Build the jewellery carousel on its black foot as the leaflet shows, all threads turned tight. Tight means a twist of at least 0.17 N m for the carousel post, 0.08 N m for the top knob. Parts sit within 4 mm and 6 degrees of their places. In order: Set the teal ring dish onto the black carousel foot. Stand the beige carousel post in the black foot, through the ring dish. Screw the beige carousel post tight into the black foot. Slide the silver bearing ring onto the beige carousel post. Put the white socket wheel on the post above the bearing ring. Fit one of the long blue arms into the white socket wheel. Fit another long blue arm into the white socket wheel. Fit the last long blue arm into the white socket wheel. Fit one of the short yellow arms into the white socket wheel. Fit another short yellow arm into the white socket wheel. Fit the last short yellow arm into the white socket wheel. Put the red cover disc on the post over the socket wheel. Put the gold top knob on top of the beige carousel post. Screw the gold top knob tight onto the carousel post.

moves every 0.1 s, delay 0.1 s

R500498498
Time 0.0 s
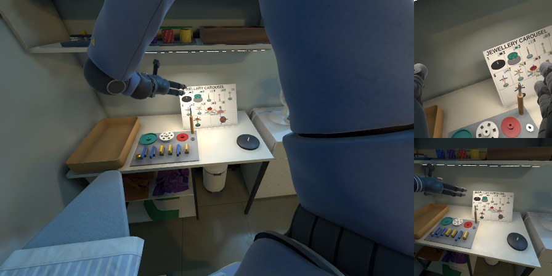C540 R452560421504529596594532487152t500408677i515590678m485590678e512447339

R498498497
R495499496 B501499498
R491499493500499500500 B502499495
R489499491500498500500 B504498492
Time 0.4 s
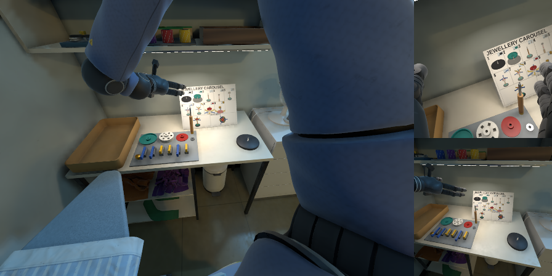C540 R451560421503529596594532487152t500408677i515590678m485590678e511447339

R486499489500498500500 B505498490
R483499487500497500500 B506497487
R480499484500497500500 B507496485
R478498482501497500500e484500492 B508496484
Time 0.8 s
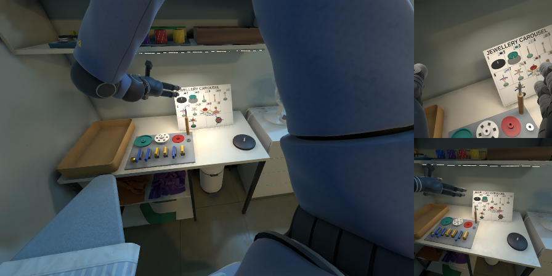C540 R445560416500530596594532490152t500408677i515590678m485590678e507447337

R476499481500496500500e483501491 B508496482
R473499478500496500500 B509495480
R473498476500496500500 B510494479
R472499476500495500500 B510494478
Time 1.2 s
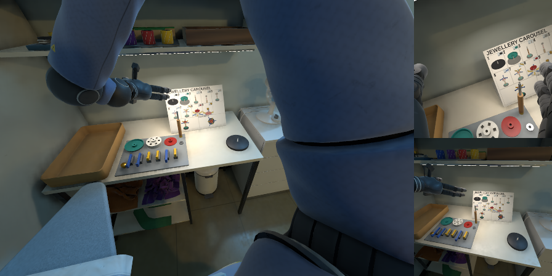C540 R434560408495529595595532495152t500408677i515590678m485590678e500447333

R471499475500495500500 B510494477
R471499473500495500500e480501486 B511494477
R471499471500495500500e480501485 B511494476
R471499472500495500500e482502487 B511494476
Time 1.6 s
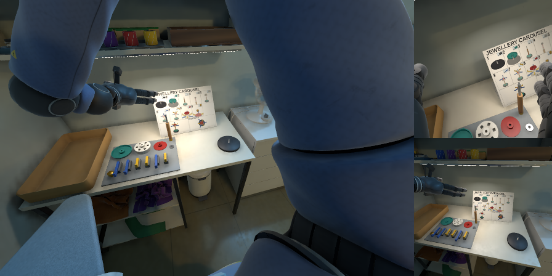C540 R421560397488529595595532502152t500408677i515590678m485590678e492447327

R472499472500495500500e484503489 B511494477
R474499472500496500500e485503489 B510495478
R475499473500496500500e485503489 B510495478
R477499473500496500500e486502489 B509495479
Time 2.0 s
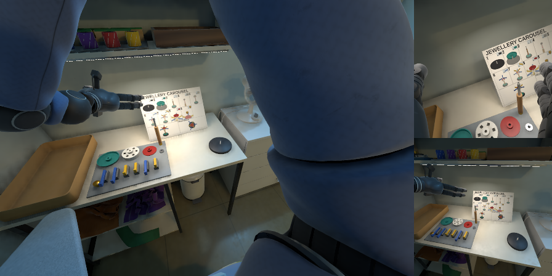C540 R410560386482529594595532508152t500408677i515590678m485590678e485447320

R479499475500496500500e488502490 B509495481
R482499477500496500500e489503491 B508495483
R483499480500496500500 B507496484
R486499482500497500500 B506497486
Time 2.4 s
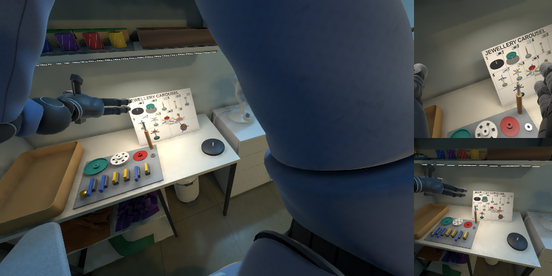C540 R401560376477529593594532514152t500408677i515590678m485590678e480447315

R488499484500498500500 B505497489
R490498487500498500500 B505498491
R493498491 B503498493
R496499494 B502499496
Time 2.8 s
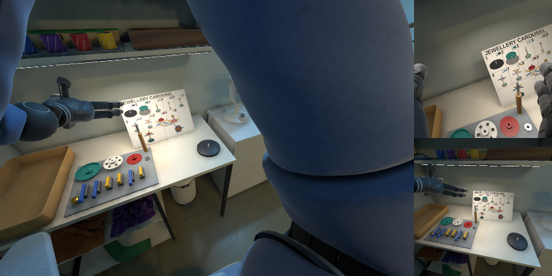C540 R396559370474530592593532516152t500408677i515590678m485590678e477448312

R498499495
R499499497
hold
hold
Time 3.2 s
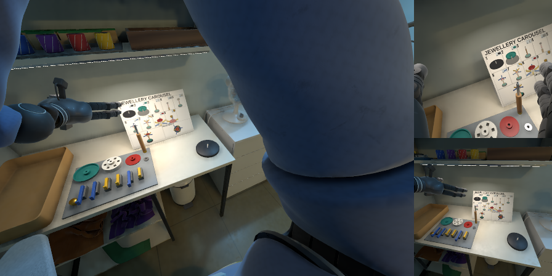C540 R395560369474530592593532517152t500408677i515590678m485590678e477448312

hold
R494507499495501502500t500508500i500492500m500492500e500500499
R488516498489501503500t500512500i500488500m500488500e502499500
R484520497483501504500t500511500i500489500m500489500e512501519
R484521498479501505500t500509499i500491499m500491499e524506542
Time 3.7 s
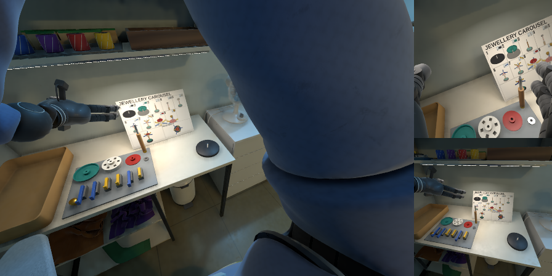C540 R393563369474536590593535513144t500416677i515582679m485582679e477447311

R485521500475501505500i500496499m500496499e533511555
R485520500473501506500t500499500i500497500m500497500e538521568
R486518500472502507500t500499500i500499500m500499500e538528570
R486519500472502507500t500499500
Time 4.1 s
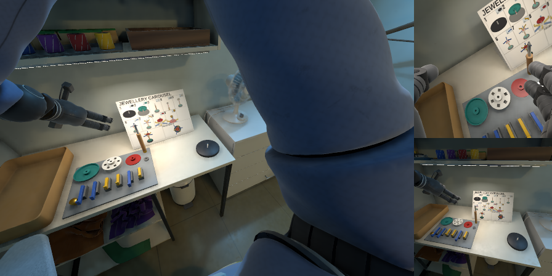C540 R386574369472562574590544497128t500424677i515574678m485574678e488452331

R484521499472504508500t500505501i500495501m500495501
R482523498472505509500t500503500i500499500m500499500
R479529498471508511500t500502500i500501500m500501500
R476535499472513513500
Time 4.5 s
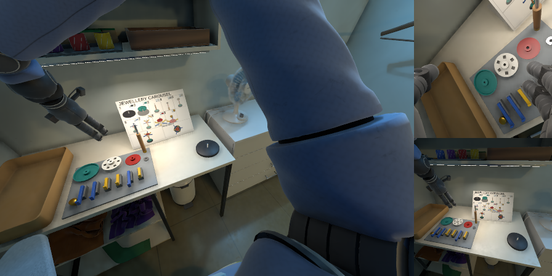C540 R379584368468583546583548472124t500425677i515571679m485571679e500466354

R473543499477518514500e498556540
R470548497482522512500e482553527
R467551494487526507500e463549512
R466551495490527502500e449545499
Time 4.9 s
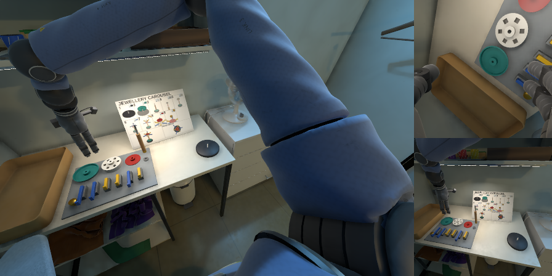C540 R367602368460588525562546436125t500425677i515573678m485573678e498487370

R468549496490525495500
R470545497488523489500
R473542498486520486500
R475538499485517485500
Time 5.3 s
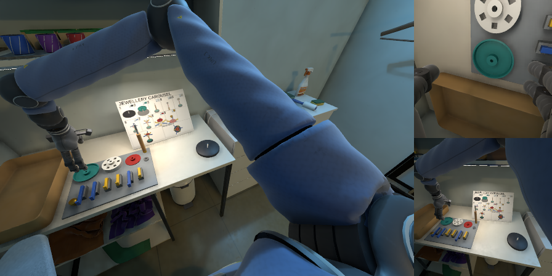C540 R354624367476594522535530411126t500425677i515573678m485573678e475506366

R477534499486514487500
R480531498489512490500e451538467
R487524498493508494500e466526474
R493516499497504498500
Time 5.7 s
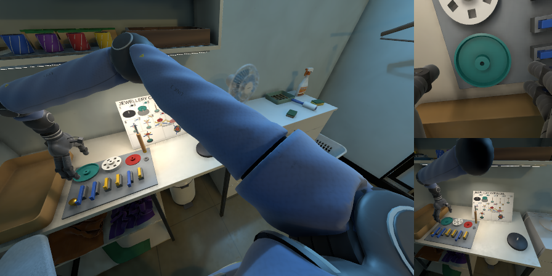C540 R345640366498600503517504402126t500425677i515573678m485573678e453524354

R498508500
R500502500500500500500
hold
hold
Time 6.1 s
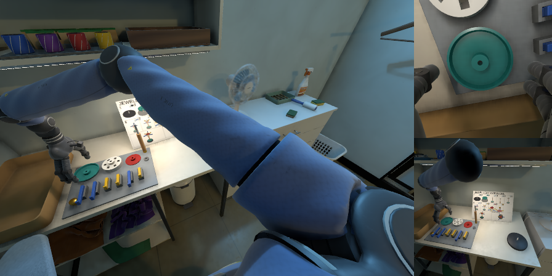C540 R343645366500600500514500401126t500425677i515573678m485573678e448528350

R501499499
hold
R502498499
hold
hold
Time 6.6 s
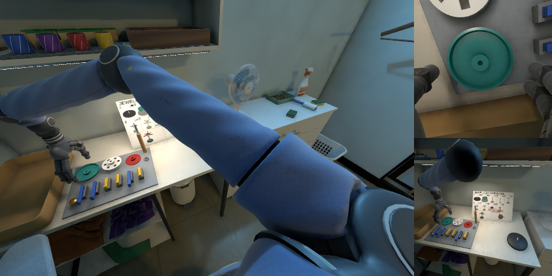C540 R343645366500600500514500401126t500425677i515573678m485573678e448528351

hold
R501505500
R502512502
R503517503
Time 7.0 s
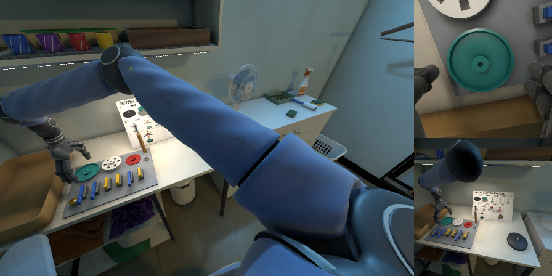C540 R344646367500600500514500401126t500425677i515573678m485573678e448528351

R503518503
R502517502
R501512500
R501505499500501500500
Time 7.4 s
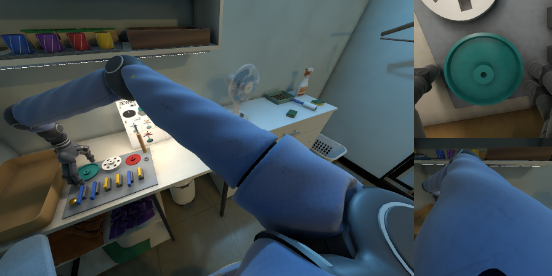C540 R344654368500600500514500401126t500425677i515573678m485573678e448533352

hold
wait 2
Rt500504500i500496500m500495500
hold
Rt500504500i500495500
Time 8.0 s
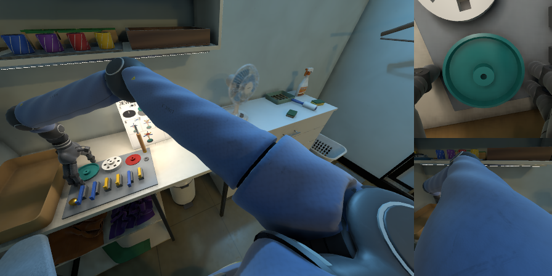C540 R344655368500600499513499401125t500426677i515573678m485573678e448535352

Ri500495500m500495500
Rt500502500i500495500m500494500
Rt500497500i500494500
Ri500494500m500494500
Ri500494501m500494501
Ri500494501m500493501
Ri500494501
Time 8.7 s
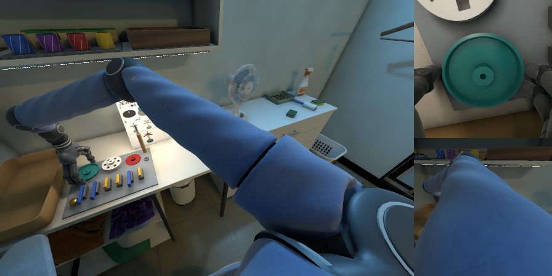C540 R344655368500600499513499401116t500427677i515566678m485566678e448535352

Rm500494500
Ri500495500
Rm500495500
Ri500495500m500494500
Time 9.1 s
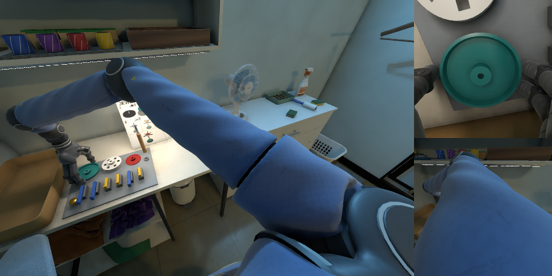C540 R344655368501600499513499401114t500426677i515563678m485561678e448535352

Ri500495500
Ri500494500
Rm500499501
Ri500494501
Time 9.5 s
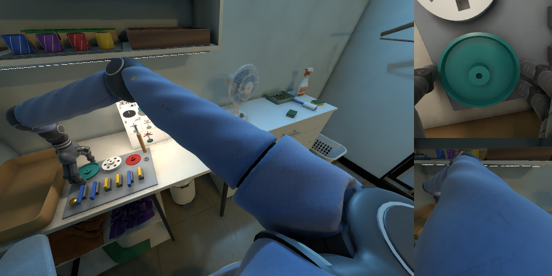C540 R344655368500600499513499401111t500426677i515560678m485560678e448535352

Rt500510500i500497500m500496500
Rt500518500i500492500m500489500
Rt500524501i500486500m500484500
Rt500522501i500483500m500482500
R501495499i500482500
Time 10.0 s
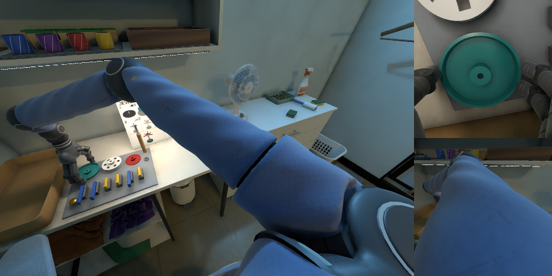C540 R344655368500600499513499401107t500430676i515560678m485560678e448535352

R501486499
R506477498501501501500
R516473496501502502500
R526474496502504505500
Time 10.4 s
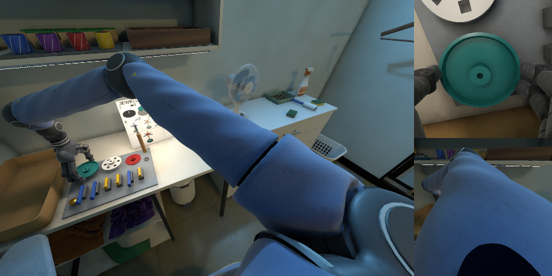C540 R346650368500600500512500401107t500430677i515559678m485559678e450531354

R534479497504506507500e547480536
R538482498505507509500e553483538
R541485499505507511500e558480536
R545487502506508514500e563482535
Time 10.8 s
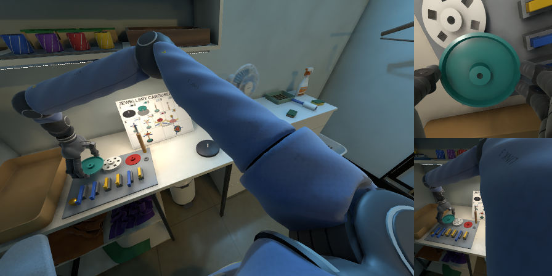C540 R358641367490599506504507400107t500430677i515559678m485559678e469521368

R548488504506510515500e567489534
R553489507506512515500e571496533
R557491510505513514500e569499528
R560494513502515511500e563501522
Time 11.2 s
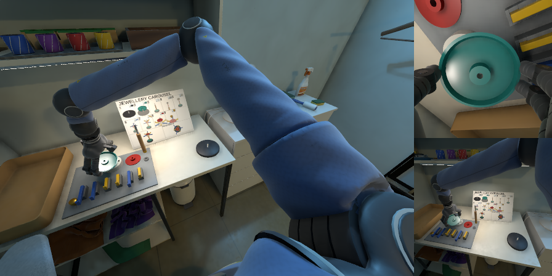C540 R378636370471594520487516402107t500430677i515559678m485559678e498515382

R561496516499516506500e560501518
R559497518497516502500e554503514
R559498519495517500500e553503511
R559500520495518500500e552502508
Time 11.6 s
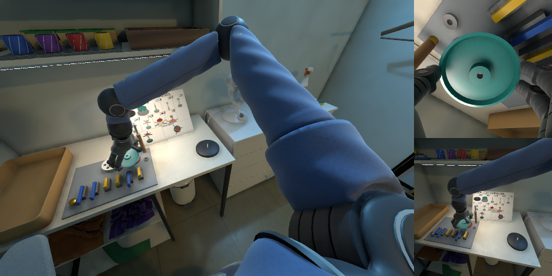C540 R404635377466590528463514408107t500430677i515559678m485559678e524514390

R559501521496518501500e552503506
R559502522497518501500e553506505
R559502523497519502500e555507503
R558503524497519502500e555508500
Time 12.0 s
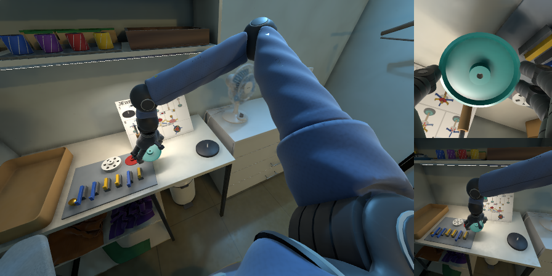C540 R430635386471591531439507421107t500430677i515559678m485559678e547515393

R558504524498518501500e553508498
R557504523498517501500e553509496
R557503524496517500500e554510494
R557504524491516496500e548507492
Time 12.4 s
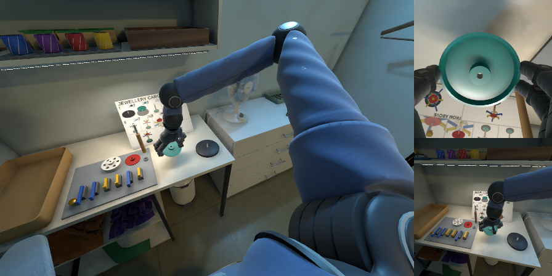C540 R455638396476591534420502440107t500430677i515559678m485559678e571518392

R557504526486515493500e540506491
R555503527482514491500e534506492
R556502527480513490500e526498492
R551502524482511492500e519497493
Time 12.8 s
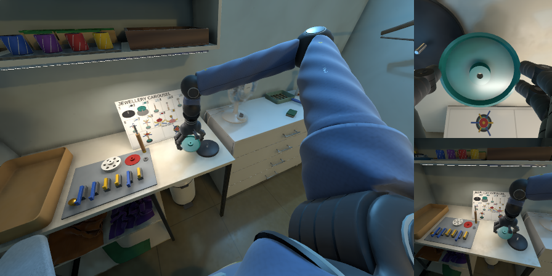C540 R480640407490597520409499460107t500430677i515559678m485558678e590521388

R544501520487508494500e518503495
R532503514493505496500e514507497
R519505508497503498500e509505498
R508504503e503505500
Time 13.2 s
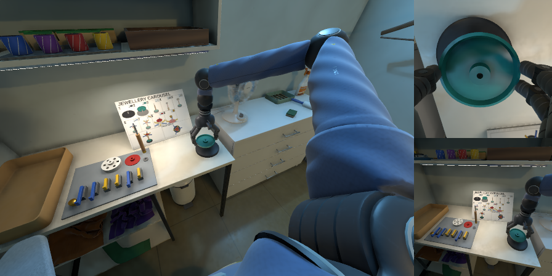C540 R500643415499600500404499472107t500430677i515559678m485558678e598522385

Re500503501
R499498499501500499500
hold
hold
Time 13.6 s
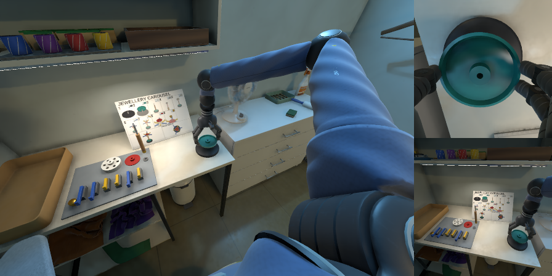C540 R502644416500600499404500473107t500430677i515559678m485558678e599522385

hold
hold
R498497498
hold
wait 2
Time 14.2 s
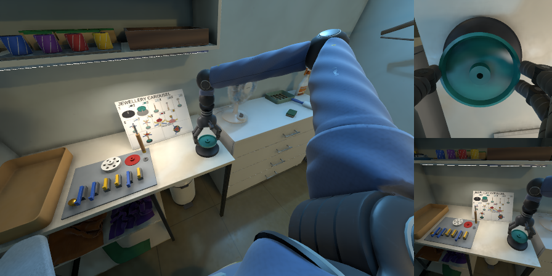C540 R502644416500600500404500473107t500430677i515559678m485558678e599522385

R499501496
R498503493
R498503494
R499503497
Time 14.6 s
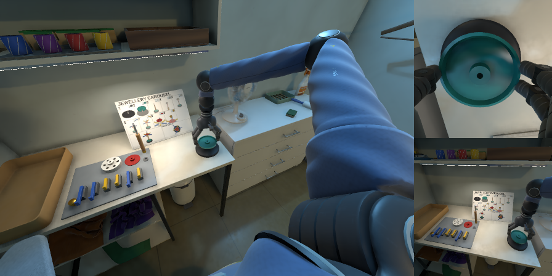C540 R502645415500600500404500473107t500430677i515559678m485558678e598522386

R500505498
R500508498
R500511498
R500513498
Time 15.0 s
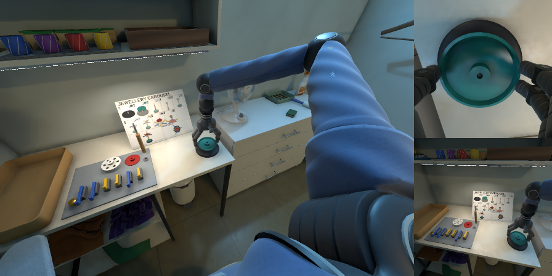C540 R502648415500600500404500473107t500430677i515559678m485558678e598524386

R500511498
R499508498
R499504498500500501500
Rt500523501i500484500m500485500
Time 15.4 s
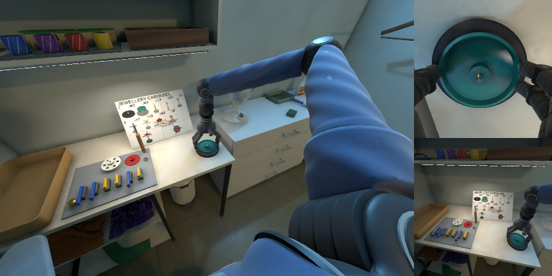C540 R502653415500600500404500473107t500429676i515559678m485558678e597527387

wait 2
Rt500512501i500492500m500492500
R500500498t500501500i500500501m500500501
Rt500498500i500502500m500502500
Rt500498500i500503500m500503500
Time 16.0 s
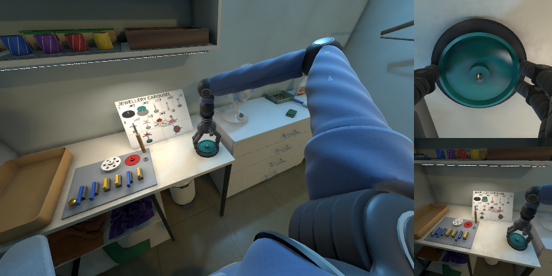C540 R502653415499600500404499473109t500428676i515560678m485559678e598527387

Rt500497500i500504500m500504500
Rt500495500i500509500m500512500
Rt500490500i500513500m500519500
Rt500494500m500522499
Rm500509499
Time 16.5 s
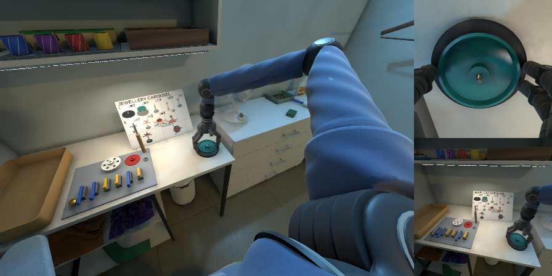C540 R502654415499600500404499473125t500421676i515569678m485568678e598528387

Rt500504501m500499500
Rt500505500
hold
Rt500504500
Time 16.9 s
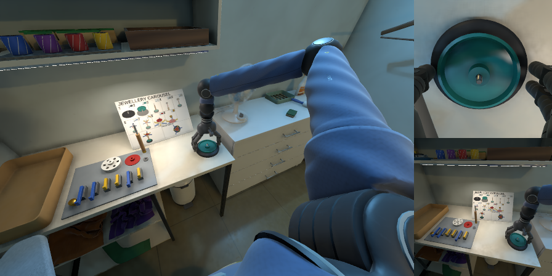C540 R502654415499600500404499473132t500421677i515574678m485576678e598527387

hold
Rt500503500
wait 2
R499489499t500508500i500492500m500492500e498495499
R497480498501500500500t500512501i500488500m500488500e501489497
R488477496505499502500t500508501i500488500m500488500
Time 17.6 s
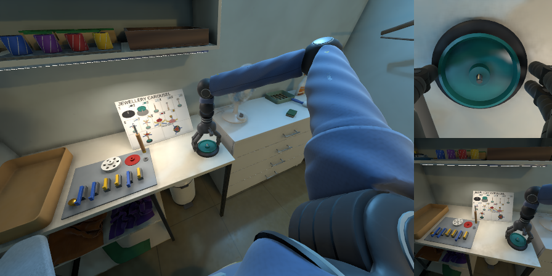C540 R502652415500600500404499473124t500426676i515573678m485573678e598526387

R479480494509498504500t500494500i500488500m500488500
R472483493515497506500i500488500m500488500
R467484492520496508500i500488500m500488500
R459482491521494508500i500488500m500488500e491493502
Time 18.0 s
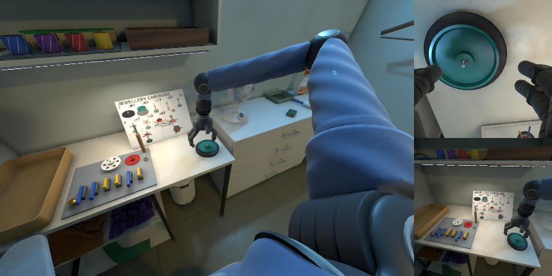C540 R494644414494599513405498470108t500427677i515557678m485558678e598522386

R453479490519492507500i500488500m500488500e479489505
R445478490512491505500i500488500m500488500e467489508
R442478491505490502500i500488500m500488500e460490509
R441480492502489500500i500488500m500488500e456487507
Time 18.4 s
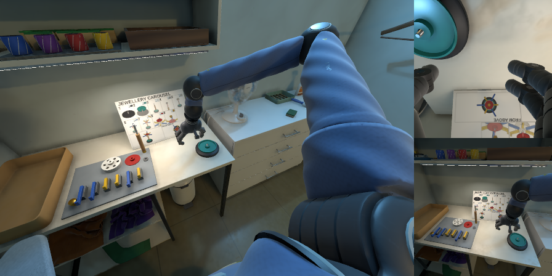C540 R473636411482591536409498460096t500425676i515543678m485543678e587517388

R440480492501488500500t500514501i500499500m500499500e454487505
R440482491501489500500t500522500i500496499m500496499
R440484491501489500500t500515500i500496500m500496500
R439488491502489502500t500514499e456498503
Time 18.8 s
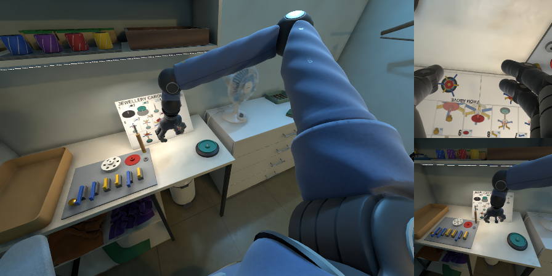C540 R448628408477591535416500445076t500436677i515535678m485536678e566511391

R439490491502490503500t500512500e459499502
R445492491503492504500t500512500i500499500e464502501
R453494492504494504500t500512500
R465497494503496504500t500512500
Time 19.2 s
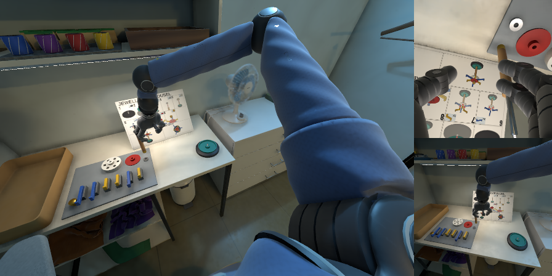C540 R422624405470589533425499434055t500453677i515530678m485531678e547509391

R477499497502498503500t500512500
R490499499t500505499i500496499m500495499
Rt500503500i500501500m500499500
R500499498501500500500t500504499i500497499m500497499
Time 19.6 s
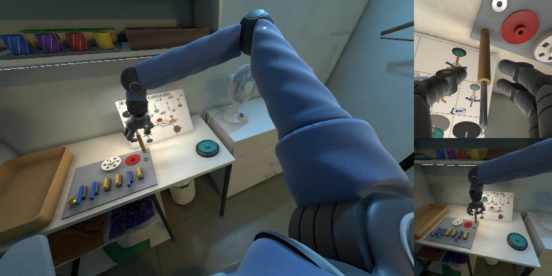C540 R411623404466587535428499431042t500466677i515530678m485530678e540510391

Rt500502500i500502500m500502500
hold
hold
hold
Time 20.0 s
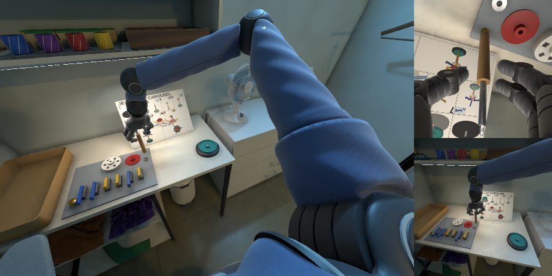C540 R411623404466587536428500431039t500468676i515530678m485529678e539510391

hold
R500499499
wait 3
R498504501
R496511503
R494516504e495513504
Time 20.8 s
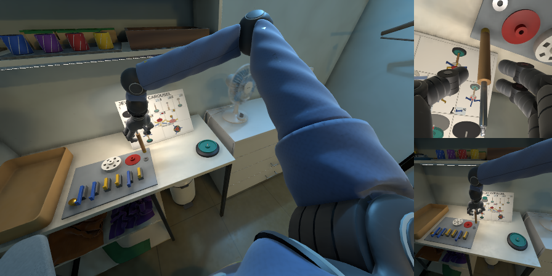C540 R411624405466587536428500431040t500468676i515530678m485530678e539511391

R493517505e493511503
R494515504
R496511503
R497505501
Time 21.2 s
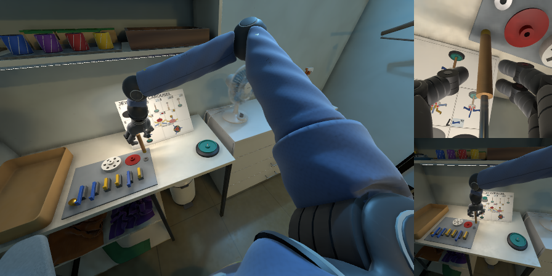C540 R408632407466587536428500431040t500468676i515530678m485530678e536515392

hold
hold
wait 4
R499499498
hold
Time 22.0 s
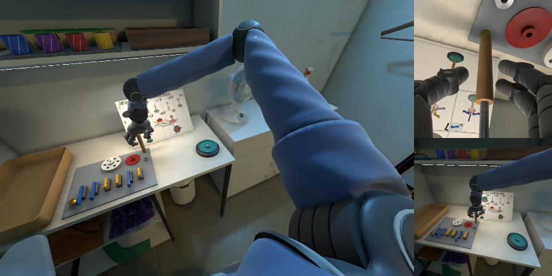C540 R408633408466587536428500431040t500468676i515530678m485530678e535517393

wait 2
Rt500504500i500496500m500496500
hold
Rt500504500
Rt500504500i500496500m500496500
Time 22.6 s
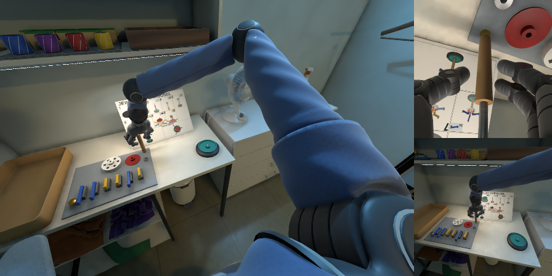C540 R407633408466587536428500431035t500471676i515528678m485528678e535517393

Rt500504501i500496501m500496501
Rt500504501
Rt500504500i500496500m500496500
Rt500506500i500494500m500494500
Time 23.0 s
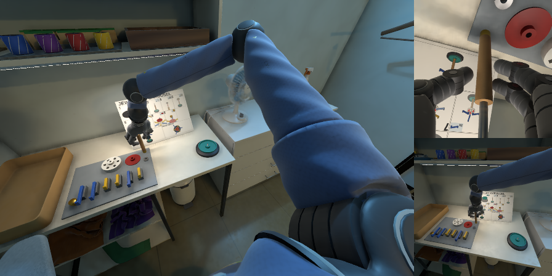C540 R407633408466587536428500431026t500475677i515524678m485524678e535517393

Rt500506500i500494500m500494500
Rt500505500i500495500m500495500
Rt500501500i500499500m500494500
Rm500494500
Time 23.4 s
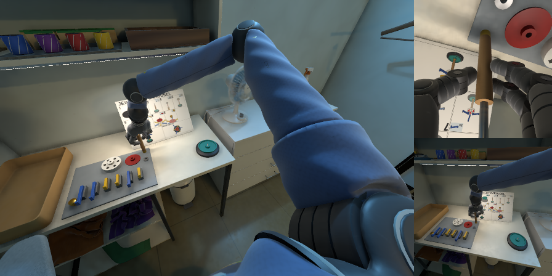C540 R407633408466587536428500431015t500481677i515519679m485518678e535517393

Rt500502499i500498499m500499499
Rt500510496i500492497m500496497
Rt500516494i500488496m500492496
Rt500515494i500488496m500490496
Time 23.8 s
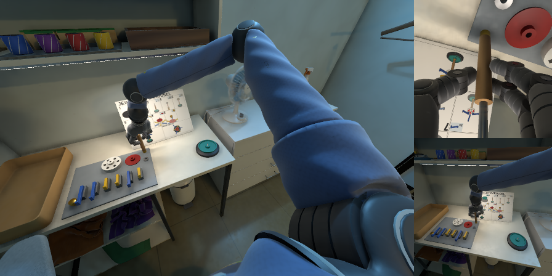C540 R407633408466587536428500431013t500481677i515518678m485515678e535517393

R500493499
R500485499i500487495m500490496
R500480498t500514494
R500480498m500489496
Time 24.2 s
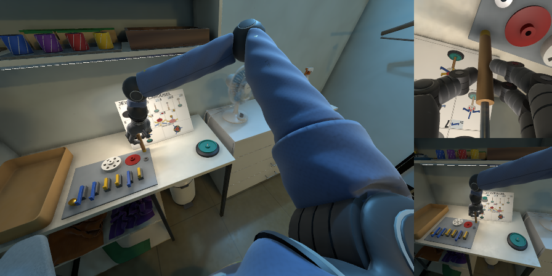C540 R408631408466587536428500431011t500483676i515518678m485515678e536515392

R500485499t500516494i500485495m500488496
R499492499t500517492i500484494m500487495
Rt500518492i500483494m500487495
hold
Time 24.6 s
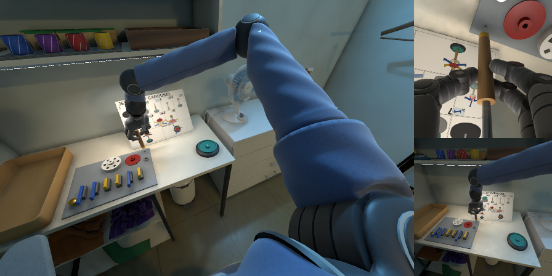C540 R408625408466587536428500431010t500483676i515518678m485514678e537513392

hold
R502491500e504496499
R507485502499501500500e509492498
R518483504499502500500
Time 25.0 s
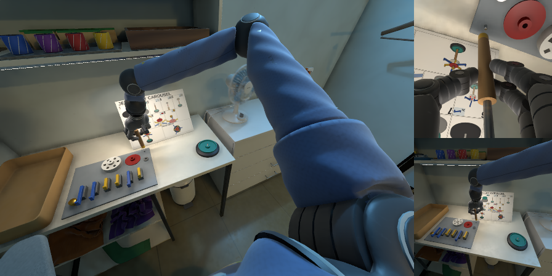C540 R408624408466587536428500431010t500484676i515518678m485514678e537512391

R530485507498503499500
R543487508497505499500
R552490508496506498500e545497499
R556492507495508498500e547497497
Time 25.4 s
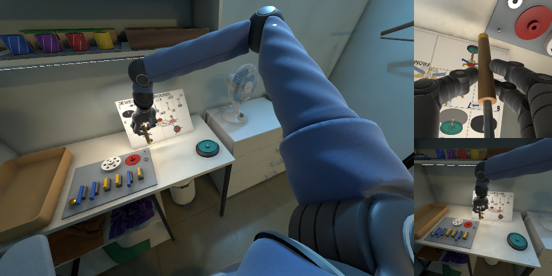C540 R420618411468588534424498435010t500484676i515518678m485514677e550509391

R557493505495509497500e546499496
R557495504494509497500e545502495
R558495504494510497500e545502493
R558496503495511497500e544502492
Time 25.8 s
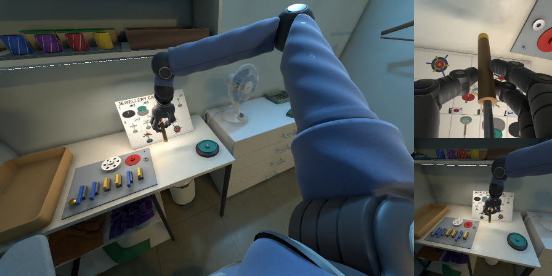C540 R445616414474591531417495445010t500484676i515518678m485514677e570508389

R558497503495511496500e542505492
R558496503495510496500e542505490
R558497504495510496500e542505488
R559497503496509496500e543506487
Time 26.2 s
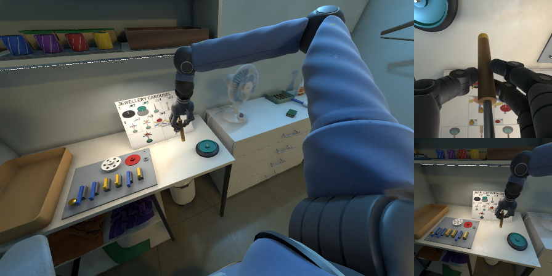C540 R470615415482594527409495458010t500484676i515518678m485514677e589509385

R557497503497508497500e542509486
R549497502497507497500t500517493i500482493e537509487
R541498502498505497500e531508488
R527501502499503498500
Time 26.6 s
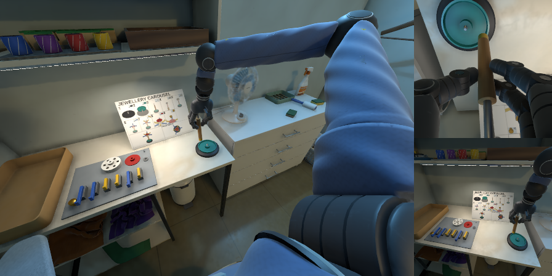C540 R494615416488596524405496470010t500484676i515518678m485514677e607512378

R515503501
R506502500500501499500
R502500499500501499500
R500498499
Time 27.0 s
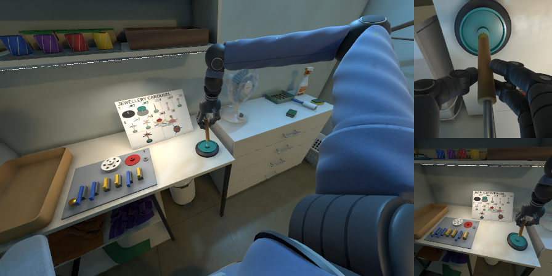C540 R503616417490597523404497472010t500484676i515518678m485514677e614514376

hold
hold
hold
R500501498503500501500
R500503496506500502500
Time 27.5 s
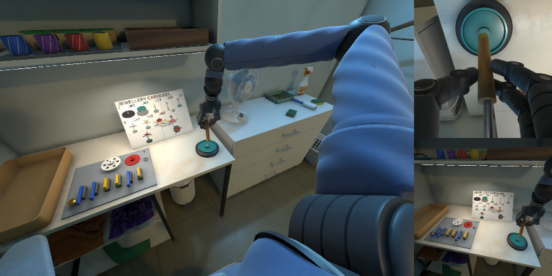C540 R503616418491597523404497473010t500484676i515518678m485514677e613514376

R501506495508500504500
R500507494510500505500
R501508494511500505500
R501508494510500505500
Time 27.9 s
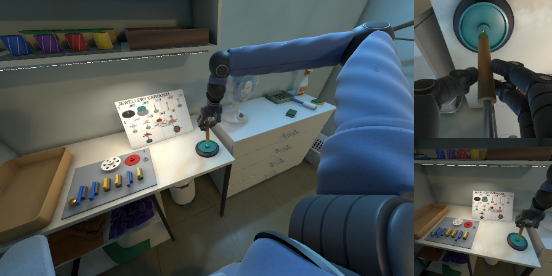C540 R503619417486593534404496473010t500484676i515518678m485514677e618518375

R501506494508500504500
R500503495506500503500
hold
hold
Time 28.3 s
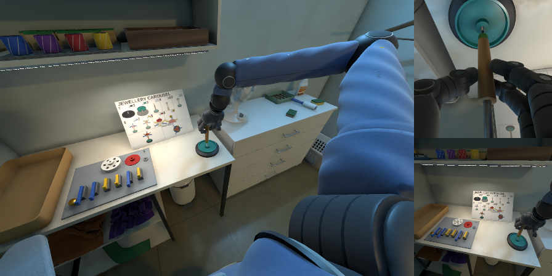C540 R503622415481587545404494472010t500484676i515518678m485514677e623522373

hold
R500499499498500499500e501498499
R500500500495500498500
R499499500494500498500
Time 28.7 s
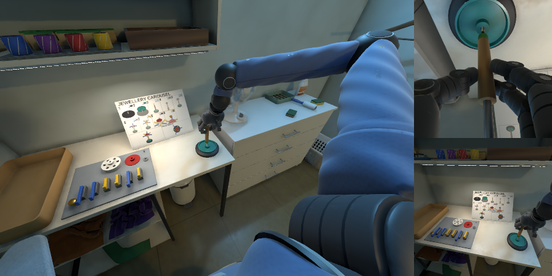C540 R503623415482588544404494472010t500484676i515518678m485514677e623522373

R499498500495500498500
R500498499
hold
hold
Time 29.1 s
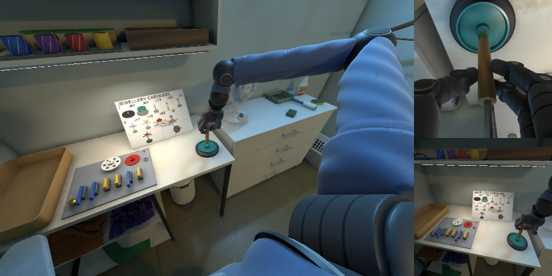C540 R504623416484591538404494473010t500484676i515518678m485514677e621521374

Rt500516493i500481492
hold
R499500498
R499501498
R499502498
R500502498
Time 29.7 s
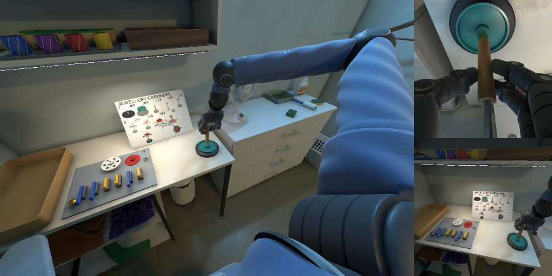C540 R504624415484591538404494473010t500484676i515518678m485514677e621521374

R500503499
R500504499
R499504498
R499503498
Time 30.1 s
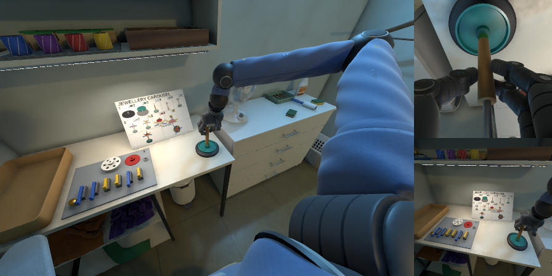C540 R504626416484591538404494473010t500484676i515518678m485514677e621522375

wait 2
R500501499t500508497i500490497m500494498
Rt500499500i500499500m500499500
Rt500498500i500501500m500501500
Rt500498500i500503500m500503500
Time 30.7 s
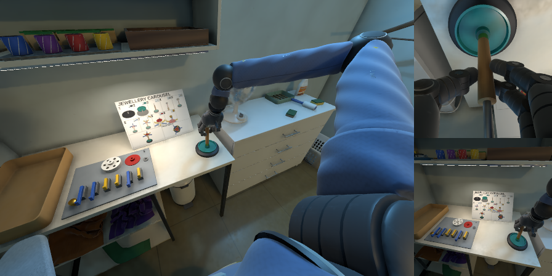C540 R504627416484591539404494473011t500483676i515518679m485514678e621522375

Rt500497500i500504500m500504500
Rt500492500i500507500m500510500
Rt500491500i500509499m500512500
Ri500505499m500509500
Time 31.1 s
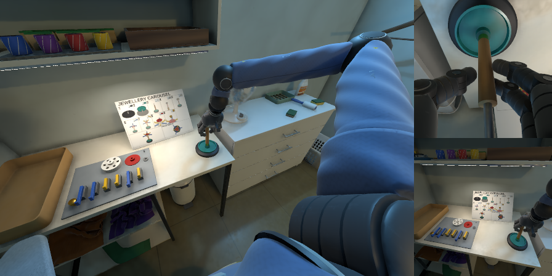C540 R504627416484591538404494473020t500478676i515523679m485519678e621523375

Rm500504500
hold
R499497499498500499500
R498495499495500498500
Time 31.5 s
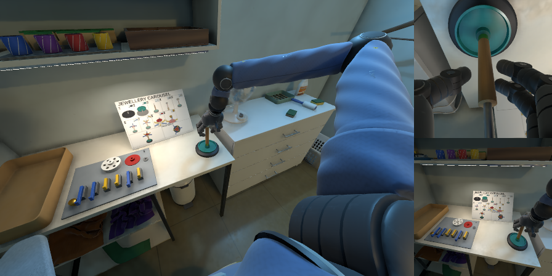C540 R504627416484591538404494473033t500472676i515528678m485527678e621523375

R497493500492500496500
R497491501489500495500e483489506
R497490501487500494500e481488507
R498491501486500494500e480489507
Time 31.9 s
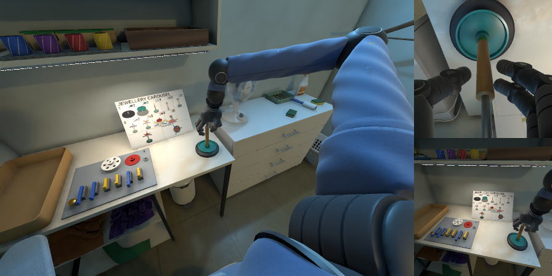C540 R503625416488595528404496473034t500472676i515528678m485527678e615519377

R498492500486500494500e478490508
R499493500487500494500
R499494500489500495500
R499496500491500496500e481490505
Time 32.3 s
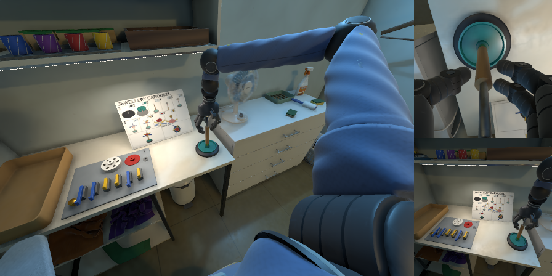C540 R503622416496600508404498473034t500472676i515528678m485527678e606514380

R500497500495490497500e483483501
R499497499498472498500e491483498
R500497498500459500500
R500498499500454500500e498495499
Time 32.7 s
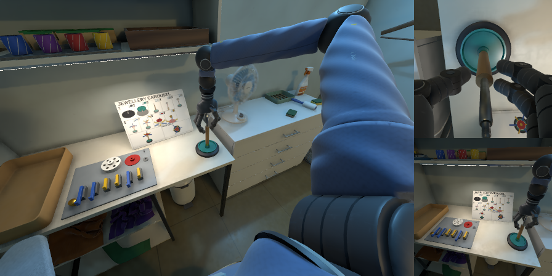C540 R503622416500600498410499456034t500472676i515528678m485527678e600508380

R500499499500452500500
R499499499500452500500e497494499
R499498498500453501500
R499498498500454501500e501502500
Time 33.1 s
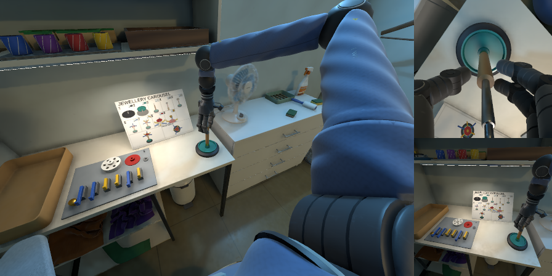C540 R503622416500600498460499408034t500472676i515528678m485527678e599505379

R500498498500453500500
R500499499501451500500
R500498499500450501500e499494498
R500498498500451501500
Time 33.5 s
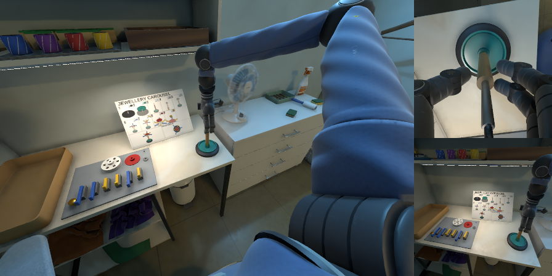C540 R502621416500600499530499405034t500472676i515528678m485527678e598503379

R500498498500451501500
R500499498500451500500e496493499
R500499499500451500500
R499498499500451501500e496492498
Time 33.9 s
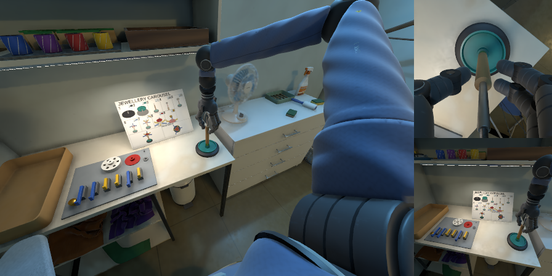C540 R503622416500600498587499450034t500472676i515528678m485527678e597500378

R500498499500450501500
R500497499501450501500
R500499498500451500500e496493498
R500499498500451500500
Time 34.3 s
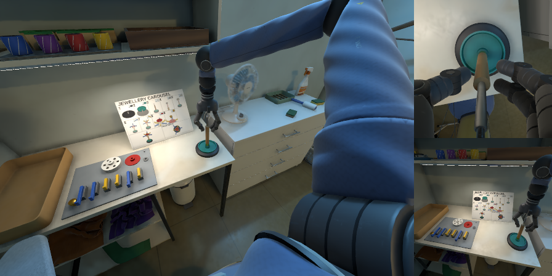C540 R503621416500600499598500522034t500472676i515528678m485527678e596496377

R499498499500451501500e495491497
R499498499500450501500
R500498498500456500500
R500498498500473500500
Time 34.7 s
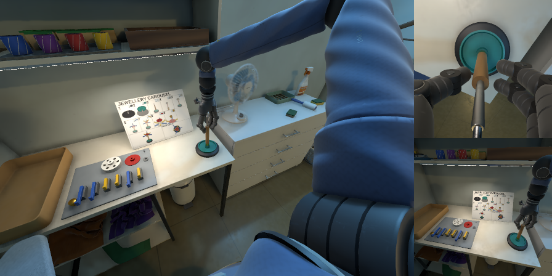C540 R503622416500600499558501582034t500472676i515528678m485527678e594492375

R500498499500491500500
hold
hold
R499499497t500504500i500496500m500496500
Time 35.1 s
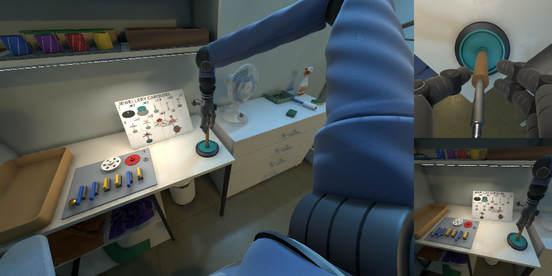C540 R503621416500600499536501593034t500472676i515528678m485527678e593491375

Re504508503
R499498497t500504500m500496500e506513505
R499498497t500504500i500496500m500496500e506513505
Rt500504500i500496500m500496500e505512504
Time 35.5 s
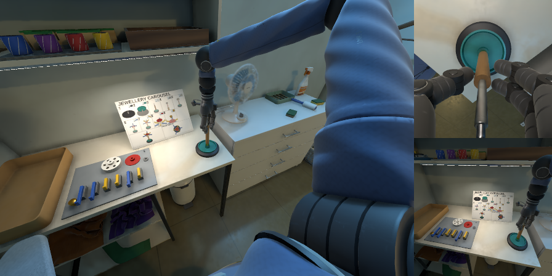C540 R502621415500600499537501593026t500476676i515524678m485523678e595493376

Rt500504500i500496500m500496500e505512504
R499498499500501500500t500504500i500496500m500496500e505512504
Rt500499500i500496500m500496500e505511504
Ri500496500m500496500
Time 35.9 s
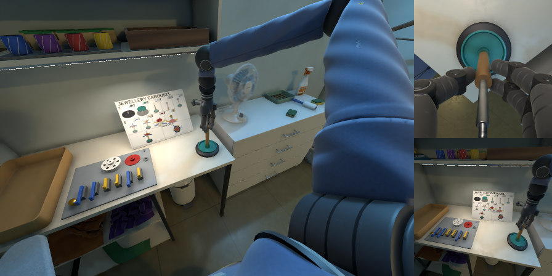C540 R502621415500600499537501593018t500479677i515520678m485519678e596497377

R500499499i500496500m500495500
Ri500496500m500496500
Ri500496500m500495500
Ri500496500m500495500
Ri500496500m500501500
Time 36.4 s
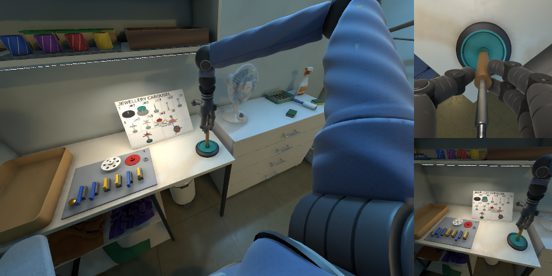C540 R502621415500600498537501593014t500477676i515514678m485513678e597498377

Rt500504499i500498499m500497499
Rt500511496i500493497m500492496
R499498498500501500500t500513495i500491496m500489495
R499498498500504500500m500490496
R499498498501520500500t500512496i500490496
R499498499501538500500
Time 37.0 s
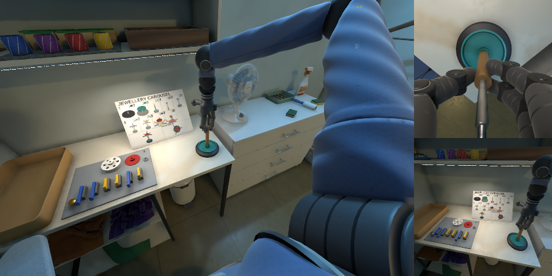C540 R502621415500600498543501590010t500480675i515513677m485511677e597498377

R499498499500547500500t500513495i500489496m500489496
R499498499500549499500t500515494i500488495m500488495e503508503
R499498499500549499500t500517493i500486494m500486494
R499498499500548499500
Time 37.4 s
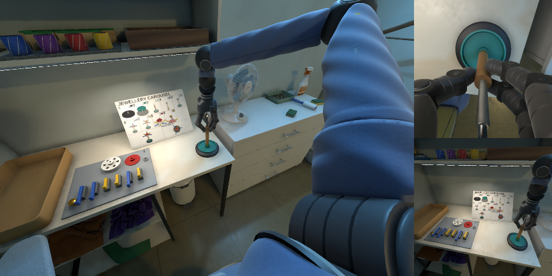C540 R502621415500600499591500542009t500480676i515512677m485511677e598502379

R500498499500548500500e503509502
R500498499500547500500e501501500
R500498499501545500500
R499498499501546499500e501505502
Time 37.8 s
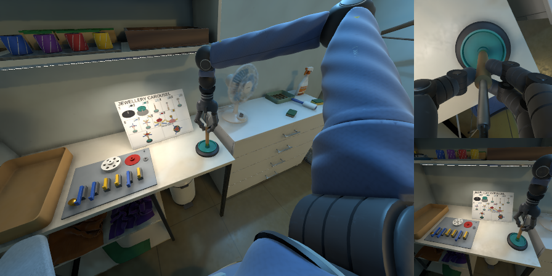C540 R502621415500600498596500473009t500480676i515512677m485511677e599504379

R500498499500547499500
R500498499500548500500e501507502
R500498498500548500500
R500498498500548499500
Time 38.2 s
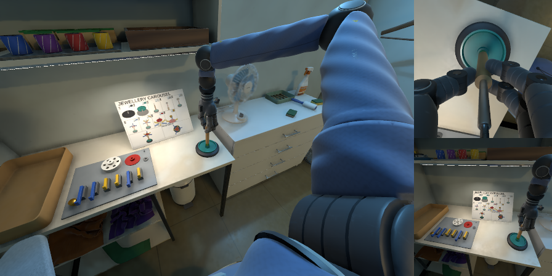C540 R502621415500600499555499417008t500480676i515512677m485511677e600506380

R500498498500549499500e501508503
R499498498500549499500
R499498498500548500500e502507502
R500498498500549500500
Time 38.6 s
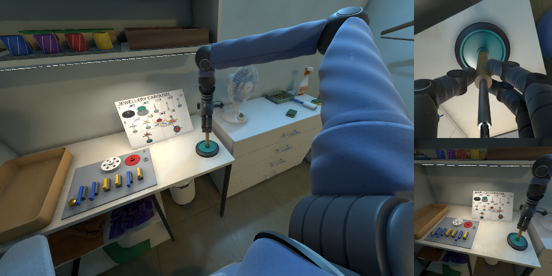C540 R502622415500600499486499401008t500480676i515512677m485510677e600509381

R500498498500549499500
R499498498500548499500m500488495e500507502
R499498498500548499500
R499498498500549500500e501507502
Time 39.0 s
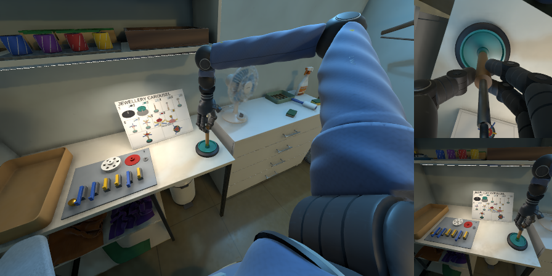C540 R502621415500600499424499435008t500480676i515512677m485510677e601512381

R499498498500549500500
R499498498500548500500
R499498498500549499500e501507502
R499498498500548499500
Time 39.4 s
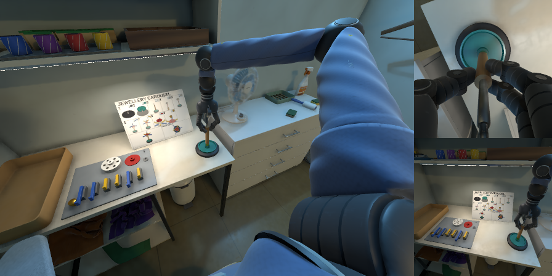C540 R503622415500600499400500502008t500480676i515512677m485510677e602515382

R498498498500549500500e501506501
R499498498500548500500
R499498498500548500500e499496499
R498498498500545500500e498490498
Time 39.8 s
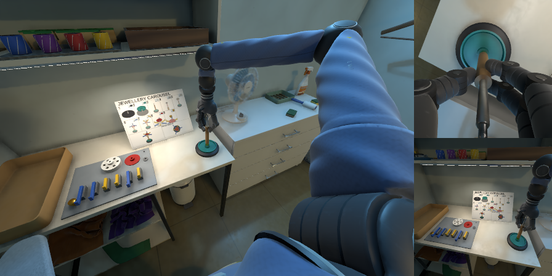C540 R503621415500600499427501568008t500480676i515512677m485510677e602517382

R498498498500529500500
R499498498500511500500
hold
hold
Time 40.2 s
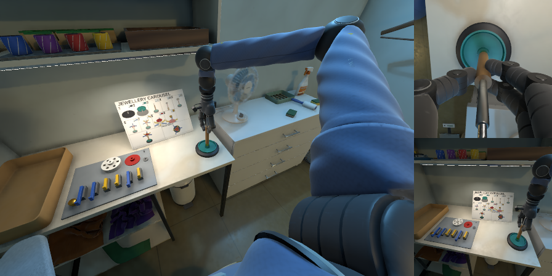C540 R503622415500600499455501589008t500480676i515512677m485510677e602514382

Rt500510497i500492497m500493498e499497499
Rt500501500i500499500m500499500
Rt500499500i500501500m500501500e497492498
R499499498500496500500t500498500i500503500m500503500
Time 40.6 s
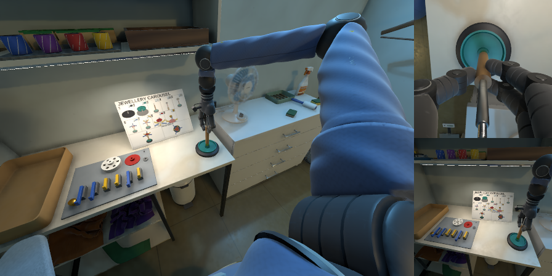C540 R503621415500600499455501589010t500479676i515513678m485511678e601512381

R499499498500479500500t500497499i500504499m500504499e498494499
R499499499500461500500t500494500i500509500m500509500
R499498499500453501500t500494500i500509500m500511500e498493498
R500499498500452501500t500498501
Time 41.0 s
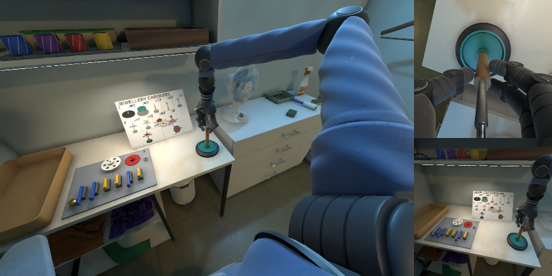C540 R502622415500600499424501565021t500475676i515519678m485518677e600509381

R500498498500451500500t500502500m500504500
R500498499500451500500e497495499
R500498499500452500500
R500498499500454500500
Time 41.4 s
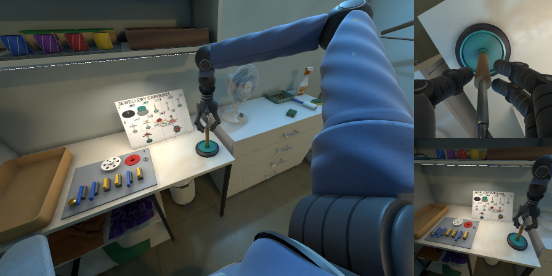C540 R502621415500600499400500499026t500475676i515524678m485524678e599506380

R500498499500455501500
R499499499500454501500
R500499498500453500500
R499498498500452500500e498494499
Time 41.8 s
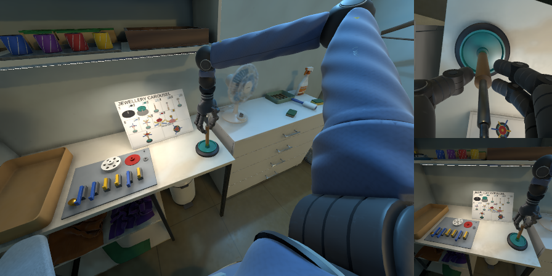C540 R502622415500600499424499435026t500475676i515524678m485524678e599504379

R499498498500452500500
R500498498500451500500
R500499499500451501500e498494498
R500498499500451501500
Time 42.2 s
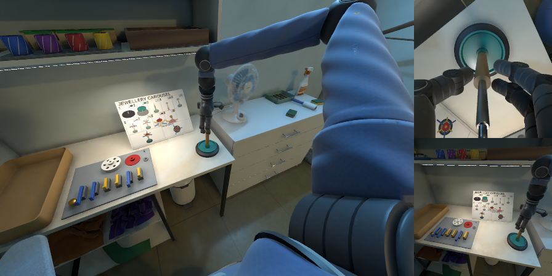C540 R503622415500600498486498401026t500475676i515524678m485524678e598502379

R500498499501452501500
R499498498500452501500e497493498
R500498499500452500500
R499498499500452500500
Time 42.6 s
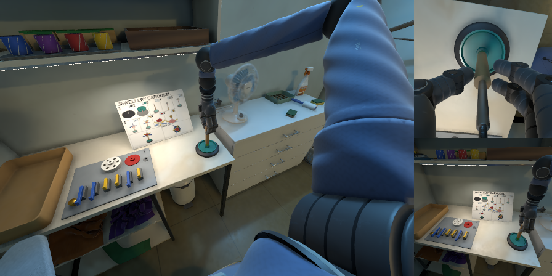C540 R502622415500600498555499417026t500475676i515524678m485524678e597498377

R500499498500451500500e496493498
R500499498500451501500
R500498498500451501500e496492497
R500498499500452501500
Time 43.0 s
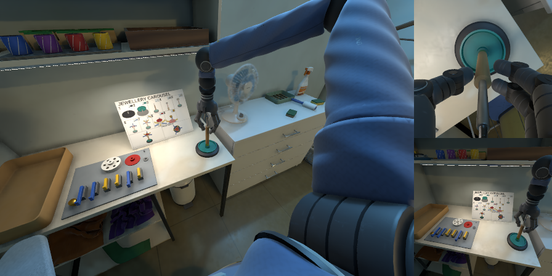C540 R502622415500600498597500475026t500475676i515524678m485524678e595494376

R500498499500452500500e495491497
R499498499500452500500
R499498498500451501500e494491497
R500499498500451501500
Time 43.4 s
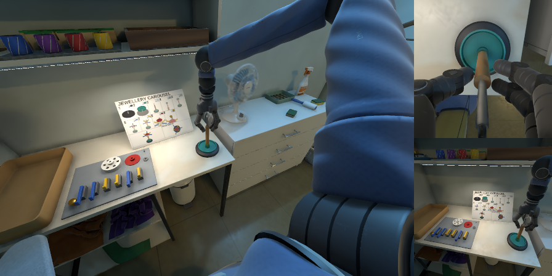C540 R502621415500600498589500545026t500475676i515524678m485524678e592489375

R501499498500452501500
R500498499500454501500e494492497
R500498499500470500500
R499498498500488500500
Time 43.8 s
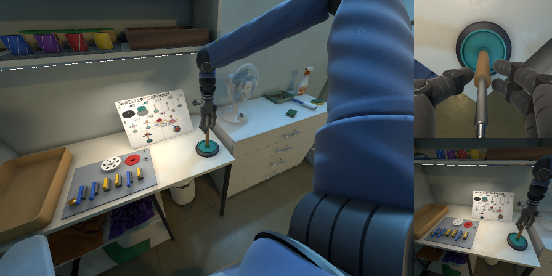C540 R502622415500600498540501591026t500475676i515524678m485524678e590485373

hold
hold
Rt500502500i500498500m500498500
Rt500504500i500496500m500496500
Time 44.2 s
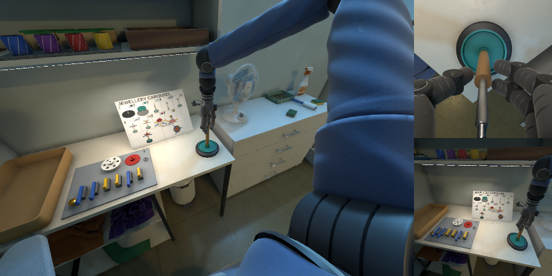C540 R503622415500600498536502593026t500475676i515524678m485524678e590484372

hold
Rt500504500i500496500m500496500
Rt500504500i500496500m500496500
Rt500499500i500496500m500496500
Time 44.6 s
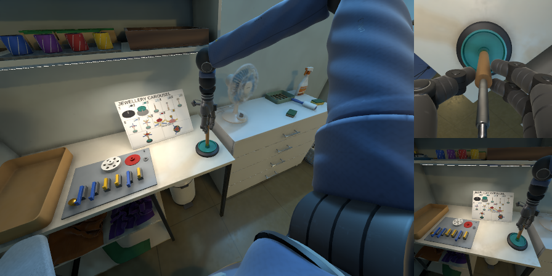C540 R502622415500600498536502593018t500479676i515519678m485519678e590484372

Ri500496500m500496500
Ri500496500m500496500
Ri500496500m500496500
Ri500501500m500496500
Ri500501500m500496500
Rm500496500
Rt500502499i500498499m500499499
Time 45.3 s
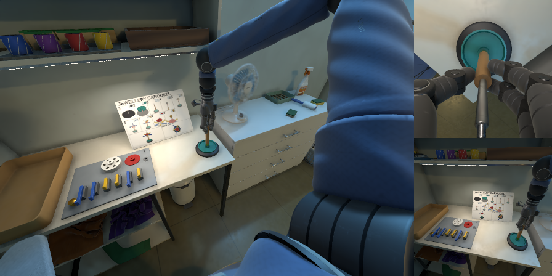C540 R503622415500600498536502593014t500478676i515516678m485512678e590484372

Rt500507498i500494498m500495498
R499498499501502500500t500508497i500493497m500495497
R499498499501518500500t500509497i500492497m500493497e512525510
R499498499500537499500t500511496i500491497m500492497e518535514
R500499499500547500500t500512495i500490496m500491496
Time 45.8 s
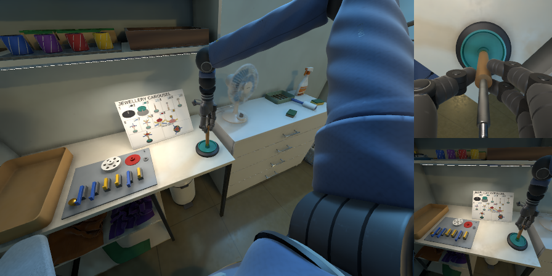C540 R503622415500600499553501585010t500480676i515514677m485511677e592487374

R499498499500549499500t500514494i500489496m500490495
R499498499500548499500t500517493i500488495m500488495e503511505
R499498499501548499500m500489495
R499498499501549500500i500487495e504510503
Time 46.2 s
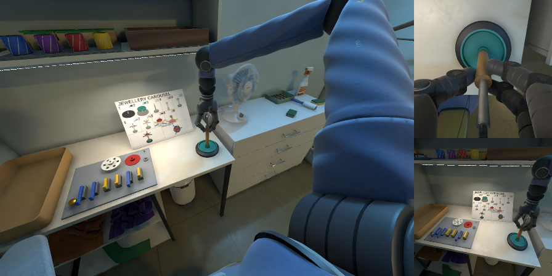C540 R502622415500600498596500529009t500480675i515513677m485509677e596496377

R500498499500549500500
R500498499500549500500
R500498499500549499500e502510504
R500498499500548499500
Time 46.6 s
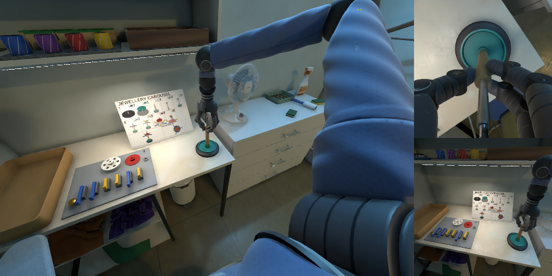C540 R502622415500600499590500457008t500480676i515513677m485509677e598500378

R500498499500548499500
R500498499500548499500e503509503
R500498499500549499500
R500498498501549499500e504507502
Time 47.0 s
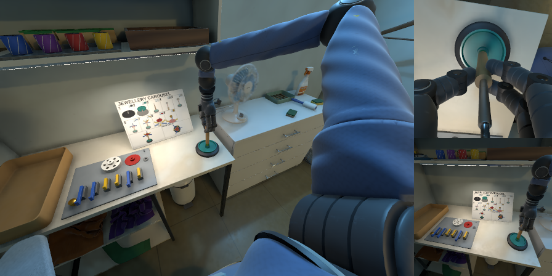C540 R502622415500600498540499408008t500480676i515513677m485510677e599503379

R500498498501549500500
R500498498500548500500e502510503
R500498498500548499500
R500498498500548499500e501508503
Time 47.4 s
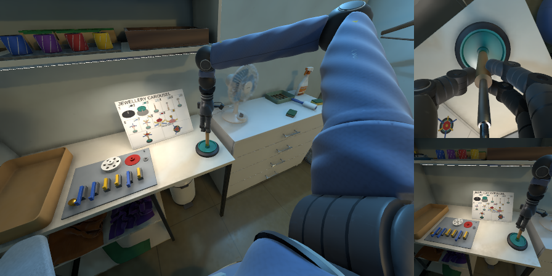C540 R502622415500600499468499405008t500480676i515513677m485509677e600506380

R500498498500548500500
R500498497500548500500e502508502
R500498497500549500500
R499498497500549499500e501506502
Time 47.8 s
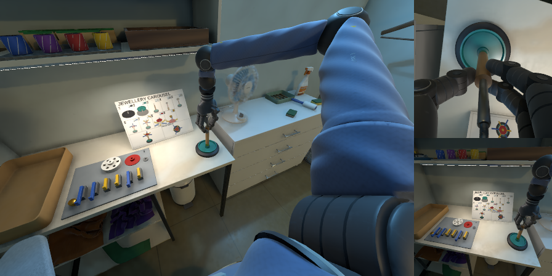C540 R502622415500600499413500450008t500480676i515513677m485509677e601509380

R499498497500548499500
R499498497500548500500e501508502
R499498497500549500500t500517493m500490496
R499498497500549500500e501507502
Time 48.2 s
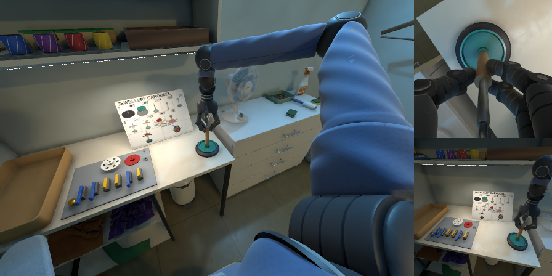C540 R503622415500600499402500520008t500480676i515513677m485509677e601512381

R498498497500548500500
R498498497500548500500
R498498498500545500500e500507502
R498498498500528500500
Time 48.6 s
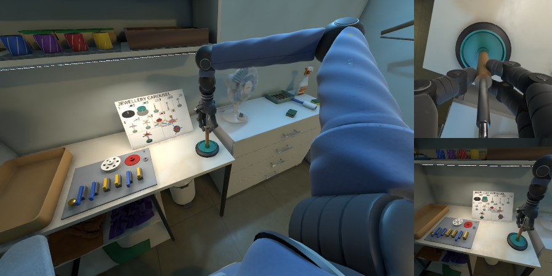C540 R503622415500600499440501580008t500481675i515513677m485510677e602515382

R498498498500510500500
hold
hold
Rt500513495i500490496m500493497e498497500
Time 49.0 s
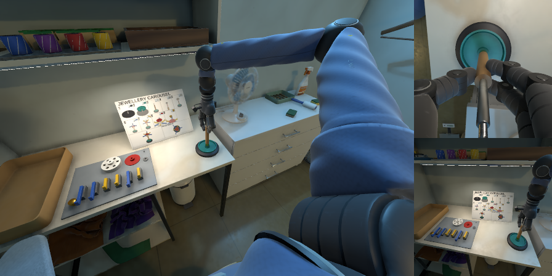C540 R503622415500600499455501589008t500480676i515513677m485510677e602515382

Rt500504498i500497499m500497499e497493499
Rt500499500i500501500m500501500e497491498
R498498498500496500500t500498500i500502500m500502500
R498499498500479500500t500497500i500503500m500504500e498494499
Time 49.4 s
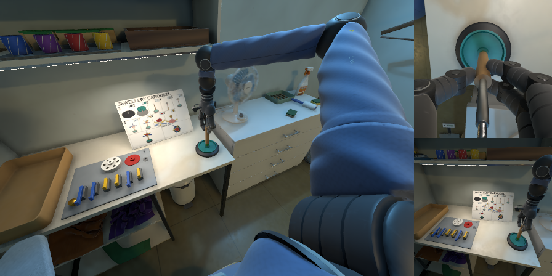C540 R503622415500600499454501589011t500479676i515514677m485510677e601512381

R498499498500461500500t500496500i500504500m500505500
R498498498500452501500t500494500i500508500m500512500e498493498
R500498498499451501500t500496501m500513501
R500498498500451500500t500500501m500509501
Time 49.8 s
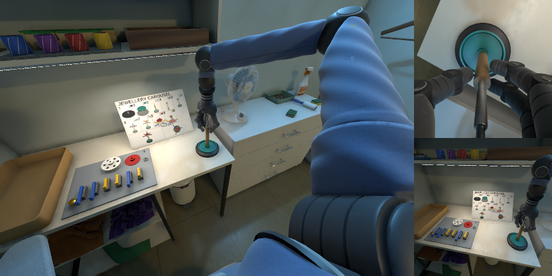C540 R502622415500600499414501551023t500473676i515520677m485519677e600509381

R500499499500451500500t500502501i500502501m500503501e498495499
R499498499500452500500
R499498499500452500500t500501500e498494499
R500499498500452501500m500499500
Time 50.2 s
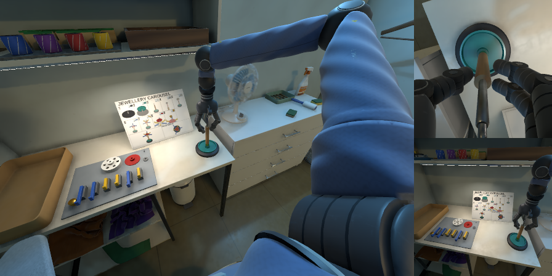C540 R502622415500600499402500481027t500475677i515523678m485524678e599506380

R500498498500452501500
R500498498500454500500
R499498499500455500500
R499498499500454500500
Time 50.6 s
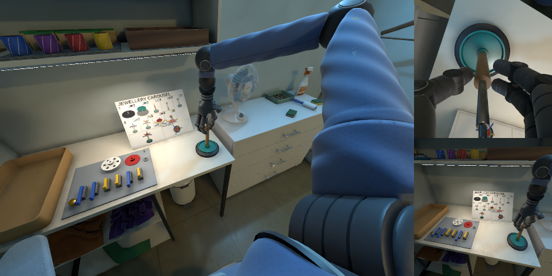C540 R502622415500600498438499422026t500475677i515523678m485524678e599505379

R500498499500452501500e499496498
R500498498500452501500
R500499498500452501500
R500498499501451500500e497494499
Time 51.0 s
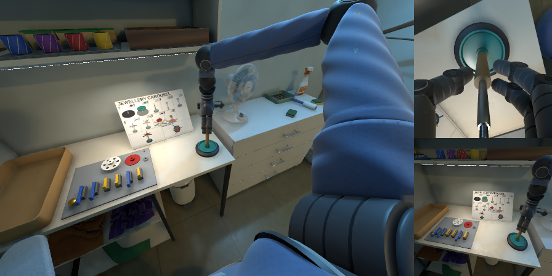C540 R502622415500600498504498400026t500475677i515523678m485524678e598502379

R500498499501452500500
R499498498500452500500e496492498
R499499498500451501500
R500498499500452501500e498492497
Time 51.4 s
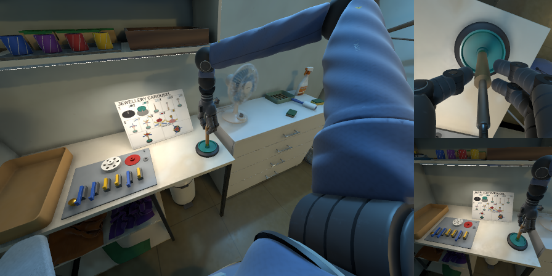C540 R502622415500600499570499428026t500475677i515523678m485524678e597499378

R500498499500452500500
R500499498500452500500
R499499498500452501500e496493498
R500498499500452501500
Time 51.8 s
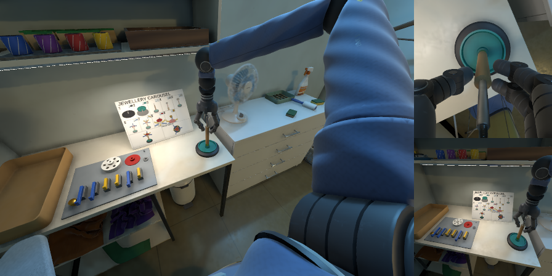C540 R502622415500600499600500493026t500475677i515523678m485524678e595495377

R500497499500451500500
R500499498500451500500e494492498
R499499499500451501500
R500498498500452501500
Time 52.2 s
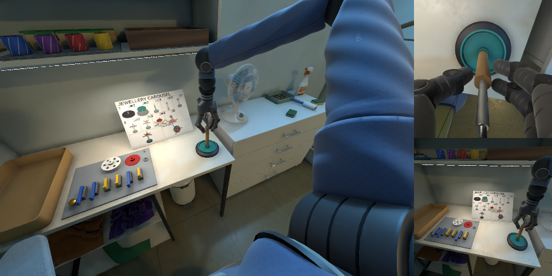C540 R502622415500600499579501561026t500475677i515523678m485524678e593491375

R500498498500454500500e494491497
R500498498500470500500
R499498499
R500499499500498500500
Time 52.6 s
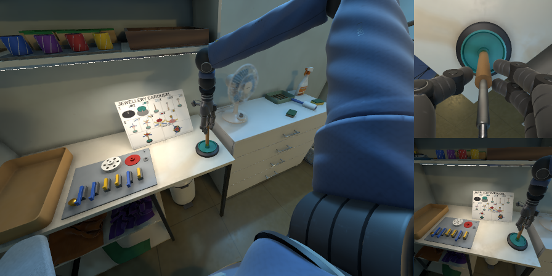C540 R502622415500600499537501593026t500475677i515523678m485524678e591487373

hold
hold
Rt500504500i500496500m500497500
Rt500506500i500494500m500495500
hold
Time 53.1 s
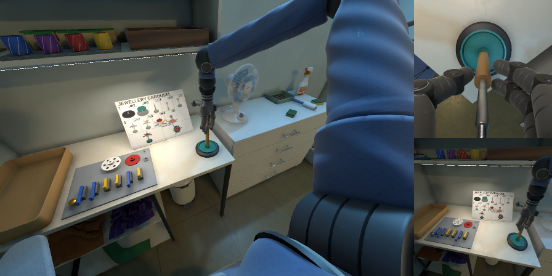C540 R502622415500600499536501593023t500477677i515522678m485522678e591487373

Rt500506500i500494500m500495500
Rt500500499i500494500m500495500
Ri500494500m500495500
Ri500499499m500495500
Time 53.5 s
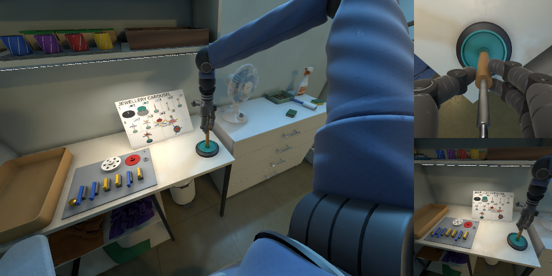C540 R502622415500600499536501593014t500479677i515515679m485516678e591487374

Ri500500499m500495500
Rm500495500
R500498498t500502499i500497499m500498499
Rt500510497i500492497m500494497
Rt500517494i500486495m500489495
R499498498500503500500t500517493m500488494
R499498499500518500500t500512495i500490496m500492496e506513505
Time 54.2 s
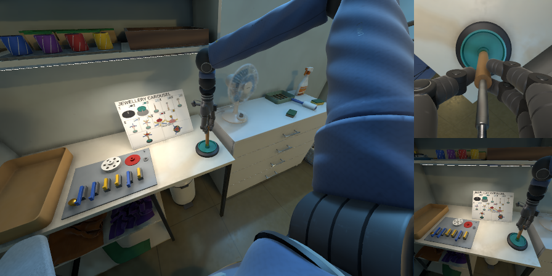C540 R502622415500600499536501593010t500480676i515513678m485511678e591487373

R500498499500537500500
R500498499500546500500t500512495i500489496
R499498499500548499500t500514494i500488495m500491496
R499498499500548499500t500517493i500486494m500489496e502510505
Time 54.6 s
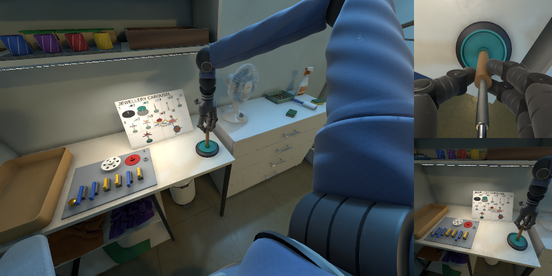C540 R502622415500600498574501568009t500480676i515513678m485510677e594492375

R499498499501549499500
R500498499501549499500i500485494
R500498499500548500500e505511503
R500498499500549500500
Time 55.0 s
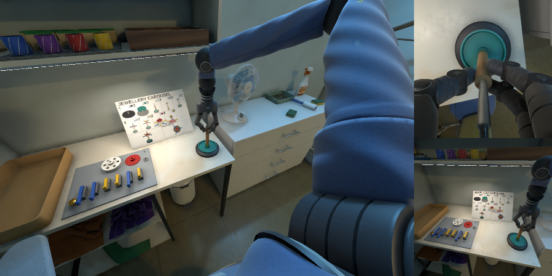C540 R502622415500600499600500502008t500480676i515513677m485510677e596496377

R500498499500549499500
R500498499500548499500e502510504
R500498499500548499500
R500498499501548499500e503509503
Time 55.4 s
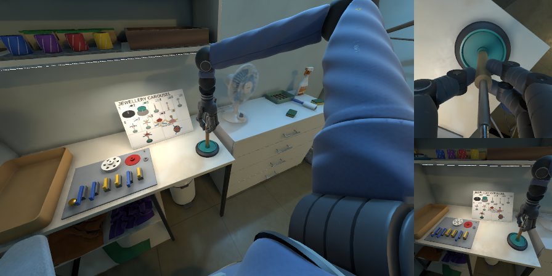C540 R502622415500600498576499434008t500480676i515512678m485510677e597500378

R500498499501548499500
R500498498500549500500e503509503
R500498498500549500500
R500498498500548499500
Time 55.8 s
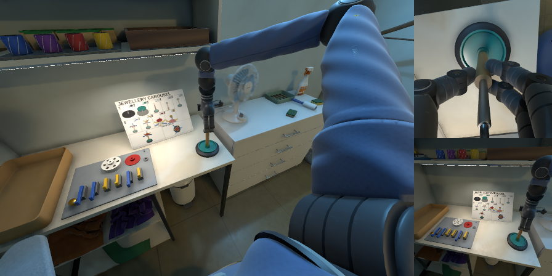C540 R502622415500600499513499401008t500480676i515512678m485510677e599503379

R500498498500549499500e501509503
R500498498500549500500
R500498498500549500500e502508502
R500498498500548499500
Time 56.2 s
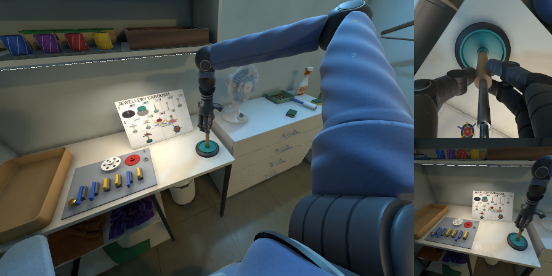C540 R502622415500600499444499417008t500480676i515512678m485510677e600507380

R500498497500548499500
R499498497500548500500e502508502
R499498497500548500500
R499498497500548499500e500508503
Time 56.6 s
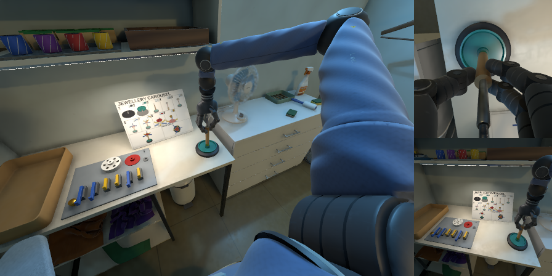C540 R503622415500600499403500476008t500480676i515512678m485510677e601510380

R499498497500548499500
R499498497500549500500e501507502
R499498497500549500500
R498498498500549500500e501507502
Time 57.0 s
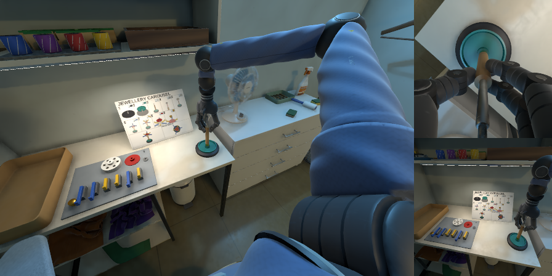C540 R503622415500600499411501546008t500480676i515512678m485510677e601512381

R498498498500545500500
R498498498500528500500
R498498498500510500500
hold
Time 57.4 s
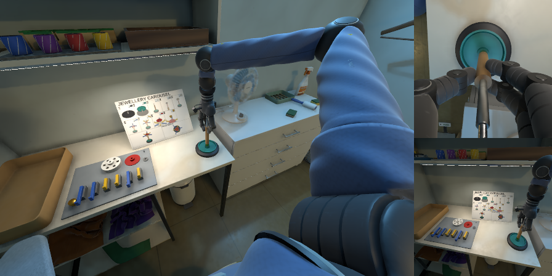C540 R503622415500600499453501588008t500480676i515512678m485510677e602515382

hold
Rt500514495i500489496m500493497e498495499
Rt500505498i500496498m500497499
Rt500499500i500501500m500501500e497491498
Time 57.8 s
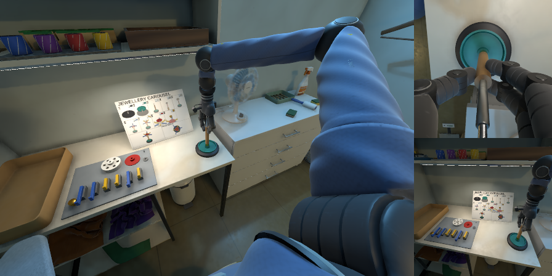C540 R503622415500600499455501589008t500480676i515512678m485510677e601514382

R498498498500496500500t500498500i500502500m500502500
R498498498500479500500t500497500i500503500m500503500e497491498
R499498498500461501500t500496500i500504500m500504500
R499498498500452501500t500494500i500510500m500512500
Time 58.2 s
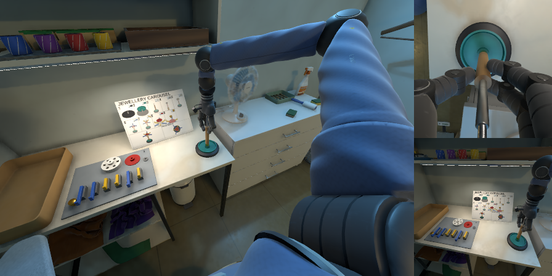C540 R502622415500600499444501583014t500477676i515515678m485512677e600510381

R500499498500451500500t500496500i500508500m500513500e498495499
R500499499500451500500t500499500m500510500
R499498499500452500500t500502500m500503500e497494499
R500499498500452500500
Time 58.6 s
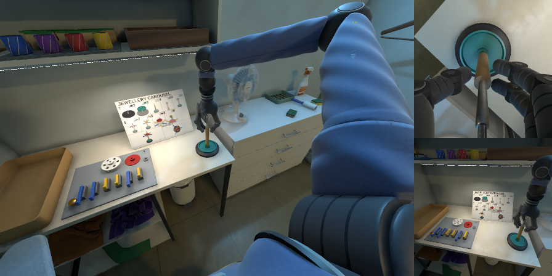C540 R502622415500600499403500525029t500472676i515523678m485524677e600507380

R499498498500453500500
R500498499500454500500
R500498499500454501500
R500498499500453501500
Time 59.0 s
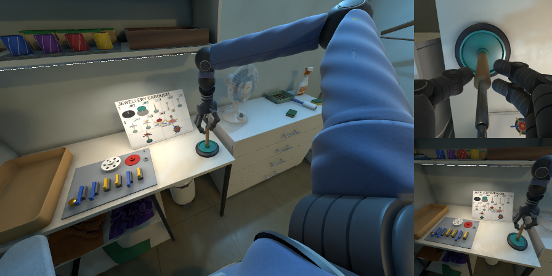C540 R502622415500600499410500457027t500475676i515524678m485524677e599505380

R500498498500452500500m500499501e497495499
R499498498500452500500
R499498498500452500500e497492498
R500499499500452501500
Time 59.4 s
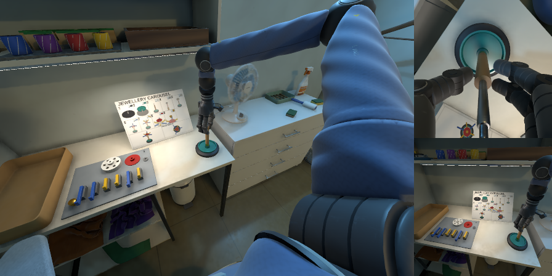C540 R502622415500600498460499408027t500475676i515524678m485524678e598503379

R500498499500452501500e497493498
R500499499500451500500
R499498499501451500500
R499498498500452501500e497494498
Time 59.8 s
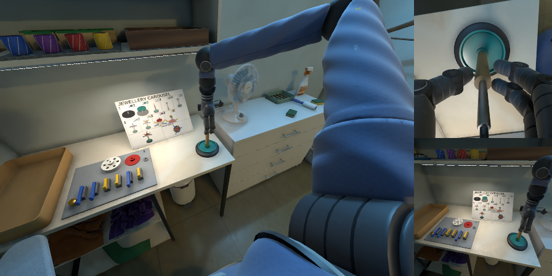C540 R502622415500600498531498405027t500475676i515524678m485524678e597499378

R500498498500451501500
R500498498500451501500e495493498
R500499498500452500500
R499498499500452500500e495492498
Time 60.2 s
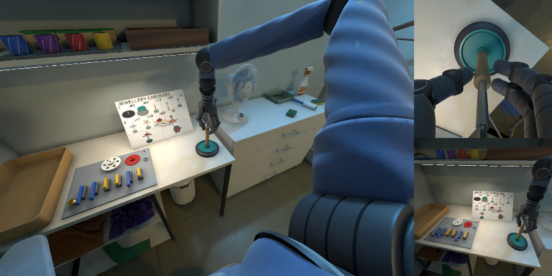C540 R502622415500600498587499450027t500475676i515524678m485523678e595495377

R499498499500452501500
R500498499500451501500e496492497
R500499498500451501500
R500498498500452500500e494490497
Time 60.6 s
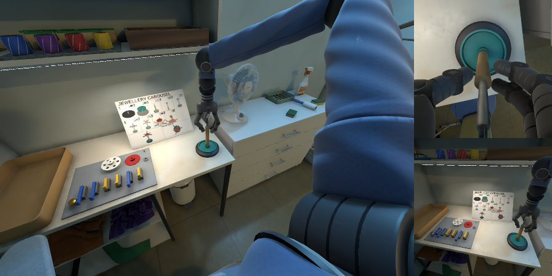C540 R502622415500600498598500520027t500475676i515524678m485523678e593491375

R500499498500452500500
R500498499500452501500e494491497
R500498499500454501500
R500498498500470500500
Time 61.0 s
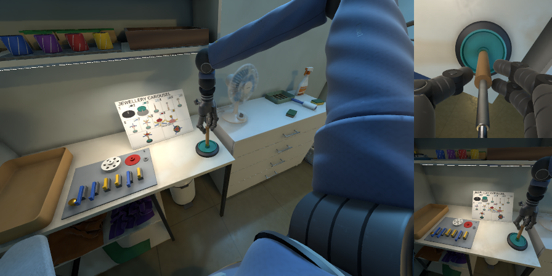C540 R502622415500600498560501580027t500475676i515524678m485523678e591486373

R500499498500488500500
hold
hold
Rt500503500i500497500m500496500
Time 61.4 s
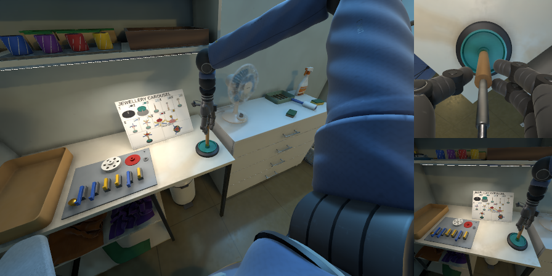C540 R503622415500600498536501593027t500475676i515524678m485523678e590485373

Rt500504500i500495500m500494500
Rt500504500
Rt500504500i500495500m500494499
Rt500504500i500495500m500494500
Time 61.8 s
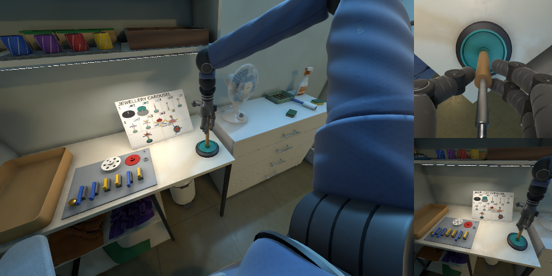C540 R503622415500600498536501593019t500478676i515520678m485519678e590485373

Rt500499500i500495500m500495500
Ri500495500m500495500
Ri500500499m500495500
Ri500501500m500494500
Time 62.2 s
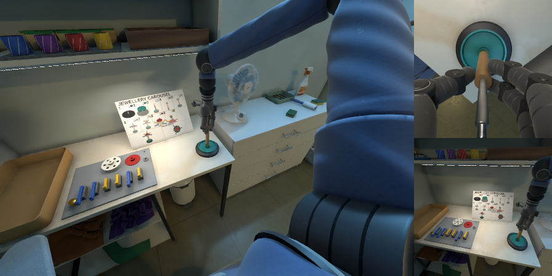C540 R503622415500600499536501593014t500477677i515515678m485512678e590485373

Rt500503499i500497499m500498499
Rt500510497i500492498m500494497
Rt500512496i500489497m500492496
R499498499500502500500t500513495i500489496m500491495
R498498499500518500500e512524510
R498498499501537500500t500513495i500489496m500491496e518534513
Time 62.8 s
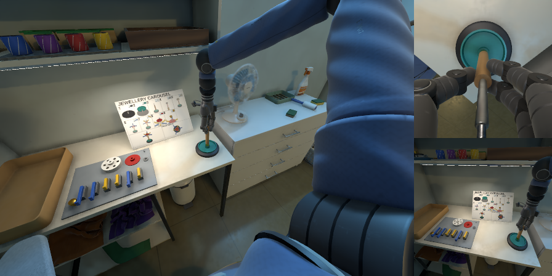C540 R503622415500600498540501591009t500480676i515514678m485509677e590485373

R499498499501547500500t500514494i500487495m500490496
R499498499500549499500t500516494i500486495m500489496
R498498499500549499500t500518492i500485494m500489495
R498498499500549499500e503511504
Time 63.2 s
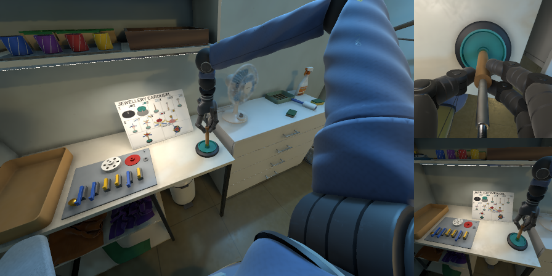C540 R502623415500600499589500546008t500480676i515513678m485508677e595495377

R499498500500549500500
R499498500500549500500e504510503
R500498500501550500500
R500498500501549499500
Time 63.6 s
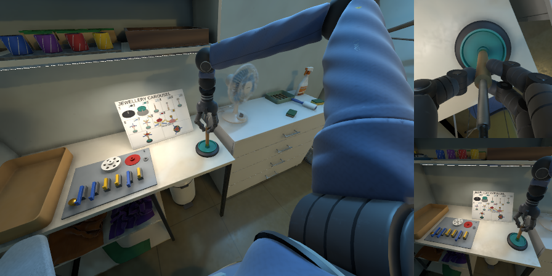C540 R502622415500600498597500475008t500480676i515513678m485508677e597499378

R500498500500549499500e503510504
R500498500500549500500
R500498499500550500500e503509502
R501498499500550499500
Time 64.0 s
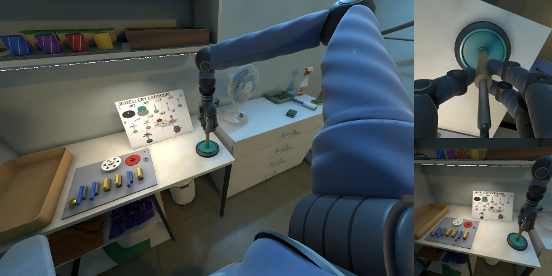C540 R502623415500600499556499417008t500480676i515513678m485508677e599503379

R501498499500549499500
R501498499500549499500e503509503
R501498498500549499500
R500498498500549499500e502508503
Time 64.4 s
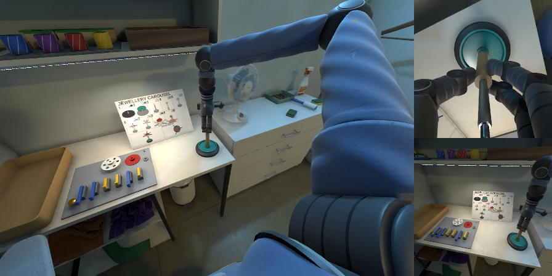C540 R502622415500600498486498401008t500480676i515513678m485508677e600506380

R501498498501549500500i500484493m500490496
R501498498501549499500e503508502
R500498497500549499500
R500498497499549500500e501508502
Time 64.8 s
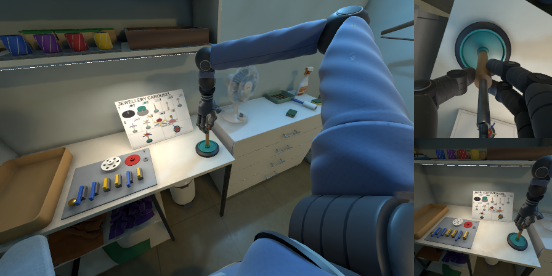C540 R502623415500600499424500435008t500480676i515513678m485508677e600509380

R500498497500549500500
R500498497500549499500
R500498497500550499500e500508503
R499498497500550500500
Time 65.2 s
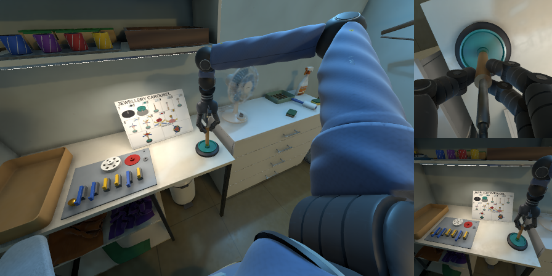C540 R502622415500600499400500502008t500480676i515513678m485508677e601512381

R499498497500549500500e502507502
R499498497500549500500
R498498497500549499500e500506502
R498498497499545500500
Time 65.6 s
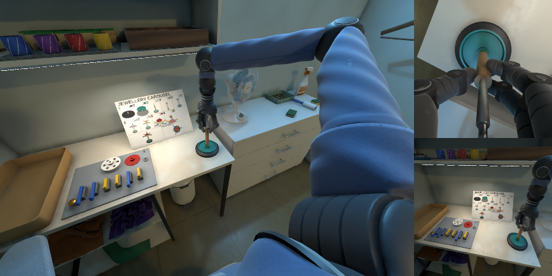C540 R503623415500600499427500568008t500480676i515513678m485508677e602515382

R498498497499529500500
R498498497500511500500
Rm500491497
hold
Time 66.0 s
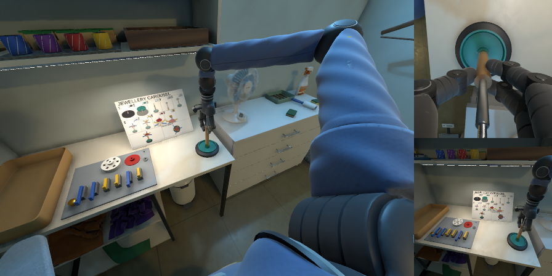C540 R503623415500600499454501589008t500480676i515513678m485508677e602516382

Rt500514495i500488495m500493498
Rt500505498i500496498m500498499e498494499
Rt500499500i500501500m500501500
Rt500498500i500502500m500502500e497493499
R498498498500496500500t500497500i500503500m500503500e497491498
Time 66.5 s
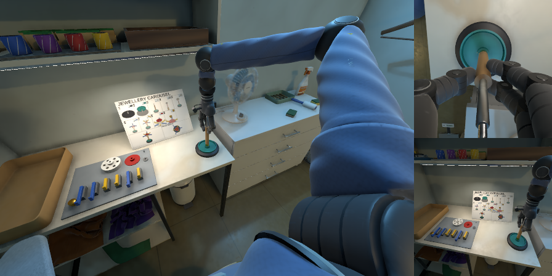C540 R503623415500600499454501589010t500479676i515514678m485509678e601514382

R498498498500479500500t500496500i500504500m500504500e498492498
R498498498500461501500t500494500i500509500m500514500
R498498498500453501500t500497500m500516500e499497499
R500499498500451500500t500501500i500505500
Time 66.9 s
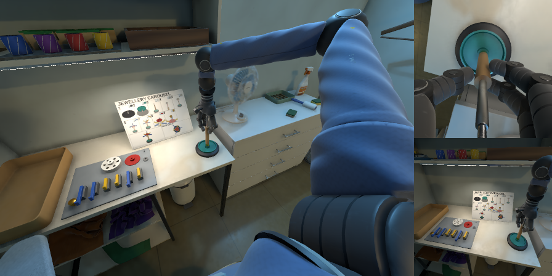C540 R502622415500600499430501572020t500475676i515519678m485515678e601510381

R500498499500451500500m500504500e497495499
R500499499500451500500m500499501
R499498499500450500500e498494499
R500498498500451500500m500498500
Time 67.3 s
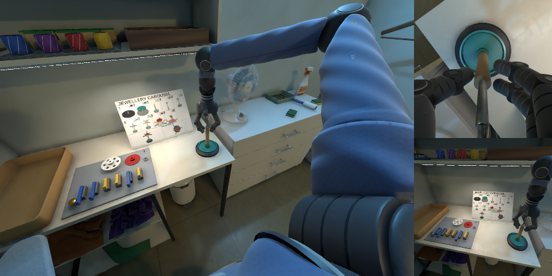C540 R502622415500600499400500506027t500475676i515524678m485526678e600508380

R499498498500452500500t500499501e497494499
R499499499500453501500
R500498499500454501500
R501498499500454500500
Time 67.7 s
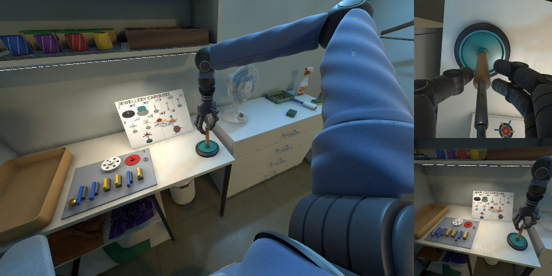C540 R502623415500600499421499438027t500475677i515524678m485524678e599505380

R500498499500452500500
R499498498500451500500
R499499498500451500500e498495499
R499499498500452501500
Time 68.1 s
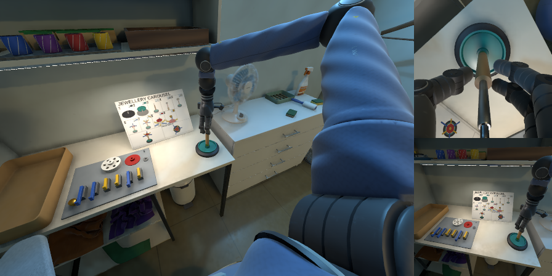C540 R502622415500600499481499402027t500474677i515524678m485524678e599504379

R500498499500451501500e497493498
R500498499500451500500
R499498498500451500500
R500499498500450501500e496494498
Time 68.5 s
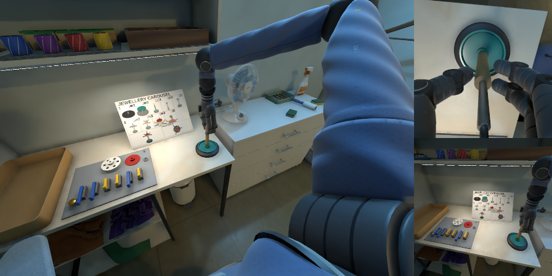C540 R502623415500600498551499414027t500474677i515524678m485524678e597500378

R501499499500451501500
R500497499500451501500e497492497
R500498498500451500500
R499498498500451501500e495492498
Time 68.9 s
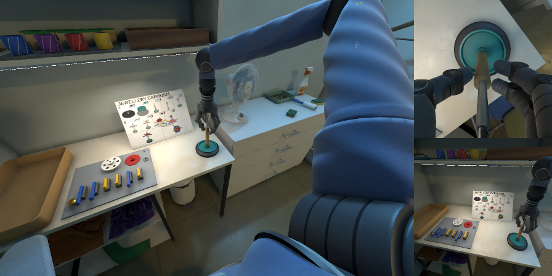C540 R503623415500600498596499471027t500474677i515524678m485524678e596496377

R499499499500451501500
R500498499500451501500
R500499498500451501500e495492497
R500498498501451500500
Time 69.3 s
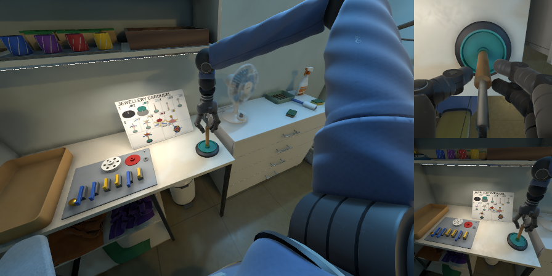C540 R502623415500600498590501543027t500474677i515524678m485524678e594492376

R499498498501457500500
R500498498500476500500
hold
R500498499500499500500
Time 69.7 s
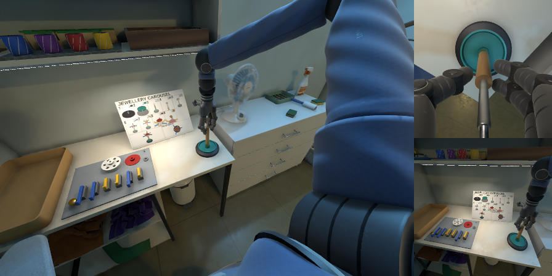C540 R503623415500600499552501585027t500474677i515524678m485524678e592488374

hold
hold
Rt500506500i500495500m500496500
hold
Rt500506499i500495500m500496500
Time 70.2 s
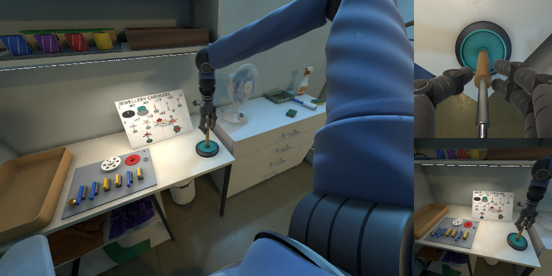C540 R503622415500600499551501586025t500476677i515523678m485523678e592488374

Rt500501499i500495500m500496500
Ri500495500m500496500
Ri500495500m500496500
Ri500495500m500496500
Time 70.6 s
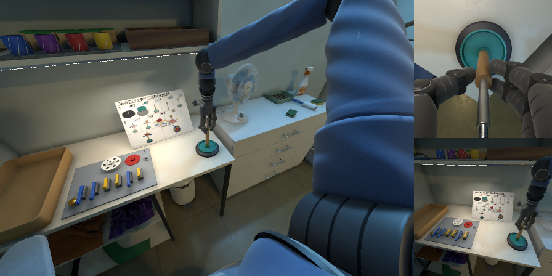C540 R503622415500600499552501586016t500479677i515517678m485518678e592488374

Ri500499500m500496500
Rm500495500
Rt500501500m500495500
Rm500495500
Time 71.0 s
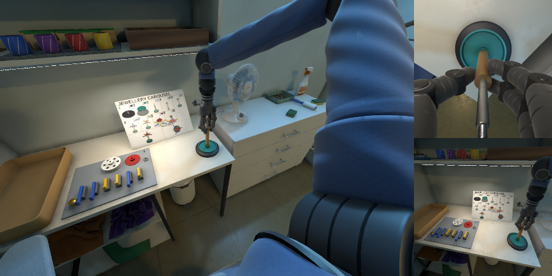C540 R503622415500600499552501586013t500478677i515515679m485513678e592488374

Rt500506498i500494498m500496498
Rt500515494i500487495m500490495
R499499499t500519492i500484494m500487494
R499498499500506500500i500485494m500489495e504509504
R499498499500524500500t500519492i500484493m500489495e514528510
R499499499500540500500t500521490i500482492m500486494
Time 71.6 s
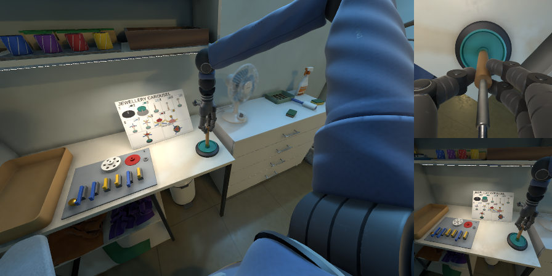C540 R503623415500600499554501584008t500480676i515513678m485509677e592489375

R499499499500547500500t500524489i500480491m500484493
R499499499500548499500t500525488i500479491
R499500500500548499500
R499501500501548500500e504511504
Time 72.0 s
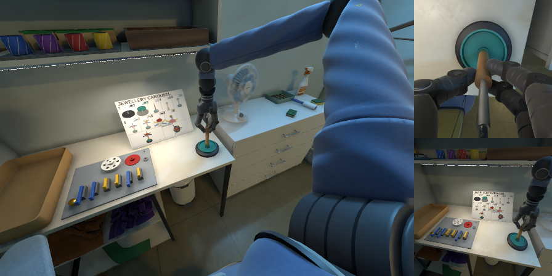C540 R502623415500600498594500535007t500481676i515513678m485509677e596498378

R500501500501548500500
R500502500500548499500
R500503500500548499500e502512504
R500503499500548500500
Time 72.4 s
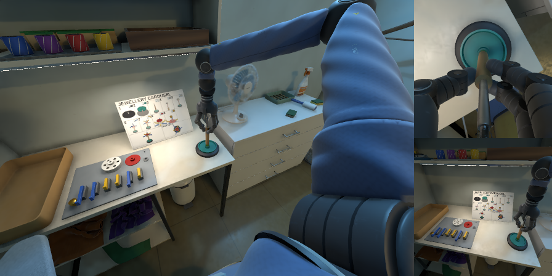C540 R502623415500600499594499465007t500481676i515513678m485509677e598503379

R501504499500548500500e504512503
R501504499500549499500e502511504
R501504499500549499500e502511504
R501505498500548499500e503513504
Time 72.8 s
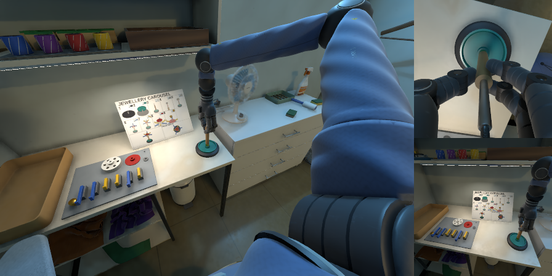C540 R502623416500600499547499412007t500481675i515513678m485508677e599506380

R501505498500547499500e504511503
R501505498500548500500e503512503
R501505497500548500500e503512503
R501505497500548499500e502511503
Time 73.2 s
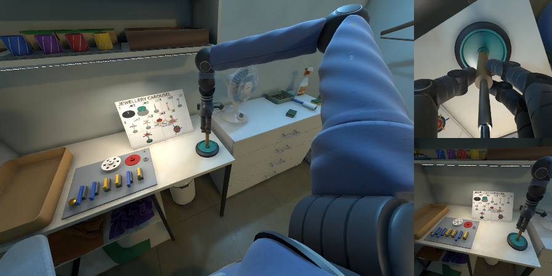C540 R502623416500600499478499402007t500481675i515513678m485508677e600509381

R500505497499548499500e502510503
R500505497499548499500e502510503
R500505497500548499500m500484492e502510503
R500505496500548499500e503511503
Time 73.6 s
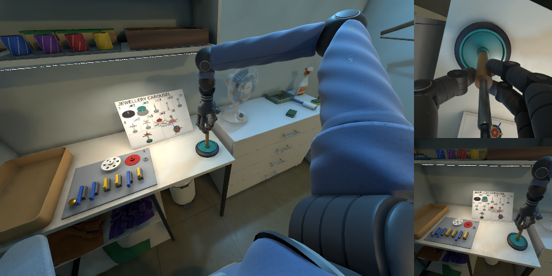C540 R502623416500600499419499441007t500481675i515513678m485508676e600511382

R499505496500548500500e503512503
R499505497500548500500e502511503
R499505497500547499500e501510503
R499505497500548499500e501510503
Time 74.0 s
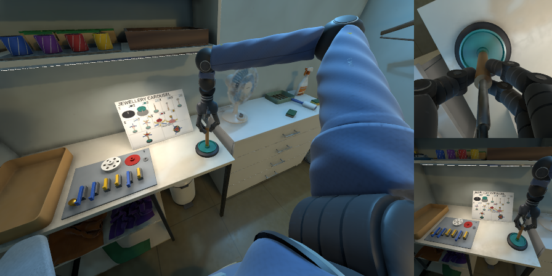C540 R502623416500600499400500508007t500481675i515512678m485508676e601514382

R498505497500548500500e502510502
R499504497500536500500e501506501
R499504497500517500500i500484492e499500500
R499503498i500483492e497497500
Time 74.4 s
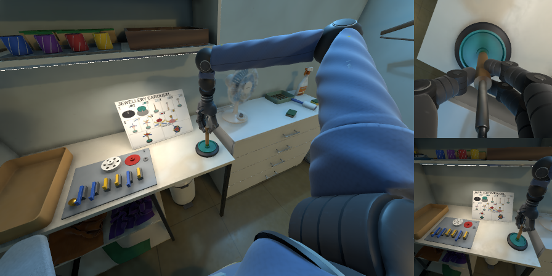C540 R502623416500600499424501566007t500480676i515510677m485509676e601516383

R499501498e498494499
R499499498e498494499
R499498498
R499497498
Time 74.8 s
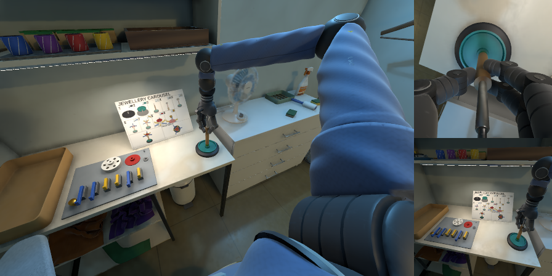C540 R502623415500600499427501569007t500480676i515510677m485510676e601512382

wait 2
R499499498
R499500498
R499502498
R499503498499503500500
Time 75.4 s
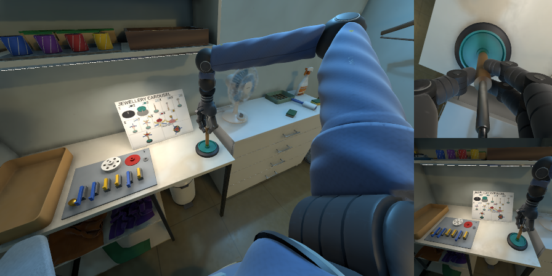C540 R502624415500600500427500569007t500480676i515510677m485510676e601512381

R499504498499513500500
R499505498500522499500
R499505498500517499500
R499504498499509500500i500486493m500480491
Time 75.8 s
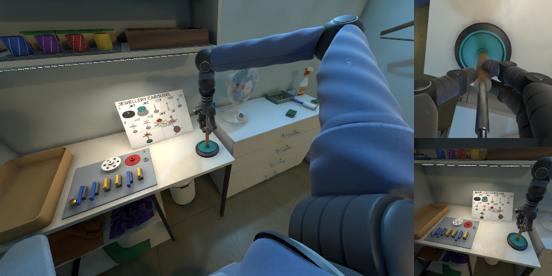C540 R502624416500600500442501582007t500480676i515508676m485511677e601514382

R500504499499515500500e501505501
R500504499500523500500i500488494m500479491e500505501
R500504498500517500500e501505501
R500503499499507500500i500491496m500478490e501503501
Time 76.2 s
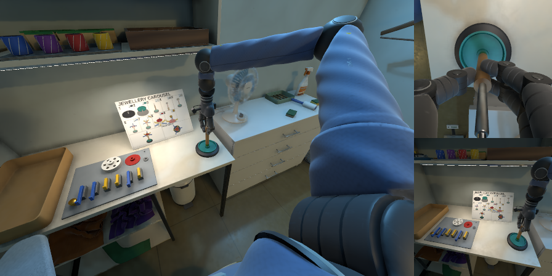C540 R502624416500600500462501592006t500480676i515505675m485512677e601514383

R501501499
R501499499e500495498
R501498499500501500500e499491497
R501497499e499491497
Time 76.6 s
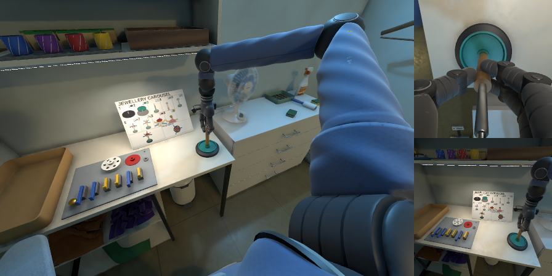C540 R502624415500600499464501593006t500480676i515505675m485512677e601512382

Re500495498
R501497499i500492496m500476489
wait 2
Rt500515494i500496499m500487495
Rt500501503i500513505m500502503
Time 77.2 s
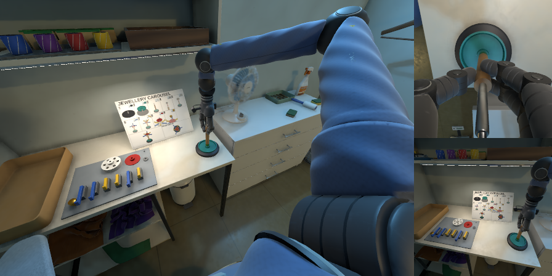C540 R502623415500600499464501593006t500480676i515505676m485513677e600509381

R501497499t500466509i500540510m500539509
Rt500443506i500572506m500558506
Rt500441499i500569498m500558499
Rt500463494i500545493m500537495
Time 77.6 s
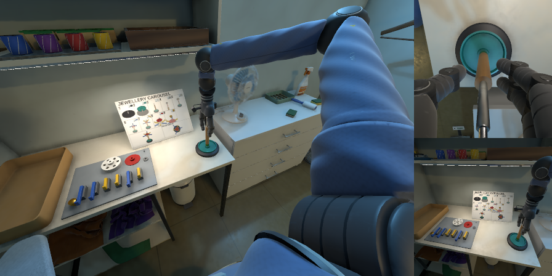C540 R503623415500600499465501594070t500451685i515542686m485544686e600509381

Rt500479493i500523493m500527493
Rt500489496
Rm500509497
R500493499t500505499i500492500m500494499
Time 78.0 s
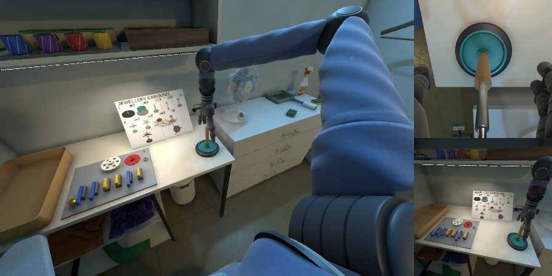C540 R502623415500600499465501594152t500411678i515589679m485588679e600509381

R500484499t500511499i500488500m500489499
R496473497501499500500t500510499i500489499m500490499
R490465496501497500500t500509499i500490499m500490499
R481470493505492501500t500507500i500489500m500489500e493485497
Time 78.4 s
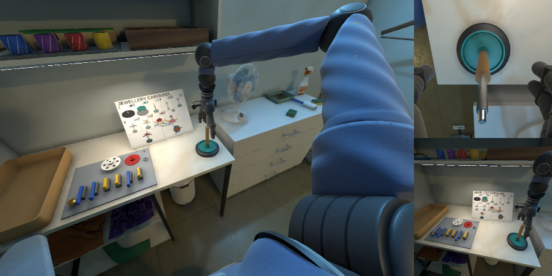C540 R502617415500600499464501593136t500419677i515578678m485579678e601507379

R472487490511486503500t500507500i500488500m500488500e494491499
R468501488517481504500t500506500i500488500m500488500e497497500
R468508487521478505500t500507500i500488500m500488500e500502501
R466509486522474504500t500507500i500488500m500488500e496503503
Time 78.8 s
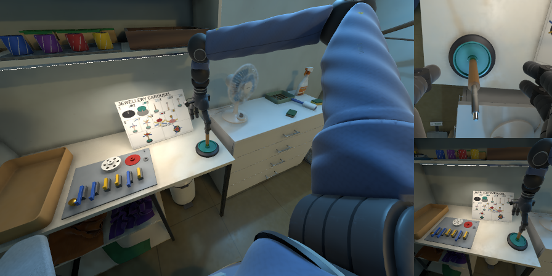C540 R491611413495599514448486584114t500428677i515564678m485565678e598502379

R462511486520469501500t500508500i500488500m500488500e487504507
R456514486516463496500t500509500i500488498m500488499e476504511
R453516486511459491500t500509500i500488493m500488494e466502512
R452517486509456488500t500510499i500488487m500488488e460502512
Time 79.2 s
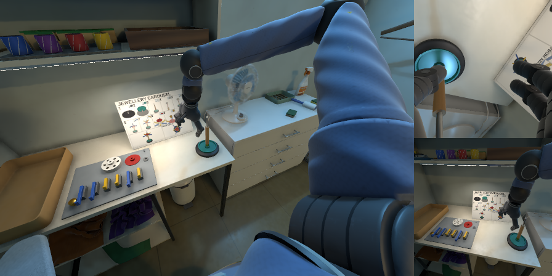C540 R475616408483592536417467546090t500437677i515550678m485551678e590502382

R454518487509455487500t500509500i500487485m500487484e459501510
R457518487509456486500t500510499i500489489m500489488
R457519487509456486500t500512491i500497495m500496494
R456520488509456487500t500512487i500498498m500497498e459507508
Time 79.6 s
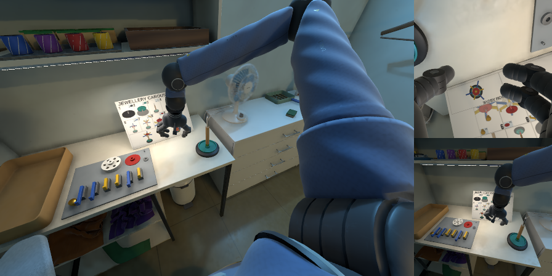C540 R455624403478591535403484481062t500449676i515533662m485534662e570500386

R457523488510456487500t500512484i500497499m500497499e457506506
R457524488508457487500t500511490e455507505
R459526489503460486500t500506498i500498499e452508503
R462524491497464484500t500503503i500494498m500494498e449508501
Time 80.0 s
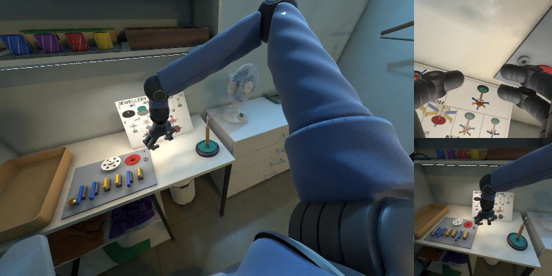C540 R436634398476592531435508425042t500466660i515530660m485530660e550502388

R466520492491471483500t500497500i500499500m500499500e444508498
R469517494488477483500t500500498i500501501e441509495
R471516494487480485500t500502497e440512493
R475516494490484488500
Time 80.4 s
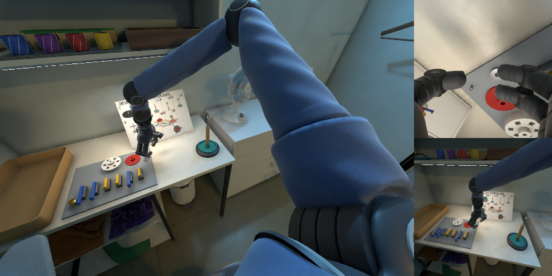C540 R422644395489599512477509403039t500467660i515528659m485528659e525504387

R480513495494488493500
R488509495497492497500
R495503498
hold
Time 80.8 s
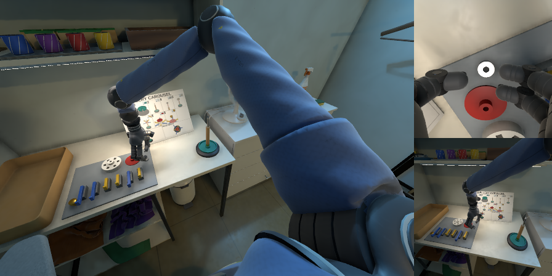C540 R414650393500600499497499400037t500469659i515529660m485528660e509508384

hold
hold
R500505497
R500511496e501517506
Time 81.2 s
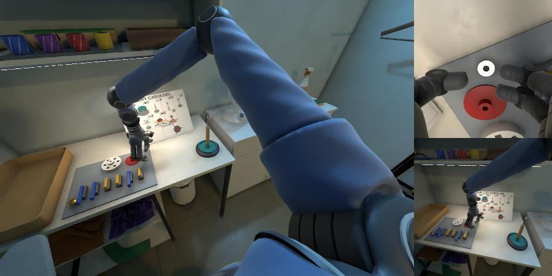C540 R413650393500600499497499400037t500469659i515529660m485528660e508509384

R500516496e503527510
R500518497e502526509
R500515498
R500510498
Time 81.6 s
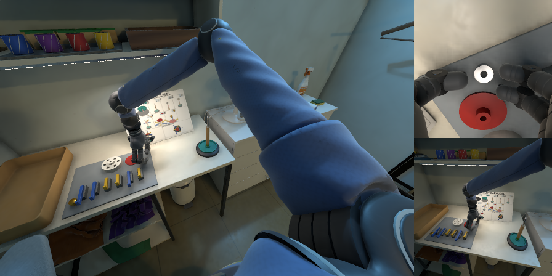C540 R414657392500600499497499400037t500469659i515529660m485528660e508517387

R500505498
hold
hold
Rt500505500i500496500m500496500
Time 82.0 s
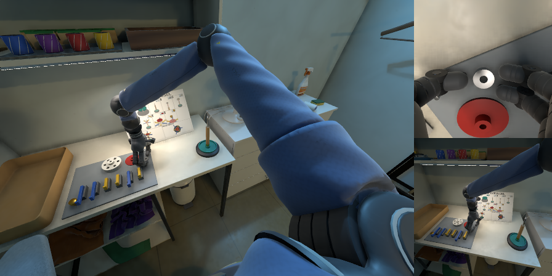C540 R413660392500600499497499400037t500469658i515529660m485528660e508519387

hold
Ri500496501m500496501
Rt500503501i500496501m500496501
Ri500496501m500496501
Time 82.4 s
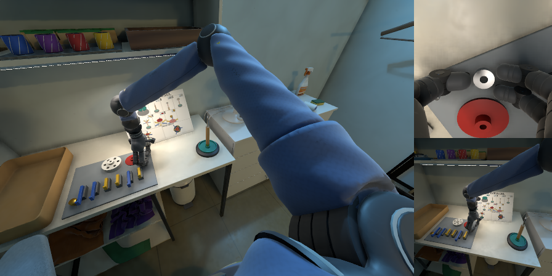C540 R413660392500600499497499400029t500474658i515525659m485524659e508519387

R500501499t500502500i500495500m500495500
Rt500503500i500495500m500495500
Rt500503500i500495500m500495500
Rt500503501i500496501m500496501
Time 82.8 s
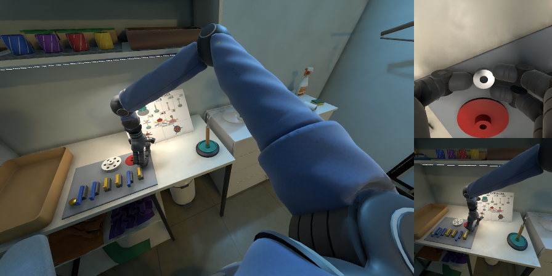C540 R413660392500600499497499400021t500476658i515520660m485519660e508519387

Rt500503501i500496501m500496501
Rt500499500i500501500m500495500
Rt500500499i500499500m500499500
Rt500502499i500498499m500499499
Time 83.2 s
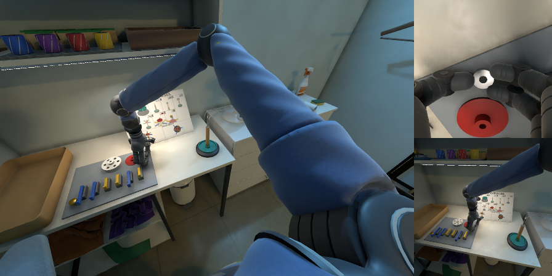C540 R413660392500600499497499400017t500477658i515518660m485516660e508518387

Rt500504499i500497499m500498499
R501497499
R503489500501501500500t500504499i500497499
R510480502502503501500m500497499
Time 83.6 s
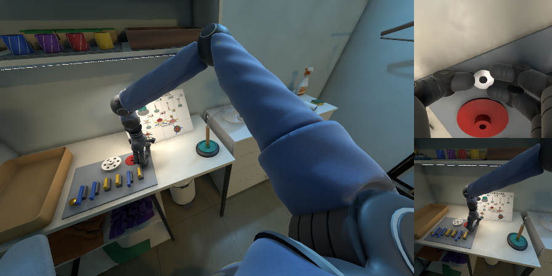C540 R414659392500600499497499400016t500478658i515517660m485516660e508518387

R521474504503506503500
R532470507505510506500e548482506
R541465509508514509500e563480506
R545463510511516511500e572481504
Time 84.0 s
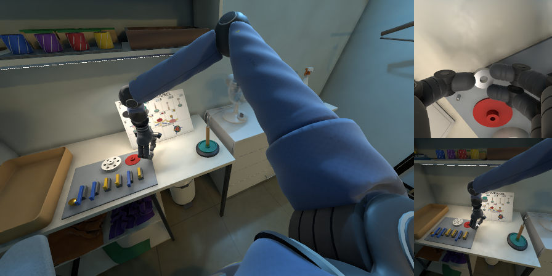C540 R424648395494600506485505401015t500479658i515517660m485516660e522511389

R545462510512519513500e574485501
R545462510511521513500e571487497
R545462510508521511500e564488493
R545462511504522509500e560489490
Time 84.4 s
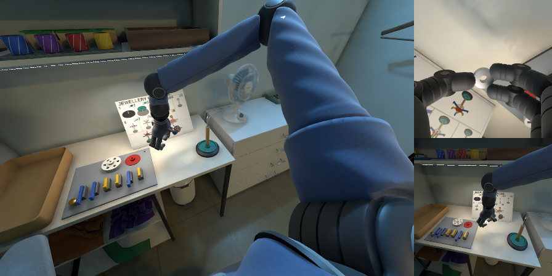C540 R444632400480594527456516412015t500479658i515517660m485516660e553503389

R545463512500523506500e554490489
R545463513495523503500e548490487
R545463513491522500500e541490486
R545463514487522497500e535491487
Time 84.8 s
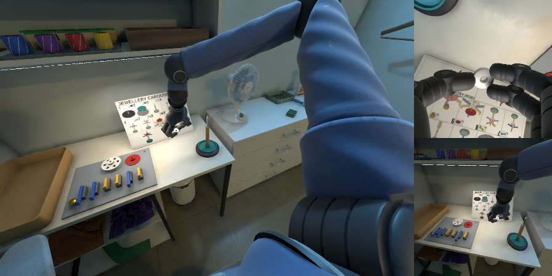C540 R463616406481593531428509431015t500479658i515517660m485516660e577498384

R545463514484522495500e527491488
R546465514483521494500e522492489
R548468514483519494500e519494490
R547475512486516494500e518497492
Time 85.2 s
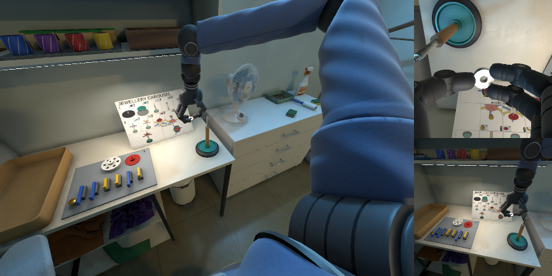C540 R484601412493599513410500456015t500479658i515517660m485516660e591494378

R543487507490512495500e516493490
R533497504494508497500e512491490
R522503502497505498500e509497495
R511505500
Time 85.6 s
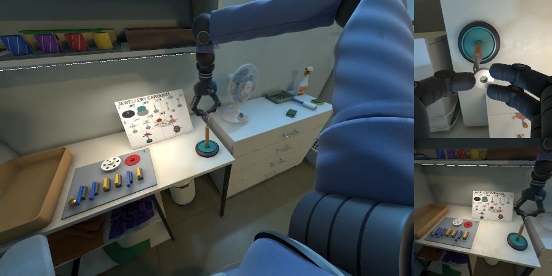C540 R501598415498600501404498471015t500479658i515517660m485516660e599491373

R503502499
R500499499500500499500m500496498
hold
hold
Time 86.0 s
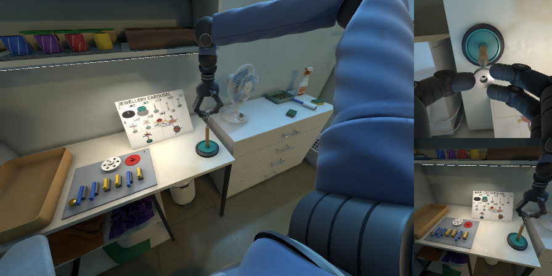C540 R503599415499600500404499472015t500479658i515517660m485516660e601492372

R500499499499500502500
R500499499498500505500
R500500500498500506500
R499500499498500506500
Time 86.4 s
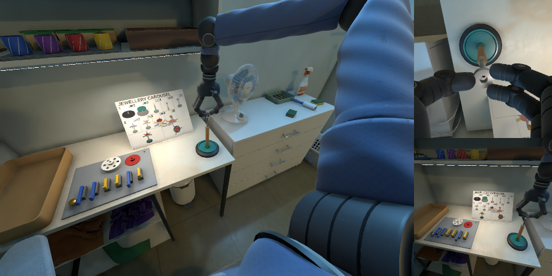C540 R503599415495600498404495472015t500479658i515517660m485516660e603493372

R499499499498500506500
R499499499498500506500
R499501499
R500503499
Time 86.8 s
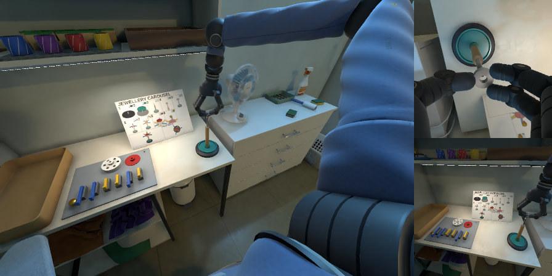C540 R502600415487599495405486473015t500479658i515517660m485516660e609498371

R499506498
R499507498
R500508498
R500510498e500505502
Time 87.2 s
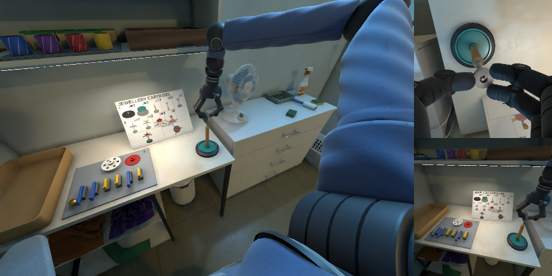C540 R502603415487599495405486473015t500479658i515517660m485516660e610500372

R499516498e499507503
R499521498e499511505
R500524498e500513506
R500524498
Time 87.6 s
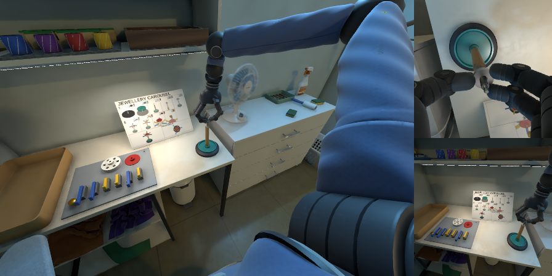C540 R502611415487599495405486473015t500479658i515517660m485516660e609502373

R499518498
R499512498e501516506
R499505498
hold
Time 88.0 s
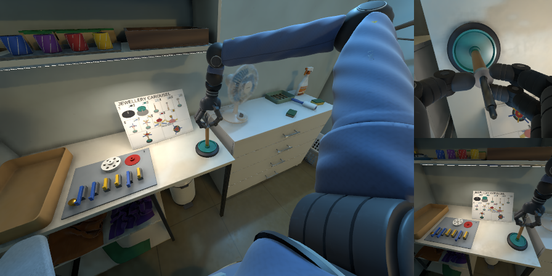C540 R502619415487599495405486473015t500479658i515517660m485516660e609507375

hold
Rt500500503i500500502m500499501
Rt500486513i500516514m500515513
Rt500460522i500544522m500543522
Rt500441516i500562516m500559517
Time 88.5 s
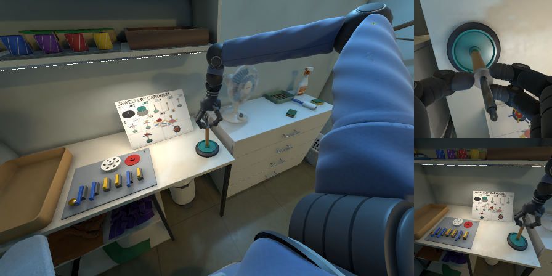C540 R502619415487599495405486473021t500475663i515520664m485518664e610508376

Rt500450506i500555504m500554505
Rt500468497
Rt500486497i500515496
R500498499m500509498
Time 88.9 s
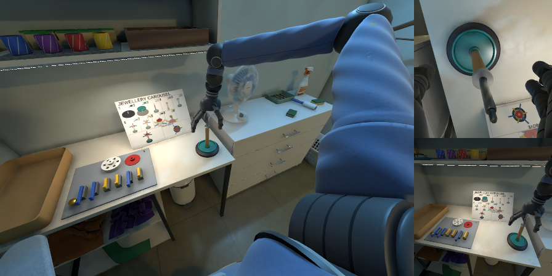C540 R502619415487599495405486473146t500415679i515585680m485581680e610508376

Ri500503499
Rt500498500
R500493498t500508499i500491500m500491499
R500485498t500511500i500487501m500488500
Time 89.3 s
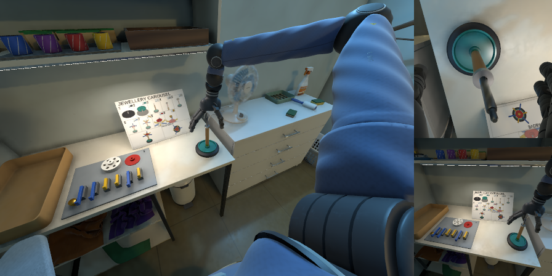C540 R502619415487599495405486473152t500409677i515591678m485590678e610508376

R498479494t500510499i500488500m500489499
R495478486501499500500t500509499i500489499m500489499
R488487476503498500500t500507500i500490500m500488500
R480503467507497499500t500507500i500490500m500495500e493495502
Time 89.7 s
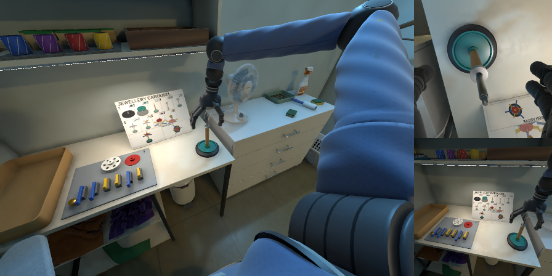C540 R501612413486599496405486472132t500421677i515575678m485575678e611505374

R469515463513495499500t500506500i500495500m500495500e482494507
R458518464518494501500t500507500i500497500e471493511
R451518467519493503500t500498500i500498500m500496500e460493514
R448517472518492504500t500499500i500499500m500498500e450494516
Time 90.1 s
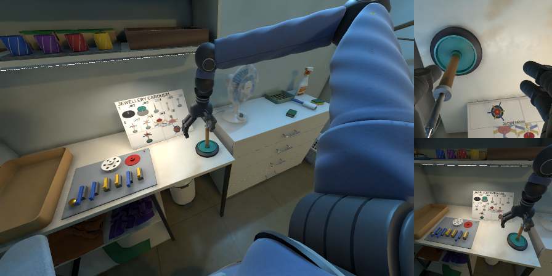C540 R489616399487598513407492464114t500430677i515566678m485567678e602502377

R445516477515491504500e445497517
R443515481510490503500t500505500i500497500m500497500e443503517
R443513486505489502500i500500499m500500501e446505514
R442512488502489501500i500498500m500498500e449507512
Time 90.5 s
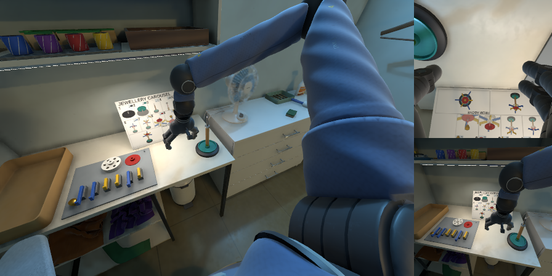C540 R465624390481593532413498451113t500430677i515565678m485565678e577498384

R440511490501489501500i500501500m500501500e449509510
R440511491500489500500e450510508
R439510493501488500500e449510505
R440510494501488500500i500501500e451512503
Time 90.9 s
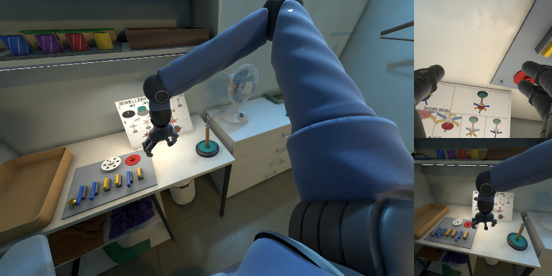C540 R440629386476592530421499438109t500433677i515565678m485564678e552500388

R439510495500489499500e451513502
R440510496499489499500e449514499
R438509496497489496500e445513496
R438509496492490491500e436514491
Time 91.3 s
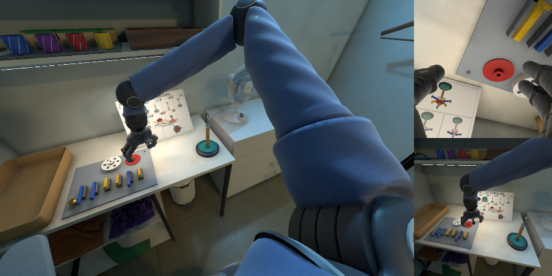C540 R414634384473593525433501426110t500433677i515565678m485565678e529504387

R440508497490492488500e433523490
R446507497490493487500e436538492
R452507497491494487500e436535486
R455507497492495489500e434523477
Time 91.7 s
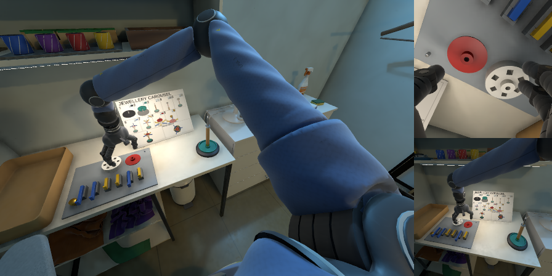C540 R390638383487599509443500418110t500433677i515565678m485565678e502513383

R457506496495496492500
R469506496498497495500
R482508497
R493505499
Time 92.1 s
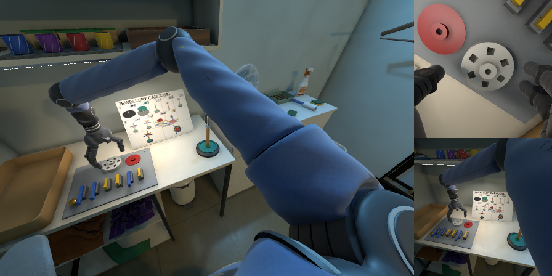C540 R374642381500600499449499414110t500433677i515565678m485565678e477521373

hold
hold
hold
R500505498500499500500
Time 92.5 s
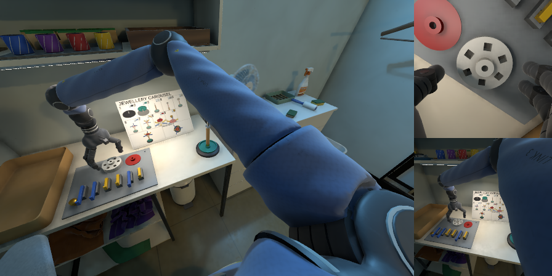C540 R372644381500600499449499414110t500433677i515565678m485565678e475522372

R500512498
R500517498
R500519498
R501517497
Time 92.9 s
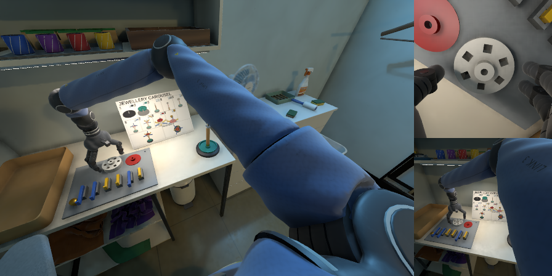C540 R372649381500600499450499414110t500433677i515565678m485565678e474525373

R501511498
R500505499
hold
hold
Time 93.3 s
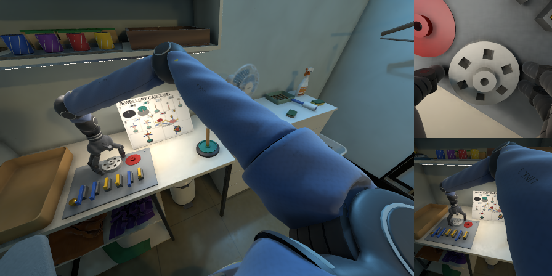C540 R372654381500600499450499414110t500433677i515565678m485565678e474529373

hold
Rt500505500i500495500m500495500
hold
Ri500495500m500495500
Rt500502500i500495500m500495500
Ri500495500m500495500
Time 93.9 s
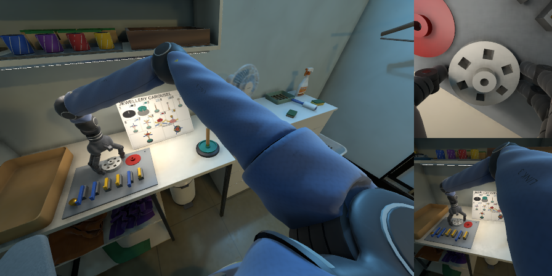C540 R372654381500600499450499414100t500438677i515561678m485560678e474529373

Rt500502500i500495500m500495500
Rt500503500i500495500m500495500
Rt500504500i500495500m500495500
Rt500504500i500495500m500495500
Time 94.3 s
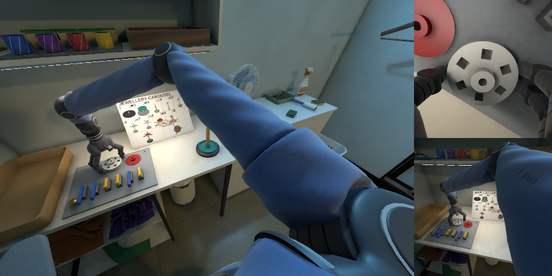C540 R372654381500600499450499414092t500440677i515555678m485554678e474529373

Rt500499500i500499500m500499500
Rt500505500i500496500m500496500
Rt500512500i500492500m500492500
Rt500517499i500488499m500488499
hold
R500494499t500517499i500486499m500486499
R500485499t500516499e499492497
R506478500500501501500e507486501
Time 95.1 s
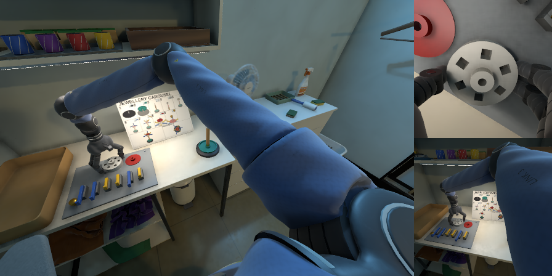C540 R372654381500600499450499414088t500442677i515553678m485552678e474529373

R516476503501502502500m500487499e518485508
R528476507504503504500e537479516
R539476509506505508500e556476523
R545474510508506512500e568478526
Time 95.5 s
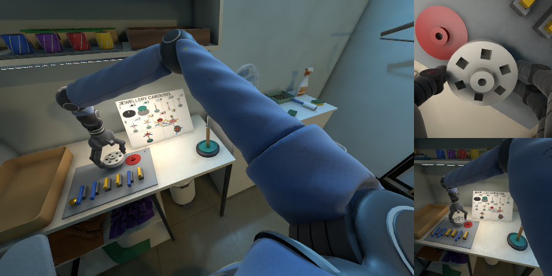C540 R379645383497600502447500415088t500442677i515553678m485552678e484520377

R547474511510507514500e573483524
R546475510511507514500e571486519
R548474511510508513500e571488515
R551472512508510511500e569488510
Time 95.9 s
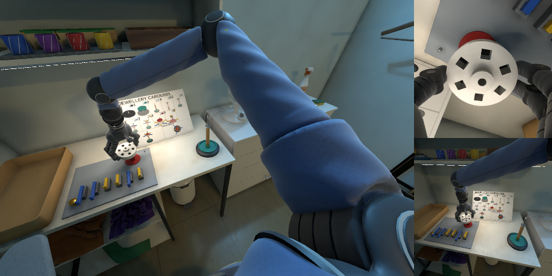C540 R397634388478596518439501421088t500442677i515553678m485552678e514510386

R552472513505511507500e562488505
R552471514501511503500e555488501
R552471514499511500500e551487498
R552471514498511499500e550488496
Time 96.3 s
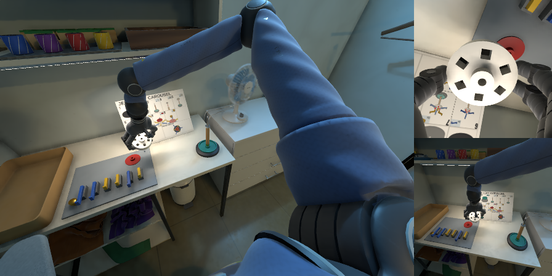C540 R419622394471591530427499431088t500442677i515553678m485552678e542504389

R551471515498511499500e550490494
R552471515498512500500e551491492
R552473514498512500500e549492490
R552473514498512499500e548494489
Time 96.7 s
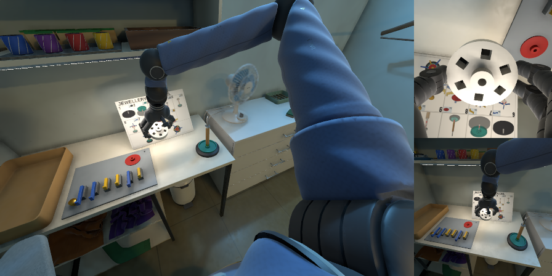C540 R442611401475591532417497444088t500442677i515553678m485552678e564499386

R546475513497510497500e539491488
R542477512495509496500e532488487
R543477513491509494500e528489487
R548476515486509492500e525493489
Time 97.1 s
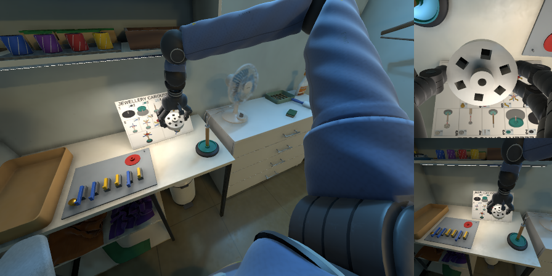C540 R463601407481593531409496458088t500442677i515553678m485552678e582494380

R552476516483509491500e522496491
R555479517482509491500e518498493
R552486513484508492500e514495492
R546495509488506494500e512488488
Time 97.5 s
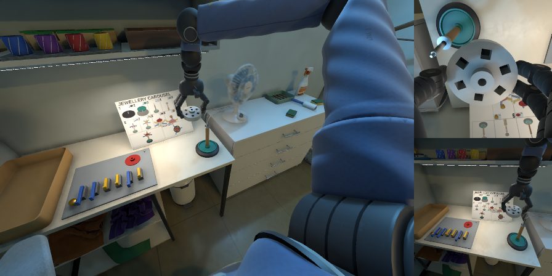C540 R486592413494599511404497471088t500442677i515553678m485552678e594492376

R535502505493504496500e508484487
R522505502497503497500e505489491
R510505500e502497498
R504503500e501501501
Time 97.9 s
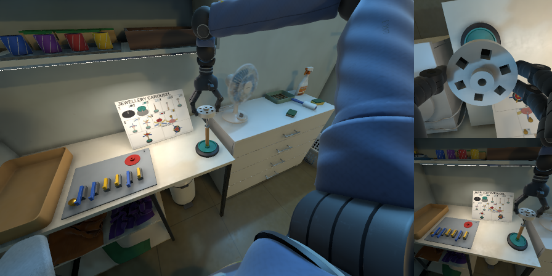C540 R501593416499600499403499477088t500442677i515553678m485552678e599487370

hold
hold
hold
hold
R498499498
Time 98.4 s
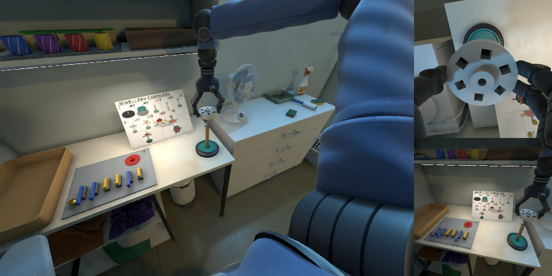C540 R503594416500600499403500478088t500442677i515553678m485552678e599487370

R496501498
R497502498
R498502498
R499504498
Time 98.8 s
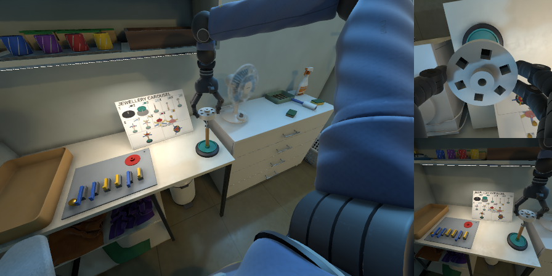C540 R502596416500600499403500478088t500442677i515553678m485552678e598487371

R500506498
R500507498
R500509498
R499513498
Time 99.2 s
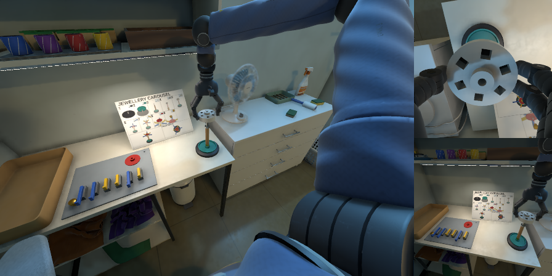C540 R502599416500600499403500478088t500442677i515553678m485552678e598489372

R499518499
R499520499e500511506
R499521498e499511506
R499516498e501509504
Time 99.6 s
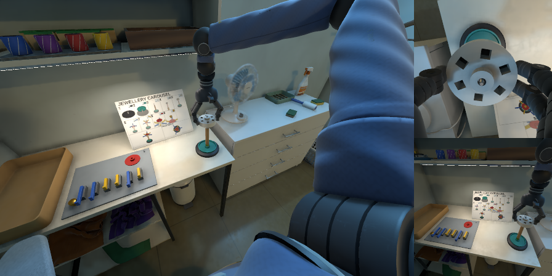C540 R502608416500600499403500478088t500442677i515552678m485552678e597492374

R500510498e502507503
R499504498
hold
hold
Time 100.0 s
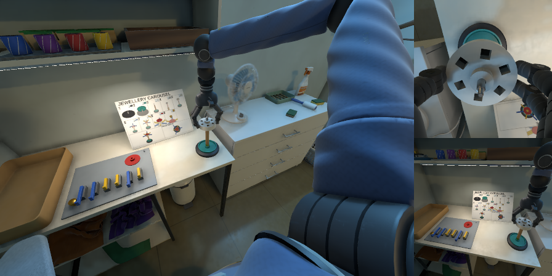C540 R502612415500600499403500478088t500442677i515552678m485551678e597494375

Rt500513500i500491500m500491500
Rt500504500i500497500m500497500
Rt500499500i500501500m500501500
Rt500498500i500502500m500502500
Rt500497500i500503500m500503500
Rt500496500i500504500m500504500
Rt500489500i500514500m500514500
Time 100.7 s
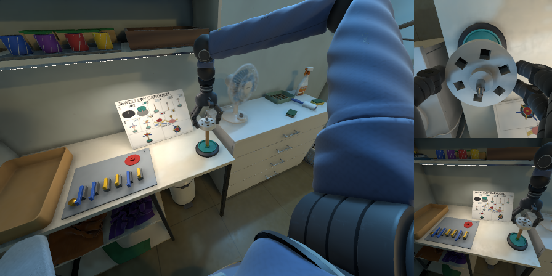C540 R502612415500600499403500478094t500438677i515555678m485554678e597494375

Ri500514500m500515500
Rt500494500i500511500
Rt500499500
hold
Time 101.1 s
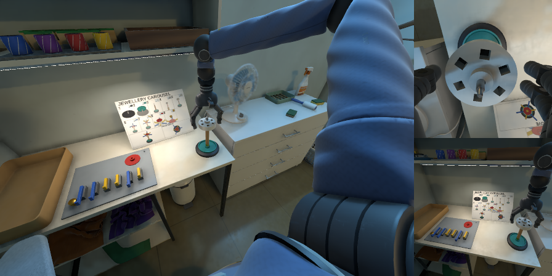C540 R502612415500600499403500478117t500429677i515569678m485569678e597495375

hold
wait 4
R500489499t500511500i500492500m500491500
R500479498t500514500i500488500m500488500
R497469495i500488500m500488500
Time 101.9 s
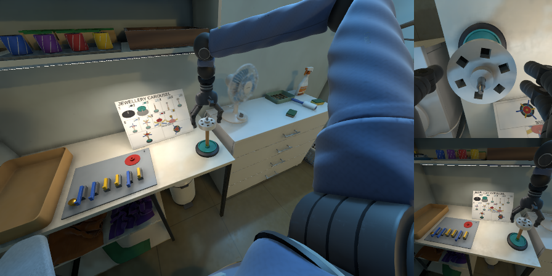C540 R502609415500600499403500478108t500435677i515565678m485565678e597494375

R493465490501500500500i500488500m500488500e500485492
R483476479505500502500t500502500i500488500m500488500e501488493
R474492467510499504500t500503500i500488500m500488500e502495496
R467504458515498507500t500506500i500488500m500488500e503500498
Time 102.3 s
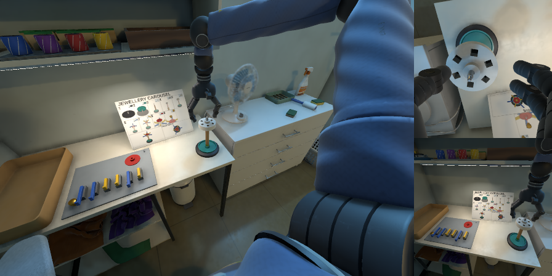C540 R496599410498600504403499478085t500443677i515550678m485550678e598488372

R463509455519498509500t500508500i500488500m500488500e498500501
R459511454518498510500t500511500i500488500m500488500e487499505
R456511456513497510500t500511500i500488500m500488500e475498508
R454513459506497508500t500512500i500488500m500488500e465498511
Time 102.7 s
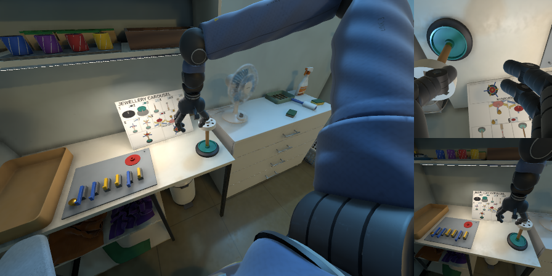C540 R480602392486595529404494474061t500453677i515536678m485536678e594486372

R453513461500497505500t500512500i500488500m500488500e458499513
R452514463498496504500t500512500i500488500m500489500e453501512
R452513465498496503500t500513500i500494500m500495500e452502511
R450513466497496503500t500513500i500496500m500496500e450505511
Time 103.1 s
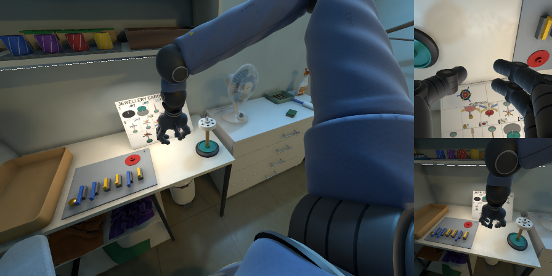C540 R459608376478593531406488469032t500468677i515522678m485522678e574483376

R448514467497496503500t500502499i500497499e448507510
R448515470497496503500t500505497i500493498m500493498e448509508
R447515472498496503500t500503499i500499499m500499499e447511506
R446515473498496503500t500509499i500496499m500496499e448513505
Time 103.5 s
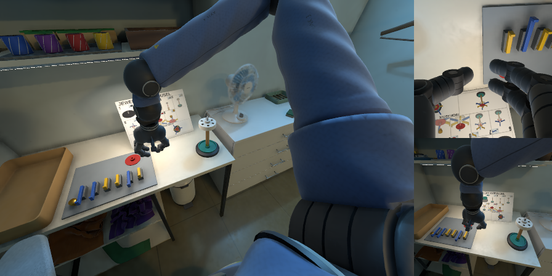C540 R437615363473593526408483465019t500476675i515517677m485518677e549484379

R446515475498497502500t500512497i500494498m500494498e448515503
R445516476497497502500t500512496i500491497m500492497e448517501
R445516477498496502500t500496502i500504502m500504502e450518500
R444516479498496501500e450520498
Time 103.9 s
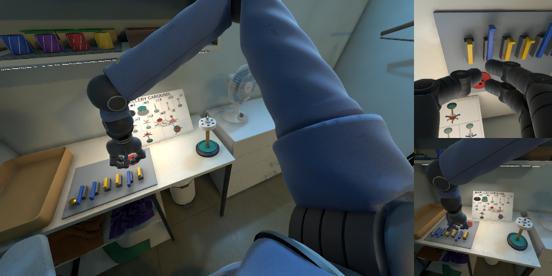C540 R414622353470593521410480461000t500489672i515511675m485512675e524488379

R444516480496497499500e449521495
R444516481493497495500e448521492
R443515481491497492500m500501500e445523488
R442516481489497489500i500501500e440525483
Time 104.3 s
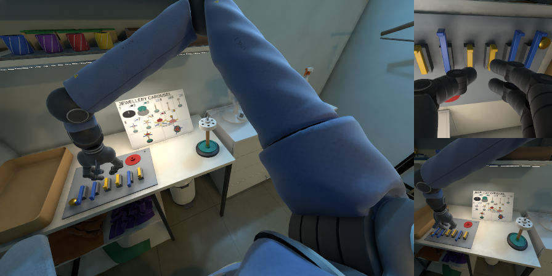C540 R390630345475596513411482459017t500480676i515518678m485519678e501496376

R444515482489497488500e439525478
R450513483491498490500e444523476
R459511485495499493500
R472509490498499497500
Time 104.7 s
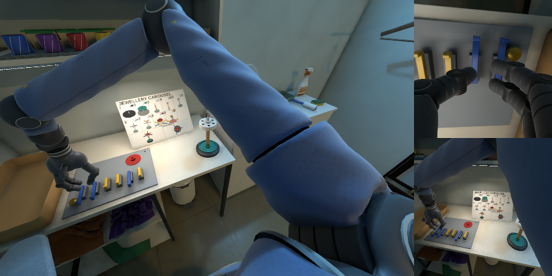C540 R368636337491600497410491458017t500479677i515519678m485519678e476505366

R484509494499499499500
R494506498
R499501499
hold
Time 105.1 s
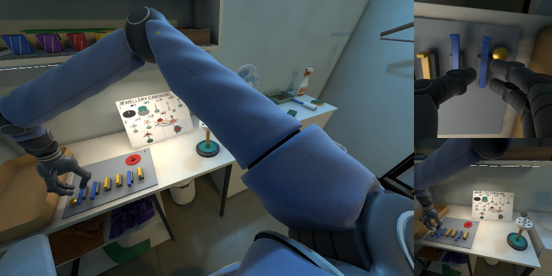C540 R362640335493600495410492457017t500479677i515519678m485519678e466510361

hold
hold
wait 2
R501499500
hold
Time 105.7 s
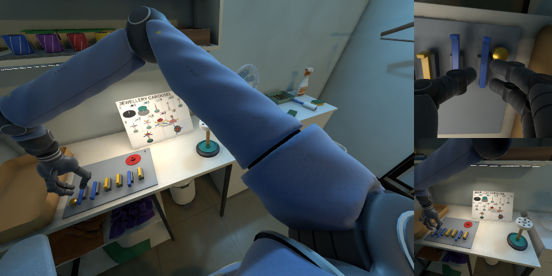C540 R362640335493600496410492457017t500479677i515519678m485519678e466510362

hold
hold
R498506498500501500500
R497512498
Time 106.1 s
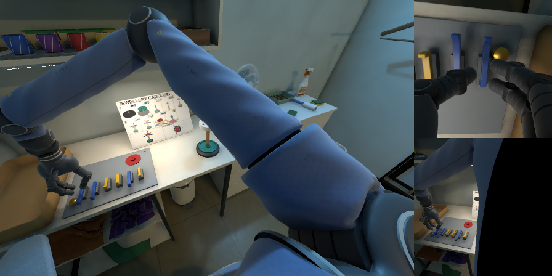C540 R362640336493600496410492457017t500479677i515519678m485519678e466510362

R496517498500501500500
R497519498e493515500
R498517498e494511499
R498512498
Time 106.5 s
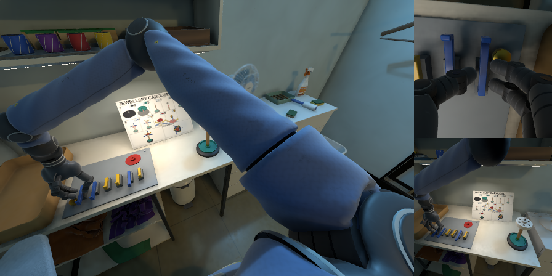C540 R361648335493600495409492458017t500479677i515519678m485519678e464515362

R499506498
Ri500504502
Ri500506503
Ri500507503
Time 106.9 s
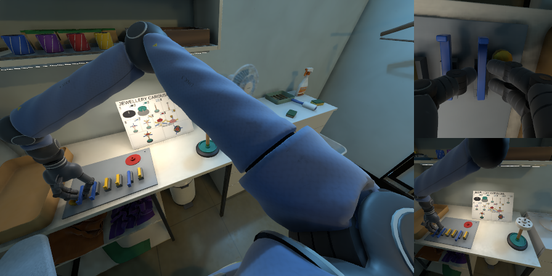C540 R360650335493600495409491458015t500479677i515514676m485519678e463517362

Ri500508503
Ri500509504
Ri500510504
Ri500510504
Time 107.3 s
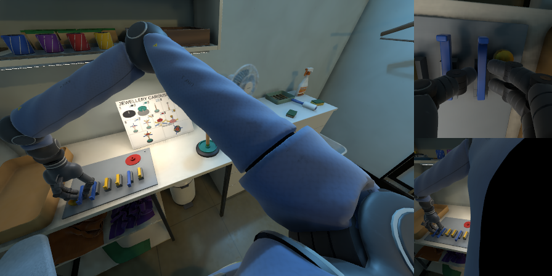C540 R360650335493600495410491458015t500479677i515516677m485519678e463517362

Ri500510504
Ri500509503
hold
hold
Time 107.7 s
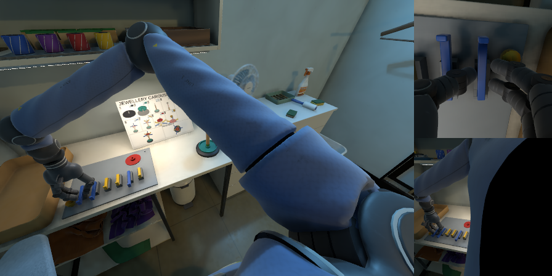C540 R360650335493600495410491458018t500479677i515521679m485519678e463517362

hold
R500499498t500505500i500495500m500495500
R500497498i500493499
R500490498t500501500i500492499m500495500
R501483499t500498500i500493499m500494500
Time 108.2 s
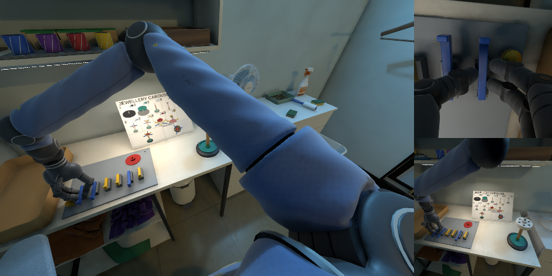C540 R361649335493600495409491458011t500483677i515517679m485516678e463517362

R507479503501499501500i500494500m500494500
R514479508502497502500i500494500m500494500
R526477515505495505500i500494499m500500499e532478515
R535475521508493509500t500505498i500498498m500497498e547472521
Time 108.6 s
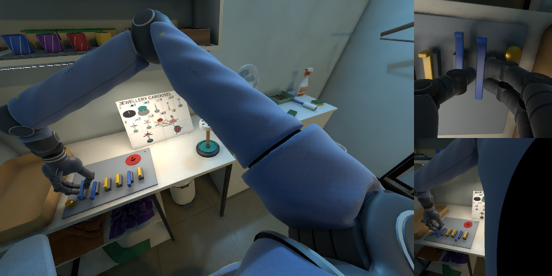C540 R365641338490599498411490455010t500479677i515511679m485511679e468511363

R543472525512490513500t500510496i500496497m500494497e559468523
R548471527515488514500t500514495i500493497m500490497e564467521
R549470527516487511500i500491496m500490496e561468515
R547470528515487506500e557470509
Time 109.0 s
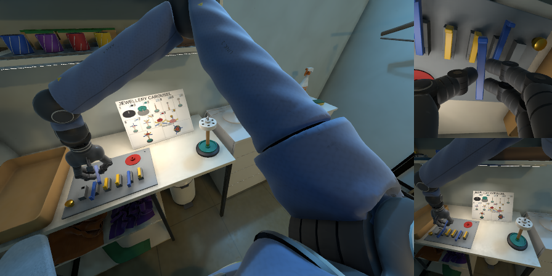C540 R383629349471595514422485440007t500482676i515511678m485511678e491497372

R546471529512486500500e552472504
R545471529509485495500e550474501
R546471529509484493500e550475499
R547471529509484492500e550477498
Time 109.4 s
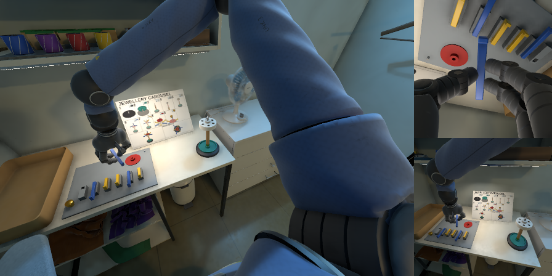C540 R403617363467592523437497422007t500482676i515511678m485511678e515483374

R547471529509484492500e550479496
R547472530508483491500e551481494
R547474530508482491500e551483493
R547474530509482491500e550485492
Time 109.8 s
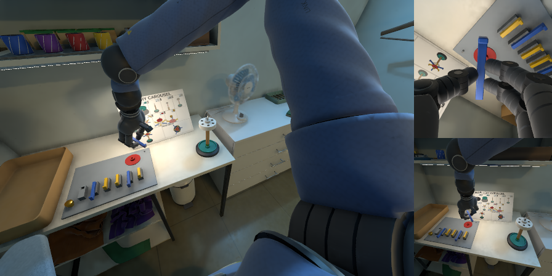C540 R423605376471592527460513410007t500482676i515511678m485511678e538474372

R548475529509483490500e548488491
R548476529508483490500e548490489
R548476530508483490500e548491488
R550478530508483489500e547494488
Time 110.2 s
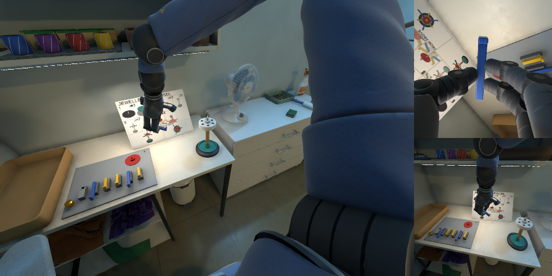C540 R445595389475592531487528405007t500482676i515511678m485511678e560468368

R551480529507483489500e546497488
R551482529506484489500e545499488
R550484529505485489500e546513497
R549488528502485488500e548535512
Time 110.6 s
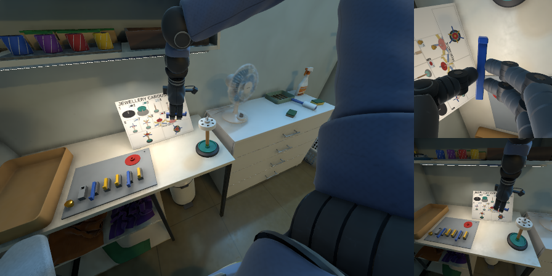C540 R467587402480592534516537409007t500482676i515511678m485511678e581466362

R550493530496485486500e541546520
R553497531489486485500e526533513
R554501530484487485500e510515506
R552503528481487486500e497505505
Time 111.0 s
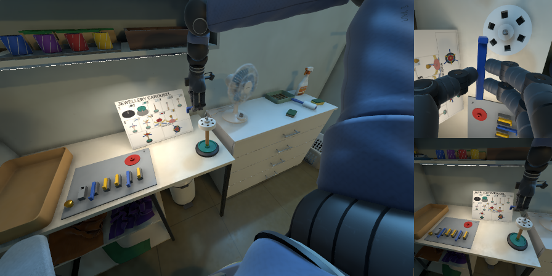C540 R490585414491598520543522412007t500482676i515511678m485511678e598480366

R550506526482489488500e492503506
R546509524485491491500e491504507
R535517517491493495500e495509508
R523527509495495497500e499513509
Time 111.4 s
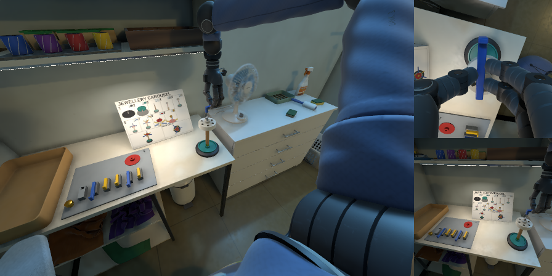C540 R512589425503600495558494419007t500482676i515511678m485511678e598482368

R512527502
R503519499
R499510497
hold
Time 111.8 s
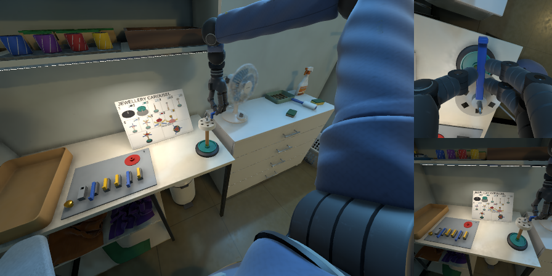C540 R516600426505600492561491421007t500482676i515511678m485511678e598487370

hold
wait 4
R499498498
hold
hold
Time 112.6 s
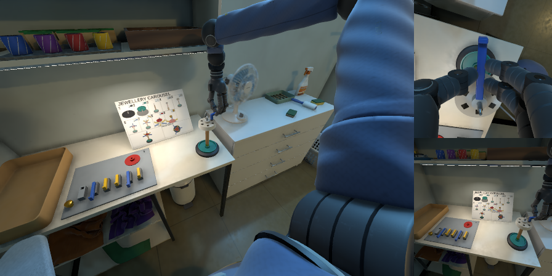C540 R516600426505600493560491421007t500482676i515511678m485511678e598487371

hold
R500499497
R500500496
R500501496
R499502497
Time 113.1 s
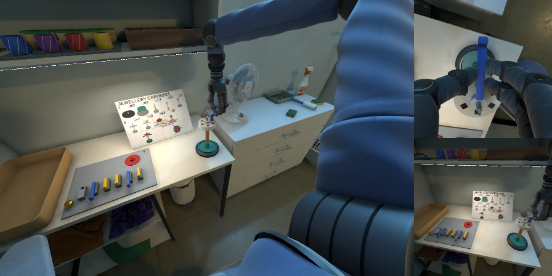C540 R516601425505600493560491421007t500482676i515511678m485511678e599487371

R499505498
R499506499
R500504498
R499503497500499500500
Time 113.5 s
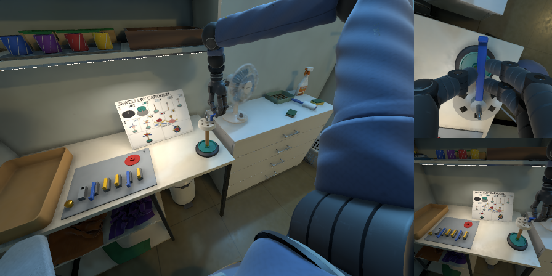C540 R516603426505600493560491421007t500482676i515511678m485510677e599488371

hold
hold
R498498497
R498495497
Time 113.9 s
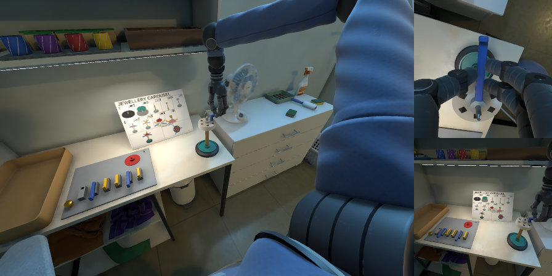C540 R516603425505600493561491421007t500482676i515511678m485510677e599489372

R498495498
R499497498
hold
hold
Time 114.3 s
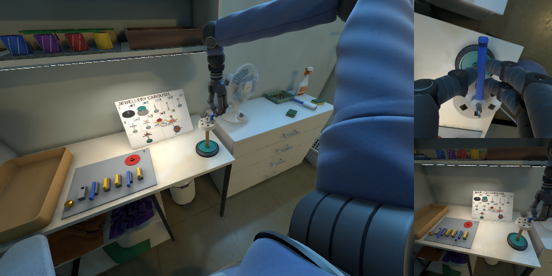C540 R516602425505600493561491421007t500482676i515511678m485511678e599488371

R500497498502500500500
R500496498505499500500
R500495497507499499500
R500495497507499499500
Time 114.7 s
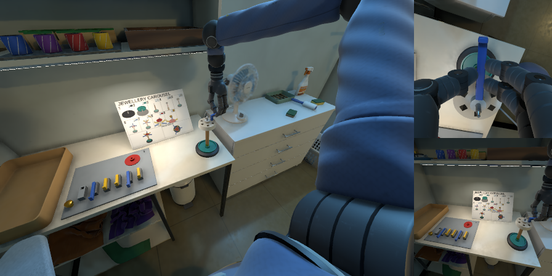C540 R516601425505600498562495421007t500482676i515511678m485511678e600488370

R499495498506499499500
R500496498505499499500
hold
R499498499501500500500
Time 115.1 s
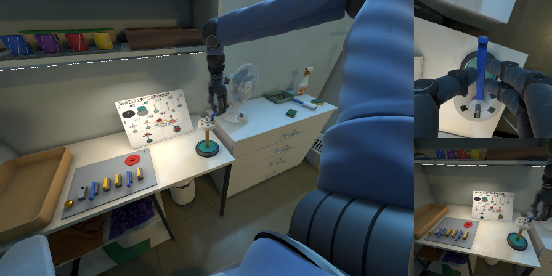C540 R516600425507600506563500422007t500482676i515511678m485511678e602487369

hold
hold
R500499498499500502500
R500500497499500503500e508505499
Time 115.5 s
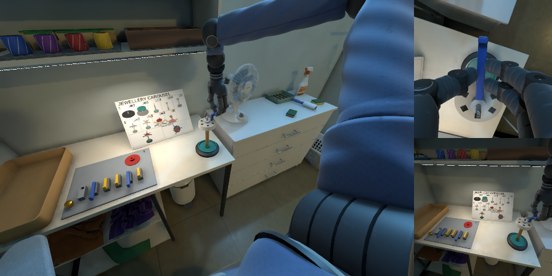C540 R516600425507600506563500422007t500482676i515511678m485511678e602487369

R500501498
R499502498500500501500
R499505498
R499507499
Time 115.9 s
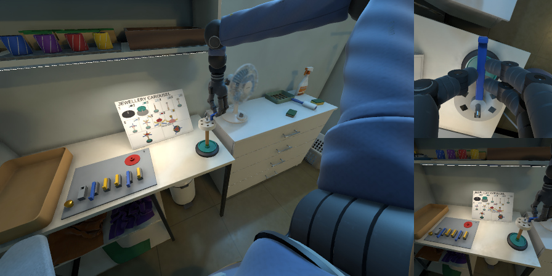C540 R516601425504600505563501422007t500482676i515511678m485511678e604488368

R500504499
hold
hold
R499498498
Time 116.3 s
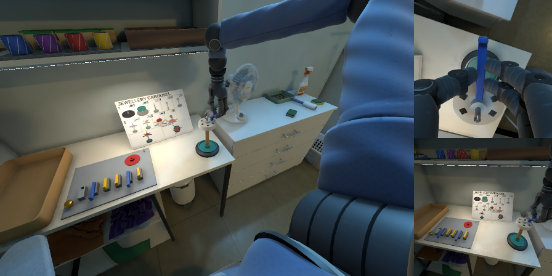C540 R516603425504600505563501422007t500482676i515511678m485511678e604489369

R499499498
R499504499
R500508499
R500506499
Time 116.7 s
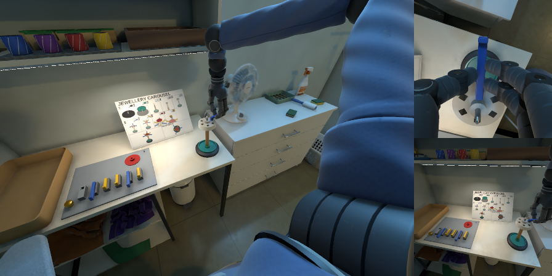C540 R516605425504600505563501422007t500482676i515511678m485511678e604489369

hold
hold
hold
Rt500505498i500495498m500495498
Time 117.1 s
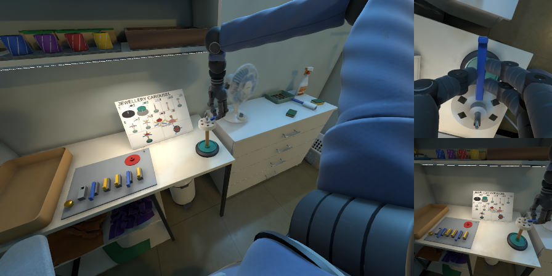C540 R516606425504600505563501422007t500482676i515511678m485511678e604490370

Rt500499500i500499500m500499500
R499499498t500499500i500502500m500502500
Rt500498500i500503500m500503500
Rt500497500i500504500m500504500
hold
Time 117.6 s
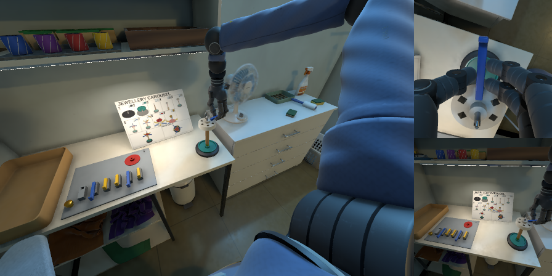C540 R516606425504600505563501422012t500479676i515514678m485513678e604490370

Rt500499500i500505500m500505500
Rt500502500
R500493499
R500484499m500502500
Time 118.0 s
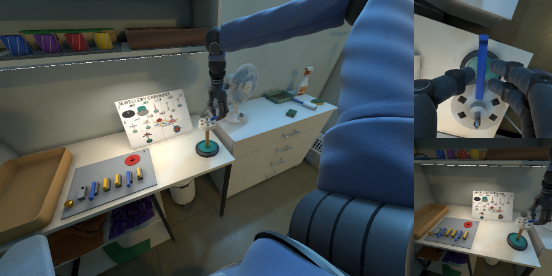C540 R516606425504600505563501422017t500478677i515518678m485518678e604490370

R497475497e498490495
R492468493501502500500e495485493
R482469487503504501500
R470479480505506503500
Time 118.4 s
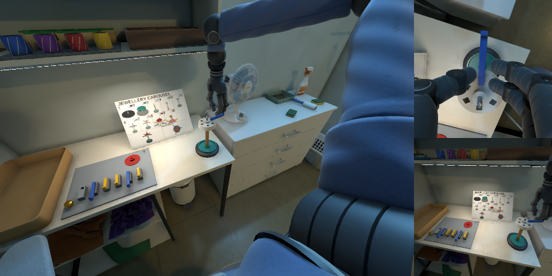C540 R514595423503600506561503421017t500479676i515519678m485519678e604486367

R460489473509509506500e496497500
R453496468513512510500e499499500
R448500465514514514500e497502503
R448505464513515516500e491504507
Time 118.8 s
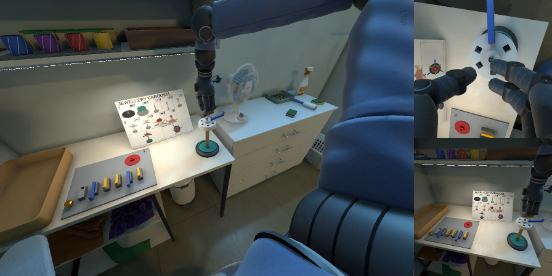C540 R496592413495598522547521414017t500479677i515519678m485519678e601482366

R447509464508517516500e481503510
R446511465502517515500e470502513
R447513467497517513500e463502515
R447515467494519512500e458503516
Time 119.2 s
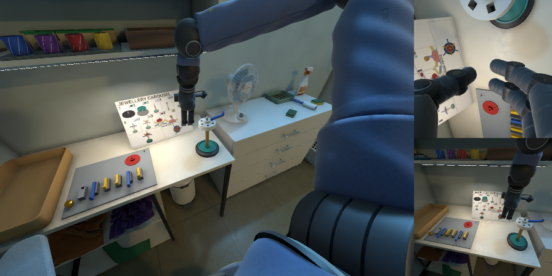C540 R473596399483592534519537409017t500479677i515519678m485519678e591481370

R448517468493520512500e455506516
R449518468492519511500e454508515
R449519468492520511500e453511515
R449519469492520511500e451513513
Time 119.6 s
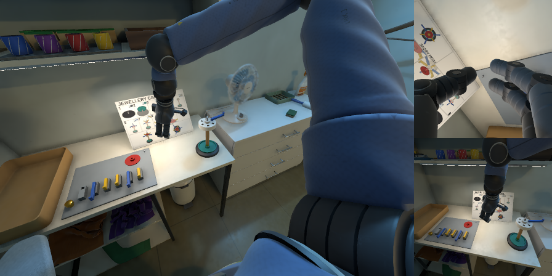C540 R451603386477592531486528405017t500479676i515519678m485519678e570481376

R448520468491520511500e450515512
R450521469491520510500e451517511
R450522469491519509500e450520510
R449522469491519509500e449523508
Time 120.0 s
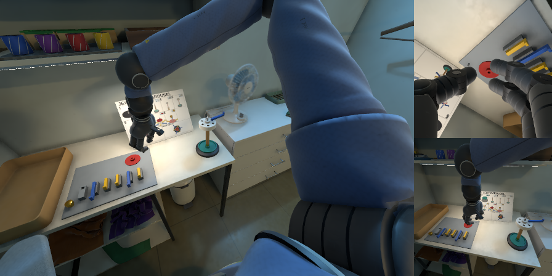C540 R429613373473592527454512412017t500479676i515519678m485519678e546485380

R450522469490519507500e449523506
R450522470489518506500e448525503
R450522471488517502500e447526501
R449522470485517496500e442528497
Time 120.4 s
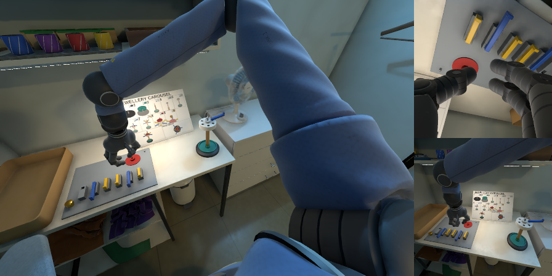C540 R407622360471594521431495428017t500479677i515519678m485519678e522494382

R448521471484516492500e439529493
R448522471484514490500e436531488
R452520473487512490500e440530485
R459517476491510492500e449526484
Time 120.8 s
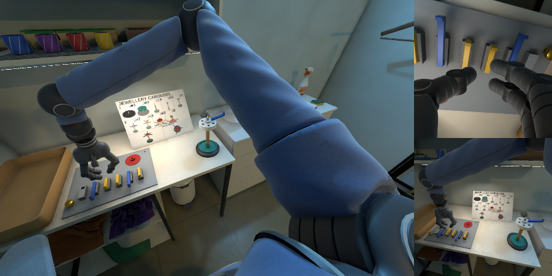C540 R385633348487599503415490448017t500479676i515519678m485519678e495505378

R469514480494507495500e462520486
R480512487497504498500e477516492
R490509493
hold
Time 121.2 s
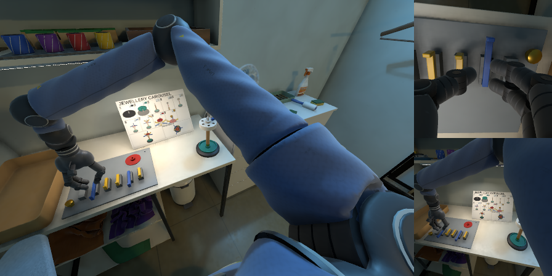C540 R374639341494600495410492457017t500479676i515519678m485519678e478514372

hold
R500499499
hold
hold
hold
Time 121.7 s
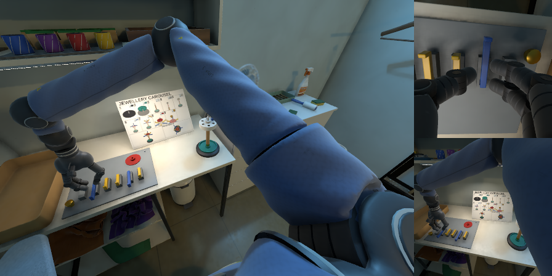C540 R374640341493600496410492457017t500479676i515519678m485519678e477515371

R500500499
hold
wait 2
R499505498500502500500
R497511498
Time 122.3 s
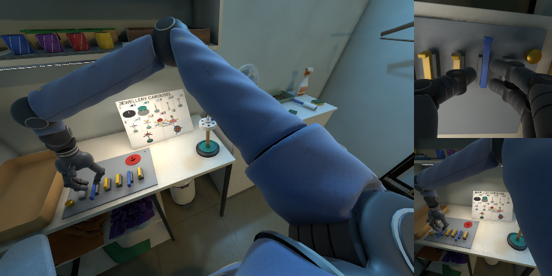C540 R374640341493600496410492457017t500479676i515519678m485519678e477515371

R496517497500502500500
R496518498501502500500
R498516498
R499512498
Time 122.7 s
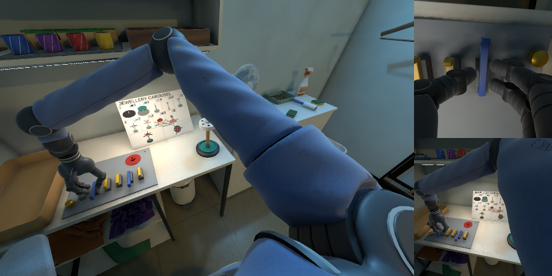C540 R372648340493600496409492460017t500479676i515519678m485519678e475520372

hold
R500501499
hold
hold
Rt500504500i500496500m500496500
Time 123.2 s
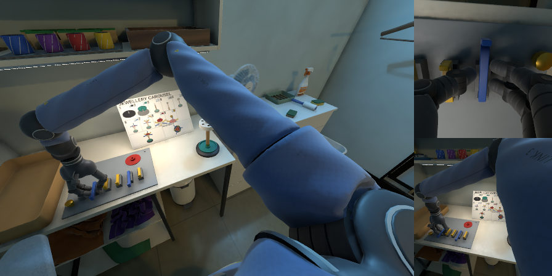C540 R372650340493600496409492460017t500479677i515519678m485519678e474523372

Rt500505500i500495500m500495500
Rt500499500i500495500m500495500
Rt500503499i500498499m500498499
R500498499t500506497i500497498m500497498
R500490499i500498498
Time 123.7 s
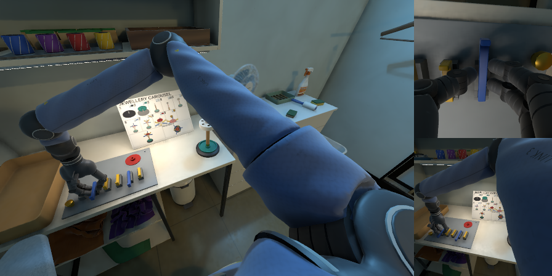C540 R372650340493600496409492460013t500480677i515516678m485517678e474522372

R501481500i500497499m500496499e504489499
R508478502500501501500t500504499i500497499e512485503
R517478505501501502500i500496499m500496499
R530476512503502504500t500505499i500496499m500495499
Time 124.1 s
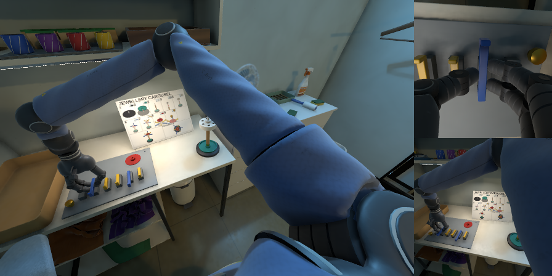C540 R375643341492600497409491460009t500484675i515515677m485515678e477518372

R542474517506502507500t500506498i500495499m500495498
R550473519509503510500t500507498m500494498e562477522
R554472520511503511500t500508497i500494498e566475518
R554472519511504510500t500509497i500493498m500493498e564478514
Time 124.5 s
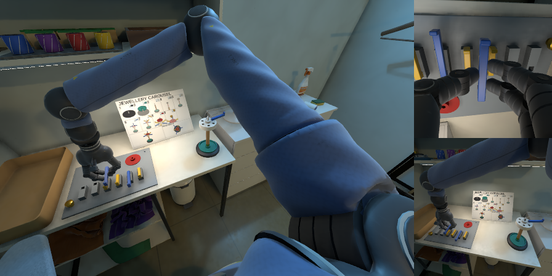C540 R393632349480598508409484462008t500484676i515514678m485515678e498509380

R553472519510504508500t500510496i500492497m500492497e562480510
R552472521507504505500e560481506
R552473521504504501500e559483504
R552474522503504499500e558485501
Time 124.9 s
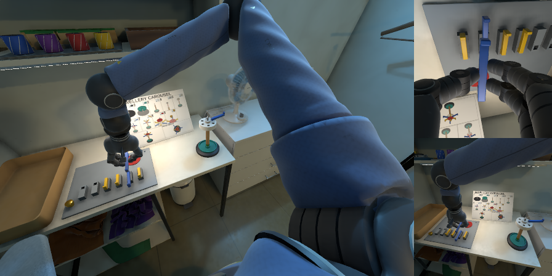C540 R416620359470593522409478465007t500484676i515514678m485514678e525499385

R553474522502505498500e558487498
R553474523501505497500e559489496
R553475523501505497500e559490494
R554477523502505497500e559493492
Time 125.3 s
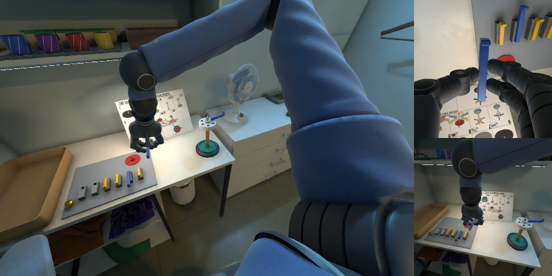C540 R439609369473592526406480471007t500484676i515514678m485514678e551492384

R554478522502505496500e560497492
R555480524502505496500e559500489
R556482524500504495500e561503488
R556485525495504494500e558508487
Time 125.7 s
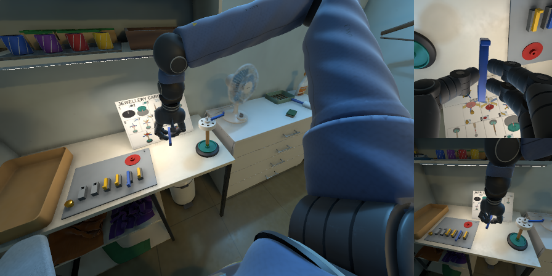C540 R463601379477593530404484477007t500484676i515514678m485514678e577490380

R556489526489504492500e554513488
R556494527484503491500e549519490
R555499527482502492500e541518491
R550501524484502494500e533506487
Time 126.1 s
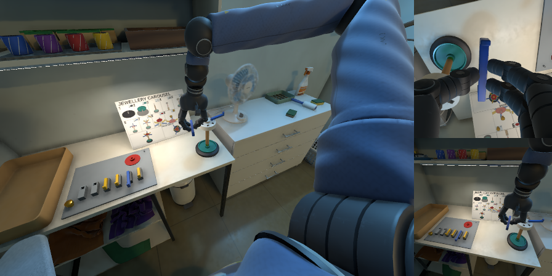C540 R487598390487598514402490483007t500484676i515514678m485514678e601495374

R543502520488502496500e525502488
R529503512493501497500
R517505507497501498500
R507504503
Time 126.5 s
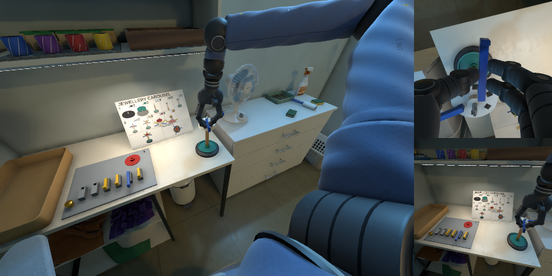C540 R504600396492600499401491486007t500484676i515514678m485514678e613498370

hold
hold
hold
R500498499
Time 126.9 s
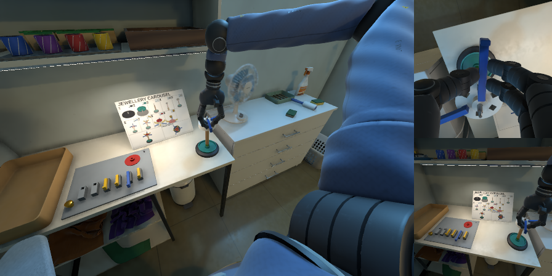C540 R505601397492600499401492487007t500484676i515514678m485514678e614499370

hold
R500498499
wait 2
R499499499500501500500
R498500500500502500500
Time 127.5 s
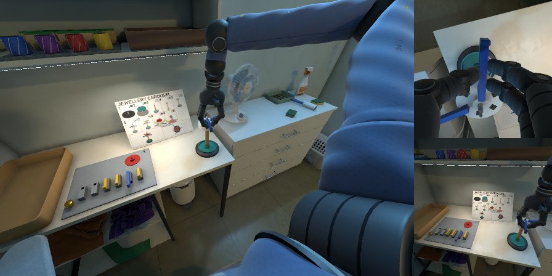C540 R505601397492600499401492487007t500484676i515514678m485514678e614499370

R498501499
R499502499
R500504498
R500507498
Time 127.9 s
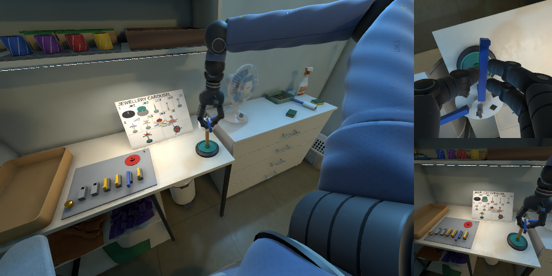C540 R505602398492600499401492488007t500484676i515514678m485514678e614500370

R499510498
R499510498
R499506499
hold
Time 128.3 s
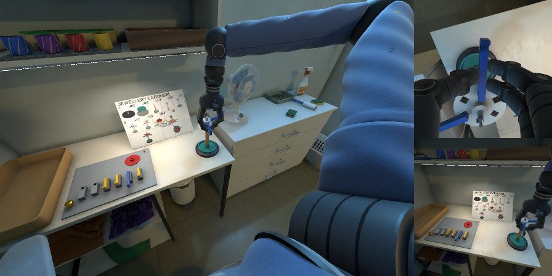C540 R505606398492600498401492488007t500484676i515514678m485514678e613502371

R500498498
hold
hold
hold
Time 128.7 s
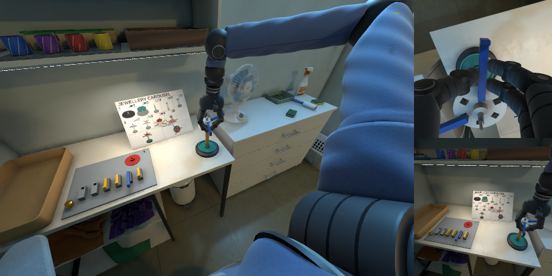C540 R505607398492600499401492488007t500484676i515514678m485514678e614502371

R499499498
hold
hold
hold
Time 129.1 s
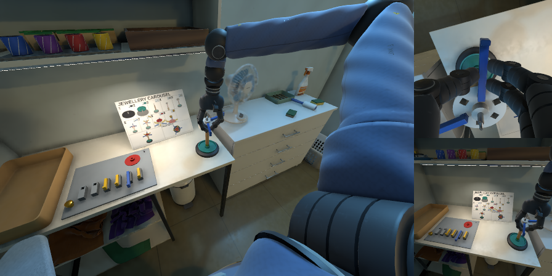C540 R505607397492600499401492488007t500484676i515514678m485514678e614502371

Rt500505498i500496498m500496498
Rt500501500i500499500m500499500
Rt500498500i500502500m500502500
Rt500497500i500503500m500503500
hold
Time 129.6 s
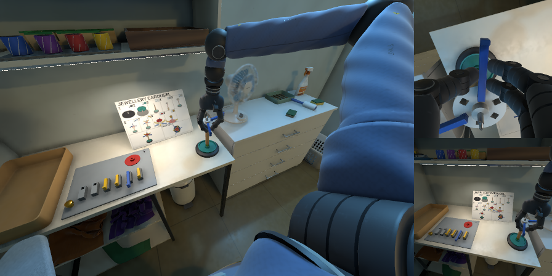C540 R505607397492600499401492488010t500483676i515515678m485515678e614502371

hold
Rt500499500i500502500m500502500
Rt500499500
R501499499500497500500
R504499500500493500500t500499500e504500497
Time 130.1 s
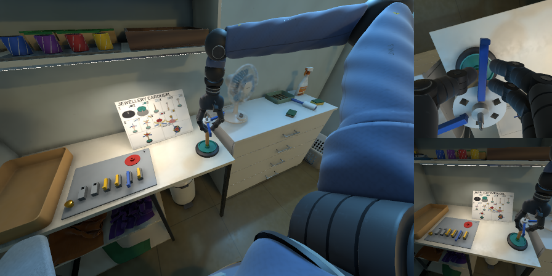C540 R505607397492600499401492488016t500480676i515518678m485519678e614502371

R508499501501487500500i500501500
R511498502501481500500
R513498504500476500500
R515498506500472500500e509503496
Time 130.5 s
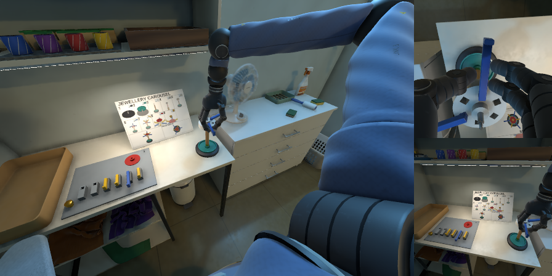C540 R509607399493600497406492466017t500480676i515519678m485519678e616502370

R515499508500470500500e507500496
R513498511501470500500
R511498512501470500500
R510499512501472499500
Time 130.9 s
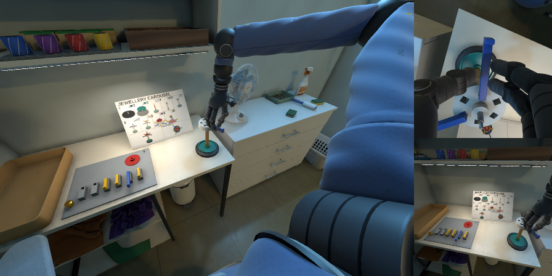C540 R515607403494600495430492429017t500480676i515519678m485519678e619503368

R509499511500475499500e497496500
R506498510500479500500
R503498507501485500500
R502499503501492499500
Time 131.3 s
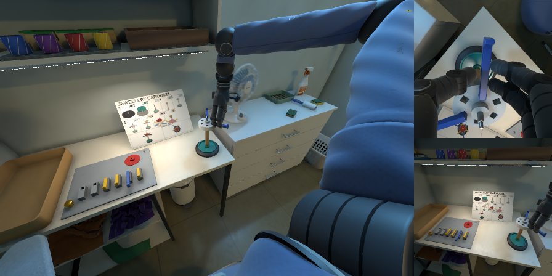C540 R518607408496600493459491409017t500480676i515519678m485519678e618501368

R500498501501495500500
R499498500500497500500
hold
R500499499
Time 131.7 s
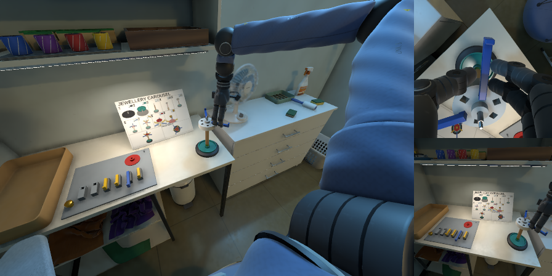C540 R519607409496600493465492407017t500480676i515519678m485519678e617501368

hold
hold
hold
R499489498
R498479498
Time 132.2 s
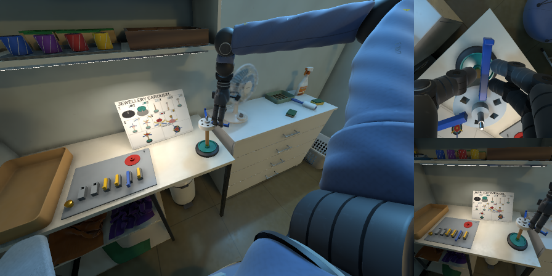C540 R519607409497600492465492407017t500480676i515519678m485519678e617501368

R492473495501500500500
R484475490502501500500e492486497
R471485484507503501500e489488500
R460498478512505502500e488494504
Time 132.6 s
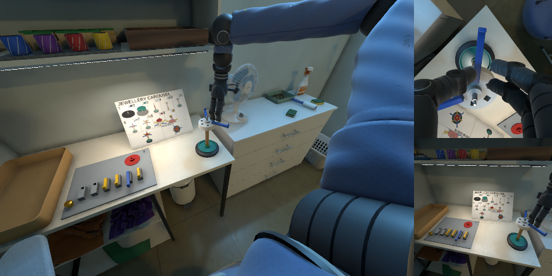C540 R514597407496600495464494407017t500480676i515519678m485519678e615496367

R453506473517508505500e488497506
R449508471520509508500e484496507
R447510470520510511500e477494510
R447511470517510513500e467494513
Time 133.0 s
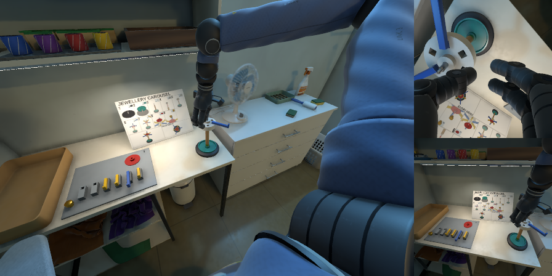C540 R493599397490597522453515413017t500480676i515519678m485519678e607492369

R446512470509510513500e459496515
R446515472502510512500e454499516
R445516473497510510500e452502517
R446517473495510509500e451505517
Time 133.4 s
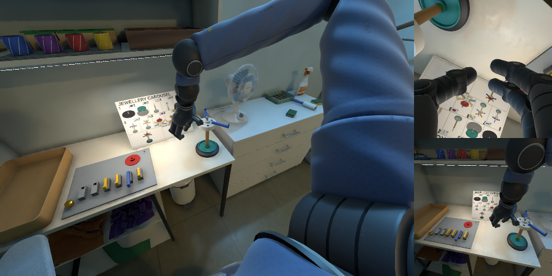C540 R470605386479591536437516424017t500480676i515519678m485519678e587487375

R447518473494511509500e450509516
R447520473493511509500e450512515
R448522475492510507500e450515514
R449525475490510505500e449518513
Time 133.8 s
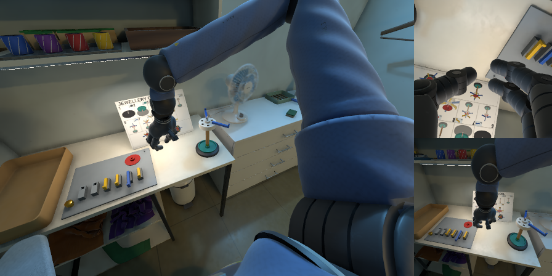C540 R447614375474591531425501434017t500480676i515519678m485519678e563488381

R449527476486510500500e446521511
R448528477482509495500e444526510
R448529479480508492500e441529507
R451528479481508491500e441529504
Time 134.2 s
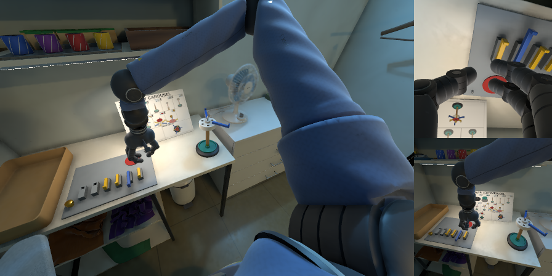C540 R426626365481597514416491447017t500480676i515519678m485519678e537496385

R457524480486506492500
R464521483492505494500
R476517488496503497500
R487512492
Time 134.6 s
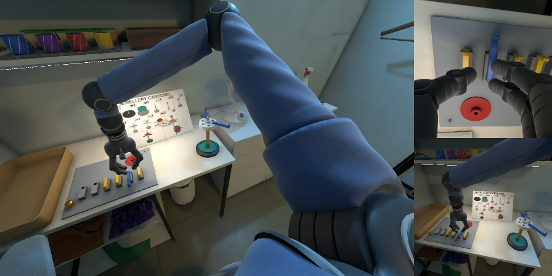C540 R409637357493600497410492456017t500480676i515519678m485519678e513506385

R495506496500501501500
hold
R499499499
hold
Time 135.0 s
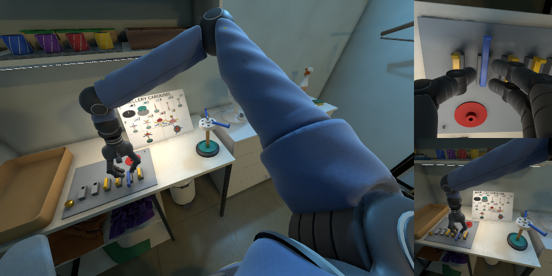C540 R407640356492600496410491457017t500480676i515519678m485519678e509510385

R499500499
R499505498
R498511497500501500500e494508501
R497516497e492511501
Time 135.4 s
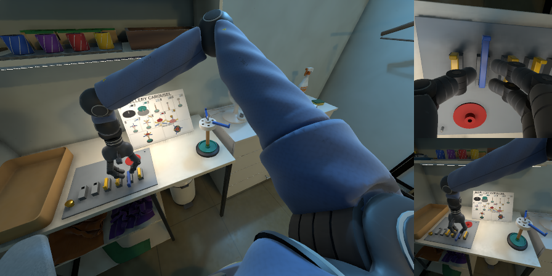C540 R406642356492600496410491458017t500480676i515519678m485519678e509511385

R497519497e492514502
R498518497
R499512498
R499505498
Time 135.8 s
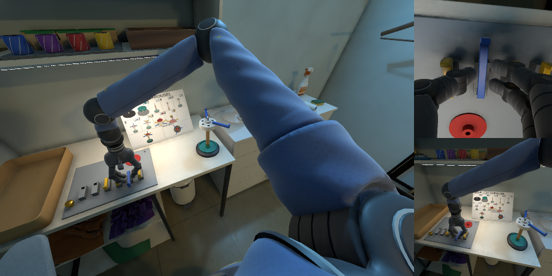C540 R406650356492600496410491458017t500480676i515519678m485519678e506515385

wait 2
R500499498
hold
Rt500500501
Rt500499500i500496500m500496500
Rt500499500
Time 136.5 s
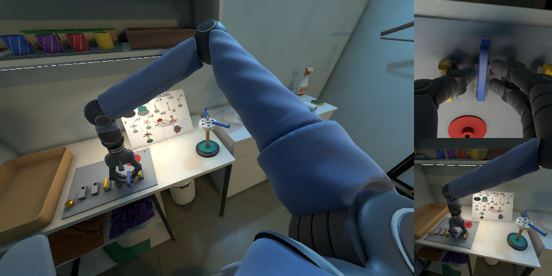C540 R405650356492600496410491458017t500479677i515519678m485519678e505516386

Ri500496500m500496500
Ri500495500m500496500
Rm500496500
Ri500495500m500496500
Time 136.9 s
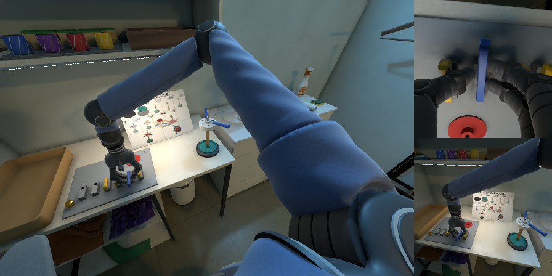C540 R405650355492600496410491458014t500478676i515514678m485514678e505516386

Ri500495500m500495500
R500500499i500495500m500495500
Ri500494500m500494500
Rt500502500i500497499m500498499
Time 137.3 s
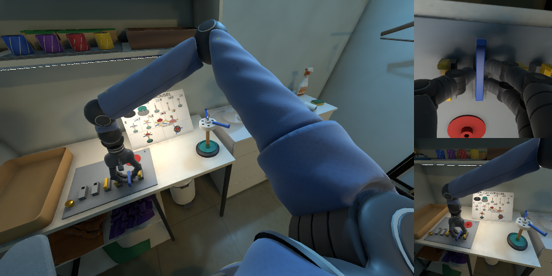C540 R405650355492600496410491458011t500478676i515512679m485512679e505516386

Rt500507498i500495497m500495497
Rt500511496i500492496m500492496
R501496499t500511496i500491496m500491496
R501487499t500510496i500490496
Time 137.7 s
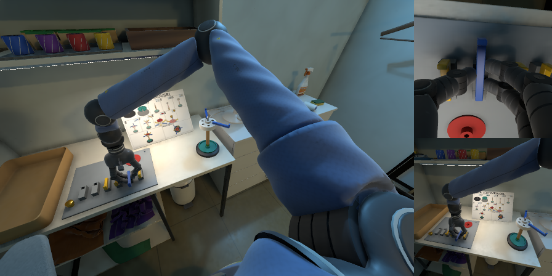C540 R405650355492600496410491458008t500481676i515511678m485511678e505516386

R503476501500501499500
R506468503501502500500m500491496e512481497
R515468508502505501500e524480500
R527475513504509503500e538486506
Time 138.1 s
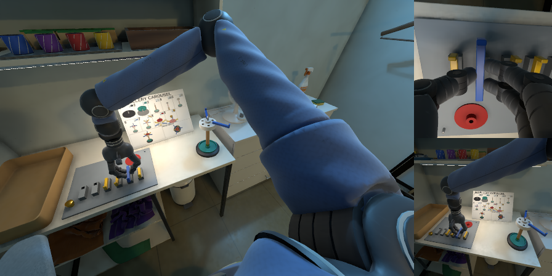C540 R407639357492600497409491460007t500481676i515510678m485510678e509510385

R538480519508513507500e553488509
R545481523511516511500e563489508
R549479525513520513500e567490506
R550478525512522513500e565492503
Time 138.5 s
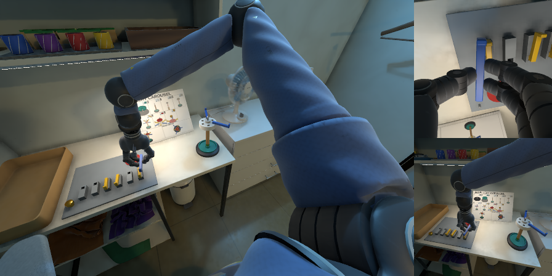C540 R424631366480597512404483479007t500480676i515510678m485510678e530504388

R549478525509524511500e562494501
R548478526504525509500e559495497
R547477526500525506500e557495495
R547475527497525504500e556495492
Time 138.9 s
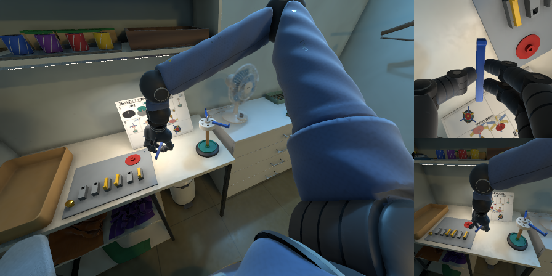C540 R445621378473591531406468511007t500480676i515510678m485510678e557500388

R547474527494524502500e554495489
R546472527490524500500e552496488
R544469528486524497500e545496487
R542467527483522495500e536496487
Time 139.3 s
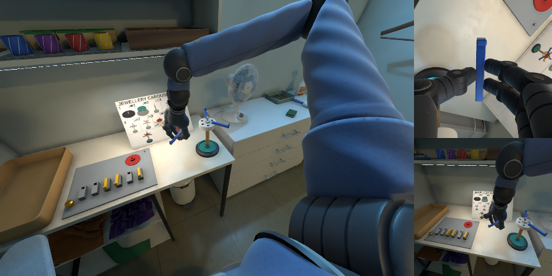C540 R466610390481594529418468547007t500480676i515510678m485510678e580498383

R539465525483520494500e527494488
R535461523485517494500
R530470519489514495500e513491491
R523490515493510497500e508490492
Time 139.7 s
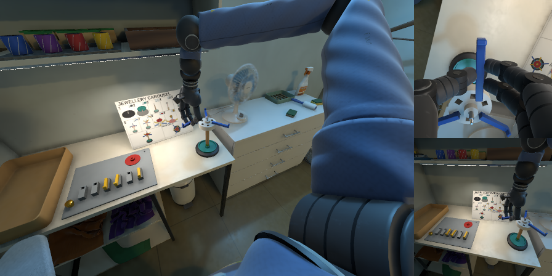C540 R483596401492599510434487574007t500480676i515510678m485510678e594495377

R513506510497505498500e503495496
R505513505e499502501
R499512501
R499505499
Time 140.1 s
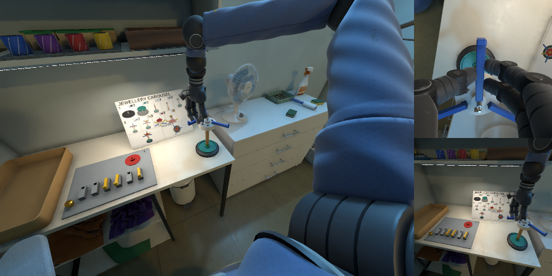C540 R488599405495600506438492578007t500480676i515510678m485510678e596493375

hold
R500498498
R499498498500501500500
hold
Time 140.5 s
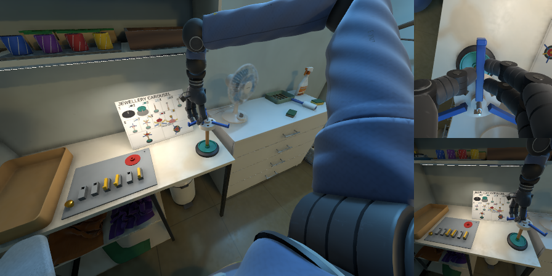C540 R488600405495600506438492578007t500480676i515510678m485510678e596494376

hold
R499499499500501500500
R498500500500503500500
R498500501500504500500
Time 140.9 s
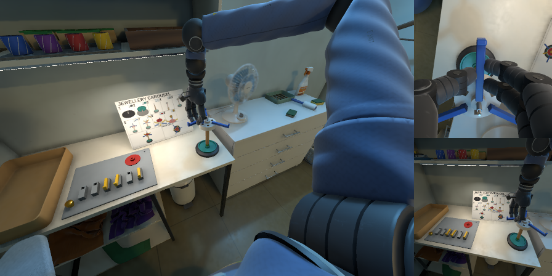C540 R488600405495600506440492580007t500480676i515510678m485510678e596494376

R498500501501504500500
R499501500
R499503498
R499505498500500500500
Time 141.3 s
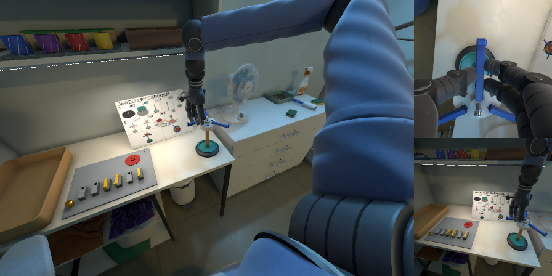C540 R488601406495600507443492582007t500480676i515510678m485510678e595494376

R499507499
R500510499t500511496m500492497
R500511498
R499506498
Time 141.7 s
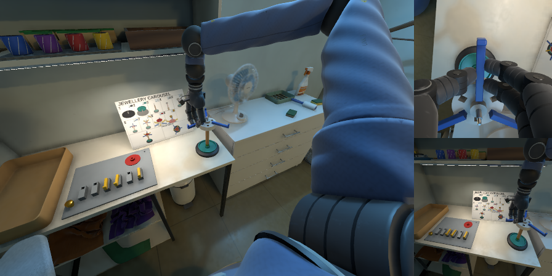C540 R488605406495600506443492582007t500480676i515510678m485510678e594496377

hold
hold
hold
hold
hold
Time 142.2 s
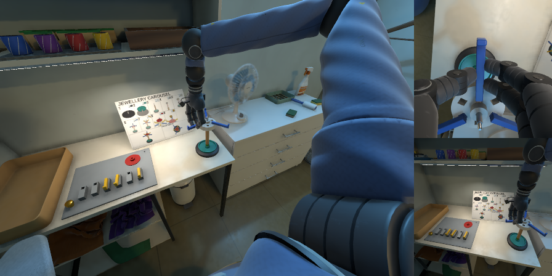C540 R487607406495600506443492582007t500481676i515510678m485510678e594497378

hold
Rt500509497i500492497m500493498
Rt500504499i500497499m500497499
Rt500499500i500501500m500501500
Rt500498500i500502500m500502500
Rt500497500i500503500m500503500
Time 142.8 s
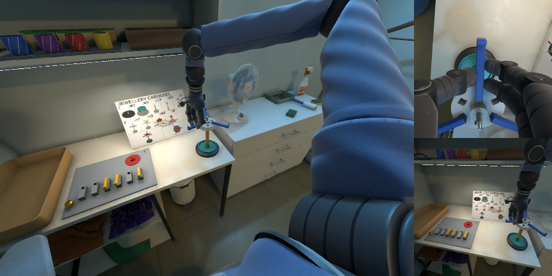C540 R487607406495600506443492582010t500479676i515511678m485512678e594497378

hold
Ri500503500m500503500
Rt500501500i500506500m500505500
Rt500503500m500505500
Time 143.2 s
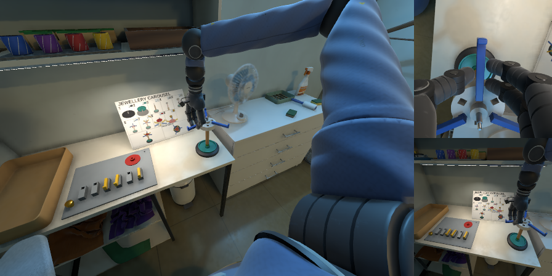C540 R487607406495600506443492582015t500477676i515514678m485515678e594497378

R500493499e501497498
R499484498i500502500e501493496
R494477494500499500500e498490496
R487476489501496500500e494489497
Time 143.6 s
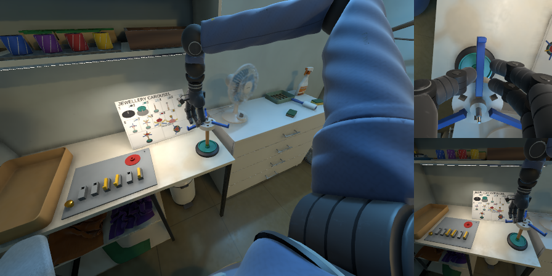C540 R487602405495600506443492582017t500480676i515519678m485519678e594495377

R477480482504493501500e488488498
R467484475506491502500e483488499
R459491470510488504500e478490501
R453500467513484505500e475492503
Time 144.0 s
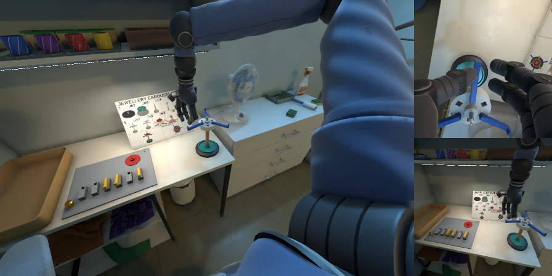C540 R476595398492599513435485574017t500480676i515519678m485519678e589489376

R451508466514482506500e471496506
R451513467513481506500e468500508
R452516468511480504500e465503510
R452520469509479502500e460506511
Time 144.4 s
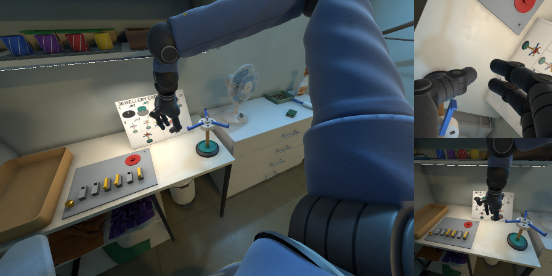C540 R455599385479594528420467550017t500480676i515519678m485519678e574485377

R452522471507478500500e455508510
R452523472505478498500e452509509
R453524472504478497500e452512508
R453526472503478497500e451515507
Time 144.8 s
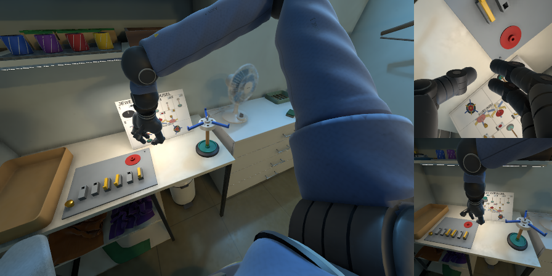C540 R434609373472591529408466519017t500480676i515519678m485519678e553486380

R453527473501478496500e450516505
R454527474499478493500e448517503
R453527475495479490500e445519500
R452526475492480488500e441521497
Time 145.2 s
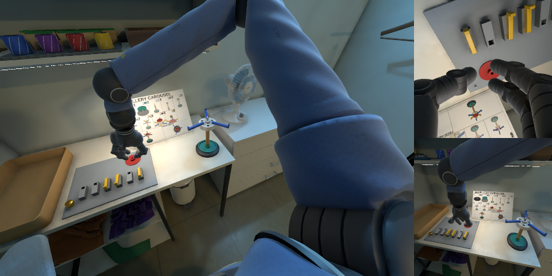C540 R414621362473594520404475488017t500480676i515519678m485519678e529491382

R452526475491482487500e437522493
R454526476490484488500e437523489
R458523477492486491500e445522488
R464519480495489495500e454519488
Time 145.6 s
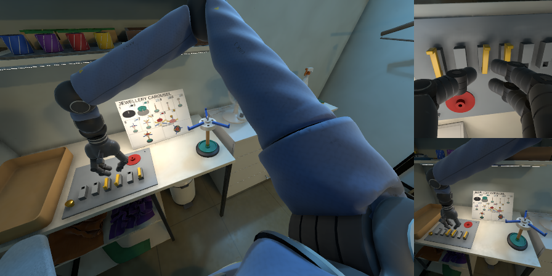C540 R394632351488599501407489466017t500480676i515519678m485519678e502499378

R475516485497493497500
R485513491499496499500
R493508495
R497502498500500501500
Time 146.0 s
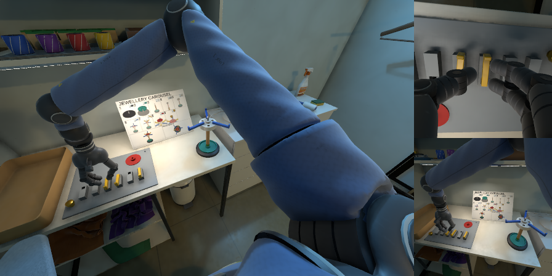C540 R385640346493600496410492457017t500480676i515519678m485519678e487505373

R500499499
hold
hold
R498503498
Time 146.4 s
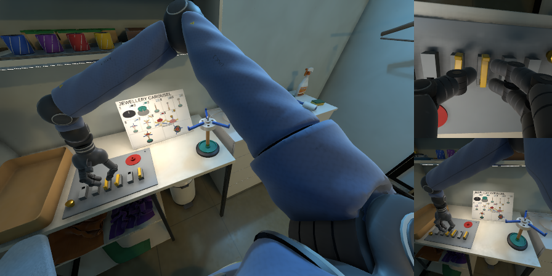C540 R385640346492600496410491457017t500480676i515519678m485519678e486506374

R497510497500501500500
R497516497
R497519497500501500500
R498517498e493512500
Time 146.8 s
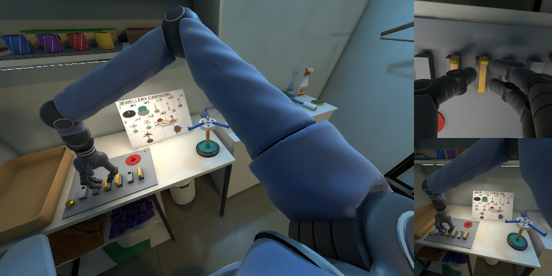C540 R384645346492600496410491458017t500480676i515519678m485519678e485509374

R499513498
R499507498
hold
hold
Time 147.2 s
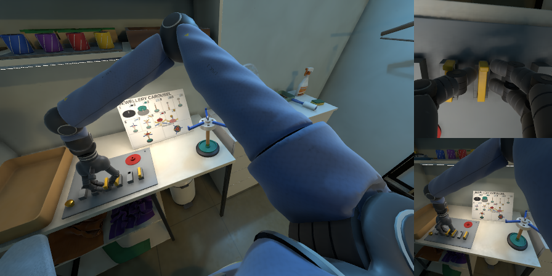C540 R383650345492600496409491459017t500480676i515519678m485519678e483513374

Rt500499501i500498500m500498500
Ri500495500m500495500
Rt500499500i500495500m500495500
Ri500495500m500495500
Rt500504499i500498499m500498499
Rt500507498i500497498m500497498
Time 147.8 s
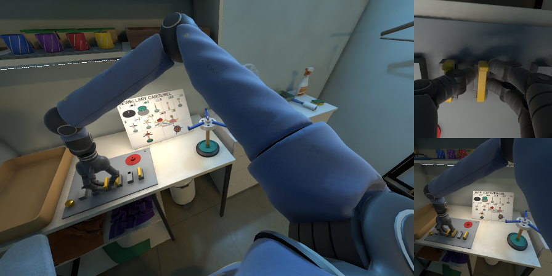C540 R383650345492600496409491458015t500478677i515515679m485516679e483513374

hold
R500493499i500497499m500497499
R500484499
R504479502501499501500i500497499m500497499
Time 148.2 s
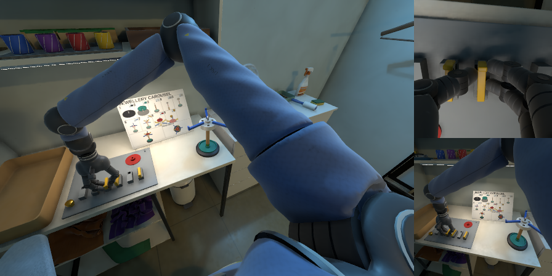C540 R383649345492600496409491458009t500482676i515514677m485514677e483512374

R511479507502497501500t500504499i500496499m500496499
R523477515505495504500t500505498m500495498e530478507
R532476521510492508500t500506498i500496498e544473510
R541474526515489511500t500507497i500495498m500495498e555471511
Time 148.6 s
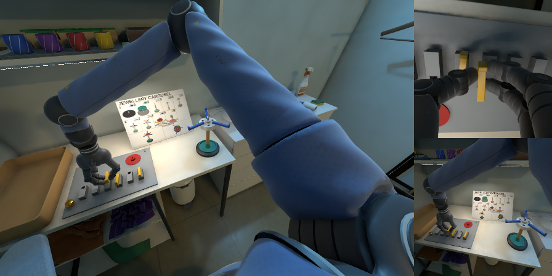C540 R389640349489599500412490454009t500482676i515513677m485514677e491505375

R545473528518487512500t500508497i500494498m500494498e560471509
R546471530517485508500e559471505
R546471531514484501500t500509497i500493498m500493498e555474501
R545471532511483496500e553476499
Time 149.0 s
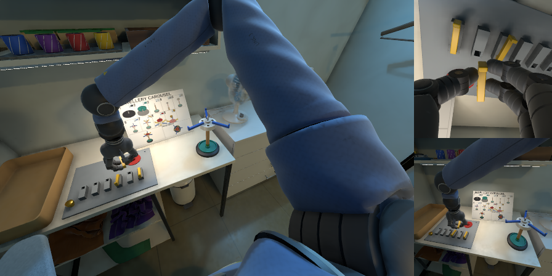C540 R406629362472594519424490436008t500483676i515513677m485513677e516491379

R545471532510482493500e552478497
R546471532509481492500t500510496i500492497m500492497e551479494
R546471532508481491500e551481492
R546471532508480490500e551484491
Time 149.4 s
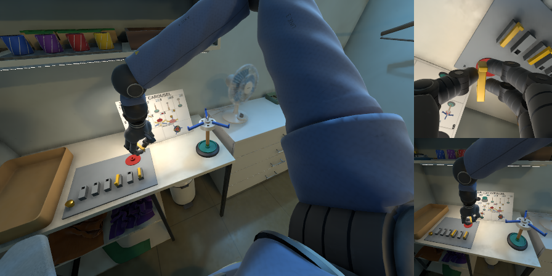C540 R426617376472593526444506417007t500483676i515513677m485513678e539481377

R546472532509480490500e549486489
R546473532508480490500e548487488
R546473531508480489500e546489487
R547474531508480489500e545492486
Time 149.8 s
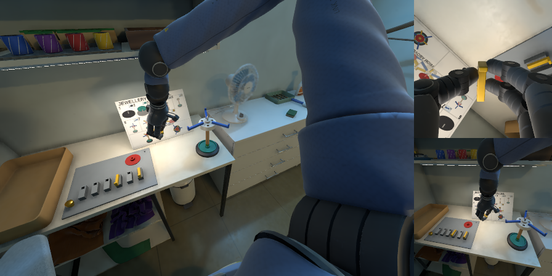C540 R447605391476593529473523406007t500483676i515513677m485513678e562474372

R548474531507480489500e545494485
R549475531506481488500e546503491
R549476531504481488500e550526504
R549479531498482487500e548542513
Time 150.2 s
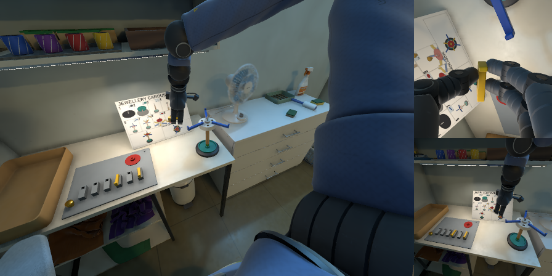C540 R468594405482593532507534406007t500483676i515513677m485513678e583471366

R552482532492482485500e534532509
R553486530487483485500e517512501
R553491525484484486500e504501499
R552497521483486489500e500501501
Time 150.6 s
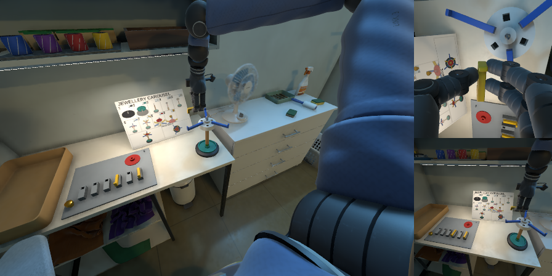C540 R491588417492598518538520410007t500483676i515513677m485513678e598483368

R551504518485488492500e500504503
R541515513490491494500e501508505
R529525507494493496500e502513507
R515527502e501514508
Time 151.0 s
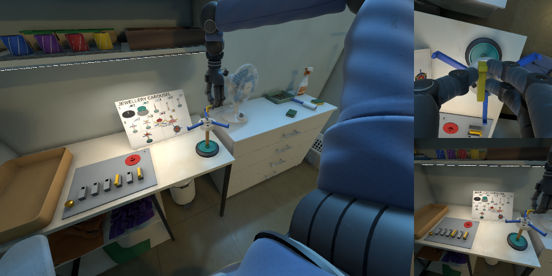C540 R513590425501600496556496417007t500483676i515513677m485513678e601485368

R505522498e501512507
R500512497
hold
R499499498500500500500
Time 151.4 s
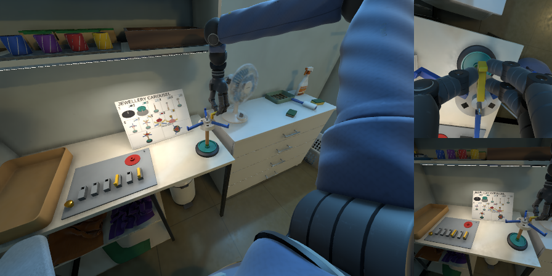C540 R517600425504600494558493419007t500483676i515513677m485513678e601489370

hold
hold
R500500498
R499501497500502500500
R499502497
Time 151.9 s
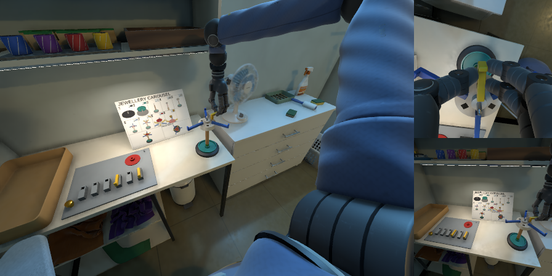C540 R517601425504600494558493419007t500483676i515513677m485513678e601489370

R499503498
R500504499
R500506499
R500509498
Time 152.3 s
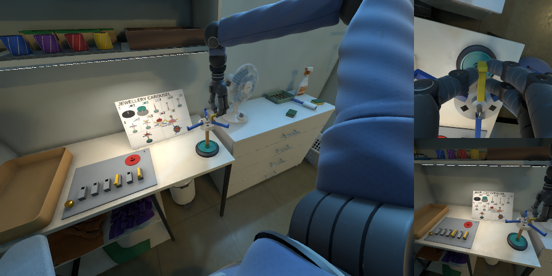C540 R517603425503600493557493418007t500483676i515513677m485513678e602490371

R499511498
R499507498
R499502498
hold
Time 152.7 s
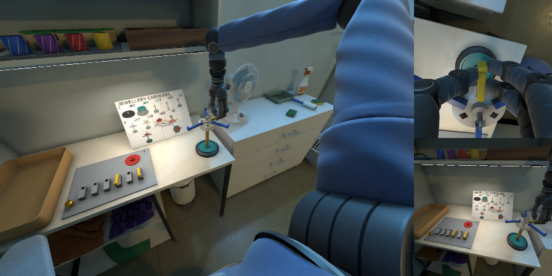C540 R517607425504600493557492418007t500483676i515513677m485513678e602492372

hold
hold
Rt500506498i500495498m500495498
Rt500501500i500499500m500499500
Rt500499500i500501500m500501500
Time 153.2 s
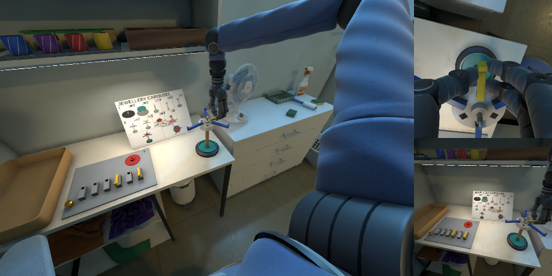C540 R517607425504600493557493418007t500483676i515513677m485513677e602493372

Rt500498500i500503500m500503500
Rt500498500
hold
R500498499i500503500m500503500
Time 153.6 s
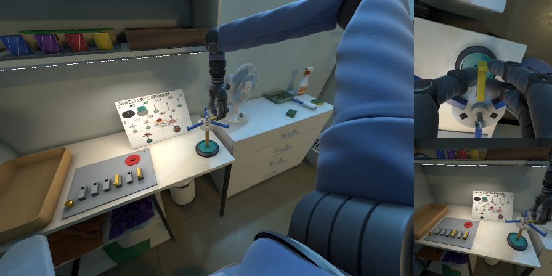C540 R517607425504600493557493418012t500481676i515515678m485515678e602492372

Ri500503500
R500496499m500503500
R500487498
R499479494501501500500i500501500e501491494
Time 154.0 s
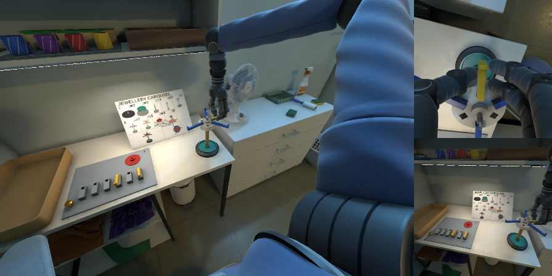C540 R517607425504600493557493418016t500480676i515518678m485518678e602492372

R497475484502503500500
R492475473505506501500
R484477461510510503500
R475482453514513506500e522498487
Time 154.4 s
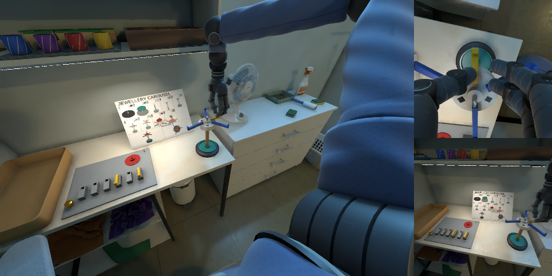C540 R515597419502600497553496415017t500480676i515519678m485519678e605488368

R464490450517515509500e515498491
R456499452517517512500e501498498
R451506457514519514500e488498505
R449511461509520515500e474496511
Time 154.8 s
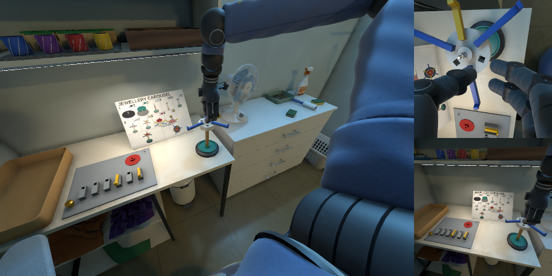C540 R500593401493597522531524408017t500480676i515519678m485519678e609486365

R447516464503521515500e463496516
R446519467497521514500e455498519
R445521470493521513500e451502520
R445521472492522513500e449506520
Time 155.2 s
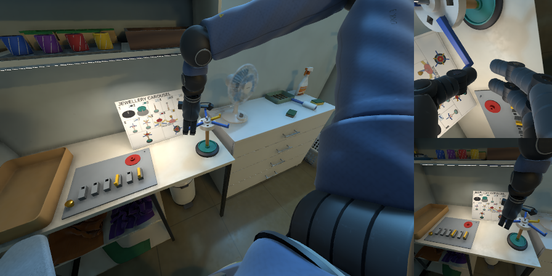C540 R478599386483593533496533406017t500480676i515519678m485519678e592481370

R445523474491522512500e447510520
R445524475491522512500e446514519
R445526476491522511500e445516517
R445526477491522511500e444519515
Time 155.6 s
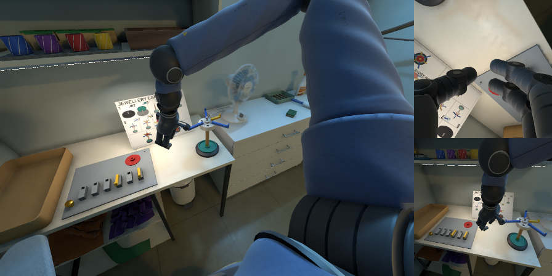C540 R455609375477593529460519410017t500480676i515519678m485519678e566483378

R444527477491521510500e444523515
R445526477490520508500e445524512
R445526477487519504500e444526509
R443526478483518499500e441528506
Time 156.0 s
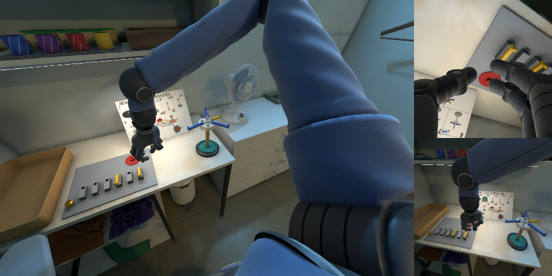C540 R432621365474593525432501426017t500480676i515519678m485519678e540490382

R443526479481517493500
R445524480481515490500
R451521482485512491500e443530496
R461518484490508494500e454525494
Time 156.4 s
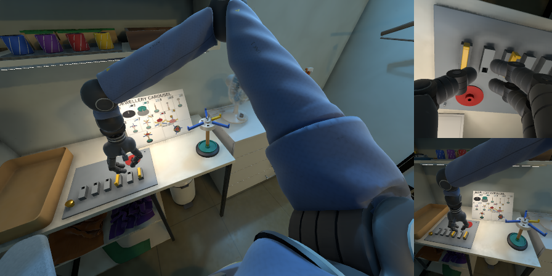C540 R408632356486599505415491448017t500480676i515519678m485519678e513502383

R475514488496505497500e470519496
R486511493499503499500e482514498
R494506497e493508500
Re499504501
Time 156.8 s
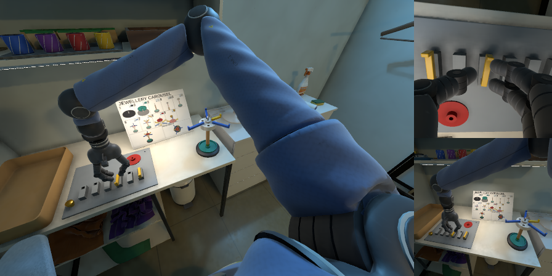C540 R396639351493600496410492457017t500480676i515519678m485519678e498509380

hold
hold
R498505497500503500500
R496511496500506500500
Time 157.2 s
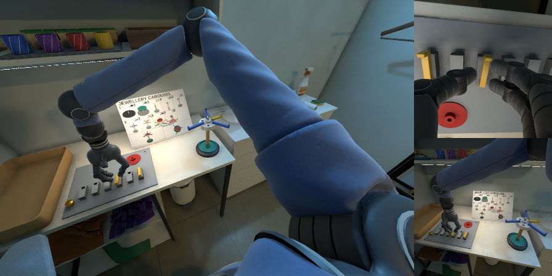C540 R396640351493600496410492457017t500480676i515519678m485519678e497510380

R495517496500507500500
R496518497500506500500
R497516498e495513502
R499512498e496508501
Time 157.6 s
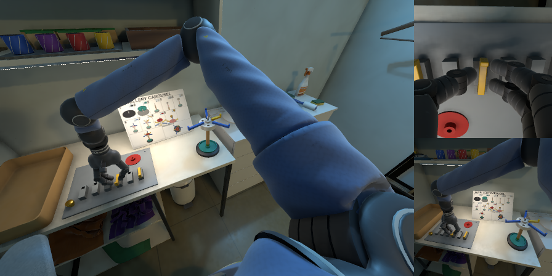C540 R394647350493600497407492465017t500480676i515519678m485519678e495515381

R499506498
hold
Rt500499501
hold
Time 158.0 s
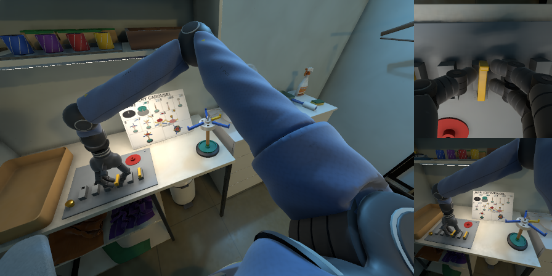C540 R394650350493600497406492466017t500480676i515519678m485519678e493517381

Rt500503501i500497501m500497501
R500499499t500504500i500496500m500496500
R500497499t500505500i500496500m500495500
R499491498t500506500i500495500m500495500
R500484498i500495500m500495500
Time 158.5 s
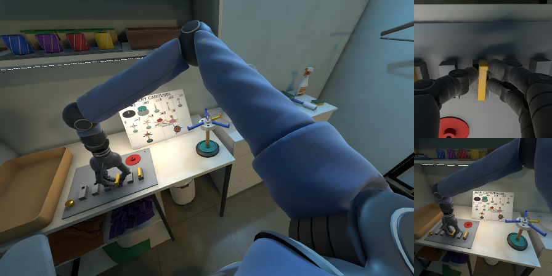C540 R394649350493600497406492466010t500483677i515516678m485516678e494517381

R507480500501501501500t500502499i500498499m500498499
R515479503501501502500t500507496i500495497m500495497
R528478507503502504500t500511494i500493496m500492496e535484508
R540478509506502506500t500512495i500492497m500492497e547481510
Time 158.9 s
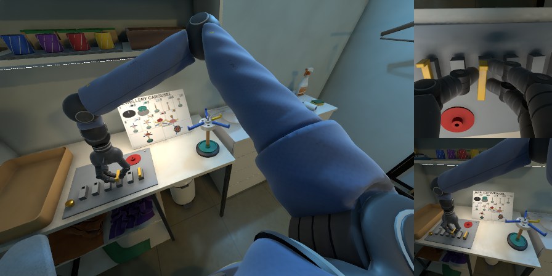C540 R399641351490599498406490467008t500484677i515514678m485514678e499512382

R548476510510503509500m500491497e557480510
R552474511512503510500e562480508
R553473512513504509500e561481505
R553474512512504508500i500491497e558482501
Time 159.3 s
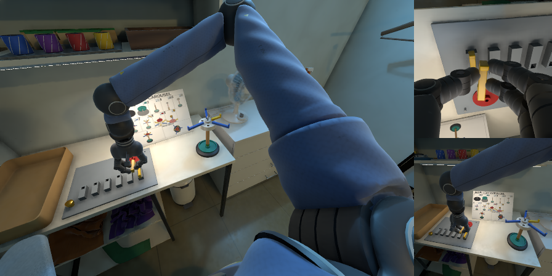C540 R419631357477596514407482469007t500485676i515514678m485514678e523503386

R552474513508504504500e557483498
R552474515504505500500e557484496
R552474516502505498500e558487494
R552474516502505497500e559489492
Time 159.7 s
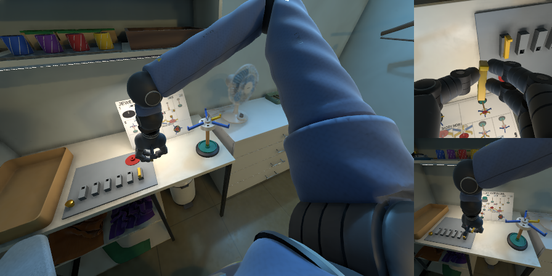C540 R442620364472592526406479473007t500485676i515514678m485514678e548495385

R552474517502505497500e560491489
R552475517501505497500e560493486
R552475518501505496500e560495485
R552476519500504496500e560501483
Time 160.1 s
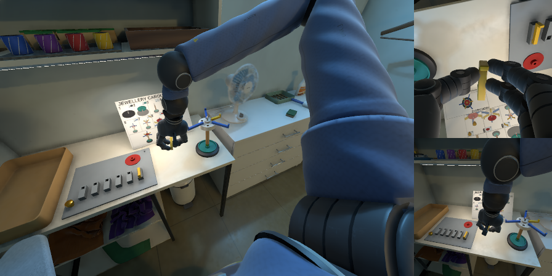C540 R465609371476593530404482479007t500485676i515514678m485514678e574490380

R551476522495504494500e561506483
R550478525490504492500e557511484
R548481530484503492500e550515485
R545486535481503492500e539517490
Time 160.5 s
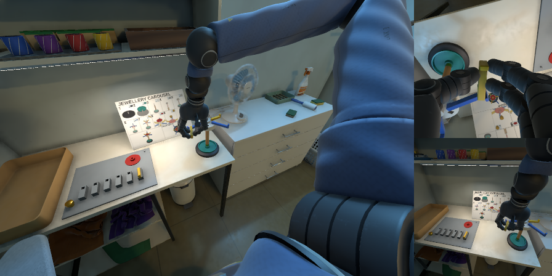C540 R487600381485596522402488485007t500485676i515514678m485514678e600492373

R536493536483502494500e524516496
R527499533488501496500e513513500
R517503523493501497500e506510502
R510505513e503507502
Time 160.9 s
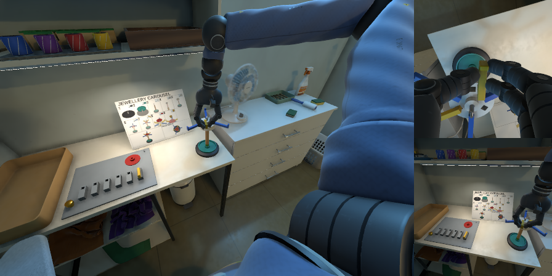C540 R502599395491600500401491490007t500485676i515514678m485514678e613498370

R504503505
hold
hold
R499499499500501500500
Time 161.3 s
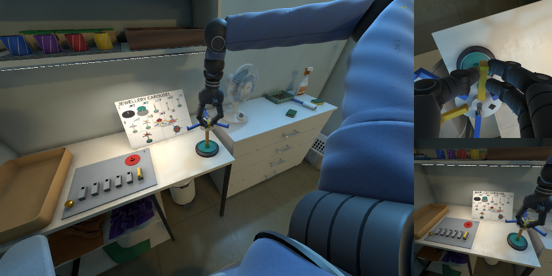C540 R504600397492600499401492490007t500485676i515514678m485514678e613499370

R499500500500502500500
R499501500
R499502499
R499504498
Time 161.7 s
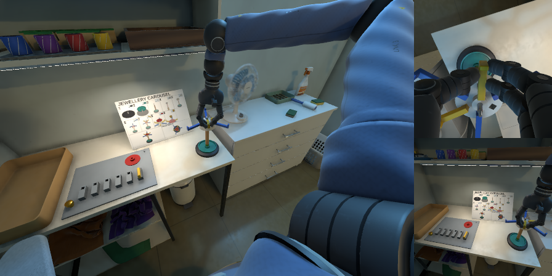C540 R504601398492600499401492492007t500485676i515514678m485514678e613500370

R500507498
R500510498
R499510498
R499506498
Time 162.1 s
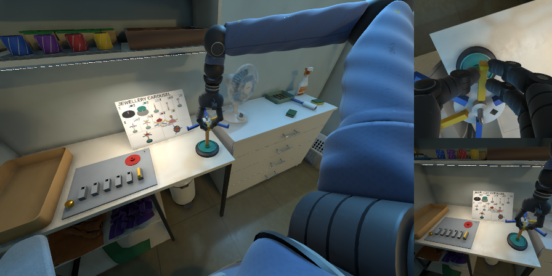C540 R504605398493600499401492492007t500485676i515514678m485514678e613502371

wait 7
Rt500510496i500492497m500492497
Rt500505498i500496498m500496498
Rt500499500i500501500m500501500
Rt500498500i500502500m500502500
Rt500497500i500503500m500503500
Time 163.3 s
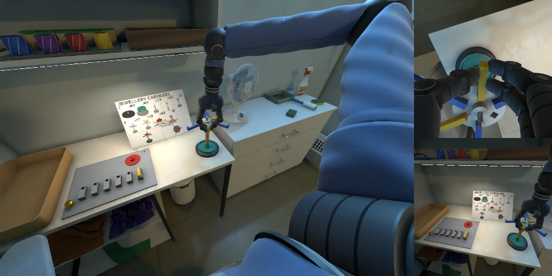C540 R504606397492600499401492492009t500484677i515515678m485515678e613503372

Rt500497500i500503500m500503500
hold
hold
Ri500501500m500501500
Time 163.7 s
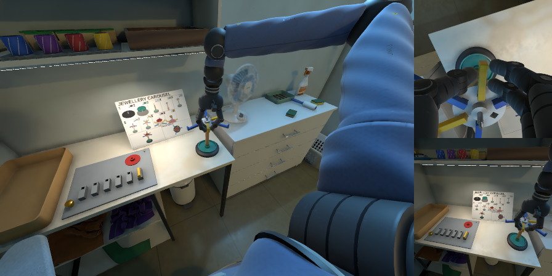C540 R504606397492600499401492492016t500480677i515518678m485518678e613502372

R501499499500497500500
R504499500500493500500
R509498501500486500500e508502496
R512498502501480500500e510502495
R514498503501476500500e510503495
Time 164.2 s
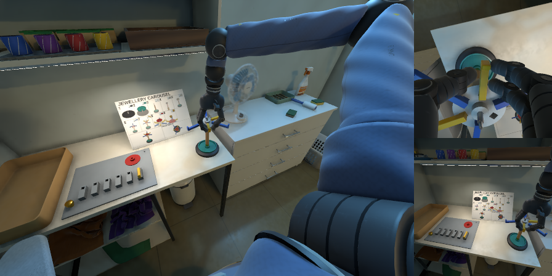C540 R506606398492600498402492481017t500480677i515519678m485519678e615503371

R515498506500473500500e509503496
R515499508500470500500e507501496
R514499510500469500500e504501498
R512498511501471499500
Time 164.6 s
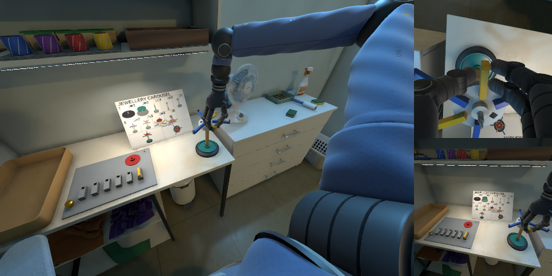C540 R512606401493600495417491444017t500480677i515519678m485519678e618503369

R511498512501472499500
R508498511500475500500
R506498509500480500500
R504499506501486499500e497496500
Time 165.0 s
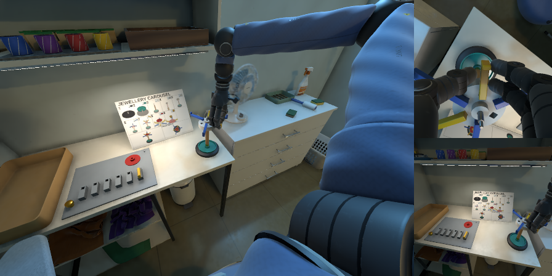C540 R517606406495600493447491416017t500480677i515519678m485519678e618503369

R502499503501492499500
R500498501501495500500
R500498500500497500500
hold
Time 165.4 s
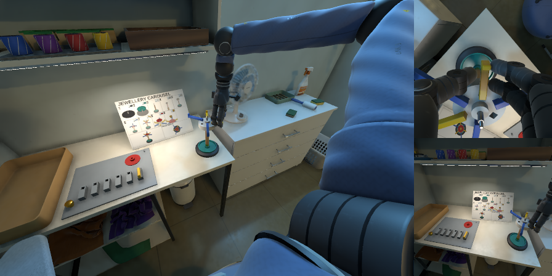C540 R518606408497600493461492408017t500480677i515519678m485519678e617501369

hold
hold
hold
hold
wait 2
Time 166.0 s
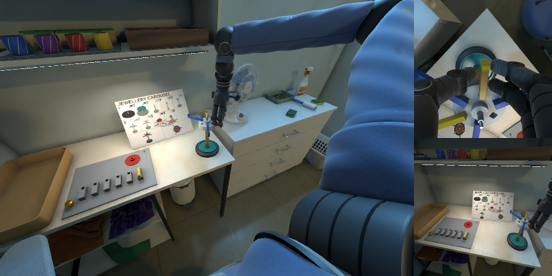C540 R519606409497600492461492408017t500480677i515519678m485519678e617501369

hold
hold
hold
R500489499
R498480498
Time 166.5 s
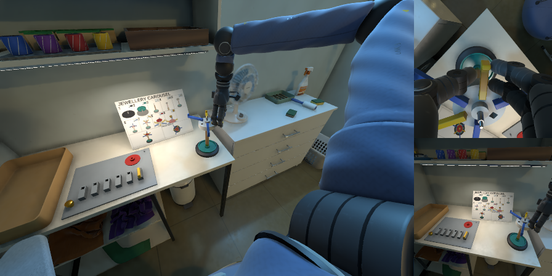C540 R519606409497600492461492408017t500480677i515519678m485519678e617501369

R491474494501500500500
R482475490503501500500
R470486484507504501500e489489501
R460499478512506503500e488493503
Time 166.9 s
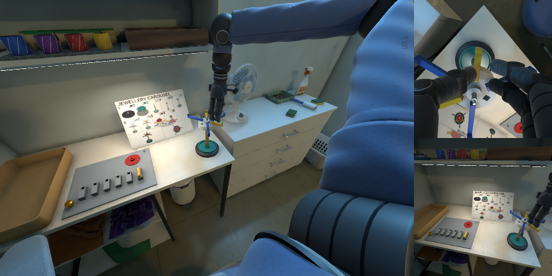C540 R513596406496600496460495408017t500480677i515519678m485519678e615497368

R453507473517508506500e488497505
R449510472520509509500e483497507
R447512470520510512500e475496510
R446514470517511513500e465496515
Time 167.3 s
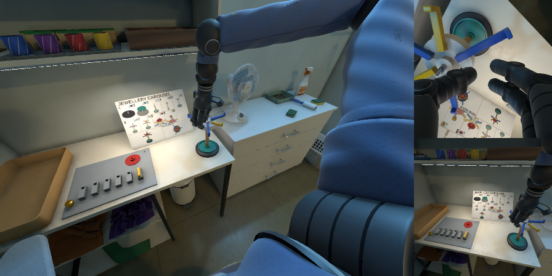C540 R493600397489597523449514415017t500480677i515519678m485519678e607493370

R446516471508512513500e457497517
R445517472501511512500e453500518
R446519473497511511500e452505518
R447522473494511510500e450509517
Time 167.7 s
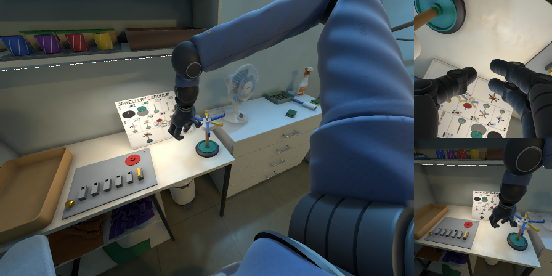C540 R470607386479591535432513427017t500480677i515519678m485519678e587489377

R448524474492511508500e449512517
R449526475490511506500e449516516
R449528477486510502500e447520515
R450530478481510497500e446524514
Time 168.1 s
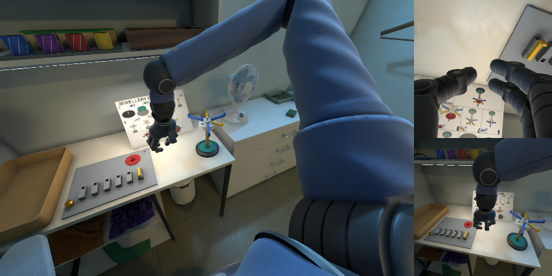C540 R447618375476593528420498440017t500480677i515519678m485519678e562491383

R450532479479510493500e441528513
R451532479480508492500e440530509
R457528481485506493500
R465523483491505495500
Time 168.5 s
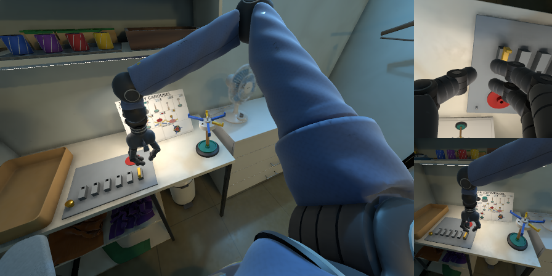C540 R427632366489599502412491453017t500480677i515519678m485519678e535501387

R477517487495504497500
R487514492
R494507497
hold
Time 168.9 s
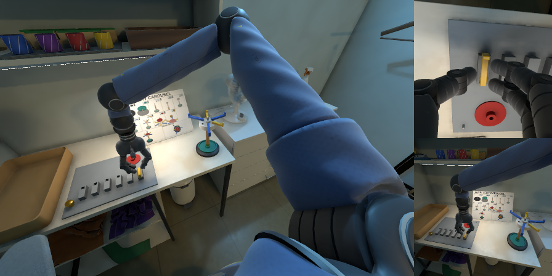C540 R418640362493600496410492457017t500480677i515519678m485519678e521509388

hold
R500499498
hold
hold
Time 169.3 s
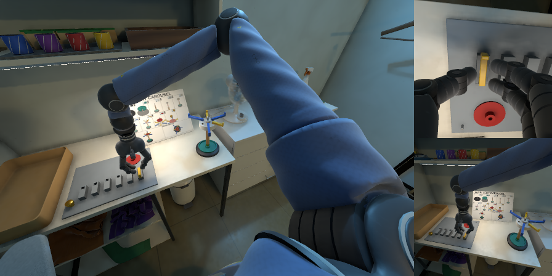C540 R418640362492600496410492457017t500480677i515519678m485519678e520510388

R499505498500501500500
R499512497e495508502
R498517496
R498518497
R498517497
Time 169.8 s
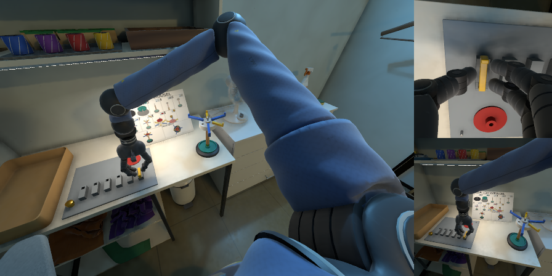C540 R418645361493600496410492458017t500480677i515519678m485519678e518513389

R499512497
R499505498
hold
R500499499500501500500t500499500
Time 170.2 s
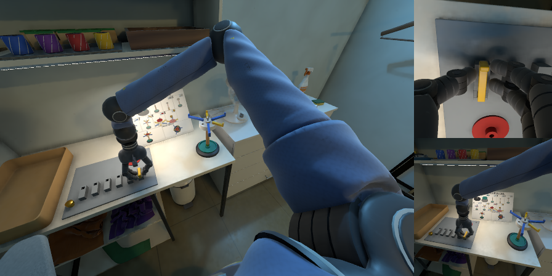C540 R417651361493600496410492458017t500480677i515519678m485519678e517517389

hold
hold
Rt500504500i500496500m500496500
Rt500505500i500495500m500495500
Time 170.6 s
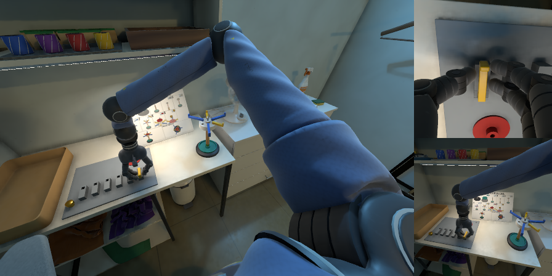C540 R417651361493600496409492459017t500479677i515519678m485519678e517517389

R499499498t500500499i500495500m500495500
Rt500503499i500499500m500499500
Rt500507498i500498499m500497499
Rt500507498
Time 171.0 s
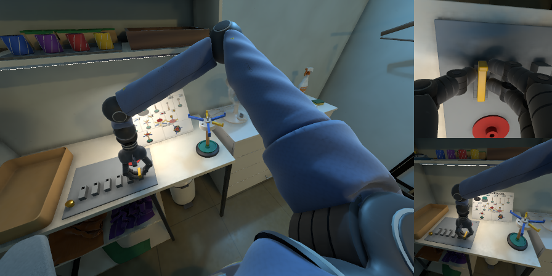C540 R417650361493600496409492459013t500480677i515515678m485516678e517517389

R500498499i500498499
R499491499i500498499
R500482499t500505499i500497499m500496499e504489497
R502472500501501500500i500496498m500495498e508482496
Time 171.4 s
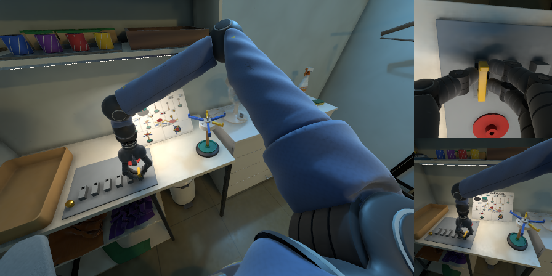C540 R417648361493600496409492459009t500483676i515515678m485515678e517516389

R506465502501503501500t500506498i500495498e514480496
R513465506503507502500t500507497i500494498m500494497
R521467511505511504500t500508497m500494498
R529466515508516507500t500508497i500494498
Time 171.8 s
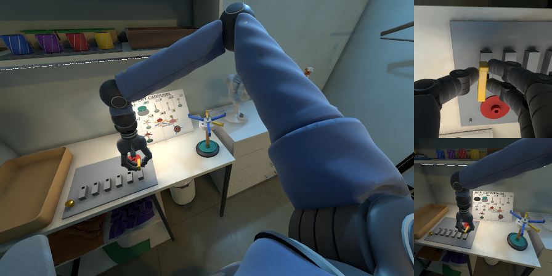C540 R421634363490599500407490466008t500484676i515514677m485514677e524507388

R535464518511520510500t500509497i500493498m500493498e556482499
R537463519512523513500e559482496
R538464519511525513500t500510496i500492497m500491497e556484494
R539466521507527512500e555488493
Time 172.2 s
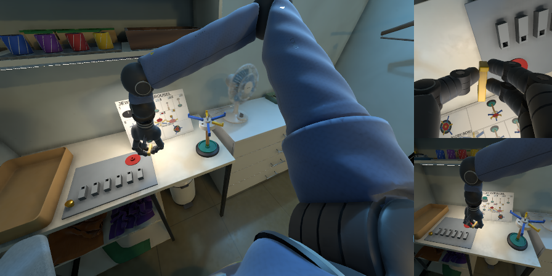C540 R436619372477595521403477493007t500484676i515514678m485514678e547499387

R539467524502528509500e554491492
R541469526496528506500e552493490
R542471527492528503500
R544475528488527499500
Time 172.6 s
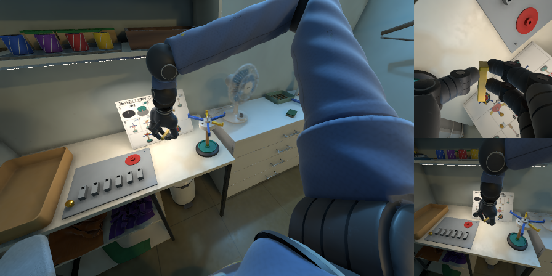C540 R454605383476592531412466533007t500484676i515514677m485514678e570494383

R545480530484526496500e537505493
R546487531483525494500e529496490
R546494530484522493500e523492489
R541496526488517495500e520498492
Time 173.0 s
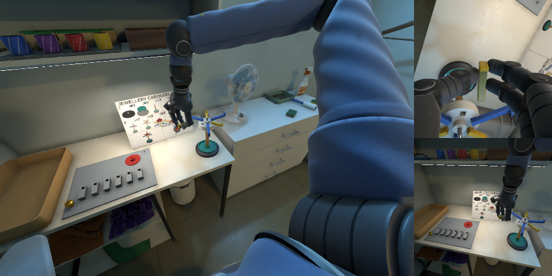C540 R474599396489598516430481569007t500484676i515514677m485514678e587493379

R534498521492513497500e518506496
R523502515496508498500e512508499
R513505509499504498500
R504502503500502499500
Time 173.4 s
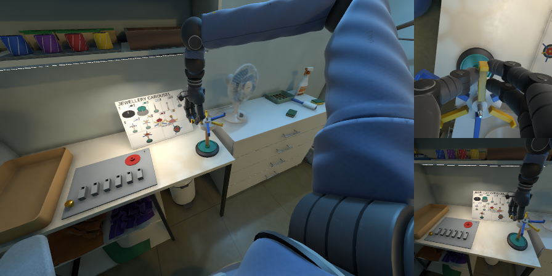C540 R487600404494600506443492582007t500484676i515514677m485514678e595494376

R500500499
hold
hold
R500499500500501500500
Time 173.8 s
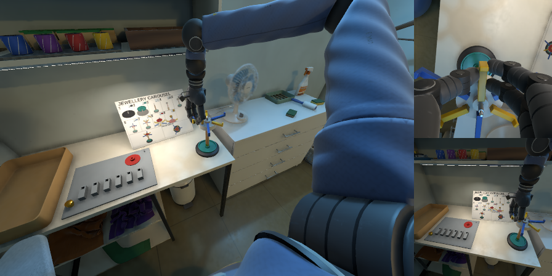C540 R488600405495600506444492582007t500484676i515514677m485514678e596495376

R499500501500502500500
R499502500
R499503499
R499504498
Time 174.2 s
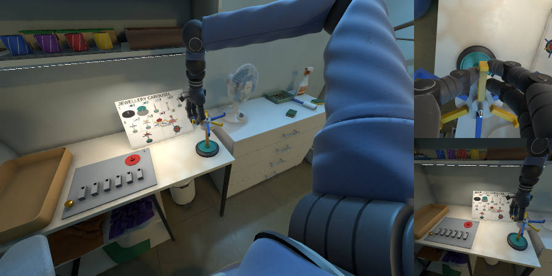C540 R488601405495600506445492583007t500484676i515514677m485514678e595495376

R499507498
R500510498
R500510499
R499506499
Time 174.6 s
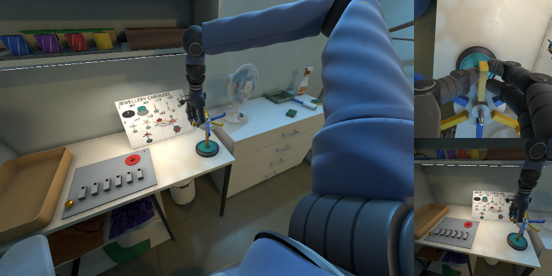C540 R488605405495600506445492583007t500484676i515514677m485514678e595497378

hold
hold
hold
Rt500506498i500496499m500496499
Rt500501500i500499500m500499500
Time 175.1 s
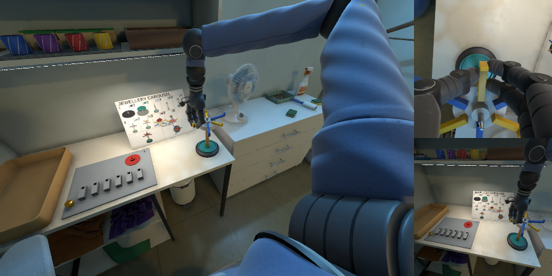C540 R488607405495600506445492583007t500484676i515514677m485514678e595498378

Rt500498500i500501500m500501500
R500497498t500497500i500503500m500503500
R500489498t500496499i500504499m500504499
R498480497501499500500t500492500i500508500m500508500e500490495
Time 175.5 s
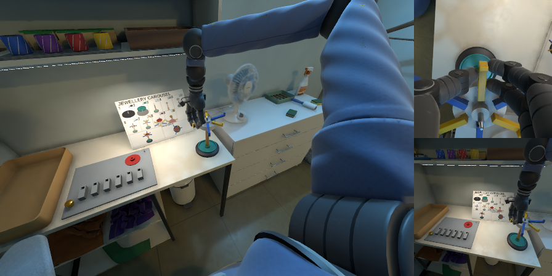C540 R488606405495600506445492583011t500482677i515516678m485516678e595498378

R491478492501496499500t500489500i500511500m500511500
R482483484502491499500
R469498476504481500500i500506500m500506500
R461512472508472500500e472495507
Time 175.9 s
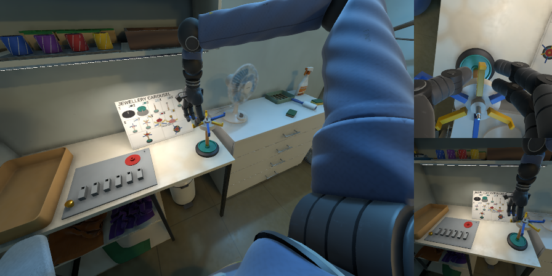C540 R484599402495600507440491579032t500472677i515526678m485526678e592493377

R456520472511465500500e467496508
R454520475513461501500e467499508
R455521479514459500500e468503509
R456521484515458499500e468505509
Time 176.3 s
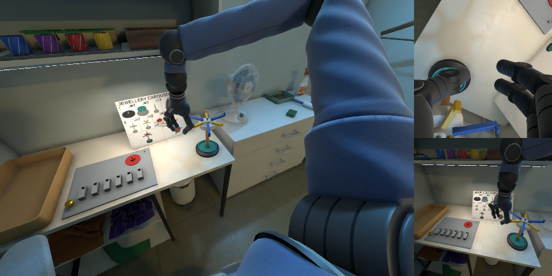C540 R466606392489598518410483539036t500470676i515528678m485528678e577490380

R455521488515457498500e466508509
R455521491514456495500e466509510
R456522495511456492500e461509508
R455523498508455489500e458509507
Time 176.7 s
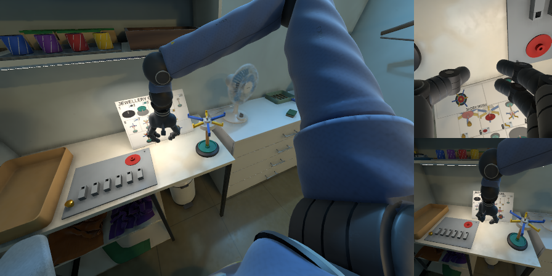C540 R446616388479594528404486474036t500470676i515528678m485528678e560491383

R454522501505456487500e454509505
R455521503502457486500e449508502
R455521505500458486500e445509499
R456521506498460486500e440509495
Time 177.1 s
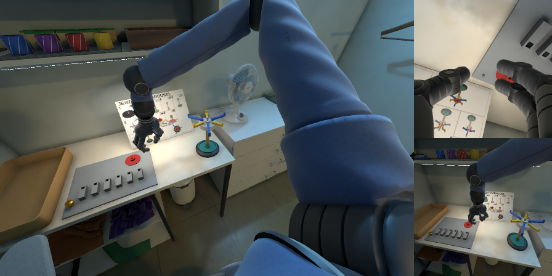C540 R427626388480596521440505420036t500470676i515528678m485528678e538493384

R455521506496463487500e435511492
R454522507494465487500e430514488
R455521506494469490500e435523489
R458520505495473493500e445532493
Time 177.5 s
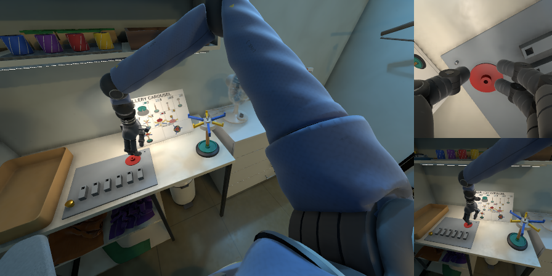C540 R408636391493600506494506400036t500470676i515528678m485528678e510497380

R469517504498481496500e459528495
R482514501500489498500
R492508499501495500500
hold
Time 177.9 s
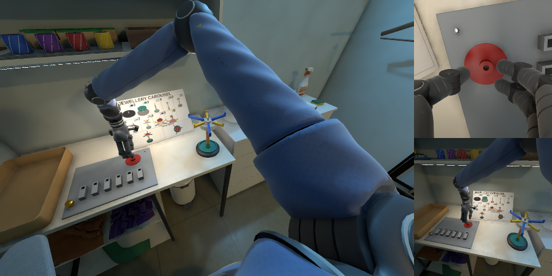C540 R396644393500600500524499403036t500470676i515528678m485528678e493507377

hold
R500508498
R500518497500500500500
R500521497
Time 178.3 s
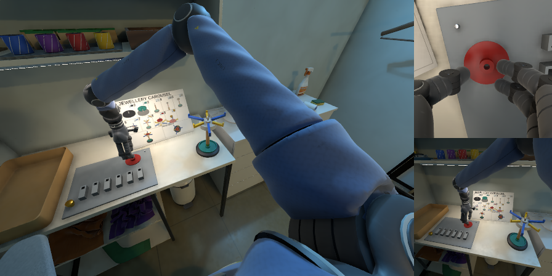C540 R394646393500600500525500403036t500470676i515528678m485528678e491508377

R500517497
R500509498
R501502498
hold
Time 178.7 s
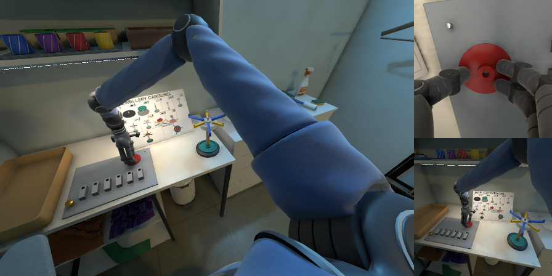C540 R395654392500600500525500403036t500470676i515528678m485528678e490513378

hold
Ri500501501
Rt500504501i500497501m500497501
Rt500504500i500496500m500496500
Rt500505500i500495500m500495500
Rt500506500i500495500m500495500
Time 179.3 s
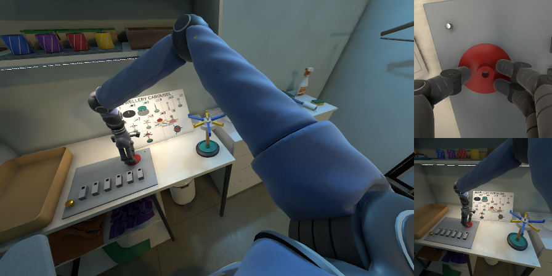C540 R395653392500600500525500403032t500472677i515527678m485526678e490513378

Ri500495500m500495500
Rt500505500i500495500m500495500
Rt500506500i500495500m500495500
Ri500495500m500495500
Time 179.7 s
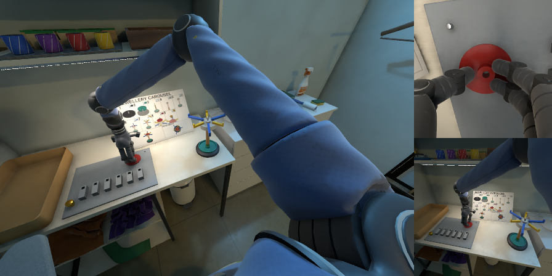C540 R395653392500600500525500403021t500477677i515521678m485521678e490513378

Rt500505500i500501500m500495500
Rt500501499i500499499m500499499
Rt500505498i500495498m500497498
Rt500509496i500491497m500493497
R500500499t500512496i500490497m500491497
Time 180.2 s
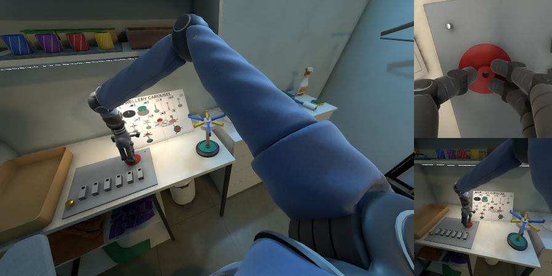C540 R395654392500600500525500403016t500481676i515520678m485519678e490513378

R503494499t500511496
R508486501500500501500
R518477504502500502500
R530472508504500504500e538477508
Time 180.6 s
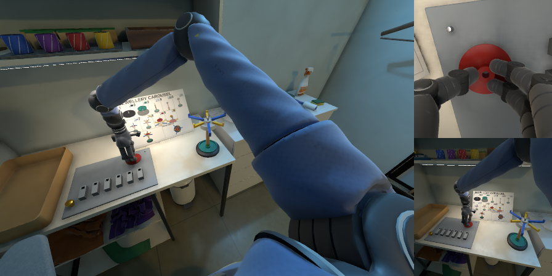C540 R396651392499600500525500403013t500482676i515518678m485517677e493511379

R539467510507500507500e555472510
R545464511510500510500e567472510
R546464511512500511500e571473506
R547464512513500510500e570475502
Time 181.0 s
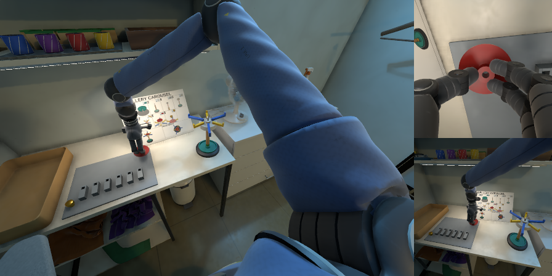C540 R412639397489599511524513404013t500482676i515518678m485517677e516499382

R546464511512500508500e564479498
R546463511510501505500e560480495
R545464511506501501500e553482492
R545464513503500498500e549483490
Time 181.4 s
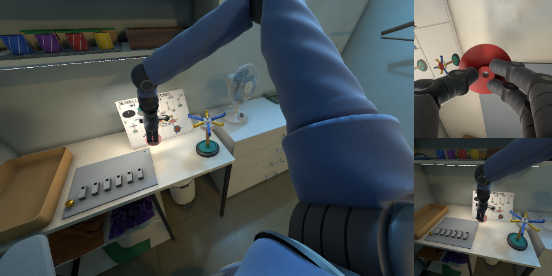C540 R431623403477593528521533408013t500482676i515518678m485517677e544488381

R546465513500500496500e552498496
R546465512498501495500e556518504
R547466513494501492500e546515502
R548467513489501490500e531499494
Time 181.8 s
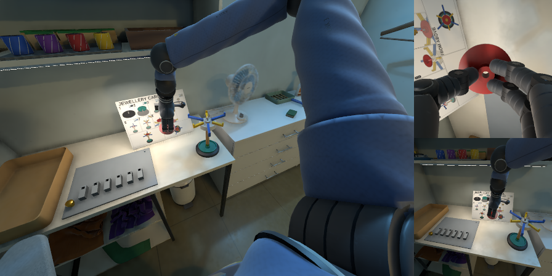C540 R452608409480593530522534409013t500482676i515518678m485517677e569486380

R547467512485501489500e521490490
R547470509484500489500e515491491
R546479504486500491500e514492491
R544488500489501493500e514491490
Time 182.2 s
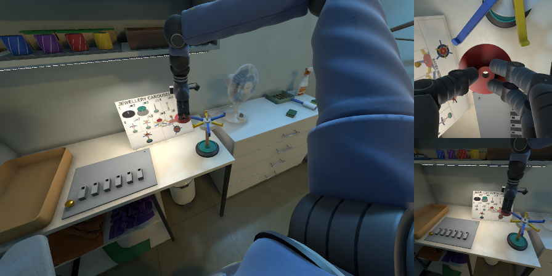C540 R473595413493599511525513404013t500482676i515518678m485517677e581484375

R535494498493501495500e514496493
R525496496e513500496
R512499496
hold
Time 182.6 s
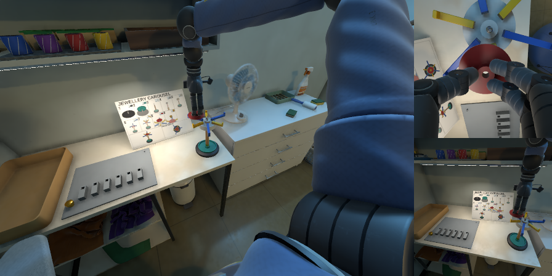C540 R488592413498600501525501403013t500482676i515518678m485517677e588482372

R499498499
hold
R501498499
R507499501
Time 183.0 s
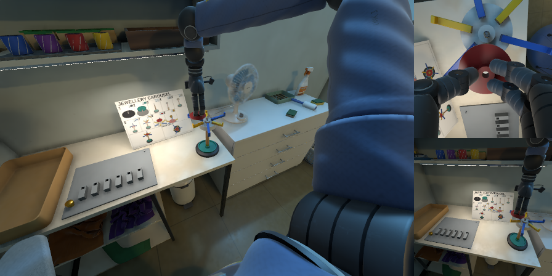C540 R490592413499600500525501403013t500482676i515518678m485517677e589482371

R514500503
R521500505
R525500506
R522501505e517505496
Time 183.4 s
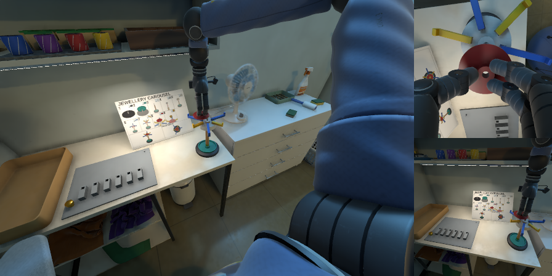C540 R495593414499600500525501403013t500482676i515518678m485517677e593484371

R515501503
R506500500
R501500499
R500501499
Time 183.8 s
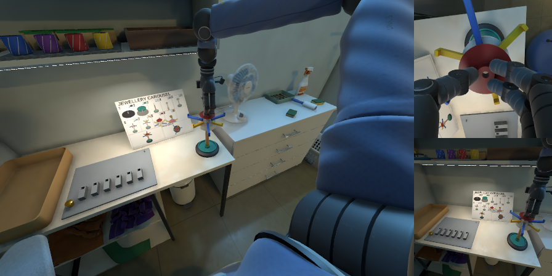C540 R502594416499600500525500403013t500482676i515518678m485517677e598485369

R500502499
R500505498
R499508498
R499509498
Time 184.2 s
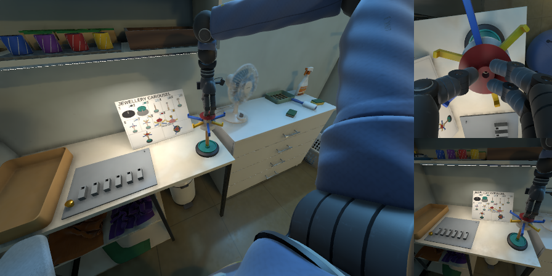C540 R502595416499600500525500403013t500482676i515518678m485517677e599486370

R499510498
R500511498
R500514499
R500514499
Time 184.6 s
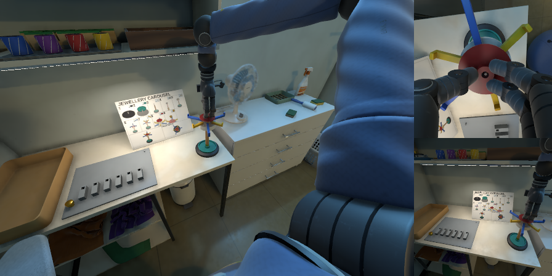C540 R502598417499600501525501403012t500482676i515517677m485516676e598487371

hold
hold
hold
hold
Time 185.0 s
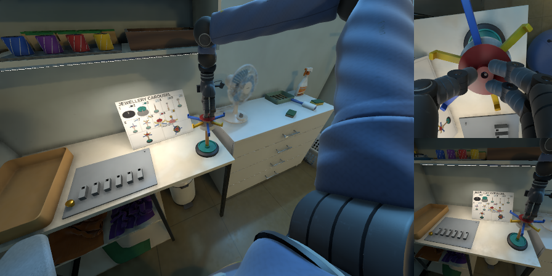C540 R502598417499600500525500403012t500481676i515516676m485515675e598488372

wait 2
R500508499
R500503499
R500499498
R500495498e501497498
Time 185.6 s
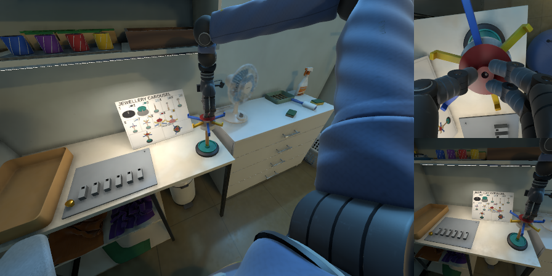C540 R502598417499600500525500403012t500482676i515517676m485515676e598487372

hold
R499496497
hold
hold
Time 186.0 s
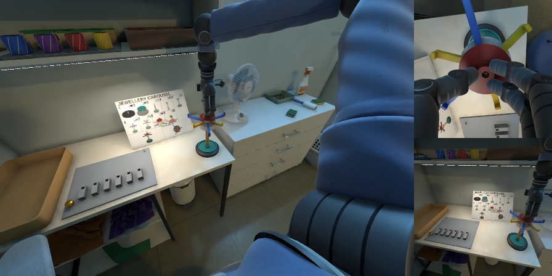C540 R502597416499600500525500403013t500482676i515518677m485516677e598486370

hold
Rt500510496i500491497m500492497
hold
R499499497502500500500
R499499497503500500500
hold
R500499498501500500500
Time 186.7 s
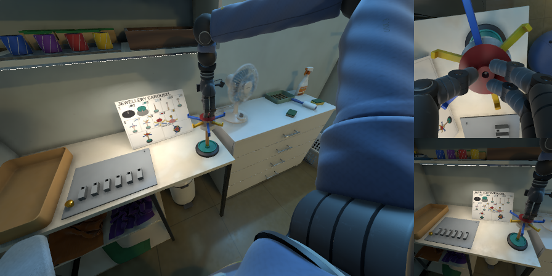C540 R502597416499600502525503403012t500482676i515518677m485516677e599486370

R499500499
R499502499
R500503498
R500503498
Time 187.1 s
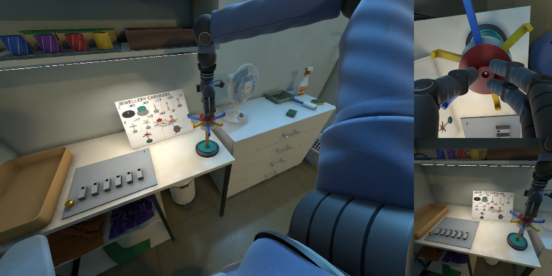C540 R502598416499600503525503403012t500482676i515518677m485516677e599486370

hold
hold
hold
Rt500509497
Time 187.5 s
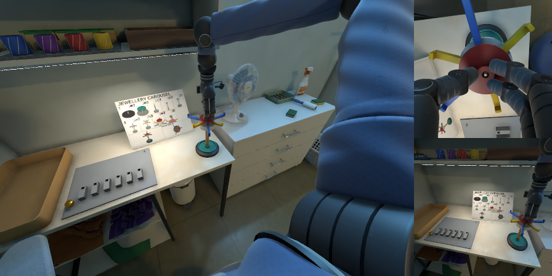C540 R502599416499600503525503403012t500482676i515518677m485516677e599487370

R500500498
R500503498
R500506499
R499506499
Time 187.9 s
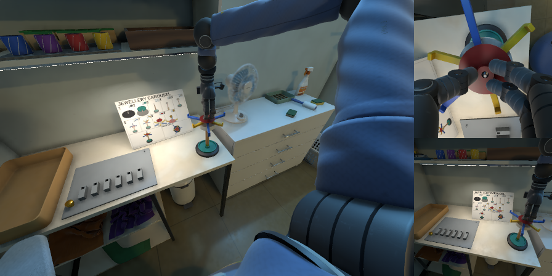C540 R502600416499600503525503403013t500482676i515517677m485516677e599487371

R499503499
hold
hold
Rt500505499i500496499m500496499
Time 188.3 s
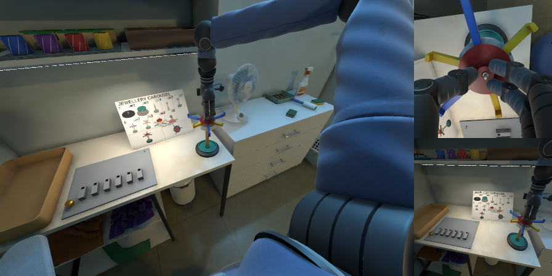C540 R502602416499600503525503403013t500482676i515517677m485516677e599488371

Rt500501500i500499500m500500501
Rt500499500i500502500m500502500
R500498498500499500500t500497500i500503500m500503500
R500490498t500496499i500504499m500504499
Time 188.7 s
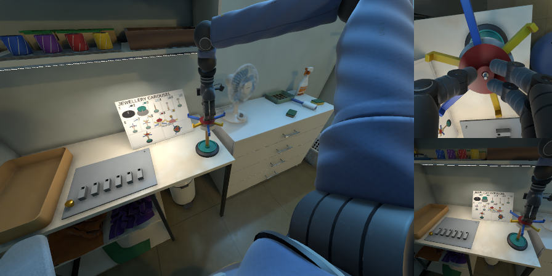C540 R502602416499600503525503403016t500480677i515519678m485517677e599488371

R498482496t500491500i500508500m500509500
R488483489501500500500t500492500i500508501m500509501e495491497
R477489479503500501500t500494500i500506501m500507501e490491499
R467498470507499503500e490495501
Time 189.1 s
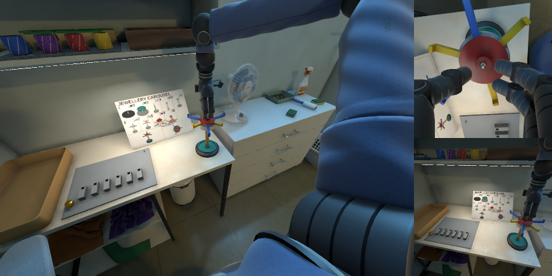C540 R499596413499600504526504403032t500472677i515527678m485526678e598486370

R459504463511498505500e490498503
R455507459514497508500m500501500e488499504
R453508458514497510500e484499505
R452509458512497510500e478499508
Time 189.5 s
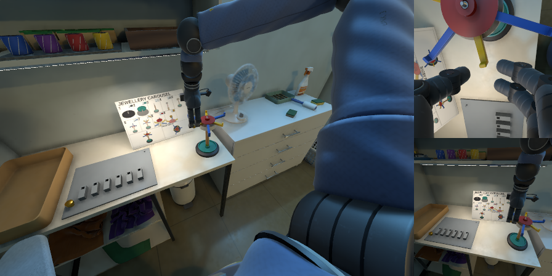C540 R481598399491597522527523407035t500470676i515528678m485528678e592482370

R451511459508496509500e468499510
R450511462503496507500e461499510
R450512464500496505500e456501510
R449513464498495504500e452503510
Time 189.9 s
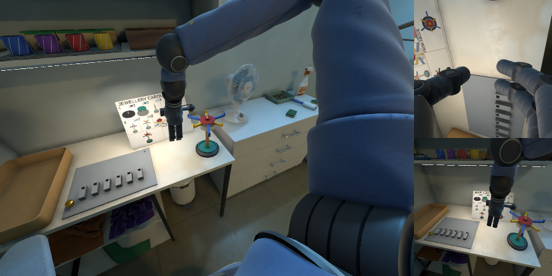C540 R459603383479593531529536411036t500470676i515528678m485528678e576480374

R449513465498495503500e451505510
R449514466498495503500e448507508
R448515466497495503500e448509506
R448516468497496502500e447511506
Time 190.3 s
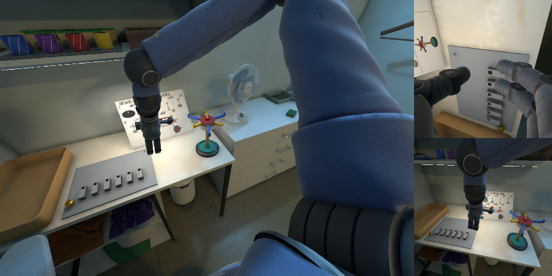C540 R438609368474593527533535412036t500470676i515528678m485528678e552479377

R447517469498496502500e446514505
R448518470498495502500e448516503
R448518471498495502500e448518501
R447519472498496502500e448519499
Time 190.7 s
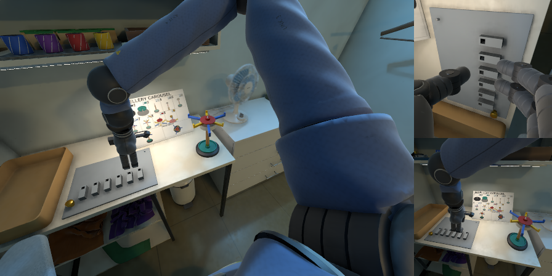C540 R415617356471593522538532413036t500470676i515528678m485528678e528483377

R446521473498496502500e447521496
R447521474497496499500e446522493
R446520474496496496500e444523490
R445521475494497492500e439524484
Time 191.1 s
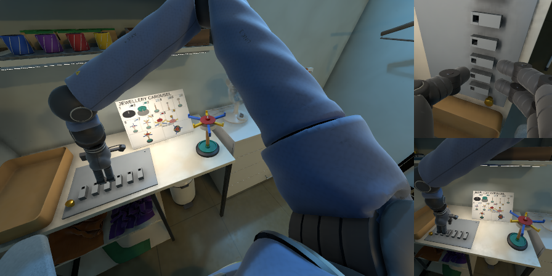C540 R392627344471594516543528414036t500470676i515528678m485528678e503491374

R445522475493497488500e434525477
R447520476493497486500e432525470
R449518477494498486500e435531469
R454517479495498489500e443540474
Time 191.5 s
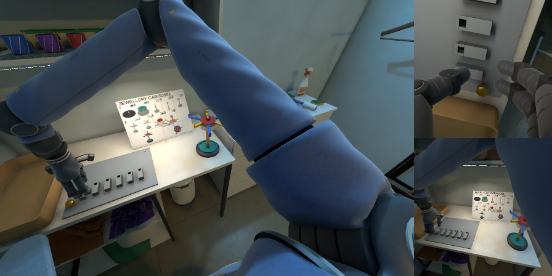C540 R370636334489599505551510414036t500470676i515528678m485528678e475501364

R460516481497498492500e451536473
R472514486498499496500e465524477
R483511490500500499500e479515485
R493506496
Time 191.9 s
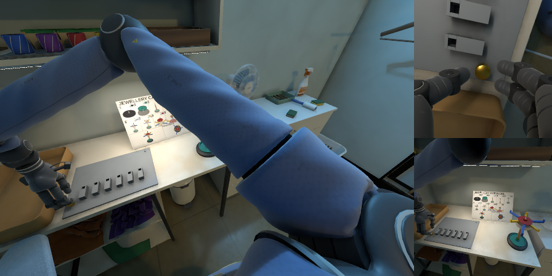C540 R355643327500600499553499415036t500470676i515528678m485528678e455514352

hold
hold
R501498500500500500500
R500499499
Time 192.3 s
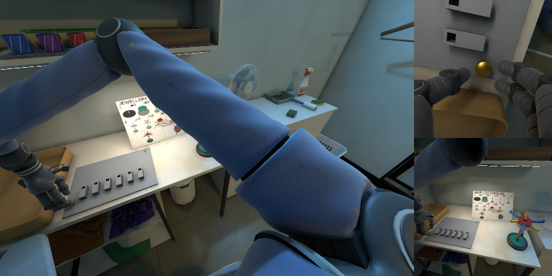C540 R354644327499600500553500415036t500470676i515528678m485528678e452515351

hold
hold
hold
R501498500
R502498500
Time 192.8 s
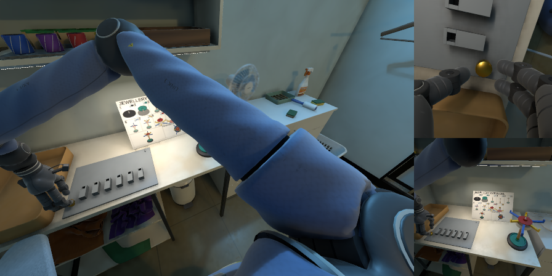C540 R354644327500600500553500415036t500470676i515528678m485528678e452515351

hold
hold
hold
R498509499
R497518498
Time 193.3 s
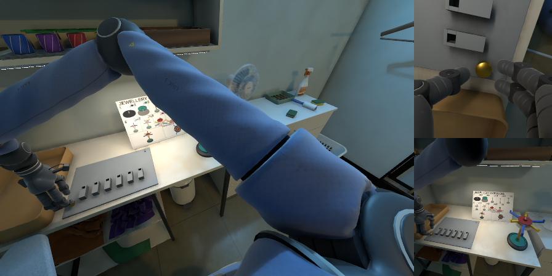C540 R354644327500600500553500415036t500470676i515528678m485528678e452515351

R497521498
R499517499
R500509499
R501502499
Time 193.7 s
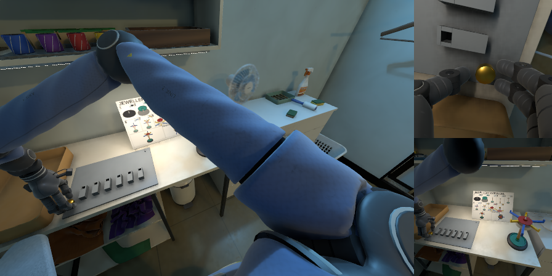C540 R353652327500600500553500415036t500470676i515528678m485528678e450521350

hold
hold
Rt500504500i500496500m500496500
Rt500505500i500495500m500495500
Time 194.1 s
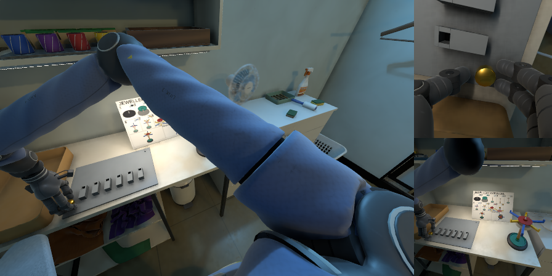C540 R353653327500600500553500415035t500470676i515528678m485528678e450522351

Ri500495500
Rt500505500i500495500m500495500
Rt500504500i500495500m500495500
Rt500504500i500495500m500495500
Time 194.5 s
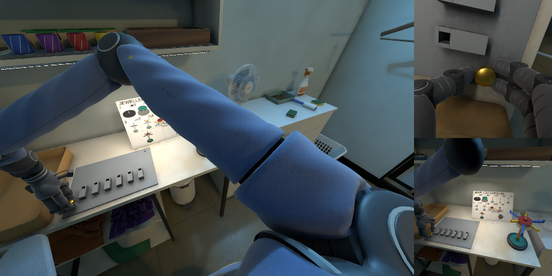C540 R353653327500600500553500415024t500476676i515523678m485522678e450522351

Rt500499500i500500499m500499500
Rt500504499i500497499m500498499
Rt500509497i500494498m500495498
Rt500513495i500491497m500492497
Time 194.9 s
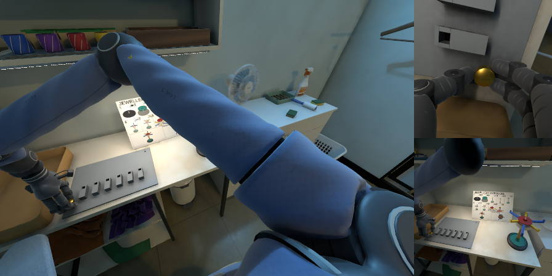C540 R353653327500600500553500415022t500477677i515521678m485521678e450522351

R500497499
R501489499t500511496i500490497m500491497
R503481500500499500500
R512478506501497501500
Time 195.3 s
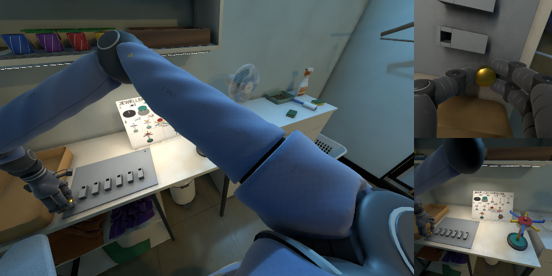C540 R353651327500600500553500415019t500479676i515521678m485520678e450521351

R523478512501495503500
R536476519503491507500e544472530
R545474522506488511500e558467536
R551472524509485514500e567467537
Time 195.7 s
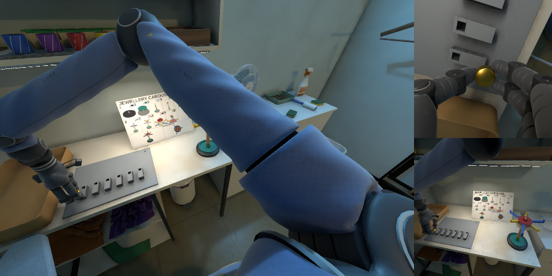C540 R364642333492600504561508421019t500479676i515521678m485520678e462511358

R553472525511483514500e571469533
R553473526512482511500e569469525
R551474527512482507500e564471517
R550474527511481501500e558472511
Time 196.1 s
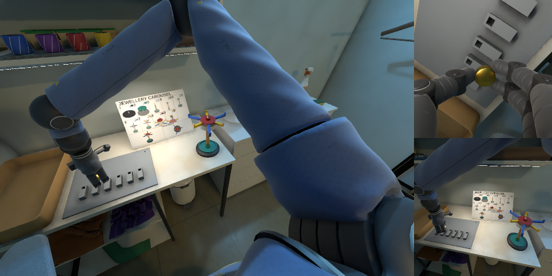C540 R386630345471594516575533443019t500479676i515521678m485520678e491496371

R549474527511480496500e554473506
R550474528511479494500e553474503
R550475528510479492500e553476501
R551475529510478491500e554477498
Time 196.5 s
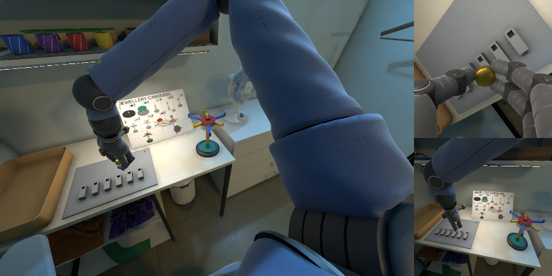C540 R408619357468592522589537474019t500479676i515521678m485520678e516484374

R550476528510478491500e554480496
R550476528510478491500e554482495
R550477528510478490500e553484494
R550477530510478489500e554487492
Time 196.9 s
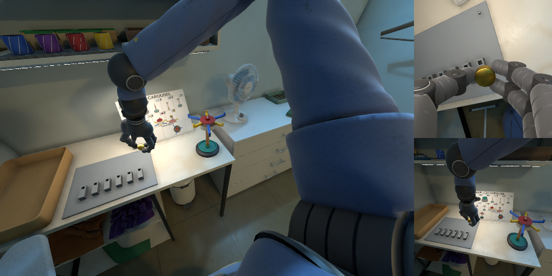C540 R430609370472592526596526511019t500479676i515521678m485520678e540474372

R550478530509478489500e554490491
R551479530508479489500e553492490
R551481530508480489500e552495490
R550483531505480488500e548500490
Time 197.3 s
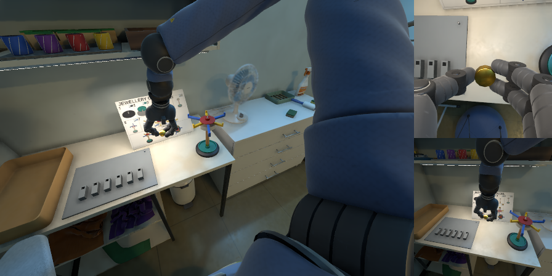C540 R452601383477593529589509544019t500479676i515521678m485520678e564469368

R549484532501480486500e549518502
R550486534495481485500e550541517
R551490536490482484500e540545519
R551491537488484486500
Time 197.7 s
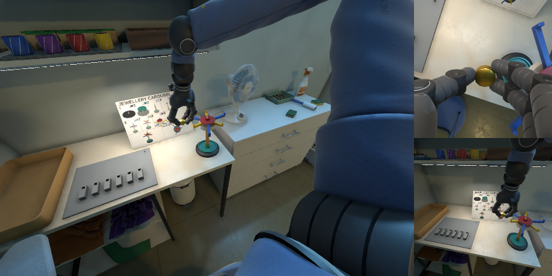C540 R475595397487597521572495569019t500479676i515520678m485520678e586477369

R549491534487485488500
R544490529489487492500e510501497
R538493524493490495500e507495494
R526498517497494497500e504496496
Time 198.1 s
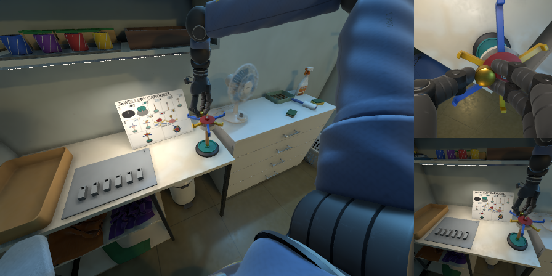C540 R496592410497600502555500584019t500479676i515520678m485520678e596483369

R516502510499497498500
R507502505
hold
hold
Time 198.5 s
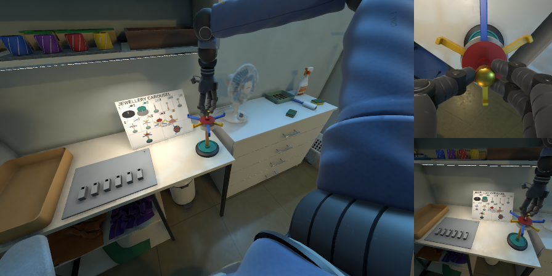C540 R502593415499600500551501586019t500479676i515520678m485520678e599483368

R499498498
hold
hold
R499499498
hold
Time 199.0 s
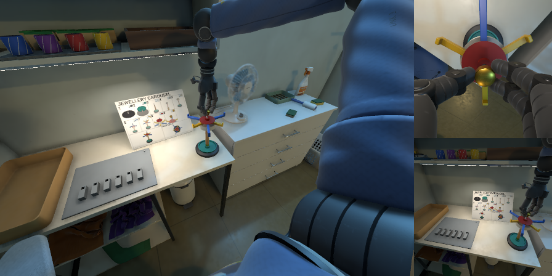C540 R502593415499600500551500586019t500479676i515520678m485520678e598483368

R498498498
hold
hold
R500498498
R500499498
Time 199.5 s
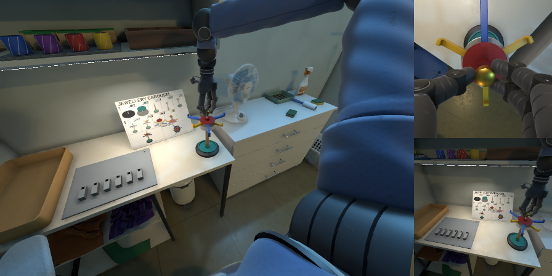C540 R502593415499600500551500586019t500479676i515520678m485520678e598482368

R501501498
R501502499
R500503499
R499504498
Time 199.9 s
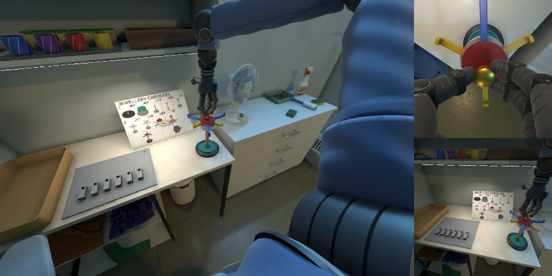C540 R502595415499600500551500586019t500479676i515520678m485520678e598483368

R499506498
R500505498
hold
R500499498
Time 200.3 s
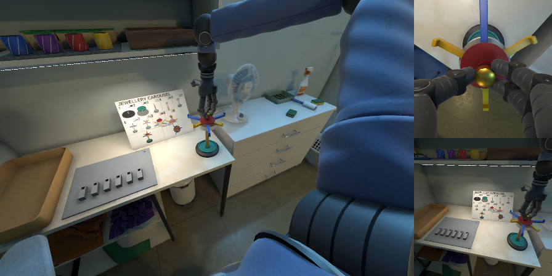C540 R502597415499600500551500586019t500479676i515520678m485520678e598484369

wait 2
R499499499500520500500
R499499499500540500500e501509505
R499499499500548500500
R499499499500549500500e501509505
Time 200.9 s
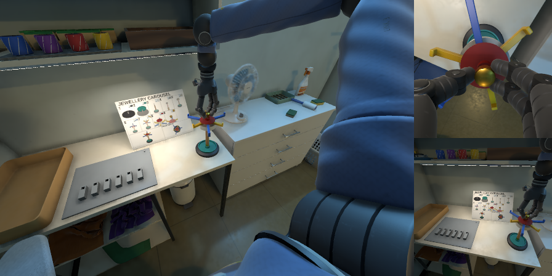C540 R502597415499600500574500568019t500479676i515520678m485520678e599486370

R499499500500549501500
R500499500500549501500e502510505
R500499500500548500500
R500499500500548500500e501509505
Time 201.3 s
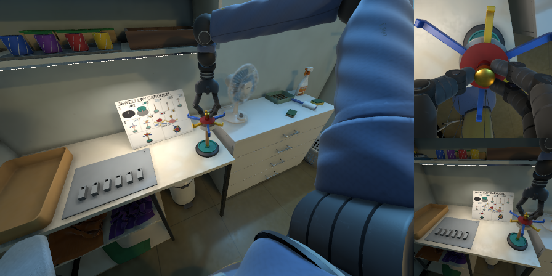C540 R502597415499600500600501501019t500478676i515520678m485520677e599489372

R500499500500548501500
R500499500500548501500e504509503
R500499500500549500500
R500499499500549500500
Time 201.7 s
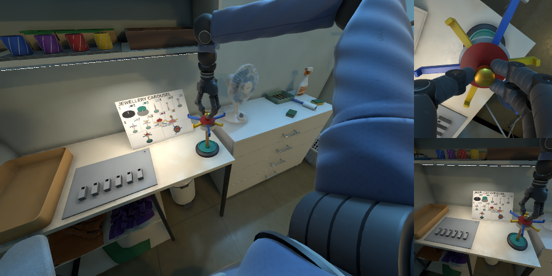C540 R502597416499600500576501435019t500478676i515520678m485520677e601492373

R501499499500549500500e503509503
R501499499500549500500
R501499499500548500500e502507503
R501499499500548501500
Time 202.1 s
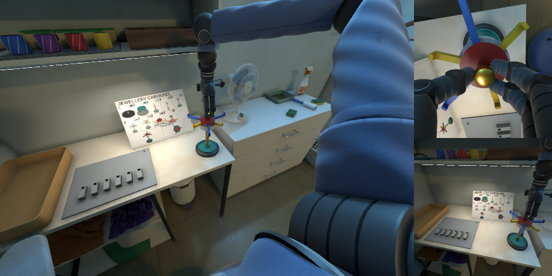C540 R502597416500600500513500401019t500478676i515520678m485520677e601495374

R501499498500548501500e503508503
R501499498500549500500
R501499498500548500500e501507503
R501499498500549500500
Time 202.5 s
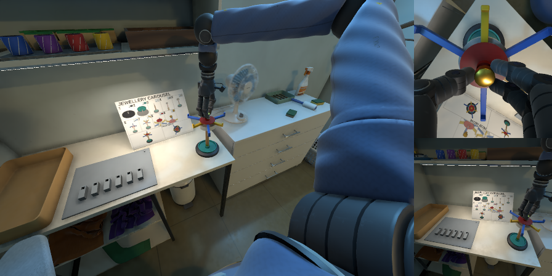C540 R503597416499600500444500417019t500478676i515520678m485520678e602498375

R500499497500548500500e501505502
R500499497500547500500e499493497
R500499497500545500500e499492496
R500499497500546500500
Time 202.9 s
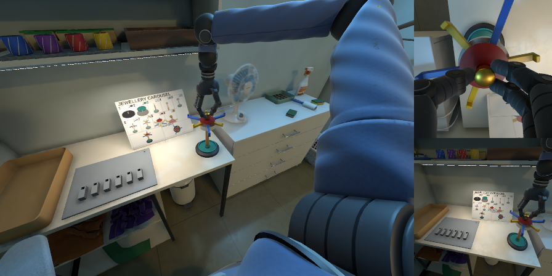C540 R503597415499600500403499474019t500478676i515520678m485520678e602498375

R500499497500548500500e501507503
R500499497500548501500
R499499497500548501500e502506502
R499499497500548500500
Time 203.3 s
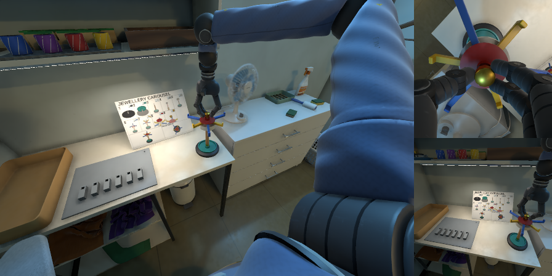C540 R503597415499600500409499543019t500479676i515520678m485520678e603499375

R498499497499547500500e498498500
R499499498499545500500e498492497
R499498498500531500500
R499498498500513500500
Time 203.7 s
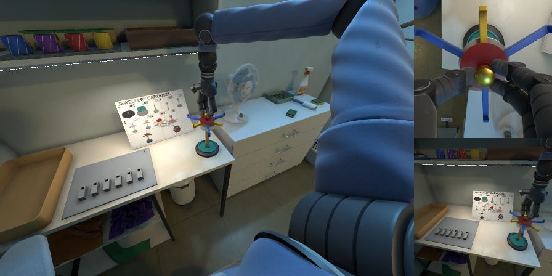C540 R503597415499600500459500591019t500479676i515520678m485520678e602497374

hold
hold
Rt500507498i500494498m500495498e499496499
R500499498t500502500i500499500m500499500e499492497
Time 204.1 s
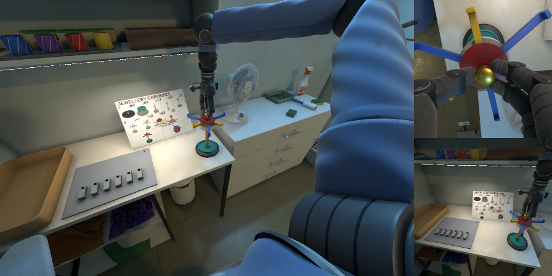C540 R503597415499600500469500595019t500479676i515520678m485520678e602497374

Rt500499500i500501500m500501500e498492497
R500499498500496500500t500498500i500502500m500502500
R500499498501480500500t500496500i500503500m500503500e499495497
R500499499501462500500t500495500i500505500m500505500
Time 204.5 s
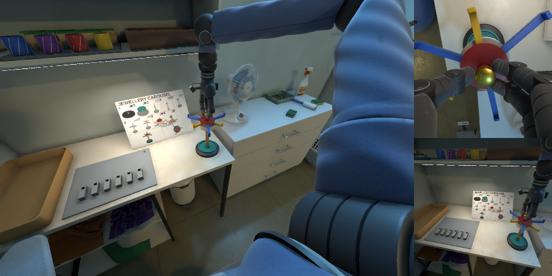C540 R503597415499600500467500594022t500477676i515522678m485522678e601493373

R499498498500453500500i500505500m500506500e497494498
R499498499500452500500t500497500m500504500
R499498499501452499500i500501500e497494498
R500499499501452499500
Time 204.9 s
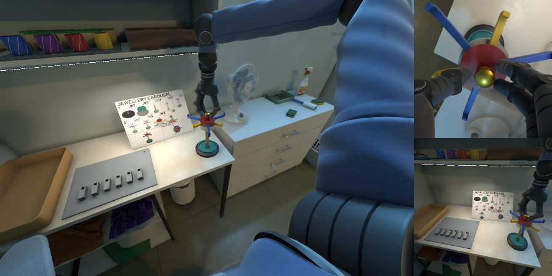C540 R503597415499600500418499557033t500472677i515527678m485527678e601490372

R499498499500452500500e497494497
R500499499500453500500
R500498499500455500500e500502501
R499498499500454500500
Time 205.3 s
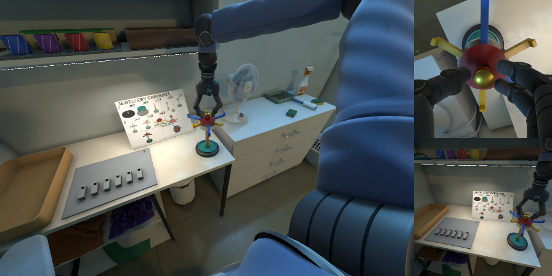C540 R503597415499600500401499489034t500471677i515527678m485528678e600487370

R499499499500453500500
R500499499501452500500e497494498
R500498499501452500500
R499498498501452499500e496492497
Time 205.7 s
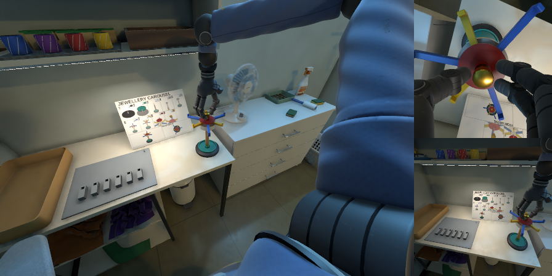C540 R503598415499600500431499427034t500471677i515527678m485528678e599486369

R499499498501451499500
R499498499500452500500e497493497
R501498499500452500500
R500498499500452500500e497493496
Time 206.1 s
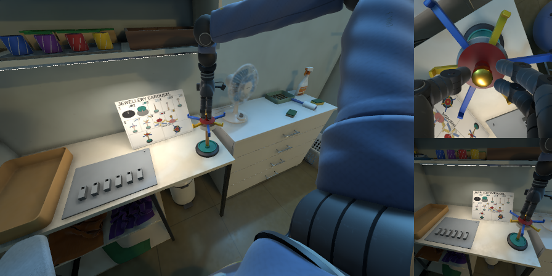C540 R502598415499600500497500400034t500471677i515527678m485528678e597482368

R500498498500451500500
R499498498501451500500e495492496
R499499498501451500500
R500498499500452500500e495492496
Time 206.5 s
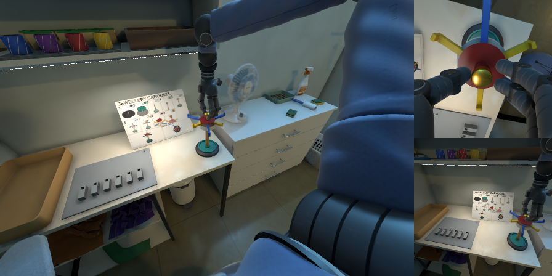C540 R502597415499600500565500424034t500471677i515527678m485528678e596478366

R500498499500452500500
R500498498501452500500
R500499498501452500500
R500498499500463500500
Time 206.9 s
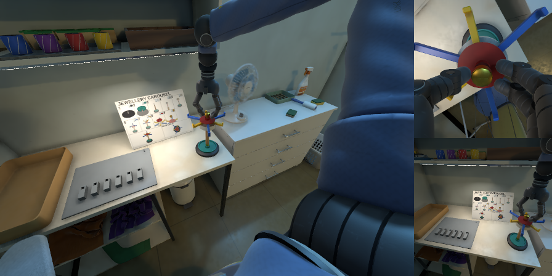C540 R502597415499600500599501486034t500471677i515527678m485528678e594474363

R499498499500482500500
R499499499500495500500
R500499498
hold
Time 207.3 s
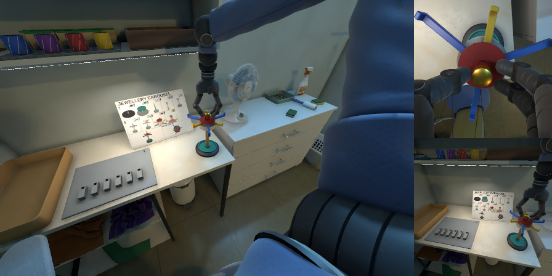C540 R502597415499600500598501520034t500471677i515527678m485528678e593472363

Rt500505500i500495500m500495500
hold
Rt500501500i500495500
Rt500499500i500495500m500495500
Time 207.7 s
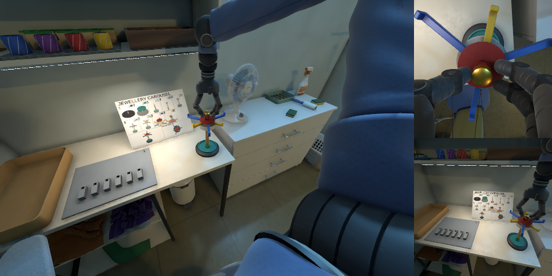C540 R503597415499600500598501520028t500473677i515524678m485525678e593472363

Ri500495500m500495500
Ri500495500m500495500
Ri500494500m500495500
Ri500494500m500495500
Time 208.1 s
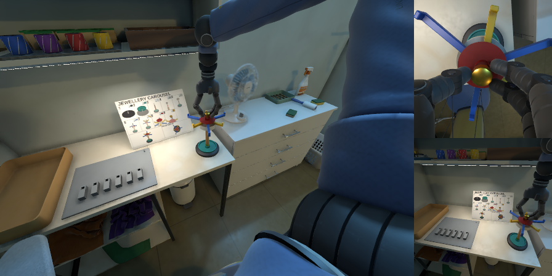C540 R503597415499600500598501520024t500472677i515519678m485519678e593472363

Ri500499499m500495500
Ri500500499m500495500
Rt500504498i500495498m500498499
Rt500509498i500491498m500496498
Rt500510497i500490497m500495497
hold
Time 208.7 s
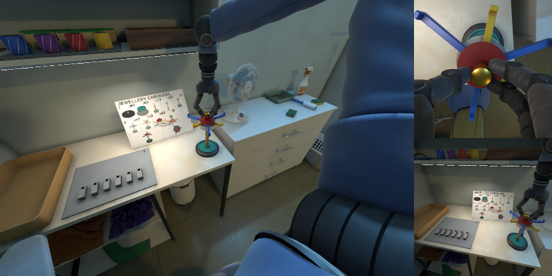C540 R503597415499600500598501520020t500473677i515516678m485515678e593472363

R499499499500510500500e505512508
R499498499500528500500m500494498
R499498499500541500500e505513508
R499498499500546500500t500510497i500490497m500493498
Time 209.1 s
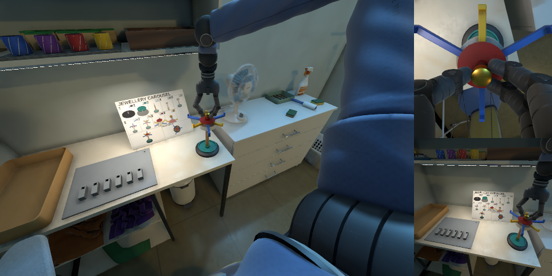C540 R503597415499600500600501493019t500474676i515516678m485515678e595476365

R499498499500548500500t500511496i500489496m500492497e504511506
R499498499500549500500
R500498499500549500500m500491497
R500498500500549500500e505511506
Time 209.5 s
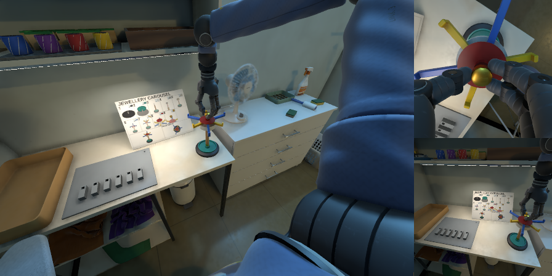C540 R502597415499600500571500430019t500474676i515516678m485515678e596480367

R500498500500550500500
R500498500501550500500e504510505
R501499500501549500500
R501498499500549500500e503509504
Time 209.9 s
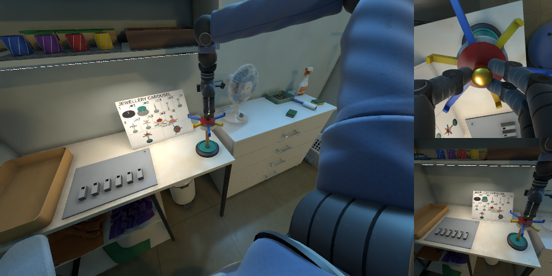C540 R502598415499600500506500400019t500474676i515516678m485515678e598484369

R501498500500549500500
R501498499500549500500
R501498499500549500500e504509504
R502498499500549500500
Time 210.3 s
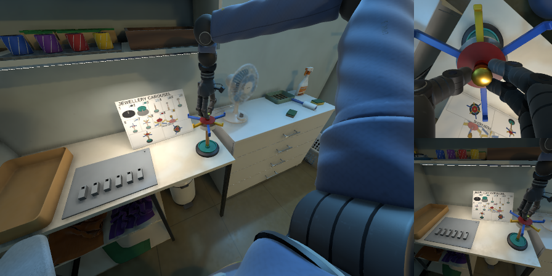C540 R502597415499600500438499421019t500474676i515516678m485515678e600488371

R502498498500549500500e502508504
R502499498500549500500
R501499498500549500500
R501498498500549499500e500508504
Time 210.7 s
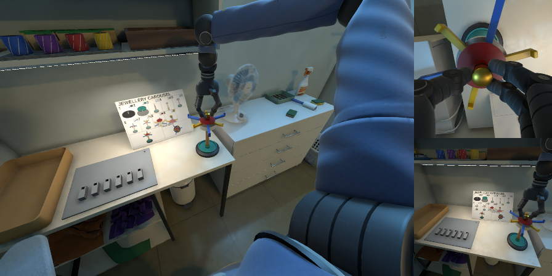C540 R502598415499600500402499482019t500475676i515516678m485515678e601491372

R501498498500549499500
R501498497500549500500e501507503
R501498497500549500500
R501499497499549500500e501508504
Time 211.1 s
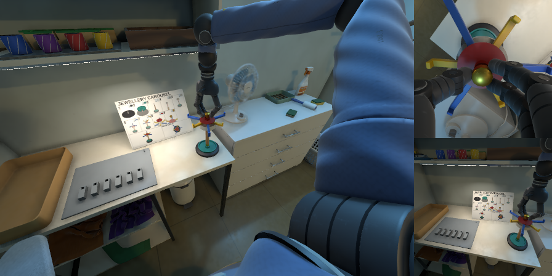C540 R502597415499600500415499552019t500475676i515517679m485515678e601493373

R501499497499549500500
R500498497500546500500e501507503
R500498497500529500500
R500498497500511500500
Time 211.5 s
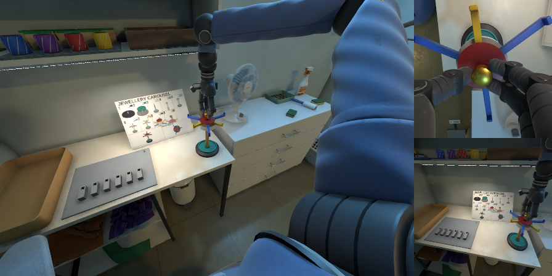C540 R502597415499600500466499594019t500475676i515517679m485515678e602496374

hold
hold
Rt500507498i500491497m500493497e498498500
Rt500503499i500497499m500497499e497494498
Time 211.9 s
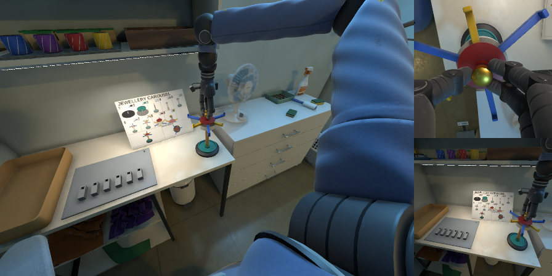C540 R502598415499600501470499595019t500475676i515517679m485515678e602496374

Rt500499500i500501500m500501500e497492497
R500499497499496500500t500498500i500502500m500502500e498493497
R500499497500479500500t500497500i500503500m500503500e498494498
R500499498500462500500t500495500i500503500m500504500
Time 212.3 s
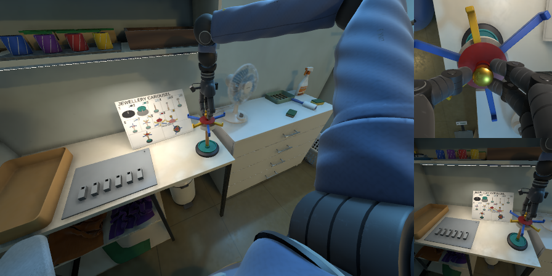C540 R503598415499600500464500593023t500473676i515519679m485518678e601492373

R499498498500453500500i500509499m500511500e498495498
R499498498500451499500t500499500m500512499
R500498498501452499500t500502500i500506499m500507499e497494497
R500499498500452500500i500501500m500501500
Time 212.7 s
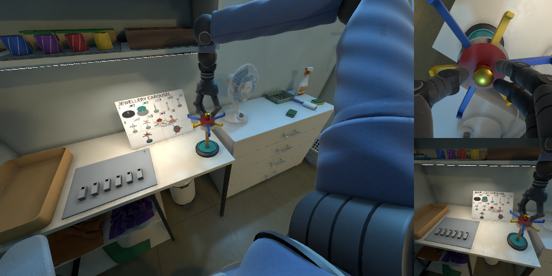C540 R502598415500600500413500549036t500469676i515527678m485528678e600489371

R500498498500452500500
R500498499500453500500
R500498499500455500500
R499498499501455500500
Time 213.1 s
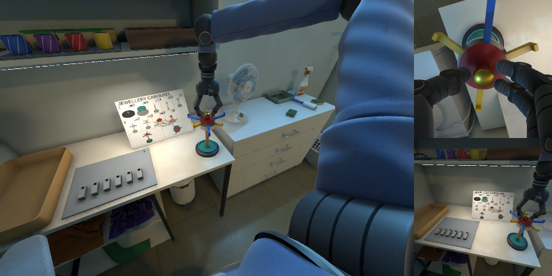C540 R503597415499600499402499480034t500471676i515528678m485528678e599487370

R499498498501453500500e497494498
R500499498500452499500
R500499498500452499500e495493498
R499499499501451500500
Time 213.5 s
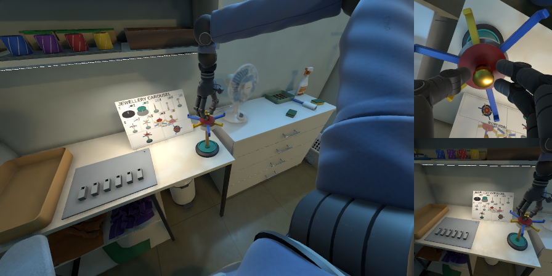C540 R503598415500600500438500421034t500471676i515527678m485528678e598485370

R500498499501452500500e498493496
R500498498500452500500
R500498498500451500500e496493497
R499498498500452500500
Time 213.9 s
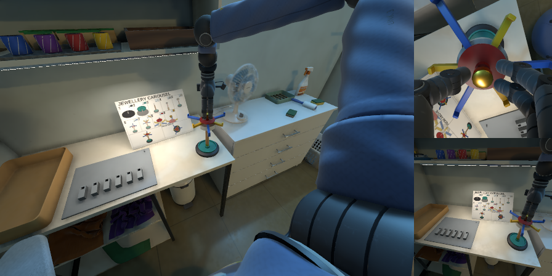C540 R502598415499600500506500400034t500471676i515527678m485528678e597481368

R500498498500452500500e496492496
R500499499500451500500
R500498499501451500500e495491496
R499498498501452500500
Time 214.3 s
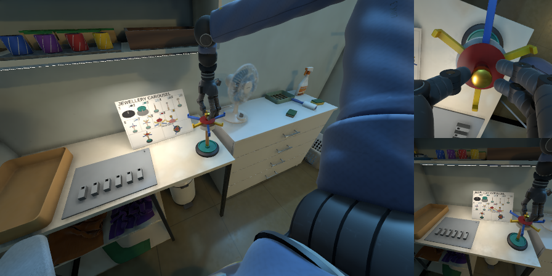C540 R503598415499600499571500430034t500471676i515527678m485528678e595477366

R500498498500452500500
R500499499500451500500e495493496
R500498499500451500500
R499498498501462500500e499500500
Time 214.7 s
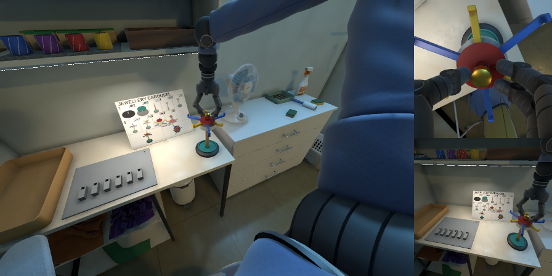C540 R503598415499600500600501495034t500471676i515527678m485528678e593473363

R499498498501482500500
R500499499
hold
hold
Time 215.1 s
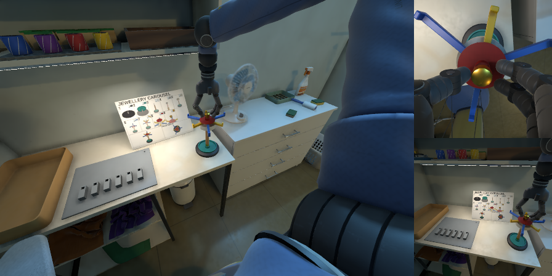C540 R502598415499600500598501520034t500471676i515527678m485528678e593472363

Rt500504500i500495500m500495500
hold
Rt500504500i500495500m500495500
Rt500499500i500495500m500495500
Rt500498500i500495500m500495500
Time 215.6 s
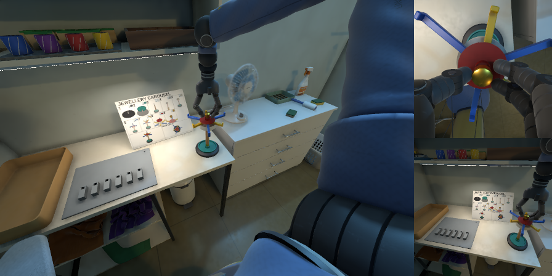C540 R502598415499600500598501520027t500473677i515523678m485523678e593472363

Ri500495500m500495500
Ri500495500m500495500
Ri500494500m500495500
Ri500499500m500495500
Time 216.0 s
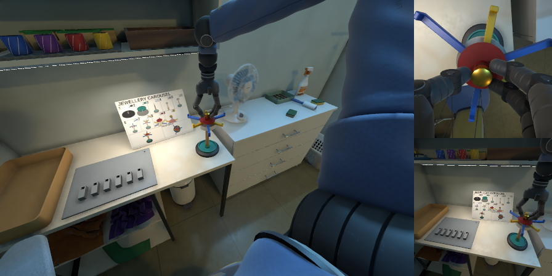C540 R503598415499600500598501519023t500471677i515518679m485517678e593472363

Rt500502499i500497499m500498499
Rt500507498i500494497m500496498
Rt500511496i500491496m500493496
R499498498500510500500t500510497m500492497e506514508
R499498498500528500500t500508498i500492497m500494498
R500498499500540500500t500507498e507514508
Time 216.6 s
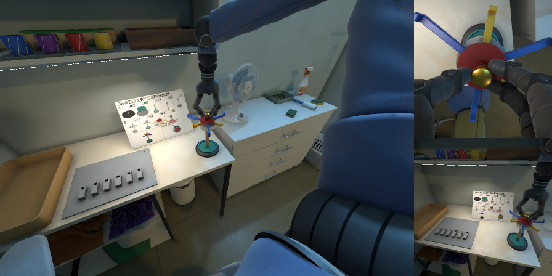C540 R503598415500600500599500514020t500474676i515516678m485515678e594474364

R499498498500546500500t500508498m500493498
R499498499500548500500t500510497i500491497m500492497e504511506
R499498499500549501500
R499498499500549501500e505511506
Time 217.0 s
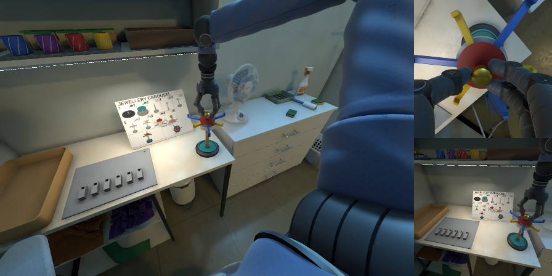C540 R503598415500600500587500451019t500474676i515516678m485515678e596479366

R500498500500548500500
R500498500500548500500
R500498500500548500500e504511505
R501498500500549500500
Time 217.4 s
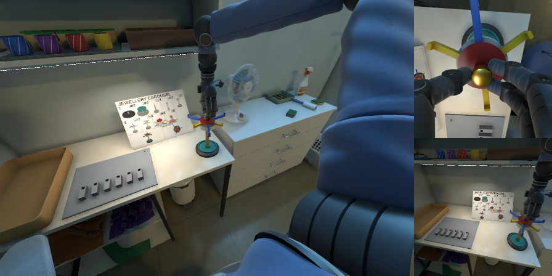C540 R502598415499600500533500405019t500474676i515516678m485515678e598483369

R500498499500549500500e502509504
R501498499500549500500
R501498499500548500500e503509505
R501498499500549500500
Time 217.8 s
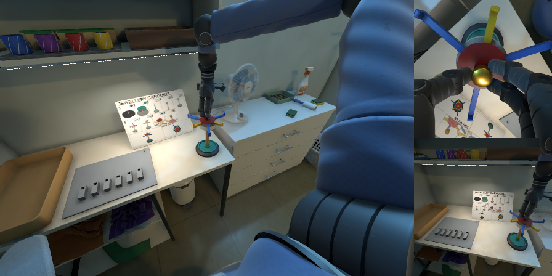C540 R502598415499600500462499408019t500474676i515516678m485516678e599486370

R501498499500549500500e502509504
R501498499500549500500
R501498498500548500500e502509504
R501498498500548500500
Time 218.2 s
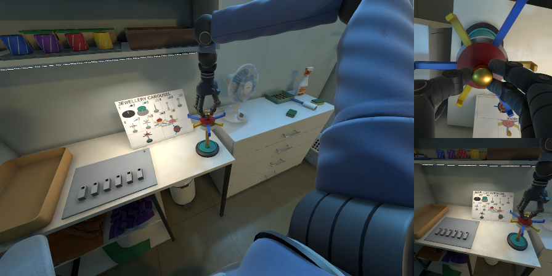C540 R502598415499600500410499457019t500474676i515517678m485516678e600490372

R501498498500548500500e501508504
R501498498500549500500
R501498498500549500500e501508504
R501498498499548500500
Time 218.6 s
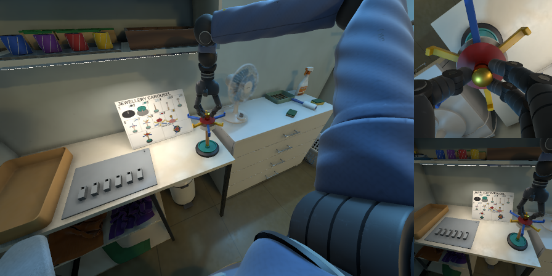C540 R502598415499600500404499528019t500474676i515517678m485516678e601493373

R501498497499549500500e500508504
R501498497500549500500
R500498497500545500500e501506503
R500498497500528500500
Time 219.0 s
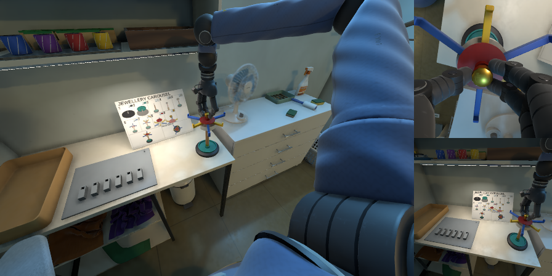C540 R503598415499600500447499585019t500475676i515517678m485516678e602496374

hold
hold
hold
Rt500504498i500495498m500495498e499498499
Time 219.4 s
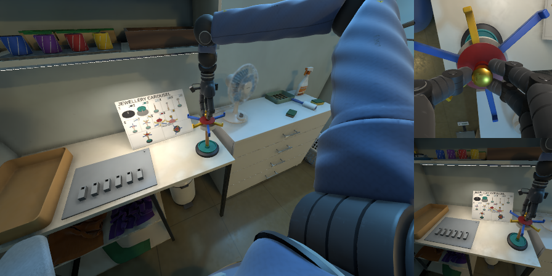C540 R502598415499600500470499595019t500475676i515517678m485516678e602496374

Rt500501500i500499500m500499500e499494497
Rt500499500i500501500m500502500e497493497
R500498497499496500500t500497500i500503500m500503500e497493497
R500499498500479500500t500496500i500504500m500504500e498494498
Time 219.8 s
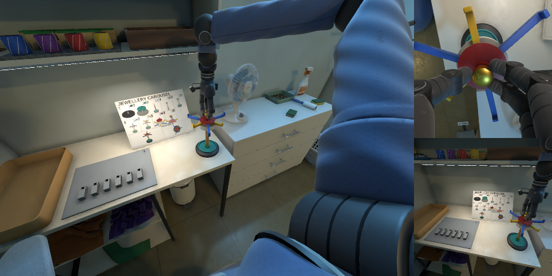C540 R502598415499600500469499595022t500473676i515519679m485518678e601493373

R500499498500462500500t500495500i500508499m500509499
R500499498500453499500t500498500i500509499m500510499e498495498
R500499499501451499500t500501500i500506499m500507500
R499498498501451500500i500502500m500503501e498494497
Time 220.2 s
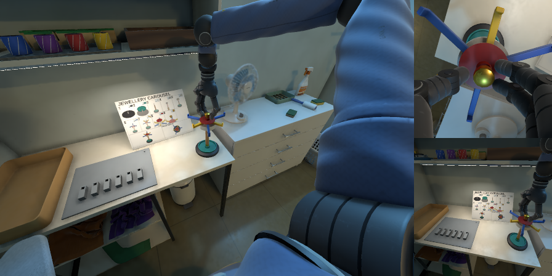C540 R503598415500600500423500564035t500469676i515527678m485527677e600490372

R499498498500451500500
R500498498500453500500m500499500
R500498499500454500500t500500501
R500498499500455500500
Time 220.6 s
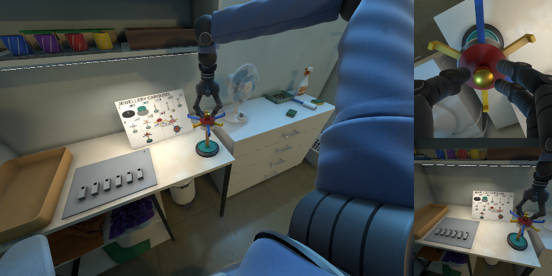C540 R503598415499600500400499497035t500471676i515528678m485528678e600488371

R499498499501454499500
R499499498501452499500e497494498
R500499498500451500500
R500498498500451500500e498494497
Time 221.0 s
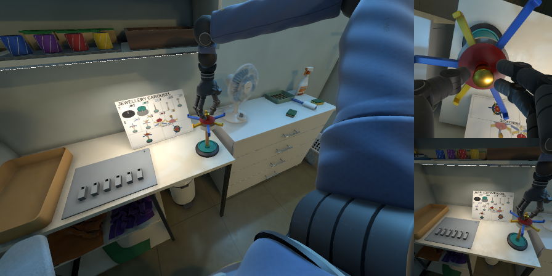C540 R502598415499600500426500433035t500471677i515528678m485528678e599486370

R500498499500452500500
R499498498501452500500e496492497
R500499498501452500500
R500498498500451500500e496492496
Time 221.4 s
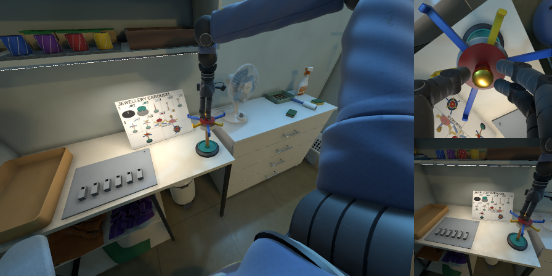C540 R502598415499600500489500401034t500471677i515528678m485528678e598482368

R500498499500451499500
R499498499501452500500
R499499499501451500500e496492496
R501499499500452500500
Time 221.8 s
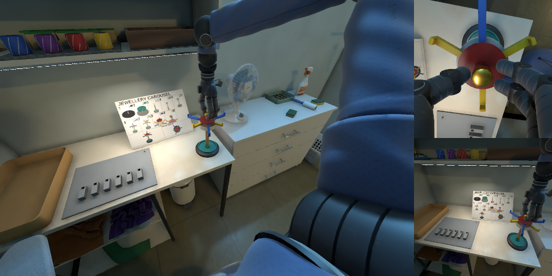C540 R502598415499600500558500419034t500471677i515528678m485528678e596478366

R500497498500451500500
R500498498500451500500e495491496
R499498498501452500500
R499498498501452500500e497497498
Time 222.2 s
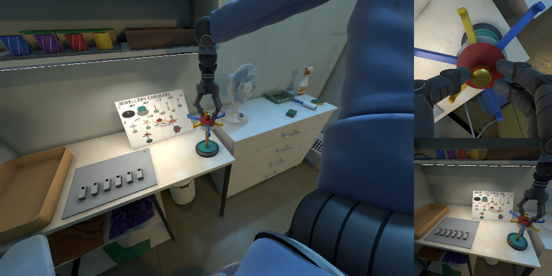C540 R503598415499600500598500478034t500471677i515528678m485528678e593474364

R500499499500463500500
R500499499500483500500
hold
hold
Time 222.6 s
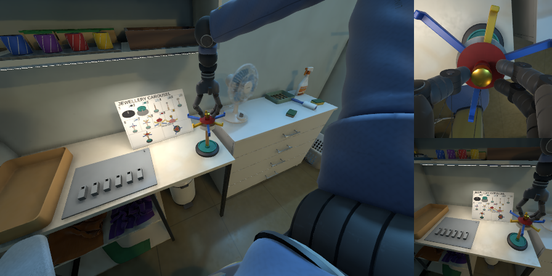C540 R503598415499600500598501521034t500471677i515528678m485528678e592472363

Rt500502500i500499500m500499500
Rt500506500i500495500m500495500
hold
Rt500501500i500495500m500495500
Ri500495500m500495500
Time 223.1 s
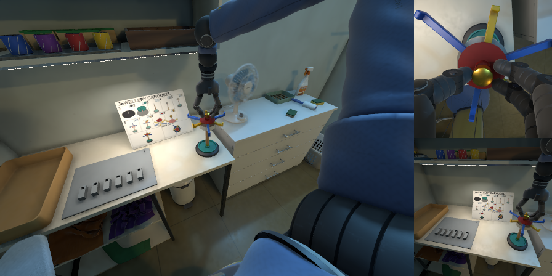C540 R502598415499600500598501520027t500474677i515524678m485524678e593472363

Ri500495500m500495500
Ri500495500m500495500
Ri500495500m500495500
Ri500495500m500495500
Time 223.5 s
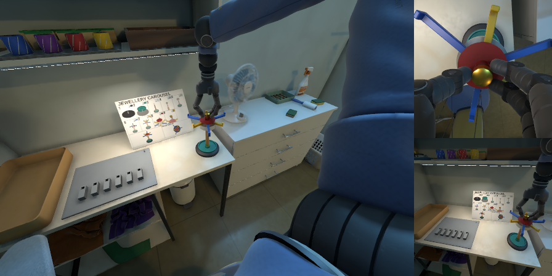C540 R502598415499600500598501520023t500473677i515519678m485518678e593472363

Ri500500499m500495500
Rt500506498i500496498m500497499
Rt500514495i500491496m500492496
Rt500516494i500488496m500491495
R499498499500513500500t500515495e509520512
R499498499500532500500m500491496e519540522
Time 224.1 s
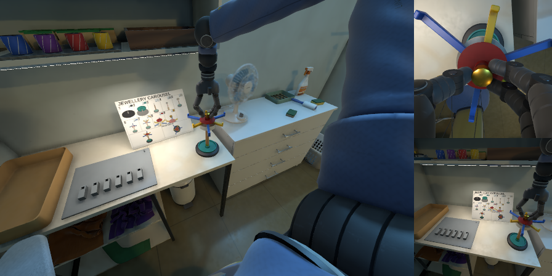C540 R502598415499600500598501518019t500475676i515517678m485516678e593472363

R500498499500545500500i500488496m500489496
R500499499500549500500t500516494i500486495m500488495
R499499499500549500500t500519493i500485495m500486495
R500499499500549500500e504512506
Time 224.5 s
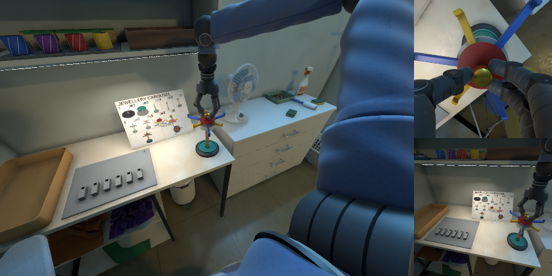C540 R502598415500600500589500455018t500475676i515517678m485515677e598484369

R500500499500550500500i500485494
R500500499500550500500e503510505
R500501499500549500500e503508503
R501501499500547500500e501503501
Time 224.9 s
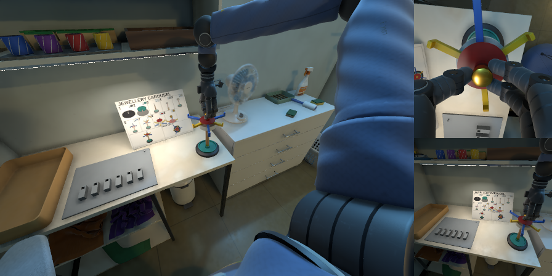C540 R502598415500600500536500407018t500475676i515516678m485515678e599488371

R501501499500545500500
R501501499500546500500e502507504
R501502499500548500500
R501502499500549500500e503510504
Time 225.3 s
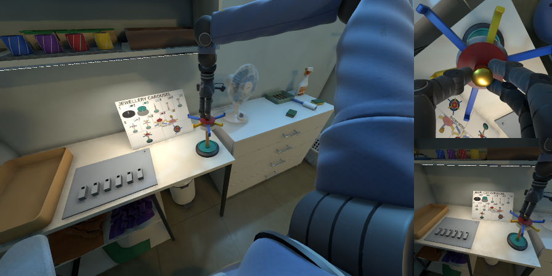C540 R502598415499600500468500405018t500475676i515517678m485515678e600489372

R501502499500549500500
R501502498500549500500e503510504
R501502498500550500500
R501502498500549500500e503509504
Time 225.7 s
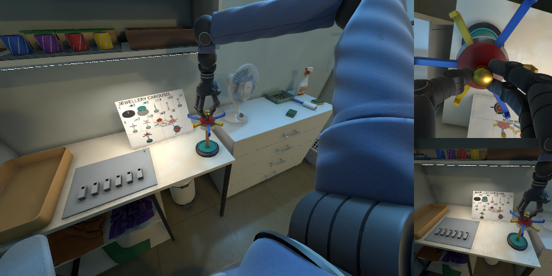C540 R502598416499600500413500451018t500476676i515517678m485515678e600492373

R501502498499549500500
R501502498499549500500e503509504
R501502497500549500500
R501502497500549500500e503509503
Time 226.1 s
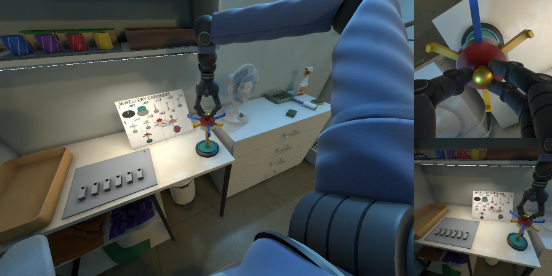C540 R502598416499600500402499521018t500476676i515517678m485515678e601495374

R500502497500549500500
R500502497500549500500e503508503
R500502497499549501500
R500502497499544501500e502508503
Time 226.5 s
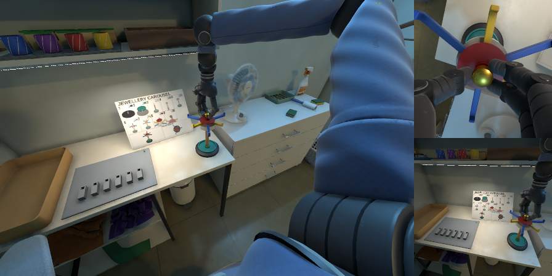C540 R502598416500600500441499581018t500476676i515517678m485516678e601497375

R500502497500526500500
R500501498i500487495m500484493e498495498
R501500498e498491496
R501499498e499492497
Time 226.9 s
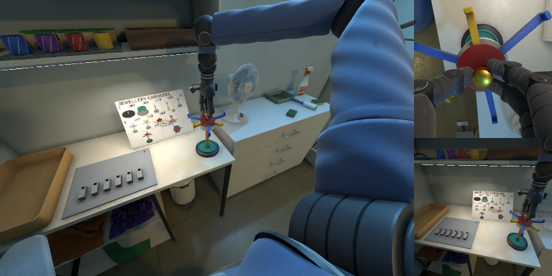C540 R502598415499600500469500595017t500476676i515515677m485517678e602497375

R501498498
R501497498
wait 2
Rt500512496i500492497m500489496
Rt500503499i500498499m500497499
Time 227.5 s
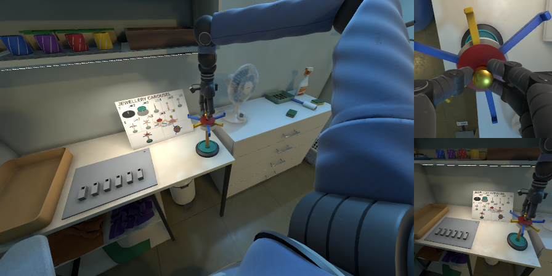C540 R502599415499600500468500595019t500475676i515515677m485518678e601495374

Rt500499500i500501500m500501500
Rt500498500i500502500m500502500
Rt500497500i500503500m500503500
R501497498t500495500i500507500m500506500
R501490498t500487500i500519500m500517500
R501481498t500490500i500521500m500514500e499485492
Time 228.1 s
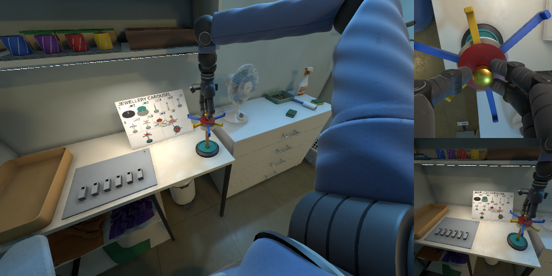C540 R503598415499600500469500595026t500472676i515520678m485522678e601495374

R506471498502496500500t500495500i500513500e502475484
R514466496504491499500i500503500e512479481
R528472494507483499500e530492479
R541483494511476498500e545504477
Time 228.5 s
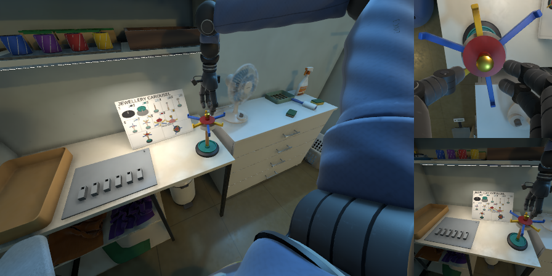C540 R506587415499600503463497593051t500463677i515537678m485535678e604486367

R550489494513470497500e555514474
R553490493514468495500e558521472
R547490493513471493500e552524475
R539491494511476493500e542521477
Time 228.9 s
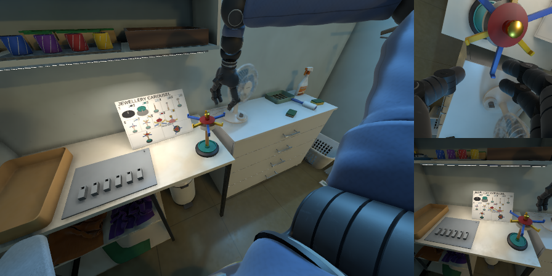C540 R526582413498598521428484568050t500463677i515536678m485535678e627491356

R528493495508482494500e530515481
R518496496506489495500e520509486
R508498498503495497500e509505494
R502498499e504503498
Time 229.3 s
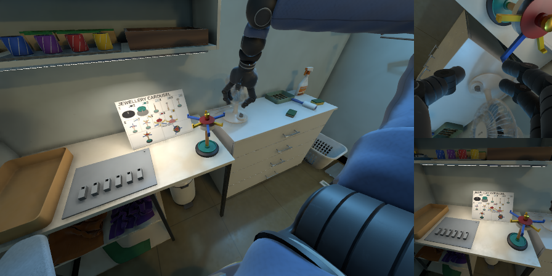C540 R539580412497594533411483543050t500463677i515536678m485535678e640497347

hold
hold
hold
hold
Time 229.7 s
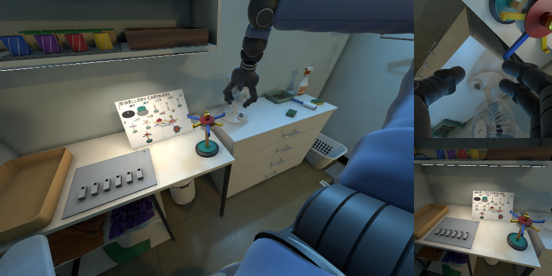C540 R539580412498594533411483542050t500463677i515536678m485535678e641497347

hold
hold
hold
hold
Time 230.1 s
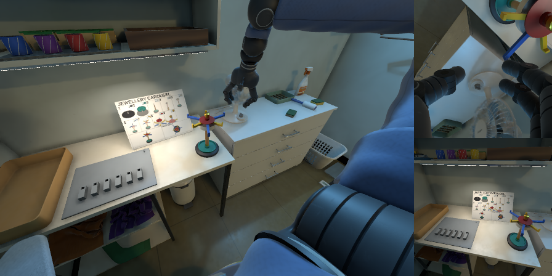C540 R539580412498594533411483542050t500463677i515536678m485535678e641497347

hold
hold
hold
hold
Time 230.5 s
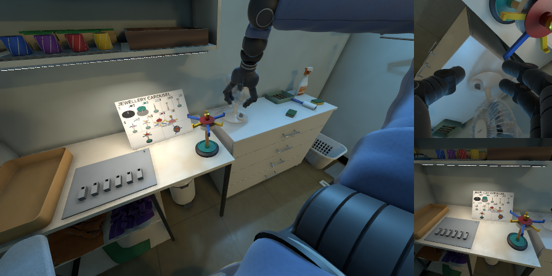C540 R539580412498594533411483542050t500463677i515536678m485535678e641497347

done
